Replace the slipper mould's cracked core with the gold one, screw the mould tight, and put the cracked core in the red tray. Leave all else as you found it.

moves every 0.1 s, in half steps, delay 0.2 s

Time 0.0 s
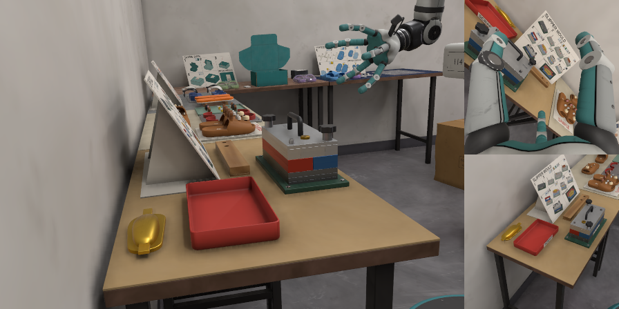C515 R579517532407526474476513596158t500410647i585472647m553573647r447573647l415472647e646404518

hold
B498504500
B494513500
R502498496 B490521500
B489522500
B493515500
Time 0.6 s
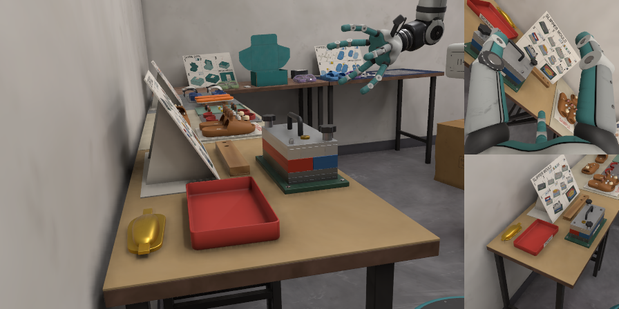C515 R581518529407526473476513596158t500410647i585472647m553573647r447573647l415472647e648404515

hold
hold
hold
hold
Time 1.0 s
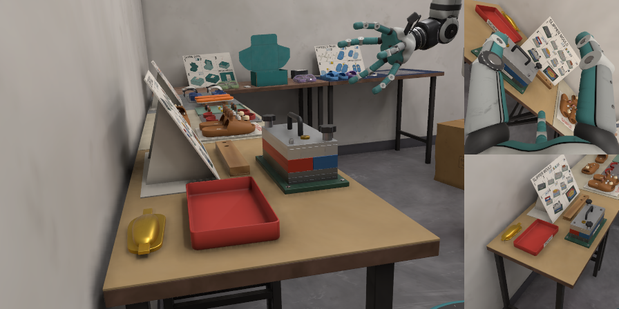C515 R585517523407526474476513596158t500410647i585472647m553573647r447573647l415472647e652404509

hold
hold
hold
hold
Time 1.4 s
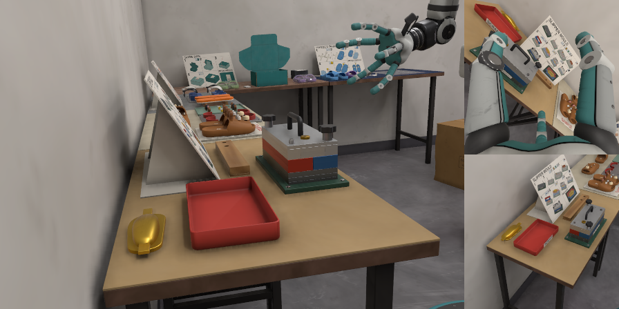C515 R585517524407526474476513596158t500410647i585472647m553573647r447573647l415472647e652405510

R489502498504498495500t500502500i498501500m499498500r501498500l502501500
R473506496508494487500t500505500i495502500m497496500r503496500l505502500
R449514493517488476500t500509500i492503500m495493500r505493500l508503500
R428520494525482466500t500510500i491503500m494492500r506492500l509503500
R412522492528480459500t500509500i490503500m494492500r506492500l510503500
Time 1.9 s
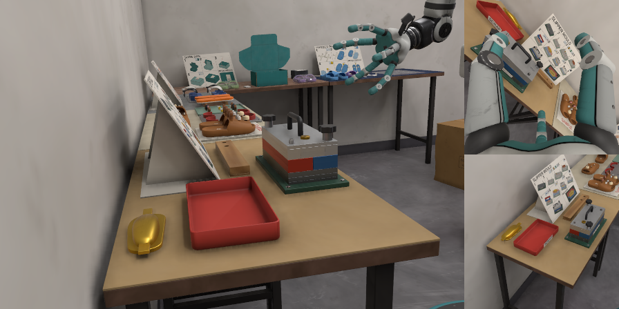C515 R582518523409531472475512596158t500413647i583473647m551571647r449571647l417473647e651404507

R406524489531478457500t500507500i490503500m494492500r506492500l510503500
R403524489536476456500t500506500i490503500m494491500r506491500l510503500
R404524491536476456500t500506500i490503500m494491500r506491500l510503500
R411520491531480460500t500506500i490503500m494491500r506491500l510503500
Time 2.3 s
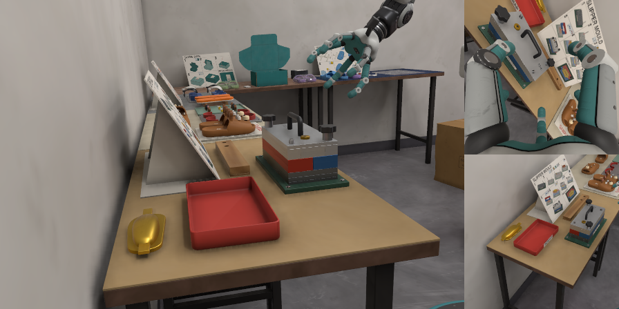C515 R564525521428561469461502592134t500424647i571477647m544561647r456561647l429477647e643401497

R421518491527482465500t500507500i490503500m493491500r507491500l510503500
R426520490526482468500t500508500i489503500m493491500r507491500l511503500
R426520490525482469500t500508500i489504500m493491500r507491500l511504500
R426520490523482467500t500508500i489504500m493491500r507491500l511504500
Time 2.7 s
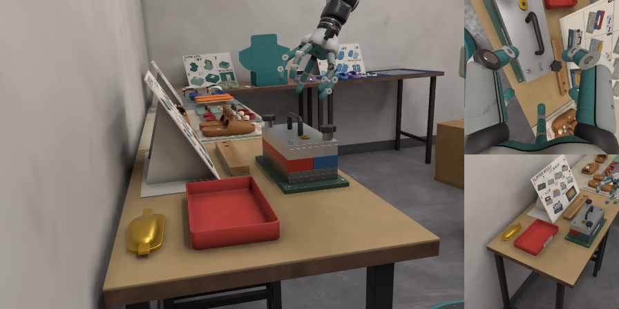C515 R545531520456587476445495584112t500432647i559481647m537550647r463550647l441481647e631404493

R427524492526480463500t500508500i489504500m493491500r507491500l511504500
R427530492527480462500t500509500i489504500m493490500r507490500l511504500
R451530495521486471500t500510500i489504500m493490500r507490500l511504500
R480524499515492483500t500510500i489504500m493490500r507490500l511504500
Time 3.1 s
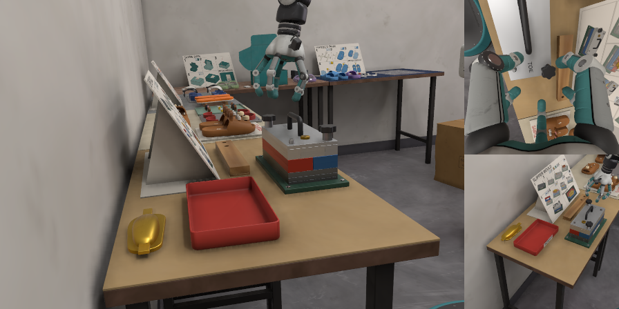C515 R528536518484598489432497573087t500442647i546485647m528539647r472539647l454485647e613413493

R498512501507496493500t500511500i494502500m497495500r503495500l506502500
Rt500511499i495501499m497496499r503496499l505501499
Rt500511499
Rt500503499i494502498m496495498r504495498l506502498
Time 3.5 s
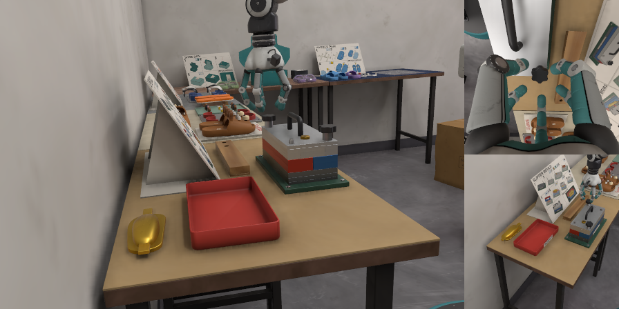C515 R521542518500600500426500568062t500455647i534489647m521529647r479529647l466489647e602423491

Rt500510496i482506493m489485493r511485493l518506493
Rt500501500i500500501m500500501r500500501l500500501
R504498499t500502501m503504502r497504502
Rt500501500i500500501m500501500r500501500l500500501
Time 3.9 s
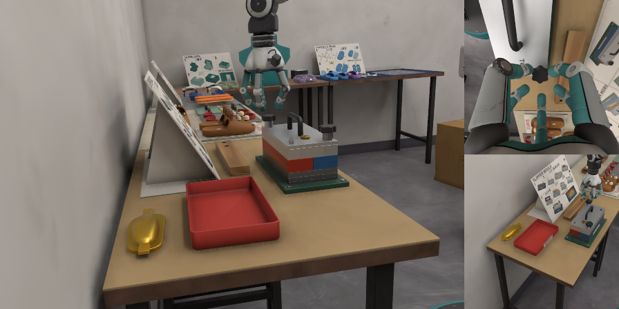C515 R521542518500600500426500568045t500464645i527491645m516523645r484523645l473491645e602423491

R503496498t500501501i504499501m503504501r497504501l496499501
hold
hold
hold
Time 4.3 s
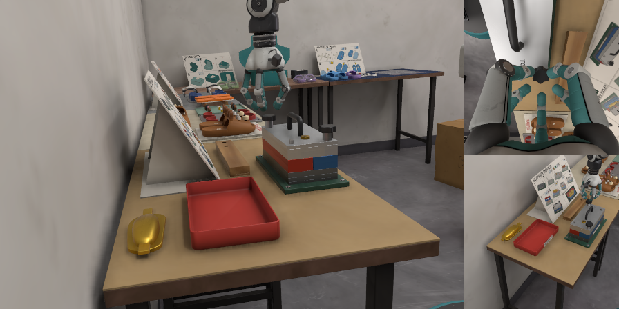C515 R522542518500600500426500568043t500468645i527491646m516523645r484523645l473491646e602422491

R503506501
R503514501
R503524501
R503530501
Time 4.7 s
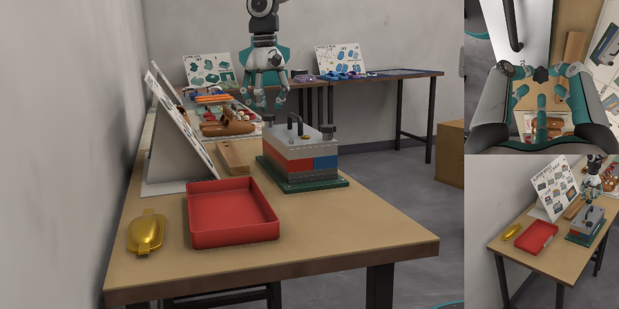C515 R522542518500600500426500568050t500467647i531490647m519527646r481527646l469490647e602422491

R503526501
R503518501
hold
hold
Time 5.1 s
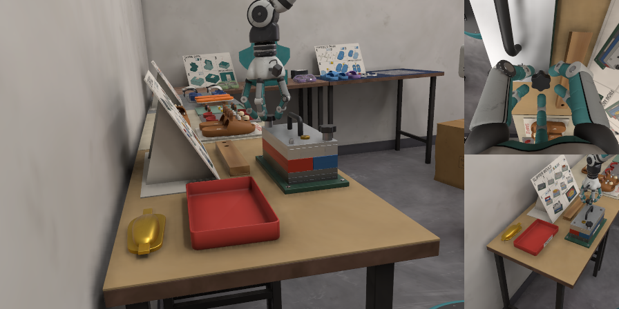C515 R522548518500600500426500568050t500467647i531490647m519527646r481527646l469490647e600425492

Rt500502500i498500500m499499500r501499500l502500500
R502498499t500505500i495501500m497496500r503496500l505501500
Rt500508500i492502500m495493500r505493500l508502500
Rt500510500i490503500m494491500r506491500l510503500
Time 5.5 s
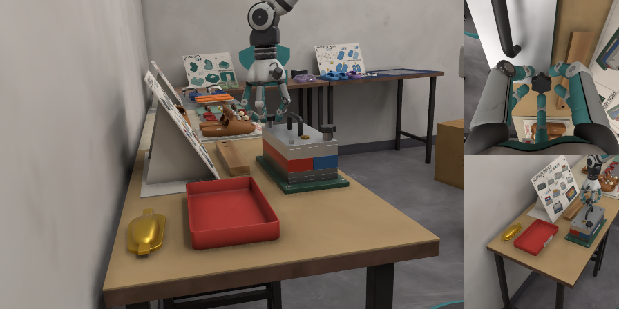C515 R522550518500600500426500568049t500468647i530490647m519526646r481526646l470490647e600426492

Rt500504499i494502498m497496498r503496498l505502498
Rt500512494i483506491m490486491r510486491l517506491
Rt500521487i471509480m483477481r517476481l530510480
Rt500527483i465511474m479471475r521471475l536511473
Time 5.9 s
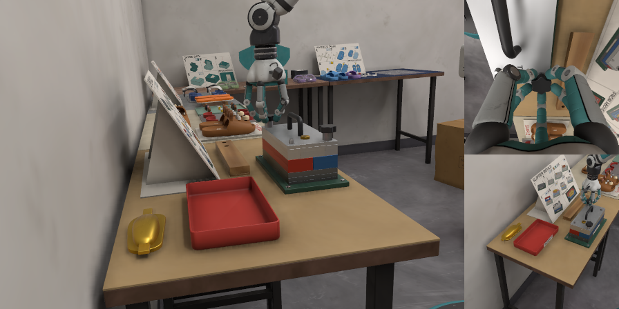C515 R522550518500600500426500568034t500475647i523492647m515520646r485520646l476492647e600426492

R501496502500492500500t500527482i465511472m479471474r521470473l537512471
R501494502501456502500i465511473m479472475r520470474
R501494502501418502500i465511472m479472474r521470473
R501494502500400500500
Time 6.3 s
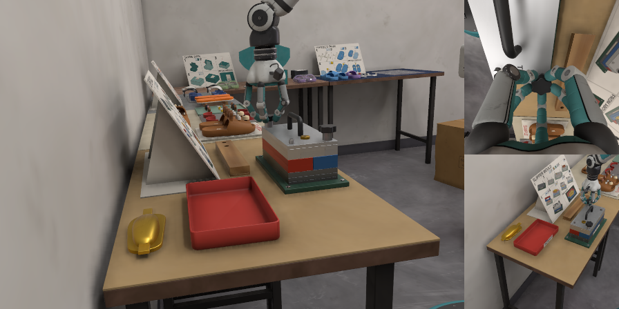C515 R522550518500600500422501562030t500477645i521493645m513518644r487519645l478492645e599426492

R501494502500396500500r520470473
R501494502500396500500
R501494502500396500500
R502494503501394502500
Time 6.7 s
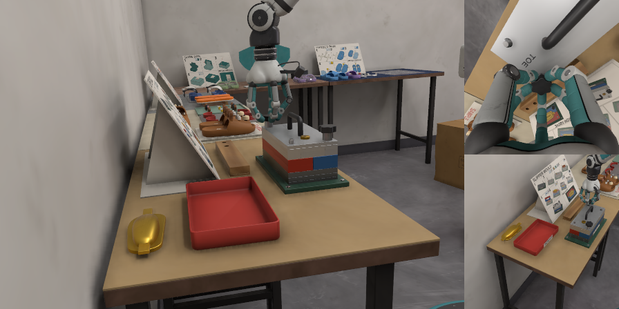C515 R522550517500600500400500492030t500477645i521493645m514518644r487519645l478493645e599426492

R502494503501394502500
R501494504500396500500
R501494504500396500500
R501494504500396500500
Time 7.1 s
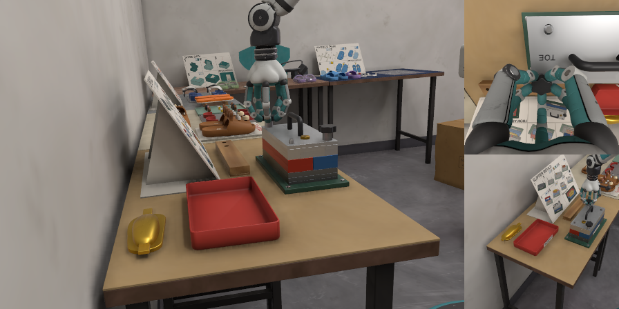C515 R522550517500600500437500423030t500477645i521493645m513518645r487519645l478493645e600425492

R501494504500396500500
R501494504501396502500
R499494503501396502500
R499494503500396500500t500516491i477506486m486481487r513479486l525507485
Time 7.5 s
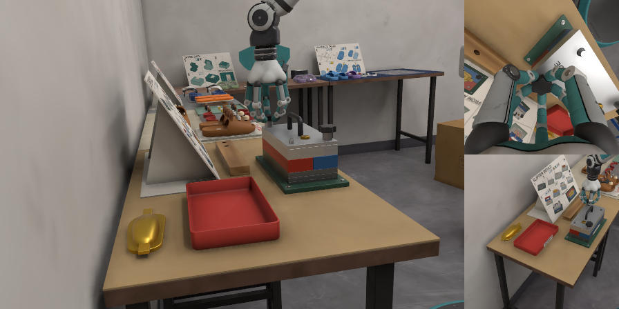C515 R522550517500600500510500401030t500477645i521494645m513518645r487519645l478493645e599426492

R499494503500396500500t500503498i496501498m497496498r503496498l505501498
R499494503501408502500t500499500i501500500m501500500r501500500l500501500
R499494503501448502500r501500500l500500499
Rt500499500i500499500m500499500r500500499l500500499
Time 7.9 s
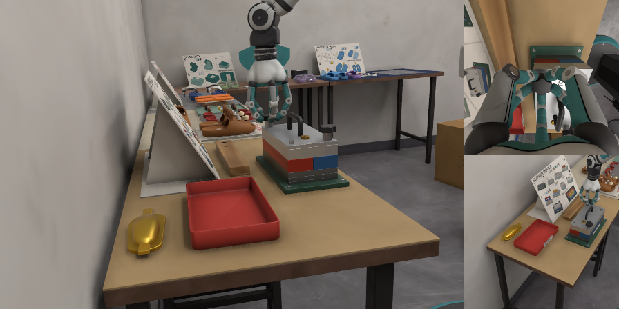C515 R522550517500600500577499437032t500476645i522494645m514520645r486520645l476492646e599426492

Ri500499500m500499499l500500499
R501498502t500496500i503498500m502502499r499502499l497499500
Rt500494501i507497501m504505500r497503500l494498501
Rt500494501m505506501r496504500l494498501
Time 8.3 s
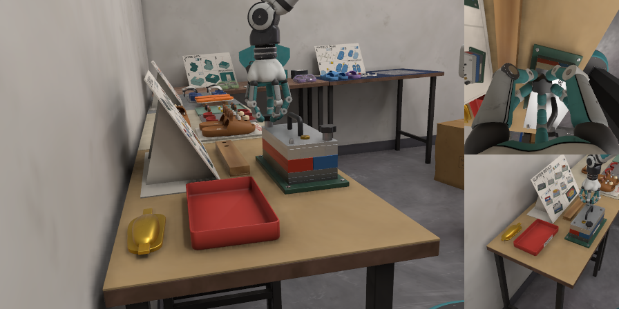C515 R522549518500600500586500448036t500475645i523493645m515521646r484523646l475492646e600425492

R503498501500504500500t500496501i505498501m503504501r497503501
R503498501500538500500t500497501
R503498501500580500500
R502498499500600500500
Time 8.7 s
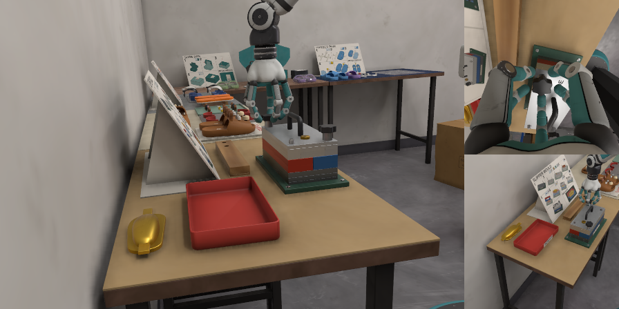C515 R522549518500600500583500444048t500469646i530490646m519526646r481526646l469490646e600425492

R502498499500602500500i501500500
R502498499500602500500
R503498501500604500500
R503498501500604500500
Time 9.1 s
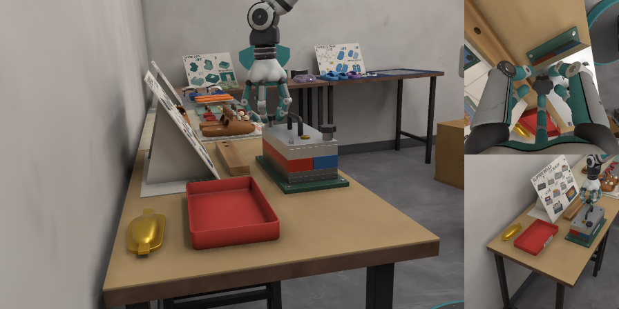C515 R522549518500600500522500402050t500467647i531490647m519526646r480527646l469490646e600426492

R502498499500602500500
R502498499500602500500
R502498499500602500500
R503498501500604500500
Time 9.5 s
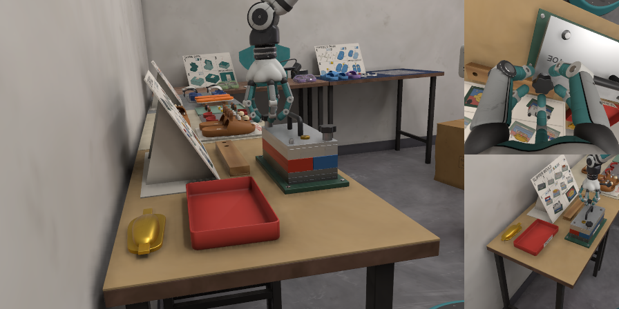C515 R522549518500600500446500416050t500467647i531490647m519526646r480527646l469490646e600426492

R503498501500604500500
R503498501500602500500
R502498499498602501500
R502498499499604503500
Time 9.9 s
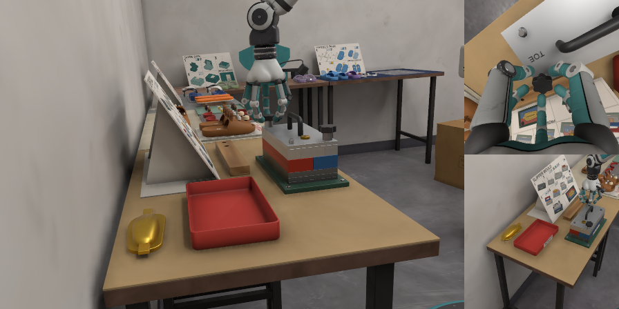C515 R522549518501600500402501480050t500467647i531490647m519526646r480527646l469490646e599426492

R503498501500604500500
R503498501500602500500
R502498499500602500500
R502498499500602500500
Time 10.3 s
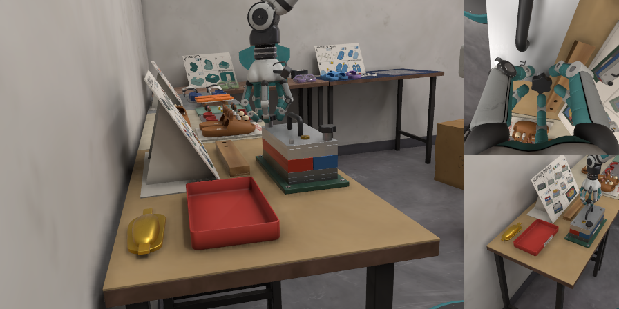C515 R522549518500600500417500557050t500467647i531490647m519526646r480527647l469490646e600426492

R503498501500602500500
R503498501500604500500
R502498499500604500500
R502498499501602502500
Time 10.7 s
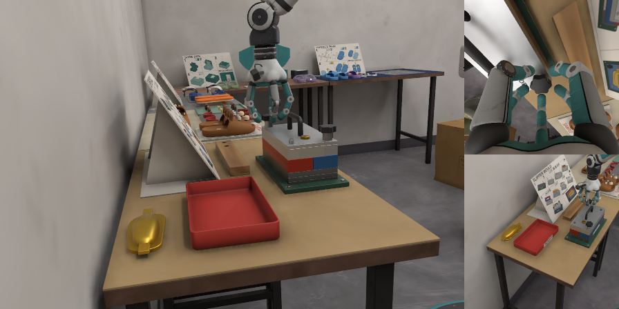C515 R522549518500600500482500598050t500467647i531490647m519526646r480527646l469490646e599426492

R503498501501602502500
R503498501500604500500
R502498499500604500500
R502498499500602500500t500501500m501501501
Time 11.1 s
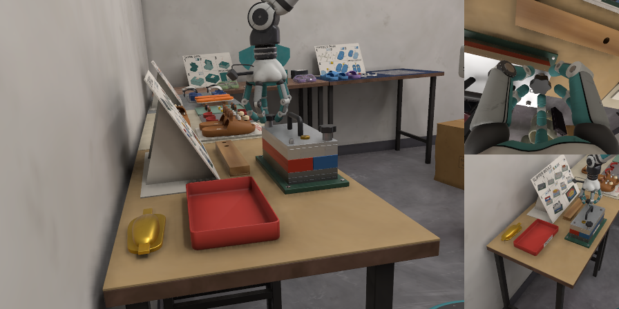C515 R522549518500600500558500581050t500467647i531490647m519526646r480527646l469490646e600425492

R502498499500602500500t500504500i496501500m499498501r502497500l503501500
R501498502501602502500t500508500i493502500m496495500r504494500l507502500
R503498501501580502500t500510500i490503500m494492500r506492500l510503500
R503498501500538500500t500505500i495501500m494492500r506492500l507502500
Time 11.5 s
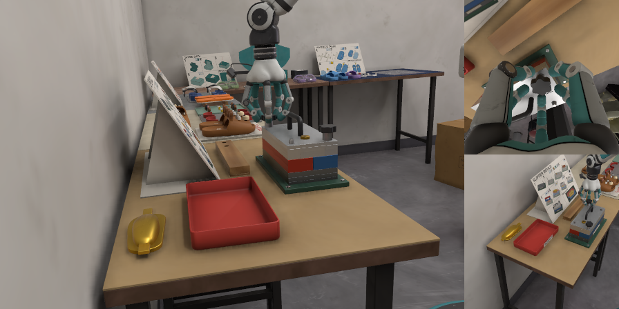C515 R522549518500600500599500516047t500470647i530491647m519526647r481526647l470491647e599426492

R502498499500484500500t500503500i495502500m497496500r503496500l505501500
R503498501500434500500t500503499i498501499m499499499r501498499l503500499
R501498502500406500500t500514493i483505491m490486491r510486491l517506491
R501498502500396500500t500524486i470509480m483475480r519475480l530511480
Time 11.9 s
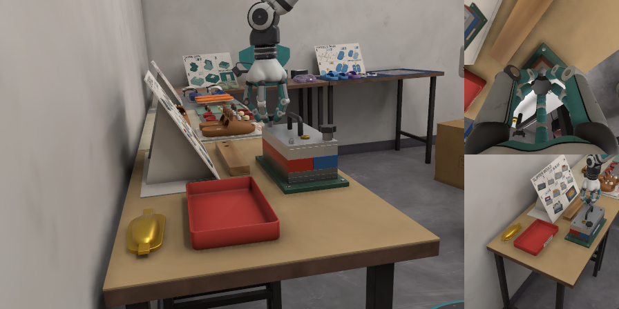C515 R522549518500600500600500504034t500475648i524493647m515520648r485520648l476492648e600425492

R503498501500396500500t500527483i466510476m480471476r523471475l535513475
R503496501500396500500t500528482i465510474m480470474r523471473l536513473
R503496501500396500500t500530481i463510472m479468472r524469471l537513471
R502496503500398500500
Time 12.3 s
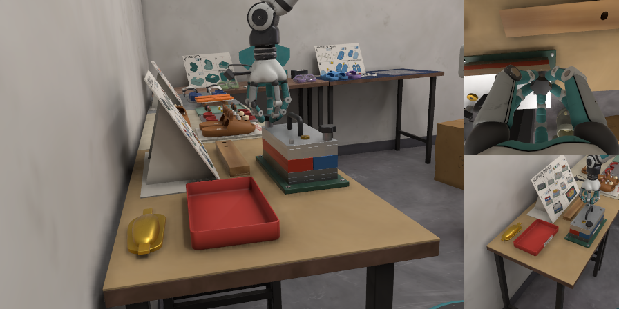C515 R522550518500600500568500573030t500477646i522494646m513519646r486519646l478493646e600426492

R502496503500398500500t500530480i462510471
R502496503500396500500
R502496503500396500500
R502496503500396500500
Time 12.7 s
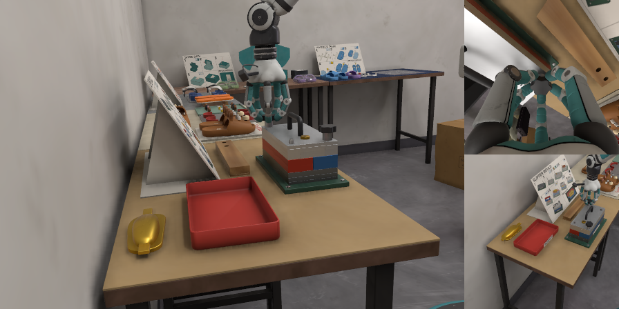C515 R522550517500600500496500600030t500477646i522494646m513519646r486518646l478493646e600426492

R501496504501396502500
R501496504501398502500i462509471m479468472
R501496504500398500500
R501496504500396500500
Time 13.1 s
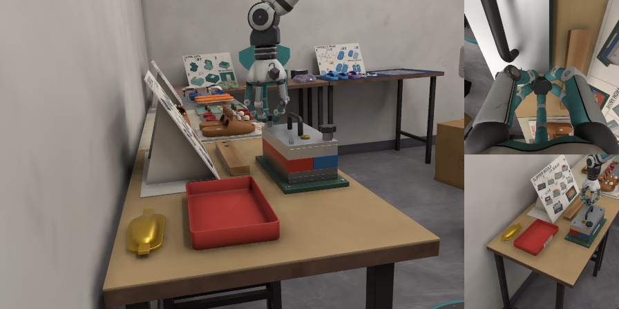C515 R522550517500600500425500566030t500477646i522494646m513519646r486518646l478493646e600425492

R501496504501396502500
R501496504501396502500
R498496504501396502500
R498496504501396502500
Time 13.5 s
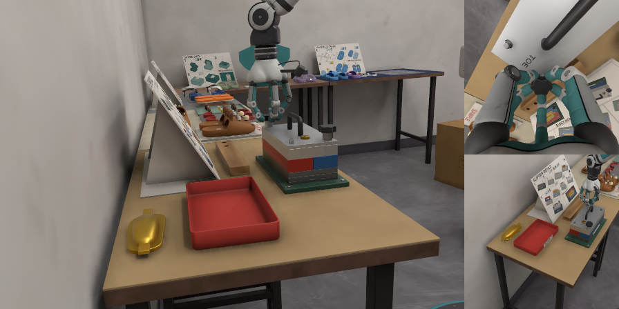C515 R522550517500600499400500493030t500477646i522494646m514519646r487519646l478493646e600425492

R498496504501398502500
R498496504501398502500
R499496503501396502500
R499496503501396502500
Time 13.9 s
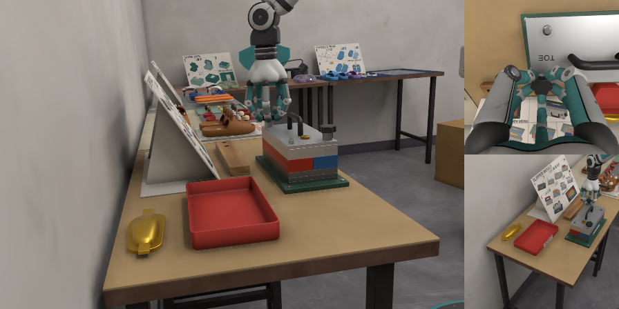C515 R522550518500600500435500424030t500477646i522494646m514519646r487519646l478493646e600426492

R499496503500396500500
R499496503500396500500i461508470l537512471
R498496501501398502500
R498496501499398503500t500520488i472506483m485477483r516478483l526508483
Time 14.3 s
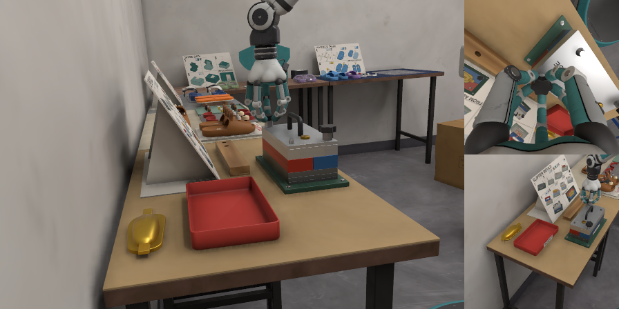C515 R522549518501600500509500400030t500477646i522494646m514519646r487519646l478494646e600426492

R499496503498396501500t500505498i493502497m496494497r504494497l507502497
R499496503500406500500t500499500i500501500m500500501r500500501l500500501
R500496500501446502500i501500500m501500500r500500499l499500500
R500498500501482502500r500500499
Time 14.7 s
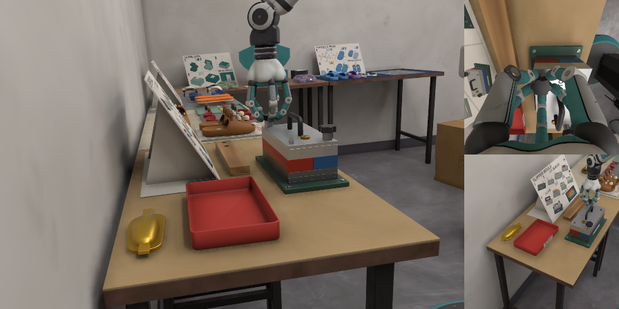C515 R522549518500600500577499436032t500477646i523494646m514520646r486520646l477493646e600426492

R501498502t500499500m500499499l500500499
Rt500496499i502498499m502501499r499502499l497499499
Rt500491499i507496499m505505499r496505499l493497499
Rt500493500i508495500m506506500r495506500l493497500
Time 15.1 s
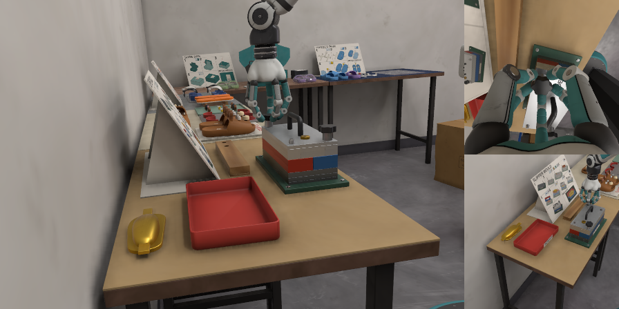C515 R522549518500600500586500449036t500475647i525494646m515522647r485522646l475493647e600425492

Ri505497501m504505501r497505501
R502498499500518500500i502499501m501502501r499502501l498499501
R502498499500558500500
R502498499500590500500
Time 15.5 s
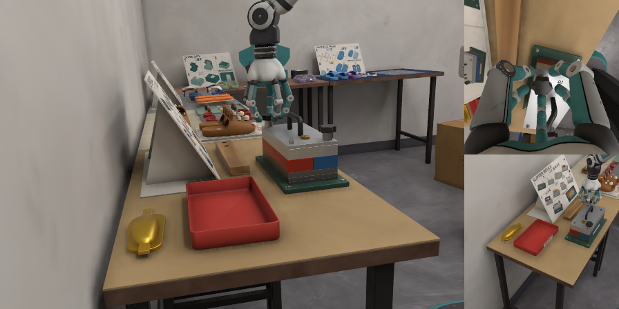C515 R522549518500600500585500447051t500467646i531489646m520527646r481527646l469490646e600425492

R503498501500600500500
R503498501498602501500
R503498501498604501500
R502498499500604500500
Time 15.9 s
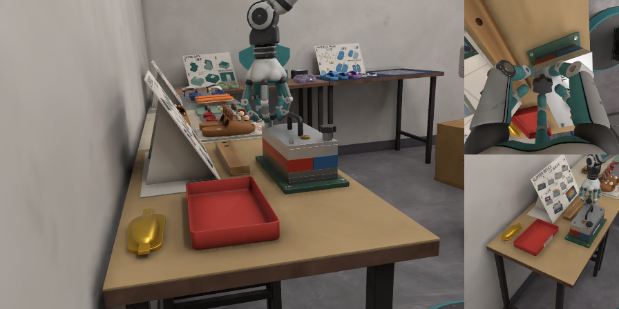C515 R522549518500600500534500406051t500467646i531490647m520527647r481527647l469490647e600425492

R502498499500602500500
R502498499500602500500
R503498501500604500500
R503498501500604500500
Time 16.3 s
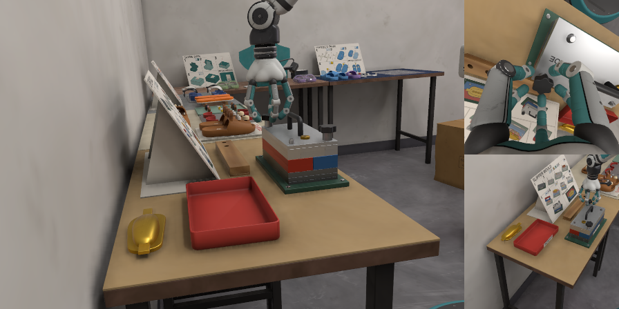C515 R522549518500600500456500410051t500467646i531490647m520527647r481527647l469490647e600425492

R503498501500602500500
R502498499500602500500
R502498499500604500500
R502498499500604500500
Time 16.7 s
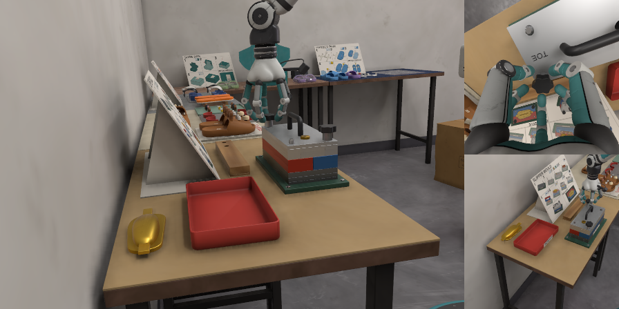C515 R522549518500600500405500469051t500467646i531490647m520527647r481527647l469490647e600425492

R503498501500602500500
R503498501500602500500
R503498501500602500500
R502498499501602502500
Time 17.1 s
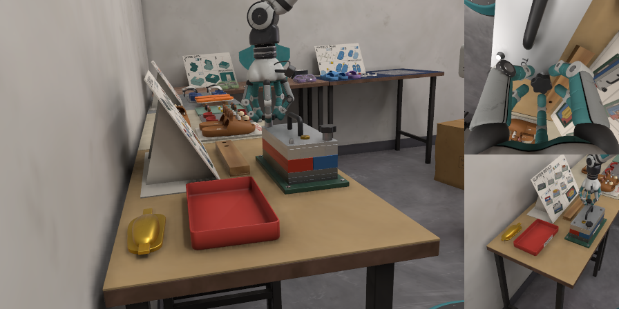C515 R522549518501600500411500546051t500467646i531490647m520527647r481527647l469490647e600425492

R502498499501604502500
R502498499498604501500
R503498501498602501500
R503498501500602500500
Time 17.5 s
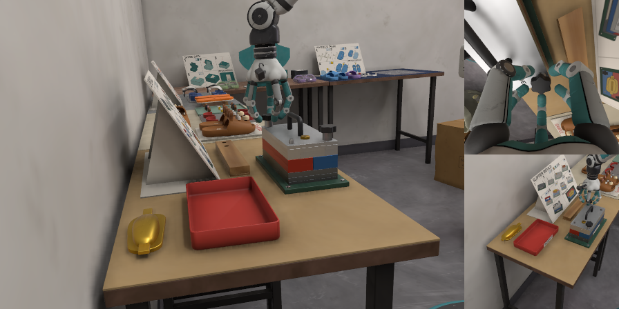C515 R522549518500600500471500596051t500467646i531490647m520527647r481527647l469490647e600425492

R503498501500604500500
R502498499500604500500
R502498499500602500500
R500498500501602502500
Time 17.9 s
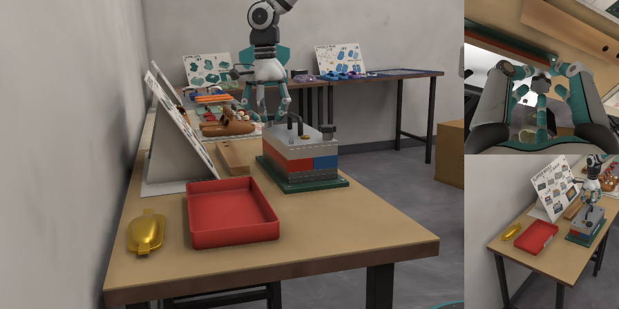C515 R522549518500600500548500588051t500467646i531490647m520527647r481527647l469490647e600425492

R503498501501602502500t500501500i499501500m499498500r501498500l502501500
R503498501500602500500t500505500i495502500m497495500r503496500l505502500
R503498501500598500500t500508500i492503500m495493500r505493500l508503500
R502498499500564500500t500510500i490503500m493491500r506491500l510503500
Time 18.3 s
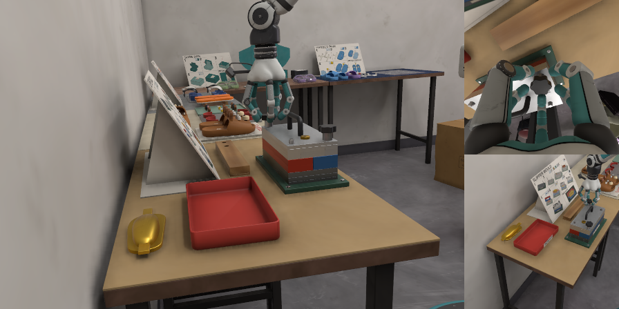C515 R522549518500600500596500527049t500468646i531490647m519526647r481526647l469490647e600425492

R502498499500518500500t500505500i495501500m496495500r503495500l506502500
R500498500500464500500t500505500i495501500m497496499r499500499l500500499
R501498502500420500500t500509495i487504493m491488492r509486492l516505492
R501500502500400500500t500519489i474509483m483476481r519474481l530511481
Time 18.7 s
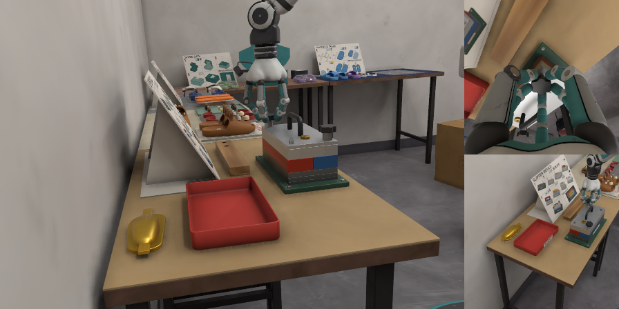C515 R522549518500600500600500495034t500476647i523493647m515520648r485522648l475492648e600425492

R503498501500396500500t500525484i467511475m479470474r524468473l537514473
R503496501500396500500t500526483i467511474m478469472r525467471l538515470
R503496501500396500500t500527482i466511472m477469471r525466469l538516469
R504496502501396502500i466512472r524466469
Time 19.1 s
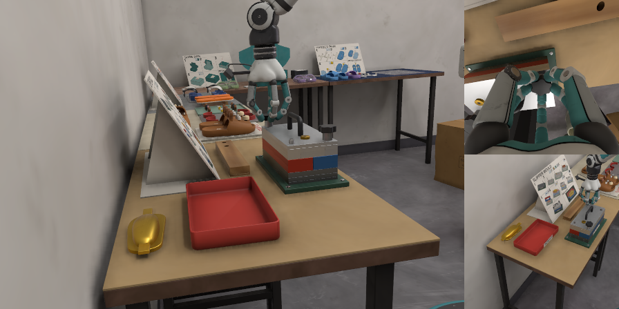C515 R522549518501600500576500565030t500478646i520493645m513517646r486520646l478491646e600426492

R502496503501398502500l538516469
R502496503500398500500i465512472m476470471
R502496503500396500500l538517469
R502496503500396500500
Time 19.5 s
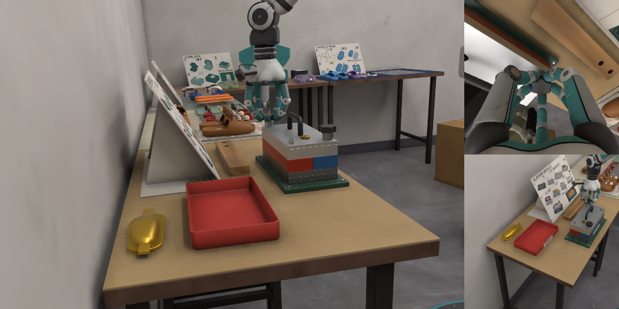C515 R522549517500600500508500600029t500478645i519493645m514517646r487520646l478491646e600425492

R502496503500396500500
R501496504500396500500
R501496504500398500500t500527481i466513472m475470470r523465469
R501496504500398500500
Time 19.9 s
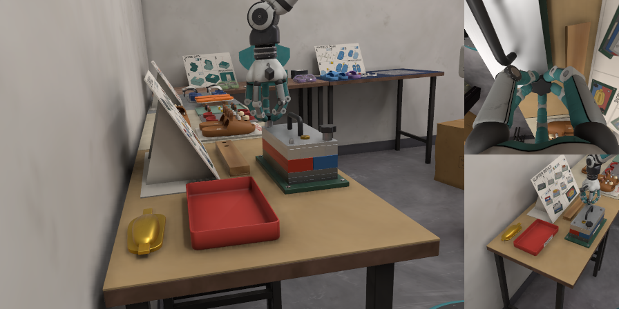C515 R522549517501600500434500575029t500478645i520493645m514517646r487521646l478492646e600425492

R501496504498396501500
R499496506498396501500
R499496506501398502500
R499494506501398502500
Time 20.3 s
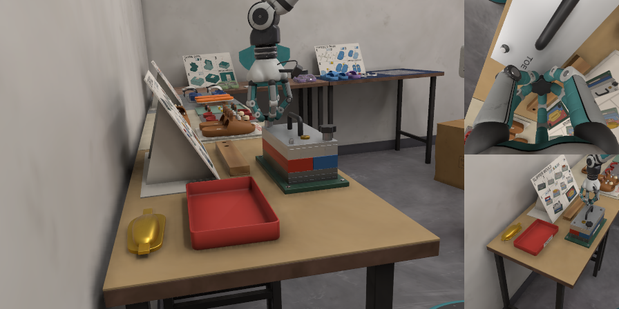C515 R522549517500600500400500505029t500479645i520493645m514517646r487521646l478492646e600425492

R498494504500396500500
R498496504500396500500
R498496504500396500500m474470470r522464468l538517469
R498494504500396500500
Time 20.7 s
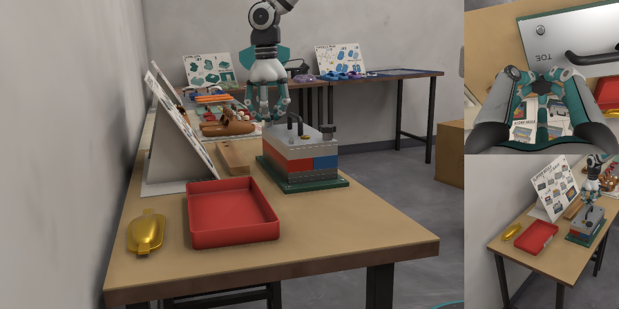C515 R523549517500600500420500440030t500479645i520493645m514517646r487521646l478492646e600425492

R497494502500398500500
R498496501501398502500
R498494501501396502500
R498494501500396500500t500525484i467512475m475470472r521466471l537516471
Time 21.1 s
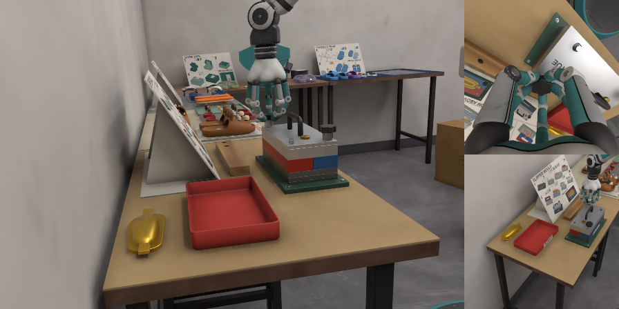C515 R522549518501600499497499400030t500479645i520493645m514517646r487521646l478492646e600425492

R498496501500398500500t500513493i483507490m486484489r511481489l520509489
R500496500501398502500t500499500i499500500m500499500r500499500l501500500
R500496500501420502500i500499500m500500499r501500500l499500500
R500496500501462502500i500499500m500500499r500500499
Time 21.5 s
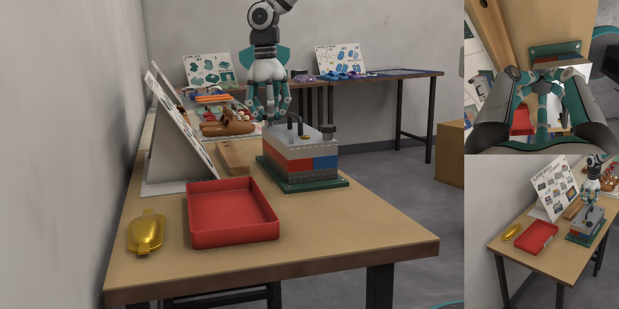C515 R522549518501600499562499421030t500479645i520493645m514518646r487521646l478492646e600425492

Rt500500499i500500499m500500499r500500499
R503498501500500500500t500499499i500500499r500500499l499500499
Rt500495499i505498499m503503499r498503499l495499499
Rt500490501i509497500m505507500r495505500l492498500
Rt500492502i509497501r495504500
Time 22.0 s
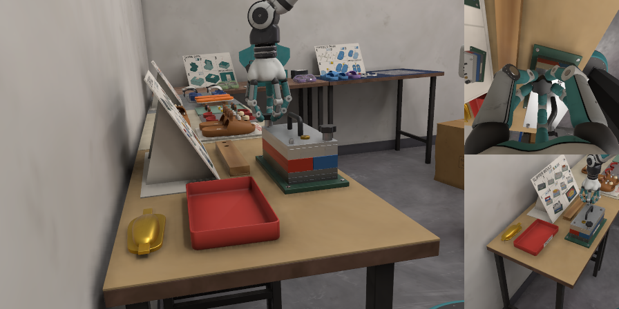C515 R522549518500600500586500449036t500476645i522493646m516520646r485524647l475491647e600425492

R502498499500508500500m502504501r497501501l496499501
R502498499500544500500i502499501l499500500
R502498499500582500500r500499500
R503498501500600500500
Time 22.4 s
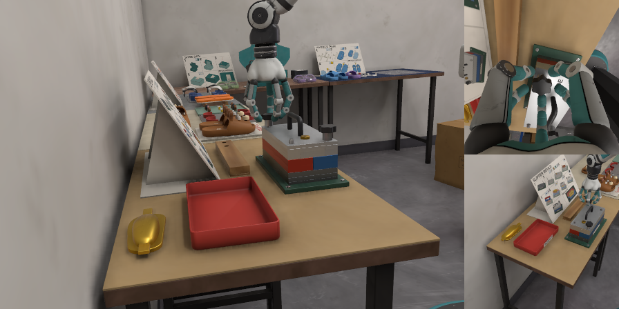C515 R522549518500600500585500447050t500468646i531490646m520526646r480528647l468490647e600425492

R503498501500604500500
R503498501500604500500
R502498499500602500500
R502498499500602500500
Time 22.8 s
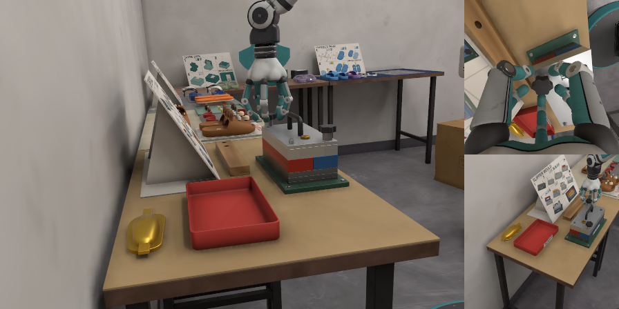C515 R522549518500600500529500404050t500467647i531489647m520527647r481527647l469490647e600425492

R502498499500602500500
R503498501500602500500
R501498502500604500500
R500498500500604500500
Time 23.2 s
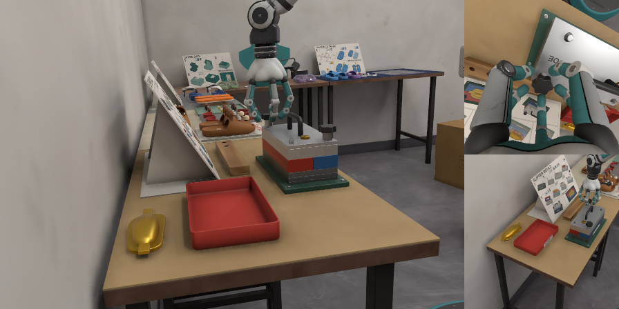C515 R522549518500600500453500412050t500467647i531489647m520527647r481526647l469490647e600425492

R502498499500602500500
R503498501500602500500
R503498501500604500500
R503498501500604500500
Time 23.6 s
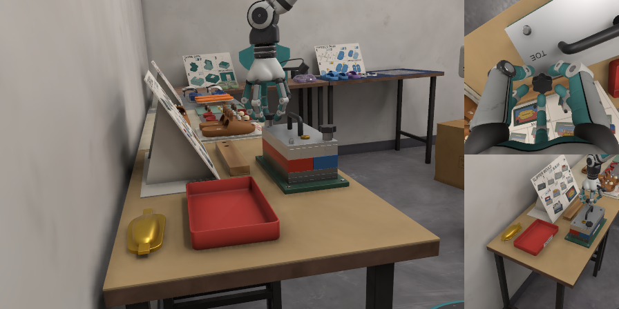C515 R522549518500600500404500472050t500467647i531489647m520527647r481526647l469490647e600425492

R502498499500602500500
R502498499501602502500
R502498499501602502500
R503498501498602501500
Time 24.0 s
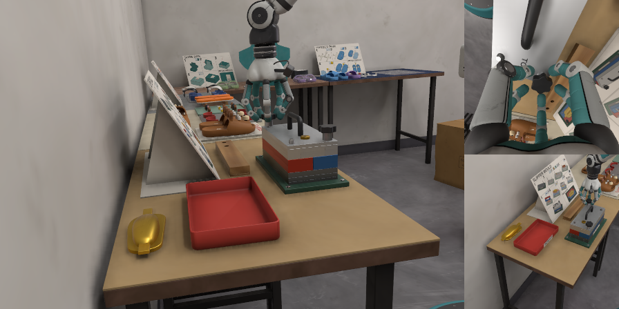C515 R522549518501600500413500550050t500467647i531489647m520527647r481526647l469490647e600425492

R503498501498604501500
R503498501500604500500
R502498499500602500500
R502498499500602500500
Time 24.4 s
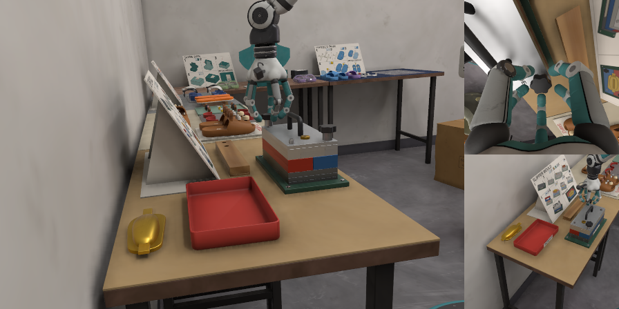C515 R522549518500600500475500597050t500467647i531489647m520527647r481526647l469490647e600425492

R503498501500604500500
R503498501501604502500
R502498499501602502500
R502498499500602500500t500501500i500501500m499500500
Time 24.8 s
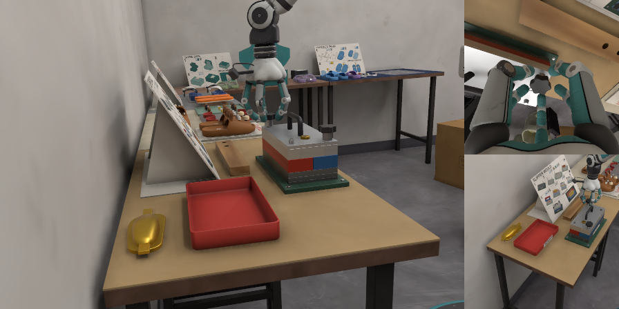C515 R522549518500600500552500586050t500467647i531489647m520527647r481526647l469490647e600425492

R502498499500602500500t500504500i496502500m497497500r503497500l504501500
R501498502500602500500t500508500i493503500m495494500r505494500l507502500
R503498501500576500500t500510500i490503500m494491500r506492500l510503500
R503498501500534500500t500505500i495501500m497495500r503496500l505502500
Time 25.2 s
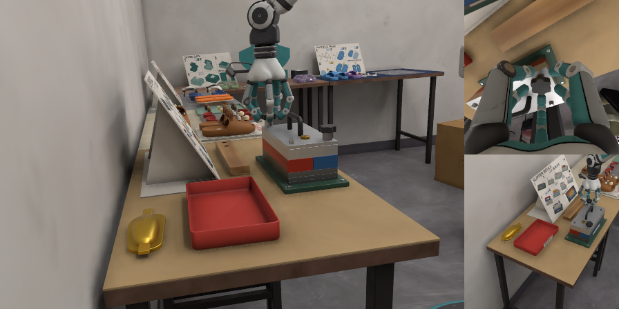C515 R522549518500600500597500524048t500469647i531490647m519526647r481526647l469490647e600425492

R502498499500480500500t500503500i495501500m497495500r503495500
R502498499500430500500t500508496i491503495m494492495r506491495l510503495
R502498499500402500500t500519490i476508486m485479485r515479485l525508485
R503498501500396500500t500524486i471509480m482474479r519474479l531510480
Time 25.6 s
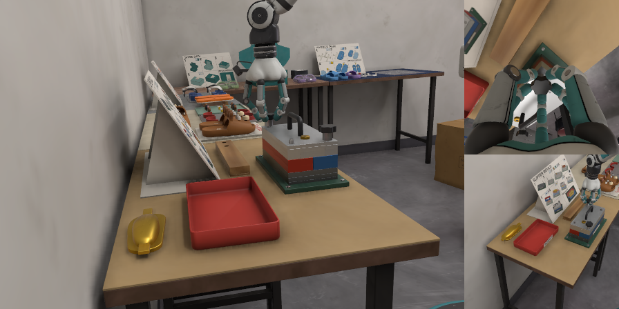C515 R522549518500600500600500497035t500475647i524492647m515520647r485521647l475492647e600425492

R503496501500396500500t500527483i467510476m480471475r521471475l534512476
R503496501500396500500t500530480i463511471m478468470r524468470l537513471
R503496501500398500500l537513471
R502496503500398500500
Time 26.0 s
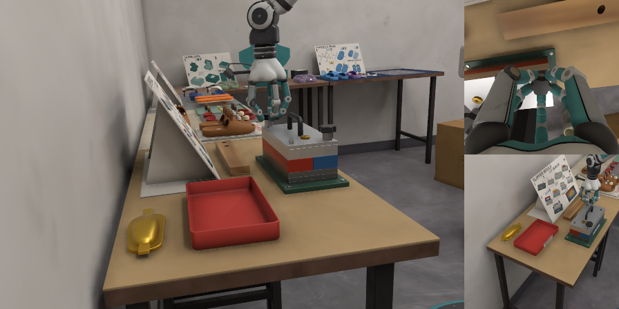C515 R522549518501600500574500568030t500477646i522494646m513519646r486519646l477492646e600425492

R502496503500396500500i463510471l537512471
R502494503500396500500
R502494503500398500500
R502496503500398500500
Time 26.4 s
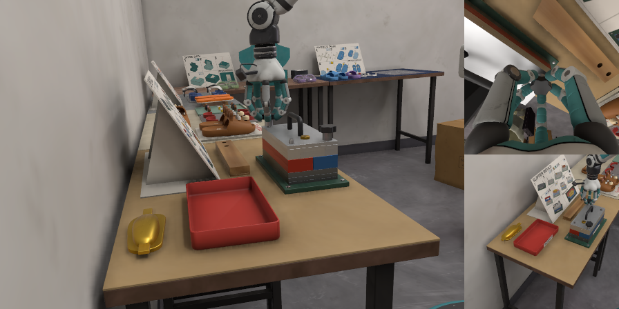C515 R522549517500600500503500600030t500477646i522494646m513519646r486519646l478493646e600425492

R502496503500396500500
R501494504501396502500
R501494504501398502500
R501496504500398500500
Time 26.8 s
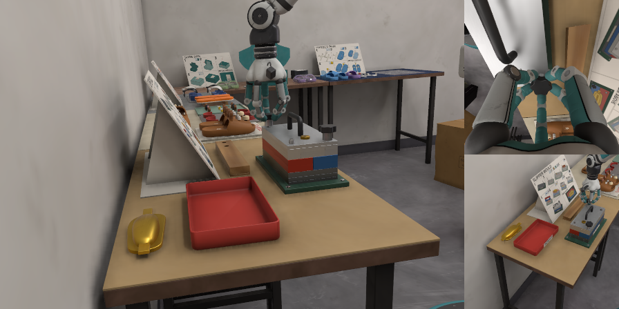C515 R522549517500600500431501572030t500477646i522494646m513519646r487519646l478493646e600425492

R501496504500396500500
R501494504501396502500
R499494506501396502500
R499496506501398502500t500530480i462509471m478467471
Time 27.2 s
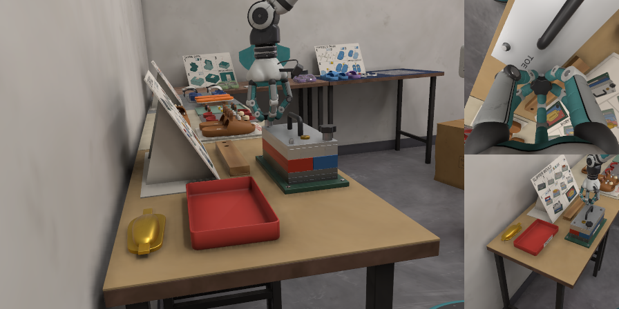C515 R522549517500600499400500501030t500477646i522494646m513519646r487519646l478493646e600425492

R498494504501398502500
R498494504500396500500
R498496504500396500500
R499496503501398502500
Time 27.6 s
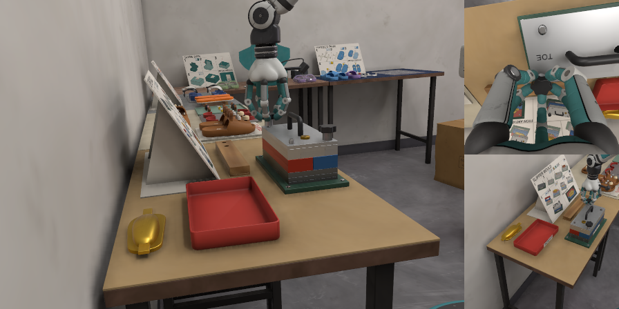C515 R522549517500600500429500429030t500477646i522493646m513518646r487519646l478493646e600425492

R499494503501398502500m478467470l536510472
R499494503501396502500
R499496503499396503500
R499496503500396500500t500519490i475506485m485478485r515479485l524507486
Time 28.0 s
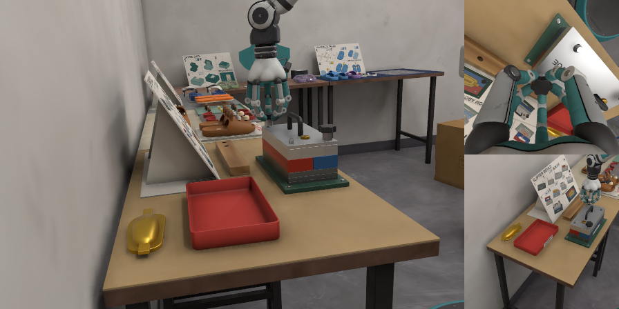C515 R522549518501600500501500400030t500477646i522493646m514518646r487519646l478493645e600425492

R498494501500398500500t500503498i495501498m497496498r503496498l505501498
R498496501500410500500t500499500i501500500m501500500r501500500l500501500
R501496502501450502500r500500499l499500500
Rt500500499m500500499r500500499
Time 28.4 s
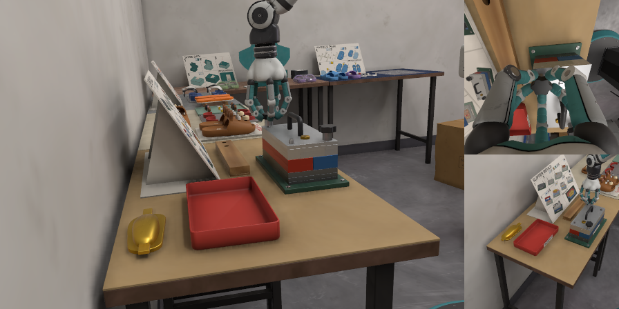C515 R522549518501600500572499431031t500476646i523493646m514519646r487520646l477493646e600425492

R501498502498498501500t500499499i500499499r500500499l500500499
Rt500496499i503498499m502502499r499502499l497499499
Rt500492501i507496500m505506500r496506500l493497500
Rm506506500r495506500l492497500
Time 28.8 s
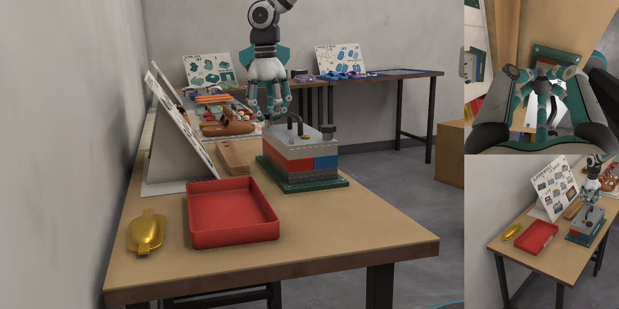C515 R522549518500600500586500449036t500475646i524493646m515521646r485522646l475493646e600425492

R502498499500502500500t500496501i505498501m504504501r496504501l495498501
R502498499500532500500m501501500
R503498501500574500500
R503498501500596500500r500499500
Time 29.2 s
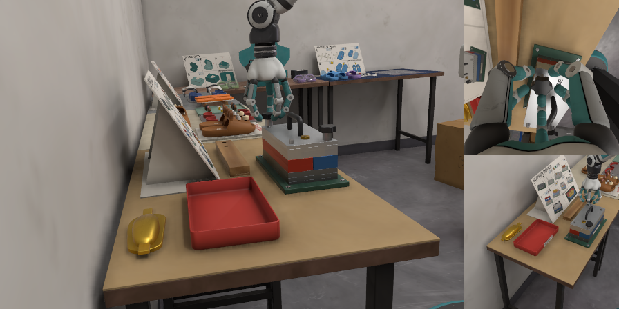C515 R522548518500600500586500448050t500467647i531490646m520527646r481527646l469490646e600425492

R502498499500602500500
R502498499500604500500
R503498501500604500500
R503498501500602500500
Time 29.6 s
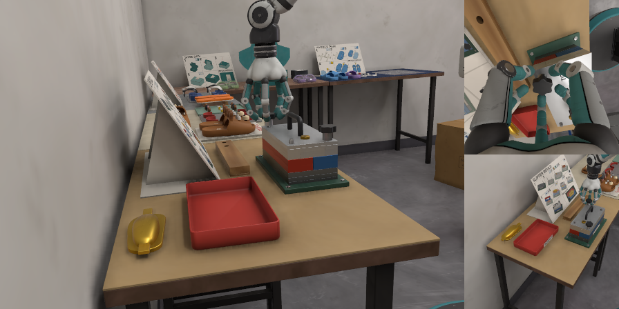C515 R522548518500600500535500406050t500467647i531490646m520527646r480527647l468490647e600425492

R502498499500602500500
R502498499500604500500
R502498499500604500500
R503498501500602500500
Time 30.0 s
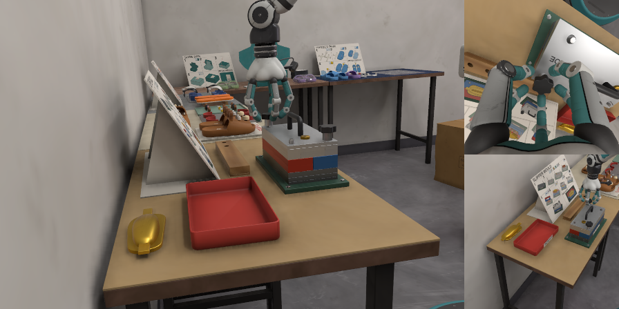C515 R522548518500600500458500409050t500467647i531490646m520527646r480527647l468490647e600425492

R503498501500602500500
R502498499500604500500
R502498499500604500500
R503498501500602500500
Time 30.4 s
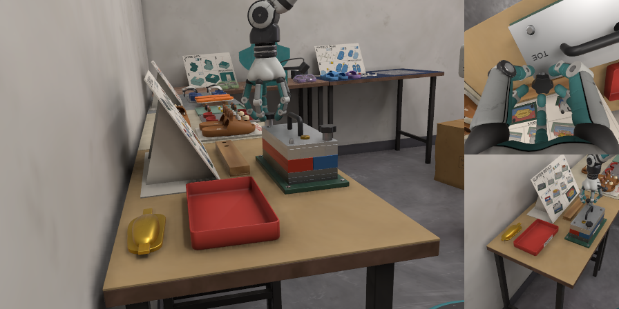C515 R522548518500600500406500467050t500467647i531490646m520527646r480527647l468490647e600425492

R503498501498602501500
R501498502498602501500
R500498500500602500500
R502498499500604500500
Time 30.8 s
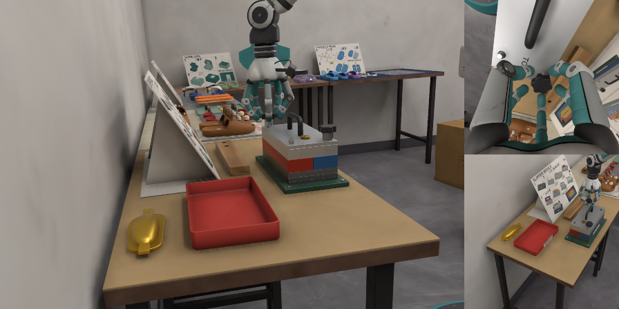C515 R522548518500600500410500544050t500467647i531490646m520527646r480527647l468490647e600425492

R503498498500604500500
R503498501500602500500
R503498501500602500500
R503498501500604500500
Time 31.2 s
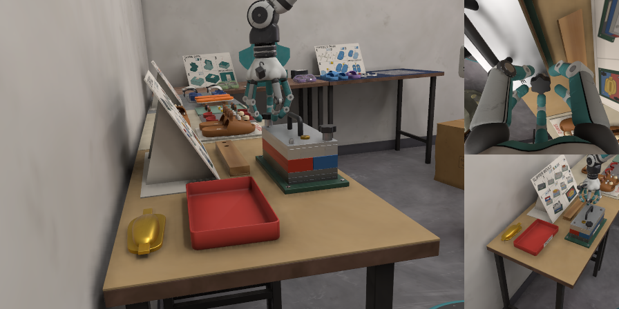C515 R522548518500600500469500595050t500467647i531490646m520527646r480527647l468490647e600425492

R502498499501604502500
R502498499501602502500
R503498501500602500500
R503498501500602500500
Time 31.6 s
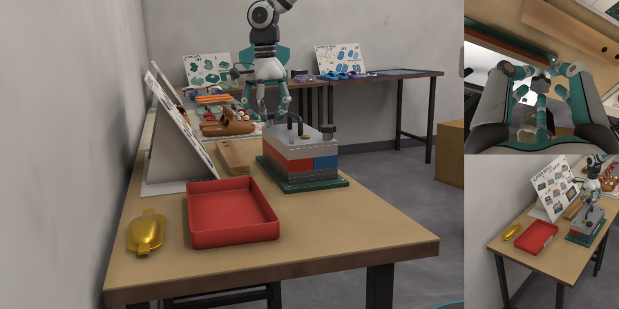C515 R522548518500600500547500589050t500467647i531490646m520527646r480527647l468490647e600425492

R502498499500602500500t500504500i497501500m498498500r502498500l503501500
R502498499500604500500t500507500i494502500m496495500r504495500l506502500
R502498499500588500500t500510500i491503500m495493500r506492500l509503500
R503498501500546500500t500506500i490503500m494491500r506492500l510503500
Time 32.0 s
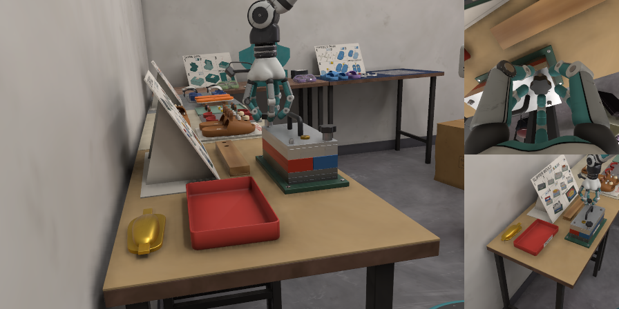C515 R522548518500600500596500529049t500468647i531490646m519526646r481526647l468490647e600425492

R501498502500496500500t500506500i495502500m497496500r500499500l505501500
R501498502501444502500t500501500i496502500l501500500
R501498502501408502500t500510495i488504493m493490493r510487492l514505492
R503498501500396500500t500519489i475508484m485478484r520475482l527511482
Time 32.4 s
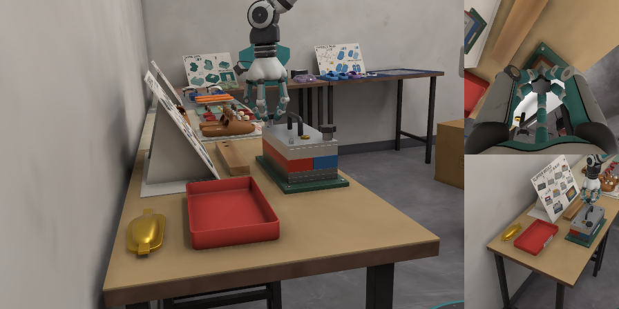C515 R522548518500600500600499494034t500476647i522493647m515520647r484522648l476492648e600425492

R503498501500396500500t500524485i470509478m481474479r523470476l534514476
R503496501500398500500
R503496501500398500500t500525483i469510476m480474477r523468473l535515474
R504496502500396500500t500525484m479474477
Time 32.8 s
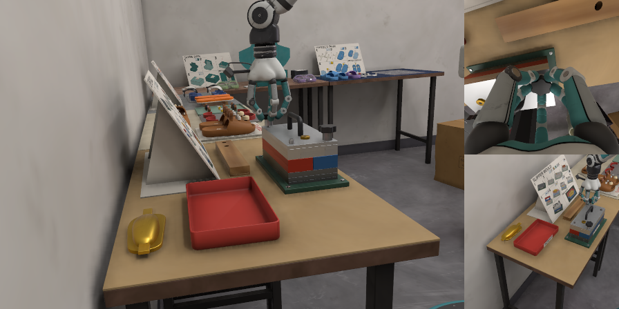C515 R522549518500600500577500563030t500478646i520494645m514517645r485521647l477491646e600425492

R504496502500396500500t500525483m479474476l535515473
R502496503500396500500t500526483i468511475m478473476r523467472
R502496503500396500500m478473475l535516472
R503496505500398500500i467511475m477473475r523466471l536516472
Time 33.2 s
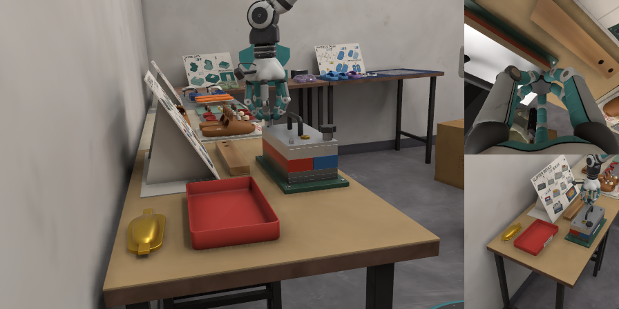C515 R522549517500600500509500600030t500479646i519493645m514517645r486521646l478491646e600425492

R502496506500398500500
R502496506500396500500
R502496506501396502500
R501496504500396500500
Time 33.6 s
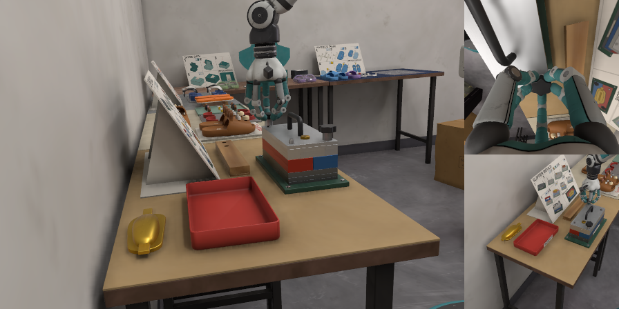C515 R522549517501600500436500576030t500479646i519493645m514517645r486521646l478491646e600425492

R499496506500396500500m477474475r522466471l535517472
R499496506500398500500
R499496506500398500500
R499496506500396500500
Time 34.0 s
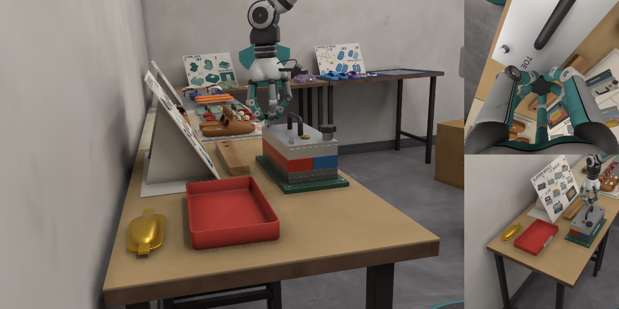C515 R522549517500600500400500507030t500479646i520493645m514517645r486521646l478492646e600425492

R499496506500396500500
R498496504501396502500
R498496504501396502500
R498496504500398500500
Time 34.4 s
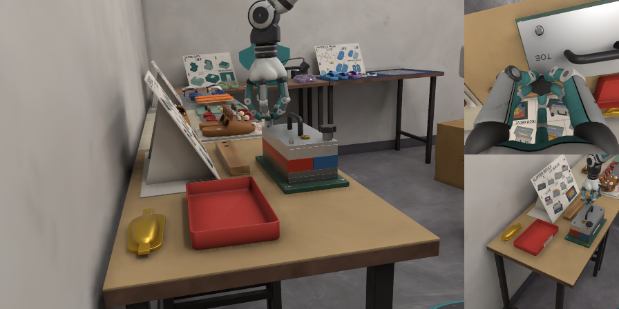C515 R523548517501600500425500434030t500479646i520494645m514517645r486521646l478492646e600425492

R497496502500398500500i468510476m476474475r521466472
R497496502500396500500
R498496501500396500500
R498496501501398502500r521465471l536517471
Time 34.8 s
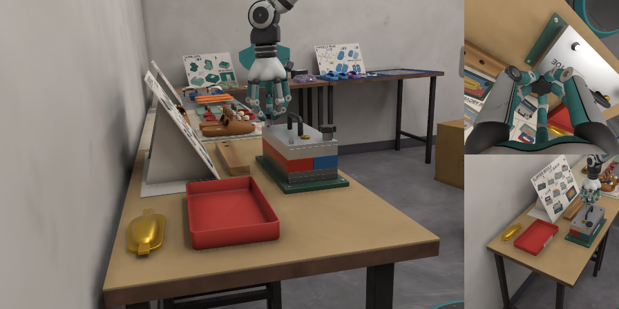C515 R522548518500600500495500400030t500479646i519494645m514517645r486521646l478492646e600425492

R500496500501398502500
R500494500500402500500
R500490500500436500500
R500488500m475474474r521464470l536518470
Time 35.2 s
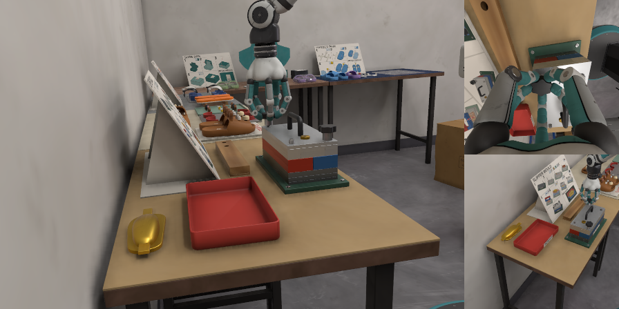C515 R522548518500600500568500427030t500479645i519494645m514517645r486521646l478492646e600425492

R503490501498496501500
hold
Rt500524485i470510479m476475477r520466473l534517473
R502498499t500519490i478508486m480481484r516471481l527516481
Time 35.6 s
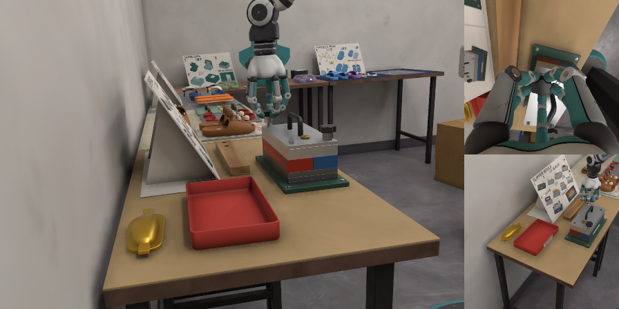C515 R522547518500600500586499449030t500479645i519494645m514517645r486521646l477492646e601424492

R502496499t500518490i478507487m481482484r515472481l527516480
R502486499501502502500r516470479
R502472499502504506500i479506487m481482484
R507446495506516520500
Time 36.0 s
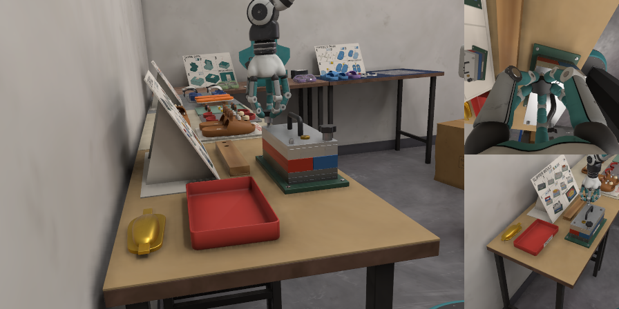C515 R522546518500600500586499449030t500479646i519494645m513518646r485521647l477492646e601424492

R513428487508526533500
R524440457505528543500t500517491i480506488m481482485l527516481
R536466425502526549500
R536484422501520543500
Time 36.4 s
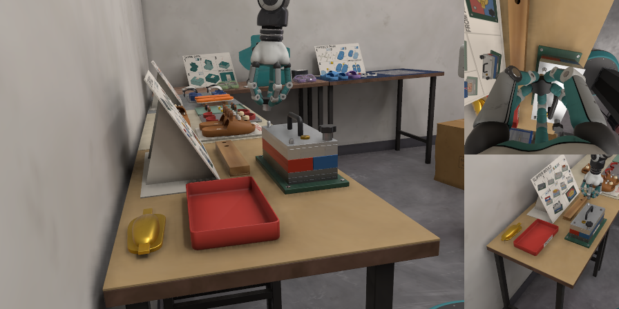C515 R522536517486599505579514440030t500479646i519494645m513518646r485521647l477492646e610414488

R529492436497514531500
R523498448495510525500
R523500453494508523500t500516491i481506489m481483485l526517481
R528500445493506524500
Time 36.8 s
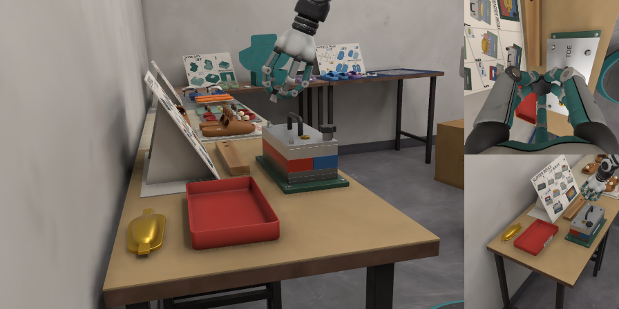C515 R528531501457590510560536429030t500479646i520494645m513518646r485521647l477492646e626403479

R534502426487508523500
R538506414481510522500
R542510409479510515500
R543514407477508506500t500519490i478507487m480480483r518468476l529518478
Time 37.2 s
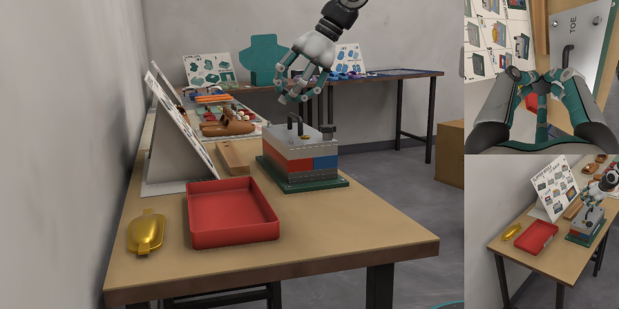C515 R534531488442581508548542423030t500479646i520494645m513518646r485521647l477492646e632400475

R543516407476506497500t500521487i475508484m478478479r520465472l532519474
R542518409475506488500t500523485i472508481m476475476r521464469l535519471
R542522409476506480500r520465472l534519472
R542524409479506473500
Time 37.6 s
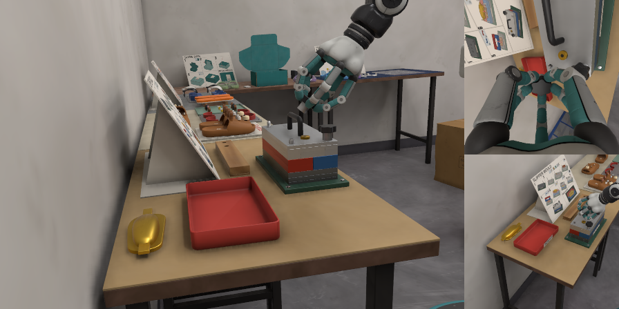C515 R542534467437578499539531413030t500479646i519494645m513518645r485521647l477492646e636399470

R542526409484508470500r521465471
R542526409487508470500i472509481m476474475r521464470l535519471
R539522412491508472500
R537520419495506475500t500523485l535520470
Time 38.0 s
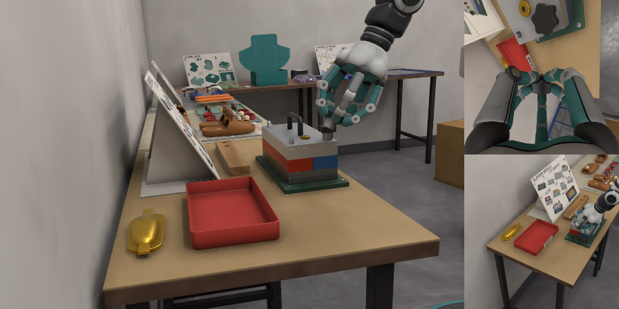C515 R550539450449586491538512408030t500480645i519494645m513518645r485521647l477493646e635399465

R537522419497506475500m475474475l535520471
R539526415498510472500i472508481l534520471
R538538418500516471500r521464469
R532558430504522471500
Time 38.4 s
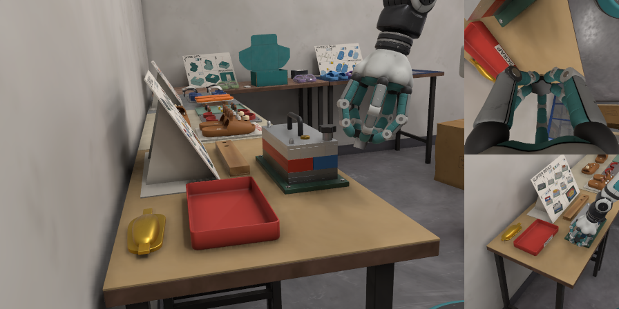C515 R559545431467594488533500406030t500480645i519494645m513518645r485521647l477493646e632402458

R521574449507526471500
R510584476508530473500
R504580495507530478500
R501560502505522487500
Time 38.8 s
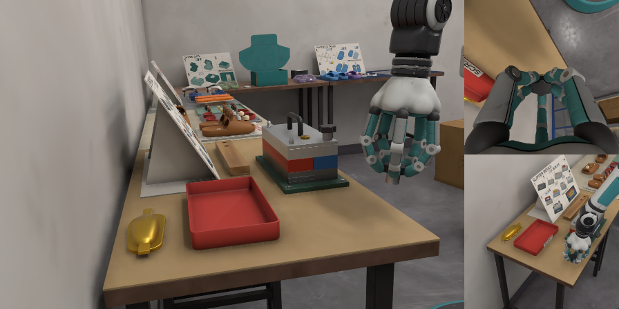C515 R567559413489599495515496401030t500480645i519494645m513518645r485521647l477493646e621410445

R501540502503512493500
R502526503t500521487i475508484m476476476r520465471l533520473
R499516503t500512494i486504492m486486489r512479487l520510488
Rt500501499i498500499m498498499r501498499l502501499
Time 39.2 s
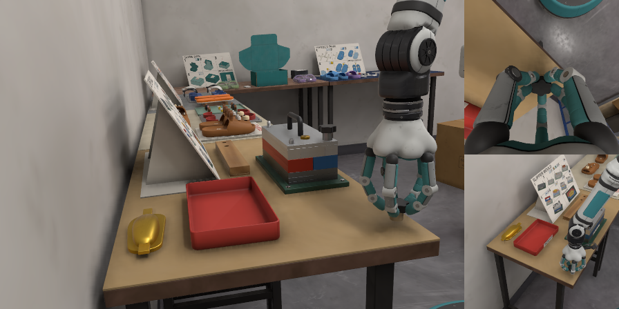C515 R568573412500600500498500400030t500480645i519494645m513518645r485521647l477493646e610421438

Rt500499500i501500500m500501500r500500501l499500500
Rr500500499
Rt500500499m500500499r500500499
Rt500500499i500500499m500500499r500500499l500501499
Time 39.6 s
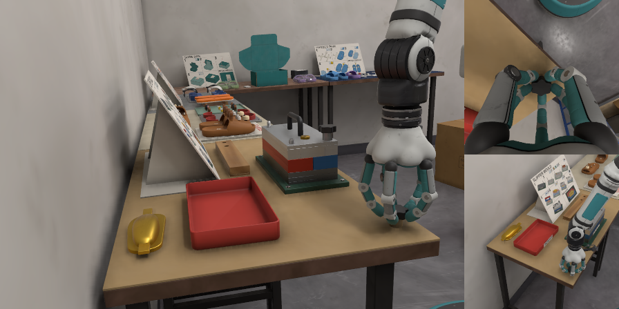C515 R568575412500600500498500400034t500478646i521494646m514520646r484523648l475492647e608422437

Rt500496500i504499500m502503500r498503500l496500500
Rt500490500i511496500m505508500r495505499l492498499
Rt500490501i512495501m506509501r495505499l491497500
Ri508497501m504505501r497502500l495498500
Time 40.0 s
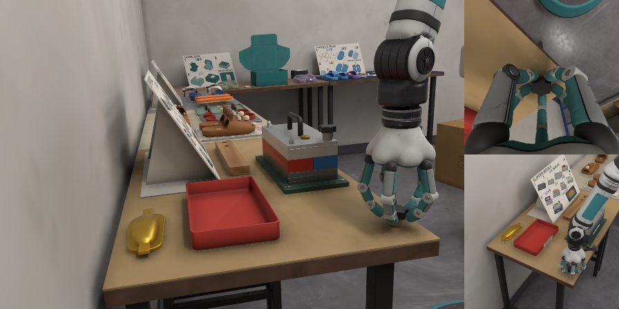C515 R568575412500600500498500400038t500475645i523493645m516521646r483525647l473492646e608422437

Rl499499501
hold
Rr501499500
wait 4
R501498504
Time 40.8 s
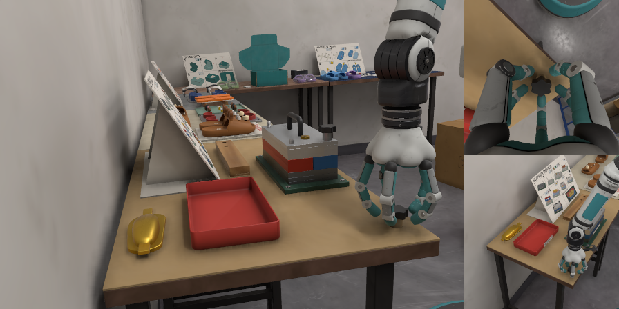C515 R568575412500600500498500400052t500466646i532490646m520528647r480527647l468489647e608422437

hold
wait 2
R502484503500506500500i499500500m499499499r501498499l502501499
R502468503500512500500t500504499i495502499m496495498r504494498l507502498
R501442502500522500500t500501500i499500500m499499500r500499500l501500500
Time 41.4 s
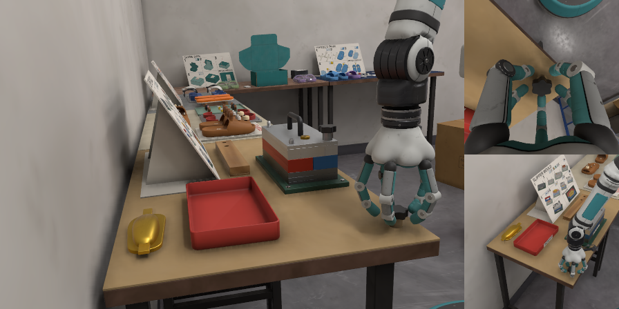C515 R567575412500600500498500400052t500466646i532490646m520528647r480527647l468489647e608422437

R501420502500530500500t500502499i497501499m498498499r502498499l503501499
R501406502500536500500t500498501i502499501m501502501r498503501l497499501
R500400507500542500500
R496400522500552500500
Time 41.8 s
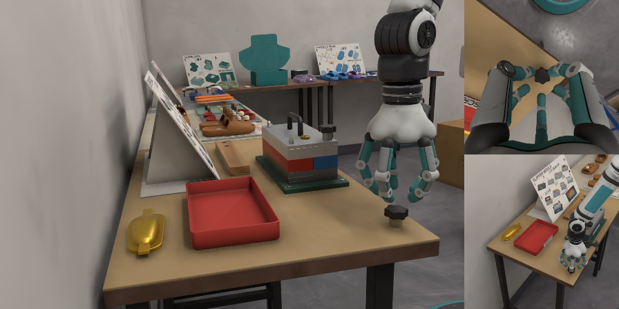C515 R567563412500600500482500402046t500468646i530490646m518525646r482525646l471490646e615415441

R489408541500562500500
R482434566499568498500
R477460586499572498500
R473482599502572499500
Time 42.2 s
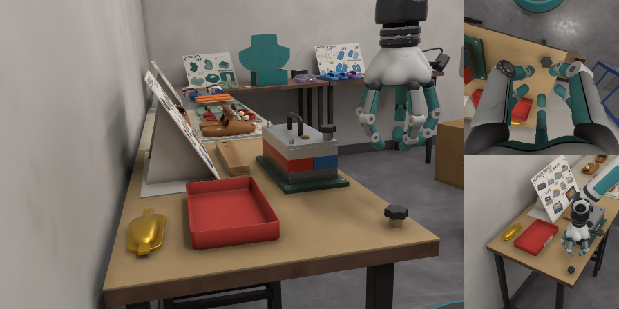C515 R566542417499600500445500417050t500467647i531490647m519527646r481527646l469490647e628405451

R472494601502570499500
R472498601500568500500
R475500602501568502500
R475500602503568501500
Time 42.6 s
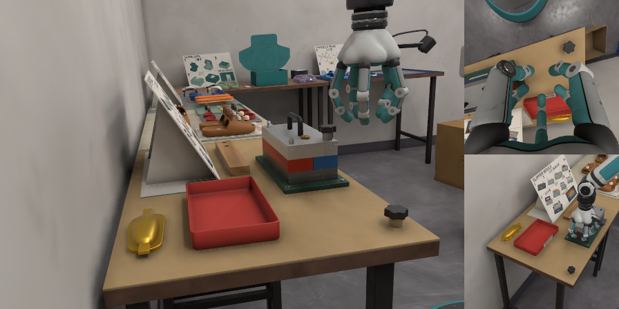C515 R560537437500600499409500458050t500467647i532490647m519527646r480527646l469490647e629402460

R474500600502566499500
R475502595500564500500
R477506583501558502500
R487514552503540501500
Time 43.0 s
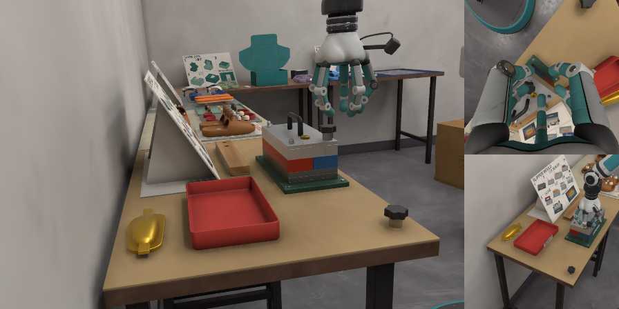C515 R555537460501600499400501510050t500467647i532490647m519527646r480527647l469490647e627403467

R496518522503520501500
R501512504501508502500
hold
hold
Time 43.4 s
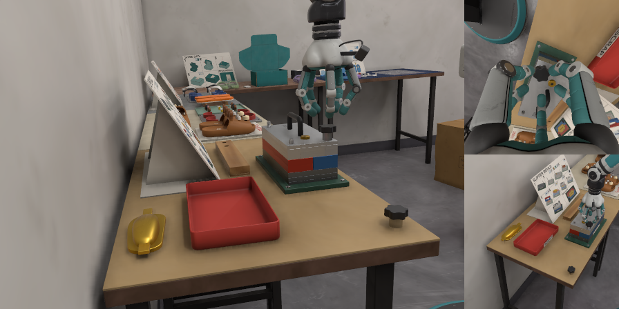C515 R551540472500600500409500541050t500467647i532490647m519527646r480527647l469490647e623405471

hold
R501506502
R501516502
R501528502
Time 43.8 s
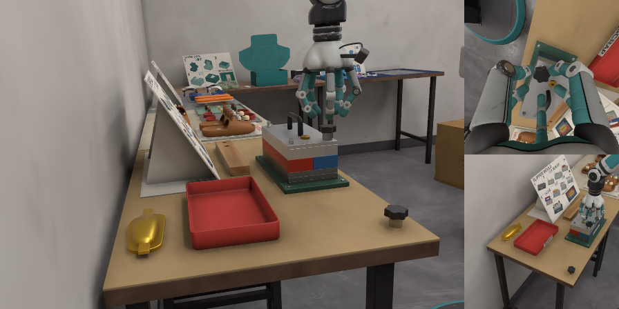C515 R551541472500600500409500542050t500467647i532490647m519527646r480527647l469490647e622405471

R503534501
R503528501
R503518501
R501508502
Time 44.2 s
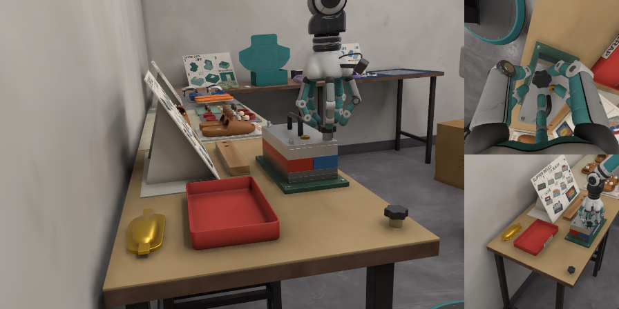C515 R551547472500600500409500541050t500467647i532490647m519527646r480527647l469490647e618407471

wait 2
Rt500502500i498501500m500499500r501499500l502501500
Rt500506500i495502500m498496500r503496500l505502500
Rt500509500i491503500m495493500r505493500l508503500
Rt500510500i489503500m494492500r506491500l510503500
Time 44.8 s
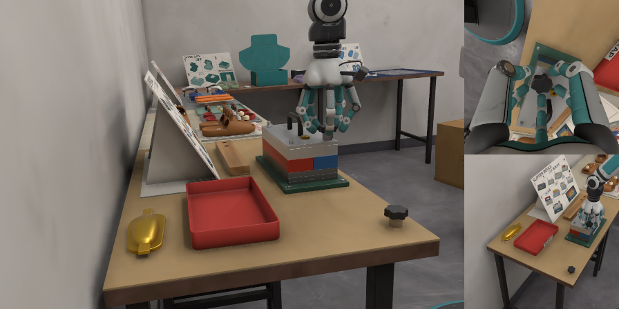C515 R551549472500600500409500541050t500467647i531490647m519527646r480527647l469490647e617408471

Rt500505500i494502500m497496500r503496500l505502500
Rt500499499i499500499m497496500r503496500
Rt500508496i490503495m495493496r505493496l510503495
Rt500519490i475508485m486481487r514481486l524507485
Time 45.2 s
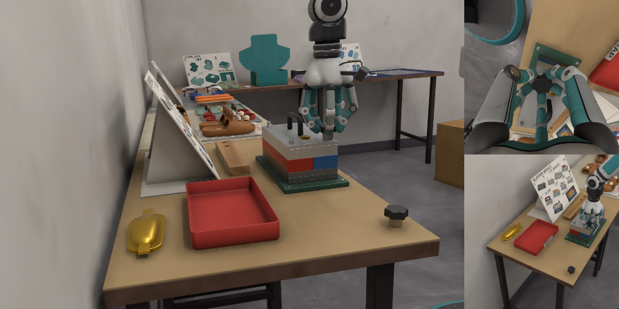C515 R551549472500600500409500541034t500475648i524493648m515520647r485520647l476492648e617408471

Rt500529483i464512474m480472476r521472475l536511474
Rt500532479i460512468m477469470r523468470l540512468
R501498502500492500500m478469471
R501496502500456500500t500531480
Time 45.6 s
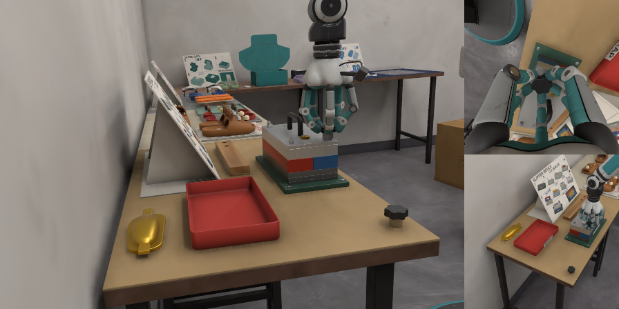C515 R551549472500600500409500541030t500476646i522494646m513518646r487518646l478493646e616408471

R501496502500418500500i461511469
R501496502500400500500
R501496502500396500500
R501496502500396500500
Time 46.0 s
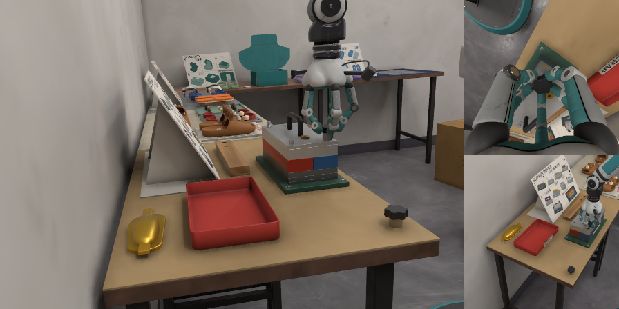C515 R551549472500600500400500510030t500476646i522494646m513518645r487518646l478494646e616408471

R501496502498398501500
R501496502498398501500
R501496502501396502500i461510469l540510469
R501496502501396502500
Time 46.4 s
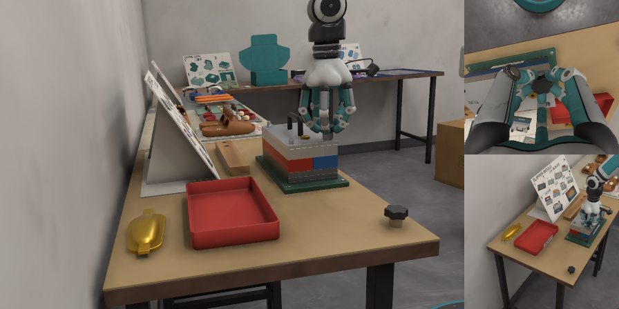C515 R551549472500600500423500436030t500476646i522494646m513518645r487518646l478494646e616408471

R501496502500396500500
R501496502500398500500
R501496502500398500500
R501496502500396500500
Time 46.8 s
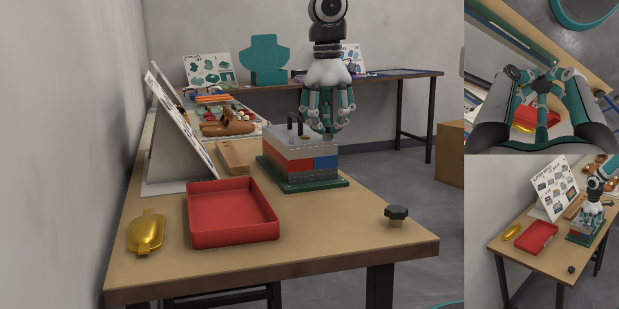C515 R551549472500600500493500400030t500476646i522494646m513518645r487518646l478494646e616408471

R501496502500396500500m478468471r521467470l540509468
R502496503500396500500t500519490i474506485m486479485r514478485l527506484
R502496503500398500500t500503498i495501498m497496498r503496498l505501498
R501496502500410500500t500499500i501500500m501500500r501500500l500501500
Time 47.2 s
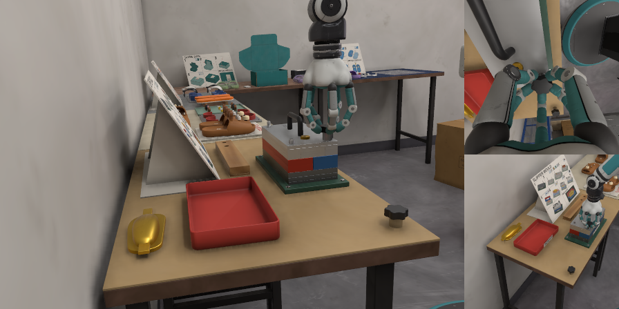C515 R551549472500600500566500425030t500476646i522494646m513518645r487518646l478493646e616408471

R501498502500450500500r500501500l500500499
R501498502500486500500t500500499m500500499l500500499
R502498503500498500500t500500499i500499499m500500499r500500499l500500499
Rt500497499i503498499m502502499r499503499l497499499
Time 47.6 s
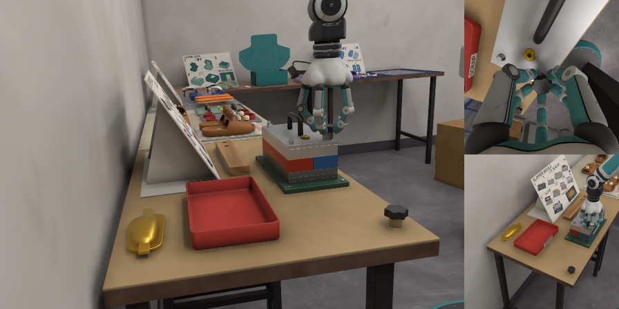C515 R551549472500600500597500477034t500474647i524494647m514520646r486520647l476493647e617408471

Rt500492500i508496500m505506500r496507499l493497500
Rm505506501r495507500l492497500
Rt500496501i505498501r496504501l495498501
R503500501500516500500l499499501
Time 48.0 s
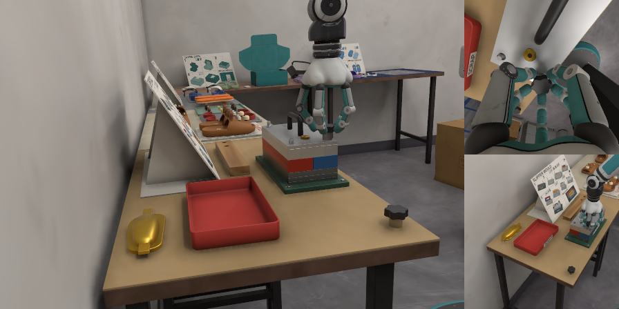C515 R551549472500600500597500478040t500471646i527492646m516522645r484523646l473492646e617408471

R503500501500558500500l501500500
R501498502500590500500l501500500
R501498502500600500500
R501498502498602501500
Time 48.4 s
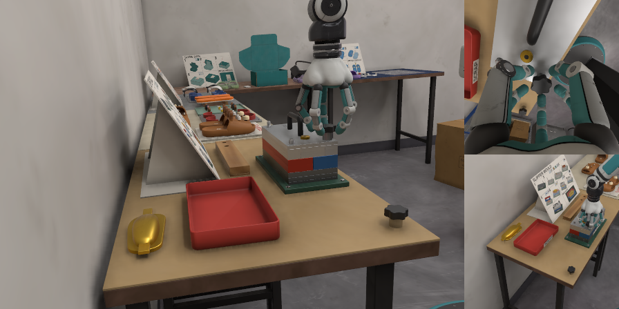C515 R551549472500600500591500458050t500467647i532490647m519527646r480527647l468490647e617408471

R501498502498604501500
R501498502500604500500
R503498501500602500500
R503498501500602500500
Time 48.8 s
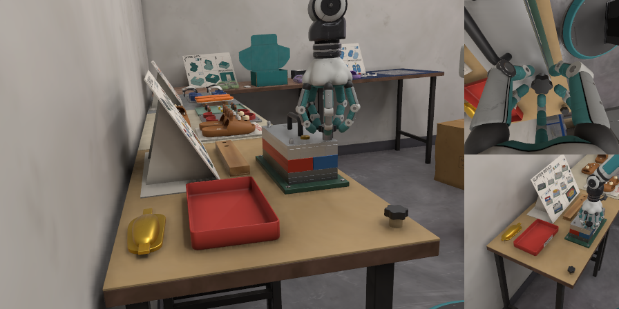C515 R551549472500600500535500406050t500467647i532490647m519527646r480527647l469490647e617408471

R501498502500604500500
R500500500500604500500
R501500502500602500500
R501498502500602500500
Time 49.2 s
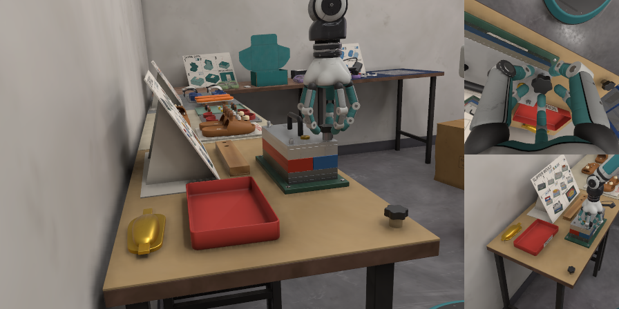C515 R551549472500600500457500410050t500467647i532490647m519527646r480527647l469490647e617408471

R503498501498604501500
R503498501498604501500
R501498502500602500500
R501498502500602500500
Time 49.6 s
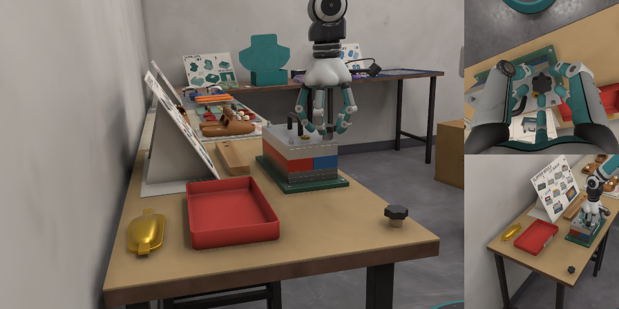C515 R551549472500600500405500468050t500467647i532490647m519527646r480527647l469490647e617408471

R501498502500602500500
R501498502498604501500
R501498502498604501500
R503498501500602500500
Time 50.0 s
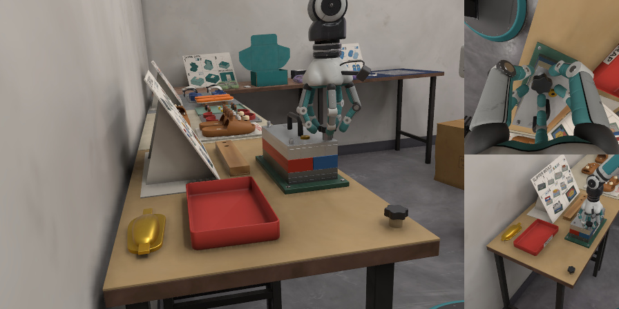C515 R551549472500600501410500545050t500467647i532490647m519527646r480527647l469490647e617408471

R503498501500602500500
R501500502500602500500
R501500502500604500500
R501498502498604501500
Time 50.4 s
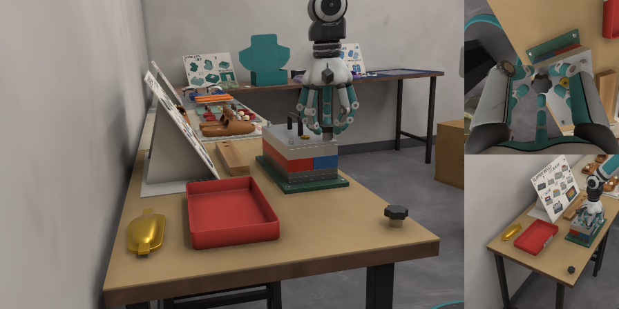C515 R551549472500600500469500595050t500467647i532490647m519527646r480527647l469490647e617408471

R501498502498602501500
R503498501500602500500
R503498501500602500500t500502500i498500500m500499500r501499500l502501500
R501498502500604500500t500506500i494501500m498496500r503496500l505502500
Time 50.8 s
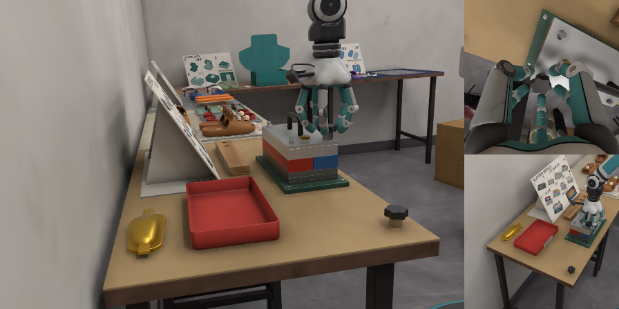C515 R551549472500600500547500588050t500467647i532490647m519527646r480527647l469490647e617408471

R501498502500598500500t500509500i491503500m495493500r505493500l508503500
R501498502500562500500t500510500i490503500m494491500r507491500l510503500
R503498501500518500500t500505500i494502500m497496500r503496500l505502500
R501498502500464500500i497501499m499499499l503501499
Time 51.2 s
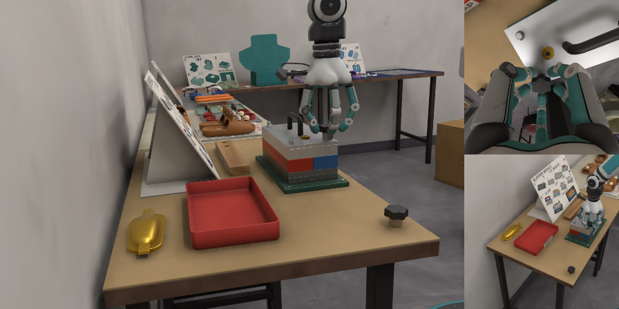C515 R551549472500600500595500530042t500472647i527491647m517524647r483524647l472491647e617408471

R501500502500418500500t500511494i485505492m491488492r509487492l514504492
R503500501500400500500t500520488i472509482m483476483r518476482l527509482
R503498501500398500500t500526483i465511474m479470475r523470473l534512474
R504496502500396500500t500527482i464512471m478469472r525469471l536513472
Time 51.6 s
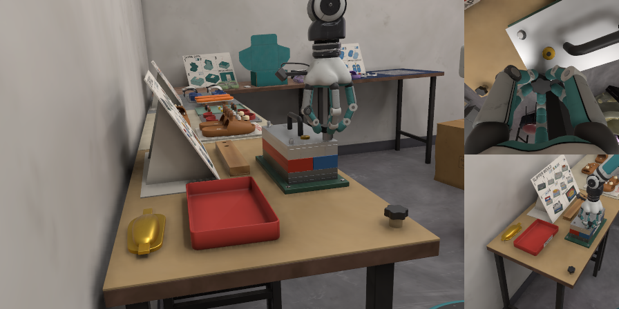C515 R551549472500600500587500550033t500477647i523493647m515520646r484520647l477492647e616408471

R502496503500396500500t500528481i463512470m477468471r526469470l536514471
R502496503500398500500
R502496503500398500500
R502496503500396500500i463512470l536514471
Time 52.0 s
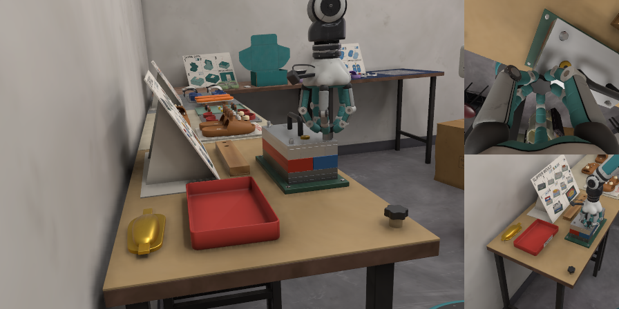C515 R551549472500600500525500597030t500478646i521493646m514519645r485518646l479492645e616408471

R502496503500396500500
R502496503500396500500r526470470
R501496504500396500500
R501496504500398500500
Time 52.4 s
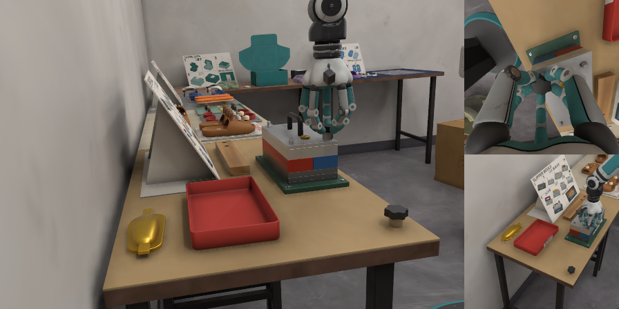C515 R551549472500600500449500586030t500479645i521493646m514519645r485518646l479493645e617408471

R501496504500398500500
R501496504500396500500
R499496503500396500500
R499496503500398500500
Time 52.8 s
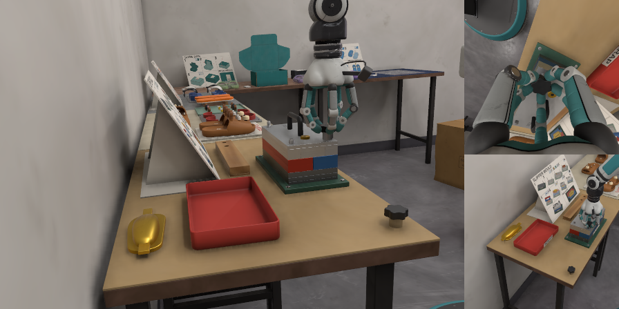C515 R551549472500600500403500523030t500479645i521493646m515519645r485519646l479493645e617408471

R499496503500398500500m475469471r527470470l535515472
R499496503500396500500
R499496503500396500500
R499496503501398502500
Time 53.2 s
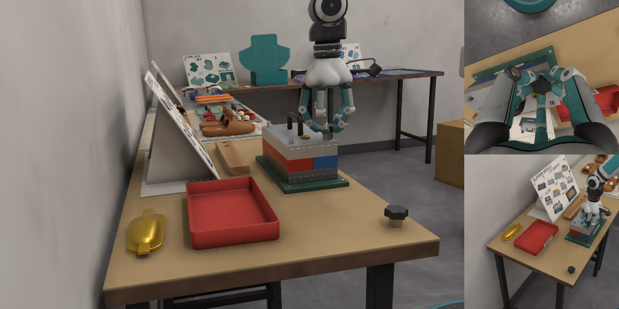C515 R552549472500600500415500447030t500479645i521493646m515519645r485519646l479493645e617408471

R501496502501398502500
R501496502500396500500
R500496500500396500500
R501496502501396502500
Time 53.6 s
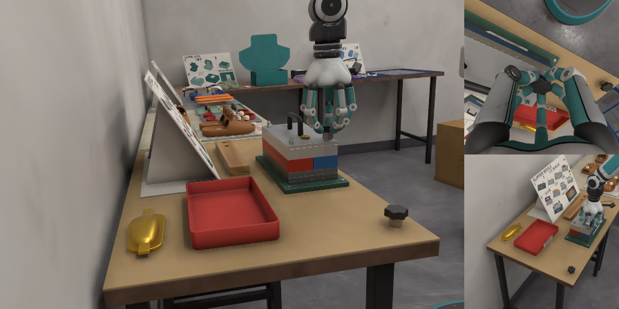C515 R551549472500600500478500402030t500479645i521493646m515519645r485519646l479493645e617408471

R501496502501396502500
R501496502500398500500t500525483i464512472m476470473r526470471l534513474
R503496501500398500500t500513493i481506489m487484490r515484489l518507490
R503496501501396502500t500501500i499500500m500499500r501500500l501500500
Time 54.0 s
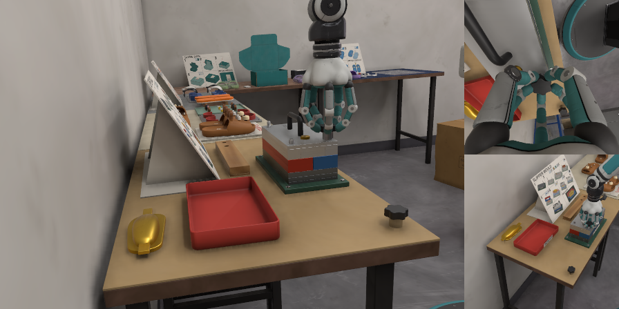C515 R551549472500600500555500417030t500479645i521493646m515519645r485519646l479493645e617408471

R503496501501420502500t500499500i501500500m500501500r500501500l499500500
R503496501500464500500
R501498502500492500500t500500499i500500499m500500499r500500499l500501499
Rt500500499i500500499m501500499r500501499l500501499
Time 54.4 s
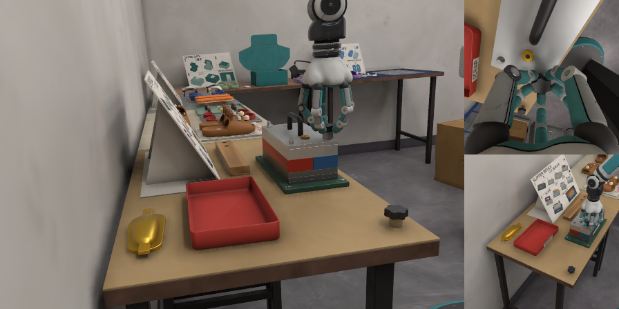C515 R551549472500600500597500474034t500477646i523493647m516521646r484520647l477492646e617408471

Rt500495499i505498499m503504499r498504499l495499499
Rt500491500i509497500m505507500r497507500l492498500
Rt500492501i507497501m504506501
R503498501500504500500i504499501m501503501r498503501
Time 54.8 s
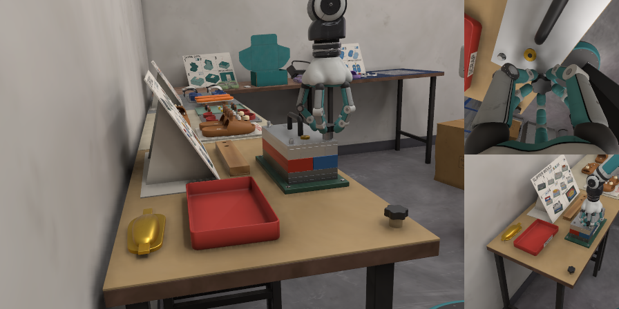C515 R551549472500600500597500477040t500474645i526492646m517523645r483523646l474492645e617408471

R503498501500540500500l498499501
R501498502500580500500
R501500502500598500500
R501500502500602500500
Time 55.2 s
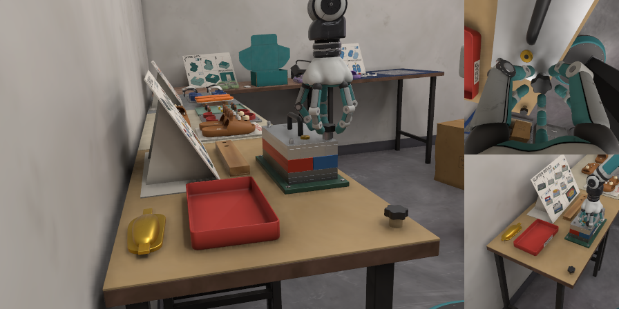C515 R551549472500600500594500465051t500467646i531490647m520527646r480527647l469490646e617408471

R501498502500604500500
R501498502500604500500
R503498501501602502500
R503498501501602502500
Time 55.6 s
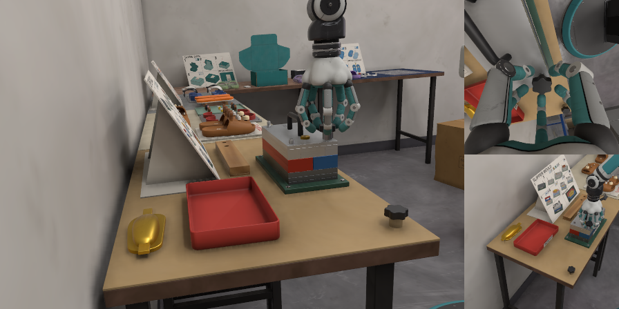C515 R551549472501600500533500405051t500467646i531490647m519527646r480527647l468490647e617408471

R501498502498604501500
R501498502498604501500
R501498502500602500500
R503498501500602500500
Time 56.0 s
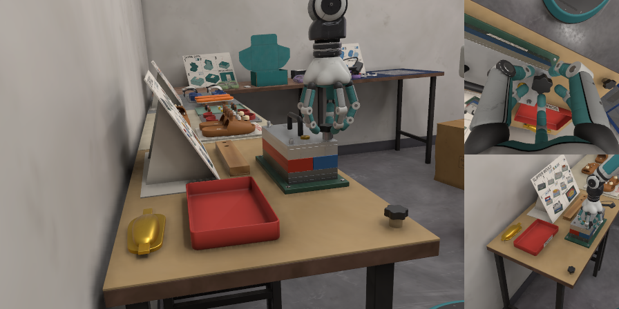C515 R551549472500600500455500411051t500467646i531490647m519527646r480527647l468490647e617408471

R503500501500604500500
R501498502500604500500
R501498502498602501500
R501498502498602501500
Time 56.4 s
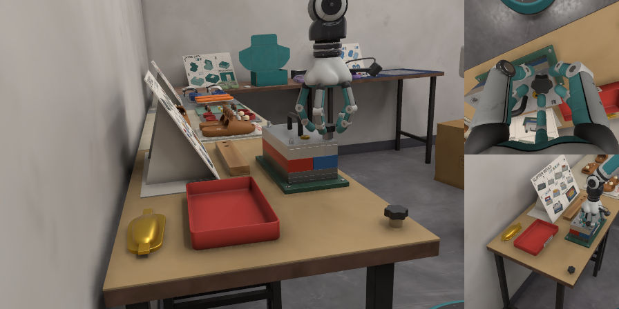C515 R551549472500600501405500470051t500467646i531490647m519527646r480527647l468490647e617408471

R501498502500602500500
R501498502500602500500
R503500501500604500500
R503500501498604501500
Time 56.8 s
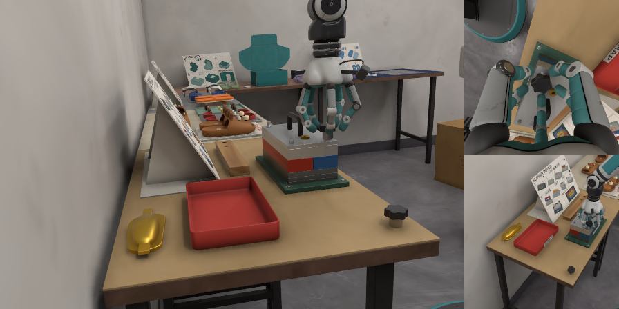C515 R551549472500600500411500546051t500467646i531490647m519527646r480527647l468490647e617408471

R501498502498602501500
R501498502500602500500
R501498502500604500500
R501498502500604500500
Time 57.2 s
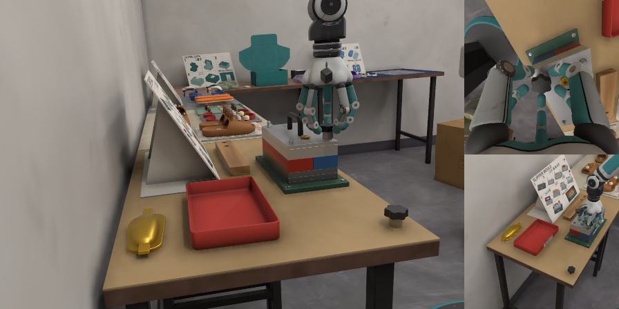C515 R551549472500600500471500596051t500467646i531490647m519527646r480527647l468490647e617408471

R501498502500602500500
R503498501500602500500
R503498501500604500500r501499500
R501498502501604502500t500503500i496501500m498497500r503497500l504501500
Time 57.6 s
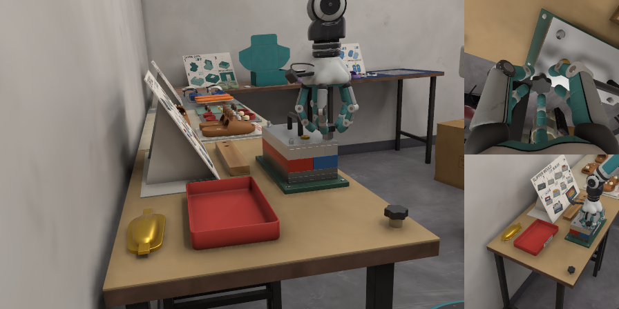C515 R551549472500600500548500588051t500467646i531490647m519527646r480527647l468490647e617408471

R501498502501602502500t500506500i493502500m496494500r505494500l507502500
R503498501500578500500t500509500i490503500m495492500r506492500l510503500
R501500502500536500500t500510500i495501500m494492500r503495500l505502500
R501500502500486500500t500504500i495502500m497496500r503495500l505502500
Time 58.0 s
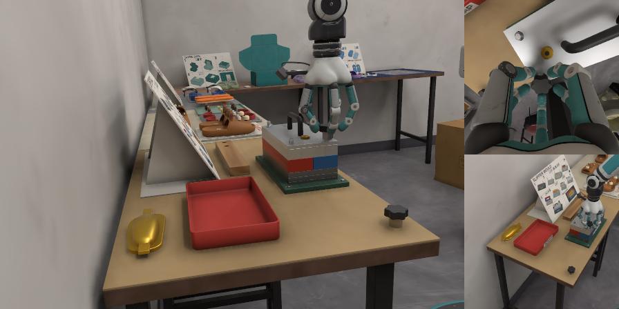C515 R551549472500600500596500529042t500471646i527491647m517524647r483523647l472491647e617408471

R501498502500434500500t500501500i499500500r501498499l502500499
R504500502500404500500t500511494i483505491m491486491r511485490l518505491
R503500501500396500500t500523487i470509480m483475480r520474479l531510479
R501498502500396500500t500529482i463512472m479470473r524469472l538513472
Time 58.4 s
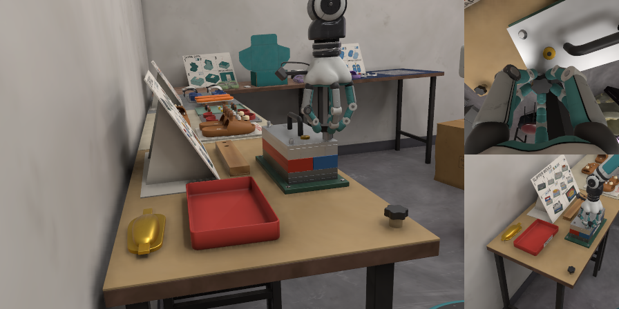C515 R551549472500600500586500551034t500475647i523493647m514520647r485520647l475492647e617408471

R502496503500398500500t500529480i462512470m478469471r524468470l539513469
R502496503500398500500t500529480r523467470
R502496503500396500500
R502496503500396500500l539511470
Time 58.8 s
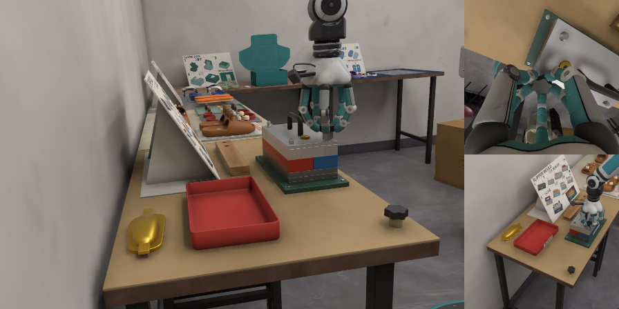C515 R551549472500600500524500597029t500477646i521494646m513518645r487519646l477493646e617408471

R502496503500398500500t500529481i462511470
R502496503500398500500
R502496503500396500500
R502496503500396500500
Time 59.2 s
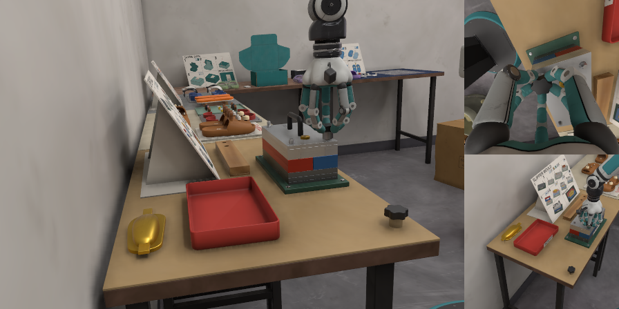C515 R551549472500600500447500585029t500477646i521494646m513518645r487519646l477493646e617408471

R502496503500398500500
R501496504500398500500
R501496504500396500500
R501496504500396500500
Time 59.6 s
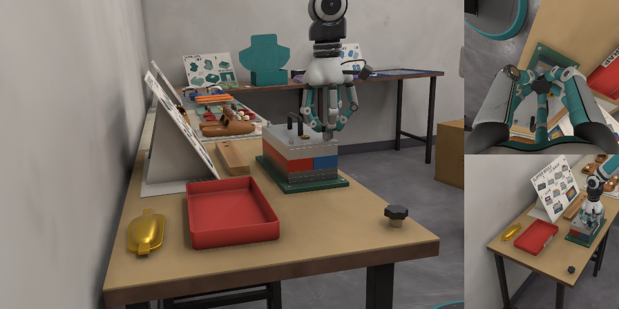C515 R551549472500600500402500522029t500477646i521494646m513518645r487519646l477493646e617408471

R499496503500396500500
R499496503500396500500
R499496503501398502500
R499496503501398502500
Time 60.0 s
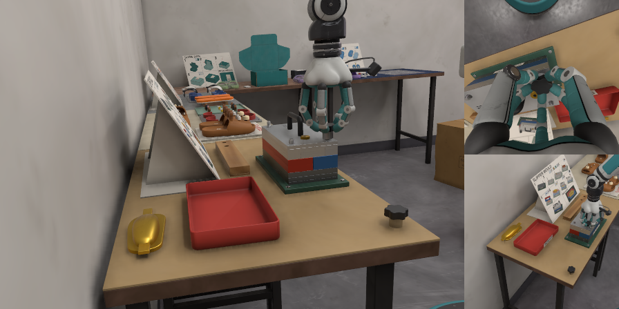C515 R551549472501600500417500445029t500477646i521494646m513518645r487519646l477493646e617408471

R499496503500396500500
R499496503500396500500
R501496502500398500500
R501496502500398500500
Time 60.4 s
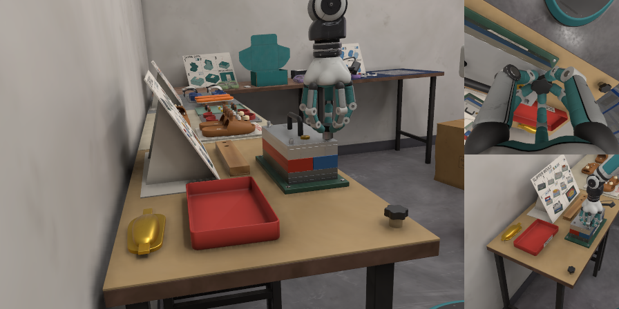C515 R551549472500600500481500402029t500477646i521494646m513518645r487519646l477493646e617408471

R501496502500396500500i462510470r522466470l539510470
R501496502500396500500
R501496502500396500500t500520489i473507483m484478484r515476483l528507483
R501496502500398500500t500505498i493502497m496494497r504494497l507502497
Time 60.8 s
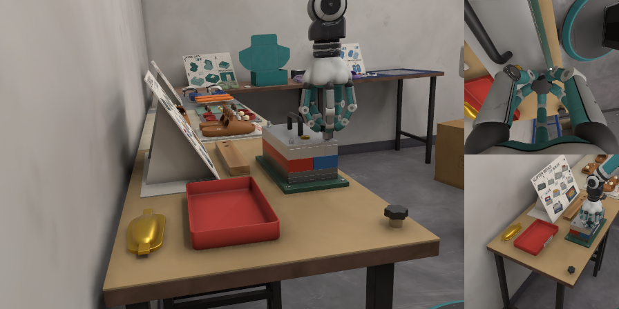C515 R551549472500600500557500418029t500477646i521494646m513518645r487519646l477493646e617408471

R501496502500408500500t500499500i501500500m501500500r501500500l500501500
R501498502500444500500r500501500l500501500
R501498502t500500499m500500499l500500499
Rt500500499i500500499m500500499r500500499l500500499
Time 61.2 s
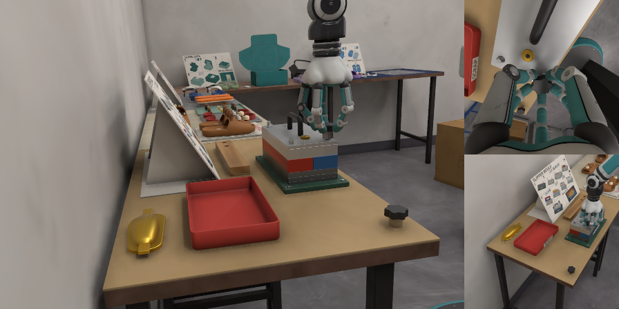C515 R551548472500600500597500475033t500475647i523494647m514520646r486520647l475493647e617408471

Rt500497499i502499499m502502499r499502499l497499499
Rt500492500i508496500m505506500r495506500l494498500
Ri509496500m505507500r495507499l494497500
Rt500496501i506497501m504505501r496504500l496498500
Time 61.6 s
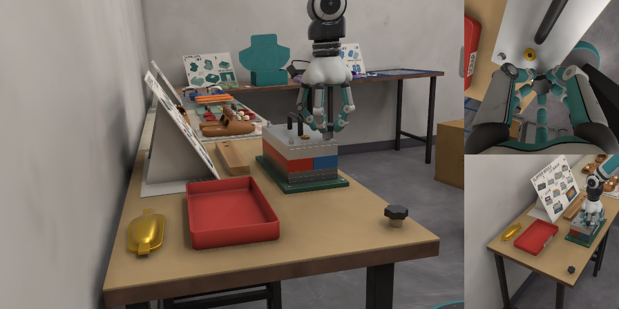C515 R551548472501600500597500478037t500473646i524493646m515521645r485522646l473492646e617408471

R503498501498510501500
R503498501498548501500r500500501
R501498502500586500500
R501500502500600500500
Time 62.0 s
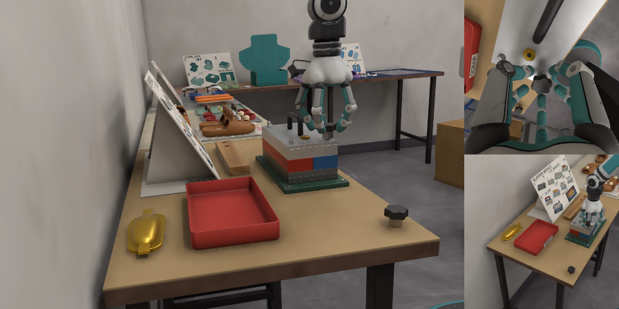C515 R551548472500600500595500469050t500467647i532490647m519527646r480527646l469490646e617408471

R501500502500602500500
R501498502500604500500
R501498502500604500500
R503498501500602500500
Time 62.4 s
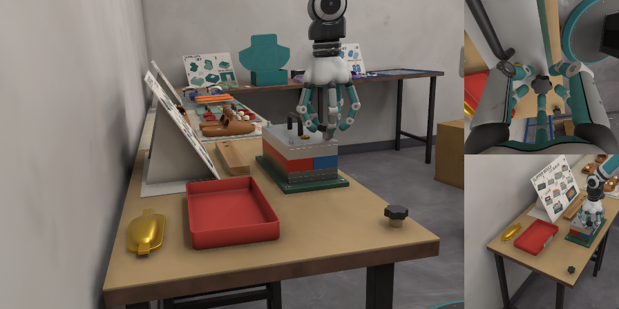C515 R551548472500600500547500412050t500467647i532490647m519527646r481527647l468490646e617408471

R503498501500602500500
R501498502500604500500
R501498502500604500500
R501498502500602500500
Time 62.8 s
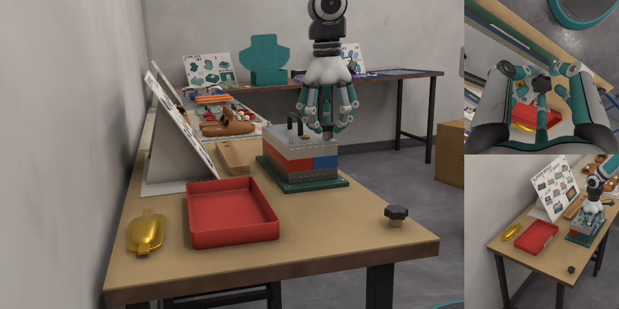C515 R551548472500600500470500405050t500467647i532490647m519527646r481527647l468490646e617408471

R501498502500602500500
R501498502500602500500
R503500501498602501500
R503500501498604501500
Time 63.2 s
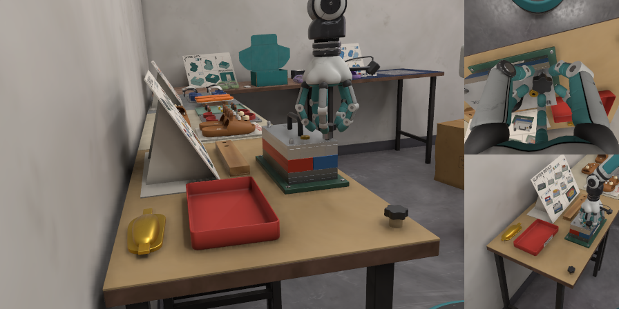C515 R551548472500600500411500454050t500467647i532490647m519527646r481527647l468490646e617408471

R501498502500604500500
R501498502500602500500
R501498502500602500500
R501498502500604500500
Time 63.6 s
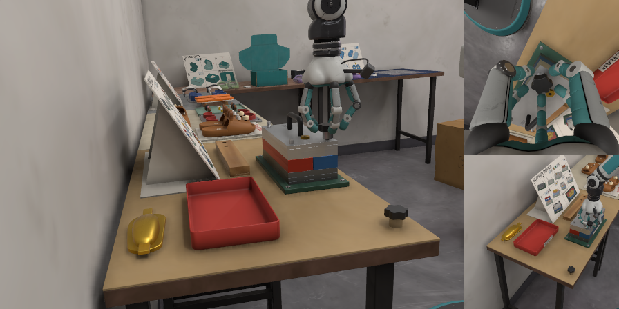C515 R551548472500600500405500532050t500467647i532490647m519527646r481527647l468490646e617408471

R503498501500604500500
R503498501500602500500
R501498502500602500500
R501498502498604501500
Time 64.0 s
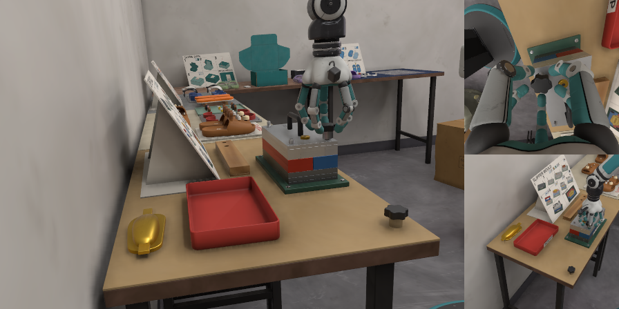C515 R551548472501600500457500590050t500467647i532490647m519527646r481527647l468490646e617408471

R501500502499604503500
R501498502501602502500
R503498501500602500500
R503498501500602500500t500501500i499501500r501499500
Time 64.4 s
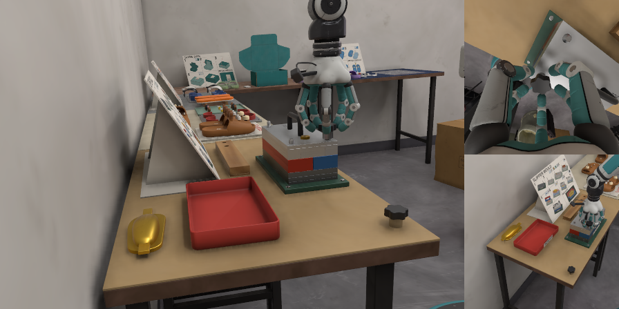C515 R551548472500600500534500594050t500467647i532490647m519527646r481527647l468490646e617408471

R501498502500602500500t500505500i496502500m498497500r503496500l503501500
R501498502500602500500t500508500i492503500m496494500r505493500l506502500
R501500502500572500500t500510500i490503500m494492500r506491500l509503500
Rt500505500i495501500m494492500r503495500l510503500
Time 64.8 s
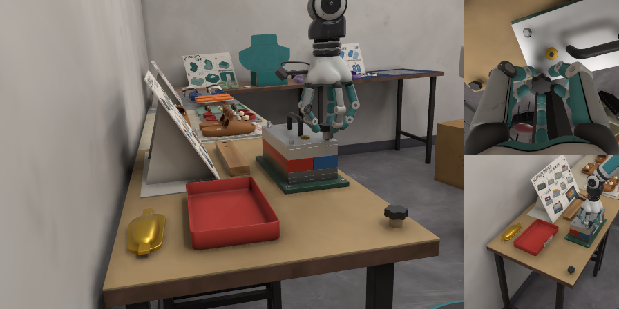C515 R551548472500600500591500542046t500470647i530491647m519526646r482525647l470490646e617408471

R501498502500474500500t500505500i495501500m497496500r500499500l504501501
R503498501500426500500t500502499i497501499r502496498l501500500
R501498502500402500500t500514493i481506490m489484490r513483489l517506490
R503498501500398500500t500524486i469510479m482473479r522472478l530511479
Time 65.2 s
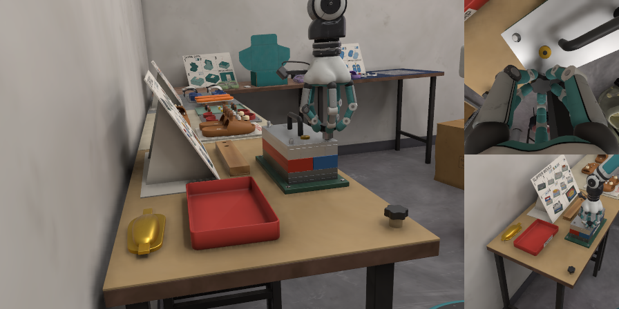C515 R551548472500600500593500537035t500476647i524492647m515521648r484521648l476492647e617408471

R503498501500396500500t500526484i467511476m480471476r523471476l532512477
R501498502500396500500i467511476m480471476r523472476
R502496503500398500500t500525484i467511476m480471475r523472475l531512477
R502496503500396500500t500526484m479470475l531513477
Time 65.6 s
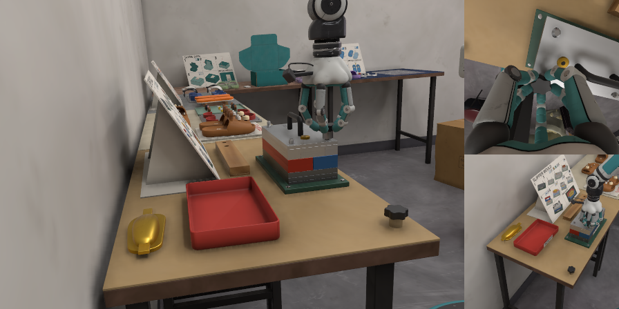C515 R551549472500600501538499592031t500478646i522493646m514519646r485518646l479492646e617408471

R502496503499396498500i466512475m479470474r524471474l532513476
R502496503499398498500t500526483i465512474r524471473
R502496503500398500500
R502496503500396500500
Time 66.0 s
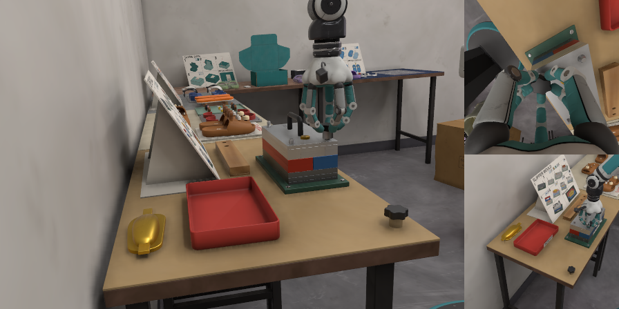C515 R551548472500600500461500592030t500478646i521493646m514519646r486518646l479492645e617408471

R502496503500396500500m478469473r525471473l532513475
R502496503500398500500
R501496504500398500500
R501496504500396500500t500527483i464512473m477469472r525470472l533513475
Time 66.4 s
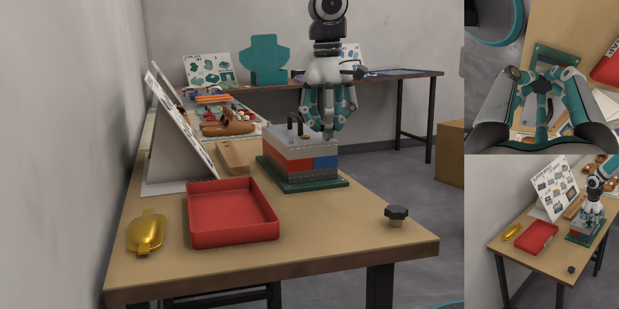C515 R551548472500600500407500537030t500478646i521493646m514519646r486519646l479493645e617408471

R499496503500396500500
R499496503502398499500
R499496503502398499500
R499496503500396500500
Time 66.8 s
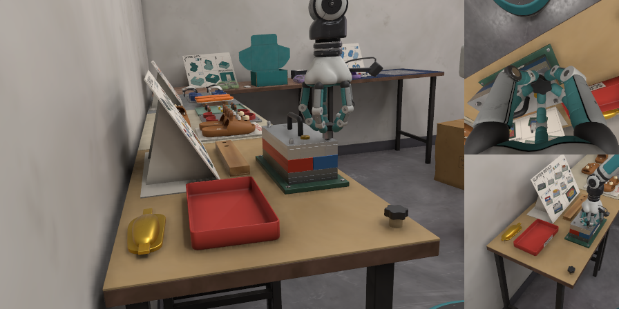C515 R551548472500600500409500459030t500478646i521493646m514519646r486519646l479493645e617408471

R499496503500396500500
R499496503500396500500i465513473m478469472r525471473l532513475
R501496502501396502500
R501496502501398502500
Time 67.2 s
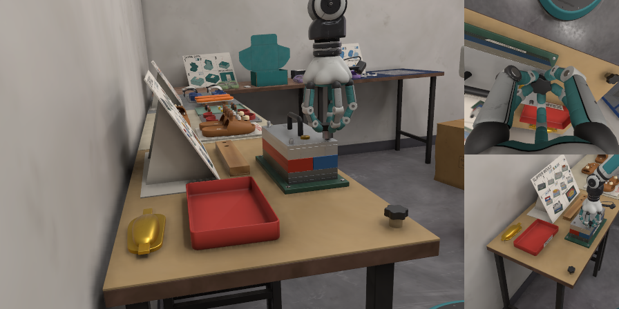C515 R551548472500600500466500406030t500478646i521493646m514519646r486519646l479493645e617408471

R501496502500398500500
R501496502500396500500
R501496502501396502500
R501496502501398502500t500515492i479508488m486481487r516482487l520508488
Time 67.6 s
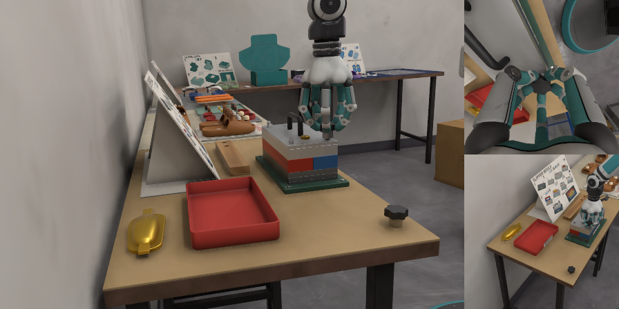C515 R551548472501600499543499410030t500478646i521493646m514519646r486519646l479493645e617408471

R501496502500398500500t500501499i498501499m498498499r502498499l502501499
R501496502500412500500t500499500i501500500m501500500r500501500l499500500
R501498502501454502500
R503498501t500500499m500500499r500500499
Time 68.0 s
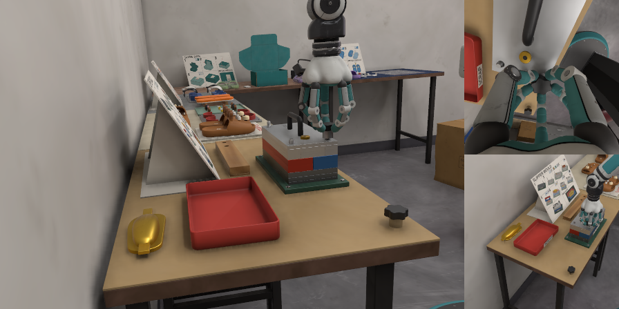C515 R551548472501600500594499466033t500477646i523493647m515521647r485520647l478492646e617408471

R503498501498498501500t500499499i500499499m500500499l500500499
Rt500496499i503498499m502503499r498503499l496499499
Rt500491500i508497499m505506499r496507499l491497500
Rt500492501i508498500m504506500r496507500
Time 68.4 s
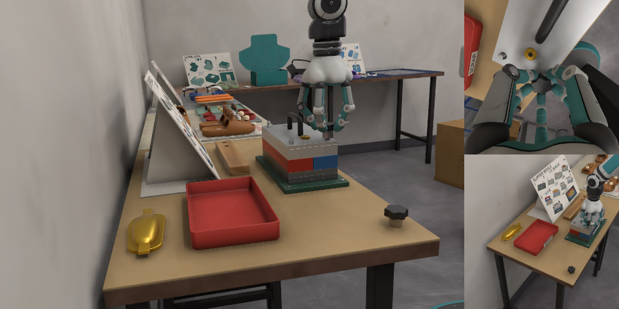C515 R551548472500600500598500478036t500475646i524492646m516522647r484521647l476492646e617408471

Ri505499501m502503501r498504501l495499501
R501498502500528500500
R501498502500572500500
R501498502500596500500
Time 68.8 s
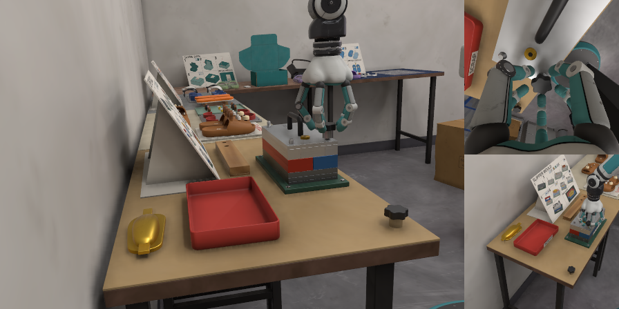C515 R551548472500600500597500475051t500467646i531490646m520527647r480527647l469490646e617408471

R501500502500602500500
R503500501500602500500
R503498501500602500500
R501498502500604500500
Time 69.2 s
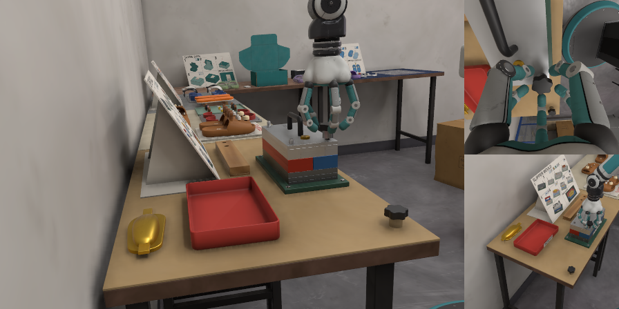C515 R551548472500600500556500417051t500467646i532490647m520527647r480527647l468490646e617408471

R501498502500604500500
R501498502500602500500
R501498502500602500500
R501498502500604500500
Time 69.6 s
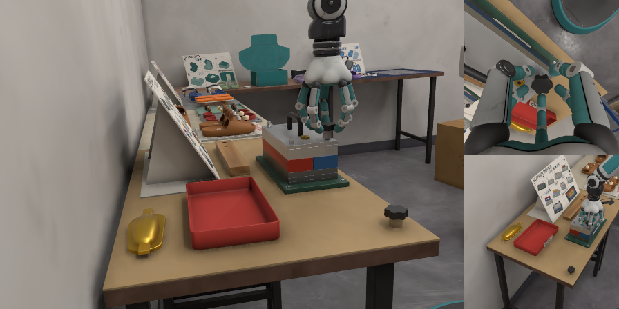C515 R551548472500600500480500402051t500467646i532490647m520527647r481527647l468490646e617408471

R503498501498604501500
R503498501498602501500
R501498502500602500500
R501500502500604500500
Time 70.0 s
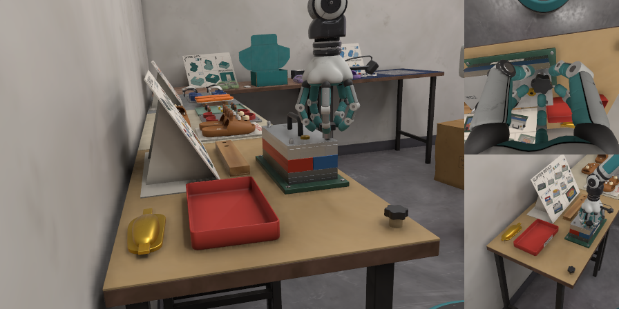C515 R551548472500600500416500446051t500467646i532490647m520527647r481527647l468490646e617408471

R501500502500604500500
R501498502500602500500
R501498502500602500500
R503498501498602501500
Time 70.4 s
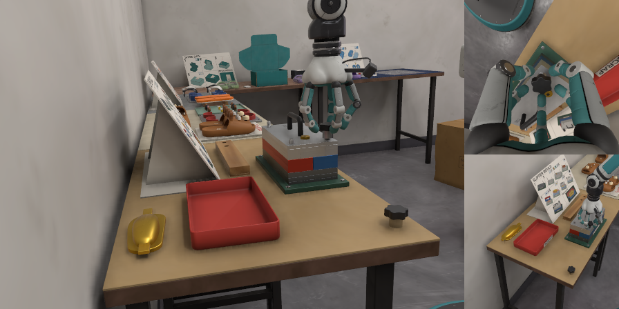C515 R551548472500600500403500523051t500467646i532490647m520527647r481527647l468490646e617408471

R503498501498602501500
R501498502500604500500
R501498502500604500500
R501498502500602500500
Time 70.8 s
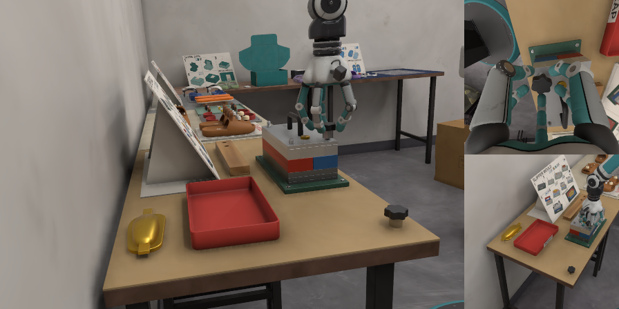C515 R551548472500600500448500585051t500467646i532490647m520527647r481527647l468490646e617408471

R502498503500602500500
R501498502500604500500
R503498501500604500500
R503500501500602500500
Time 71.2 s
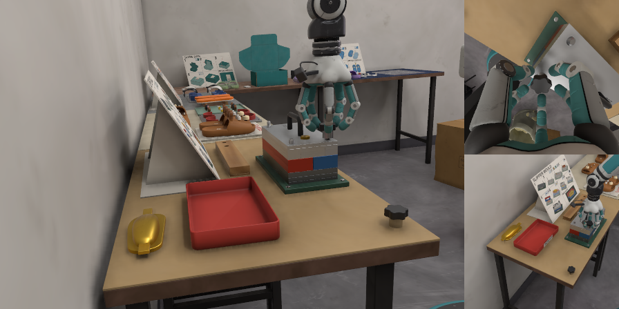C515 R551548472500600500524500597051t500467646i532490647m520527647r481527647l468490646e617408471

R501500502501602502500t500502500i497501500m498497500r502497500l502500500
R501498502501602502500t500506500i494502500m496494500r504494500l505501500
R503498501500590500500t500509500i491503500m494492500r506492500l508502500
R503498501500550500500t500511500m496495499r503495499l510503500
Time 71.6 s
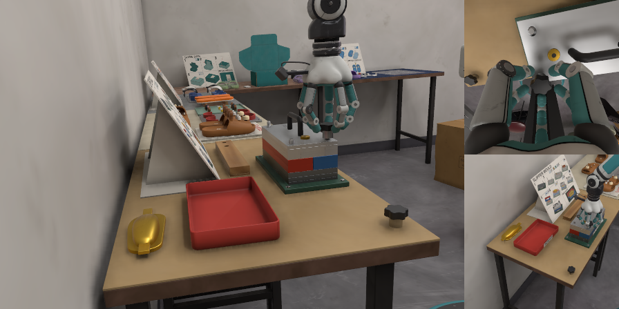C515 R551548472500600500586500550048t500468646i530490647m519526647r481526647l469490646e617408471

R501498502500502500500t500505500i495502499m496495499r504495499l504502500
R501498502500450500500t500502499i497501499l502501499
R502498503500412500500t500513493i481506490m488483490r513482489l518506490
R503498501500398500500t500523486i470509480m482474480r520473479l530510480
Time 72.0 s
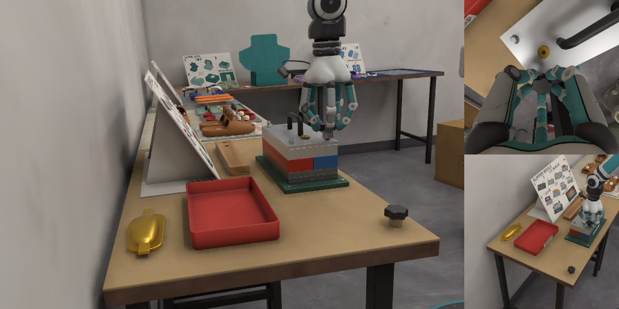C515 R551548472500600500596500529034t500475647i523493647m514520647r485521647l475492647e617408471

R501498502500396500500t500530480i463511470m477468469r524467468l538513470
R501498502500396500500
R503496501500396500500i464510472m478469471
R504496502500396500500r523468470
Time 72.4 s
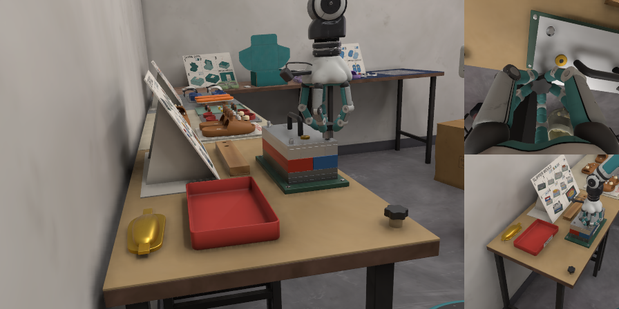C515 R551548472500600500548500588029t500476646i521494645m512518645r487519646l476493645e617408471

R502496503500396500500l537511472
R502496503500398500500
R502496503500398500500
R502496503500396500500
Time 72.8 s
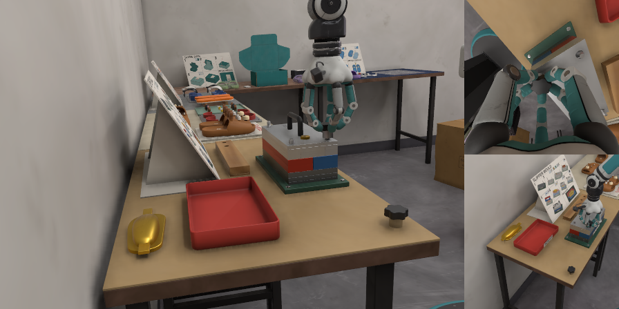C515 R551548472500600500470500595029t500477646i521494645m512517645r487519646l477493645e617408471

R502496503500396500500
R502496503500398500500
R502496503500398500500
R502496503500396500500
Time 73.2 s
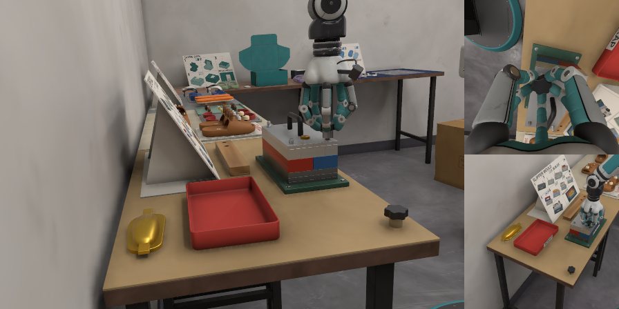C515 R551548472500600500411500546029t500477646i521494645m512518645r487519646l477493645e617408471

R502496503500396500500
R501496504500396500500
R501496504500398500500i464509473r522467470l538511471
R501496504500398500500
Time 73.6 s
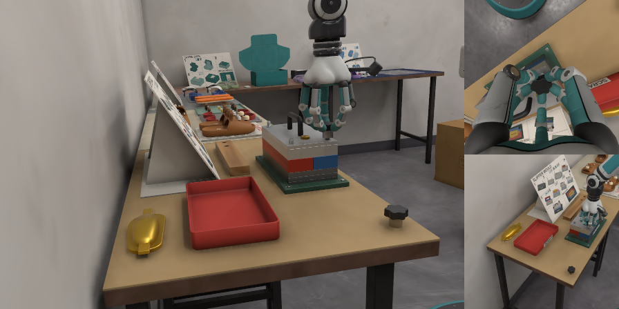C515 R551548472500600500405500468029t500477646i521494645m512518645r487519646l477493645e617408471

R501496504500396500500
R501496504501396502500
R499496503501398502500
R499496503500398500500
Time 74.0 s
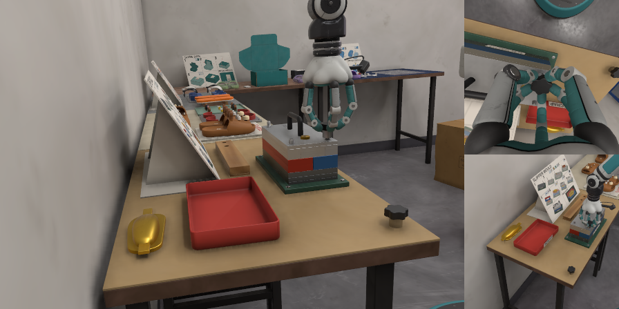C515 R551548472500600500456500410029t500477646i521494645m512518645r487519646l477493645e617408471

R499496503500396500500
R499496503500396500500
R501496502500396500500
R501498502500398500500
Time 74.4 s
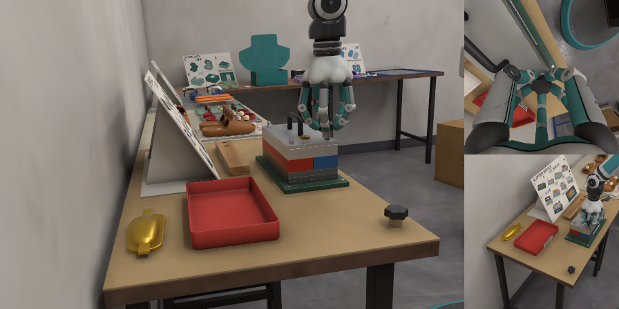C515 R551548472500600500534500406029t500477646i521494645m512518645r487519646l477493645e617408471

R501498502500398500500
R501498502500400500500
R501492502498432501500
R501488502498474501500t500529480i465508474m479470472r521467470l538510471
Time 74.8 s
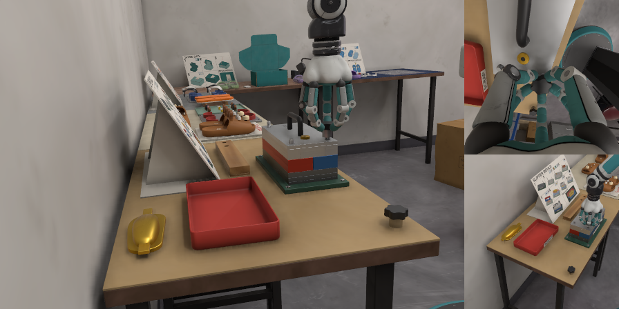C515 R551548472501600500591500458029t500477646i520494645m512517645r487519646l476493645e617408471

R501490502
Rt500526484i469507480m481473478r519470476l534509476
Rt500521488i475505485m485478484r515475482l529507482
Rt500522487
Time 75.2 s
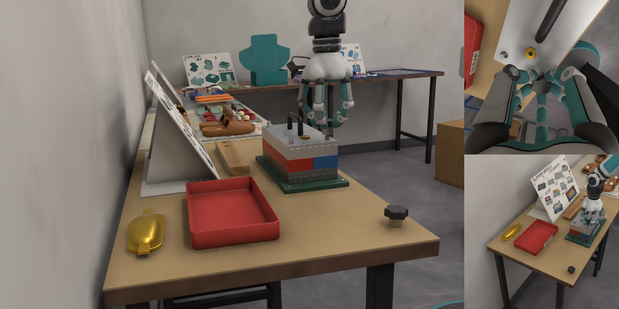C515 R551546472500600500597500478029t500476646i521493645m512517645r487518646l476493645e618407471

hold
R503488501500502500500
R503478501500504500500t499524486i473506483m484477482r516473480l531508480
R509476482501522502500t499524485i472506483r516473479l532508479
R517478457500542500500t499523487i475505485m485479484r515475482l530507481
R527490433500552500500t499525484i471506481m483476480r517472478l533508477
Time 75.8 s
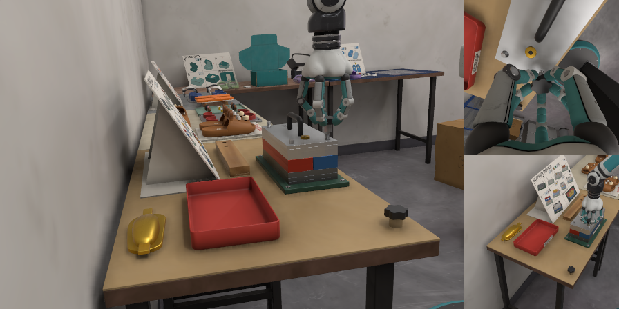C515 R551544472500600500597500476029t500476646i521493645m512517645r487518646l476492646e620406471

R531504418500554500500t499528482i468507478m481473477r519469474l536510474
R534514411500556500500t499531479i465509474m479470473r521467470l539511470
R533520414498558501500
R531530421497564499500t499530479i465508474
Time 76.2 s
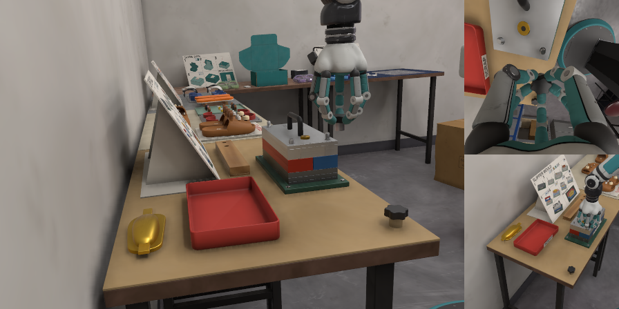C515 R556542458500600501582500443029t500476646i521493645m512517645r487518646l477492645e624404466

R527544433497570499500
R519560453498574501500
R512572472498574501500
R507578488497572499500
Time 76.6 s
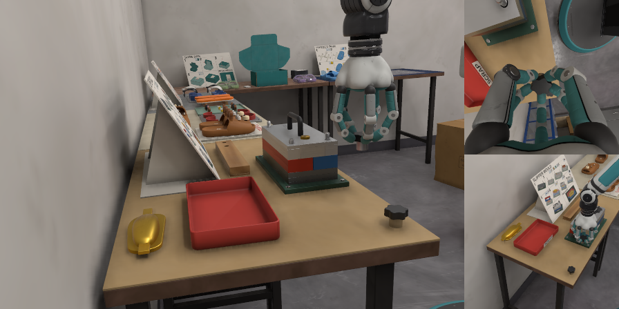C515 R562550440500600501545500411029t500476646i521493645m512517645r487518646l477492645e622406458

R503578501497566499500
R501562504500550500500
R501542502500532500500
R503528501498516501500t499530480i465508475m479471474l539510469
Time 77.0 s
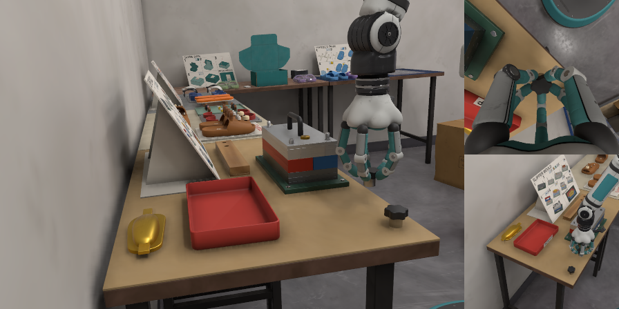C515 R564567436500600500492500400029t500476646i521493645m512517645r487518646l477492645e610415452

R502520503t499524485i472506482m483476481r517473479l533508477
R501510504t500511495i487503494m492489494r508487493l515504493
R501500502500500500500t500499500i499500500m500499500r500499500l500500501
R501500502i501500500m500501500r500501500l499500500
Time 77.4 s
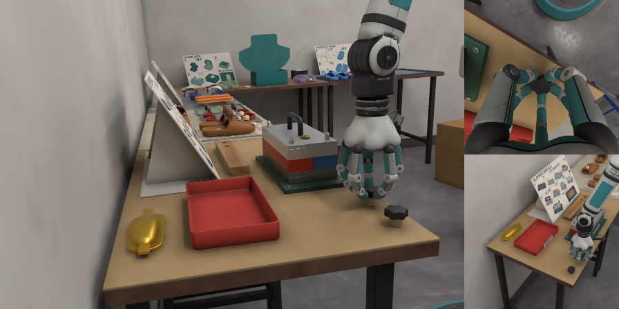C515 R564575436500600500477500403029t500476646i521493645m512517645r487518646l477492645e605420450

hold
Rt500500499i500500499m500500499r500500499l500500499
Rt500499499i501499499m501501499r499501499l499500499
Rt500494500i507497500m505506500r495506500l495498500
Rt500491500i510496500m507510500r493508500l492497500
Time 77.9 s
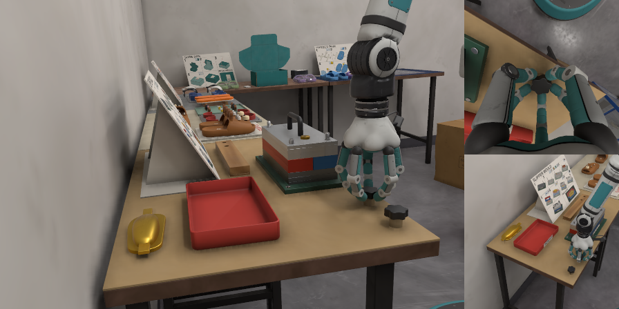C515 R564575436500600500477500403034t500473646i523493646m514519646r486520646l474492646e605420450

Rt500493501i509497501m506508501r495507501l493498501
Rt500498501i504499501m503504501r498503501l497499501
hold
hold
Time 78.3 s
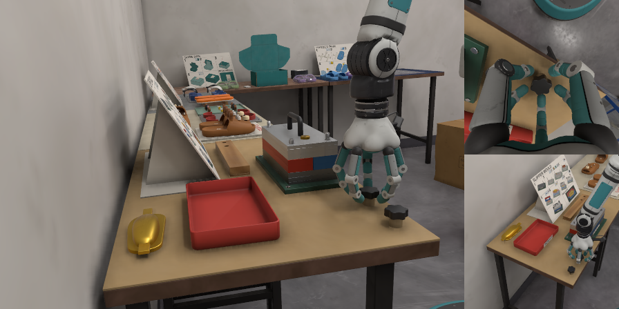C515 R564575436500600500477500403052t500465646i532489646m520527646r480527646l467489646e605420450

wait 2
R501486502499510503500t500502500i498501500m499498500r502498500l503501500
R501470502499524506500t500504499i496501499m498496499r503496499l504502499
R504444502494544509500t500509496i488504495m493490495r508489495l512504495
R505424504491562511500t500501500i500501500m499500500r501499500l501500500
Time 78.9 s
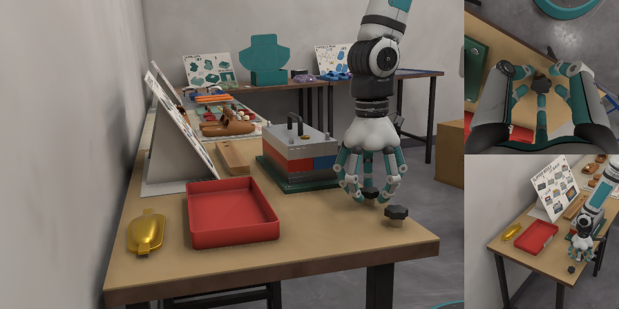C515 R563574436500600500474500403051t500467647i532490646m520527647r480527647l468489647e605419450

R503414505489572512500t500498501i502499501m501502501r498502501
R500414507488576511500
R496422515485576510500
R494432523484576509500
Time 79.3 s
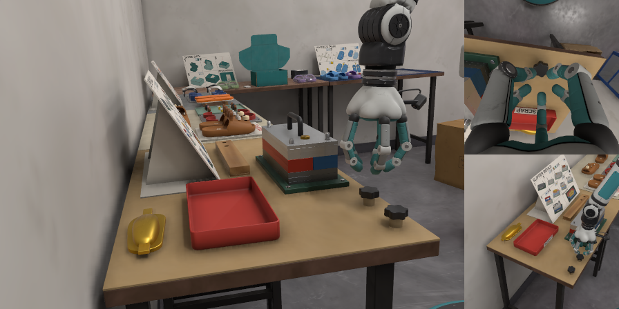C515 R564559436490599496436491424042t500470646i528491645m517524645r483523646l472491646e618409455

R491444533484578509500r500501500
R487454541482578510500
R483466550481576508500
R481474557480576509500
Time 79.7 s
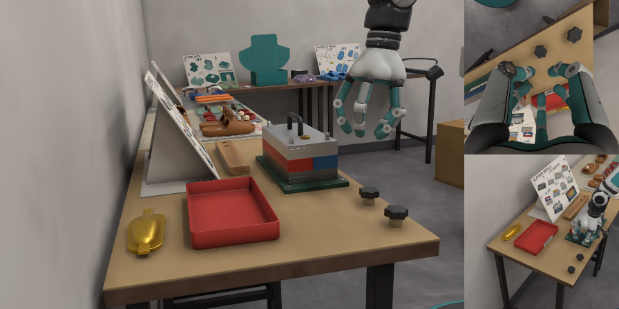C515 R562544440480598494406479475046t500469646i529490646m518525646r481525647l470490646e633401462

R478482564480576509500
R477488569478576510500
R475492573479576515500
R474494576478574517500
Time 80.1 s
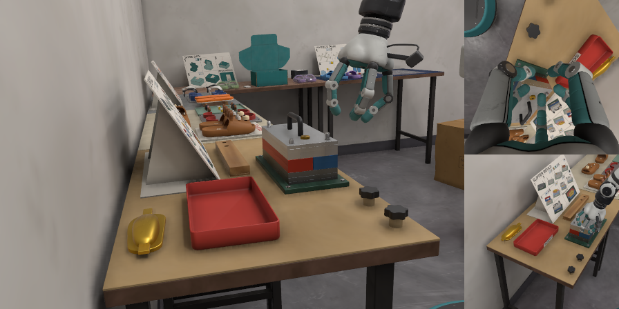C515 R557538452469595494410473535047t500469646i529490646m518525646r482525646l470490646e639398467

R475498577476572521500
R478502578475568524500
R484502562480548521500
R492502544486528515500
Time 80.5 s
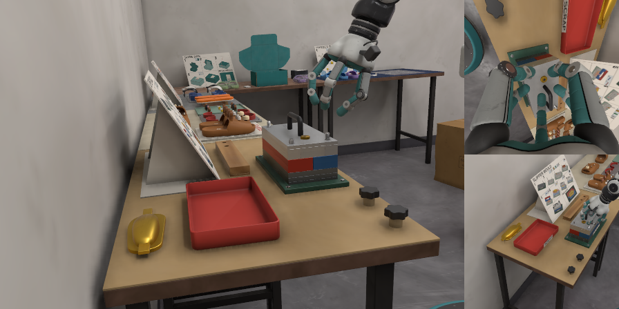C515 R551537469455589499449475582047t500469646i529490646m518525646r482526646l470490646e639398470

R494502533488518511500
R493502529488516511500
R493502529488518511500
R493502529488520511500
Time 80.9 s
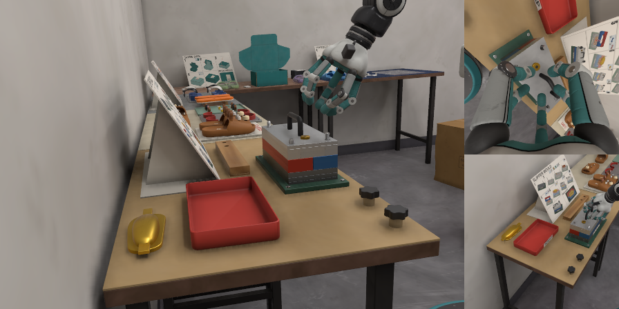C515 R548537479445583502476482596047t500469646i529490646m518525646r482525646l470490646e637399473

R492502534483520514500
R489506548472524519500
R486508558464528522500
R486506553461518522500
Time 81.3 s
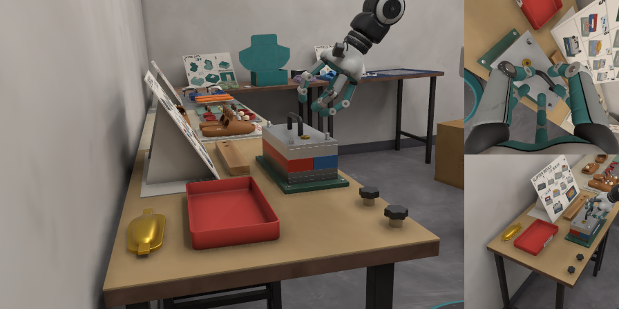C515 R546538485437578502492492599047t500469646i529490646m518525646r482526646l470490646e634400476

R491504540465504519500
R497504521476500511500
R500500507491500504500
hold
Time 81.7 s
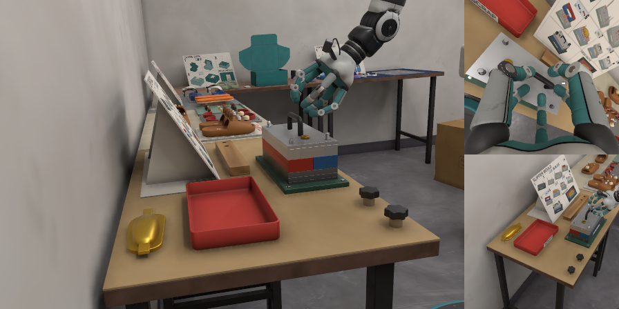C515 R543539496426566490504519598047t500469646i529490646m518525646r482526646l470490646e626404486

hold
hold
hold
R493508500
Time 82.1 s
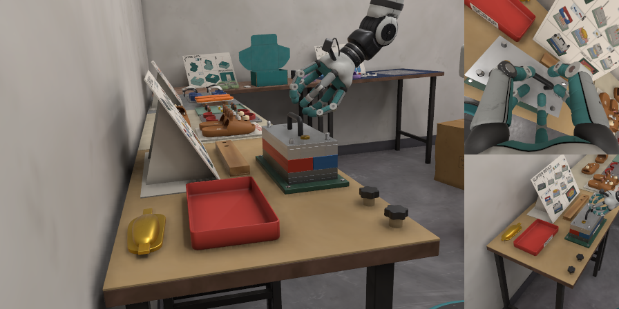C515 R542539497425564487504524597047t500469646i529490646m518525646r482526646l470490646e625405488

R482516498
R471524496
R465528495
R471526493
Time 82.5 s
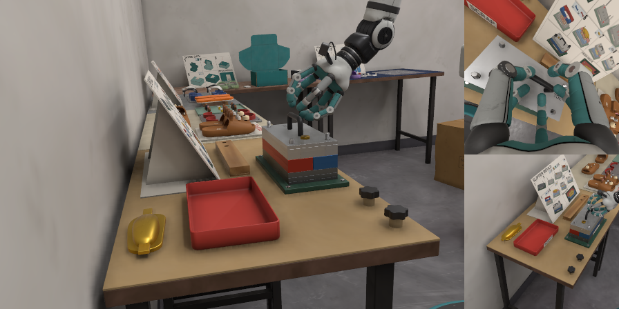C515 R539542496425565487504523597047t500469646i529490646m518525646r482526646l470490646e623407489

R479518495
R489508498
hold
hold
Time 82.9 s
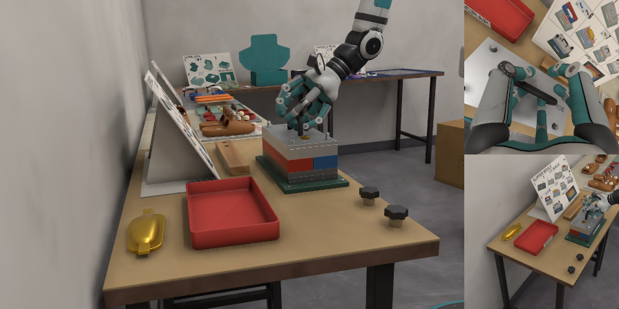C515 R533547495425565487504523597047t500469646i529490646m518525646r482526646l470490646e615412490

Rt500501500i500501500r501499500l501501500
Rt500505500i497502500m498497500r503496500l504502500
hold
Rt500505500i496501500r503496500l505501500
Rt500505500i496501500m498497500r503496500l505501500
Rt500505500m498497500r503496500l505501500
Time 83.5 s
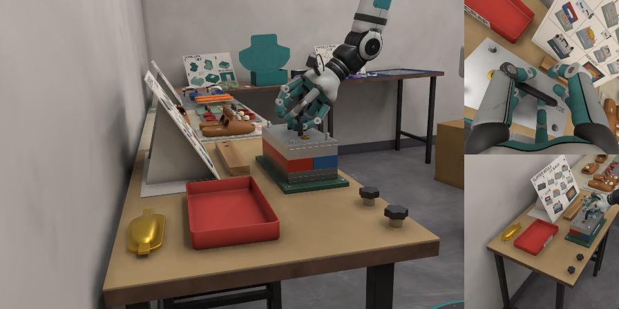C515 R533547495425565487504523597041t500473646i528491646m517524646r484523647l473491647e614412490

Rt500505500i496501500m498497500r503496500l505502500
Rt500505500i496501500m498497500r503496500l505502500
Rt500505500i496501500m498497500r503496500l505502500
Rt500505500i496501500m498497500r503496500l505502500
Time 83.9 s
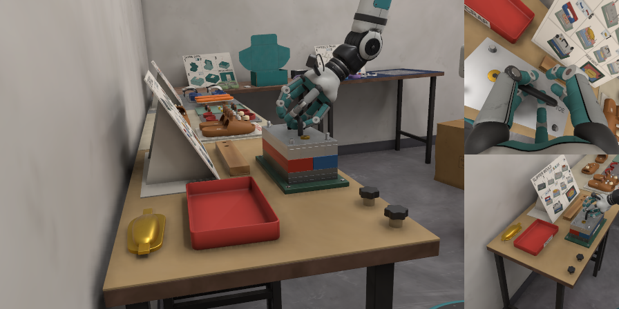C515 R533547495425565487504523597031t500478647i524492646m515521646r487519647l478493647e614412490

Rt500505500i496501500m498497500r503495500l505502500
Rt500505500i496501500m498497500r503495500l505502500
Rt500505500i496502500m497497500r503495500l506502500
Rt500505500i496502500m497496500r504495499l506502499
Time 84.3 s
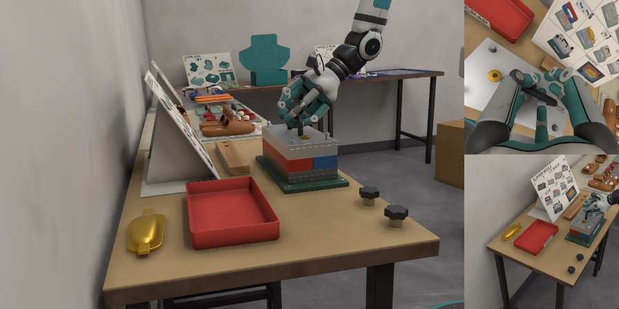C515 R533547495425565487504523597020t500485647i519494646m513518646r490514647l484495647e614412490

Rt500505500i496502500r501499499l506502499
Rt500505500i495501500m497496500l501500499
Rt500506499i495501500m497496500
Rt500505499i495501500m497496500
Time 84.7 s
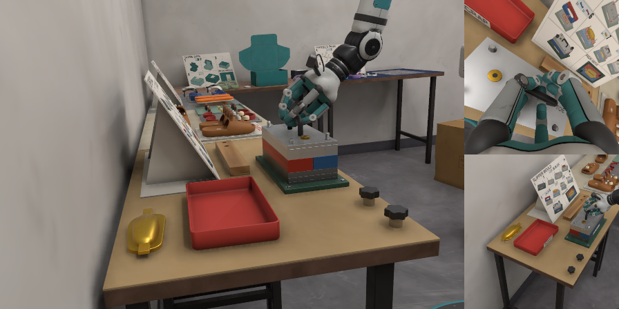C515 R533548495425565487504523597011t500490647i515495647m510514646r492511648l488497648e614412490

Ri494501500m497496500
Ri493501499m497495500
Ri491502501m497495500
Rm496493501
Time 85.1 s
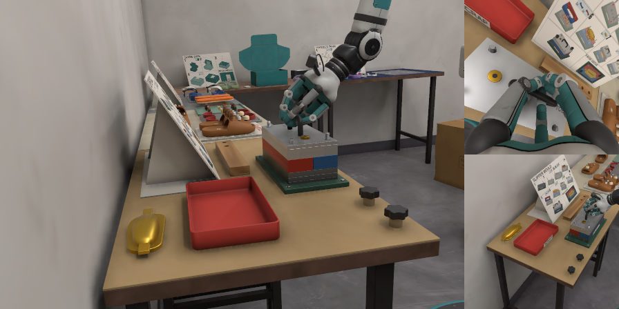C515 R533548495425565487504523597007t500493648i512497648m507510647r491511647l487497647e614412490

Rt500509495i485504493m493489496r506493495l510502495
Rt500520487i471509475m485479480r515480484l525506483
Rt500530477i460513457m479469462r523470469l537510468
Rt500531474i458513453m479468458r524469465l538510464
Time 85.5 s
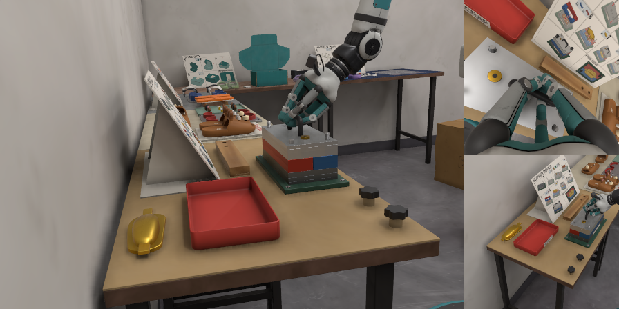C515 R533547495425565487504523597003t500493648i510497652m504507650r491511647l487497647e614412490

R504494502i458512457m479468461
R504488502t500529476i459511458
R504478502r523470467
R504466502
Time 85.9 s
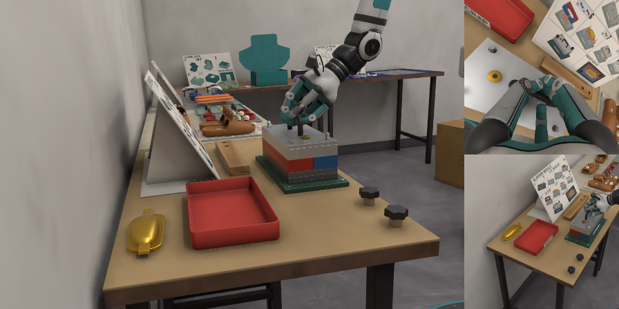C515 R533548495425565487504523597000t500497645i509499648m502506646r493508645l491499645e614412490

R501458502
R501456502
R503460501
R506452501
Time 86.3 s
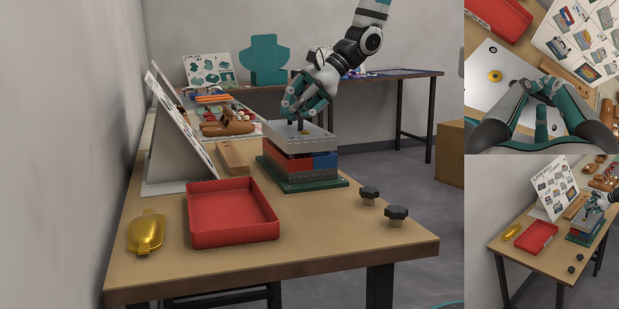C515 R533543495424564487504523597000t500497645i509500648m502506646r493508645l490499645e618409489

R506452501
R503460501
R503472501
R504482499
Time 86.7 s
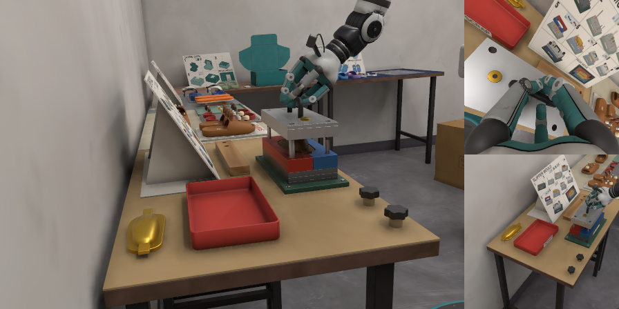C515 R533537495424564487504523597000t500497645i509500648m502506646r493508645l490499645e625405486

hold
hold
hold
hold
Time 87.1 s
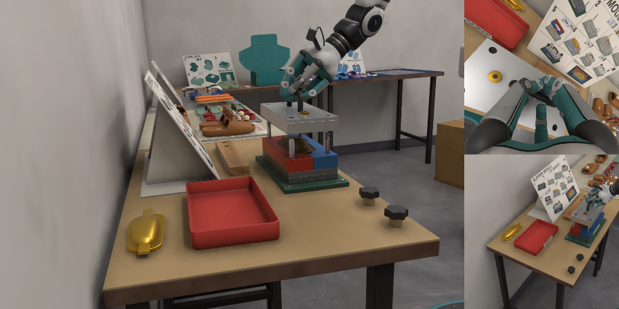C515 R533533495424564487504523597000t500497645i509500648m502507646r493508645l490499645e627404485

hold
R503492498
hold
hold
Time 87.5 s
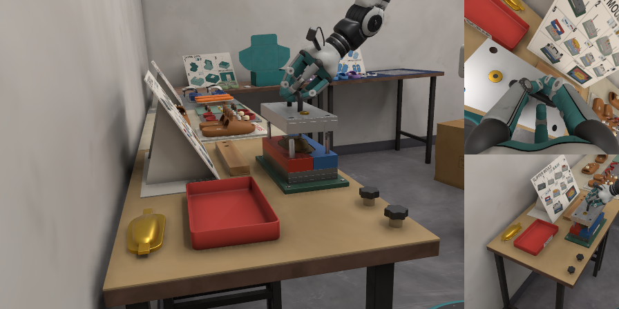C515 R533533495424564487504523597000t500497645i509500648m502507646r493508645l490499645e627404485

hold
R507480495499502498500
R505472487
R505476458
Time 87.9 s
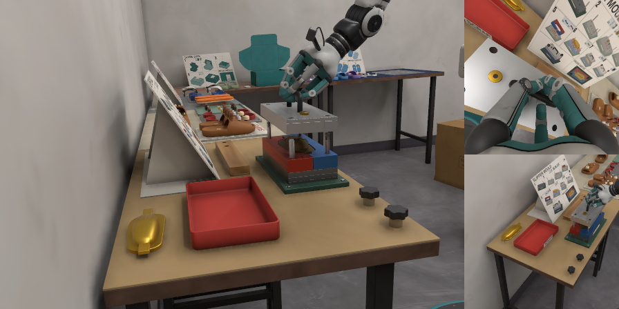C515 R533533495424564487504523597000t500497645i509500648m502507646r493508645l490499645e627404485

R504486427499496498500
R503490406500492500500
R503492398500492500500
R504492396499492498500
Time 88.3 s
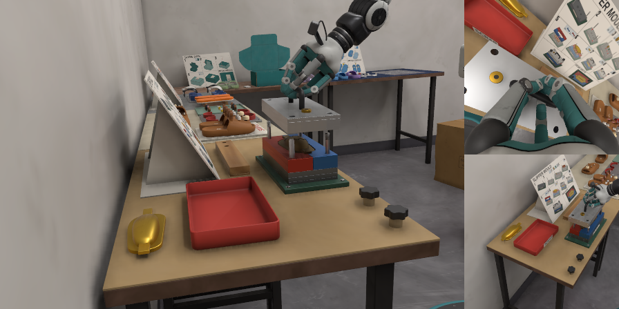C515 R533530486424564487503524597000t500497645i509500648m502507646r493508645l490499645e630402480

R503492398499490498500
R503492398499490498500
R503492398499492498500
R502490400499492498500
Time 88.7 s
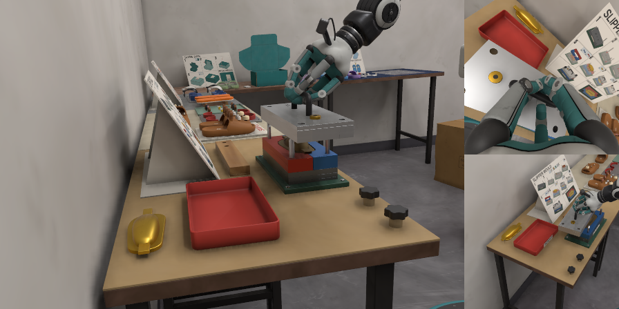C515 R532530463425564482497523597000t500497645i509500648m502507646r493508645l490499645e630401472

R502490400499492498500
R504494400499494498500
R505502405499494498500
R504530425499500498500
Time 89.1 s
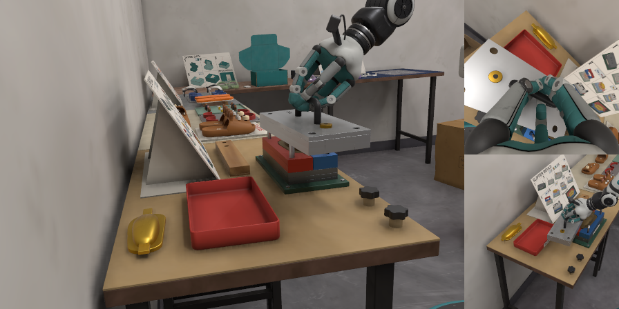C515 R531530440427564478492524597000t500497645i509500648m502507646r493508645l490499645e629402464

R503562452500506500500
R504586481500510500500
R503590498499514498500
R505582504499514498500
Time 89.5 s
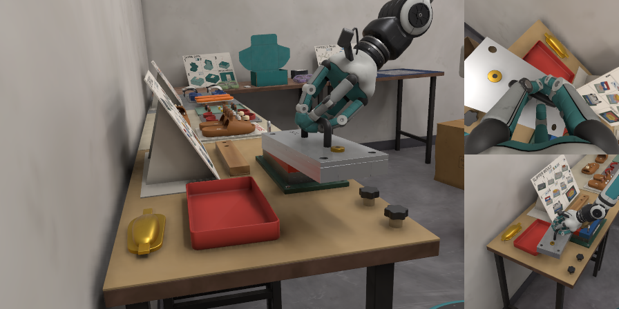C515 R531539422427564479493523597000t500497645i509500648m502507646r492508645l490498645e621408454

R506568505500510500500
R505546504500506500500
R505526504499504498500
R505512504
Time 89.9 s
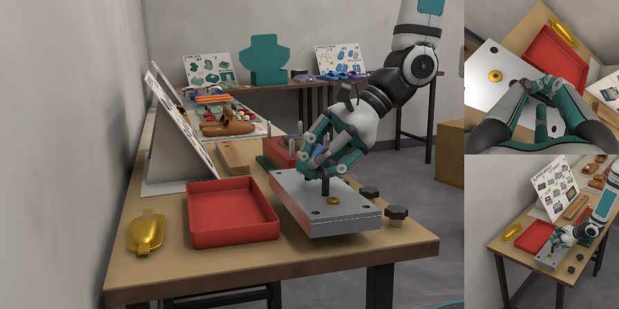C515 R531559422425564486502523597000t500497645i509500648m502507646r492508645l490498645e606421444

R502514503t500527477i460510460m480468463l536509466
R502508503t500515486i471507473m487478476r516479479l525506478
Rt500491498i498498492m503500494r502500495l501499495
Rt500473503i518492498m515517500r490515501l482493501
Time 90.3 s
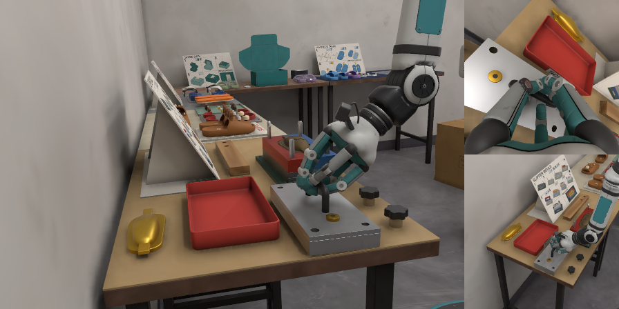C515 R531565422424564487503524597000t500497645i509500648m502507646r493508645l490498645e602426441

Rt500473504i520492500m515519503r489517503l481493503
Rt500480503m513517504r490516504l483494503
R504500502r495508502
hold
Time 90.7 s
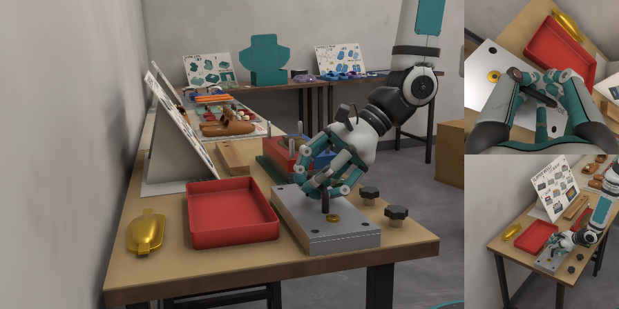C515 R531565422424564487503524597029t500476647i521494645m512517645r486518645l479493645e602426442

Rl499500500
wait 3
R501498502
hold
R501496504
hold
hold
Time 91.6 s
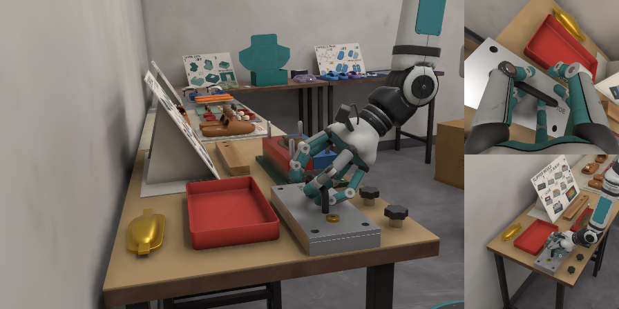C515 R531565422425565487504524597047t500469647i530491647m518526646r481526647l470490647e602426442

R501498502
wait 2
R509490503
R521482505
R531470510498496501500
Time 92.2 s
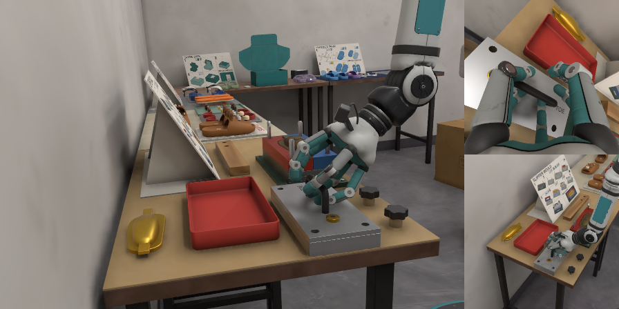C515 R531565422425565487504524597047t500469647i530491647m518526646r481526647l470490647e602426442

R537462516500490500500
R521452531513478498500
R499446549529468497500
R482442566540462499500
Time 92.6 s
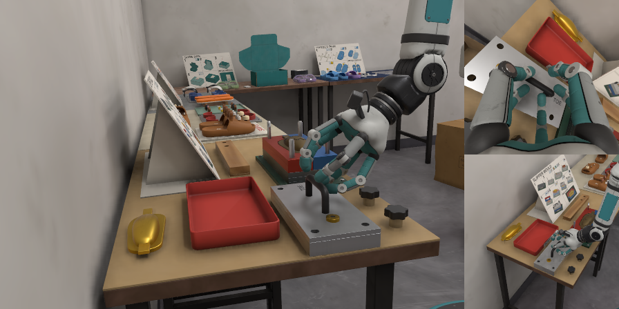C515 R537559424425564484500524597047t500469647i530491647m518526646r481526647l470490647e607420445

R476440575549456498500
R478446581553456493500
R482456583554458487500
R487472584548462482500
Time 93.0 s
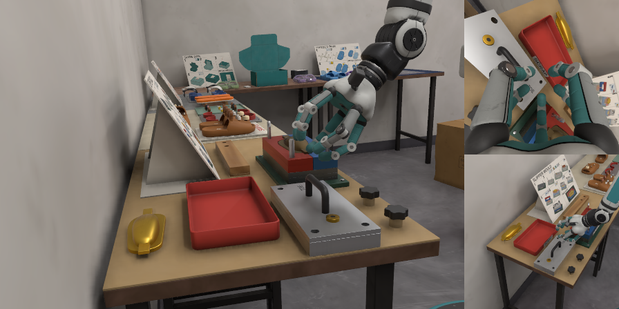C515 R535547437431571483472495596047t500469647i530490647m518526646r481526647l470490647e617409458

R490484582542468476500
R493490575534474475500
R497494560523478477500
R500498553515480480500
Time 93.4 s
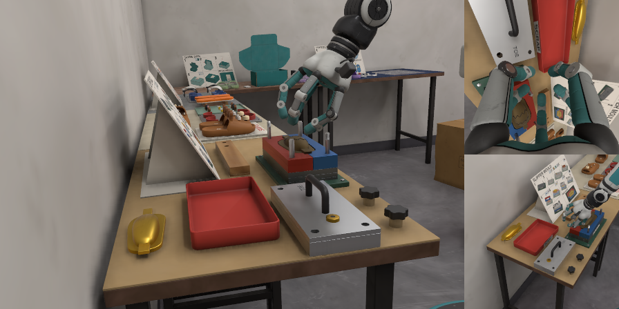C515 R532541455446584493442469576047t500469647i530490647m519526646r481526647l470490647e623404466

R501500550514480481500
R500500563516476474500
R499500583518466466500
R499504590517452464500
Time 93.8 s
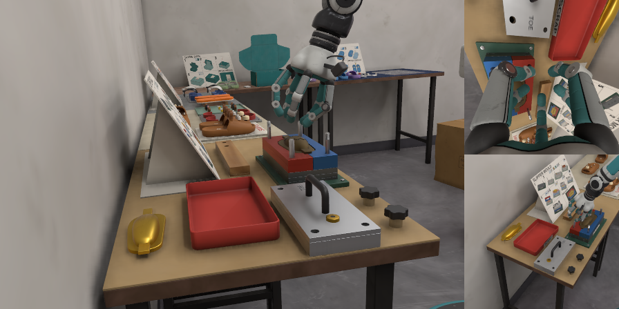C515 R532541467461592498426470560047t500469647i530490647m519526646r481526647l470490647e622405470

R500510582514440471500
R502516567509434482500
R502518552506432491500
R500516536505442497500
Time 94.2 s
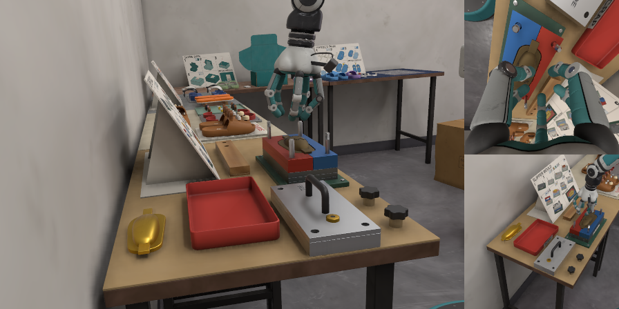C515 R533543485485599500405486526047t500469647i530490647m519526646r481526647l470490647e615409477

R503510522503460501500
R502504511501476502500
R501500504
hold
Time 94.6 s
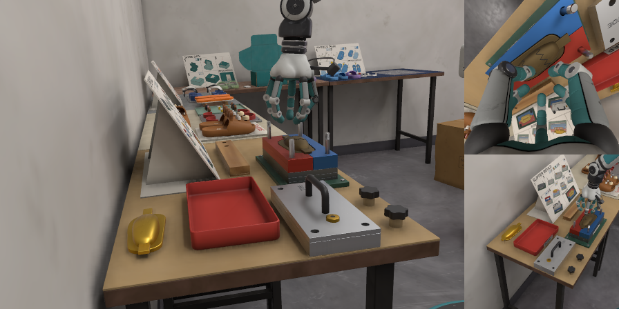C515 R533546494490599498402490484047t500469647i530490647m519526646r481526647l470490647e611413481

hold
hold
Rt500497501i504498501m502502501r498502501l496498502
Rt500483504i525492505m510513504r490513504l483494504
Rt500465505i553483500m521528505r478530505l445482499
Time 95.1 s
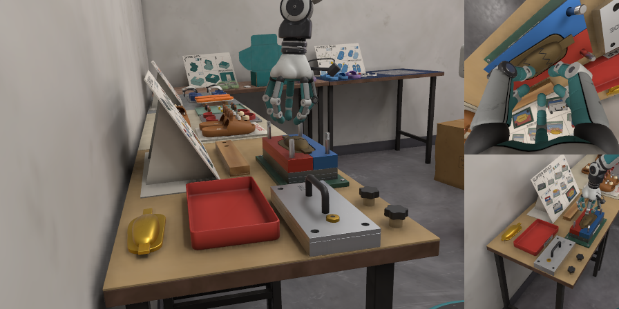C515 R533547494490599497403489480047t500469647i530490647m519526646r481526647l470490647e611413482

Rt500454501i571477485m529540500r472539500l435479491
Rt500461496i560481477m524533497r476534496l444482484
Rt500475495m516522495r485521495
Rt500487496i514495490r493510496l487496491
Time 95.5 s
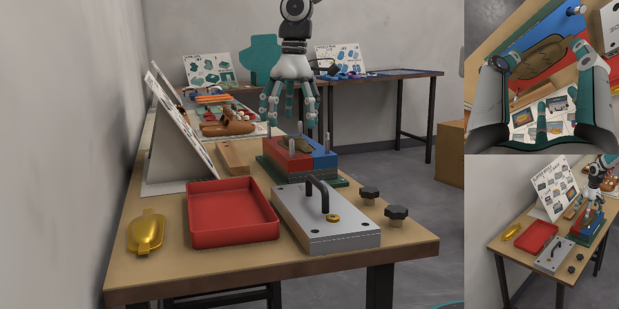C515 R533547494490599498403489480127t500428651i589471645m542557651r458558651l414472647e611413481

Ri505498496r497504498l489496491
Rt500498499
Rt500506500m499499499r500499500l493498495
Rt500511500m497496499r503496500
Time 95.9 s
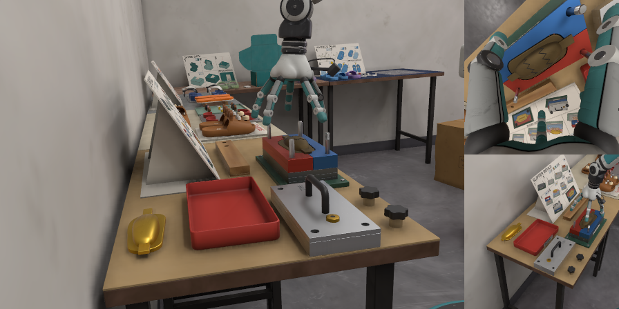C515 R533547494490599498403489480158t500410646i613463630m553572647r448572647l392465633e611413481

Rt500512500m495494500r505493500
Rt500510500m494493500r506492500
Rt500507500m494492500r506492500
Rt500505500m494491500r506492500
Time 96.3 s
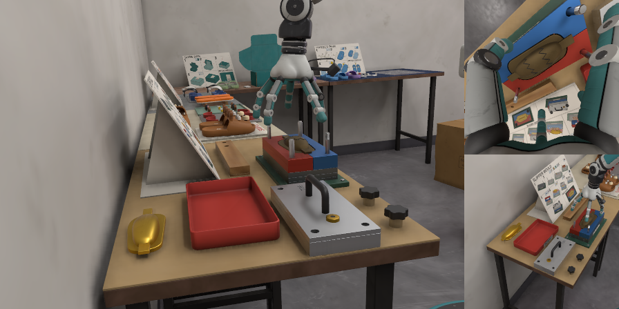C515 R533547494490599498403489480147t500421647i613463629m549567647r451567647l387463629e611413481

Rt500504500m494491500r506491500
Rt500505500m494492500r506492500
Rt500506500m498497500r502497500
Rt500506500m498497500r502497500
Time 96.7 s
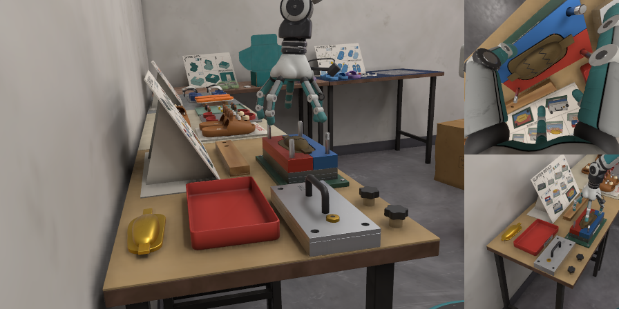C515 R533547494490599498403489480125t500429647i613463629m541556647r459557647l387463629e611413481

Ri499500501m496494500r504494500l502501502
Rt500496500i500500499m499500500r500500499l500500499
Rt500498500m500500499r500500499l500500499
Rt500502500m499499500r501499500l499500499
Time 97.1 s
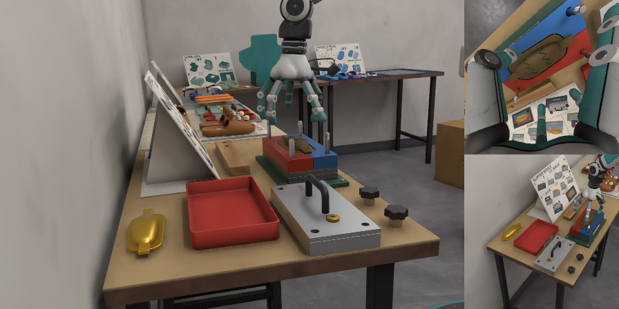C515 R533547494490599498403489480112t500435647i613463629m537551647r463551647l388464630e611413481

Rt500503500m499499500
Rt500505500i503499497m497496500r503496500l499500500
Rt500507500m496494500r505494500
Rt500509500m494492500r506492500
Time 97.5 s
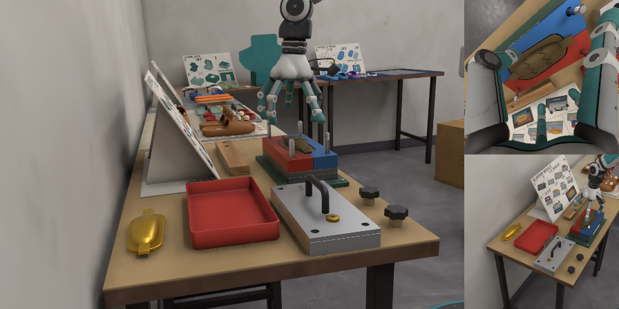C515 R533547494490599498403489480111t500435647i609465633m537551647r463551647l387464629e611413481

Rt500509500m497496500r503496500
Rt500508500m497496500r503496500
Rt500504500m497496500r503496500
Rt500501500m500499500r500499500
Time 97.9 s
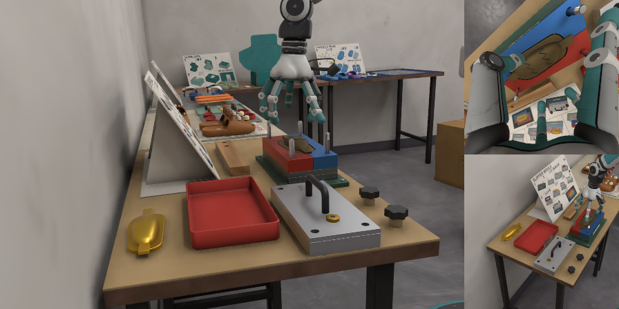C515 R533547494490599498403489480094t500445647i609464632m532544647r468544647l387464629e611413481

Rt500509498i502499498m495493499r505493499l502500501
Rt500502500i503499497m499499500r501499500l501500500
R503500501t500505499m497496499r503496499l501500500
R503510501t500514496i501500499m492488497r508489497l503501503
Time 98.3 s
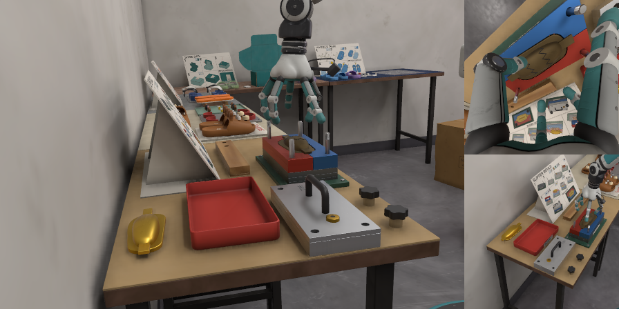C515 R533547494490599498403489480082t500452646i609464633m529540646r471540646l388464630e611413481

R503524501t500503500i504499497m498498500r502498500l499499499
R503536501t500502499m498498499r502498499
R501544502t500503499m498498499r502497499l498499499
R501542502t500515494i498500501m492489495r508489495l503501503
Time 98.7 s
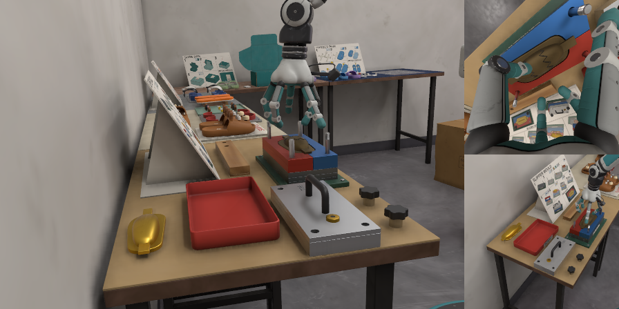C515 R533551494490599498403489480067t500459645i610464632m524534645r476534645l389464631e609414482

R503534501t500501500i501500499m500499500r500499500l499500500
R503528501t500504498i498501502m497496498r502496498l502501502
R502526499t500490503i502499498m504505501r496505501l498500498
R500528500t500492501
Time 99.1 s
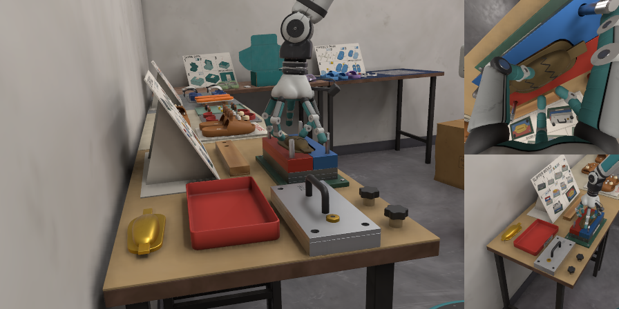C515 R533559495490599498403490480054t500466642i611464631m521529643r479529643l389464630e604418483

R500524500t500491502m503504500r497504500
R500518500r498502500
hold
Rm501502501
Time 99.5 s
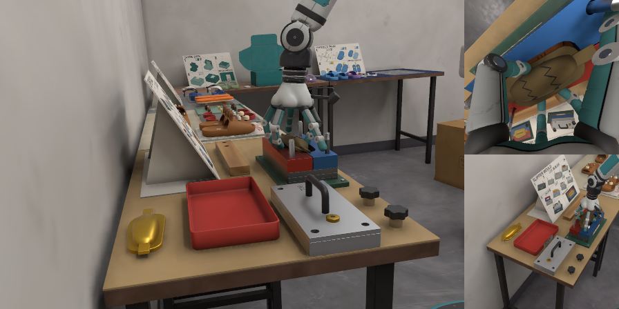C515 R533563495490599498403490480065t500458643i612463629m524531643r477532643l388464629e602421483

Rt500497502m501502501
R504506499500500500500m501503501
R504504499501500497500
R503504501501500494500
R503504501502500492500t500498501r498502501
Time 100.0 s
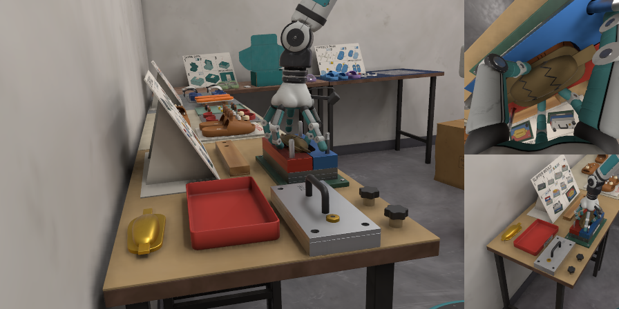C515 R533563495490599498403490480065t500459643i612463629m523532642r476533642l387464629e601421483

R503502501502500492500m501503502r498503502
Rm501504502
hold
Rt500500499r497503502
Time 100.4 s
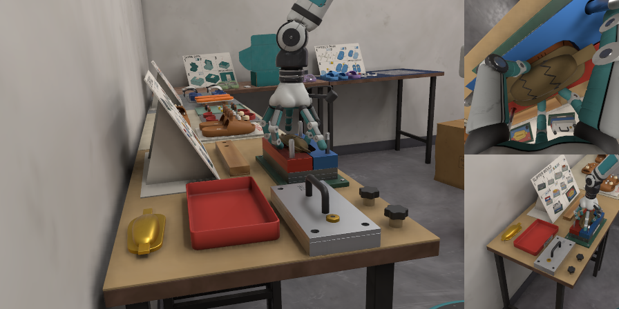C515 R533563495494600499402494480066t500457644i612463629m524532642r477532642l387464629e601422483

hold
Rt500501499m502504502
R503502501499500503500
R504500499498500508500t500502500
R504498499496500512500m502504502r497503502
R503494501497500514500
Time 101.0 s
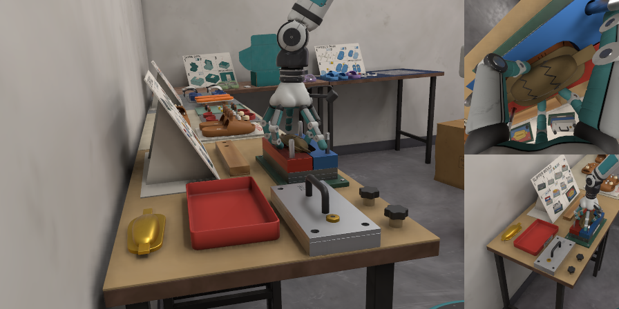C515 R533563495493600499402493480067t500457643i612463629m524533643r476533643l387464629e601422483

R503492501497500514500t500501500m500499500r501499500
R503492501496500512500m499497499r502498499
Rr502497498
R501496502499500503500t500502500m499498499
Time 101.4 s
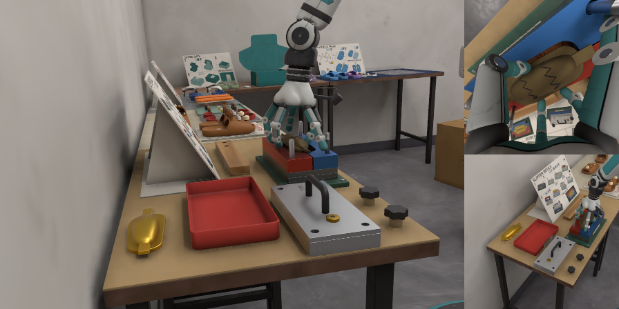C515 R533562494483599497404483480071t500458643i612463629m526536645r474536645l387464629e604419484

Rt500502499r501499499
Rt500503499
Rt500501500m499499498r501499498
Rm497496494r503496494
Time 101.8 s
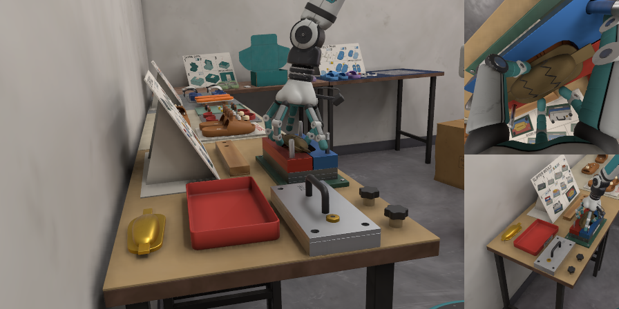C515 R533562495480598496404480480067t500458644i612463629m524534644r476533643l387464629e605418484

Rm497496494
Rt500501500m497496494r503496494
Rm497496494r503496494
Rm497496496
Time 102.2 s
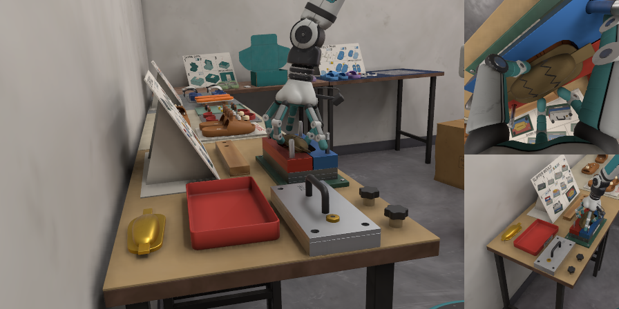C515 R533562495480598496404480480062t500457644i612463629m522530639r478530638l387464629e605418484

Rm497496497r500499500
Rt500513496i498501502m497495498r504494498l502500502
Rt500524490i496502504m493489494r509487494l504501504
Rt500533484i494502505m490484490r513482488l506502505
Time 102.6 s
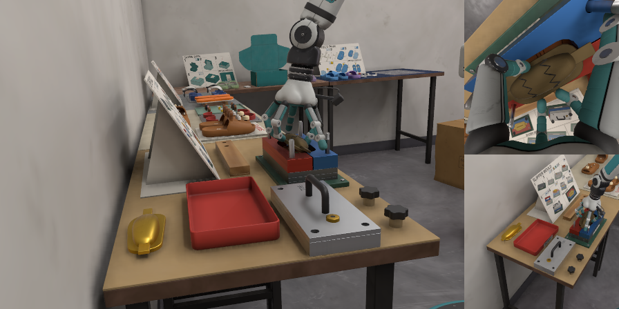C515 R533562495480598496404480480059t500457644i612463629m519527634r480528635l387464629e605418484

Rt500531485i494502505m490483490r512482488l506502505
Rt500531481i494502505m490481487r511481485l506502505
Ri494502505l506502505
Ri494502504m492480488r510481485l506502504
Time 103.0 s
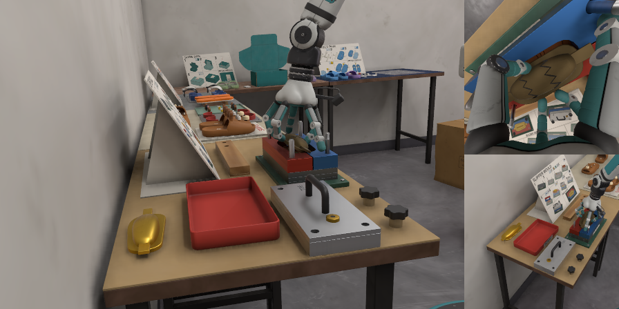C515 R533562495480598495404480480055t500460644i607465634m517528634r482528636l393465634e605418484

Ri494502504m493481489l506502504
R503494501i494502504m494481490r509482486l506502504
R503492501i493502504m495481490l507502504
Ri493502504m495480490r508481487l507502504
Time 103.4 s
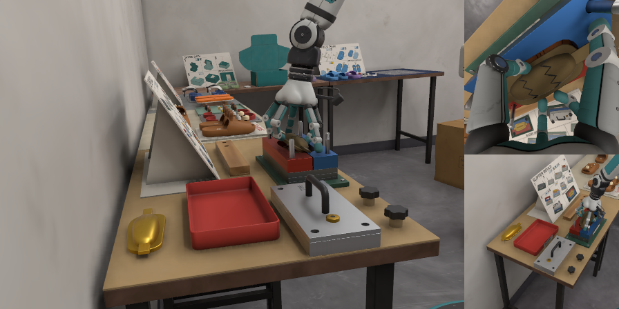C515 R533562495480598495404480480054t500459643i600467639m516528632r483527634l400467639e605418484

hold
Ri495502502m495480490r507481487l504502502
hold
hold
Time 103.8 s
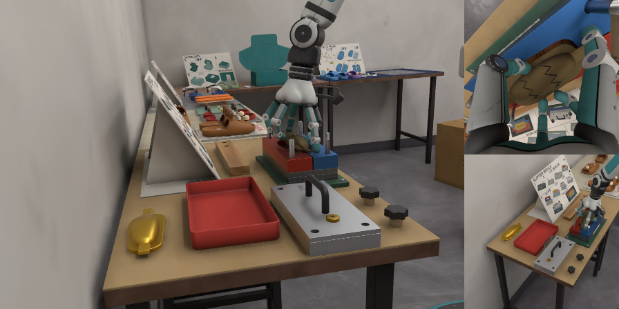C515 R533561495480598496404480480054t500459643i592470644m516527632r484527634l407470643e605418484

R503496501m496480490r506481487l503501501
R503492501
R503488501
R503484501
R503482501m496480491r504481489
R502482499
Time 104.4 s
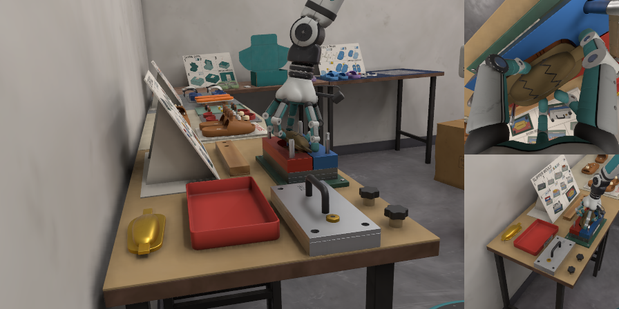C515 R533560495480598496404479480054t500459643i590471644m517527632r484527633l410470644e606417484

R502482499
R501486502
Rt500532481m497480489r503481489
hold
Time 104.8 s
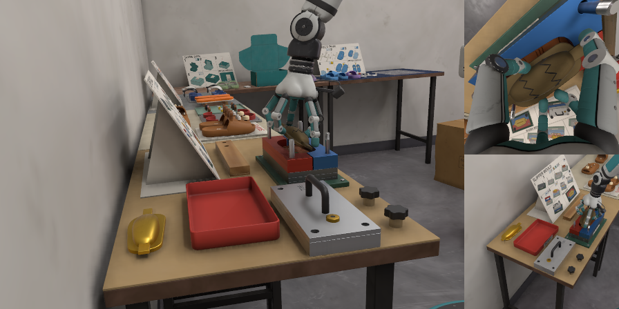C515 R533557494480598496404479480053t500459643i590471644m517526633r484527633l410470644e608415483

Rr502481489
hold
Rm498480490r501481490
hold
R503496498
hold
Rm499480490r500480491
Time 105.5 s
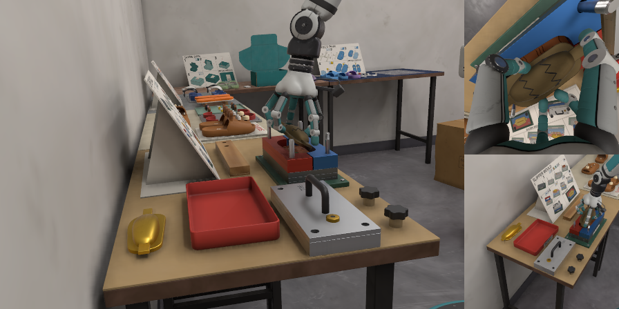C515 R533557495480598496404479480053t500459643i590471644m517526633r484527633l410470644e608415483

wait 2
R503486501
R503470501m500480490r499480491
R503454501
R503442501
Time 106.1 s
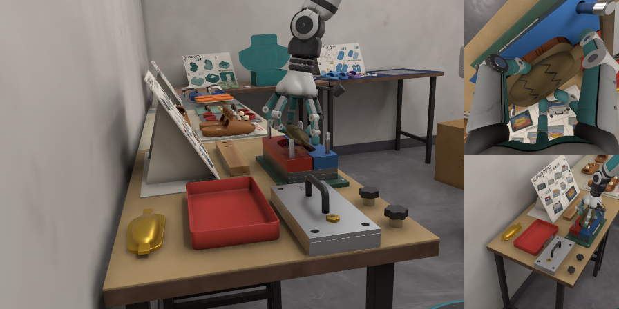C515 R533556494480598496404479480053t500459643i590471644m517526633r484527633l410470644e608415483

R501438497
R498442489501500497500r498480491
R491460465501498494500
R485478440501496494500
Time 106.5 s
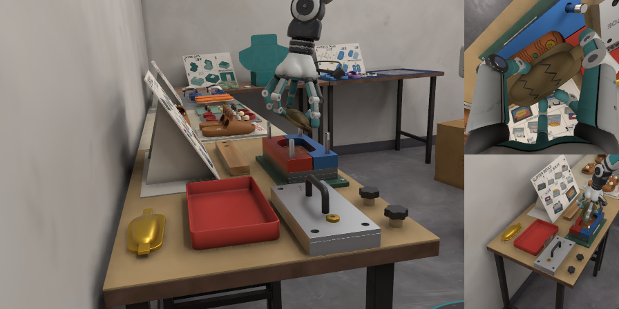C515 R533545494480598496404479480053t500458643i590471644m517526633r484527633l410470644e615410481

R481492426501494494500m501480490r497480491
R480498421502494492500
R479500420502496492500
R477502421502496492500
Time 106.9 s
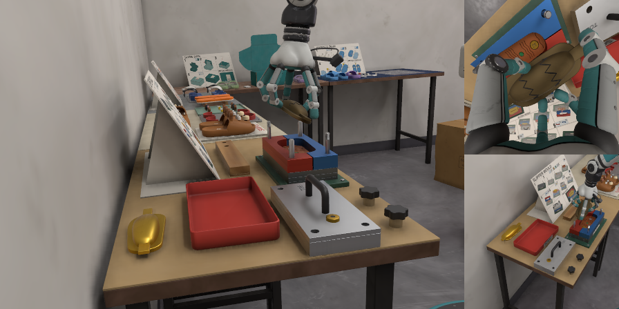C515 R530540482484599496404483477054t500458643i590471644m517526633r484527633l410470644e615409476

R474506423502496492500m502480491r496480492
R471510425500498493500
R466514429500500493500
R463518436503500493500
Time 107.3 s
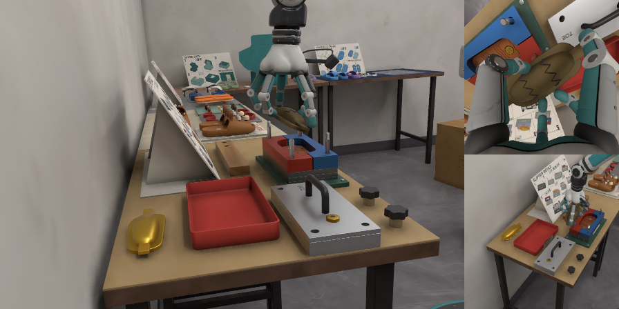C515 R524541465491600498404491474054t500458643i590471644m517526633r483527633l410470644e609413469

R459522443503500493500
R458526449500502493500
R455530456500504493500
R451534461501506494500
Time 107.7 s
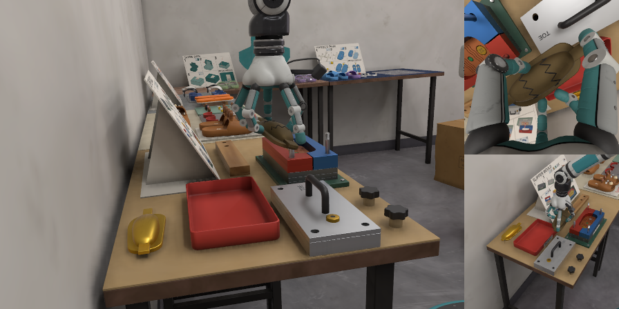C515 R516546450497600500404497474054t500458643i590471644m518526633r483526634l410469644e599423462

R449536465501508494500
R450536466501506494500t500533480m502480491r495480491
R451536468501506494500
R454534471499506496500
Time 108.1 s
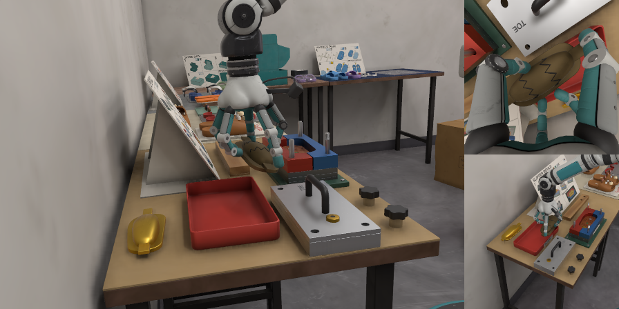C515 R505554440502600501402503479054t500458643i590471644m518525633r483526634l410469644e589438456

R464524479499506496500
R479514487
R491504494
hold
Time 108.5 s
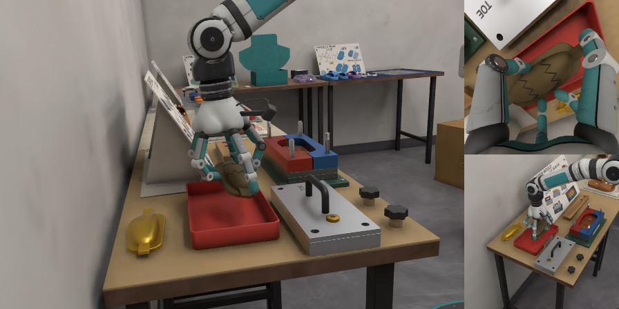C515 R494562434507600501402508483054t500458643i590471644m518525633r482526634l410469644e581457453

hold
Rm503480492r494480492
hold
hold
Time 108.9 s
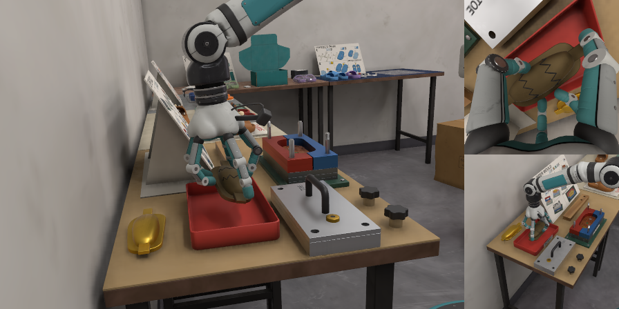C515 R493564433507600501402507483054t500458643i590471644m518525633r482526634l410469644e580459452

R502494503
hold
hold
hold
R501508502
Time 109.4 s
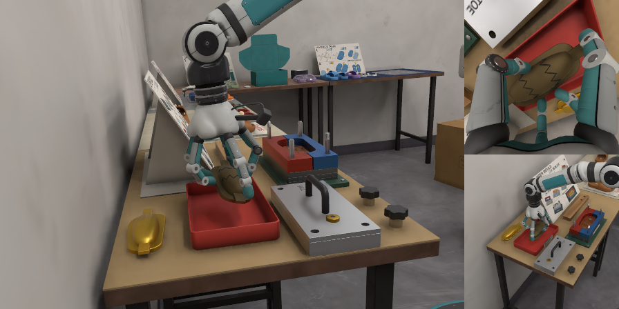C515 R493563433507600501402507483055t500458643i590471644m519525633r482526634l409469644e580459452

R500522500
R500534500
R501540502
R502534503
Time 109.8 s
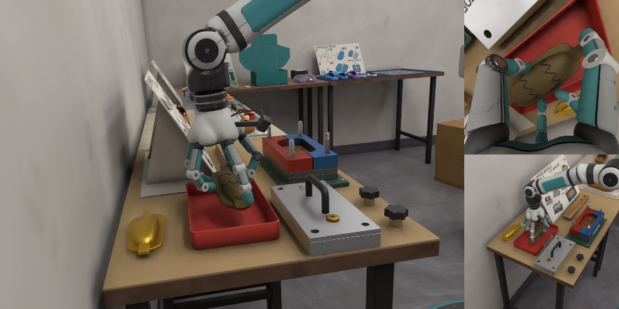C515 R493567433507600501402507483055t500458643i590471644m519526633r482527635l409469644e579461452

R502524503
R501514502
R503514501t500526487m499486494r498485493l501502501
Rt500509497m500495499r500495498l500501500
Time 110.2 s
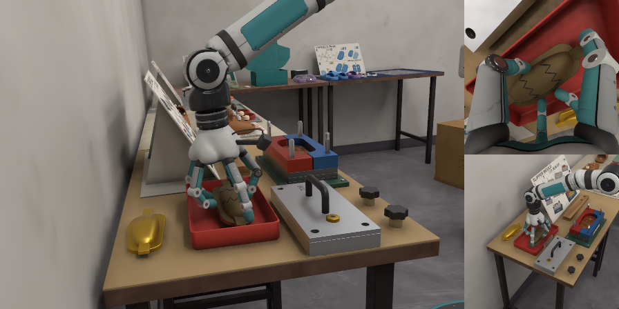C515 R493575433507600501402507483055t500458643i590471644m519526633r482527635l409469644e578467452

R504504502t500500501m500500501r501500500l500499500
Rt500499501m501500502r500499500
Rm501500502r500499500
Rt500499501m501501502r499500501
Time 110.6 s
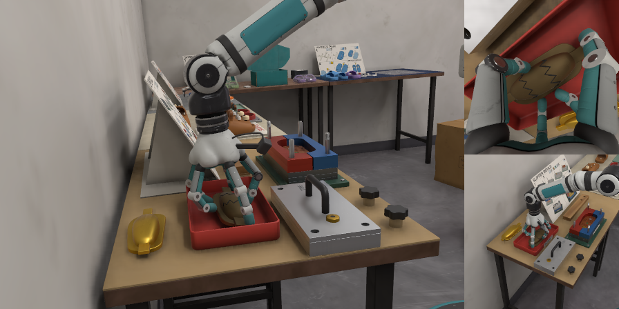C515 R493577433508600501402508483057t500457644i590471644m519527634r481529636l409469644e578469452

R501496502t500498503i502500499m502503505r498502504l499500499
Rt500497505i509497496m504506509r496504508l492499496
Rt500499502i512496493m504506508r495505507l485497491
Rt500502498i516495490r497503503l484496490
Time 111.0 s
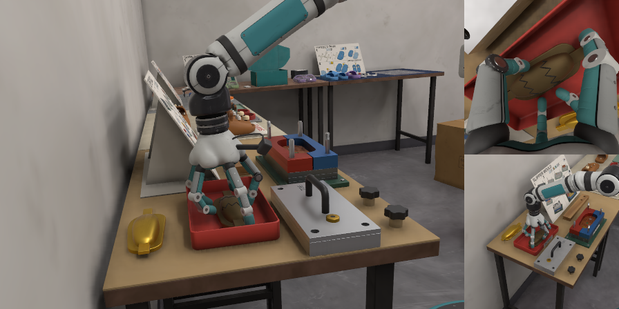C515 R493577433507600501402507483062t500455646i590471644m521529638r479530639l409468643e578469452

Rt500504496i512496491l487497491
Ri511496492l492498494
Rt500502499i507498494l495499496
Rt500502499l496499496
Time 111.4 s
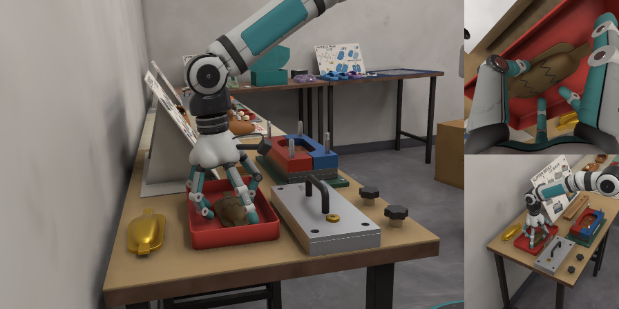C515 R493577433507600501402507483069t500456645i607466634m524534645r476534644l392465633e578469452

Ri502499498l496499496
Rt500500502m501502502r499501503l495499495
R502488503t500496503m503504502r496504503l494498495
R502476503t500492503m505507502r495507502
R502460503t500489500m506508500r494508500
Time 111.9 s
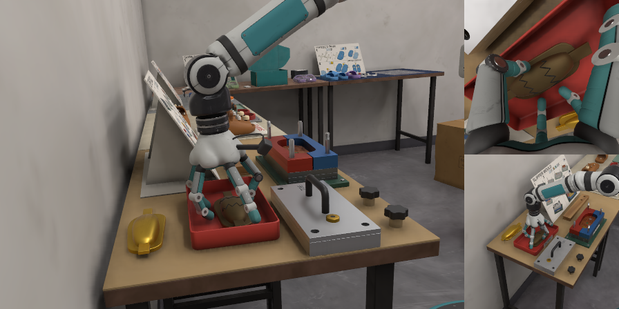C515 R493577433507600501402507483070t500456645i613463629m525534645r475535645l391464632e578469452

R506448501499500503500t500489500m507509500r493509500l501500501
R517446503498500511500t500493499l502501502
R526452506497500517500r497504500
R526462506497500517500
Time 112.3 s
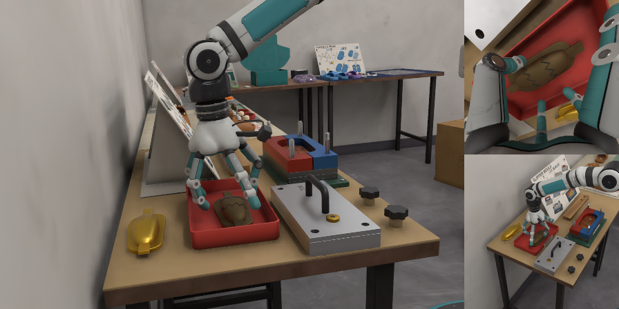C515 R493569433506600501402506483091t500446647i613463629m531543647r469543647l385462627e579462452

R518476505498500511500m501501500
R509488503
hold
hold
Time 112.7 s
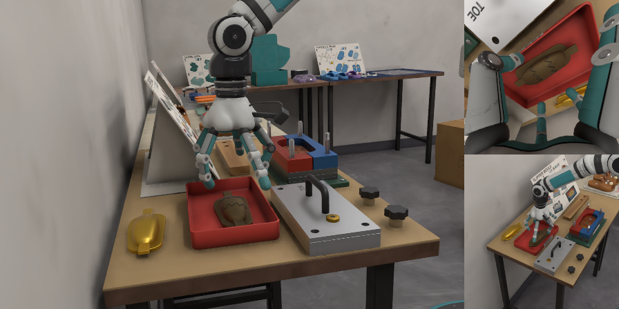C515 R497561434494600499402494483099t500442646i613463629m534546647r466546647l387463629e586445453

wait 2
Rt500496501m502503501r498504501
Rt500486503m508511502r492512502
Rt500477502m512517502r488517502
Rt500473499m516522499r484521499
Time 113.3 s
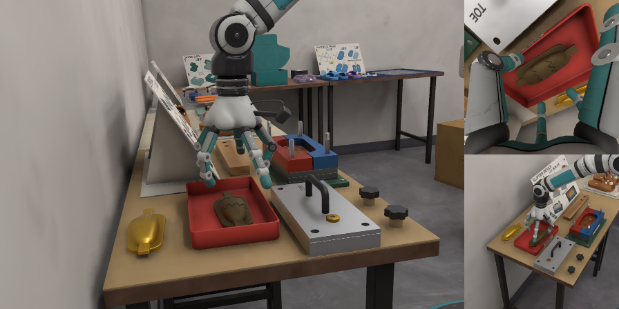C515 R498561434495600499402495483101t500441647i613463629m534547647r466547647l387463629e586444453

Rt500484498r488516498
Rt500489498
hold
Rt500498499
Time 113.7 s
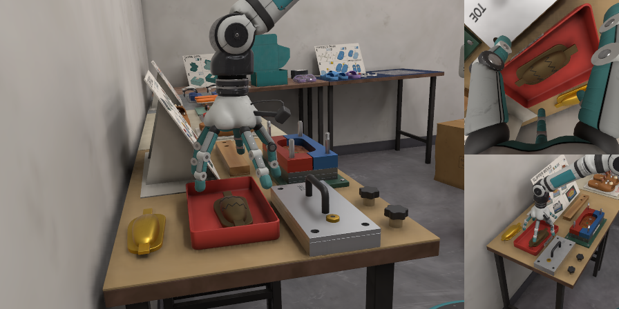C515 R498561434495600499402495483156t500413648i613463629m550569648r450569648l387463629e586444453

Rt500501500
B505501500
Rm501501500 B514503500
B525505500
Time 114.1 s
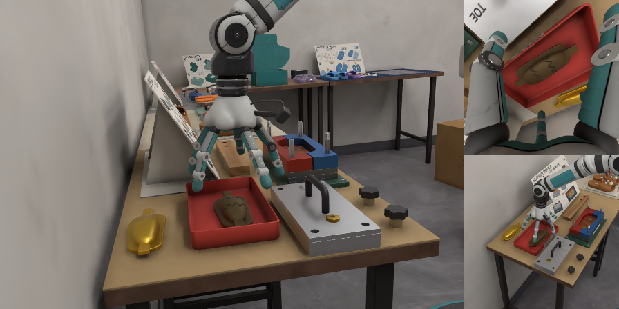C515 R498561434495600499402495483158t500410647i613463629m552572647r447573647l387463629e586444453

B533507500
B538508501
B541508501
B540508500
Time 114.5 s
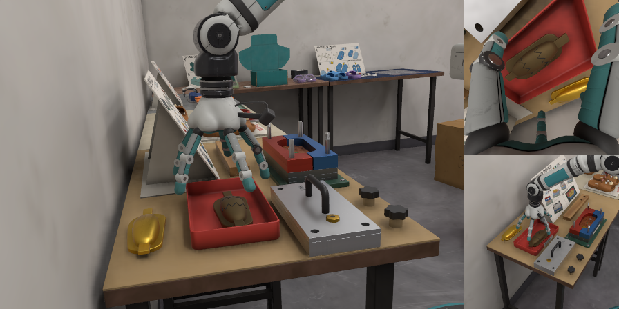C515 R488561430495600499402494483158t500410647i613463629m553573647r447573647l387463629e576445449

B536507500
B530506500
B522504500
B511502500
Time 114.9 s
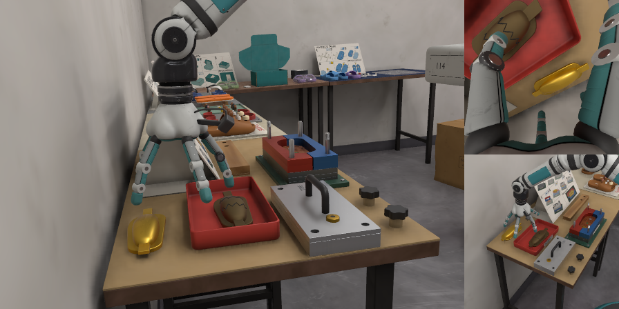C515 R472561422495600499402495483158t500410647i613463629m553573647r447573647l387463629e560444442

hold
hold
hold
hold
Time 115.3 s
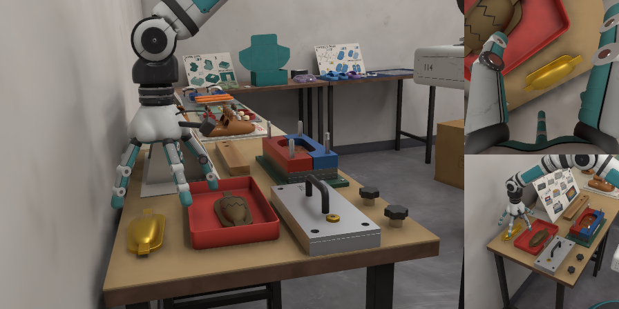C515 R466561420495600499402495483158t500410647i613463629m553573647r447573647l387463629e555443440

hold
hold
hold
R496502501t500502500m498498500r501498500
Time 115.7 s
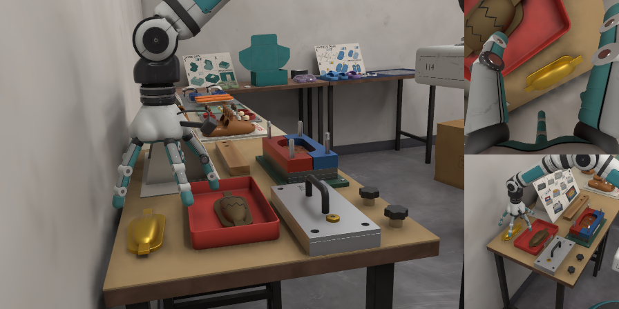C515 R466561420495600499402495483158t500410647i613463629m553573647r447573647l387463629e555444440

R489508498500498500500t500506500m496495500r504495500
R485512496t500509500m495493500r505493500
R485514496500498500500t500510499m494492499r506492499
R485512496500498500500t500509499m494492499r506492499
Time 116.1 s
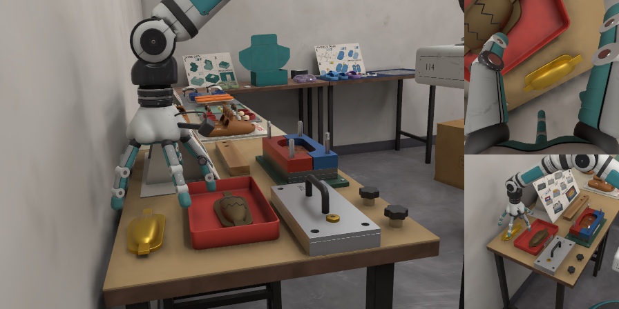C515 R465562420495600499402495483158t500413647i613463629m551570647r449571647l387463629e554446440

R485512496500498500500t500507500m494492500r506492500
R485512496500498500500t500506500m494492500r506492500
R487510499t500506500m494491500r507491500
R493504500t500506500m493491500r507491500
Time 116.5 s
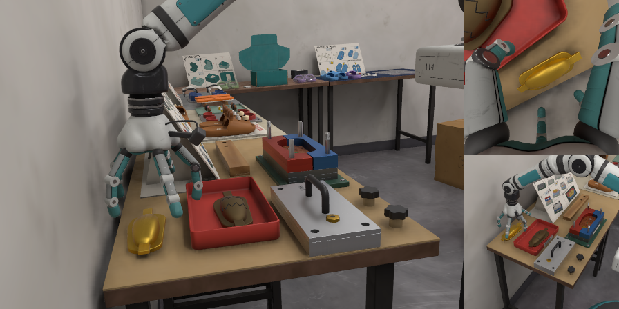C515 R461565418495600499402495481134t500425646i613463629m544560647r456560647l387463629e551452439

Rt500507500m493491500r507491500
Rt500508500m494491500r506491500
Rt500508500m497496500r503496500
Rt500508500m497496500r503496500
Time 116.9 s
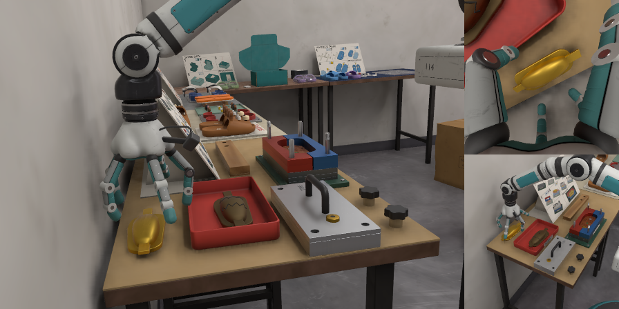C515 R459567418495600499402495481111t500432647i613463629m536550647r464550647l387463629e550456439

Rt500508500m497496500r503496500
Rt500508500
Rt500505500
Rt500501500
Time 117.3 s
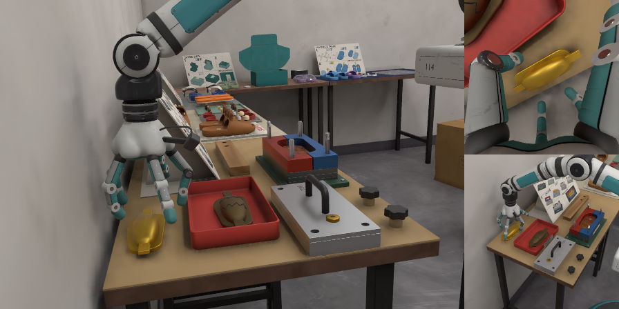C515 R459567418495600499402495481095t500442647i613463629m532544647r468544647l387463629e550456439

Rt500506499i498501502m496495499r504495499l502501502
Rt500501500i500501500m500499500r500499500l501500500
Rt500504500i500500501m498497500r502497500l501500501
Rt500499500i501500499m502502500r498502500l499499499
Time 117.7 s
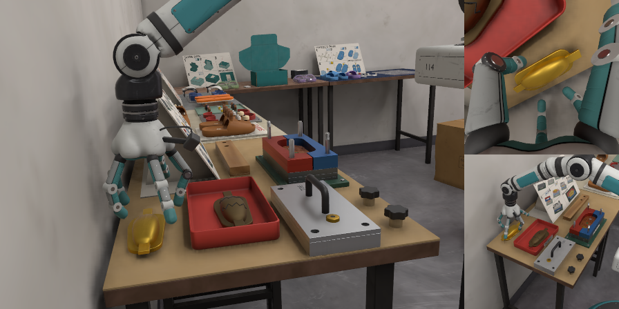C515 R459567418495600499402495481083t500449646i612463630m529540646r471540646l388464630e550456439

hold
R501500502t500499500m501502500
R496508501
R490518500500502500500i502499498
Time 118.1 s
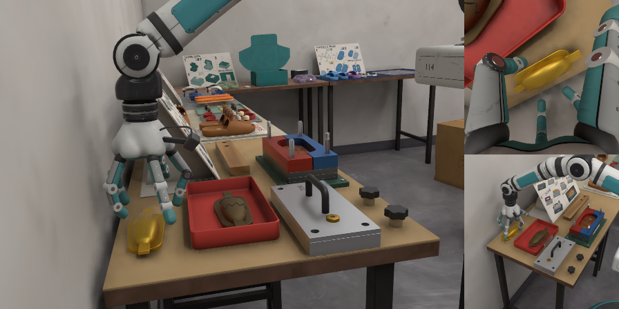C515 R459567418495600499402495481085t500449646i610464631m530541646r470541646l387463629e550456439

R486526500500504500500
R484532499498504501500
R492534498i504499496
R498530501
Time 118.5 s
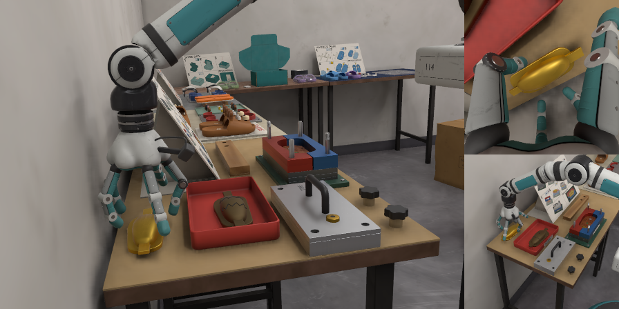C515 R456572417495600500402495482086t500449646i610465632m530541646r470541646l387463629e548462438

R501520502501500497500
R504512502502500492500i502499497
R507506503502500489500
R507502503502500489500
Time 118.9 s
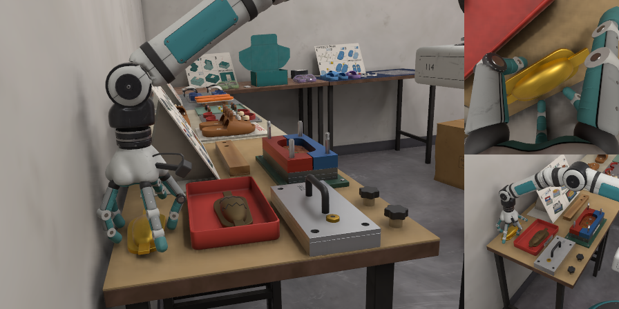C515 R456578417497600500401497483086t500449646i610465632m530541646r470541646l387463629e547469438

R504500502502500492500i502499498
Ri502499498
hold
Rt500501500i505499496m500499500r501499500
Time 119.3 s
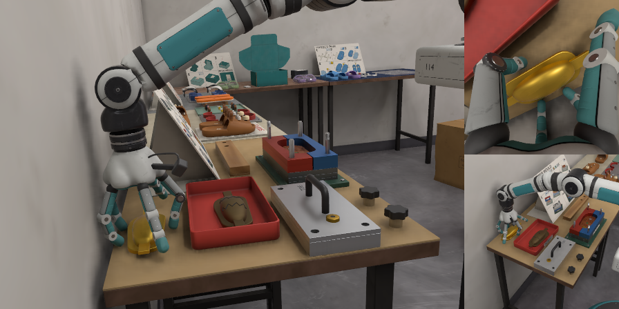C515 R456579417504600501402504483086t500449646i608465633m530541646r470541646l387463629e546477438

Rt500505500m498496500r503496500
hold
Rt500505500i503499497
Rt500505500m497496500r500501500
Rt500505500r500501500
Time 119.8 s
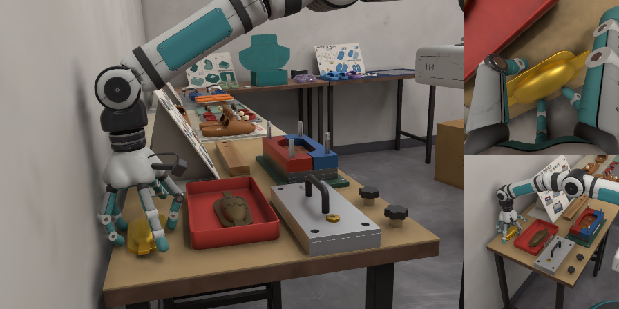C515 R456579417504600501402504483081t500453646i611464631m529540646r471539646l387463629e546477438

Rt500504500m497496500
Rt500504500
Rt500504500m497496500
Rt500499500
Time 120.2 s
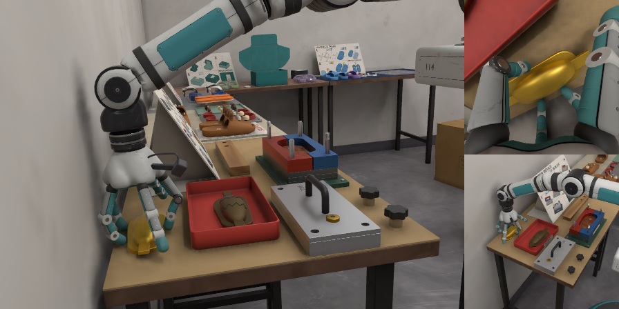C515 R456579417504600501402504483075t500459646i611464631m527537646r471540646l387463629e546477438

Rt500501500m500499500r500499500
Rt500506498i501499499m498496499r503495499l502501502
Ri500499500l504502503
Ri499500500l504502504
Rm497496499l503501503
Ri499501501l502501502
Ri498501502
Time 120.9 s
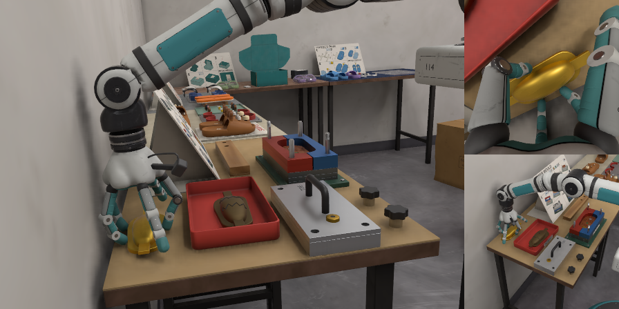C515 R456579417504600501402504483072t500461646i610464632m526536646r472539646l391465632e546477438

R505498504
R505496504
hold
Rt500503500
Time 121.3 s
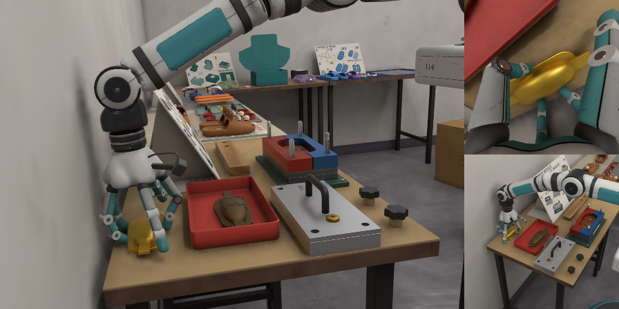C515 R456579417504600501402505483070t500462646i608465633m525536646r472539646l393466634e546477438

Rr502496500l501500500
R501498502t500502500m498496500
R501496502t500502500r502496500
R504494502t500503500r502496500
R504490502m498496499
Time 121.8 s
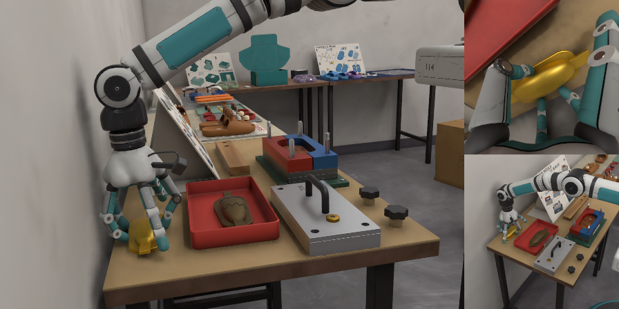C515 R456578417505600501402505483066t500465645i607465634m524534646r473537646l394466634e546477438

R504486502t500504499m498496499r502496499
R501484502t500504499m498496499r503496499
R501482502t500505499i499500501m497495499r503495499l500500501
Rt500503500i498501501m498497500r502498500
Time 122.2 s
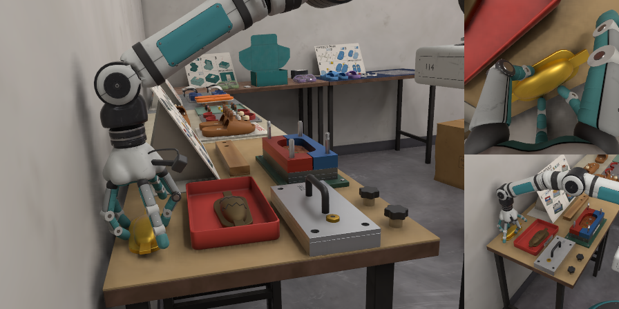C515 R456577417504600501402505483061t500467646i607465634m523532646r474535646l394466634e546475438

Rt500503500m498497500r502497500l501500501
Rt500504499m498497500r503497500
Rt500499501i508497494m500500501r500500501l494498494
Rt500496501m499498501r501498501
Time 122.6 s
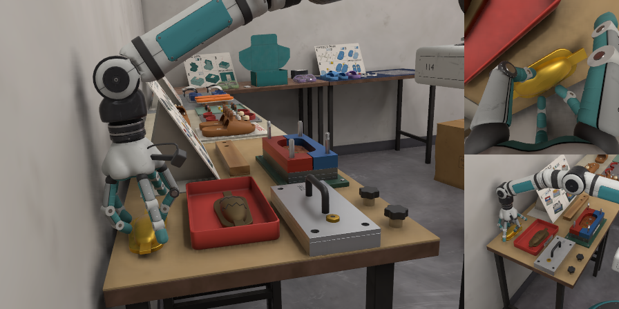C515 R456575417505600501402505483051t500472645i605466635m520527645r477531645l393465635e546474438

Rt500496502m499498501r502498501
Rt500497501m498497500r502497500
Rm497497500r503496500
Rm497497500r503496500
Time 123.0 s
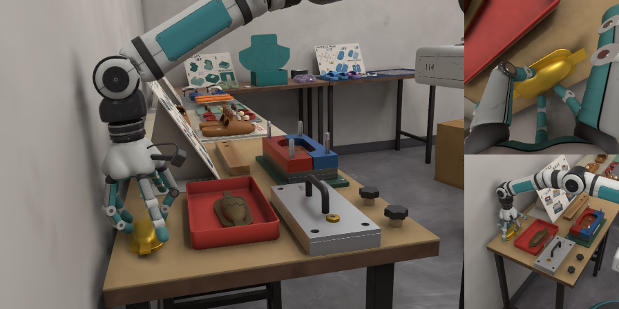C515 R456575417505600501402505483049t500470646i612463630m519526646r479529646l388464630e546474438

Rm498497500
Rm498496500r503496500
Rm501500500r503496500
Rr503496500
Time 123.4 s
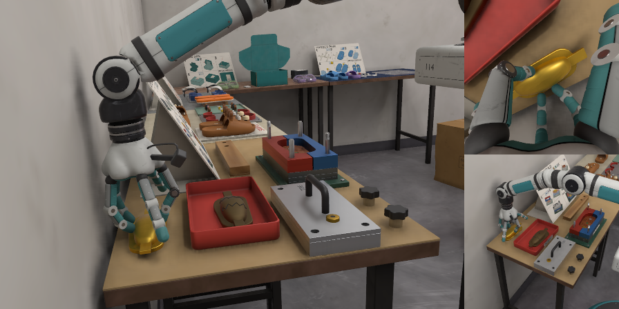C515 R456575417504600501402505483044t500468647i613463629m516523646r482525646l388463629e546474438

Rr503496500
Rr503496500
Rt500505498m497496498r502496498
Rt500506498i497501502r503496497l501500501
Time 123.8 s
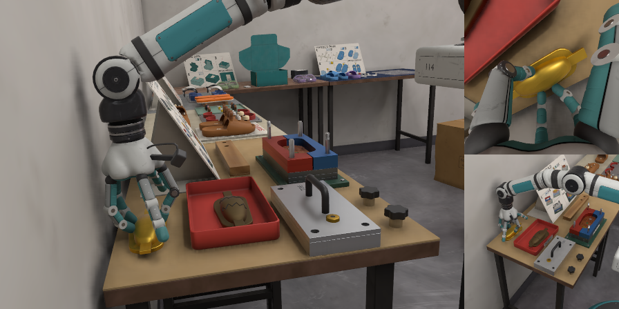C515 R456575417504600501402505483041t500468646i613463629m517523647r485521647l388463629e546474438

Ri496501504m497496498l501500502
Rt500502499i498501502m499498499r501498499l501500501
Rt500499500i501500499m501500500r500500501l500501500
Rt500497501i502499498m501501500r499501501l500500499
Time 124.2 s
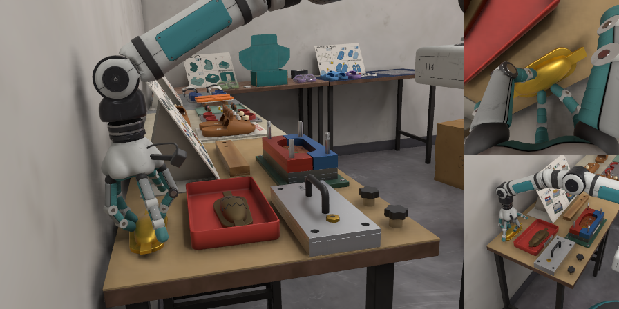C515 R456575417504600501402504483034t500473645i611464631m515521645r487519645l388463629e546474438

Rt500497501m502501501r498501501l499500499
Rt500497500m502502500r498501500
Rt500497500r498502500
Rt500496500m503503500r497504500
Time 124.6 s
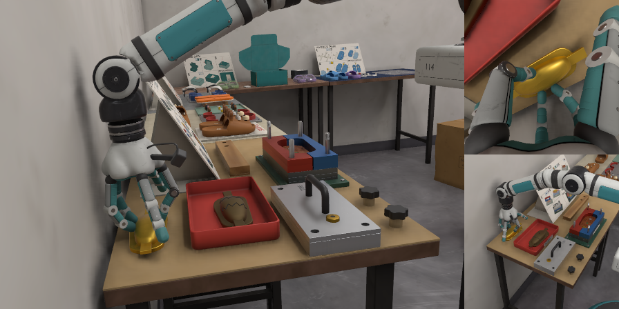C515 R456575417504600501402505483038t500471645i611464631m516522646r486520646l388464629e546474438

Rt500492501m505507501r493509500
Rt500489501m507509501r491512500
Rt500487501m507511500r491512500
Rt500488500m507511500r492511500
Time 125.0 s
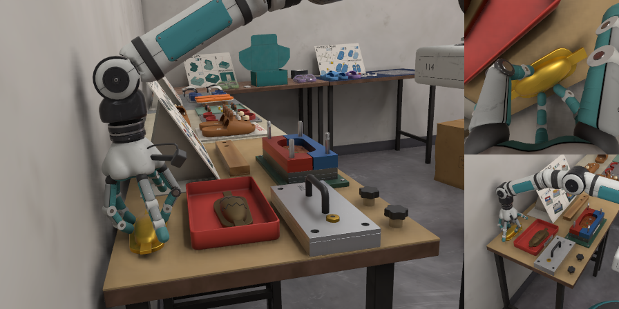C515 R456575417505600501402505483051t500464646i612463630m519526646r482526646l388464629e546474438

Rt500489500m507510500r493510500
hold
Rt500497500
Rt500501500
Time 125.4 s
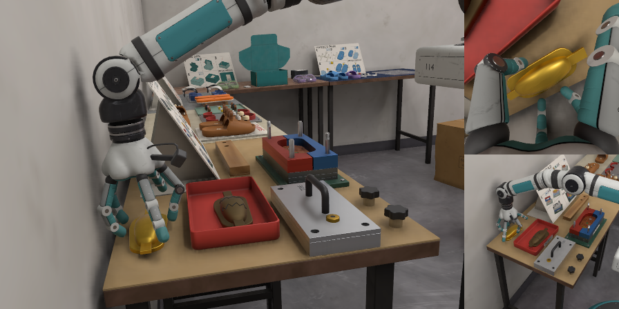C515 R456575417505600501402505483081t500449646i612463630m528539646r472539646l388464629e546474438

R501504502499500503500
R501510502498502504500
R501512502499502503500
R499512503
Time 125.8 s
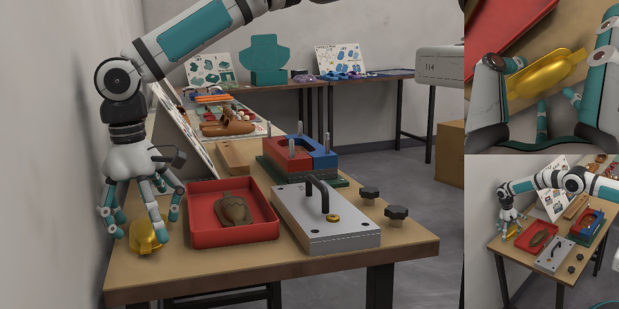C515 R456576417503600501401503483086t500449646i612463630m529541646r470541646l388464629e546474438

R502510503499500498500
R504508502501500497500
R504504502
hold
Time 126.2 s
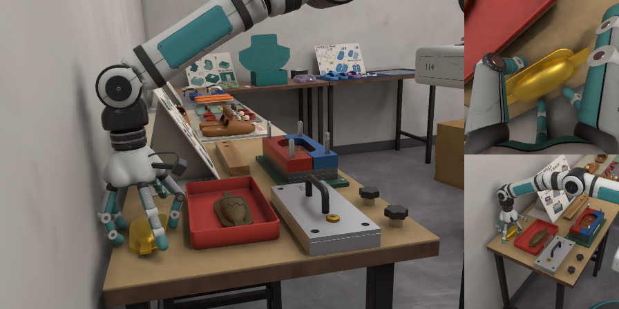C515 R456579418504600500401504484085t500449646i612463630m529541646r470541646l388464629e546476438

R504500502499500498500
Rt500502500m499499500r501498500
Rt500505500m498496500r502496500
hold
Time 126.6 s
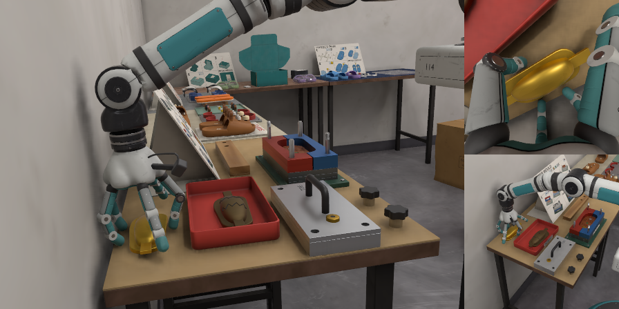C515 R456579417504600501401504484085t500449646i612463630m529541646r470541646l388464629e546477438

Rt500505500m498496500r503496500
Rt500505500m497496500r503496500
Rt500505500
Rt500499500m497497500r503496500
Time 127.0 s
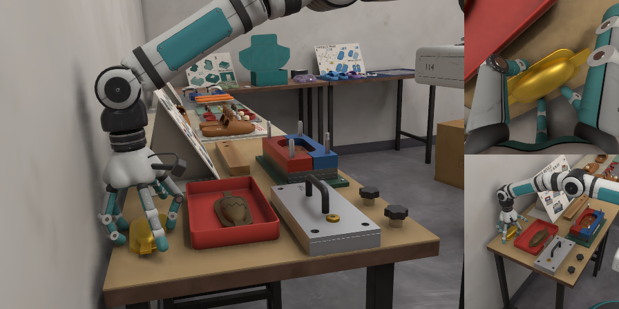C515 R456579417504600501401504484077t500455646i612463630m527537646r472539646l388464629e546477438

Rt500499500m498497500
Rm498497500r500500501
Rm498497500r499501500
Rm498497500
Rt500501500m500500501r500499500
Rt500514496i499501501m494491497r508490497l502500502
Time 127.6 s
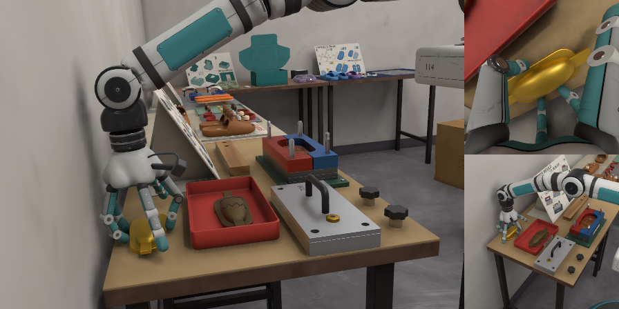C515 R456579417504600501401504484071t500455647i612463630m523533646r473537646l388464629e546477438

Rt500526490i496502504m488482492r514481493l504501503
Rt500530487i493503506m484477488r517477490l506502505
Rt500522490i493502506m488482491r512482492l506502505
Rt500523490i494502505r510482493l506502505
Rt500524489i494502504m489482491l506502505
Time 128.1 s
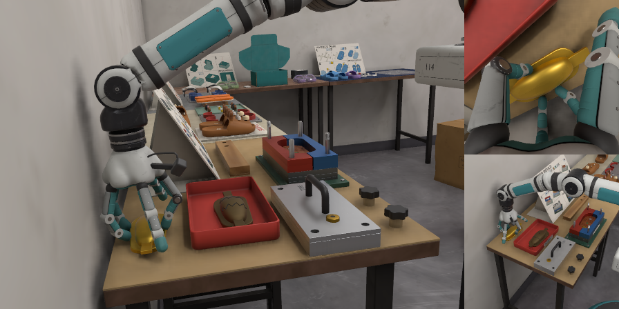C515 R456578417504600500401504484057t500463645i608465634m519529645r480532644l391465632e546477438

Rt500525488i496501503m489481491r509481492l506502504
R505500504t500526488r509480492l506502504
R504498502i496501502l506502504
Ri499500501l507502504
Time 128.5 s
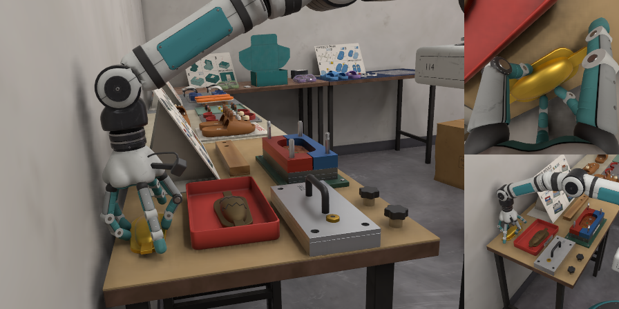C515 R456578417504600500401504484056t500462645i601467639m518529645r482532644l398467638e546477438

Ri499500501l507502504
Ri497501501m489481490l507502504
Ri499501501l505502503
Ri501500499
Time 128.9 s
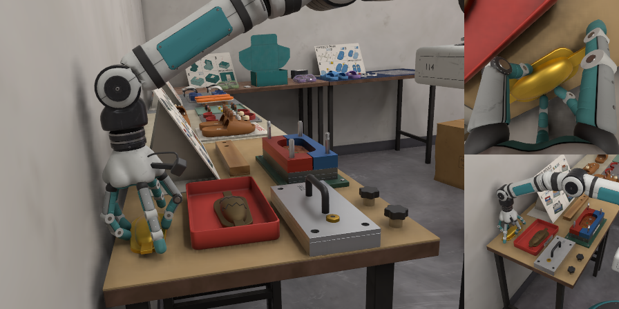C515 R456578417504600500401504484056t500462645i600467640m518529645r482532644l406469642e546477438

hold
hold
R504494502
R504492502
R502488503
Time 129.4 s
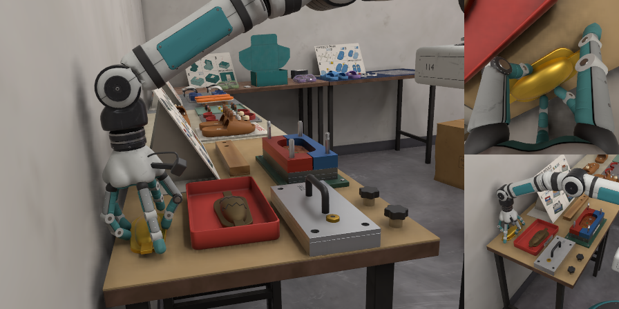C515 R456578417504600500401504484056t500462645i596469643m517529645r482532645l411471645e546477438

R502484503
R504478502
R507478503
R504484502
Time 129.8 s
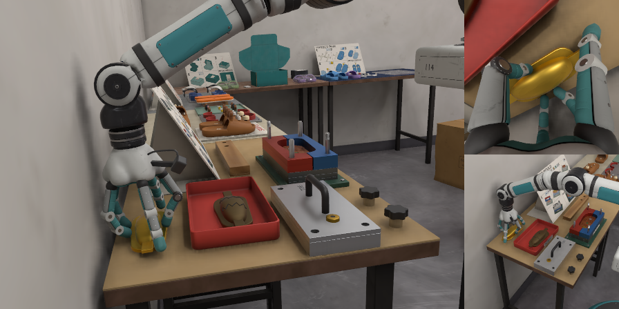C515 R456577417504600501401504484055t500462645i595469643m515529644r484532645l411471645e546475438

R501488502
hold
hold
R505484504
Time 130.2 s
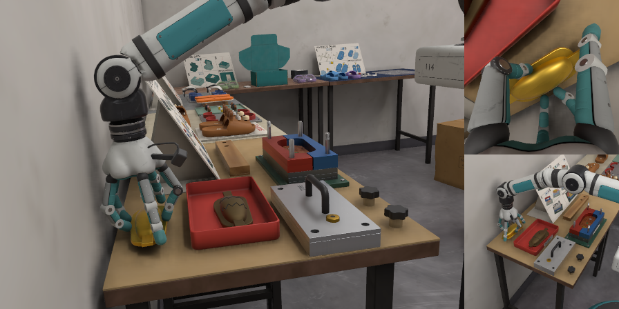C515 R457574417504600501401504484055t500462645i595469643m516529644r484532645l411471645e546472438

R509470503
R516458506500498500500
R523450509500496500500
R529444514500494500500
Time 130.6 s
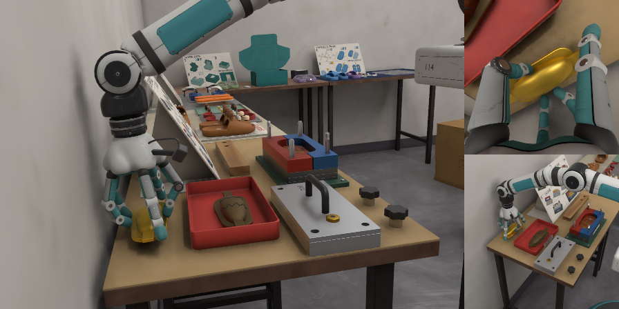C515 R457572418504600501401504484055t500462645i595469643m516529644r484532645l411471645e547469438

R538444520500494500500
R543446524500492500500
R547448526500492500500
R551454533500492500500
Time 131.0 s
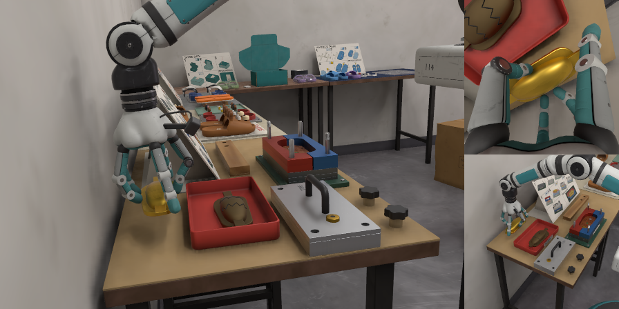C515 R463561420504600501402504480055t500462645i595469643m516529644r484532645l411471645e551453440

R557460541500494500500
R561468550499494498500
R563474554499494498500
R566478554500496500500
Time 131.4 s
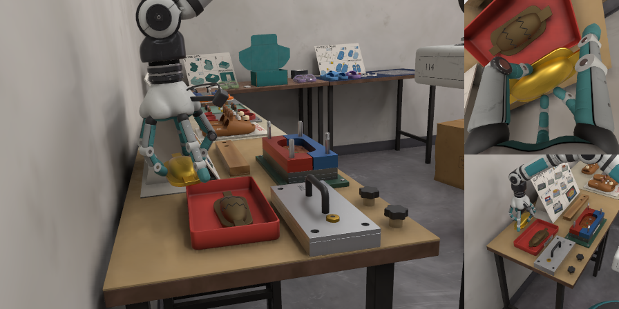C515 R475552427503600501403503474055t500462645i595469643m516529644r484532645l411471645e559435443

R566480557500496500500
R566480557
R565482560500498500500
R563484561
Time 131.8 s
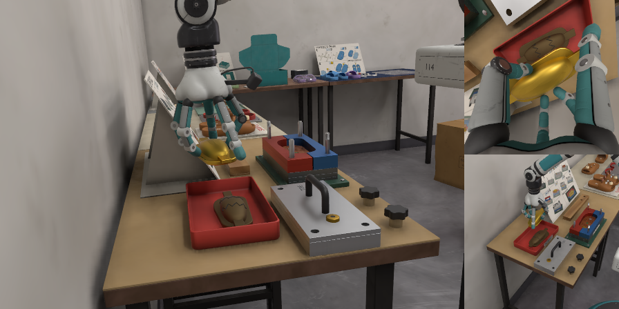C515 R489547439502600500405502470055t500462645i595469643m516529644r484532645l411471645e568422449

R562486562
R558486564500502500500
R557488565
R555490566500504500500
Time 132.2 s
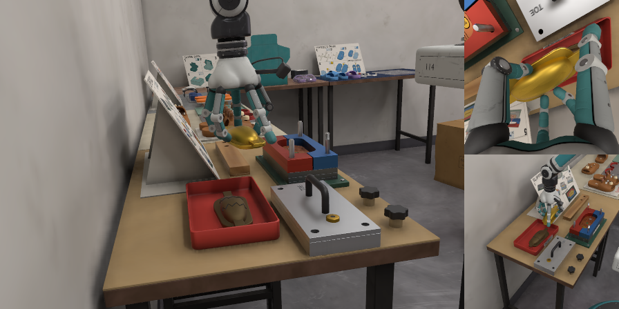C515 R503545452502600500405501469055t500462645i595469643m516529644r484532645l411471645e578413455

R555492566
R553492570500506500500
R551494572502508499500
R550496573502508499500
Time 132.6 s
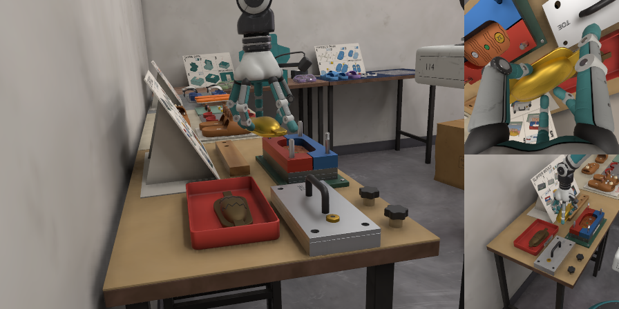C515 R516543466501600499404501472055t500462645i595469643m516529644r484532645l411471645e586407461

R547496572500508500500
R549498571500508500500
R546502568503508501500
R535516551503508501500
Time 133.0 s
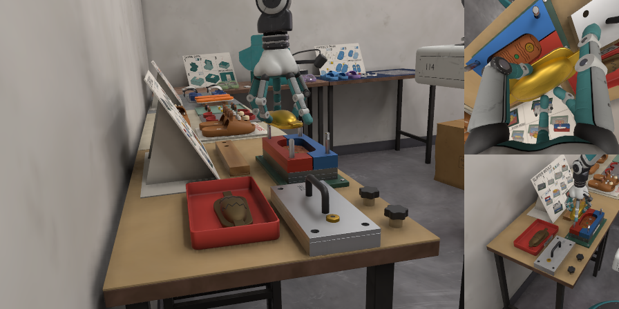C515 R527543482501600499403500478055t500462645i595469643m516529644r484532645l411471645e593404467

R521530531
R510542515500502500500
R503544505
R503538501
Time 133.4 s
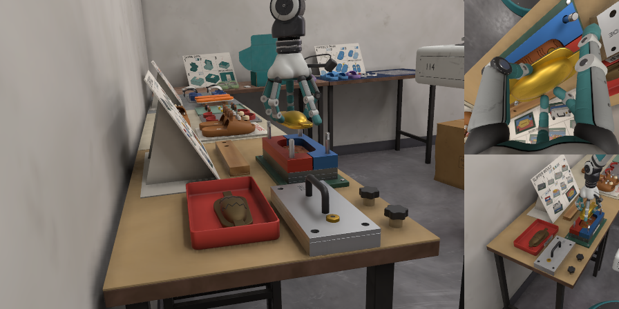C515 R534547493500600500402500483055t500462645i595469643m515529644r484532645l411471645e594405472

R503526501
R502510499
R502500499
hold
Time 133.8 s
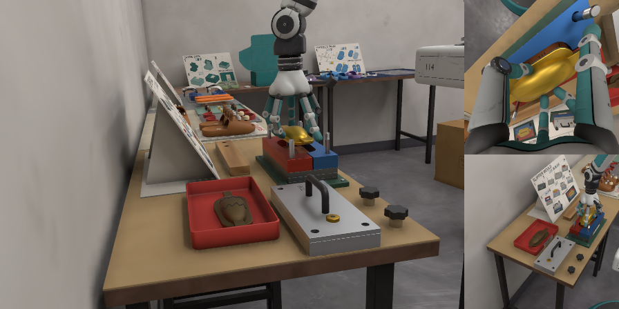C515 R534556494500600500401500483055t500462645i595469643m515529644r484532645l411471645e587409475

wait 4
R502496499
hold
hold
hold
R503502501500502500500
R506508501
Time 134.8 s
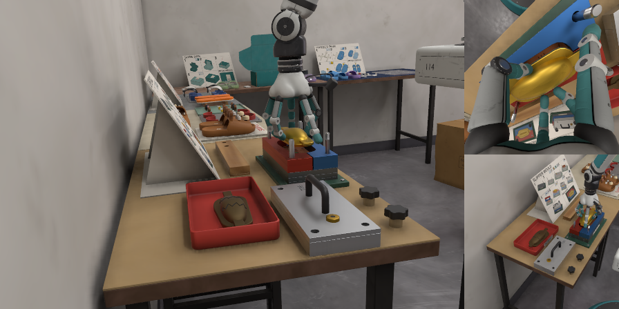C515 R534557494500600500401500483055t500462645i595469643m515529644r484532645l411471645e587409475

R506508501500502500500
R504508499
R503508501
R503508501
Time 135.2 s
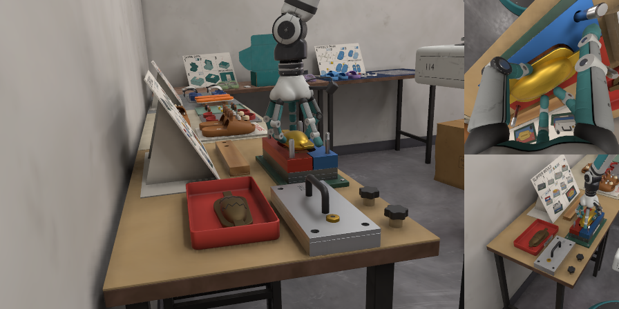C515 R535559494500600500401500484055t500462645i595469643m515529644r484532645l411471645e586410475

R501508502
R502506499
R502502499
hold
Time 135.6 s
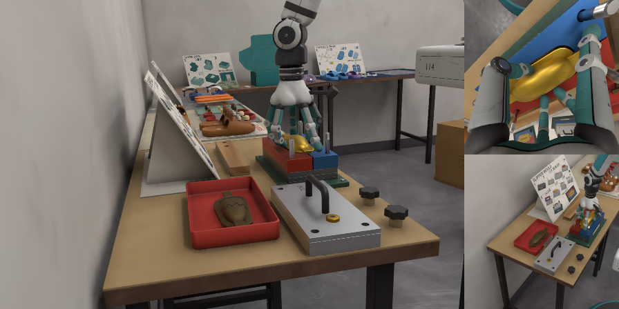C515 R535562494500600500401500484055t500462645i595469643m515529644r484532645l411471645e584411476

hold
R503500501t500523489i505498496m492484492r507484493l498499499
Rt500511496i506498496m499494498r501493498l489496494
Rt500496501i512496491m508505502r491502502l482494488
Rt500491502i517494486m511510502r488506502
Rt500489502m513511502r486507502l488496491
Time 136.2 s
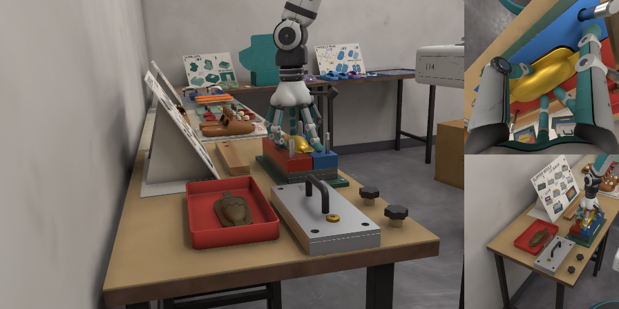C515 R535562494499600500401499485055t500462645i596469642m515529644r485532644l408470644e584411476

Ri510497491m512511502r489508502l492497493
Rt500490501i507498494m509508501r492507501l494498495
R503504501t500492501i504499496m507506501
R503500501r496504501
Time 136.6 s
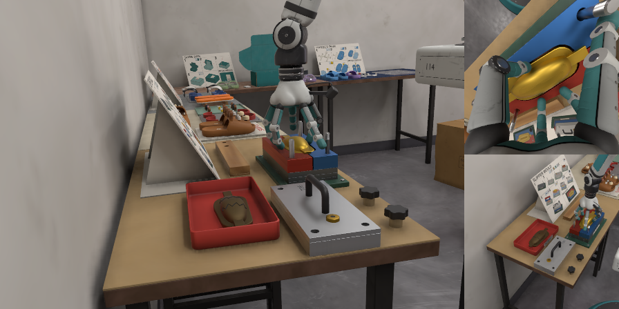C515 R535562494499600500401499485074t500457646i609464633m526537646r473537646l390464632e584411476

R503492501i501500499m503502501
R502476499t500500501m501501501r499502501
R500454500t500503500m497497500r502498500
R503442501t500504500m495496500r504497500
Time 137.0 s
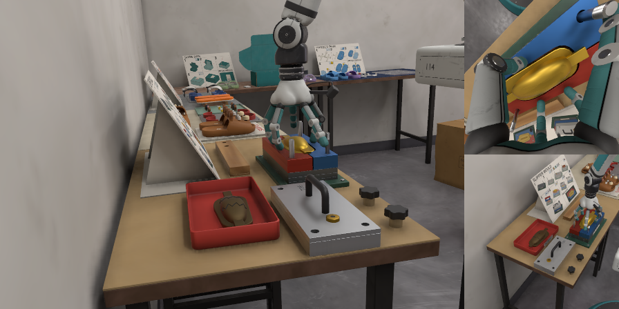C515 R535561494500600500401500484088t500449647i613463629m533542647r468541647l387463629e584411476

R503440501r504497499
R503450501
R501466502
R501482502
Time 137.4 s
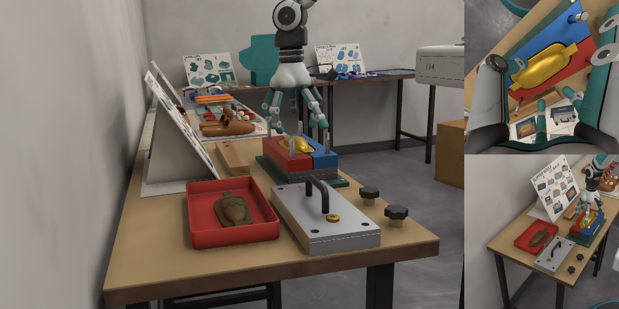C515 R535550494500600500401500484081t500452647i613463629m529539647r471539647l387463629e593405473

hold
hold
hold
B496499500
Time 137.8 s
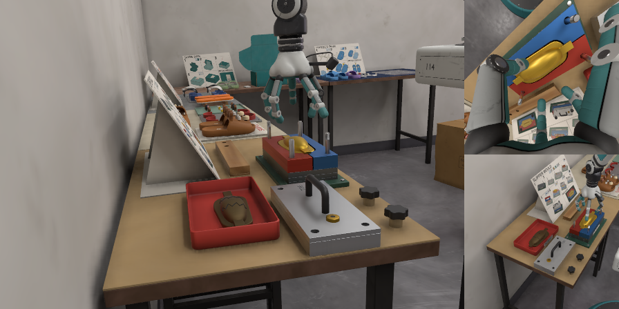C515 R535545494500600500401500484079t500453647i613463629m528539647r472539646l387463629e596404471

B485497500
B470495500
B457492500
B449491500
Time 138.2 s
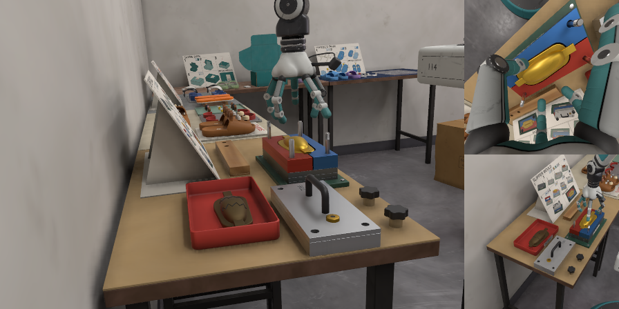C515 R538545495500600500401500484079t500453647i613463629m528539647r472539646l387463629e598404472

R501498502 B448491500
B453491500
B463493500
B478496500
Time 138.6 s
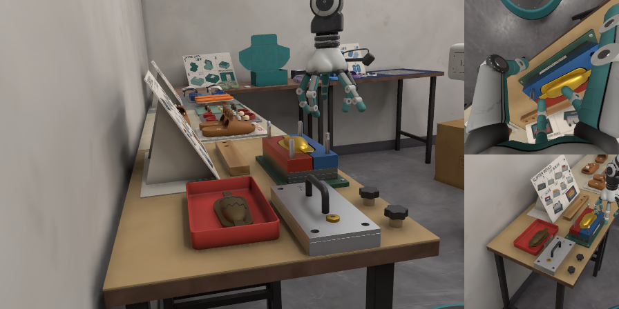C515 R561545504500600500401500485079t500453647i613463629m528539647r472539646l387463629e619403480

hold
hold
hold
hold
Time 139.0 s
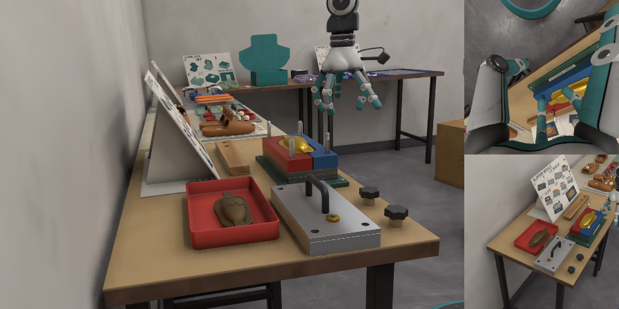C515 R568545507500600500401500484079t500453647i613463629m528539647r472539646l387463629e628404484

hold
hold
hold
hold
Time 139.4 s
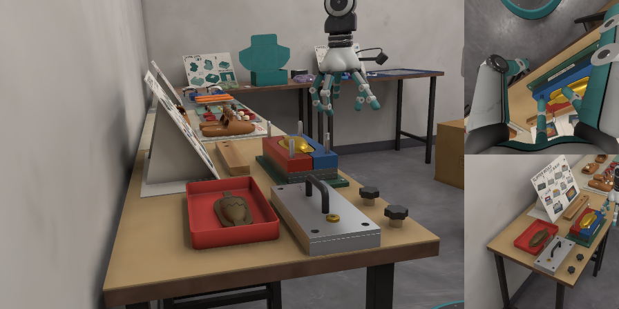C515 R567545507500600500401500484079t500453647i613463629m528539647r472539646l387463629e628404484

Rt500499500i499500501
Rt500492502i495502505m505506502r495506503l505502505
Rt500477503i486505511m513518503r486518504l514505511
Rt500469502i478507515m521528501r480528502l523508516
Rt500468498i478507513m520528497r480528497l523507513
Ri485505508l515505508
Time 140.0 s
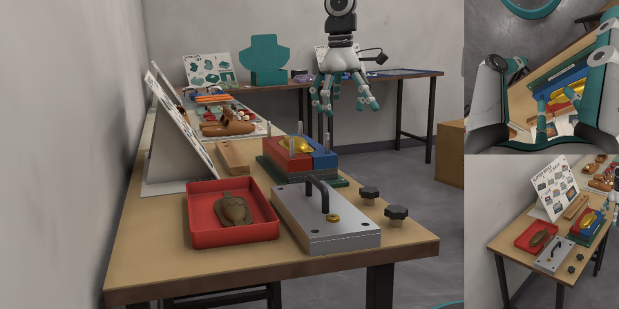C515 R567545507500600500401500484096t500443649i608465634m533545649r467545649l392465633e628404484

Rt500488497
Ri497501501
Rt500498499
R501498497501502502500t500508500i497501500m499498500r501498500l503501500
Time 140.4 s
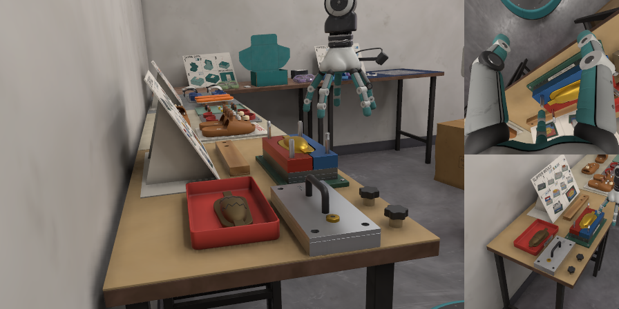C515 R567545507500600500401500484158t500412647i587472646m552572647r448572647l413472646e628404484

R498496487501506504500t500512500i494502500m496495500r504495500l506502500
R494492470501514509500t500512500i492502500m495493500r505492500l509503500
R487486449502526518500t500508500i491503500m494492500r506492500l509503500
R482480428503536525500t500506500i490503500m494492500r506492500l510503500
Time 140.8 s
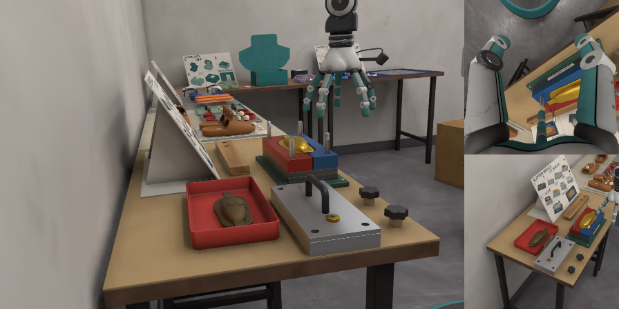C515 R567545505499600500401499487155t500417647i583473647m551570647r449570647l417473647e629403483

R480478414496542529500t500504500i490503500m494491500r506492500l510503500
R478478408490544531500t500504500i490503500m494491500r507491500l510503500
R476478408484544533500t500504500i490503500m493491500r507491500l510503500
R474482406478546532500t500506500i490503500m493491500r507491500l510503500
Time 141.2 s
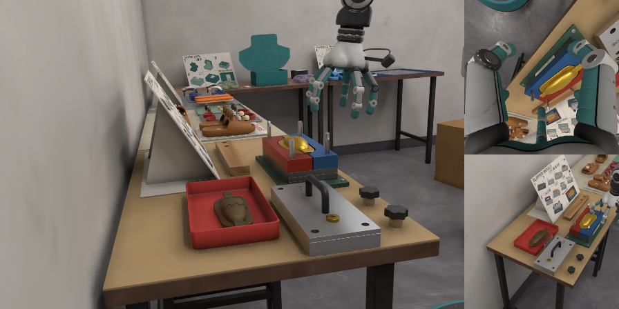C515 R562541490482598504402482512132t500427647i571477647m544560647r456560647l429477647e636400476

R474490409473546531500t500507500i489504500m493491500r507491500l510503500
R476500412468544527500t500508500i489504500m493491500r507491500l510504500
R480508424467540523500t500508500i489504500m493491500r507490500l511504500
R484512434468534517500t500508500i489503500m493490500r507490500l511504500
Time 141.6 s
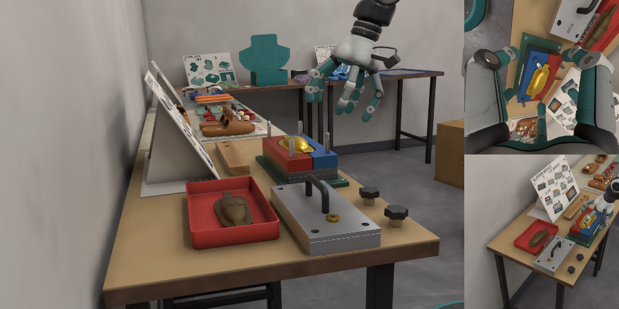C515 R556538470460591500420465548110t500433647i559481647m536549647r465549647l441481647e641398470

R484514434467532515500t500508500i489503500m493490500r507490500l511503500
R480526424460538515500t500509500i489503500m493490500r507490500l511503500
R478540418451546514500t500510500i489504500m493490500r507490500l511504500
R477548417449548513500t500510500i489504500m493490500r507491500l512504500
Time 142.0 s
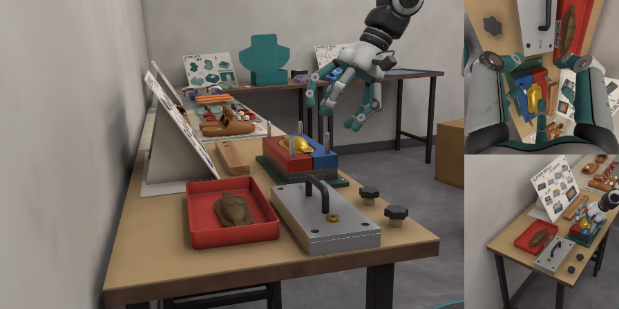C515 R551540455446584493443470576084t500443647i546485647m527538647r473538647l454485647e636400467

R476550419447548512500t500511500i494502500m497495500r503495500l506502500
R479548427449546511500t500511499i494502499m497496499r503496499l506502499
R482542435454542510500t500511500r501498500
R489532452468532510500t500506500i497501500
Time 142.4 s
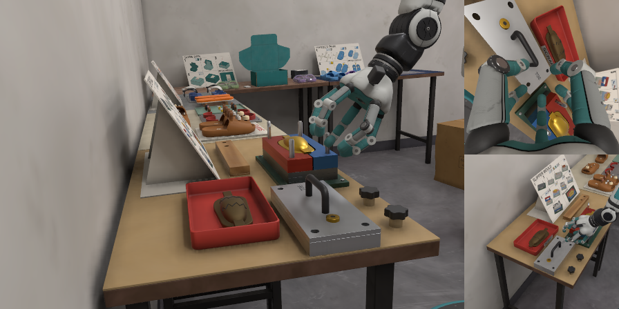C515 R545550436434573485477499597059t500456647i534489647m520527647r480528647l466489647e620408456

R492520471483524507500t500505500
R497508488492512503500t500503499i496501499m498497499r503496499l504501499
R502502499497504502500t500508497i490503496m494491496r507491496l511503496
Rt500501499i499500499m500500501r501499499l501500500
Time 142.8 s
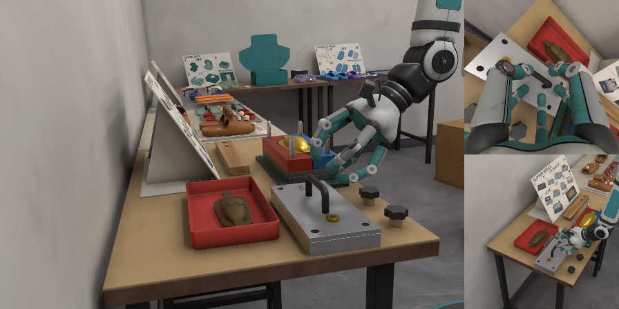C515 R541557424425565487502523597049t500466647i531490647m519526646r481526647l469490646e612417444

Rt500500501i503499501r498503501l497499501
R499500503
R492506498
R482514495m501501500
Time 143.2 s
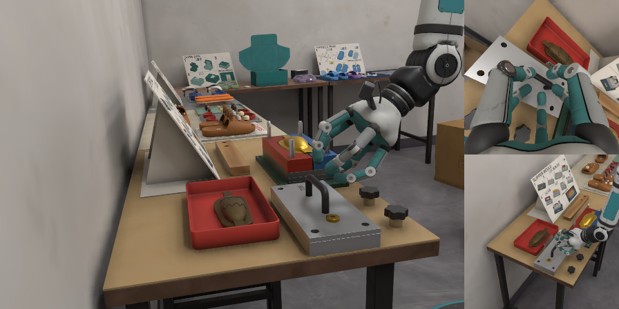C515 R541557424424564487504524597042t500469646i527491645m517523646r484522645l473491645e611418443

R474522494500502500500
R468528495
R472526498
R477518499
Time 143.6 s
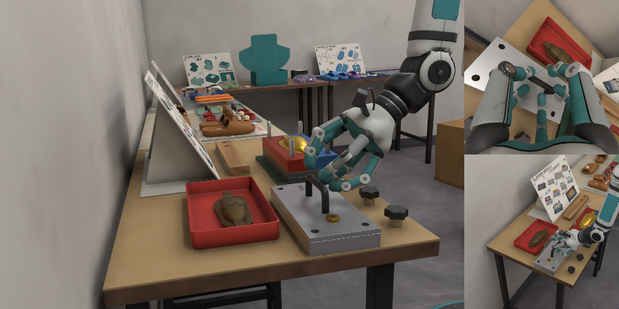C515 R537560423424564488504524597046t500469647i530490646m518525647r482525647l470490646e608422442

R488508501
hold
hold
R501498502t500502500i499500500m499499500r501499500
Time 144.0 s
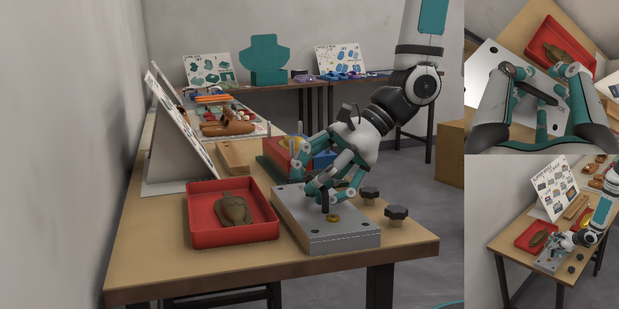C515 R532565422424564488505524597047t500469647i530490646m519525647r482525647l470490646e603426441

Rt500505500i496501500m497496500r503496500l504501500
Rt500506500
Rt500506500i496502500m497496500r503496500
Rt500506500i496502500m497496500r503496500l504502500
Rt500505500i496502500m497496500r503496500l504502500
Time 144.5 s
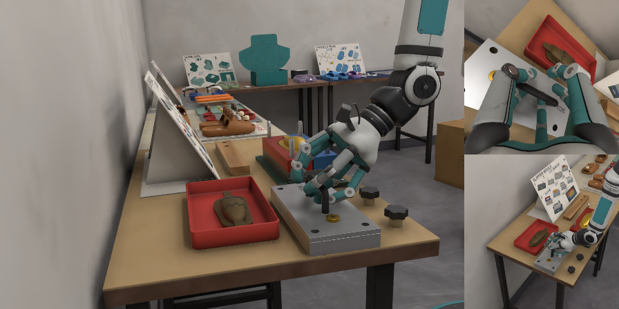C515 R531565422424564488505524597038t500474647i527491646m516522647r484522647l473491646e603426441

Rt500506500i496501500m497496500r503495500l504502500
Rt500506500i495501500m497495500r503495500l504501500
Rt500506500i495501500m497495500r503495500l504501500
Rt500506499i495502500m496495499r504495499l504501500
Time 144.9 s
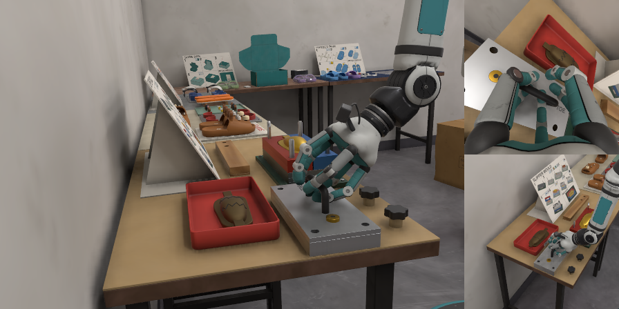C515 R532565422424564488505524597026t500481647i522493647m513518647r487517647l477493646e603426441

Rt500506499i495502500m496495499r504495499l504501500
Rt500505500i495502500m496496500r503496500l504501500
Rt500504500i495502500m497496500r503496500l504501500
Rt500504500i495502500m497496500r500501500l505502500
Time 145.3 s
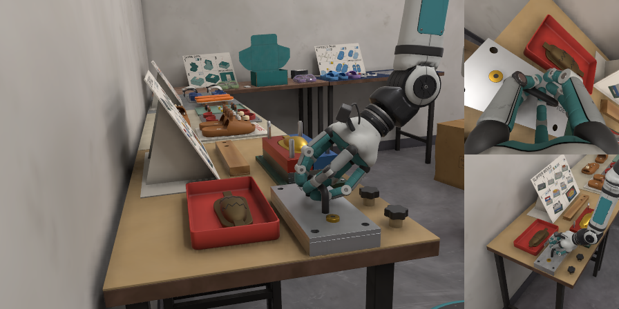C515 R532565422424564488505524597012t500488646i517495647m509512646r491512647l481494646e603426441

Rt500505500i495502500m497495500l505502500
Rt500505500i494502499m497495500l505502500
Ri493502499m496494502l505502500
Ri491502500m496494501l506502499
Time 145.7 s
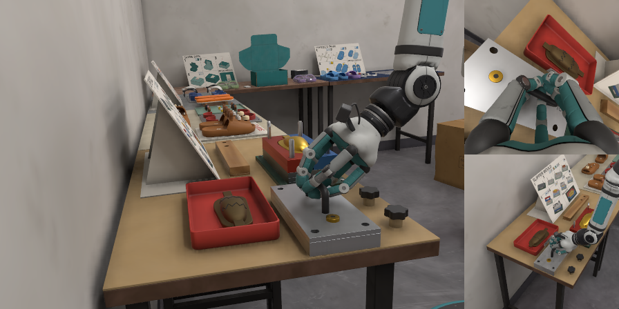C515 R531565422424564488505524597006t500492647i513496648m506509648r491512647l486496647e603426441

Ri490502500r501499499l504500498
Rt500513492i481505487m489483486r510487491l517504489
Rt500524482i467510470m479470469r518475478l531509475
Rt500532473i459513453m475464453r524468465l540511462
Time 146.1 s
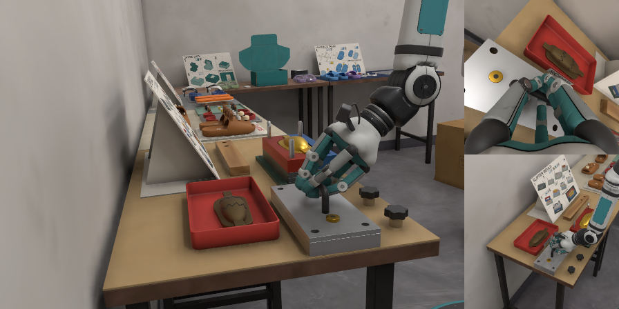C515 R531565422424564488505524597004t500493648i511497652m504507651r491512647l487497648e603426441

Rt500530475i460512457m476465457r523470467l538511464
R503486505500498500500i461511460m477465458l537510465
R503474505
R502456503500496500500
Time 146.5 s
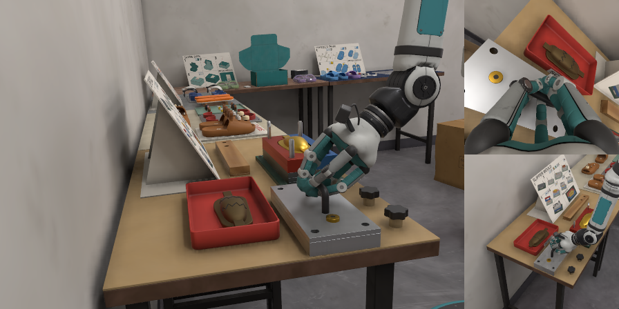C515 R531565422424564488504524597000t500497645i509499647m501506648r493509645l490499645e603427441

R500438500498492501500t500528477l537509465
R504412502498488501500
R503394505500486500500
R503386508500486500500
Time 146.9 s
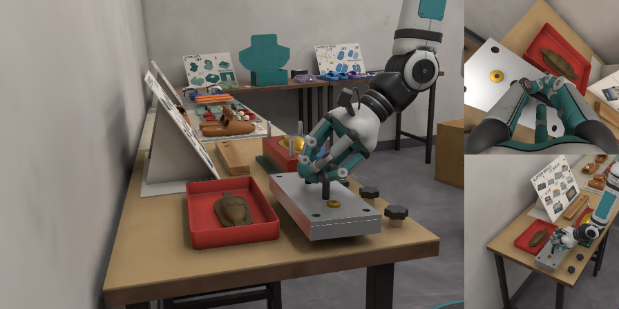C515 R532557422425564484500524597000t500497645i509500647m501506648r492509645l490499645e607421444

R503390512499486498500
R500410539499490498500
R501438572
R502464595
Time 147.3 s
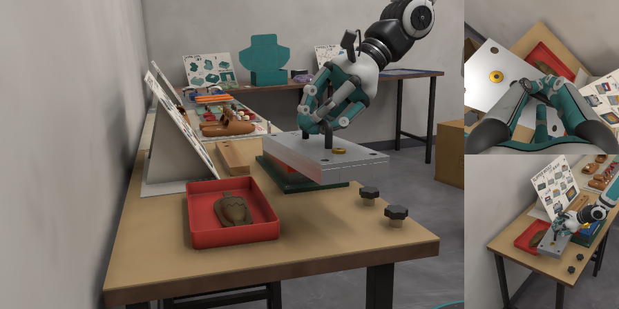C515 R532534424427564476489524597000t500497645i509500647m501506648r492509645l490499645e623407455

R502480605502504499500
R502488605502506499500
R503490604500508500500
R503488604500508500500
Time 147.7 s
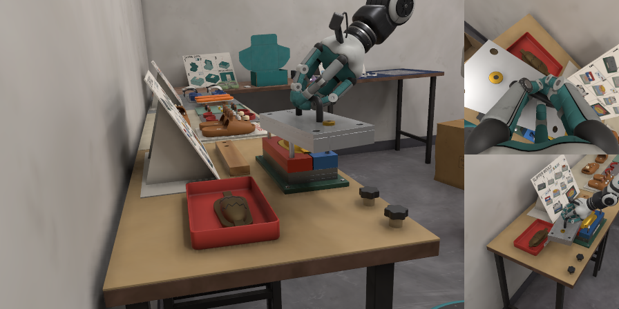C515 R532529444427564477490524597000t500497645i509500647m501506648r492509645l490499645e630402465

R506488605502508499500
R506488605502508499500
R505488603499508498500
R503490593499508498500
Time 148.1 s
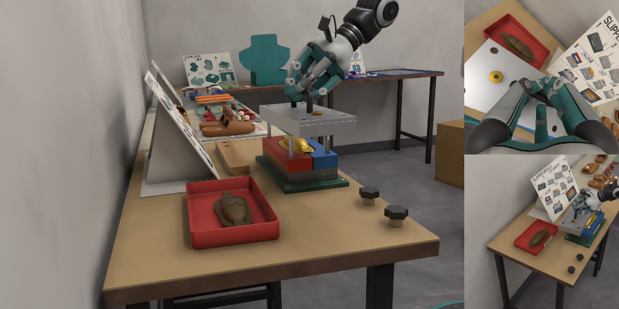C515 R533529467425564481495524597000t500497645i509500647m501506648r492509645l490499645e632401473

R504492580502506499500
R505496564502504499500
R506500554502504499500
R505504540
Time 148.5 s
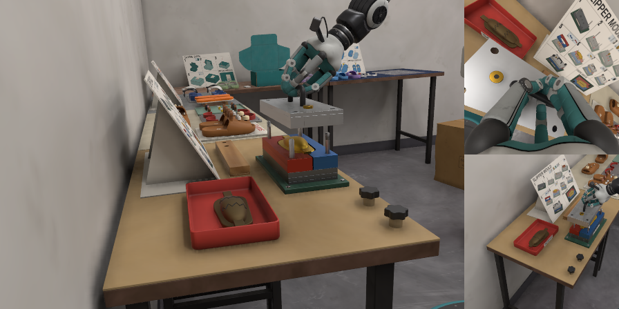C515 R533528487425564484500524597000t500497645i509500647m501506648r492509645l490499645e632402480

R504504527
R503502512499502498500
R504504502
R504504499
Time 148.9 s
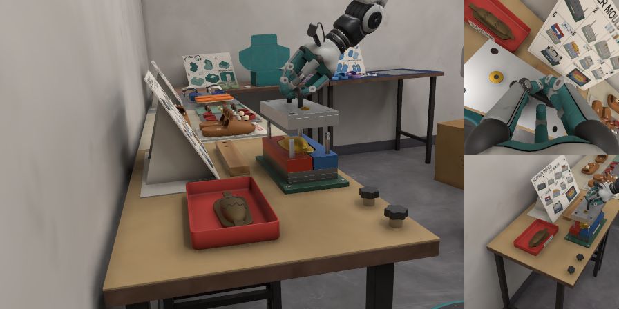C515 R533531495424564485501524597000t500497645i509500647m501506648r492509645l490499645e629403485

R504502499
hold
R507494500501500497500
hold
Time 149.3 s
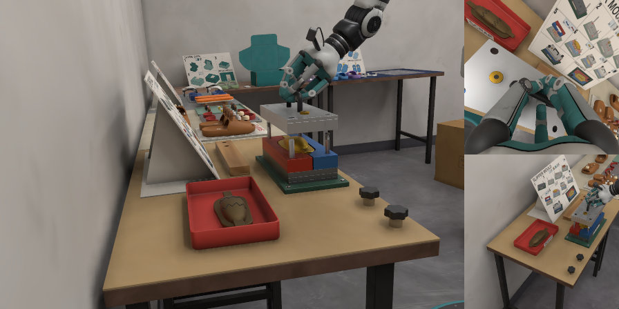C515 R533533495424564485502524597000t500497645i509500647m501506648r492509645l490499645e627404486

hold
R503494498
R502496496502502499500
R503500498
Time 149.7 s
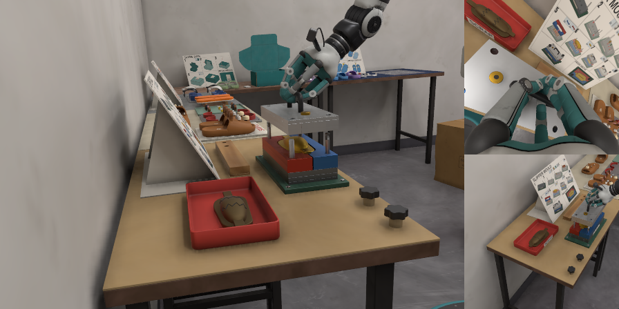C515 R533533495425564486502524597000t500497645i509500647m501506648r492509645l490499645e627404486

R504500499
R504500499
R504500499
R504502499
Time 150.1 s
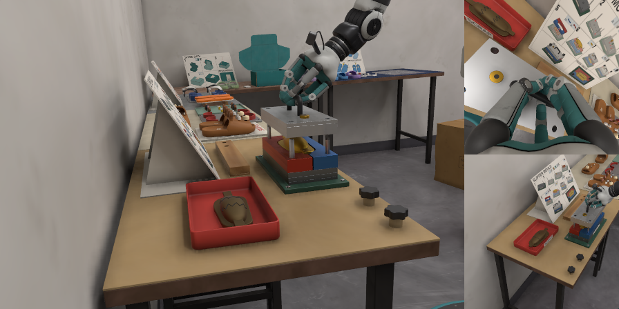C515 R533535495425564487503523597000t500497645i509500647m501506648r492509645l490499645e626405486

R504500499
R506496501
R506492501
hold
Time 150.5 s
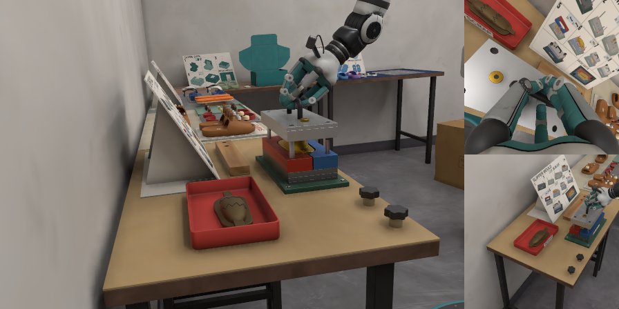C515 R533537495425564487503523597000t500497645i509500647m501506648r492509645l490499645e624406486

hold
R504498499
R504506499499500498500
R504514499
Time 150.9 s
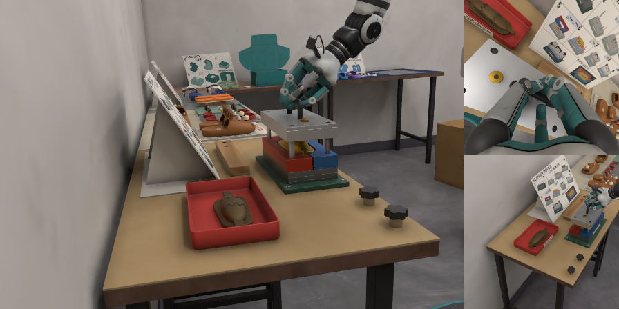C515 R533537495425564487503523597000t500497645i509500647m501506648r492509645l490499645e624406486

R504516499
R504516499
R506514501
R504512499
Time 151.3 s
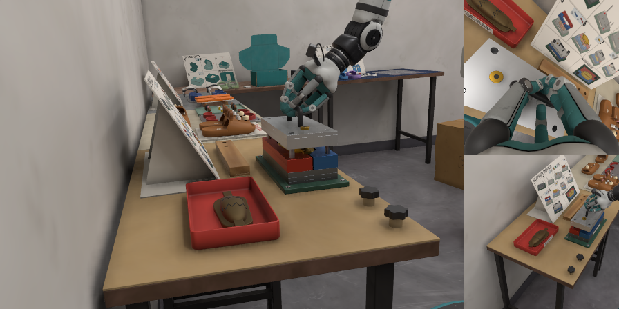C515 R533542495425564486503524597000t500497645i509500647m501506648r492509645l490499645e620409488

R504510499
R504506499
R503510501500500500500t500527478i462509462m478465460r522471468l537509466
Rt500515486i473506475m486476475r516480479l526506478
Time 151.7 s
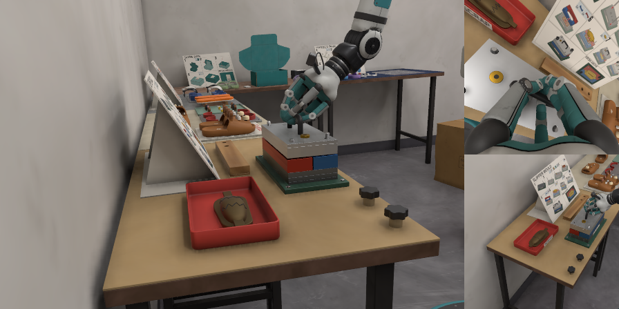C515 R533547495425564486503524597000t500497645i509500647m501506648r492509645l490499645e616412489

Rt500491498i498497492m504501495r501499495l501498494
Rt500477501i518491499m517519500r490515501l482492500
Rt500472503i519492501m517520501r489516503l480492502
Rm513517502
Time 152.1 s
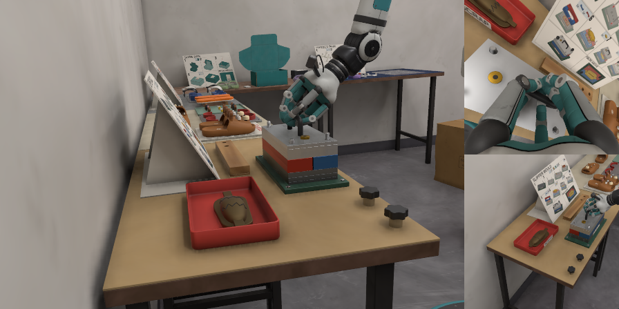C515 R532548495424564486503524597002t500493643i512498645m503506645r492510643l489497644e614413490

Rt500490501r495507502
Rt500498500l497499501
hold
hold
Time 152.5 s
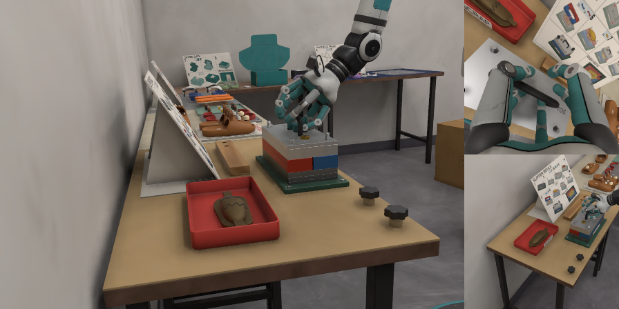C515 R533548495425564486503524597046t500468647i529491647m518525647r482525646l470490646e614413490

R513490501506508498500
R523478501512514497500
R538466498514512495500
R547462494519508492500
R541468472529492485500
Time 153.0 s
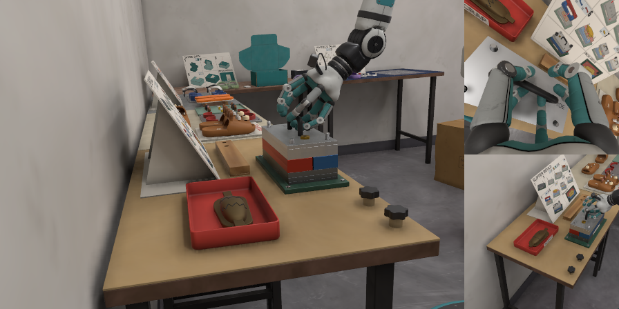C515 R535546495425566493508519598047t500468646i529491647m518525647r481525646l470490647e617410487

R532476447539474478500
R525484441537466477500
R522490451527468479500
R517494462520470484500
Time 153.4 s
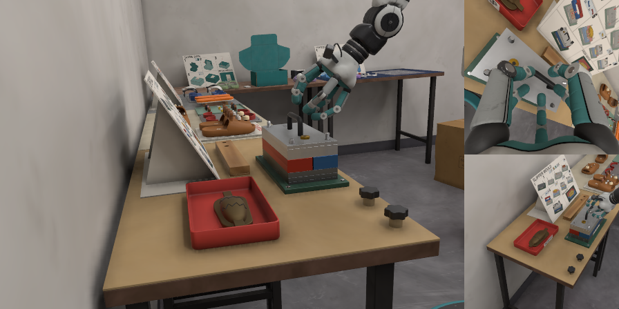C515 R544540489432574504503497600047t500468646i529491647m518525647r481525646l470490647e630402478

R514494464517470486500
R512494465517472486500
R516496460520466484500
R521500442524448479500
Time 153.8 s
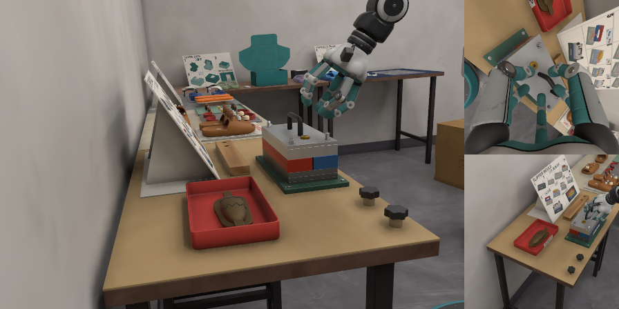C515 R548538479442582503477481595047t500468646i529491647m518525647r481525646l470490647e636400473

R524504433527434476500
R523506441525438480500
R517508450520446486500
R514510454517448489500
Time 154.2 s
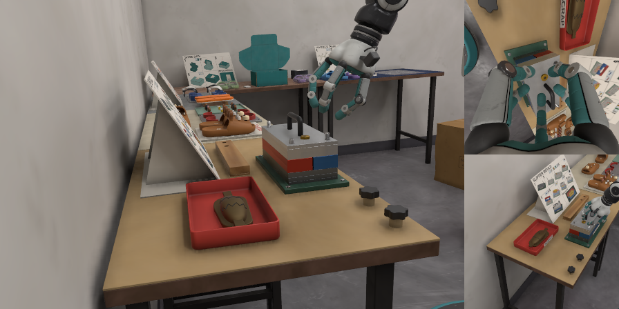C515 R552539467455589499441471575047t500468646i529491647m518525647r481525646l470490647e638399470

R520514448518440488500
R525518437521426485500
R524520433523416484500
R524524433522412483500i501499500
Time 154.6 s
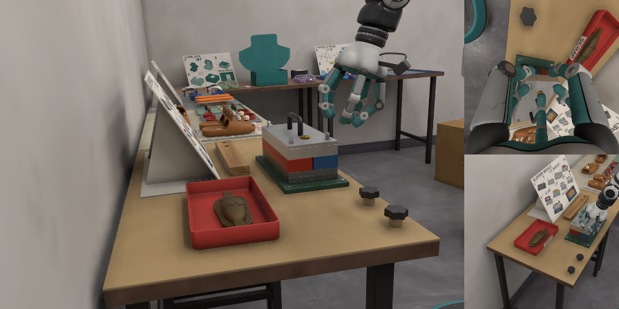C515 R556542456466594496412470538047t500468646i529491647m518525647r481525646l470490647e636400467

R521530439520410484500t500498500i503499500m502502500r499502500l498499500
R518540452518410483500
R512556468516414481500t500498500r499502500
R506570484514418481500l499500500
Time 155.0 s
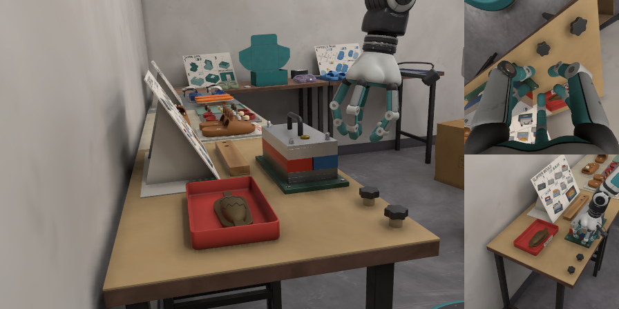C515 R562548441482598495407481470048t500468646i530490647m519526647r481525646l470490647e629403460

R503564493509434484500
R500544500505456489500
R502522503502476496500
R502506503
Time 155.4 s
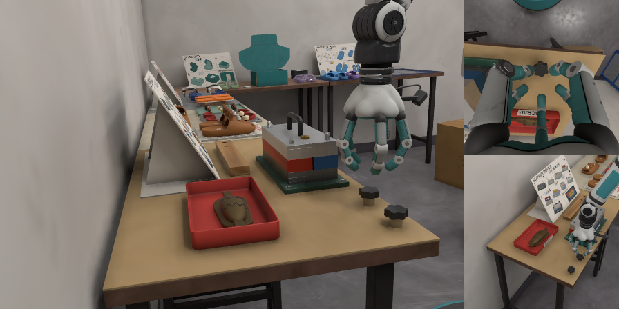C515 R564562435498600499440498420052t500466646i532490647m520527647r480527646l468489647e615412453

hold
hold
hold
hold
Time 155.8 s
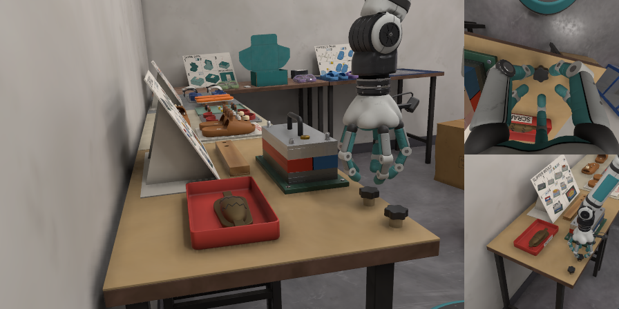C515 R564565436500600500448500414052t500466646i532490647m520527647r480527646l468489647e612414452

hold
R501498504
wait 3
R501506502
R499518503
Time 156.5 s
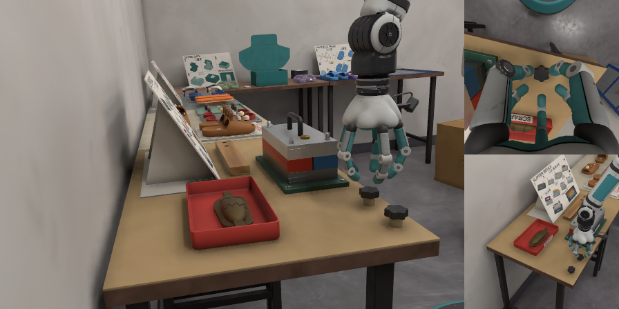C515 R564565436500600500448500414052t500466646i532490647m520527647r480527646l468489647e612414453

R499532503
R502538503
R502532503
R502522503t500501500i498501500m498498500r501499500l502501500
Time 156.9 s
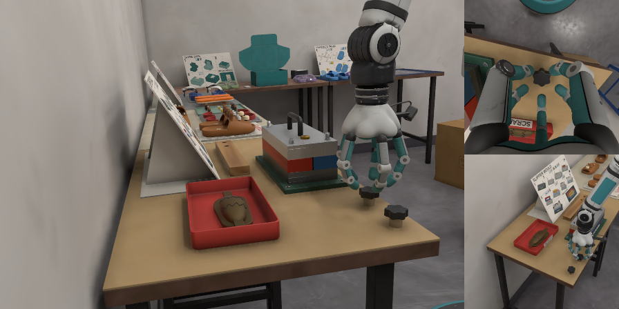C515 R563570436500600500448500414052t500466646i532490647m520527647r480527646l468489647e609417452

R501510502t500505500i494502500m496495500r503496500l505502500
Rt500508500i491503500m494493500r505493500l508503500
R501498502t500510500i489503500m494491500r506491500l510503500
Rt500505500i494502500m496495500r503496500l505502500
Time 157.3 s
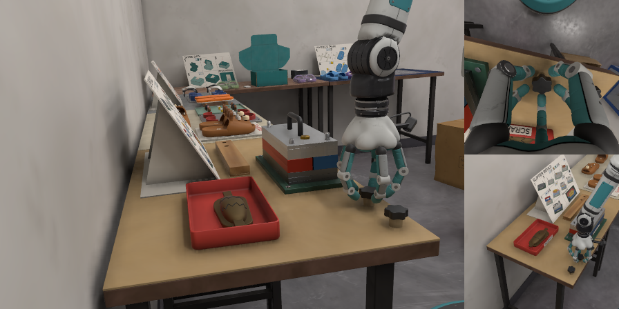C515 R563575436500600500448500414046t500469646i529491647m518525647r482525647l471491647e606420450

Rt500505500i495502500m497495500r503496500l506502500
Rt500506497i490503495m494491495r506492496l510503495
Rt500517490i475508484m484478484r515479485l525508484
R502498503499498498500t500526483i463512471m477469471r522470473l536512472
R501486502500488500500t500524485i466512474m478471474r521471475l534512475
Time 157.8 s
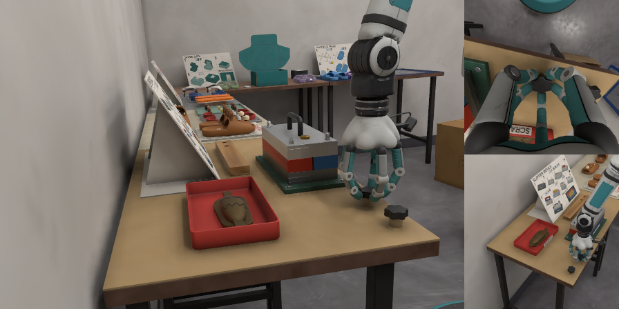C515 R563575436500600500448500414033t500476647i523493648m515520648r485520647l476492648e606420450

R501470502500476500500t500526483i463512471m476469470r523469471l537513471
R501444502500454500500t500527483i462513470m475468469r524468470l538513470
R502422503500432500500t500527482i462513469m475468468r525468469l538513469
R502410506500418500500
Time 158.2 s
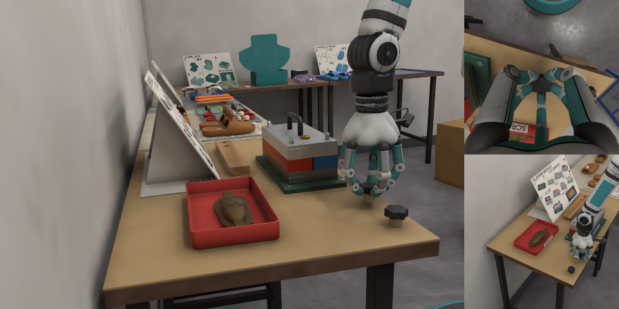C515 R563572436500600500457500410030t500478645i521493646m514518646r485519646l478492646e608418451

R498408511500412500500l538514469
R491418526500410500500
R486432543502412499500
R479452565502416499500
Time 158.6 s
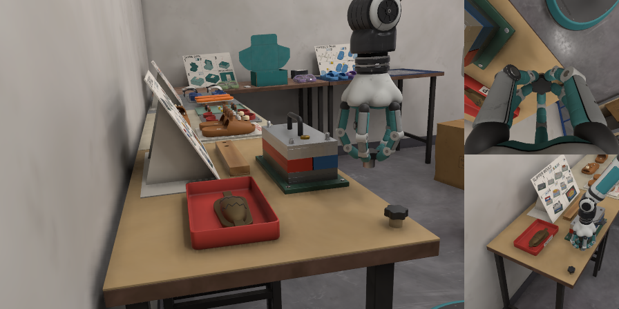C515 R563553437499600500515500401030t500478645i521493646m514518646r486519646l478493646e620408456

R473468581500418500500
R468482592500424500500
R466492596500432500500
R472498590502440499500
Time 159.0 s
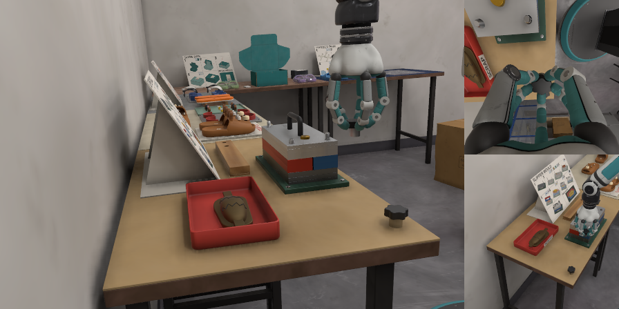C515 R559542450500600500572500431030t500478645i521493646m514518646r486519646l478493646e626404463

R477500576503448501500
R487508548501466502500t500526483m474469468
R496516519501486502500
R501514504
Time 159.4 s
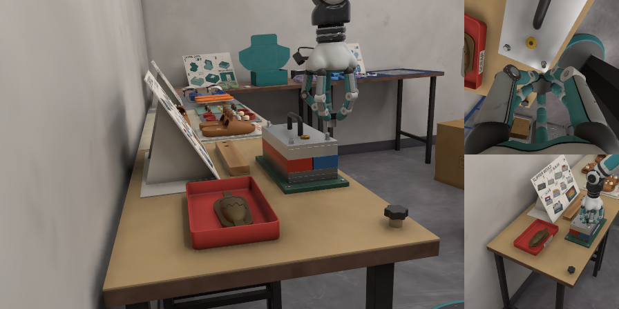C515 R552541470501600500596499471030t500478645i521493646m514518646r486519646l478493646e623405470

hold
R503498501500500500500
hold
hold
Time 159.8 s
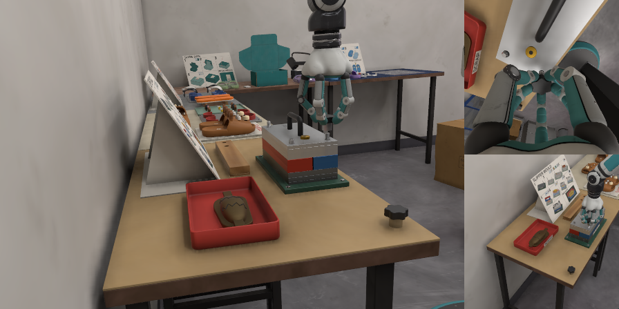C515 R551544472500600500597500477030t500478645i521493646m514518646r486519646l478493646e620406471

R501500502
R503504501
R503506501m473469467r526468468
R503504501
R501504502
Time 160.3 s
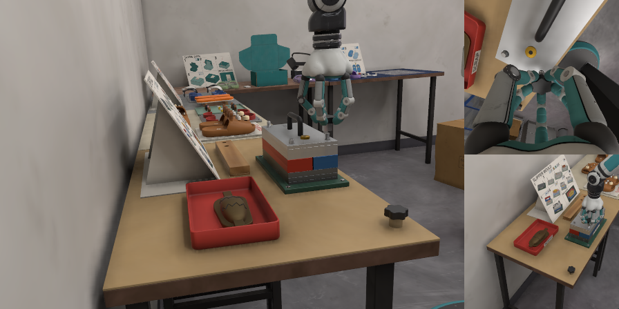C515 R551545472500600500597500477030t500478645i521493646m514518646r486519646l478493646e620407471

R501506502
R501508502
R501508502
R501504502
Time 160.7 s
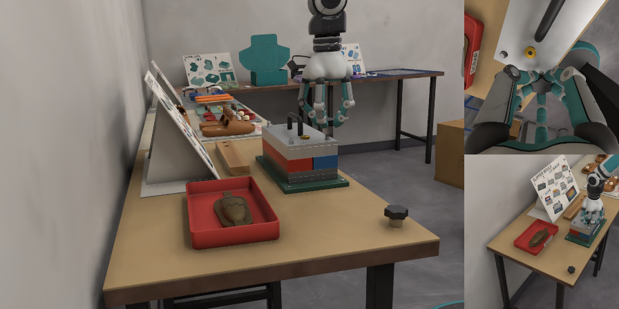C515 R551546472500600500597500477030t500478645i521493646m514518646r486519646l478493646e619407471

hold
hold
R501502502
R501506502500506500500
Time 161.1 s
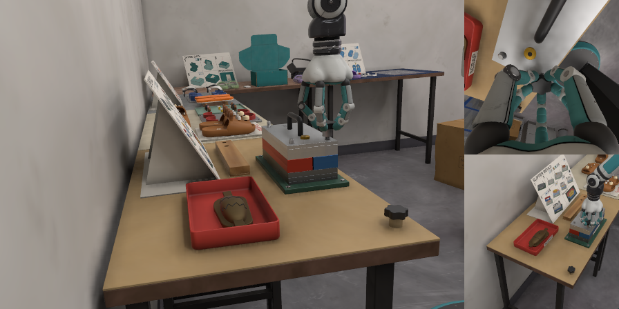C515 R551547472500600500597500477030t500478645i521493646m514518646r486519646l478493646e618408471

R501504502500544500500
R501502502501584502500
R501502502501600502500
R501502502500604500500
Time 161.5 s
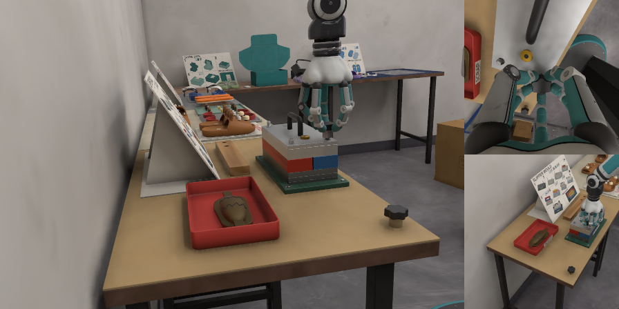C515 R551548472500600500589500455030t500478645i521493646m514518646r486519646l478493646e617408471

R499502503500604500500
R499502503501604502500
R501502502501604502500t500525484i463513470m472470468l537514470
R501502502500604500500
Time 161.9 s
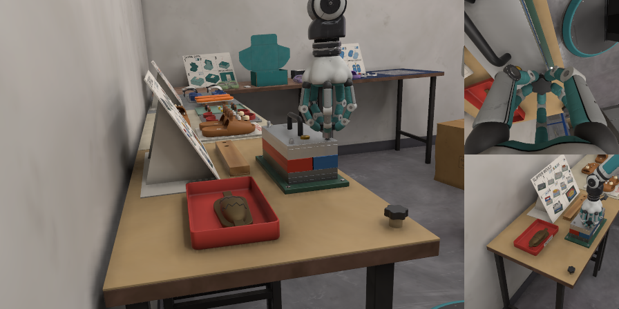C515 R551548472500600500531500405030t500478645i521493646m514518646r486519646l478493646e617408471

R499502503500604500500
R501502504500604500500
R501502502500604500500
R501502502500604500500
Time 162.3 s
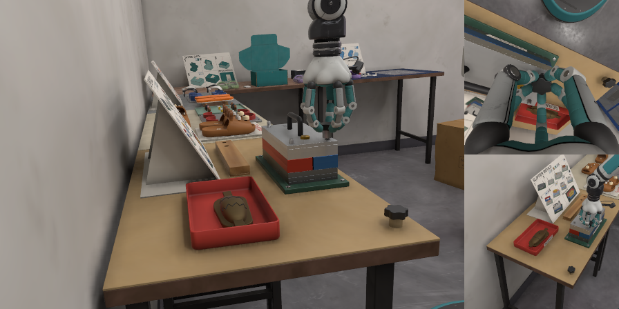C515 R551548472500600500454500411030t500478645i521493646m514518646r486519646l478493646e617408471

R501502502500604500500
R501502502500604500500
R501502504500604500500
R501502504500604500500
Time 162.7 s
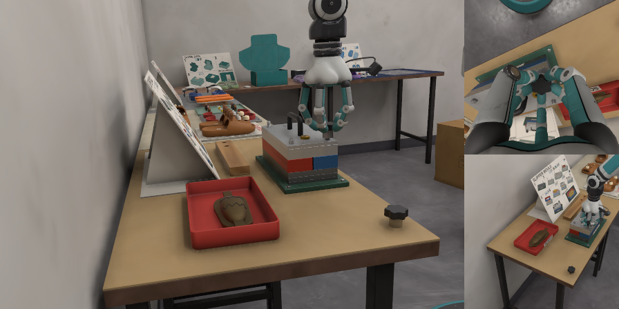C515 R551548472500600500404499471030t500478645i521493646m514518646r486519646l478493646e618408471

R501502502500604500500
R501502502499604498500
R501502502499604498500m471470467
R502502503500604500500
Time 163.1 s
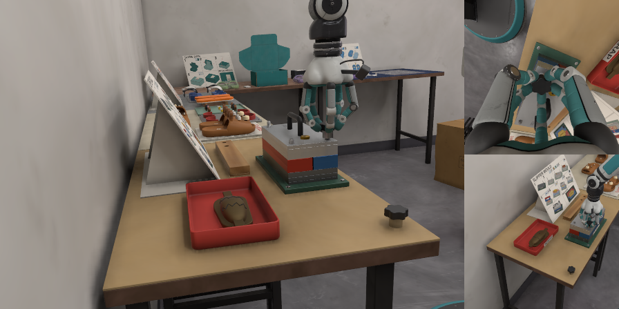C515 R551548472500600500412499548030t500478645i521493646m514518646r486519646l478493646e618408471

R502502503500604500500
R502502503498604501500
R502502503498604501500
R501502502500604500500
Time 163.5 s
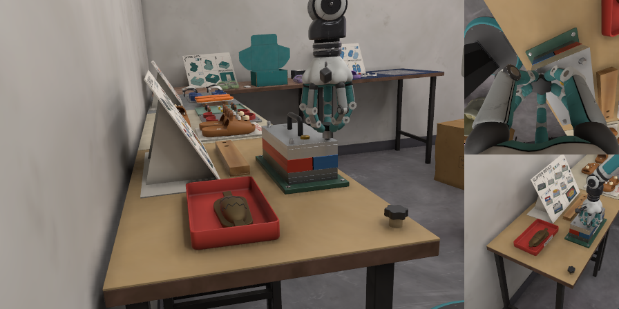C515 R551548472500600500473500596030t500478645i521493646m513518646r486519646l478493646e617408471

R501502502500604500500
R501502502498604501500
R502502503498604501500t500522487i466513475m476470472r524471472l534514474
R501502502500604500500t500511495i483506491m486486490r513485490l517507491
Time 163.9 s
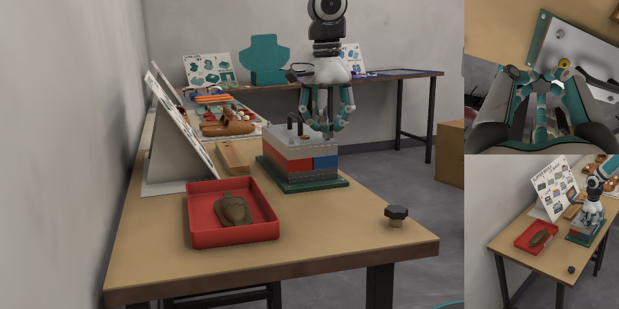C515 R551548472500600500550500587030t500478645i521493646m513519646r486519646l478493646e617408471

R501502502500604500500t500500499i499500500m499500500r500499500l501500500
R502502503498578501500t500499500i501500500m500501500r499500500l500499500
R502502503498534501500l500499500
R501502502501508502500t500500499i500500499m500500499r500500499l500500499
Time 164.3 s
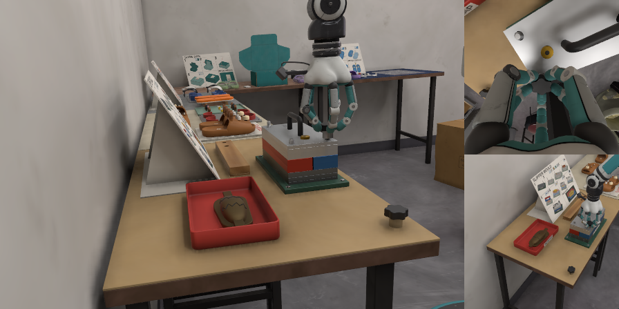C515 R551548472500600500596500528033t500476645i522493647m515520647r485521647l477493647e617408471

R501502502t500499499i501500499m500501499r500501499l499500499
R501502502500500500500t500494500i506498499m503505499r498504499l495498499
Rt500491501i510497500m505508500r496506500l492497500
Ri508498501
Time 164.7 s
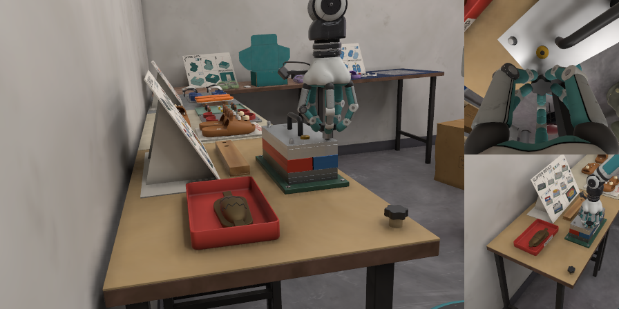C515 R551549472500600500598500520036t500475645i523492646m515521646r484522646l475492646e617408471

Rt500497501i504499501m502503501r498503501l497499501
R503498501
R504498499
Rr501499500
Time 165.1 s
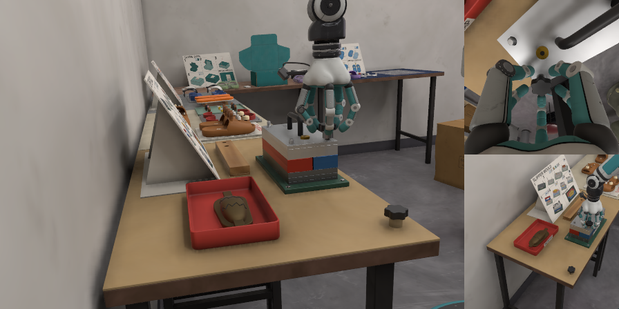C515 R551549472500600500598500520051t500467646i531490646m520528647r480527646l468489647e617408471

hold
hold
R501498502500456500500
R501498502500412500500
R501498502500398500500
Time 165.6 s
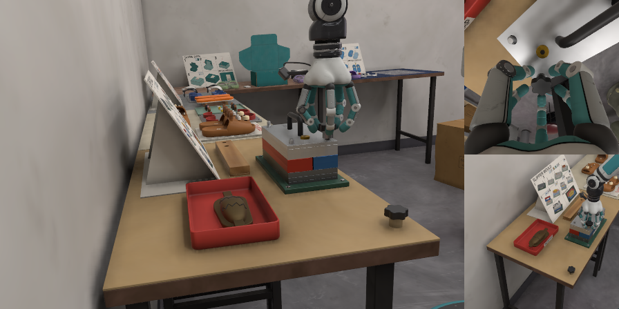C515 R551549472500600500598500520050t500467646i531490647m519527647r481527647l469490647e617408471

R501498502500396500500
R501498502500396500500
R503498501500398500500
R503498501500398500500
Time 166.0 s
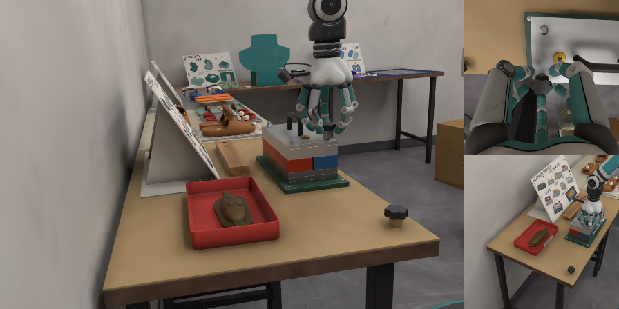C515 R551549472500600500559500581050t500467646i531490647m519527647r481526646l469490647e617408471

R502500503500396500500
R501500502500396500500
R501498502500398500500
R501498502500398500500
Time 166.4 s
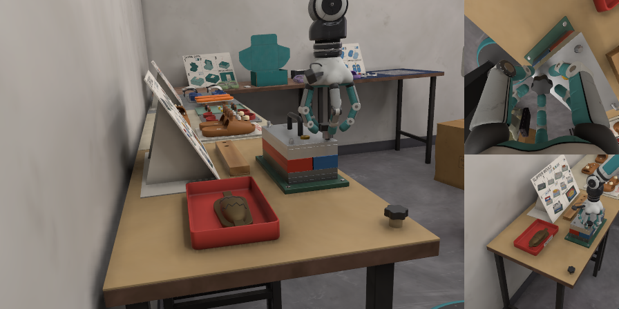C515 R551549472500600500484500599050t500467646i531490647m519527647r481526646l469490647e617408471

R501498502500398500500
R503498501500398500500
R503498501500396500500
R501498502500396500500
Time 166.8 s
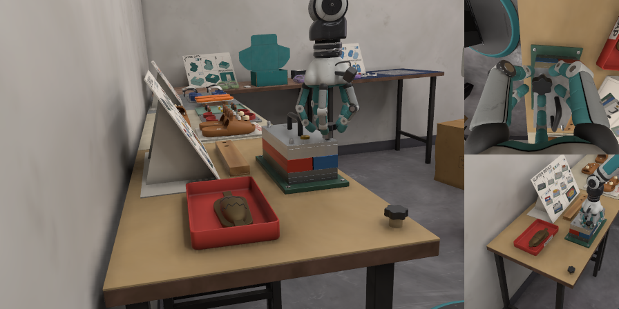C515 R551549472500600500424500565050t500467646i531490647m519527647r481526646l469490647e617408471

R501498502500398500500
R501498502502398499500
R501498502502396499500
R501498502500396500500
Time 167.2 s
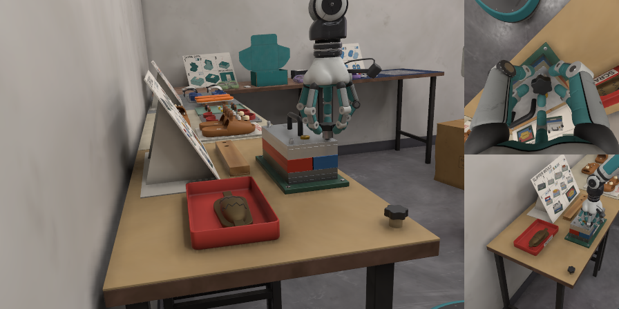C515 R551549472500600500402500482050t500467646i531490647m519527647r481526646l469490647e618408471

R503498501500398500500
R503498501500398500500
R501500502500398500500
R501500502500398500500
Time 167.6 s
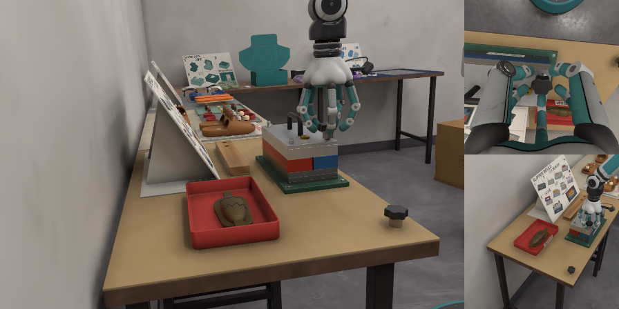C515 R551549472500600500444500417050t500467646i531490647m519527647r481526646l469490647e618408471

R501498502500396500500
R501498502500396500500
R503498501500398500500
R503498501500398500500m499499500l501501500
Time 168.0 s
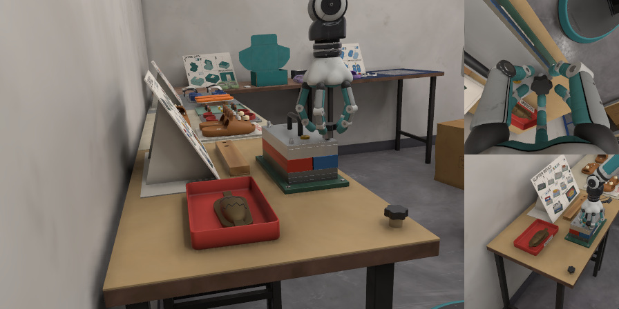C515 R551549472500600500520500402050t500467646i531490647m519527647r481526646l469490647e617408471

R501498502500396500500t500504500i496501500m497496500r502497500l504502500
R501498502500398500500t500507500i493502500m495493500r504494500l507503500
R503498501500426500500t500510500i490503500m494491500r506492500l510503500
R503498501500468500500t500504500i495502500m497495500r503496500l506502500
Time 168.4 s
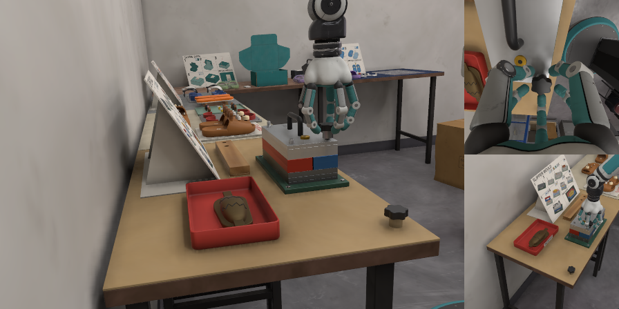C515 R551549472500600500584500446048t500468646i531490647m519526647r481526647l470490647e617408471

R502498503498520501500t500499500i495502500m497495500r503496500l506502500
R502500503498570501500t500507497i490503495m494491495r505492496l510503495
R503500501500596500500t500519490i476508486m485479485r514480486l525507485
R501500502500602500500t500526485i469510478m480474477r519474478l534509476
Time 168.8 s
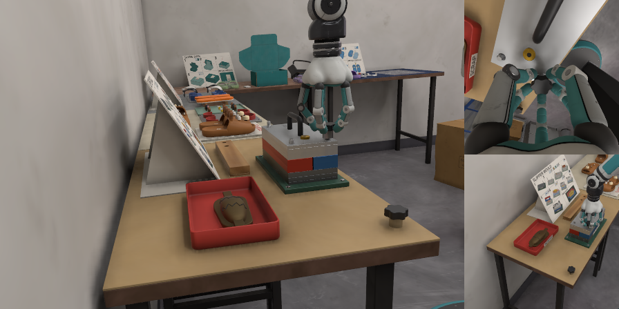C515 R551548472500600500595500469035t500474647i524492647m515520648r486520647l476493648e618408471

R501498502500604500500t500529482i465512473m478471472r521471474l538510471
R501496502500604500500t500530480i462512470m476468469r522468471l540509468
R501496502500604500500t500530481
R501496502500604500500r521468472
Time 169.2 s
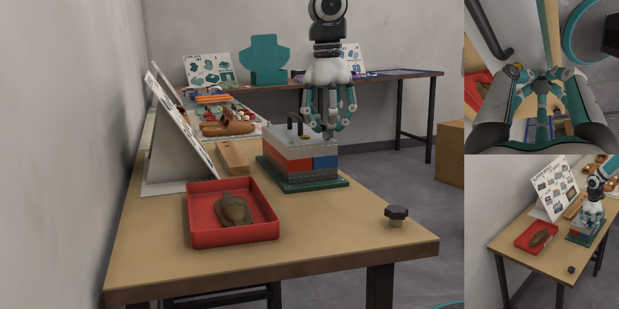C515 R551549472500600500547500412030t500476646i522493646m513518646r488518645l478495646e617408471

R502496503500602500500
R502496503500602500500
R502496503500604500500
R502496503498604501500
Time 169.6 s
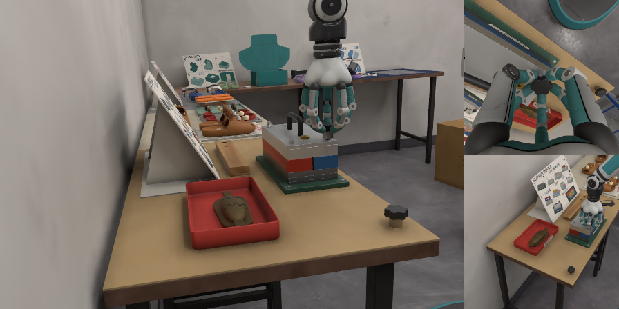C515 R551549472500600500470500405029t500476646i522494646m513518646r487518645l478494646e617408471

R502496503498602501500i462510471l540508469
R502496503500602500500
R502496503500604500500
R504496502500604500500
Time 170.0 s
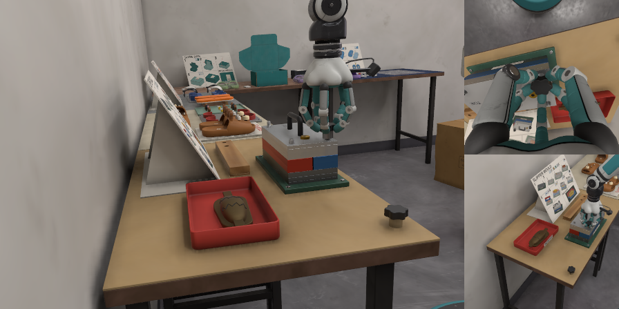C515 R551549472500600500411500454029t500476646i522494646m513518646r487518645l478494646e617408471

R504496502500604500500
R504496502500604500500
R504496502498604501500
R504496502498602501500i462509471m476469470l540508469
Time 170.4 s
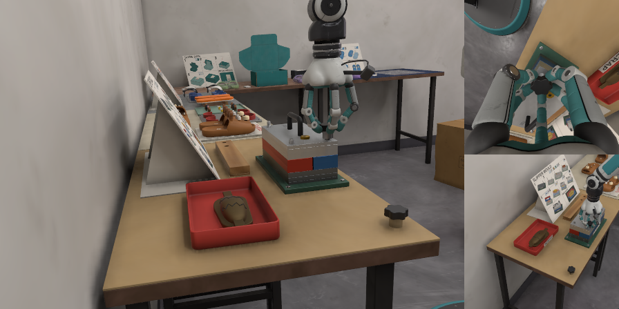C515 R551549472500600500405500532029t500476646i522494646m513518646r488518645l478494646e617408471

R504496502500602500500
R504496502500604500500
R503496501500604500500
R503496501500604500500
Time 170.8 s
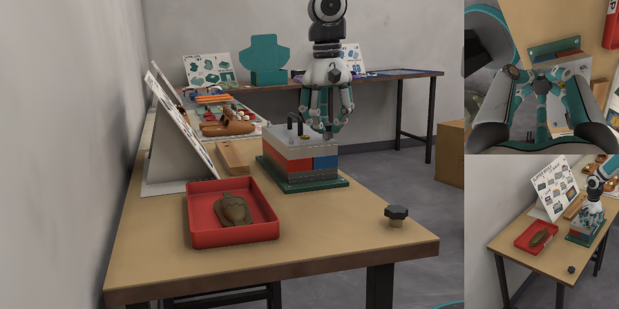C515 R551549472500600500456500590029t500476646i522494646m513518646r488518645l478494646e617408471

R503496501500602500500
R503496501500602500500
R503496501500604500500
R503496501500604500500t500519490i474505485m484479485r513480486l527505484
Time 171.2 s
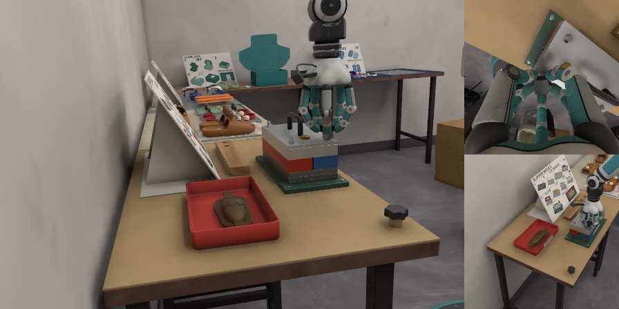C515 R551549472500600500534500594029t500476646i522494646m513518646r487518645l478494646e617408471

R503496501500604500500t500503499i495501498m497496498r503496498l505501498
R501496502500590500500t500499500i501500500m500501500r500501500l499500500
R501498502500550500500
Rt500500499m500500499r500500499
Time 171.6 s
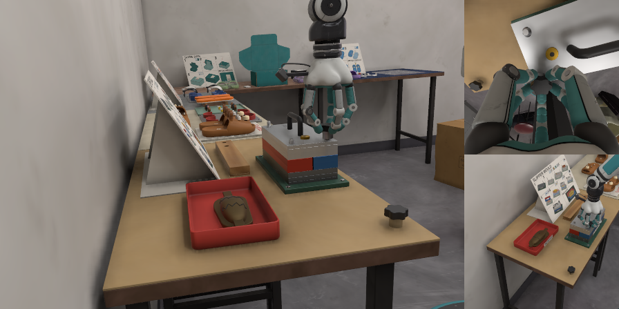C515 R551549472500600500591500541031t500475646i523493646m513518646r487518646l477494647e617408471

Rt500500499i500500499m500500499r500500499l500499499
Rt500497499i503499499m502503499r498502499l497498499
Rt500493500i507498500m505508500r494506500l492496499
Rt500492501i507497501r494507501l492496500
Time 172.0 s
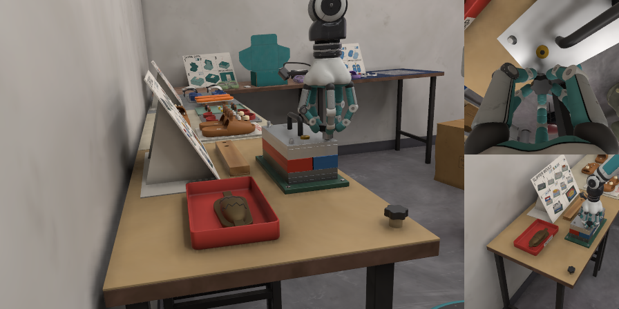C515 R551549472500600500598500520035t500473646i524493646m515520646r486520646l475494647e617408471

Rt500496501i505498501m503505501r496505501l495498501
R503498501500470500500t500500501l499499501
R503498501500426500500
R501498502500402500500t500501500
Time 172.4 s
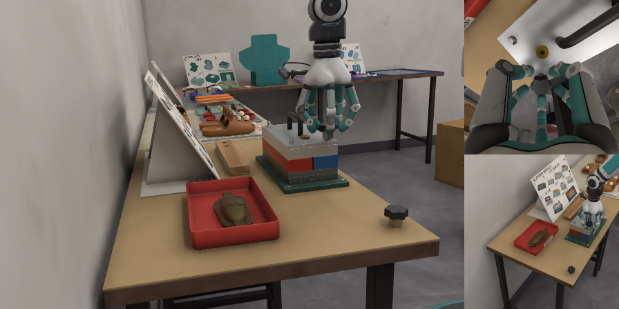C515 R551549472500600500598500520050t500466646i531490646m519526646r481526646l468490646e617408471

R501498502500398500500
R501498502500398500500
R503498501500396500500
R503498501500396500500
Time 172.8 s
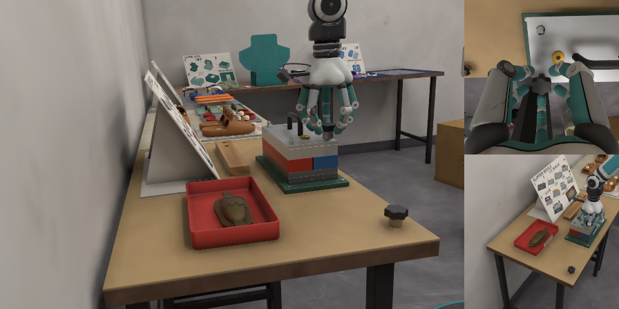C515 R551549472500600500564500577050t500467647i532490647m519527647r481527646l469490647e617408471

R501498502500398500500
R501498502500398500500
R501498502500396500500
R501498502500396500500
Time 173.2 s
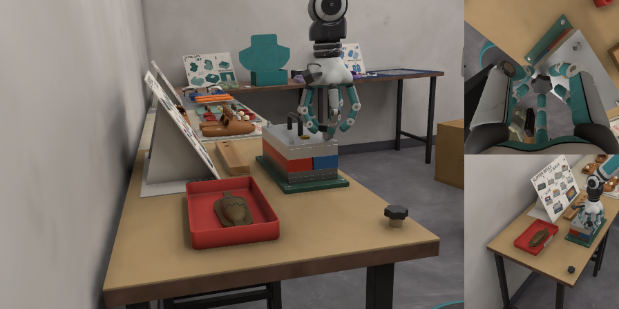C515 R551549472500600500490500600050t500467647i532490647m519527647r481527646l469490647e617408471

R501498502500398500500
R501498502500398500500
R503498501500398500500
R503500501500398500500
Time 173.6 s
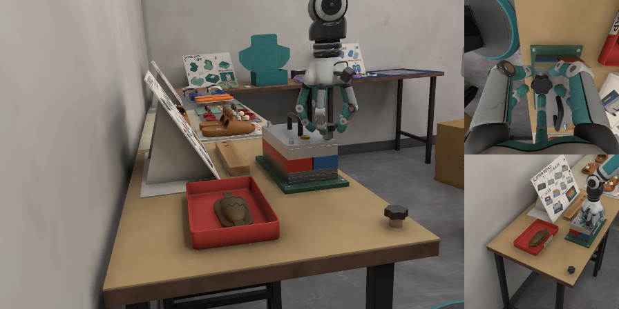C515 R551549472500600500422500562050t500467647i532490647m519527647r481527646l469490647e617408471

R501500502500396500500
R501498502500396500500
R501498502500398500500
R501498502500398500500
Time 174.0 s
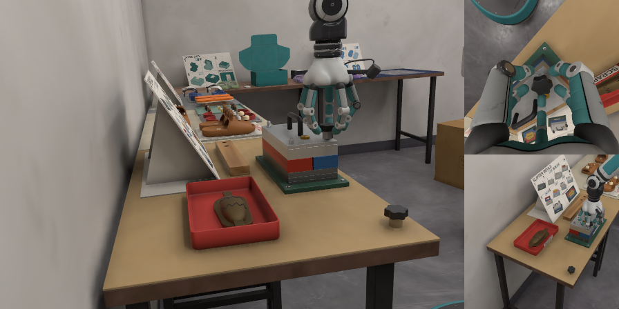C515 R551549472500600500401500488050t500467647i532490647m519527647r481527646l469490647e617408471

R501498502500396500500
R503498501502396499500
R503498501502398499500
R501498502500398500500
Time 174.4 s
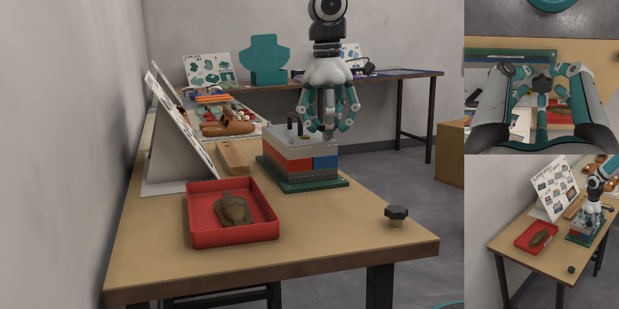C515 R551549472500600500439500420050t500467647i532490647m519527647r481527646l469490647e617408471

R501498502500398500500
R503498501500398500500
R503498501500396500500
R501498502500396500500
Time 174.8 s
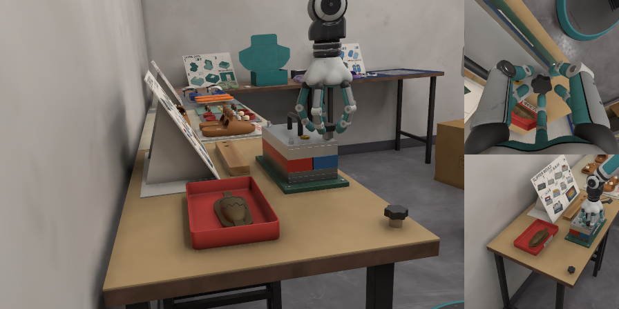C515 R551549472500600500514500401050t500467647i532490647m519527647r481527646l469490647e617408471

R501498502500398500500t500503500i497501500m498497500r501498501l503501500
R501500502500398500500t500507500i494502500m496494500r503495501l507502500
R503500501500414500500t500510500i491503500m494492500r505493500l510503500
R503498501498454501500t500505500i490503500m497495500r506491500l505502500
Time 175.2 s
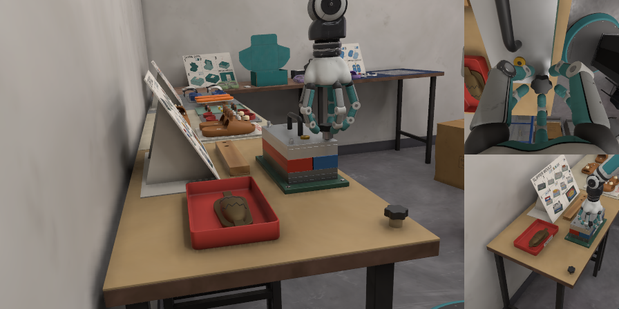C515 R551549472500600500581500441049t500468647i531490647m519527647r481527646l469490647e617408471

R502498503498504501500t500505500i495501500m497495500r504495500l506502500
R502498503500556500500t500504498i496501498m497496498r503497498l505502498
R501498502500590500500t500516492i481507489m487483489r512483488l522507488
R501500502500602500500t500525485i469512478m479472477r520471476l535510476
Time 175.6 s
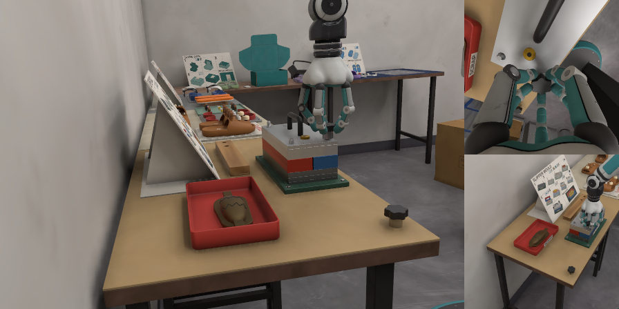C515 R551549472500600500596500472035t500475647i523492647m515521647r485521648l475492648e617408471

R501498502500604500500t500527483i466513474m477470473r521469473l537511472
R501496502500604500500t500527483i466513474m476469472r522468472l537511472
R501496502500604500500t500527482i466513473m476469471r522468471l537511471
R501496502500602500500i465513472
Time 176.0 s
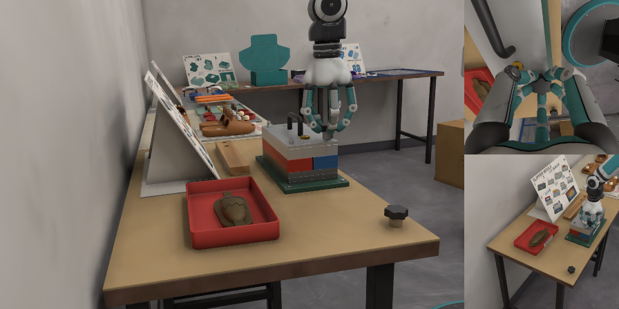C515 R551549472500600500552500415031t500478646i521492646m514519646r486520646l478493646e617408471

R501496502500602500500
R501496502500604500500t500527482i465514472m475468470r523467470l538511470
R501496502501604502500t500528482i464514471m474468469r523467469l539511469
R502496503501604502500
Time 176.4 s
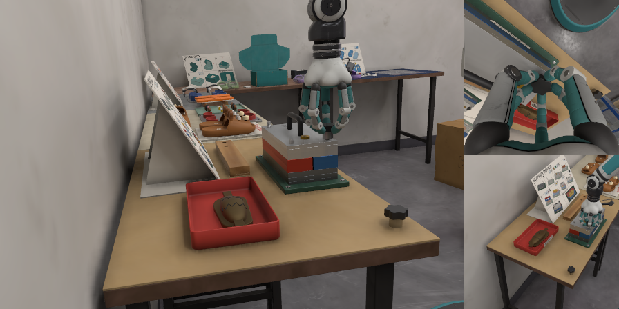C515 R551549472500600500476500403030t500478646i521492646m514519646r486520646l478493646e617408471

R502496503500602500500
R501496502500602500500
R501496502500604500500
R502496503498604501500t500527482i465514472m474469469l538511470
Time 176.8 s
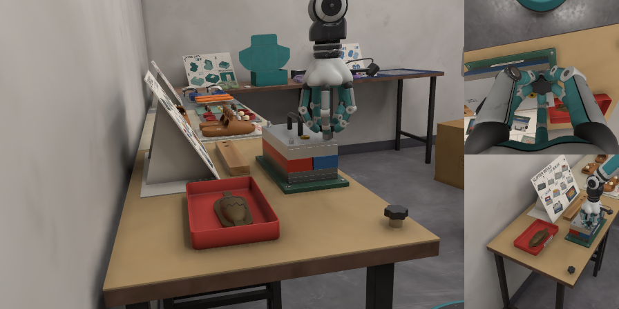C515 R551549472500600500414500449030t500478646i521493646m514519646r486520646l478493646e617408471

R502496503500604500500
R502496503500604500500
R502496503500602500500
R502496503500602500500i465515471r523466469l538511469
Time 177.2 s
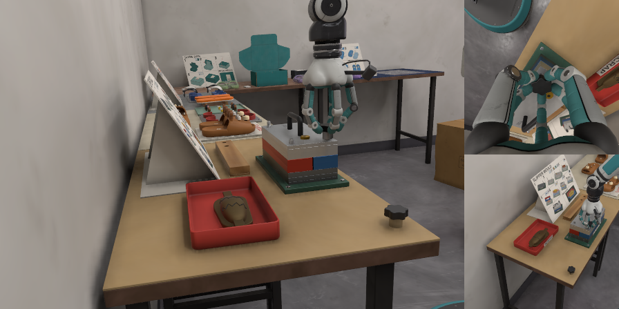C515 R551549472500600500404500527030t500478646i521493646m514519646r486520646l478493646e617408471

R502496503500604500500
R502496503500604500500
R504496502500602500500
R504496502500602500500
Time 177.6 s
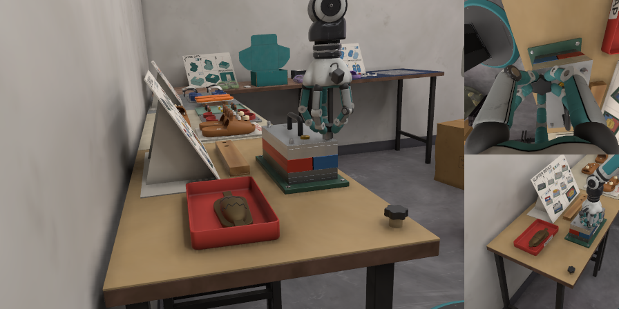C515 R551549472500600500451500587030t500478646i521493646m514519646r486519646l478493646e617408471

R504496502500604500500
R504496502500604500500
R504496502500604500500
R504496502500604500500t500522487i472512480m479475478r519473478l531510478
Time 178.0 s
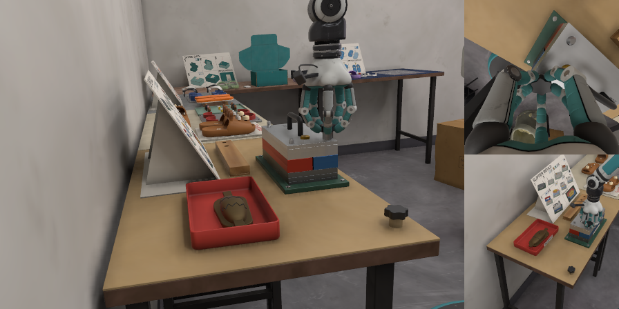C515 R551549472500600500528500596030t500478646i521493646m514519646r486519646l478493646e617408471

R504496502500602500500t500508497i490505495m492491495r507490495l512504495
R504496502500598500500t500499500i500500501m500500501r500500501l501500500
R504496502500564500500i501500500m500501500r499500500l500499500
R503498501500522500500t500500499m500500499r500500499l500500499
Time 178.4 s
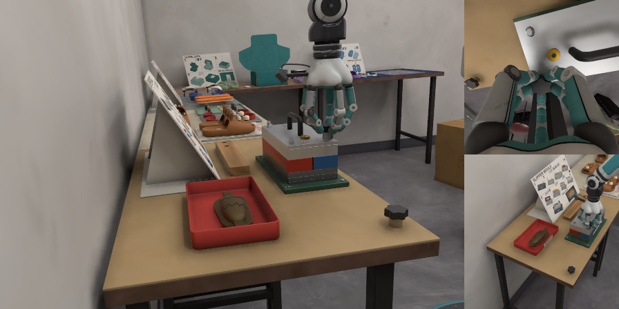C515 R551549472500600500588500547031t500478646i521493646m514519646r485520646l478493646e617408471

Rt500500499i500501499m500501499r500500499l500500499
R501498502500500500500t500498499i502500499m501502499r499502499l498500499
Rt500493499i507499499m503506499r496505499l493498499
Rt500492501i509498500m504506500r495507500l492498500
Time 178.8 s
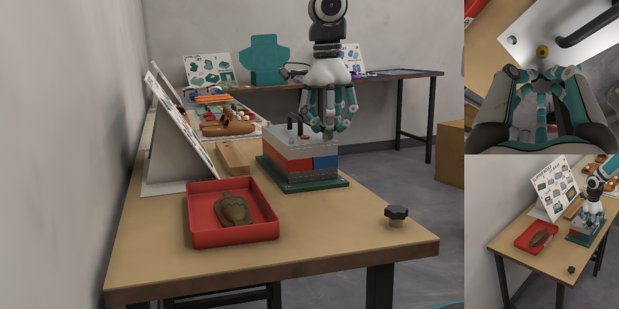C515 R551549472500600500598500520035t500475646i523492646m516521647r484521647l476492647e617408471

Rt500494501i507498501r497504501l494498501
R501498502500490500500t500498501i503499501
R501498502500452500500
R503498501500414500500
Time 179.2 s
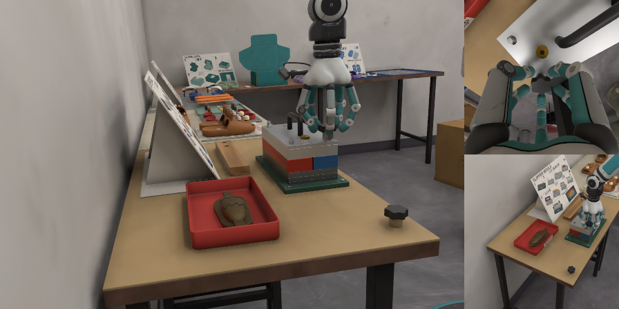C515 R551549472500600500598500520049t500468646i531490646m519526646r480527646l469490647e617408471

R503498501500400500500l501500499
R501498502500398500500
R501500502500396500500
R501500502500396500500
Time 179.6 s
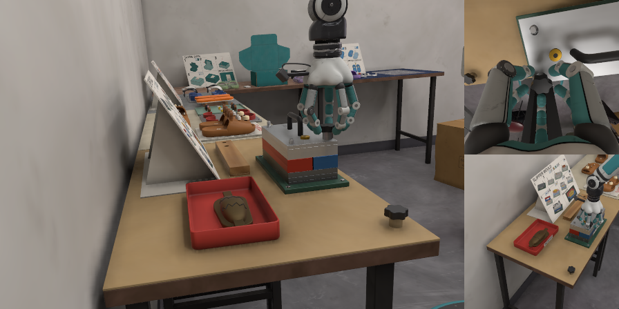C515 R551549472500600500579500561050t500467647i531490647m519527646r480527647l468489647e617408471

R503498501500398500500
R503498501500398500500
R501498502500396500500
R501498502499396498500
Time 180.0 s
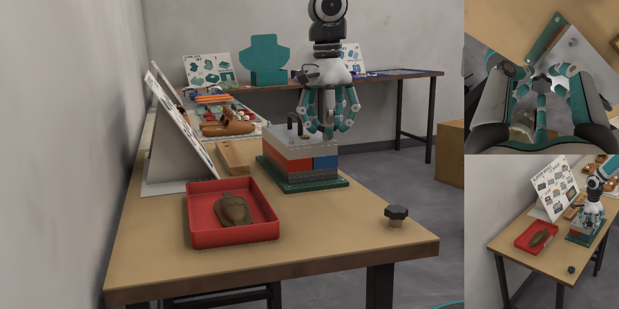C515 R551549472500600501502499600050t500467647i531490647m519527646r480527647l469490646e617408471

R501498502499398498500
R501498502500398500500
R501498502500396500500
R503498501500396500500
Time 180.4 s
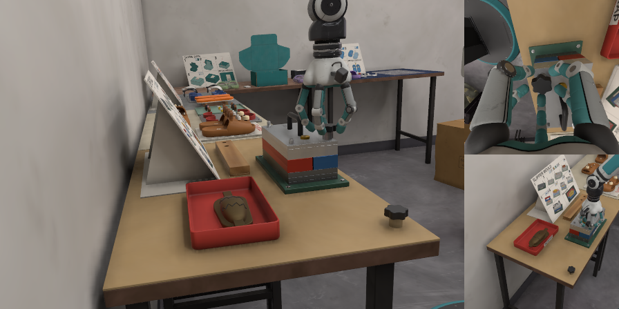C515 R551549472500600500430500571050t500467647i531490647m519527646r480527647l469490646e617408471

R501498502500398500500
R501498502500398500500
R501500502500398500500
R503500501500398500500
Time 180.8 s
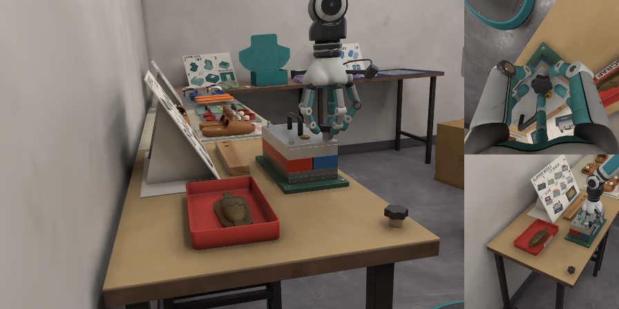C515 R551549472500600500400500500050t500467647i531490647m519527646r480527647l469490646e617408471

R503498501500396500500
R501498502500396500500
R501498502500398500500
R501498502500398500500
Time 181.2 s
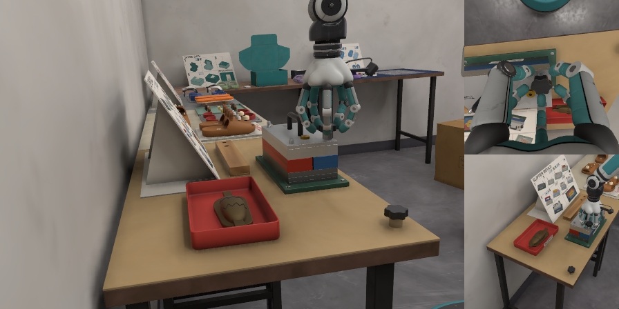C515 R551549472500600500430500428050t500467647i531490647m519527646r480527647l469490646e617408471

R501498502500396500500
R503498501500396500500
R503498501500398500500
R501498502500398500500
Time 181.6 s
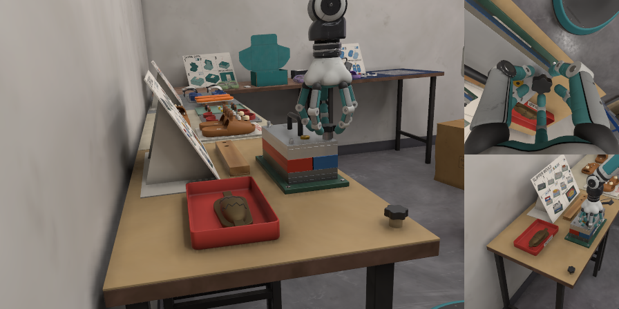C515 R551549472500600500503500400050t500467647i531490647m519527646r480527647l469490646e617408471

R501498502500398500500t500501500i499500500r501499500
R502498503500398500500t500505500i496501500m498497500r503496500l503501500
R503498501500398500500t500508500i493502500m496494500r505493499l507503500
R503498501498428501500t500510500i490503500m494491500r507491499l510503500
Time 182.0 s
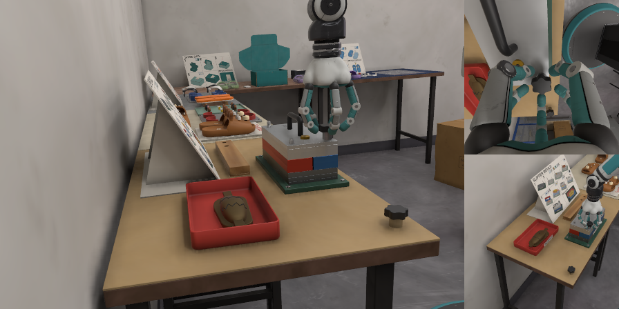C515 R551549472500600500566500425050t500467647i531490647m519527646r480527647l469490646e617408471

R501498502498472501500t500505500i495502500m494492500r504496500l509503500
R502500503500526500500t500499500i495502500m497496500r503496500l504501500
R503500501500574500500t500504498i496501498m498498498r502497498l503501498
R503500501500598500500t500517492i480506489m489485489r512484489l519505489
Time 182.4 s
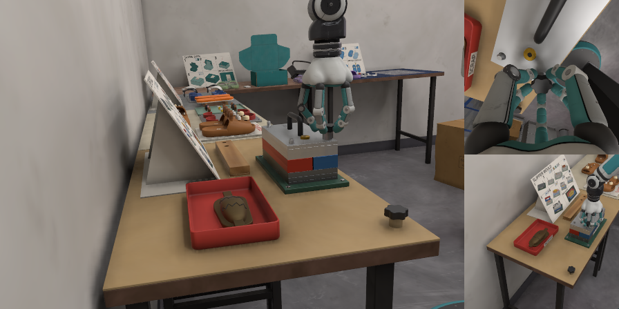C515 R551549472500600500597500477035t500474647i525492647m515521647r485520647l476492647e617408471

R501500502500604500500t500527485i468511478m481474479r519473479l532510479
R501498502500604500500t500532479i461513469m477468471r523467470l539512470
R504498502500604500500m477468470l538510470
R504498502500604500500i461512469m477468471l537510471
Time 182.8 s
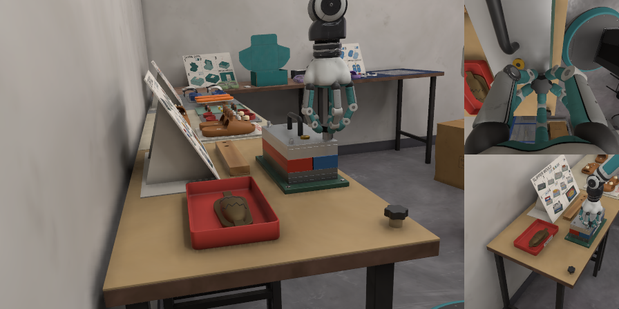C515 R551549472500600500562500422031t500476647i523493646m513519646r487519646l478494646e617408471

R503498501500604500500
R503498501500602500500m478468471r522468470l537509471
R503498501500602500500
R501498502500604500500
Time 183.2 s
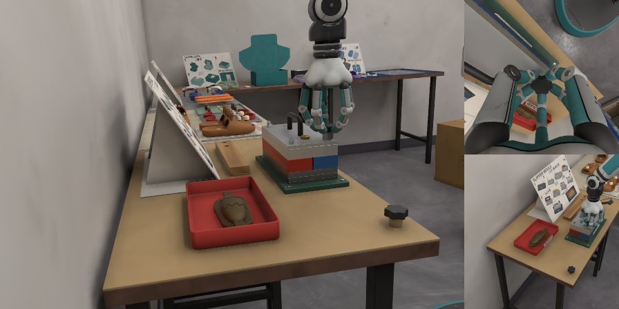C515 R551549472500600500487500401030t500477646i522493646m513519645r487518646l478494645e617408471

R501498502498604501500
R501498502498602501500
R501498502500602500500
R501498502500604500500
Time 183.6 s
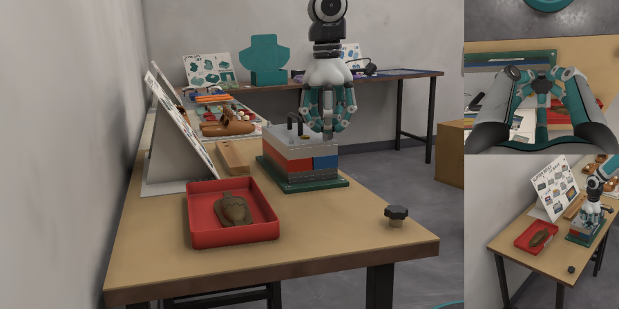C515 R551549472500600500420500440030t500477646i522493646m513519645r487518645l478494645e617408471

R501498502500604500500
R502498503500604500500
R502498503498604501500
R501498502499602503500
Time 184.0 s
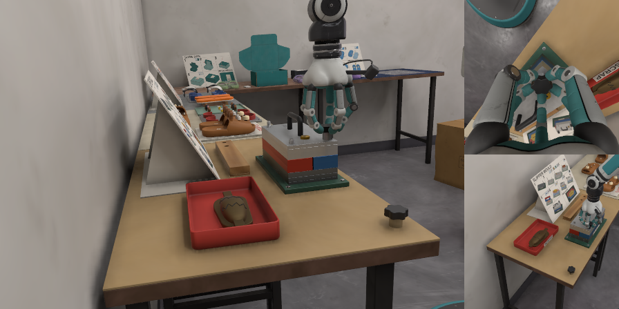C515 R551549472500600500401500515029t500477646i523493646m513519645r487518645l479494645e617409471

R501498502500602500500
R501498502500604500500
R502498503500604500500
R502498503500602500500
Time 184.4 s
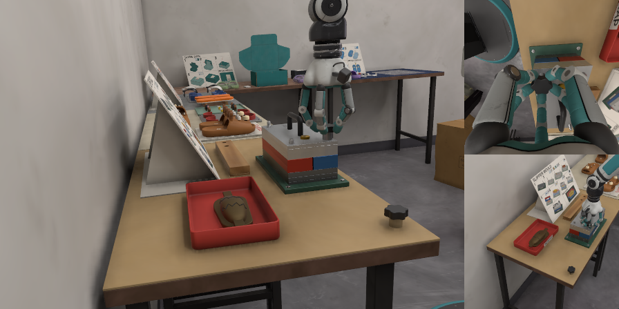C515 R551549472500600500441500581029t500477646i523493646m513518645r487518645l479494645e617409471

R502498503500602500500i461511469m479468471l537509471
R502498503500604500500
R502498503500604500500
R501498502500604500500
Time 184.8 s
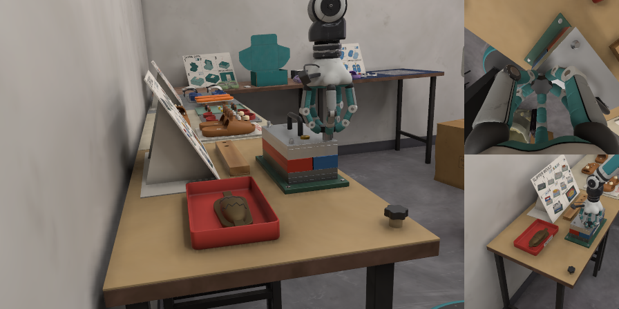C515 R551549472500600500516500599029t500477646i523493646m513518645r487518645l479494645e617409471

R501498502500604500500t500518491i476507486m487480487r513480487l523505487
R502498503500602500500t500502499i497501499m499498499r501498499l503501499
R502498503500586500500t500499500i501500500m501500500r500501500l499500500
R501498502500546500500
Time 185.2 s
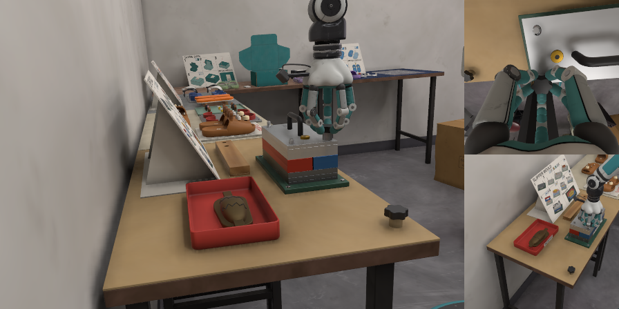C515 R551549472500600500582500557030t500476646i523493646m513518645r487518645l478494645e617409471

Rt500500499m500500499r500500499
Rt500500499i500500499m500500499l500499499
R504498502500500500500t500496499i504499499m502503499r498502499l497498499
Rt500493500i508498500m505507500r495506500l493496500
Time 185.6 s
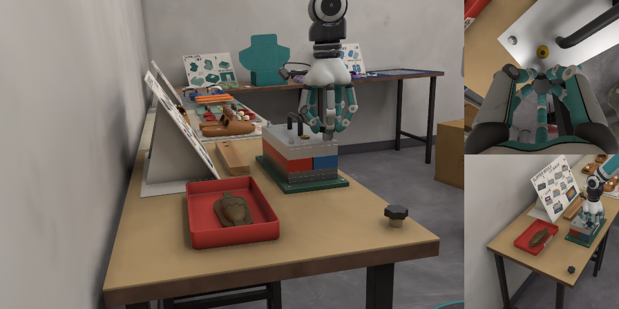C515 R551549472500600500598500520034t500474647i525492647m515520646r486520646l476493646e617408471

R501498502t500492500i507498500r494507501l492496501
Rt500496500m503504501r496505501l495498501
R501500502500472500500t500499500i501499500
R503498501500432500500t500501500
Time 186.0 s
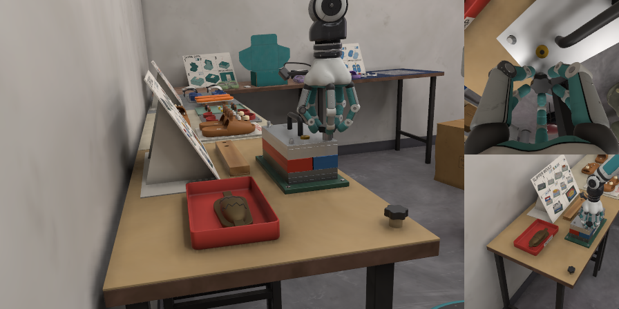C515 R551549472500600500598500520047t500467646i530491646m518525646r482525646l470490646e617408471

R503498501500408500500
R501498502500400500500
R501498502500398500500
R501498502500398500500
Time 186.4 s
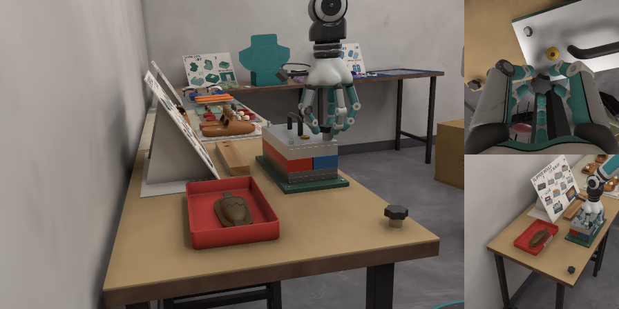C515 R552549472500600500580500560050t500466646i532490646m519526646r481527646l469490646e617408471

R501500502500400500500
R501500502500400500500
R503498501500400500500
R503498501500400500500
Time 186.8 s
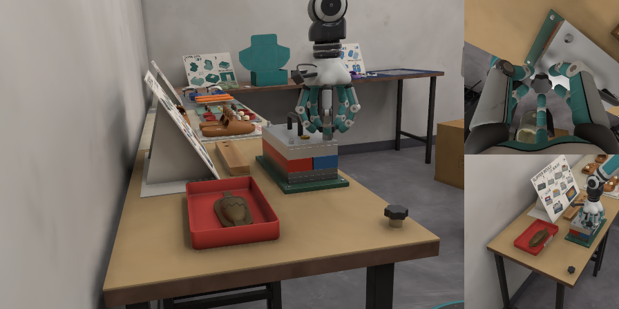C515 R551549472500600500515500599050t500467646i532490646m519526646r481527646l469490646e617409471

R501498502500398500500
R501498502500398500500
R501498502500400500500
R501498502500400500500
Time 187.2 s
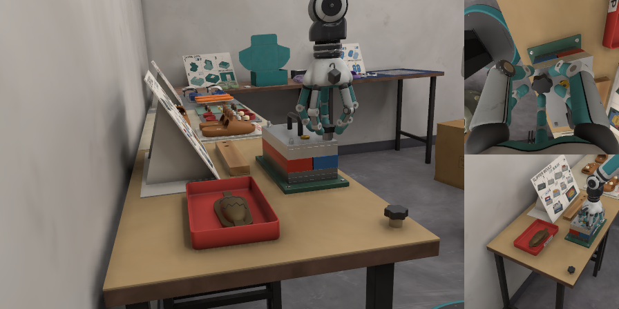C515 R551549472500600500441500580050t500467646i532490646m519526646r481527646l469490646e617408471

R501498502500400500500
R503500501500400500500
R503500501500400500500
R501498502500398500500
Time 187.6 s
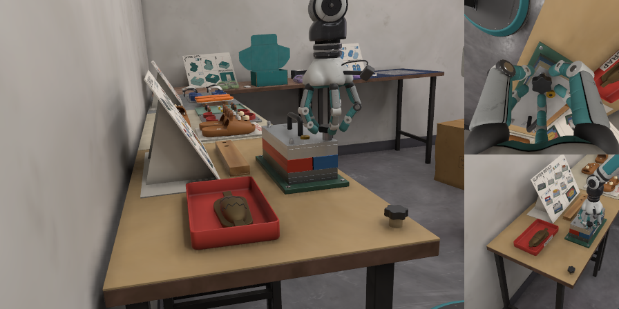C515 R551549472500600500401500516050t500467646i532490646m519526646r481527646l469490646e617408471

R501498502500398500500
R501498502500400500500
R503498501502400499500
R503498501502400499500
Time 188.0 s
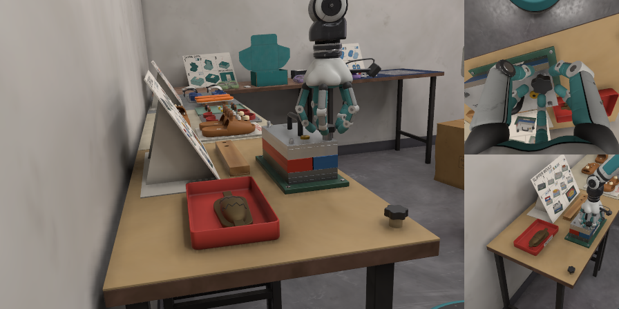C515 R551549472500600500419500442050t500467646i532490646m519526646r481527646l469490646e617408471

R501498502500400500500
R501498502500398500500t500503500i498501500m498498500r501498500l503501500
R501500502500398500500t500506500i494502500m496495500r503495500l506502500
R501500502500420500500t500509500i491503500m495493500r505493500l509503500
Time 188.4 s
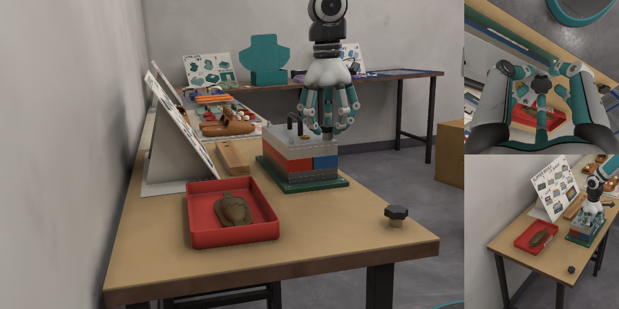C515 R551549472500600500483500401050t500467646i532490646m519526646r481527646l469490646e617408471

R501498502500460500500t500510500i490503500m494492500r506491500l510503500
R503498501500508500500t500507497i491503496m494492496r506492496l509503496
R503498501500558500500t500515491i479507487m487481487r514481487l522508486
R504498502498590501500t500520488i474509482m483477481r517476481l528510480
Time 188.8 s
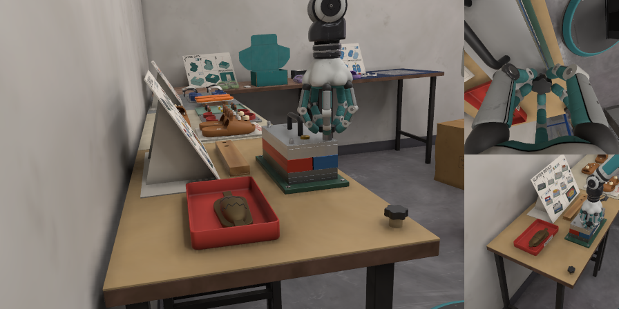C515 R551549472500600500539500408035t500475647i524492646m515521647r484521647l476492647e617409471

R502496503498598501500t500520488i474509482m482477481r517475480l529510480
R501496502500598500500t500522486i472510479m480475478r519472477l532510477
R503496501500598500500t500524485i469511477m478473475r520469474l535511474
R501496502500600500500t500525483i467512475m477472473r521468472l536512472
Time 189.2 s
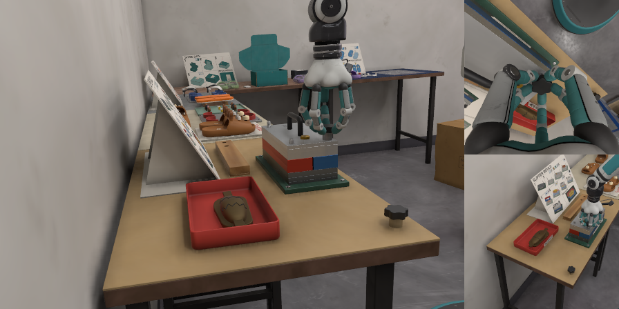C515 R551550472500600500482500402030t500478645i521492644m514518645r486520645l477493645e617409471

R501494502500600500500i468512475
R501494502500598500500
R501494502500598500500
R501494502500598500500
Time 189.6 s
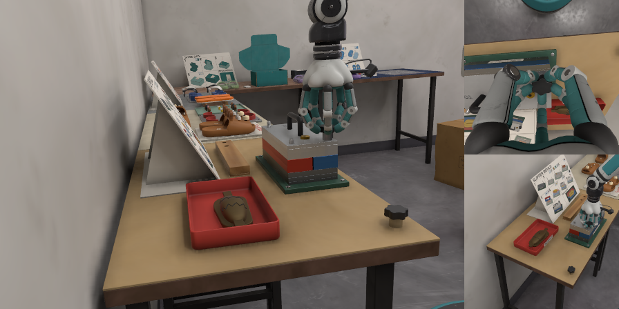C515 R551550472500600500419500442030t500478644i521493644m514518645r487520645l478493645e617409471

R501494502500598500500
R501494502500600500500
R502494503498600501500m476472473r520467472l536511472
R502494503498598501500
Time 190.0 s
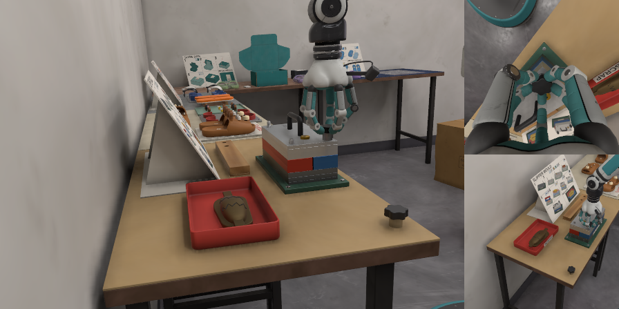C515 R551550472500600500401500513030t500478644i521493644m514518645r487520645l478493645e617409471

R502494503500598500500
R502494503500598500500
R502494503500598500500
R502494503500600500500t500525484i468513476m475473473r519467472
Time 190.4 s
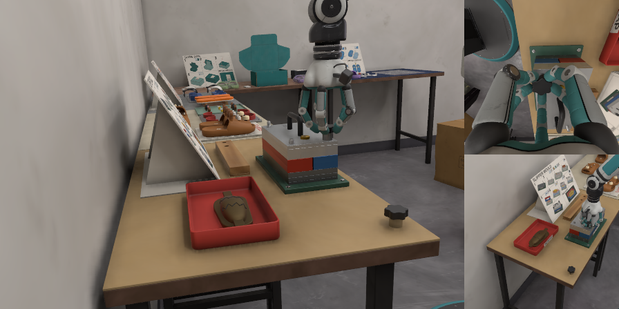C515 R551550472500600500437500578030t500478644i521493644m514518645r487520645l478492645e617409471

R502494503500600500500
R502494503498598501500
R502494503498600501500
R502494503500582500500i469515476m473475473r517465471l537509472
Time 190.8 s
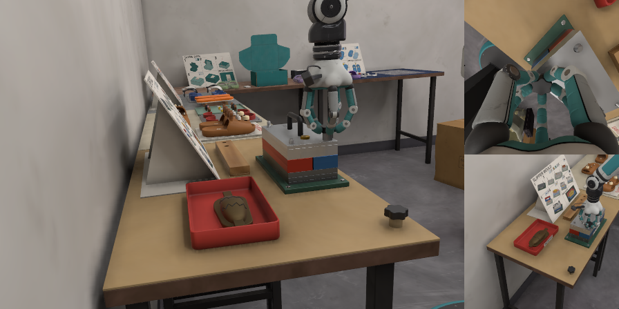C515 R551550472500600500508500600030t500478644i520492644m515517645r487520645l478493645e617409471

R502494503500542500500i470518476m471476473r515464471l537506472
Ri471520476m468478473r512462471l538503472
Ri471521476l538501472
R502494503500504500500i472522476m467479472r511461470
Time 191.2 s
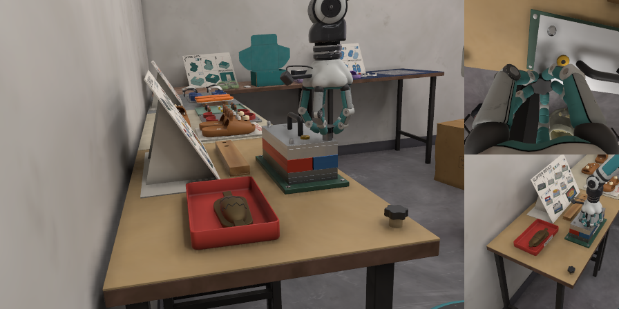C515 R551550472500600500558500581030t500478644i519488644m519514644r492522645l478497645e617409471

Ri472523476l538500471
Rt501524484m466480472r510461470
Rt500514492i483514489m481484486r511476485l524502486
Rt500501499i498501499m498498499r501498499l503501499
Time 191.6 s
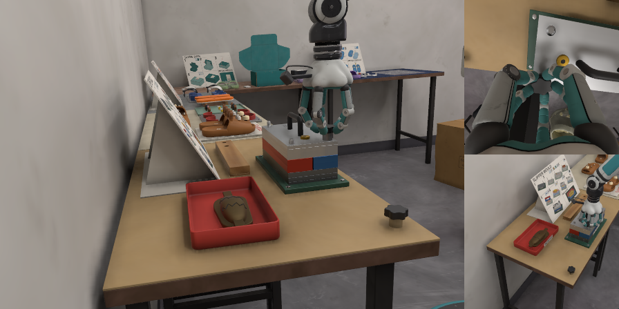C515 R551550472500600500559500581030t500478644i520489644m518514644r491522645l478496645e617409471

Rt500499500i500499500m501500500r500501500l500501500
Rm500501500l499500500
Rt500500499i500501499
Ri501501499m500501499r499500499l500500499
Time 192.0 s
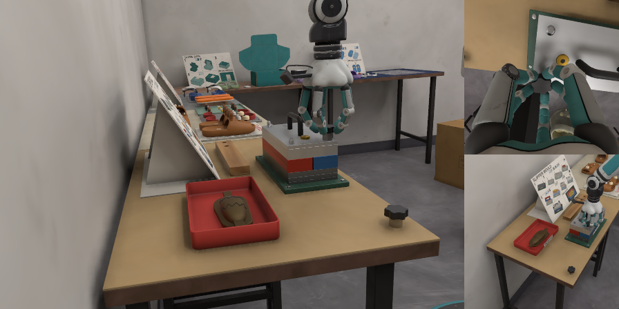C515 R552550472500600500559500581034t500476645i521487645m520515645r491523645l476496646e617409471

R501498502t500497500i504500500m502504500r497503500l497499499
Rt500492501i509501501m502510501r492505501l493496500
Rt500491501i509502501m501510501r491504501l492494500
Rt500494501i507502501m499507501r493502501l495496501
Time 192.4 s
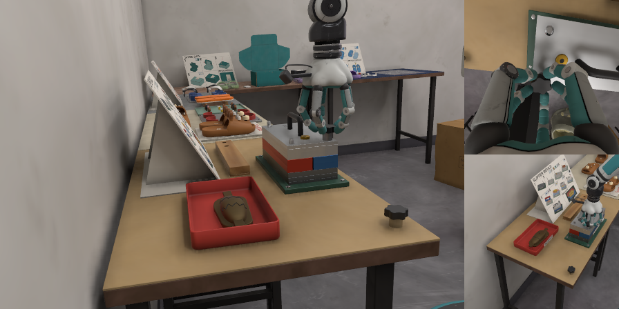C515 R551549472500600500560500580038t500473645i523487645m521517645r489525645l474495645e617409471

Rt500498501m499504501l498498501
Ri502500501r499499500
R503492501500496500500i501500501
R503480501500488500500r499500500
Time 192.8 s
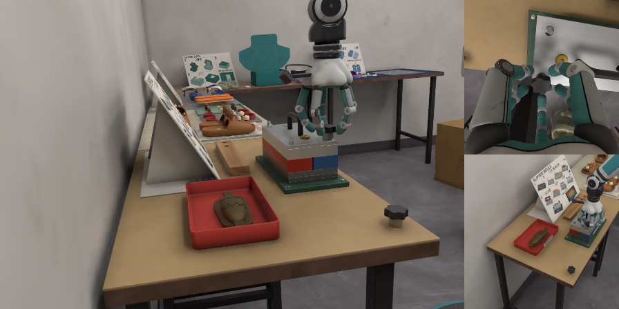C515 R551549472500600500560500580052t500466646i531489646m521526646r481528646l468490646e617409471

R505470489500472500500
R512464465500448500500
R520470438500426500500
R526486414500414500500
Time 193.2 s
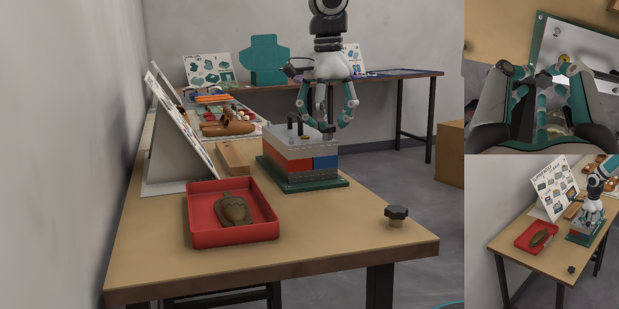C515 R552545470500600500546500589052t500466646i532489647m520527647r480528646l468490646e620407471

R530498402500410500500
R529500398500408500500
R530500399499408498500
R530500399499408498500
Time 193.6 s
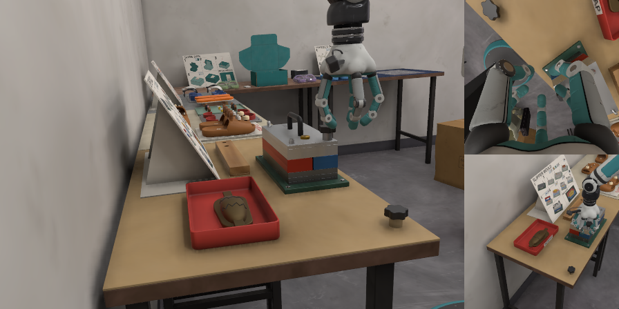C515 R557542450500600501481499598052t500466646i532489647m520527647r480528646l468490646e625404464

R530504402497408499500
R529510405497408499500
R526522414497408499500
R522542427499410498500
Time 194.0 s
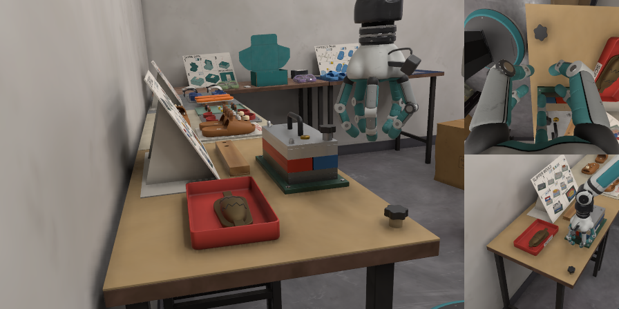C515 R564543427500600501421499561052t500466646i532489647m520527647r480528646l468490646e627405455

R517562450499416498500
R509576477497430499500
R505574497498448501500
R501552502498466501500
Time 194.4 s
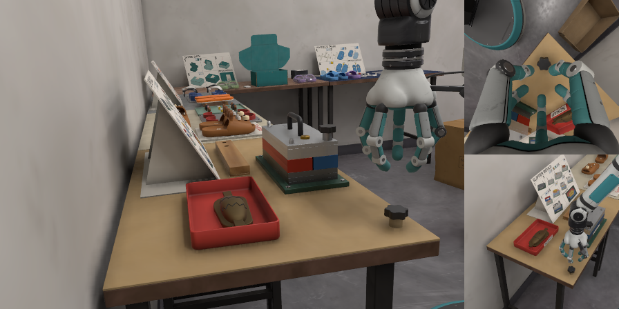C515 R568555413500600501400500499052t500466646i532489647m520527647r480528646l468490646e622410445

R501528502498482501500
R502510503498492501500
hold
hold
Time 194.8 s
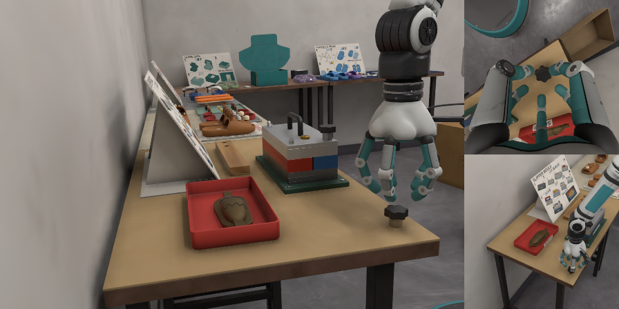C515 R568565412500600500403500477052t500466646i532489647m520527647r480528646l468490646e615416441

hold
hold
R500506500
R499518498
R499530498
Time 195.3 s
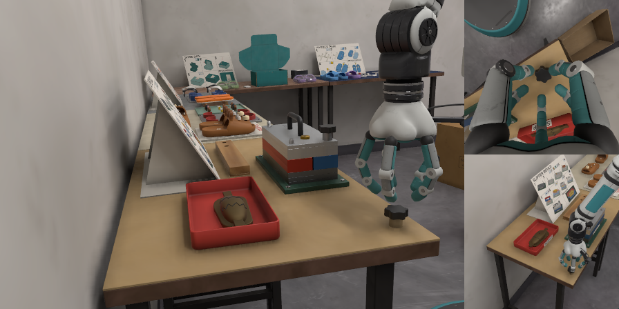C515 R568565412500600500403500476052t500466646i532489647m520527647r480528646l468490646e615416441

R499538498
R500534500
R501522502t500501500i498501500m498499500r501499500l501500500
R501510502t500505500i495502500m496496500r503496500l505501500
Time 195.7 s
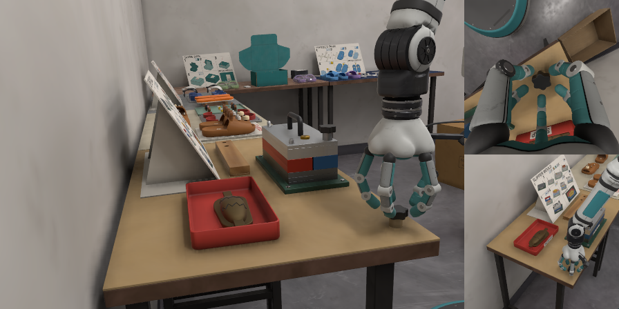C515 R567573412500600500403500476052t500466646i532489647m520527647r480528646l468490646e611421438

Rt500508500i492503500m495493500r505493500l508502500
Rt500510500i490503500m494492500r506492500l510503500
Rt500503500i498501500m499499500r502497500l502501500
Rt500508496i488504494m492489494r507490494l512504494
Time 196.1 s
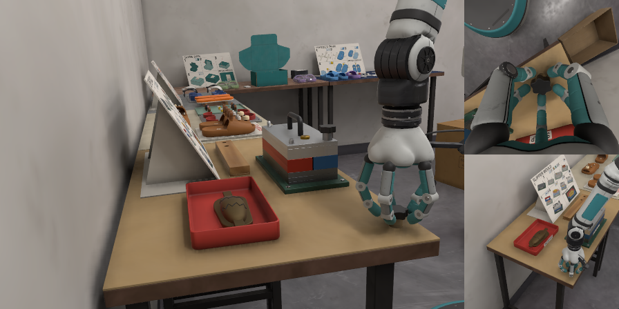C515 R567575411500600500403500476041t500472647i527491647m517523647r483523647l473491647e609423437

Rt500518489i474509484m483477483r516478484l526508484
Rt500528482i463512471m477468471r523469472l537512472
R502494503500498500500i464512471m477468471r523469472l536512472
R502484503499492503500i465512472
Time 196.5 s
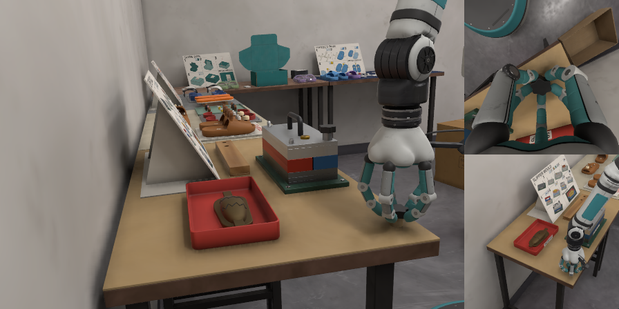C515 R567575411500600500403500476031t500477645i522493645m514519645r485519645l478492645e609423437

R501470502496482505500i465512473l535512473
R502442503493466512500
R502418506494452519500r524471473
R496408519495444525500
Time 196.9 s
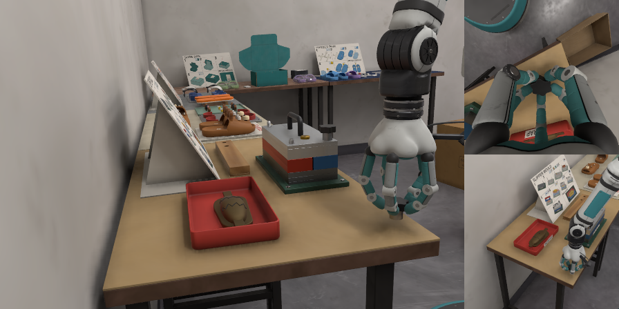C515 R567570412497600498406497466030t500478645i521493645m514518645r485519645l478493645e611420438

R488410540496440529500
R476424565500442532500
R465442584505450533500
R464460583509460530500m476470471l535512473
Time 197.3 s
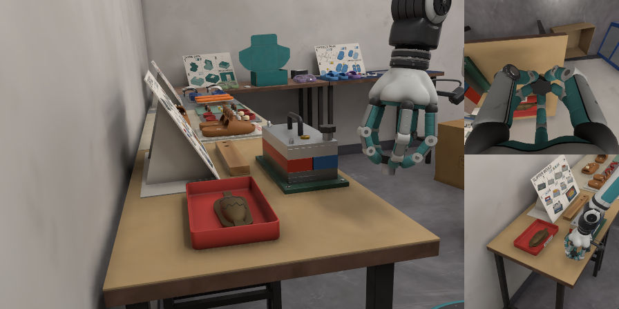C515 R565551417479597489432478430030t500478645i521493645m514518645r485519645l478493645e626406449

R469472575511470526500
R470476574513474525500
R465472584516472528500
R460468598523468530500
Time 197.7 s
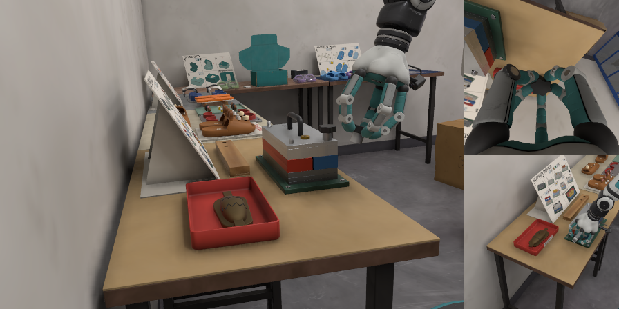C515 R557543434462591487461471413030t500478645i521493645m514519645r485519645l478493645e634401460

R457466607530466530500
R453466612537468526500
R453472612542468515500
R455478608542468505500
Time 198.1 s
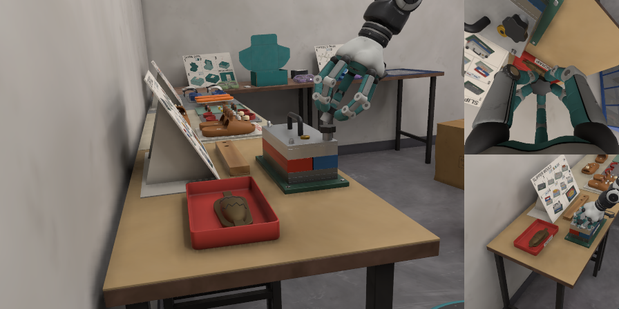C515 R548536454445583492489483402030t500478644i521493645m514519645r485519645l478493645e638399466

R456484605540468495500
R457488604537468487500
R464492593529472482500m475470471r525471473l535513473
R471494575520478479500
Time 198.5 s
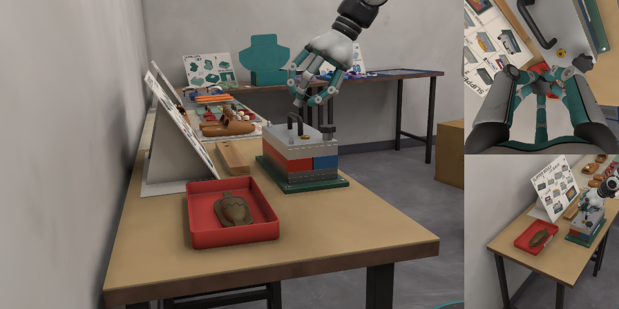C515 R538532477445584503515513402030t500478644i521493645m514519645r485519645l478493645e637399472

R475496563515478480500
R475498566515474475500
R468498580515468468500
R460502593513460462500
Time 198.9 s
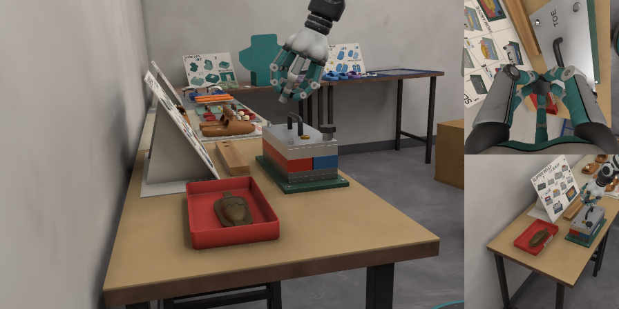C515 R532531493458591506537523410030t500478644i521493645m514519645r486519645l478493645e630402476

R457508597508452458500
R465520584503448459500
R481544550499450467500
R494554519497458475500
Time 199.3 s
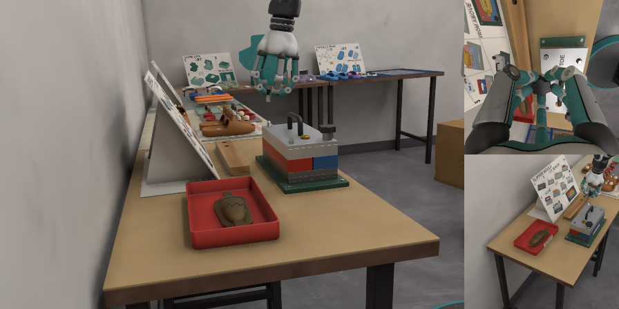C515 R524533513485599503570513430030t500478644i521493645m514519645r486519645l478493645e616411485

R499544503499478488500
R502526499t500525484m475470470r526471472
hold
hold
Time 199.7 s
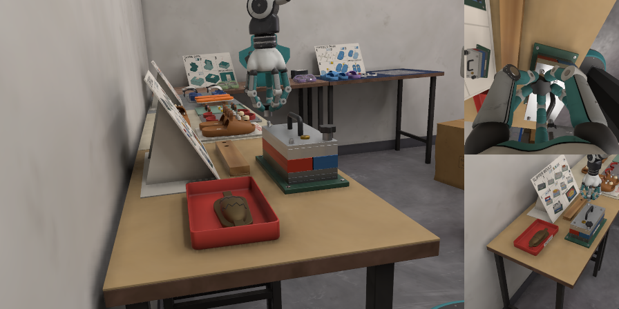C515 R522543518500600500586500449030t500478644i521493645m514519645r486519645l478493645e603423491

R502498499500500500500
hold
hold
hold
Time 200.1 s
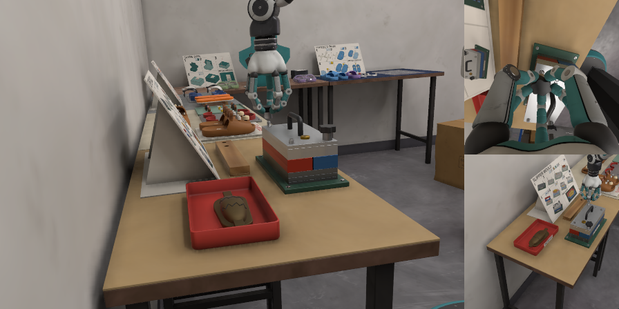C515 R522544518500600500586500449030t500478644i521493645m514519645r486519645l478493645e602424491

hold
R502496499
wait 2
R503502501
R503504501
R503504501i466513474m474470470
R503504501
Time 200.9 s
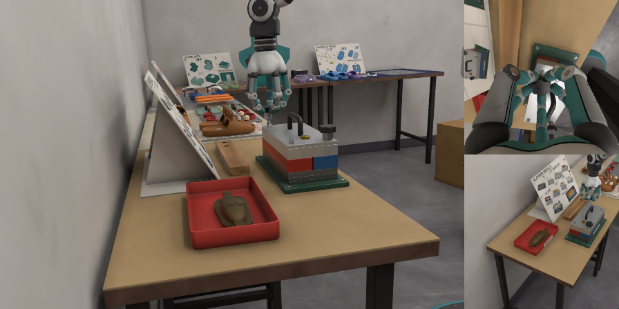C515 R522545518500600500586500449030t500478644i521493645m514519645r486519645l478493645e602424491

R503506501
R502506499
R502508499
R502508499
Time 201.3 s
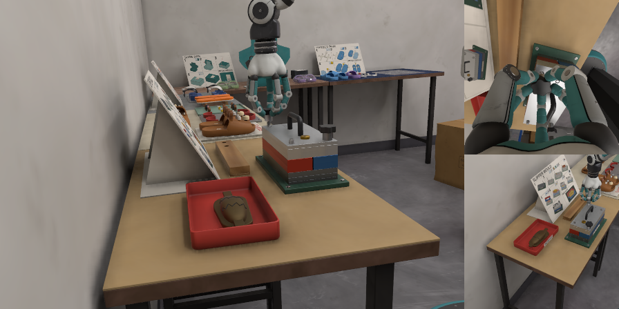C515 R522546518500600500586500449030t500478644i521493645m514519645r486519645l478493645e602424491

hold
hold
R503498501
Rt500524485m474469469r526471471
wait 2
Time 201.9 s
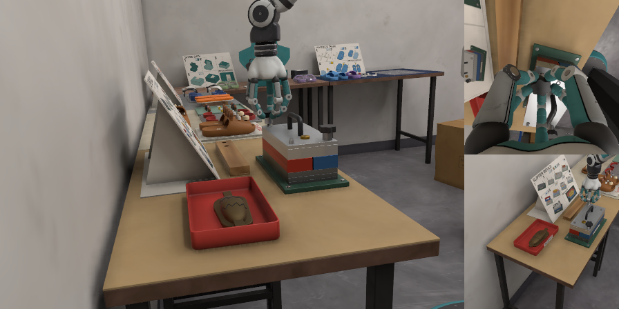C515 R522548518500600500586500449030t500478644i521493645m514519645r486519645l478493645e601425492

R502500499
R502504499500508500500
R502504499500544500500
R502500499500582500500
R502498499500600500500
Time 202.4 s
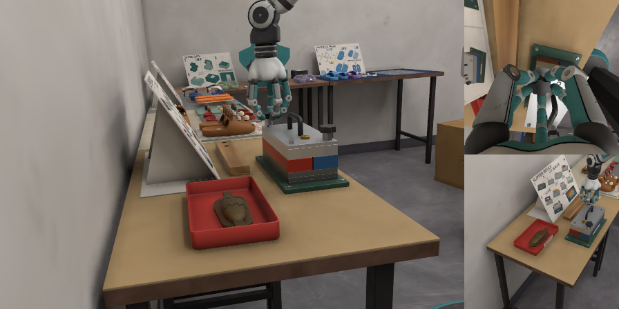C515 R522549518500600500582500443030t500478645i521493645m514519645r486519645l478493645e601426492

R502498499501604502500
R502498499501604502500
R502498499500602500500
R500498500500602500500
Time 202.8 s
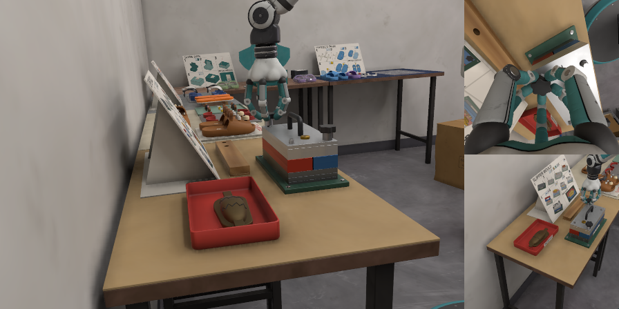C515 R522549518500600500520500402030t500478645i521493645m514519645r486519645l478493645e601426492

R500498500501604502500
R500498500501604502500
R500498500500602500500
R500498500500602500500
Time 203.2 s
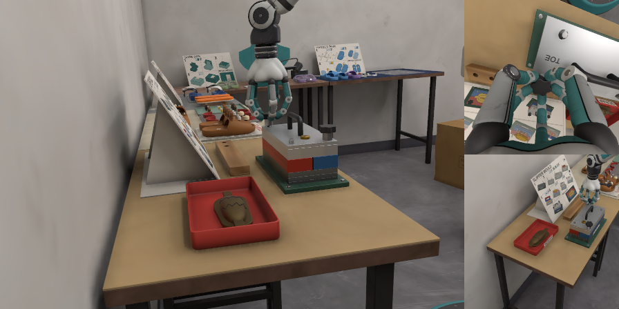C515 R522549517500600500453500412030t500478644i521493645m514519645r486519645l478493645e601426492

R501498502500604500500
R501498502500604500500
R501498502500604500500m473470469
R501498502500602500500
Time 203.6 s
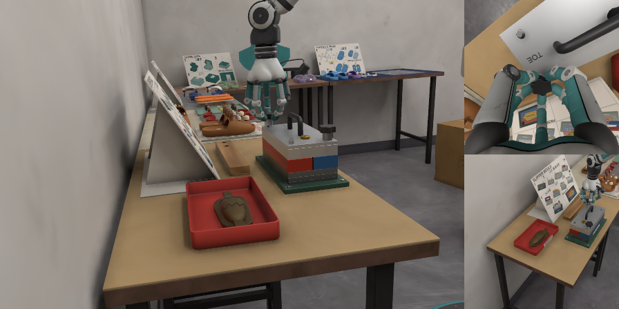C515 R522549517500600500402500482030t500478644i521493645m514519645r486519645l478493645e601426492

R501498502500602500500
R501498502500604500500
R501498502500604500500
R503498501500602500500
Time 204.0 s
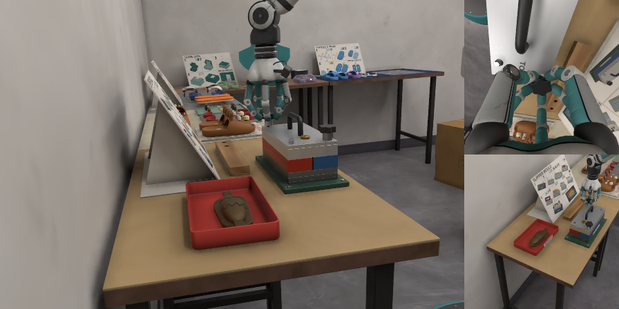C515 R522549517500600500418500557030t500478645i521493645m514519645r486519645l478493645e600426492

R503498501500602500500
R503498501500604500500
R503498501500604500500
R503498501500604500500t500523486m472470469r526470470
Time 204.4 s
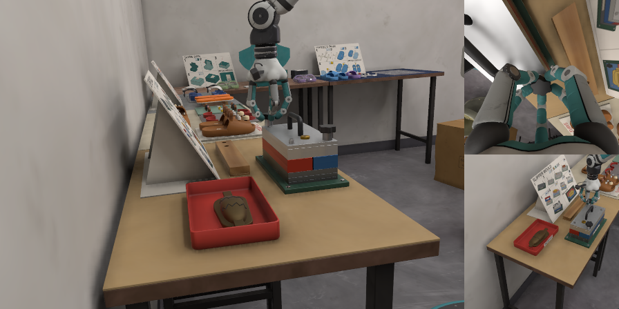C515 R522549517500600500474500597030t500478644i521493645m514519645r486519645l478493645e600426492

R503498501498604501500
R503498501498602501500
R503498501500602500500
R503498501500604500500t500521488i469512478m476471473r523472474l532512477
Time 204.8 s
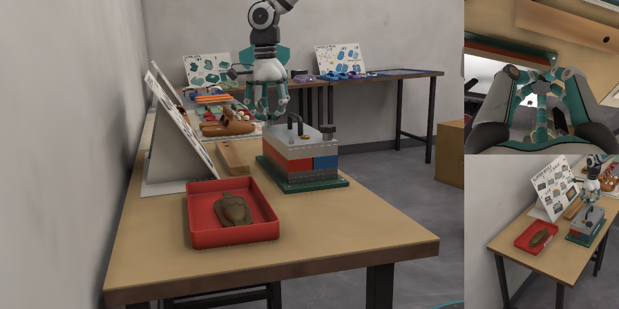C515 R522549518500600500559500580030t500478645i521493645m514519645r486519645l478493645e600426492

R503498501500604500500t500510495i485506491m487486490r513486490l516506491
R502498499500602500500t500499500i499500500m499500500r501500500l501500500
R502498499500576500500i501500500m500501500r500501500l499500500
R502498499501534502500
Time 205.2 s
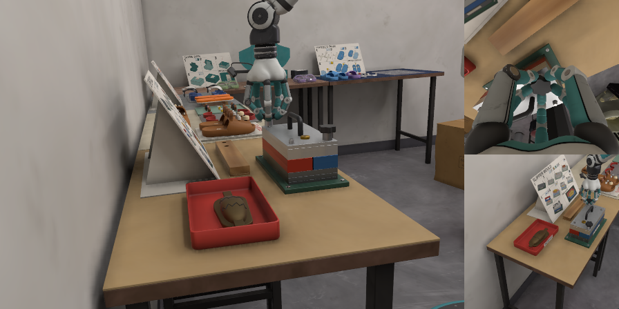C515 R522549518500600500599500514031t500477645i522493645m515519645r486520645l478493645e600426492

Rt500500499m499500499r500500499
Rt500499499i501500499m500501499r499501499l499499499
Rt500494500i505499500m502505500r497504500l495498500
Rt500492501i508498500m503506500r495505501l493497501
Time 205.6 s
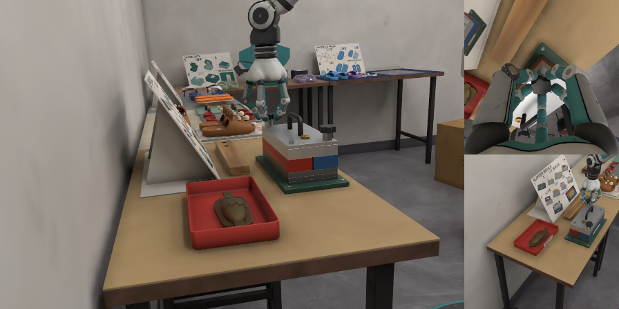C515 R522549518500600500599500489036t500475645i524492646m516521646r485522645l476493645e600426492

Rt500494502i507498501m503505501r496504501
R503498501500480500500i504499501r498502501
R503498501500438500500t500499501
R503498501500408500500
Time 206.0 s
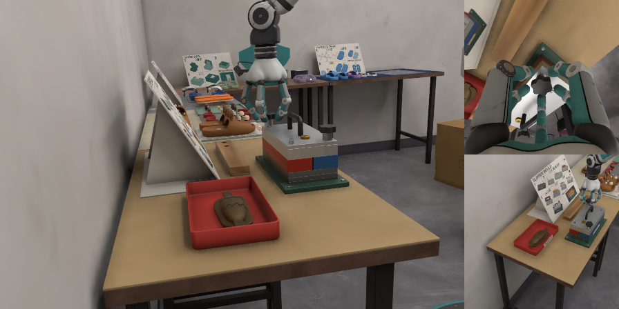C515 R522549517500600500600500492049t500468646i531490646m519526646r481526646l470490646e600426492

R502498499500398500500
R502498499500396500500
R503498501500396500500
R503498501500398500500
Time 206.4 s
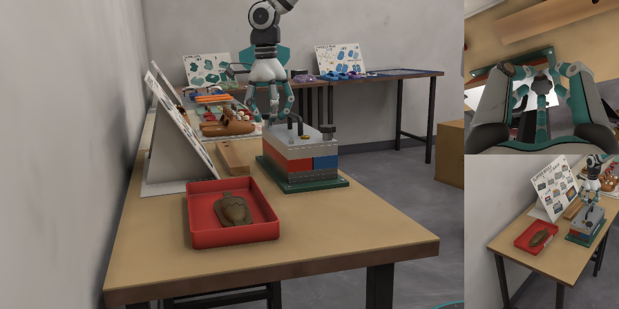C515 R522549517500600500582500557050t500468647i531490646m519527646r480527646l469490646e601426492

R501498502500398500500
R500498500500398500500
R502498499500398500500
R502498499500396500500
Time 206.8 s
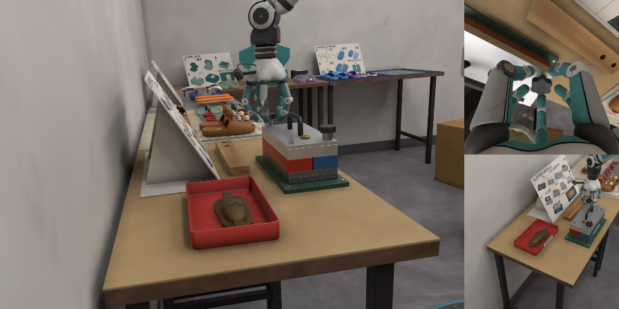C515 R522549518500600500517500599050t500468647i531490646m519527646r480527646l469490646e601426492

R503496501500396500500
R503498501500398500500
R503498501500398500500
R502498499502396499500
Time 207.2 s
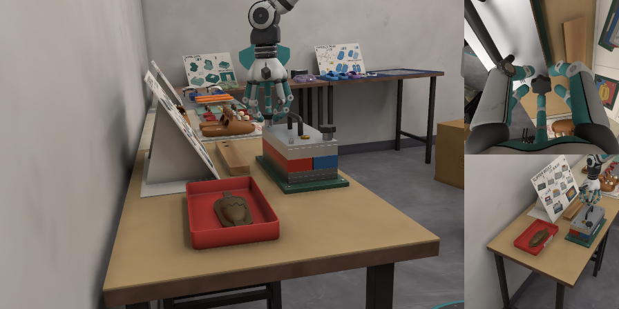C515 R522549518500600500441500581050t500468647i531490646m519527646r480527646l469490646e601426492

R502498499502396499500
R502498499500398500500
R503498501500398500500
R503498501500396500500
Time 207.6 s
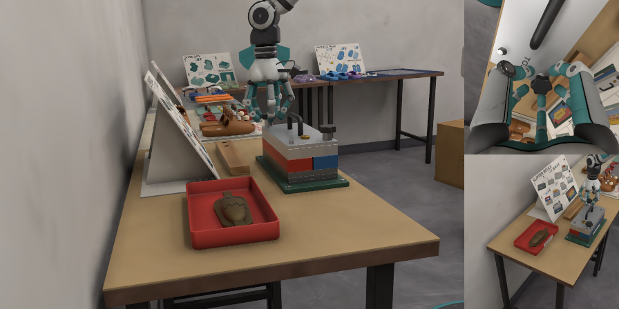C515 R522549517500600500401500514050t500468647i531490646m519527646r480526646l469490646e600426492

R502498499500396500500
R502498499500398500500
R503498501500398500500
R503498501500398500500
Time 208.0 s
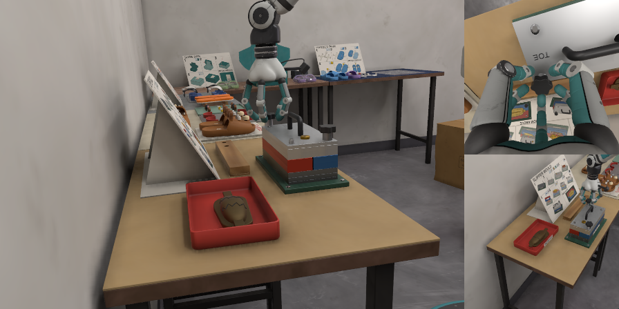C515 R522549517500600500421500439050t500468647i531490646m519527646r480526646l469490646e601426492

R502498499500398500500
R502496499500396500500
R503496501500396500500
R501498502501398502500
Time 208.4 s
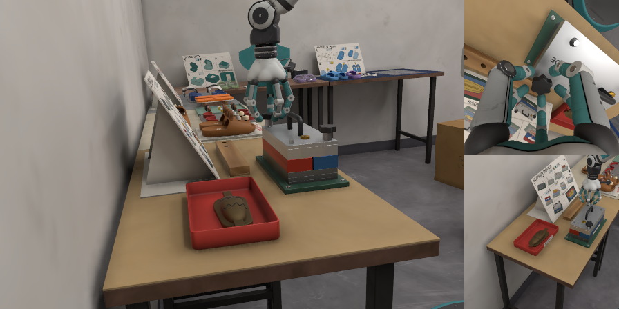C515 R522549517500600500488500401050t500468647i531490646m519527646r480527646l469490646e600426492

R501498502501398502500t500502500i499500500m499499500r501499500l501500500
R502498499500396500500t500505500i495502500m497496500r503496500l504502500
R502498499500404500500t500509500i492503500m495493500r505494500l507503500
R502498499500442500500t500510500i490503500m494491500r506492500l510503500
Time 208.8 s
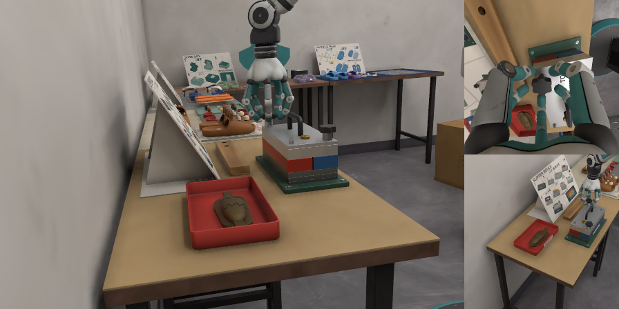C515 R522549518500600500562500422048t500469647i531490646m519526646r481526646l470490646e601426492

R503498501500488500500t500505500i496501500m497496500r503496500l504501500
R504498499500542500500t500500499i495501500m497496500r503496500l504501500
R504498499500584500500t500508496i492503496m495493496r505493496l508503496
R502500499500600500500t500520489i477508486m485481486r514480486l524507486
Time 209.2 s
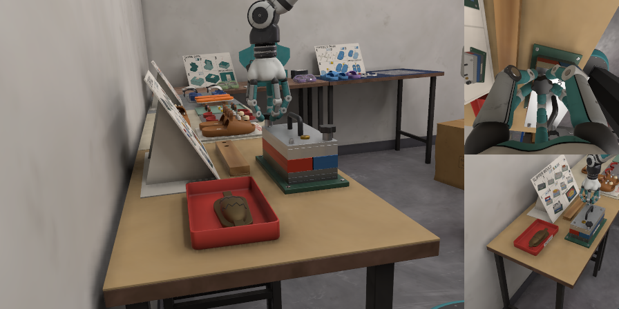C515 R522549518500600500582500443034t500475648i524492647m515520647r485521647l476492647e600426492

R502500499500604500500t500529482i466512474m478471474r520471474l536511473
R502498499500604500500t500531479i463513470m476469470r522467470l539511469
R502496499500602500500t500531480l539510470
R502496499500602500500i464512472r520468472l539509471
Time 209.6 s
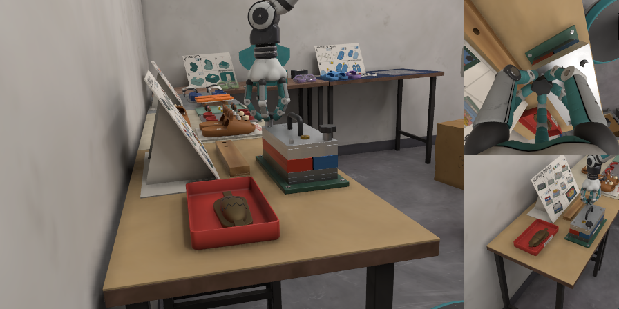C515 R522549518500600500520500402030t500477646i521493645m514518646r488519645l477494646e600426492

R502496499500604500500l539508471
R502496499500604500500
R502496499500604500500
R502496499500602500500
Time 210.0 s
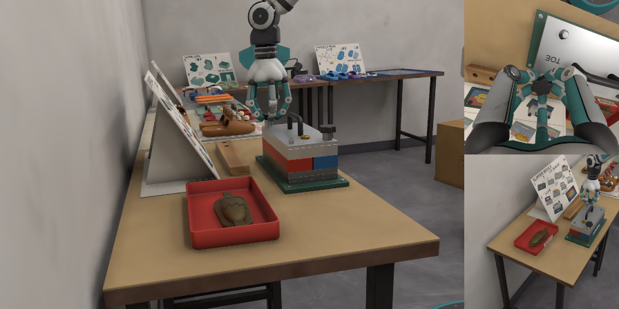C515 R522549518500600500444500417029t500477646i521493645m513518646r488519645l477494645e600426492

R500496500500602500500
R500496500500604500500t500530481r519467472
R500496500501604502500
R501496502501604502500
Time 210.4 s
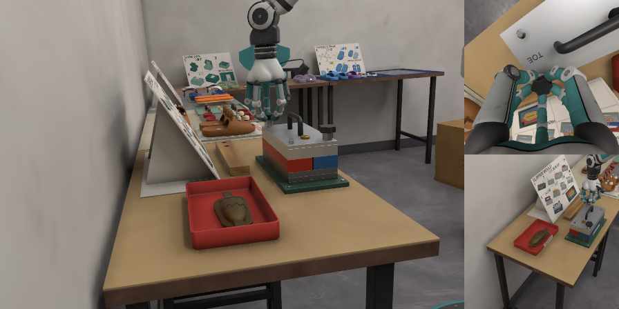C515 R522549517501600500402501482029t500477646i521493645m513518645r488519645l477494645e600426492

R501496502498602501500
R501496502498602501500l539507470
R503496501501604502500
R503496501501604502500
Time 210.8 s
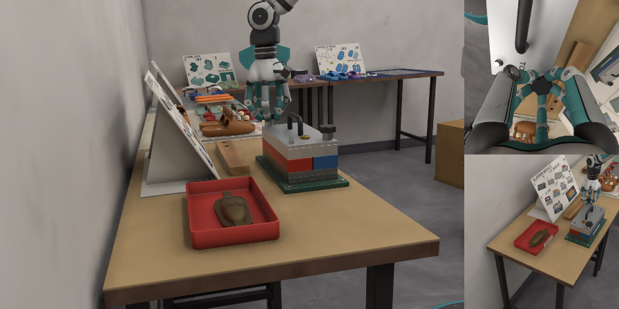C515 R522549517500600500418501557029t500477646i521493645m513518645r487519645l477494646e600426492

R503496501500604500500
R503496501500604500500
R503496501500602500500
R503496501501602502500
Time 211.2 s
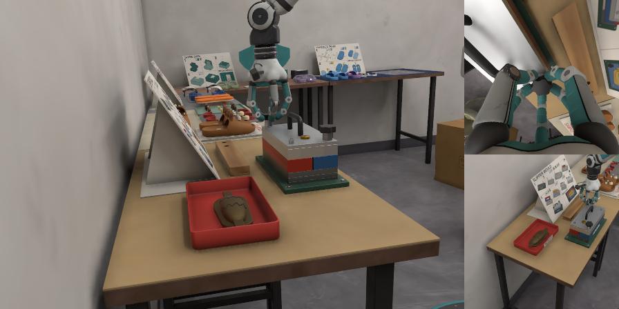C515 R522549517501600500484500599029t500477646i521493645m513518645r487519645l477493645e600426492

R503496501501604502500
R503496501500604500500m477471472r519467471l540507470
R503496501500602500500
R503496501500602500500t500528483i467511476m479473476r519470475l536508474
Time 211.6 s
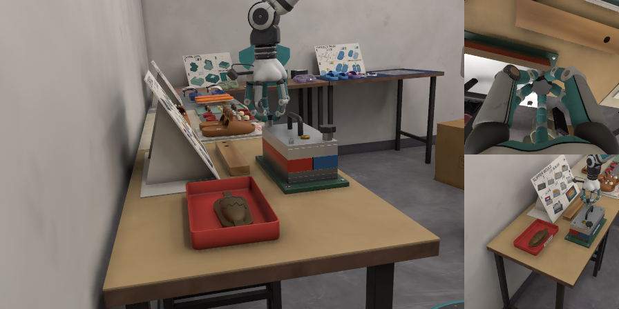C515 R522549517500600500559500580029t500477646i521493645m513518645r487519645l477493646e600426492

R503496501500604500500t500513494i484505491m490486491r509485491l519504491
R502496499502604499500t500499500i500499500m500499500r501500500l501500500
R502496499502576499500m501500500r500501500l500500499
R502498499500532500500i500500499l500500499
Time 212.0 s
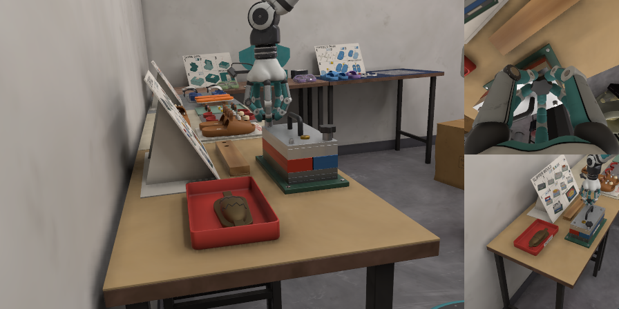C515 R522549518500600499599500514030t500476646i521493646m513518646r487519646l476493646e600426492

Rt500500499i500501499m500500499r499500499l500499499
Rt500499499i501500499m500501499r499500499l499499499
Rt500495500i505499500m503505500r496503500l496497500
Rt500492500i508498500m504508500r494506500l493496500
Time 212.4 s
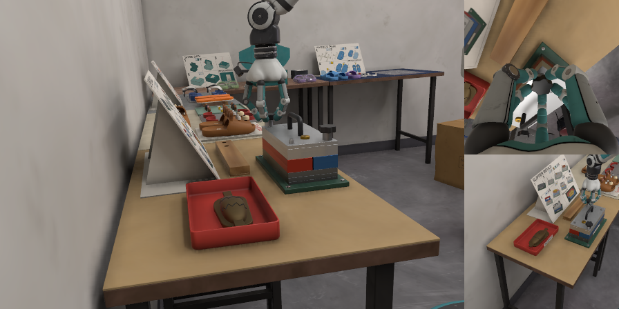C515 R522549518500600500599500490035t500474646i523492646m515519646r486521646l474493646e600426492

Rt500494501i507498501r495505501l495497501
Rm502504501l497499501
R503498501501470502500r499501501
R503498501501426502500
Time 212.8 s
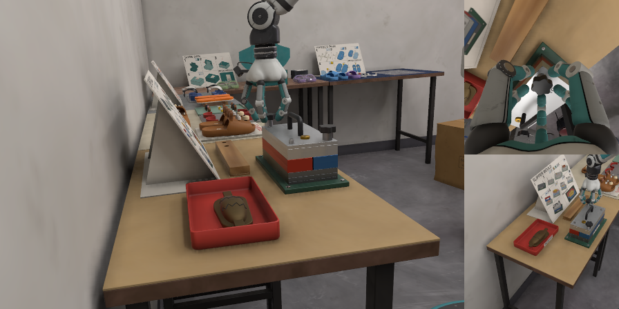C515 R522549517500600500599500490049t500467647i530490646m519526646r481526646l469490646e600426492

R502496499500402500500
R502496499500398500500
R503498501500398500500
R503498501500396500500
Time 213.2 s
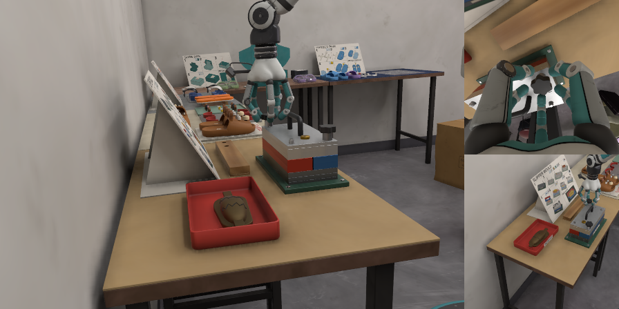C515 R522549517500600500589500545051t500467647i531490646m519527647r480527647l468490647e600426492

R503498501500396500500
R502498499500398500500
R502498499500398500500
R503498501500398500500
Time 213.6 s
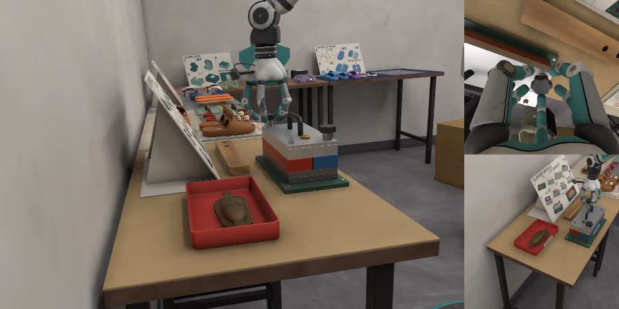C515 R522549518500600500530500595051t500467647i531490646m519527647r480527647l468490647e601426492

R503498501500396500500
R502498499500396500500
R502498499500398500500
R501498502500398500500
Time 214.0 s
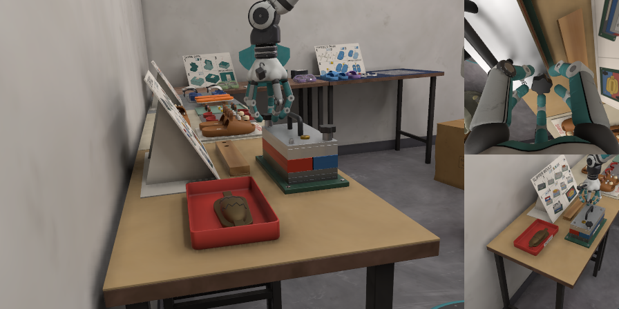C515 R522549517500600500453500588051t500467647i531490646m519527647r480527647l468490647e601426492

R501498502500398500500
R502498499500396500500
R502498499500396500500
R503498501500398500500
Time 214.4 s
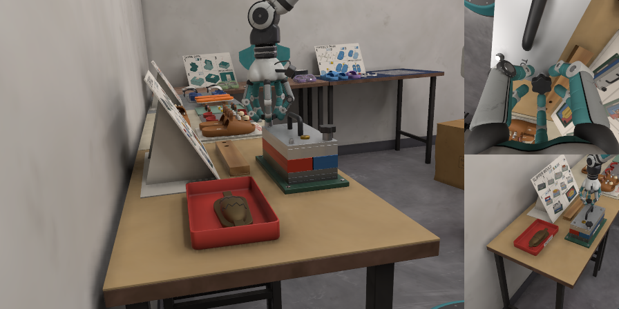C515 R522549518500600500404500528051t500467647i531490646m519527647r480527647l468490647e600426492

R503498501500398500500
R502498499500396500500
R502498499501396502500
R503498501501398502500
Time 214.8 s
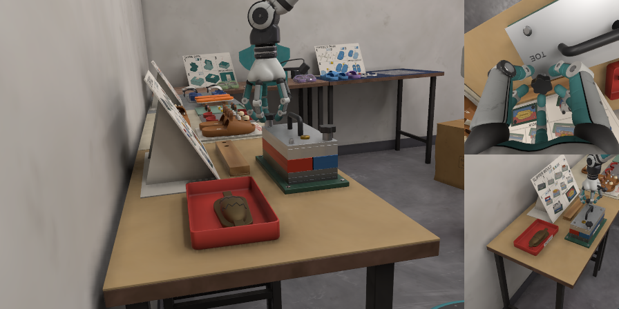C515 R522549518500600500413500451051t500467647i531490646m519527647r480527647l468490647e600426492

R503496501500398500500
R502496499500398500500
R502498499500398500500
R503498501500396500500
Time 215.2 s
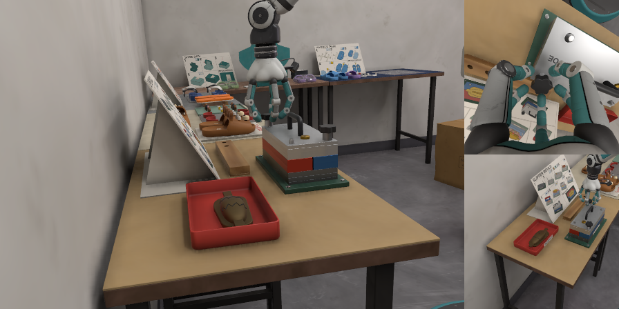C515 R522549518500600500474500403051t500467647i531490646m519527647r480527647l468490647e601426492

R503498501500396500500
R502498499501398502500t500504500i498501501m498497500r502497500l503501500
R502498499501398502500t500507500i495502501m496494500r504494500l506502500
R503498501500414500500t500510500i491503500m494492500r506492500l509503500
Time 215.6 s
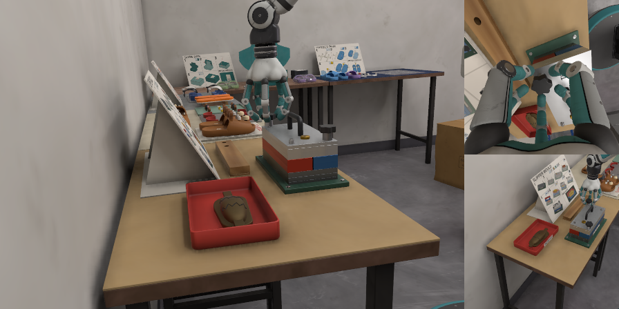C515 R522549518500600500551500414050t500467647i531490646m519527647r480527647l468490647e600426492

R503498501500454500500t500506500m497495500r504496500l510503500
R502498499500504500500t500506500i494502500m497495500r504495500l505502500
R502498499500556500500t500504498i496501498m497495498r503496498l504501498
R503498501500590500500t500515492i480507489m486482488r513482489l519506489
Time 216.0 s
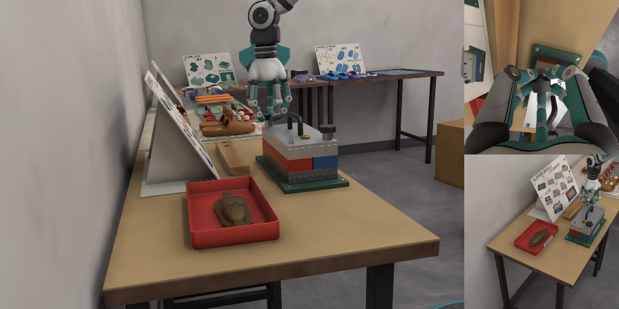C515 R522549517500600500585500447035t500475647i524492647m515521647r485521647l476492647e601426492

R503500501500602500500t500524485i468511477m478472476r520472477l531509478
R503498501500604500500t500525485i468512477m478471476r520472477l532509478
R503496501500604500500t500525484i468512476m478470474r521472475l532509477
R502496499500604500500t500527482i465513473m477468471r523469472l535510474
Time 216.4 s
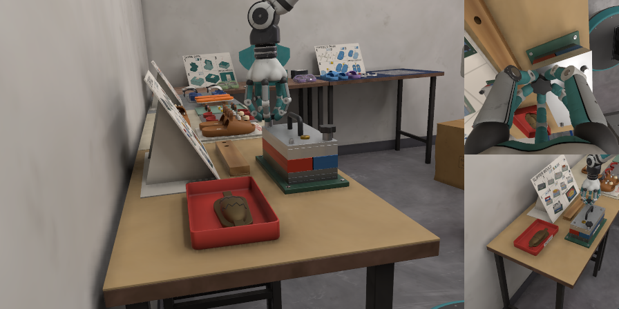C515 R522549517500600500534500406031t500478646i522492646m514520646r486519646l479493646e600426492

R502496499501602502500m477467471
R502496499501602502500t500528481i464514471m476466469r524469470l536511472
R502496499500604500500
R502496499500604500500
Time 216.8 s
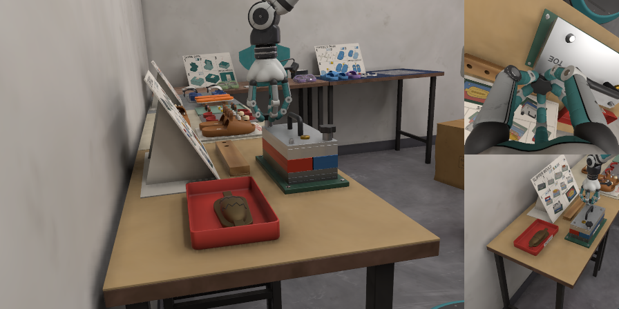C515 R522549518500600500457500410030t500478646i522492646m514520646r486518646l479494645e600426492

R502496499500604500500
R502496499500602500500t500528481i463515471m476466468r524468470l536510472
R502496499500602500500
R502496499500604500500
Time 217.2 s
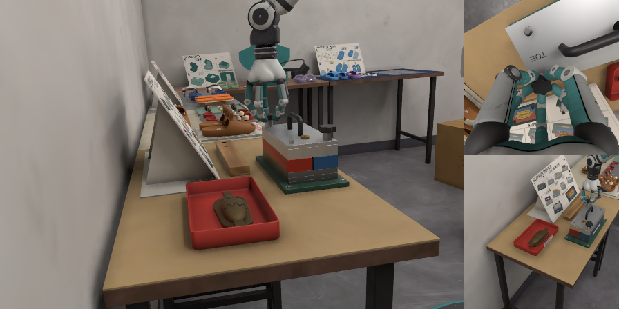C515 R522549518500600500405500468030t500478646i522492646m514520646r486518646l479494645e600426492

R502496499500604500500
R502496499500604500500
R502496499501602502500i464516470
R500496500501602502500
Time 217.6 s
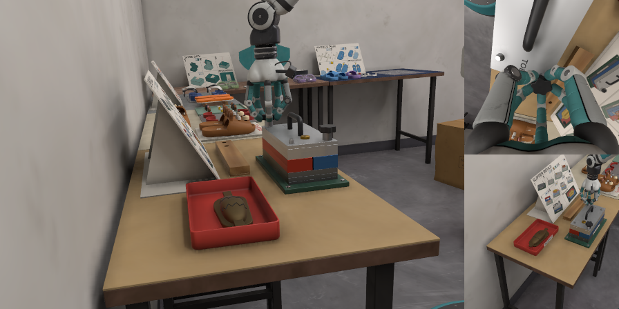C515 R522549517500600500411500546030t500478646i522492646m514520646r486518646l479494645e600426492

R500496500500604500500
R501496502500604500500
R501496502500604500500
R501496502500604500500
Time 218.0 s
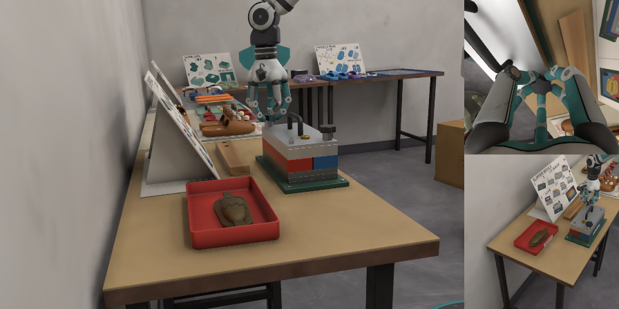C515 R522549517500600500470500596030t500478646i522492646m513520646r486518646l479493645e600426492

R503496501500602500500
R503496501501602502500
R503496501501604502500
R503496501500604500500
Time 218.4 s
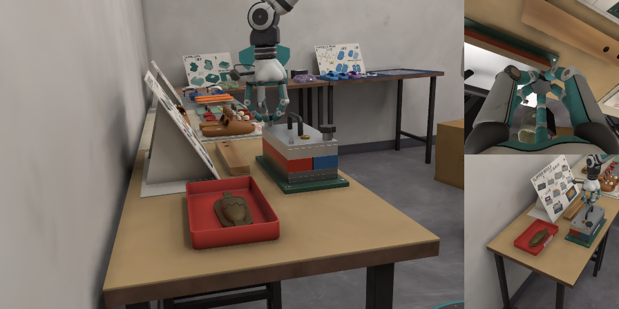C515 R522549517500600500547500588030t500478646i522492646m513520646r486518646l479493645e600426492

R503496501498602501500t500522487i471512480m482471478r520475479l529508481
R503496501500602500500t500508497i489505495m493489495r508490495l511503495
R503496501500598500500t500499500i500500501m499500500r500500501l500500501
R503496501500564500500i501500500m500501500r499500500l500500499
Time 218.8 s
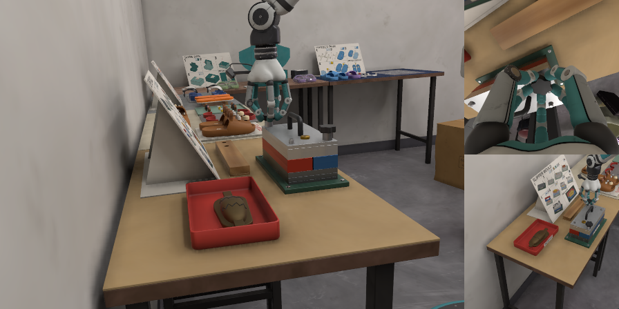C515 R522549517500600500596500528030t500478646i522492646m514520646r486518646l479493646e600426492

R503498501500524500500t500500499r500500499l500500499
Rt500500499i500501499m500500499r500500499l500500499
Rt500498499i502500499m501502499r499502499l499499499
Rt500493499i507499499m504505499r496506499l494498499
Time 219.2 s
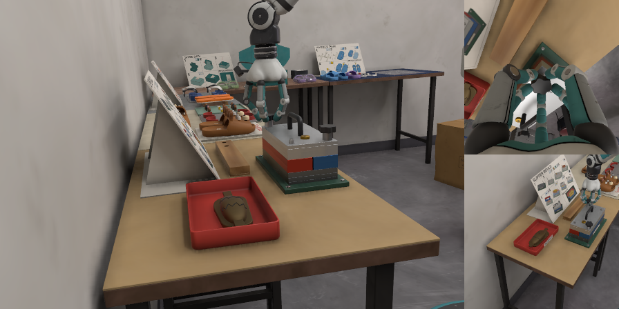C515 R522549517500600500599500489035t500475646i524491647m515522647r485520647l476493646e600426492

Rt500491500i509499500m504506500r495507500l492497500
Rt500494501i506499501m503504501r497505501
R502498499500484500500l496499501
R502498499500442500500m501500500l499499501
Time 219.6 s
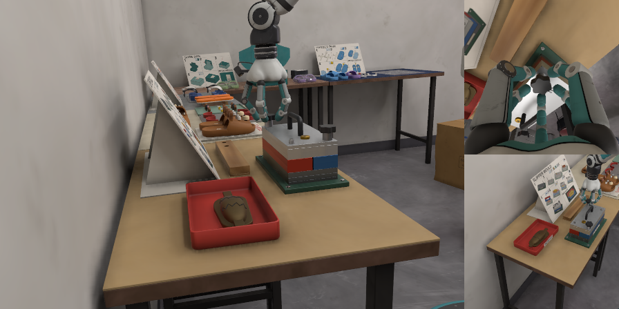C515 R522549518500600500599500489048t500468646i530490646m518526646r481526646l471491646e600426492

R502498499500410500500
R502498499500398500500
R503498501500396500500
R503498501500398500500
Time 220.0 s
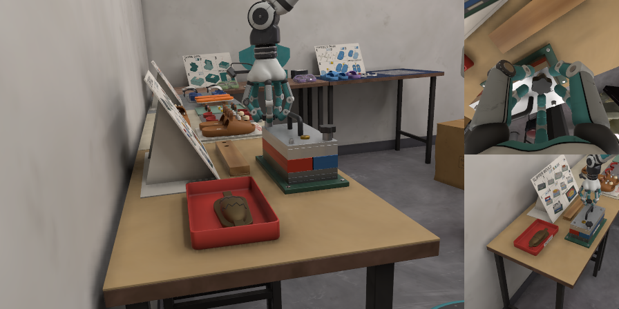C515 R522549517500600500593500538050t500467647i532490647m519527647r480527647l468490647e600426492

R501498502500398500500
R500498500500396500500
R502498499500396500500
R503498501500398500500
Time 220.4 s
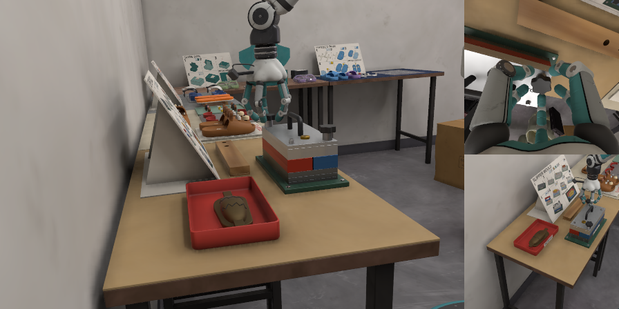C515 R522549518500600500538499593050t500467647i532490647m519527647r480527647l468489647e600426492

R503496501500398500500
R502498499500398500500
R502498499500396500500
R503498501499396498500
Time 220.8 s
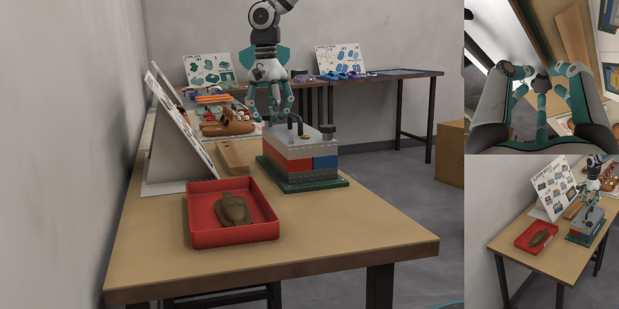C515 R522549518500600500460500592050t500467647i532490647m519527647r480527647l468489647e601426492

R503498501500398500500
R502498499500398500500
R502498499500398500500
R500498500500396500500
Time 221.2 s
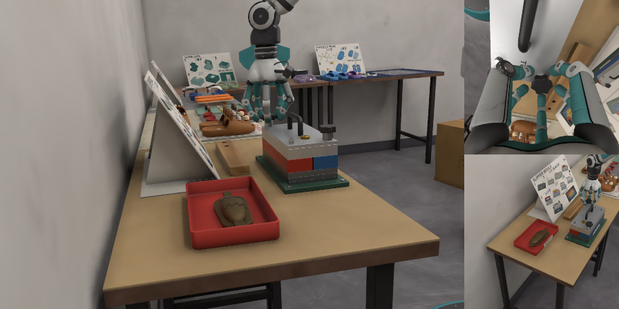C515 R522549518500600500407500536050t500467647i532490647m519527647r480527647l468489647e601426492

R503498501500396500500
R503498501500398500500
R503498501500398500500
R502498499500398500500
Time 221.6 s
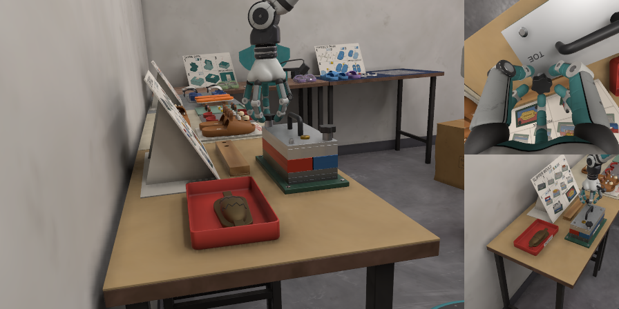C515 R522549517500600500409500458050t500467647i532490647m519527647r480527647l468489647e600426492

R502498499500396500500
R502498499500396500500
R503498501501398502500
R503498501501398502500
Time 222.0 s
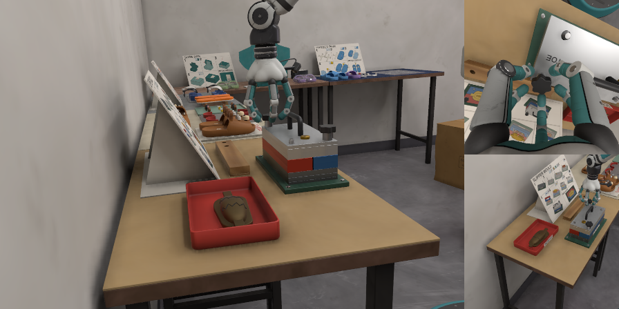C515 R522549517500600500467500406050t500467647i532490647m519527647r480527647l468489647e600426492

R503496501500396500500
R502496499500396500500t500502500i498501500m499499500r502498500l502501500
R502498499500398500500t500505500i495502500m497496500r504495500l505502500
R502498499500402500500t500508500i492503500m495493500r505492500l508503500
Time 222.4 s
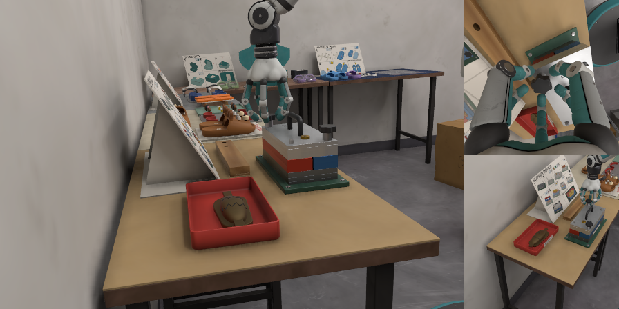C515 R522549518500600500544500410050t500467647i532490647m519527647r480527647l468489647e600426492

R503498501500438500500t500510500i490503500m494491500r504495500l510503500
R503498501501484502500t500505500i494501500m497496500r504495499l505502500
R503498501501536502500t500499500i494501500m497496500r503496500
R502500499500580500500t500510495i486504493m491488493r509487493l515505492
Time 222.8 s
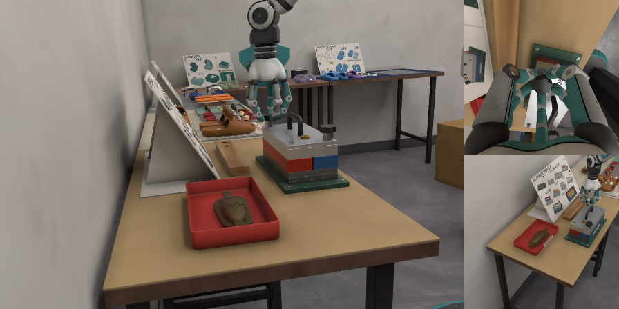C515 R522549518500600500585500448035t500475647i524493647m515520647r485521647l476492647e600426492

R502500499500600500500t500522488i473510482m483477482r517475482l530508481
R500498500500604500500t500529482i464513471m478471472r522468471l539511471
R501498502500604500500t500528482m478471473r521468471l538510471
R503496501500602500500t500529481i464513471m477471472r521467470l539509470
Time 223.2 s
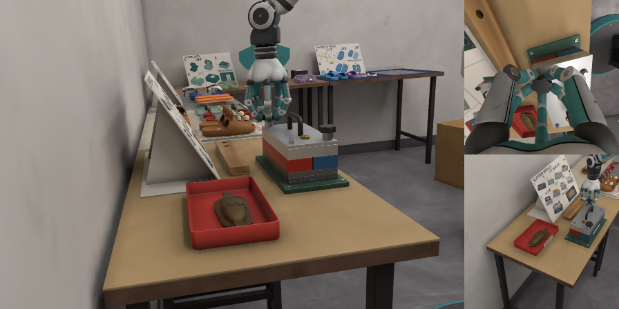C515 R522549517500600500541500409030t500476646i521492647m514517646r487519647l477494646e600426492

R503496501500602500500i464513470m476470471r521466469l540508469
R502496499500604500500
R502496499500604500500
R501496502500604500500t500529481r521466469
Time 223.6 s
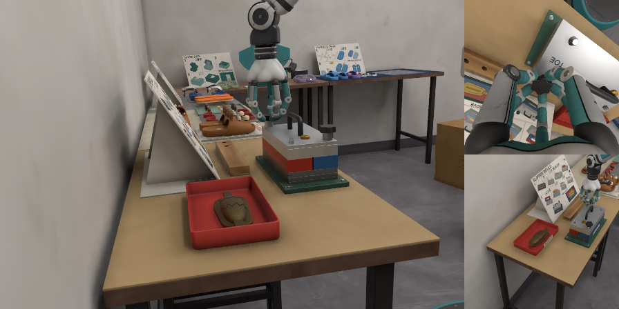C515 R522549517500600500464500407029t500477646i521493646m513517646r488519646l477494646e600426492

R501496502500604500500
R503496501500602500500
R503496501499602503500
R503496501499604503500
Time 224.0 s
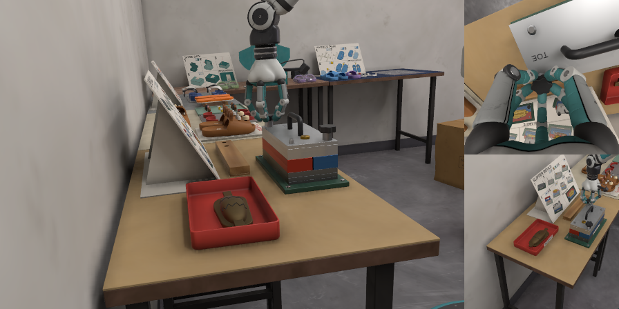C515 R522549517501600500408501461029t500477646i521493646m513517646r488519646l477494646e600426492

R501496502500604500500i464513470r520465469l541507469
R501496502500604500500
R503496501500602500500
R503496501498602501500
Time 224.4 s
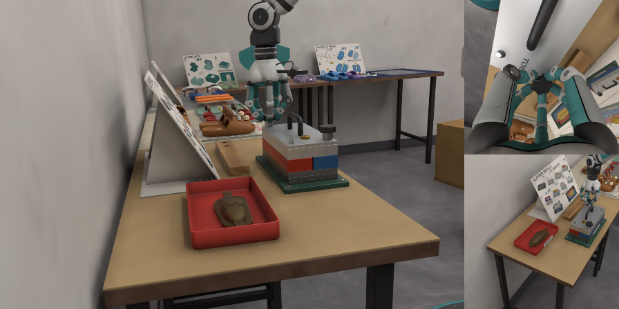C515 R522549517500600500408500539029t500477646i521493646m513517646r487519646l477493646e600426492

R503496501498604501500
R503496501500604500500
R503496501500602500500
R503496501501602502500
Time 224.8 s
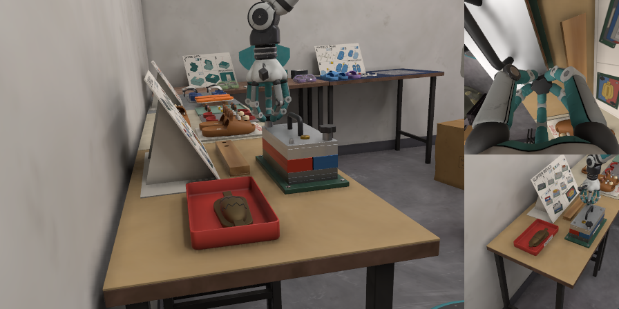C515 R522549517500600500463500593029t500477646i521493646m513518646r487518646l477493646e600426492

R503496501501604502500
R503496501500604500500
R503496501500604500500
R502496499501604502500
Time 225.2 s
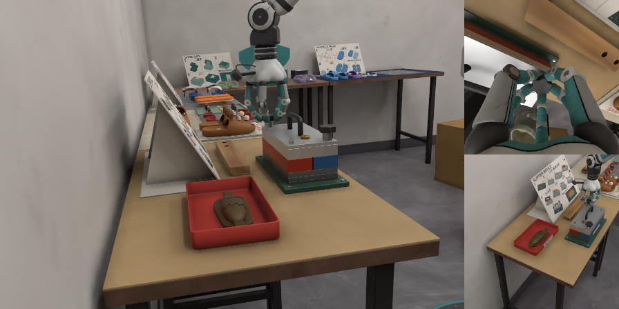C515 R522549518500600500540500591029t500477646i521493646m513518646r487518646l477493646e600426492

R502496499501602502500t500528482i465512472m478472473r520467471l540508470
R502496499500602500500t500514493i481507489m488485490r510482489l522504489
R502496499500604500500t500499500i499500500m500499500r500499500l501500500
R502496499500580500500i501500500m501500500r499500500l500499500
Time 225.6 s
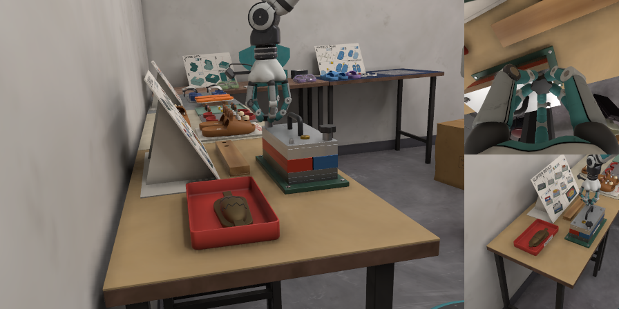C515 R522549518500600500594500535029t500477646i521493646m513518646r487518646l477493646e600426492

R502498499500536500500l500500499
Rt500500499i500500499m500500499r500500499l500500499
Rt500499499i500500499m500501499r499500499l500499499
Rt500495499i505499499m502505499r496504499l496497499
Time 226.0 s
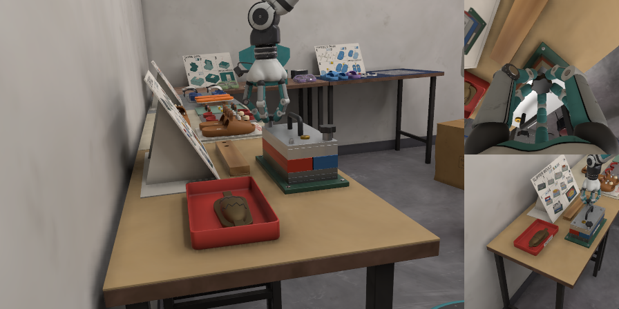C515 R522549518500600499599500490034t500474646i523492647m515519646r486521647l475493647e600426492

Rt500492501i509497500m505508500r494507500l493496500
Rt500494501
R503496501500498500500i505498501m503504501r497503501l497499501
R503498501500466500500i501500500
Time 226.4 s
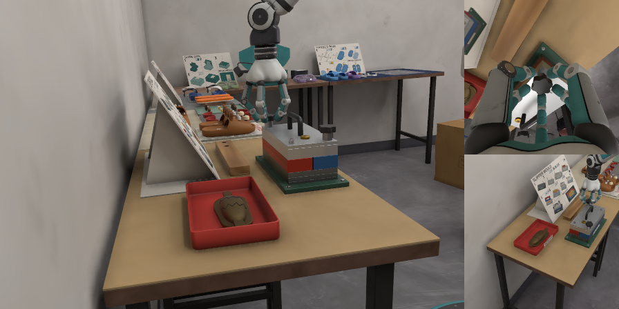C515 R522549517500600499600500490046t500468646i529491646m518525646r482525646l470490646e600426492

R503498501501424502500
R502498499501402502500
R502498499500398500500
R503498501500398500500
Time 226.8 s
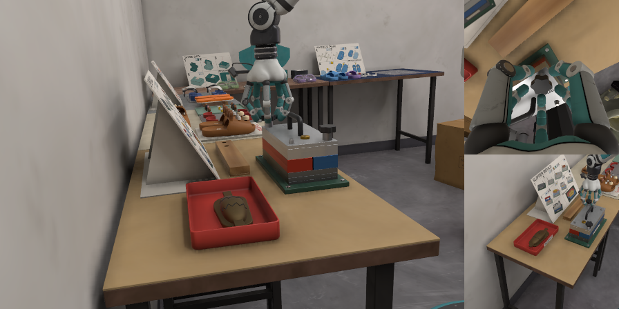C515 R522549518500600500596500528051t500467646i532490646m519527647r480527647l469490647e600426492

R503498501500400500500
R503498501500400500500
R502498499500398500500
R502498499500398500500
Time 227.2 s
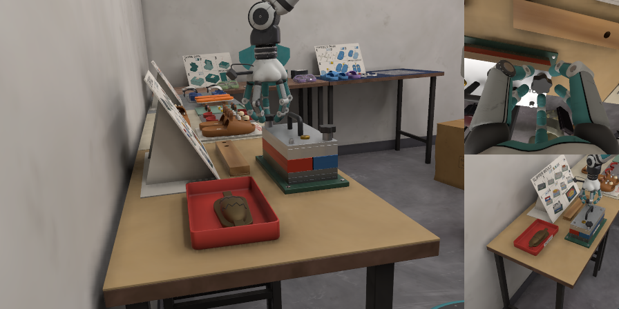C515 R522549518500600500548500588051t500467646i532490646m519527647r480527647l469490647e600426492

R502498499500398500500
R503498501500398500500
R503498501500398500500
R501498502500398500500
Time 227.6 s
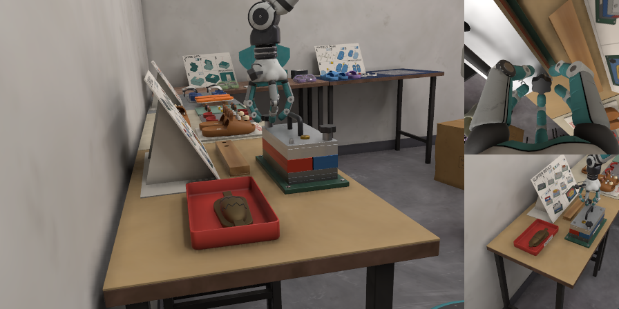C515 R522549517500600500472500596051t500467646i532490646m519527647r480527647l469490647e600426492

R500498500500398500500
R502498499500398500500
R502498499500398500500
R503498501500400500500
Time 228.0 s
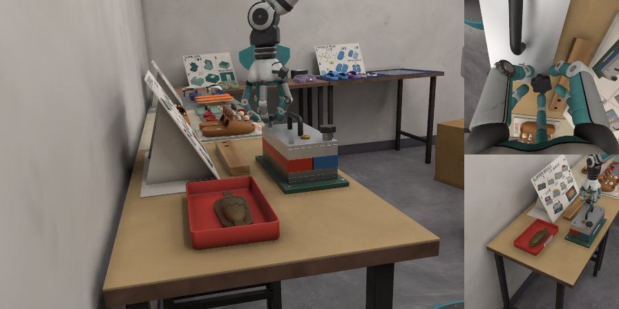C515 R522549518500600500412500547051t500467646i532490646m519527647r480527647l469490647e600426492

R503498501500400500500
R503498501500398500500
R502498499500398500500
R502498499500398500500
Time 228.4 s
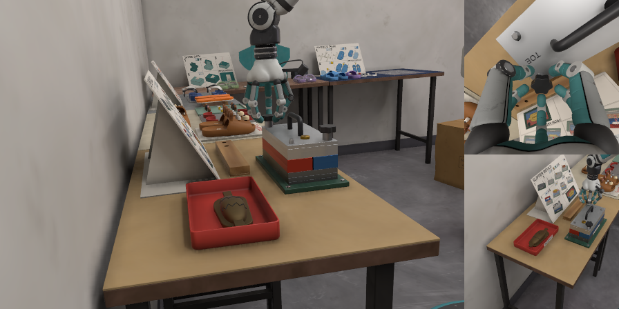C515 R522549518500600500404500471051t500467646i532490646m519527647r480527647l469490647e600426492

R502498499501398502500
R503498501501398502500r501499499l501500499
R503498501500398500500t500504500i497501500m498497500r503496499l505502499
R502498499500398500500t500507500i493502500m496494500r505493500l508503500
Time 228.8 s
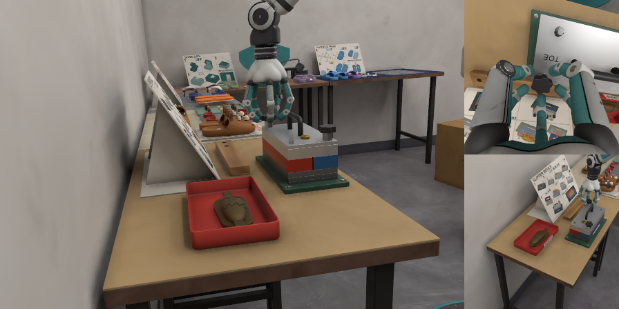C515 R522549517500600500453500412051t500467646i532490646m519527647r480527647l469490647e600426492

R502498499500426500500t500510500i491503500m494491500r507491500l510503500
R503498501500468500500t500504500i497501500m498497500r502498500l502500500
R503498501500520500500t500509496i488504495m492489494r508490494l512504494
R503498501500568500500t500517490i476508486m485479485r516479484l524508485
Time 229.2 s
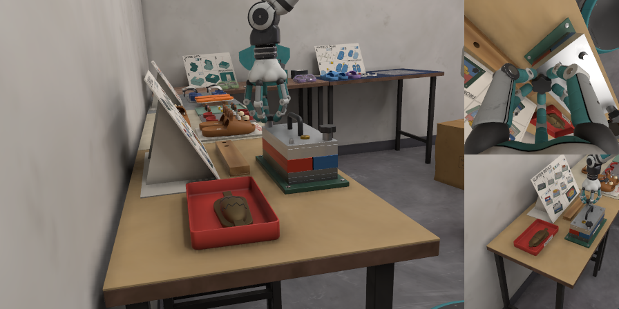C515 R522549517500600500514500401036t500475647i525492646m515521647r485521647l476492647e600426492

R503498501500594500500t500520488i473509482m482476481r518475480l528509481
R503496501500600500500t500520488i473510482m481476481r518475480l528509481
R503496501500600500500t500522487i470511479m479474478r520472477l531510478
R502494499500600500500t500524484i467512475m477471474r521470473l534511474
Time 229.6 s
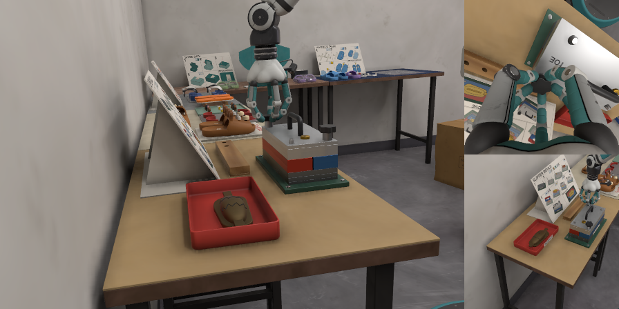C515 R522550517500600500462500408031t500478645i522492645m515519645r486519645l478493645e600426492

R502494499500600500500t500525484i466512474m476470472r522468472l535511473
R502494499500600500500
R502494499500600500500m476471472
R502494499500600500500
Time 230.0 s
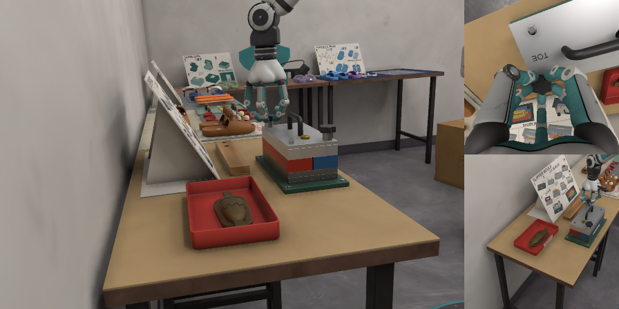C515 R522550518500600500408500460030t500478645i521492645m515518645r486519645l479493645e600426492

R503494501500600500500
R503494501500598500500
R502494499500598500500
R502494499500600500500i467513474
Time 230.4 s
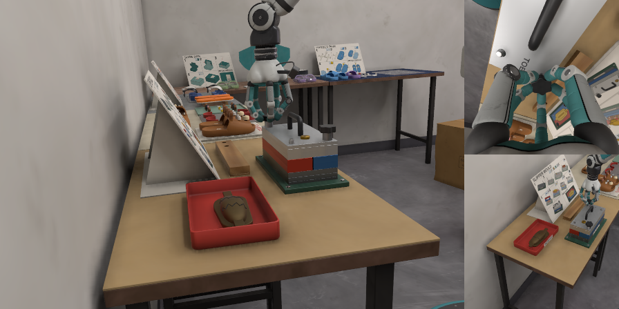C515 R522550517500600500406500535030t500478645i521492645m515519645r486519645l479493645e600426492

R502494499500600500500
R502494499500600500500
R503494501500600500500t500522486i470513477m477474476r521471476l532510477
R503494501500600500500t500517491i477511485m481480484r516477483l525508484
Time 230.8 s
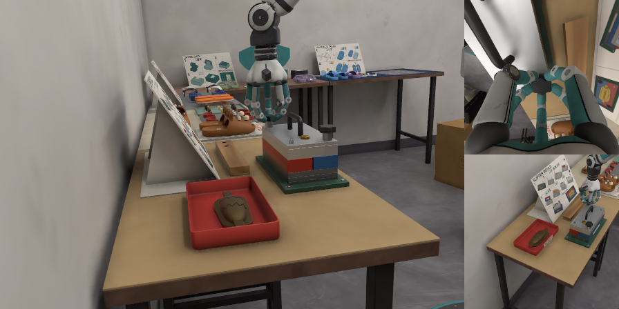C515 R522550517500600500457500590030t500478645i521492645m515519645r486519645l479493645e600426492

R502494499500600500500i476511484m481480483
R502494499501600502500t500518489i475512482m479478481r517475481l527508482
R503496501501602502500t500521487i471513478m477476477r519472477l531508478
R501496502500602500500t500524485i468515475m474474474r520469474l534508475
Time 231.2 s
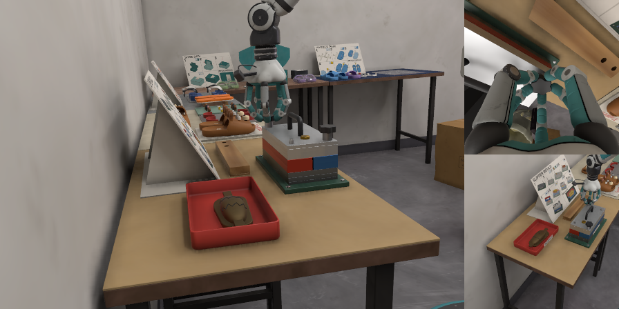C515 R522550517500600500531500595031t500478645i521492645m515518645r487520645l478494645e600426492

R501494502500574500500t500525484i467517473m471473472r519467472l536507474
R501494502500534500500i468519473m469475472r517465472l536504474
Ri468521473m467476471r515464472l536501474
Ri469522473m466477472r514464472l536499474
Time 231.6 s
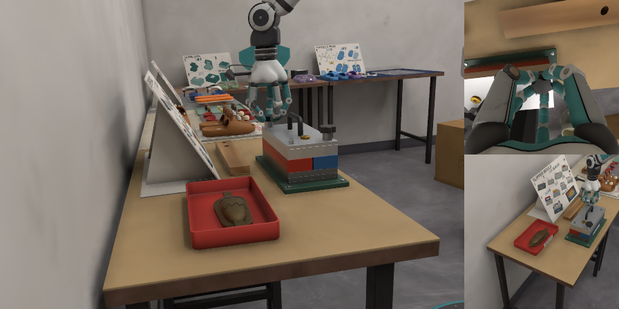C515 R522550517500600500580500560031t500478645i520488645m520515645r491522645l479498644e600426492

Rt500524485i469521473m467477472r515465472l535500475
Rt500512493i483509490m484486489r509482489l518501490
Rt500500499i499500500m500499500r501500500l500501500
Rt500499500i501500500m500501500r500501500
Rm500501500r499500500l500500499
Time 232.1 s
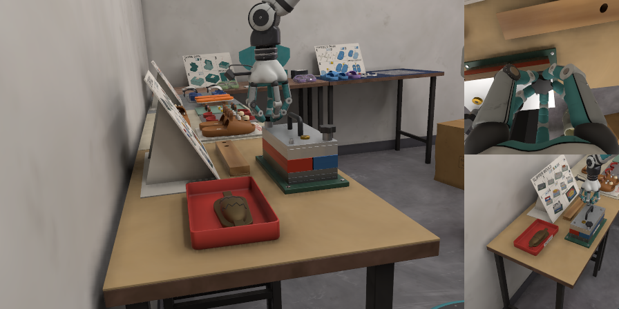C515 R522550517500600500580500560031t500478645i520488645m520515645r491521645l479497644e600426492

Rt500500499r500500499l501499499
Ri501501500m500501500r499500499l500499499
Rt500495500i505500500m502505500r496503499l496497499
Rt500489501i512500501m502510500r491506500l490493500
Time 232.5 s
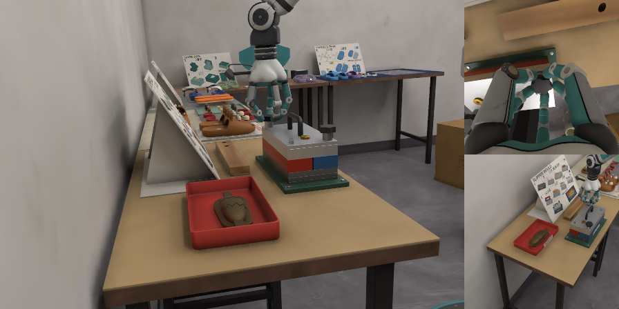C515 R522550517500600500581500558036t500475645i522487645m521517646r490524646l476497645e600426492

Rt500489502i511501501m501510501r490506501l489492501
Rt500494501m500508501r493503501l493495502
Rm499504501r497501501
Rr499500501
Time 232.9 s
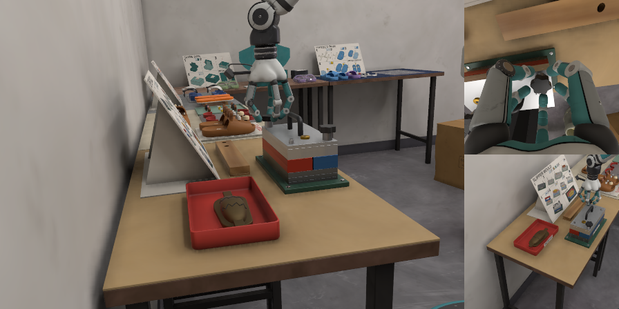C515 R522549518500600500581500558051t500466646i531488646m522524646r483528645l468491645e600426492

R502492499501500504500
R503480498503496508500m500501500
R506458498507492517500
R511436498509488528500
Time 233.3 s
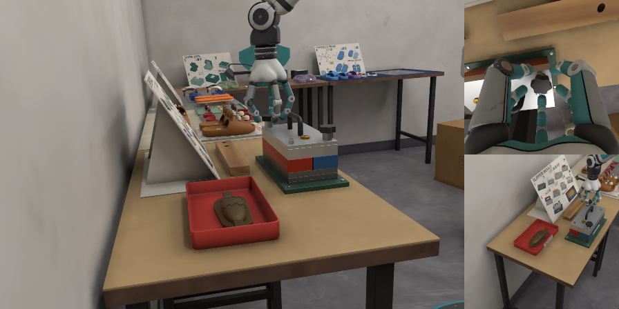C515 R522549518499600500581501558056t500464646i534488646m522528647r479530647l465490646e601425492

R527426494514486534500
R549430486517484539500
R569442480518482541500
R583452477520482540500
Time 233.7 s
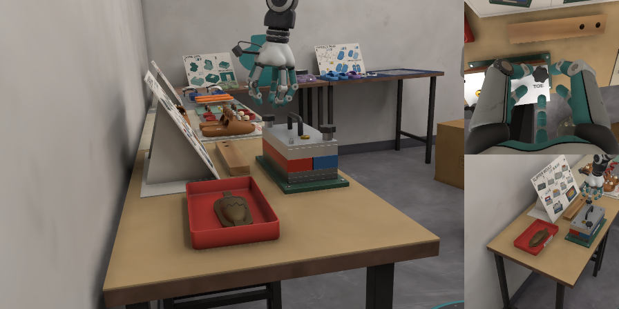C515 R524537517480598507575511565056t500464646i534488646m522529647r479529647l465490646e614413487

R585458476520486537500
R579464477518488534500
R561474483515490526500
R539482490511494517500
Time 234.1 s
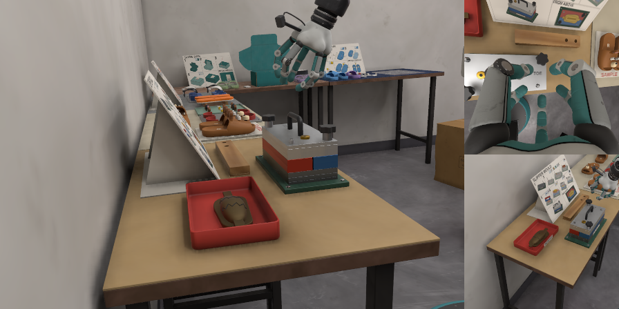C515 R540525512450585517561520577056t500464646i534488646m522529647r479529647l465490646e639399479

R519490496506498508500
R507498500
hold
R501500502
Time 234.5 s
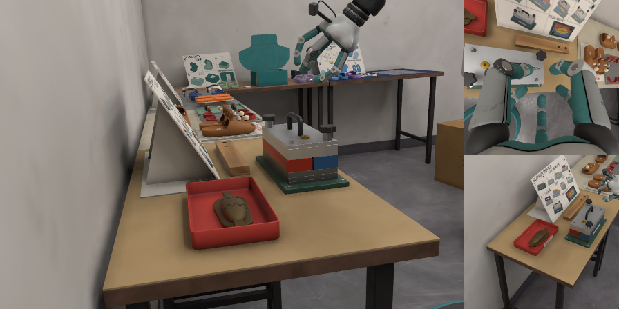C515 R549520509437575521553522582056t500464646i534488646m522529647r479529647l465490646e651396475

hold
hold
hold
hold
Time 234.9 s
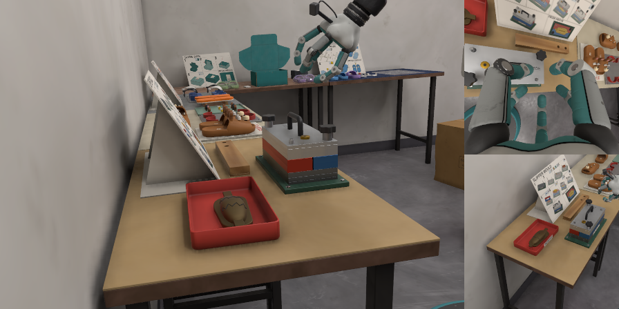C515 R549520509437575521554522582056t500464646i534488646m522529647r479529647l465490646e651396475

hold
hold
hold
hold
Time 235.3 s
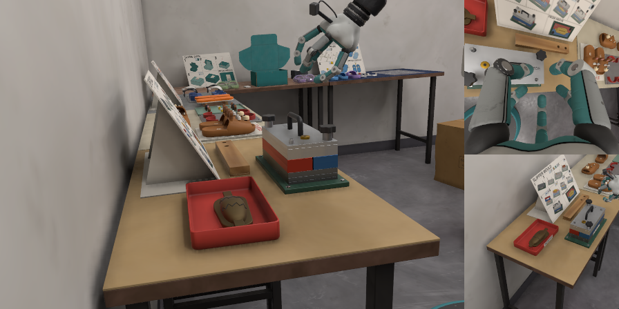C515 R549520509437575521554522582056t500464646i534488646m522529647r479529647l465490646e651396475

hold
hold
hold
hold
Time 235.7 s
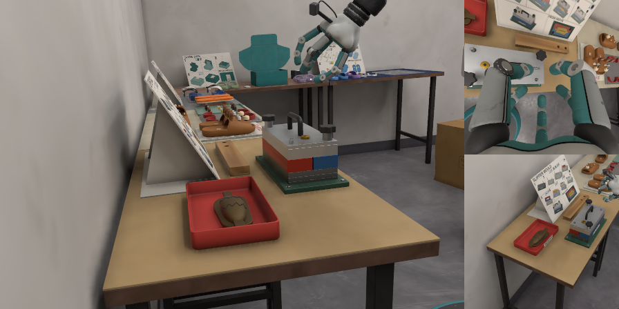C515 R549520509437575521554522582056t500464646i534488646m522529647r479529647l465490646e651396475

done
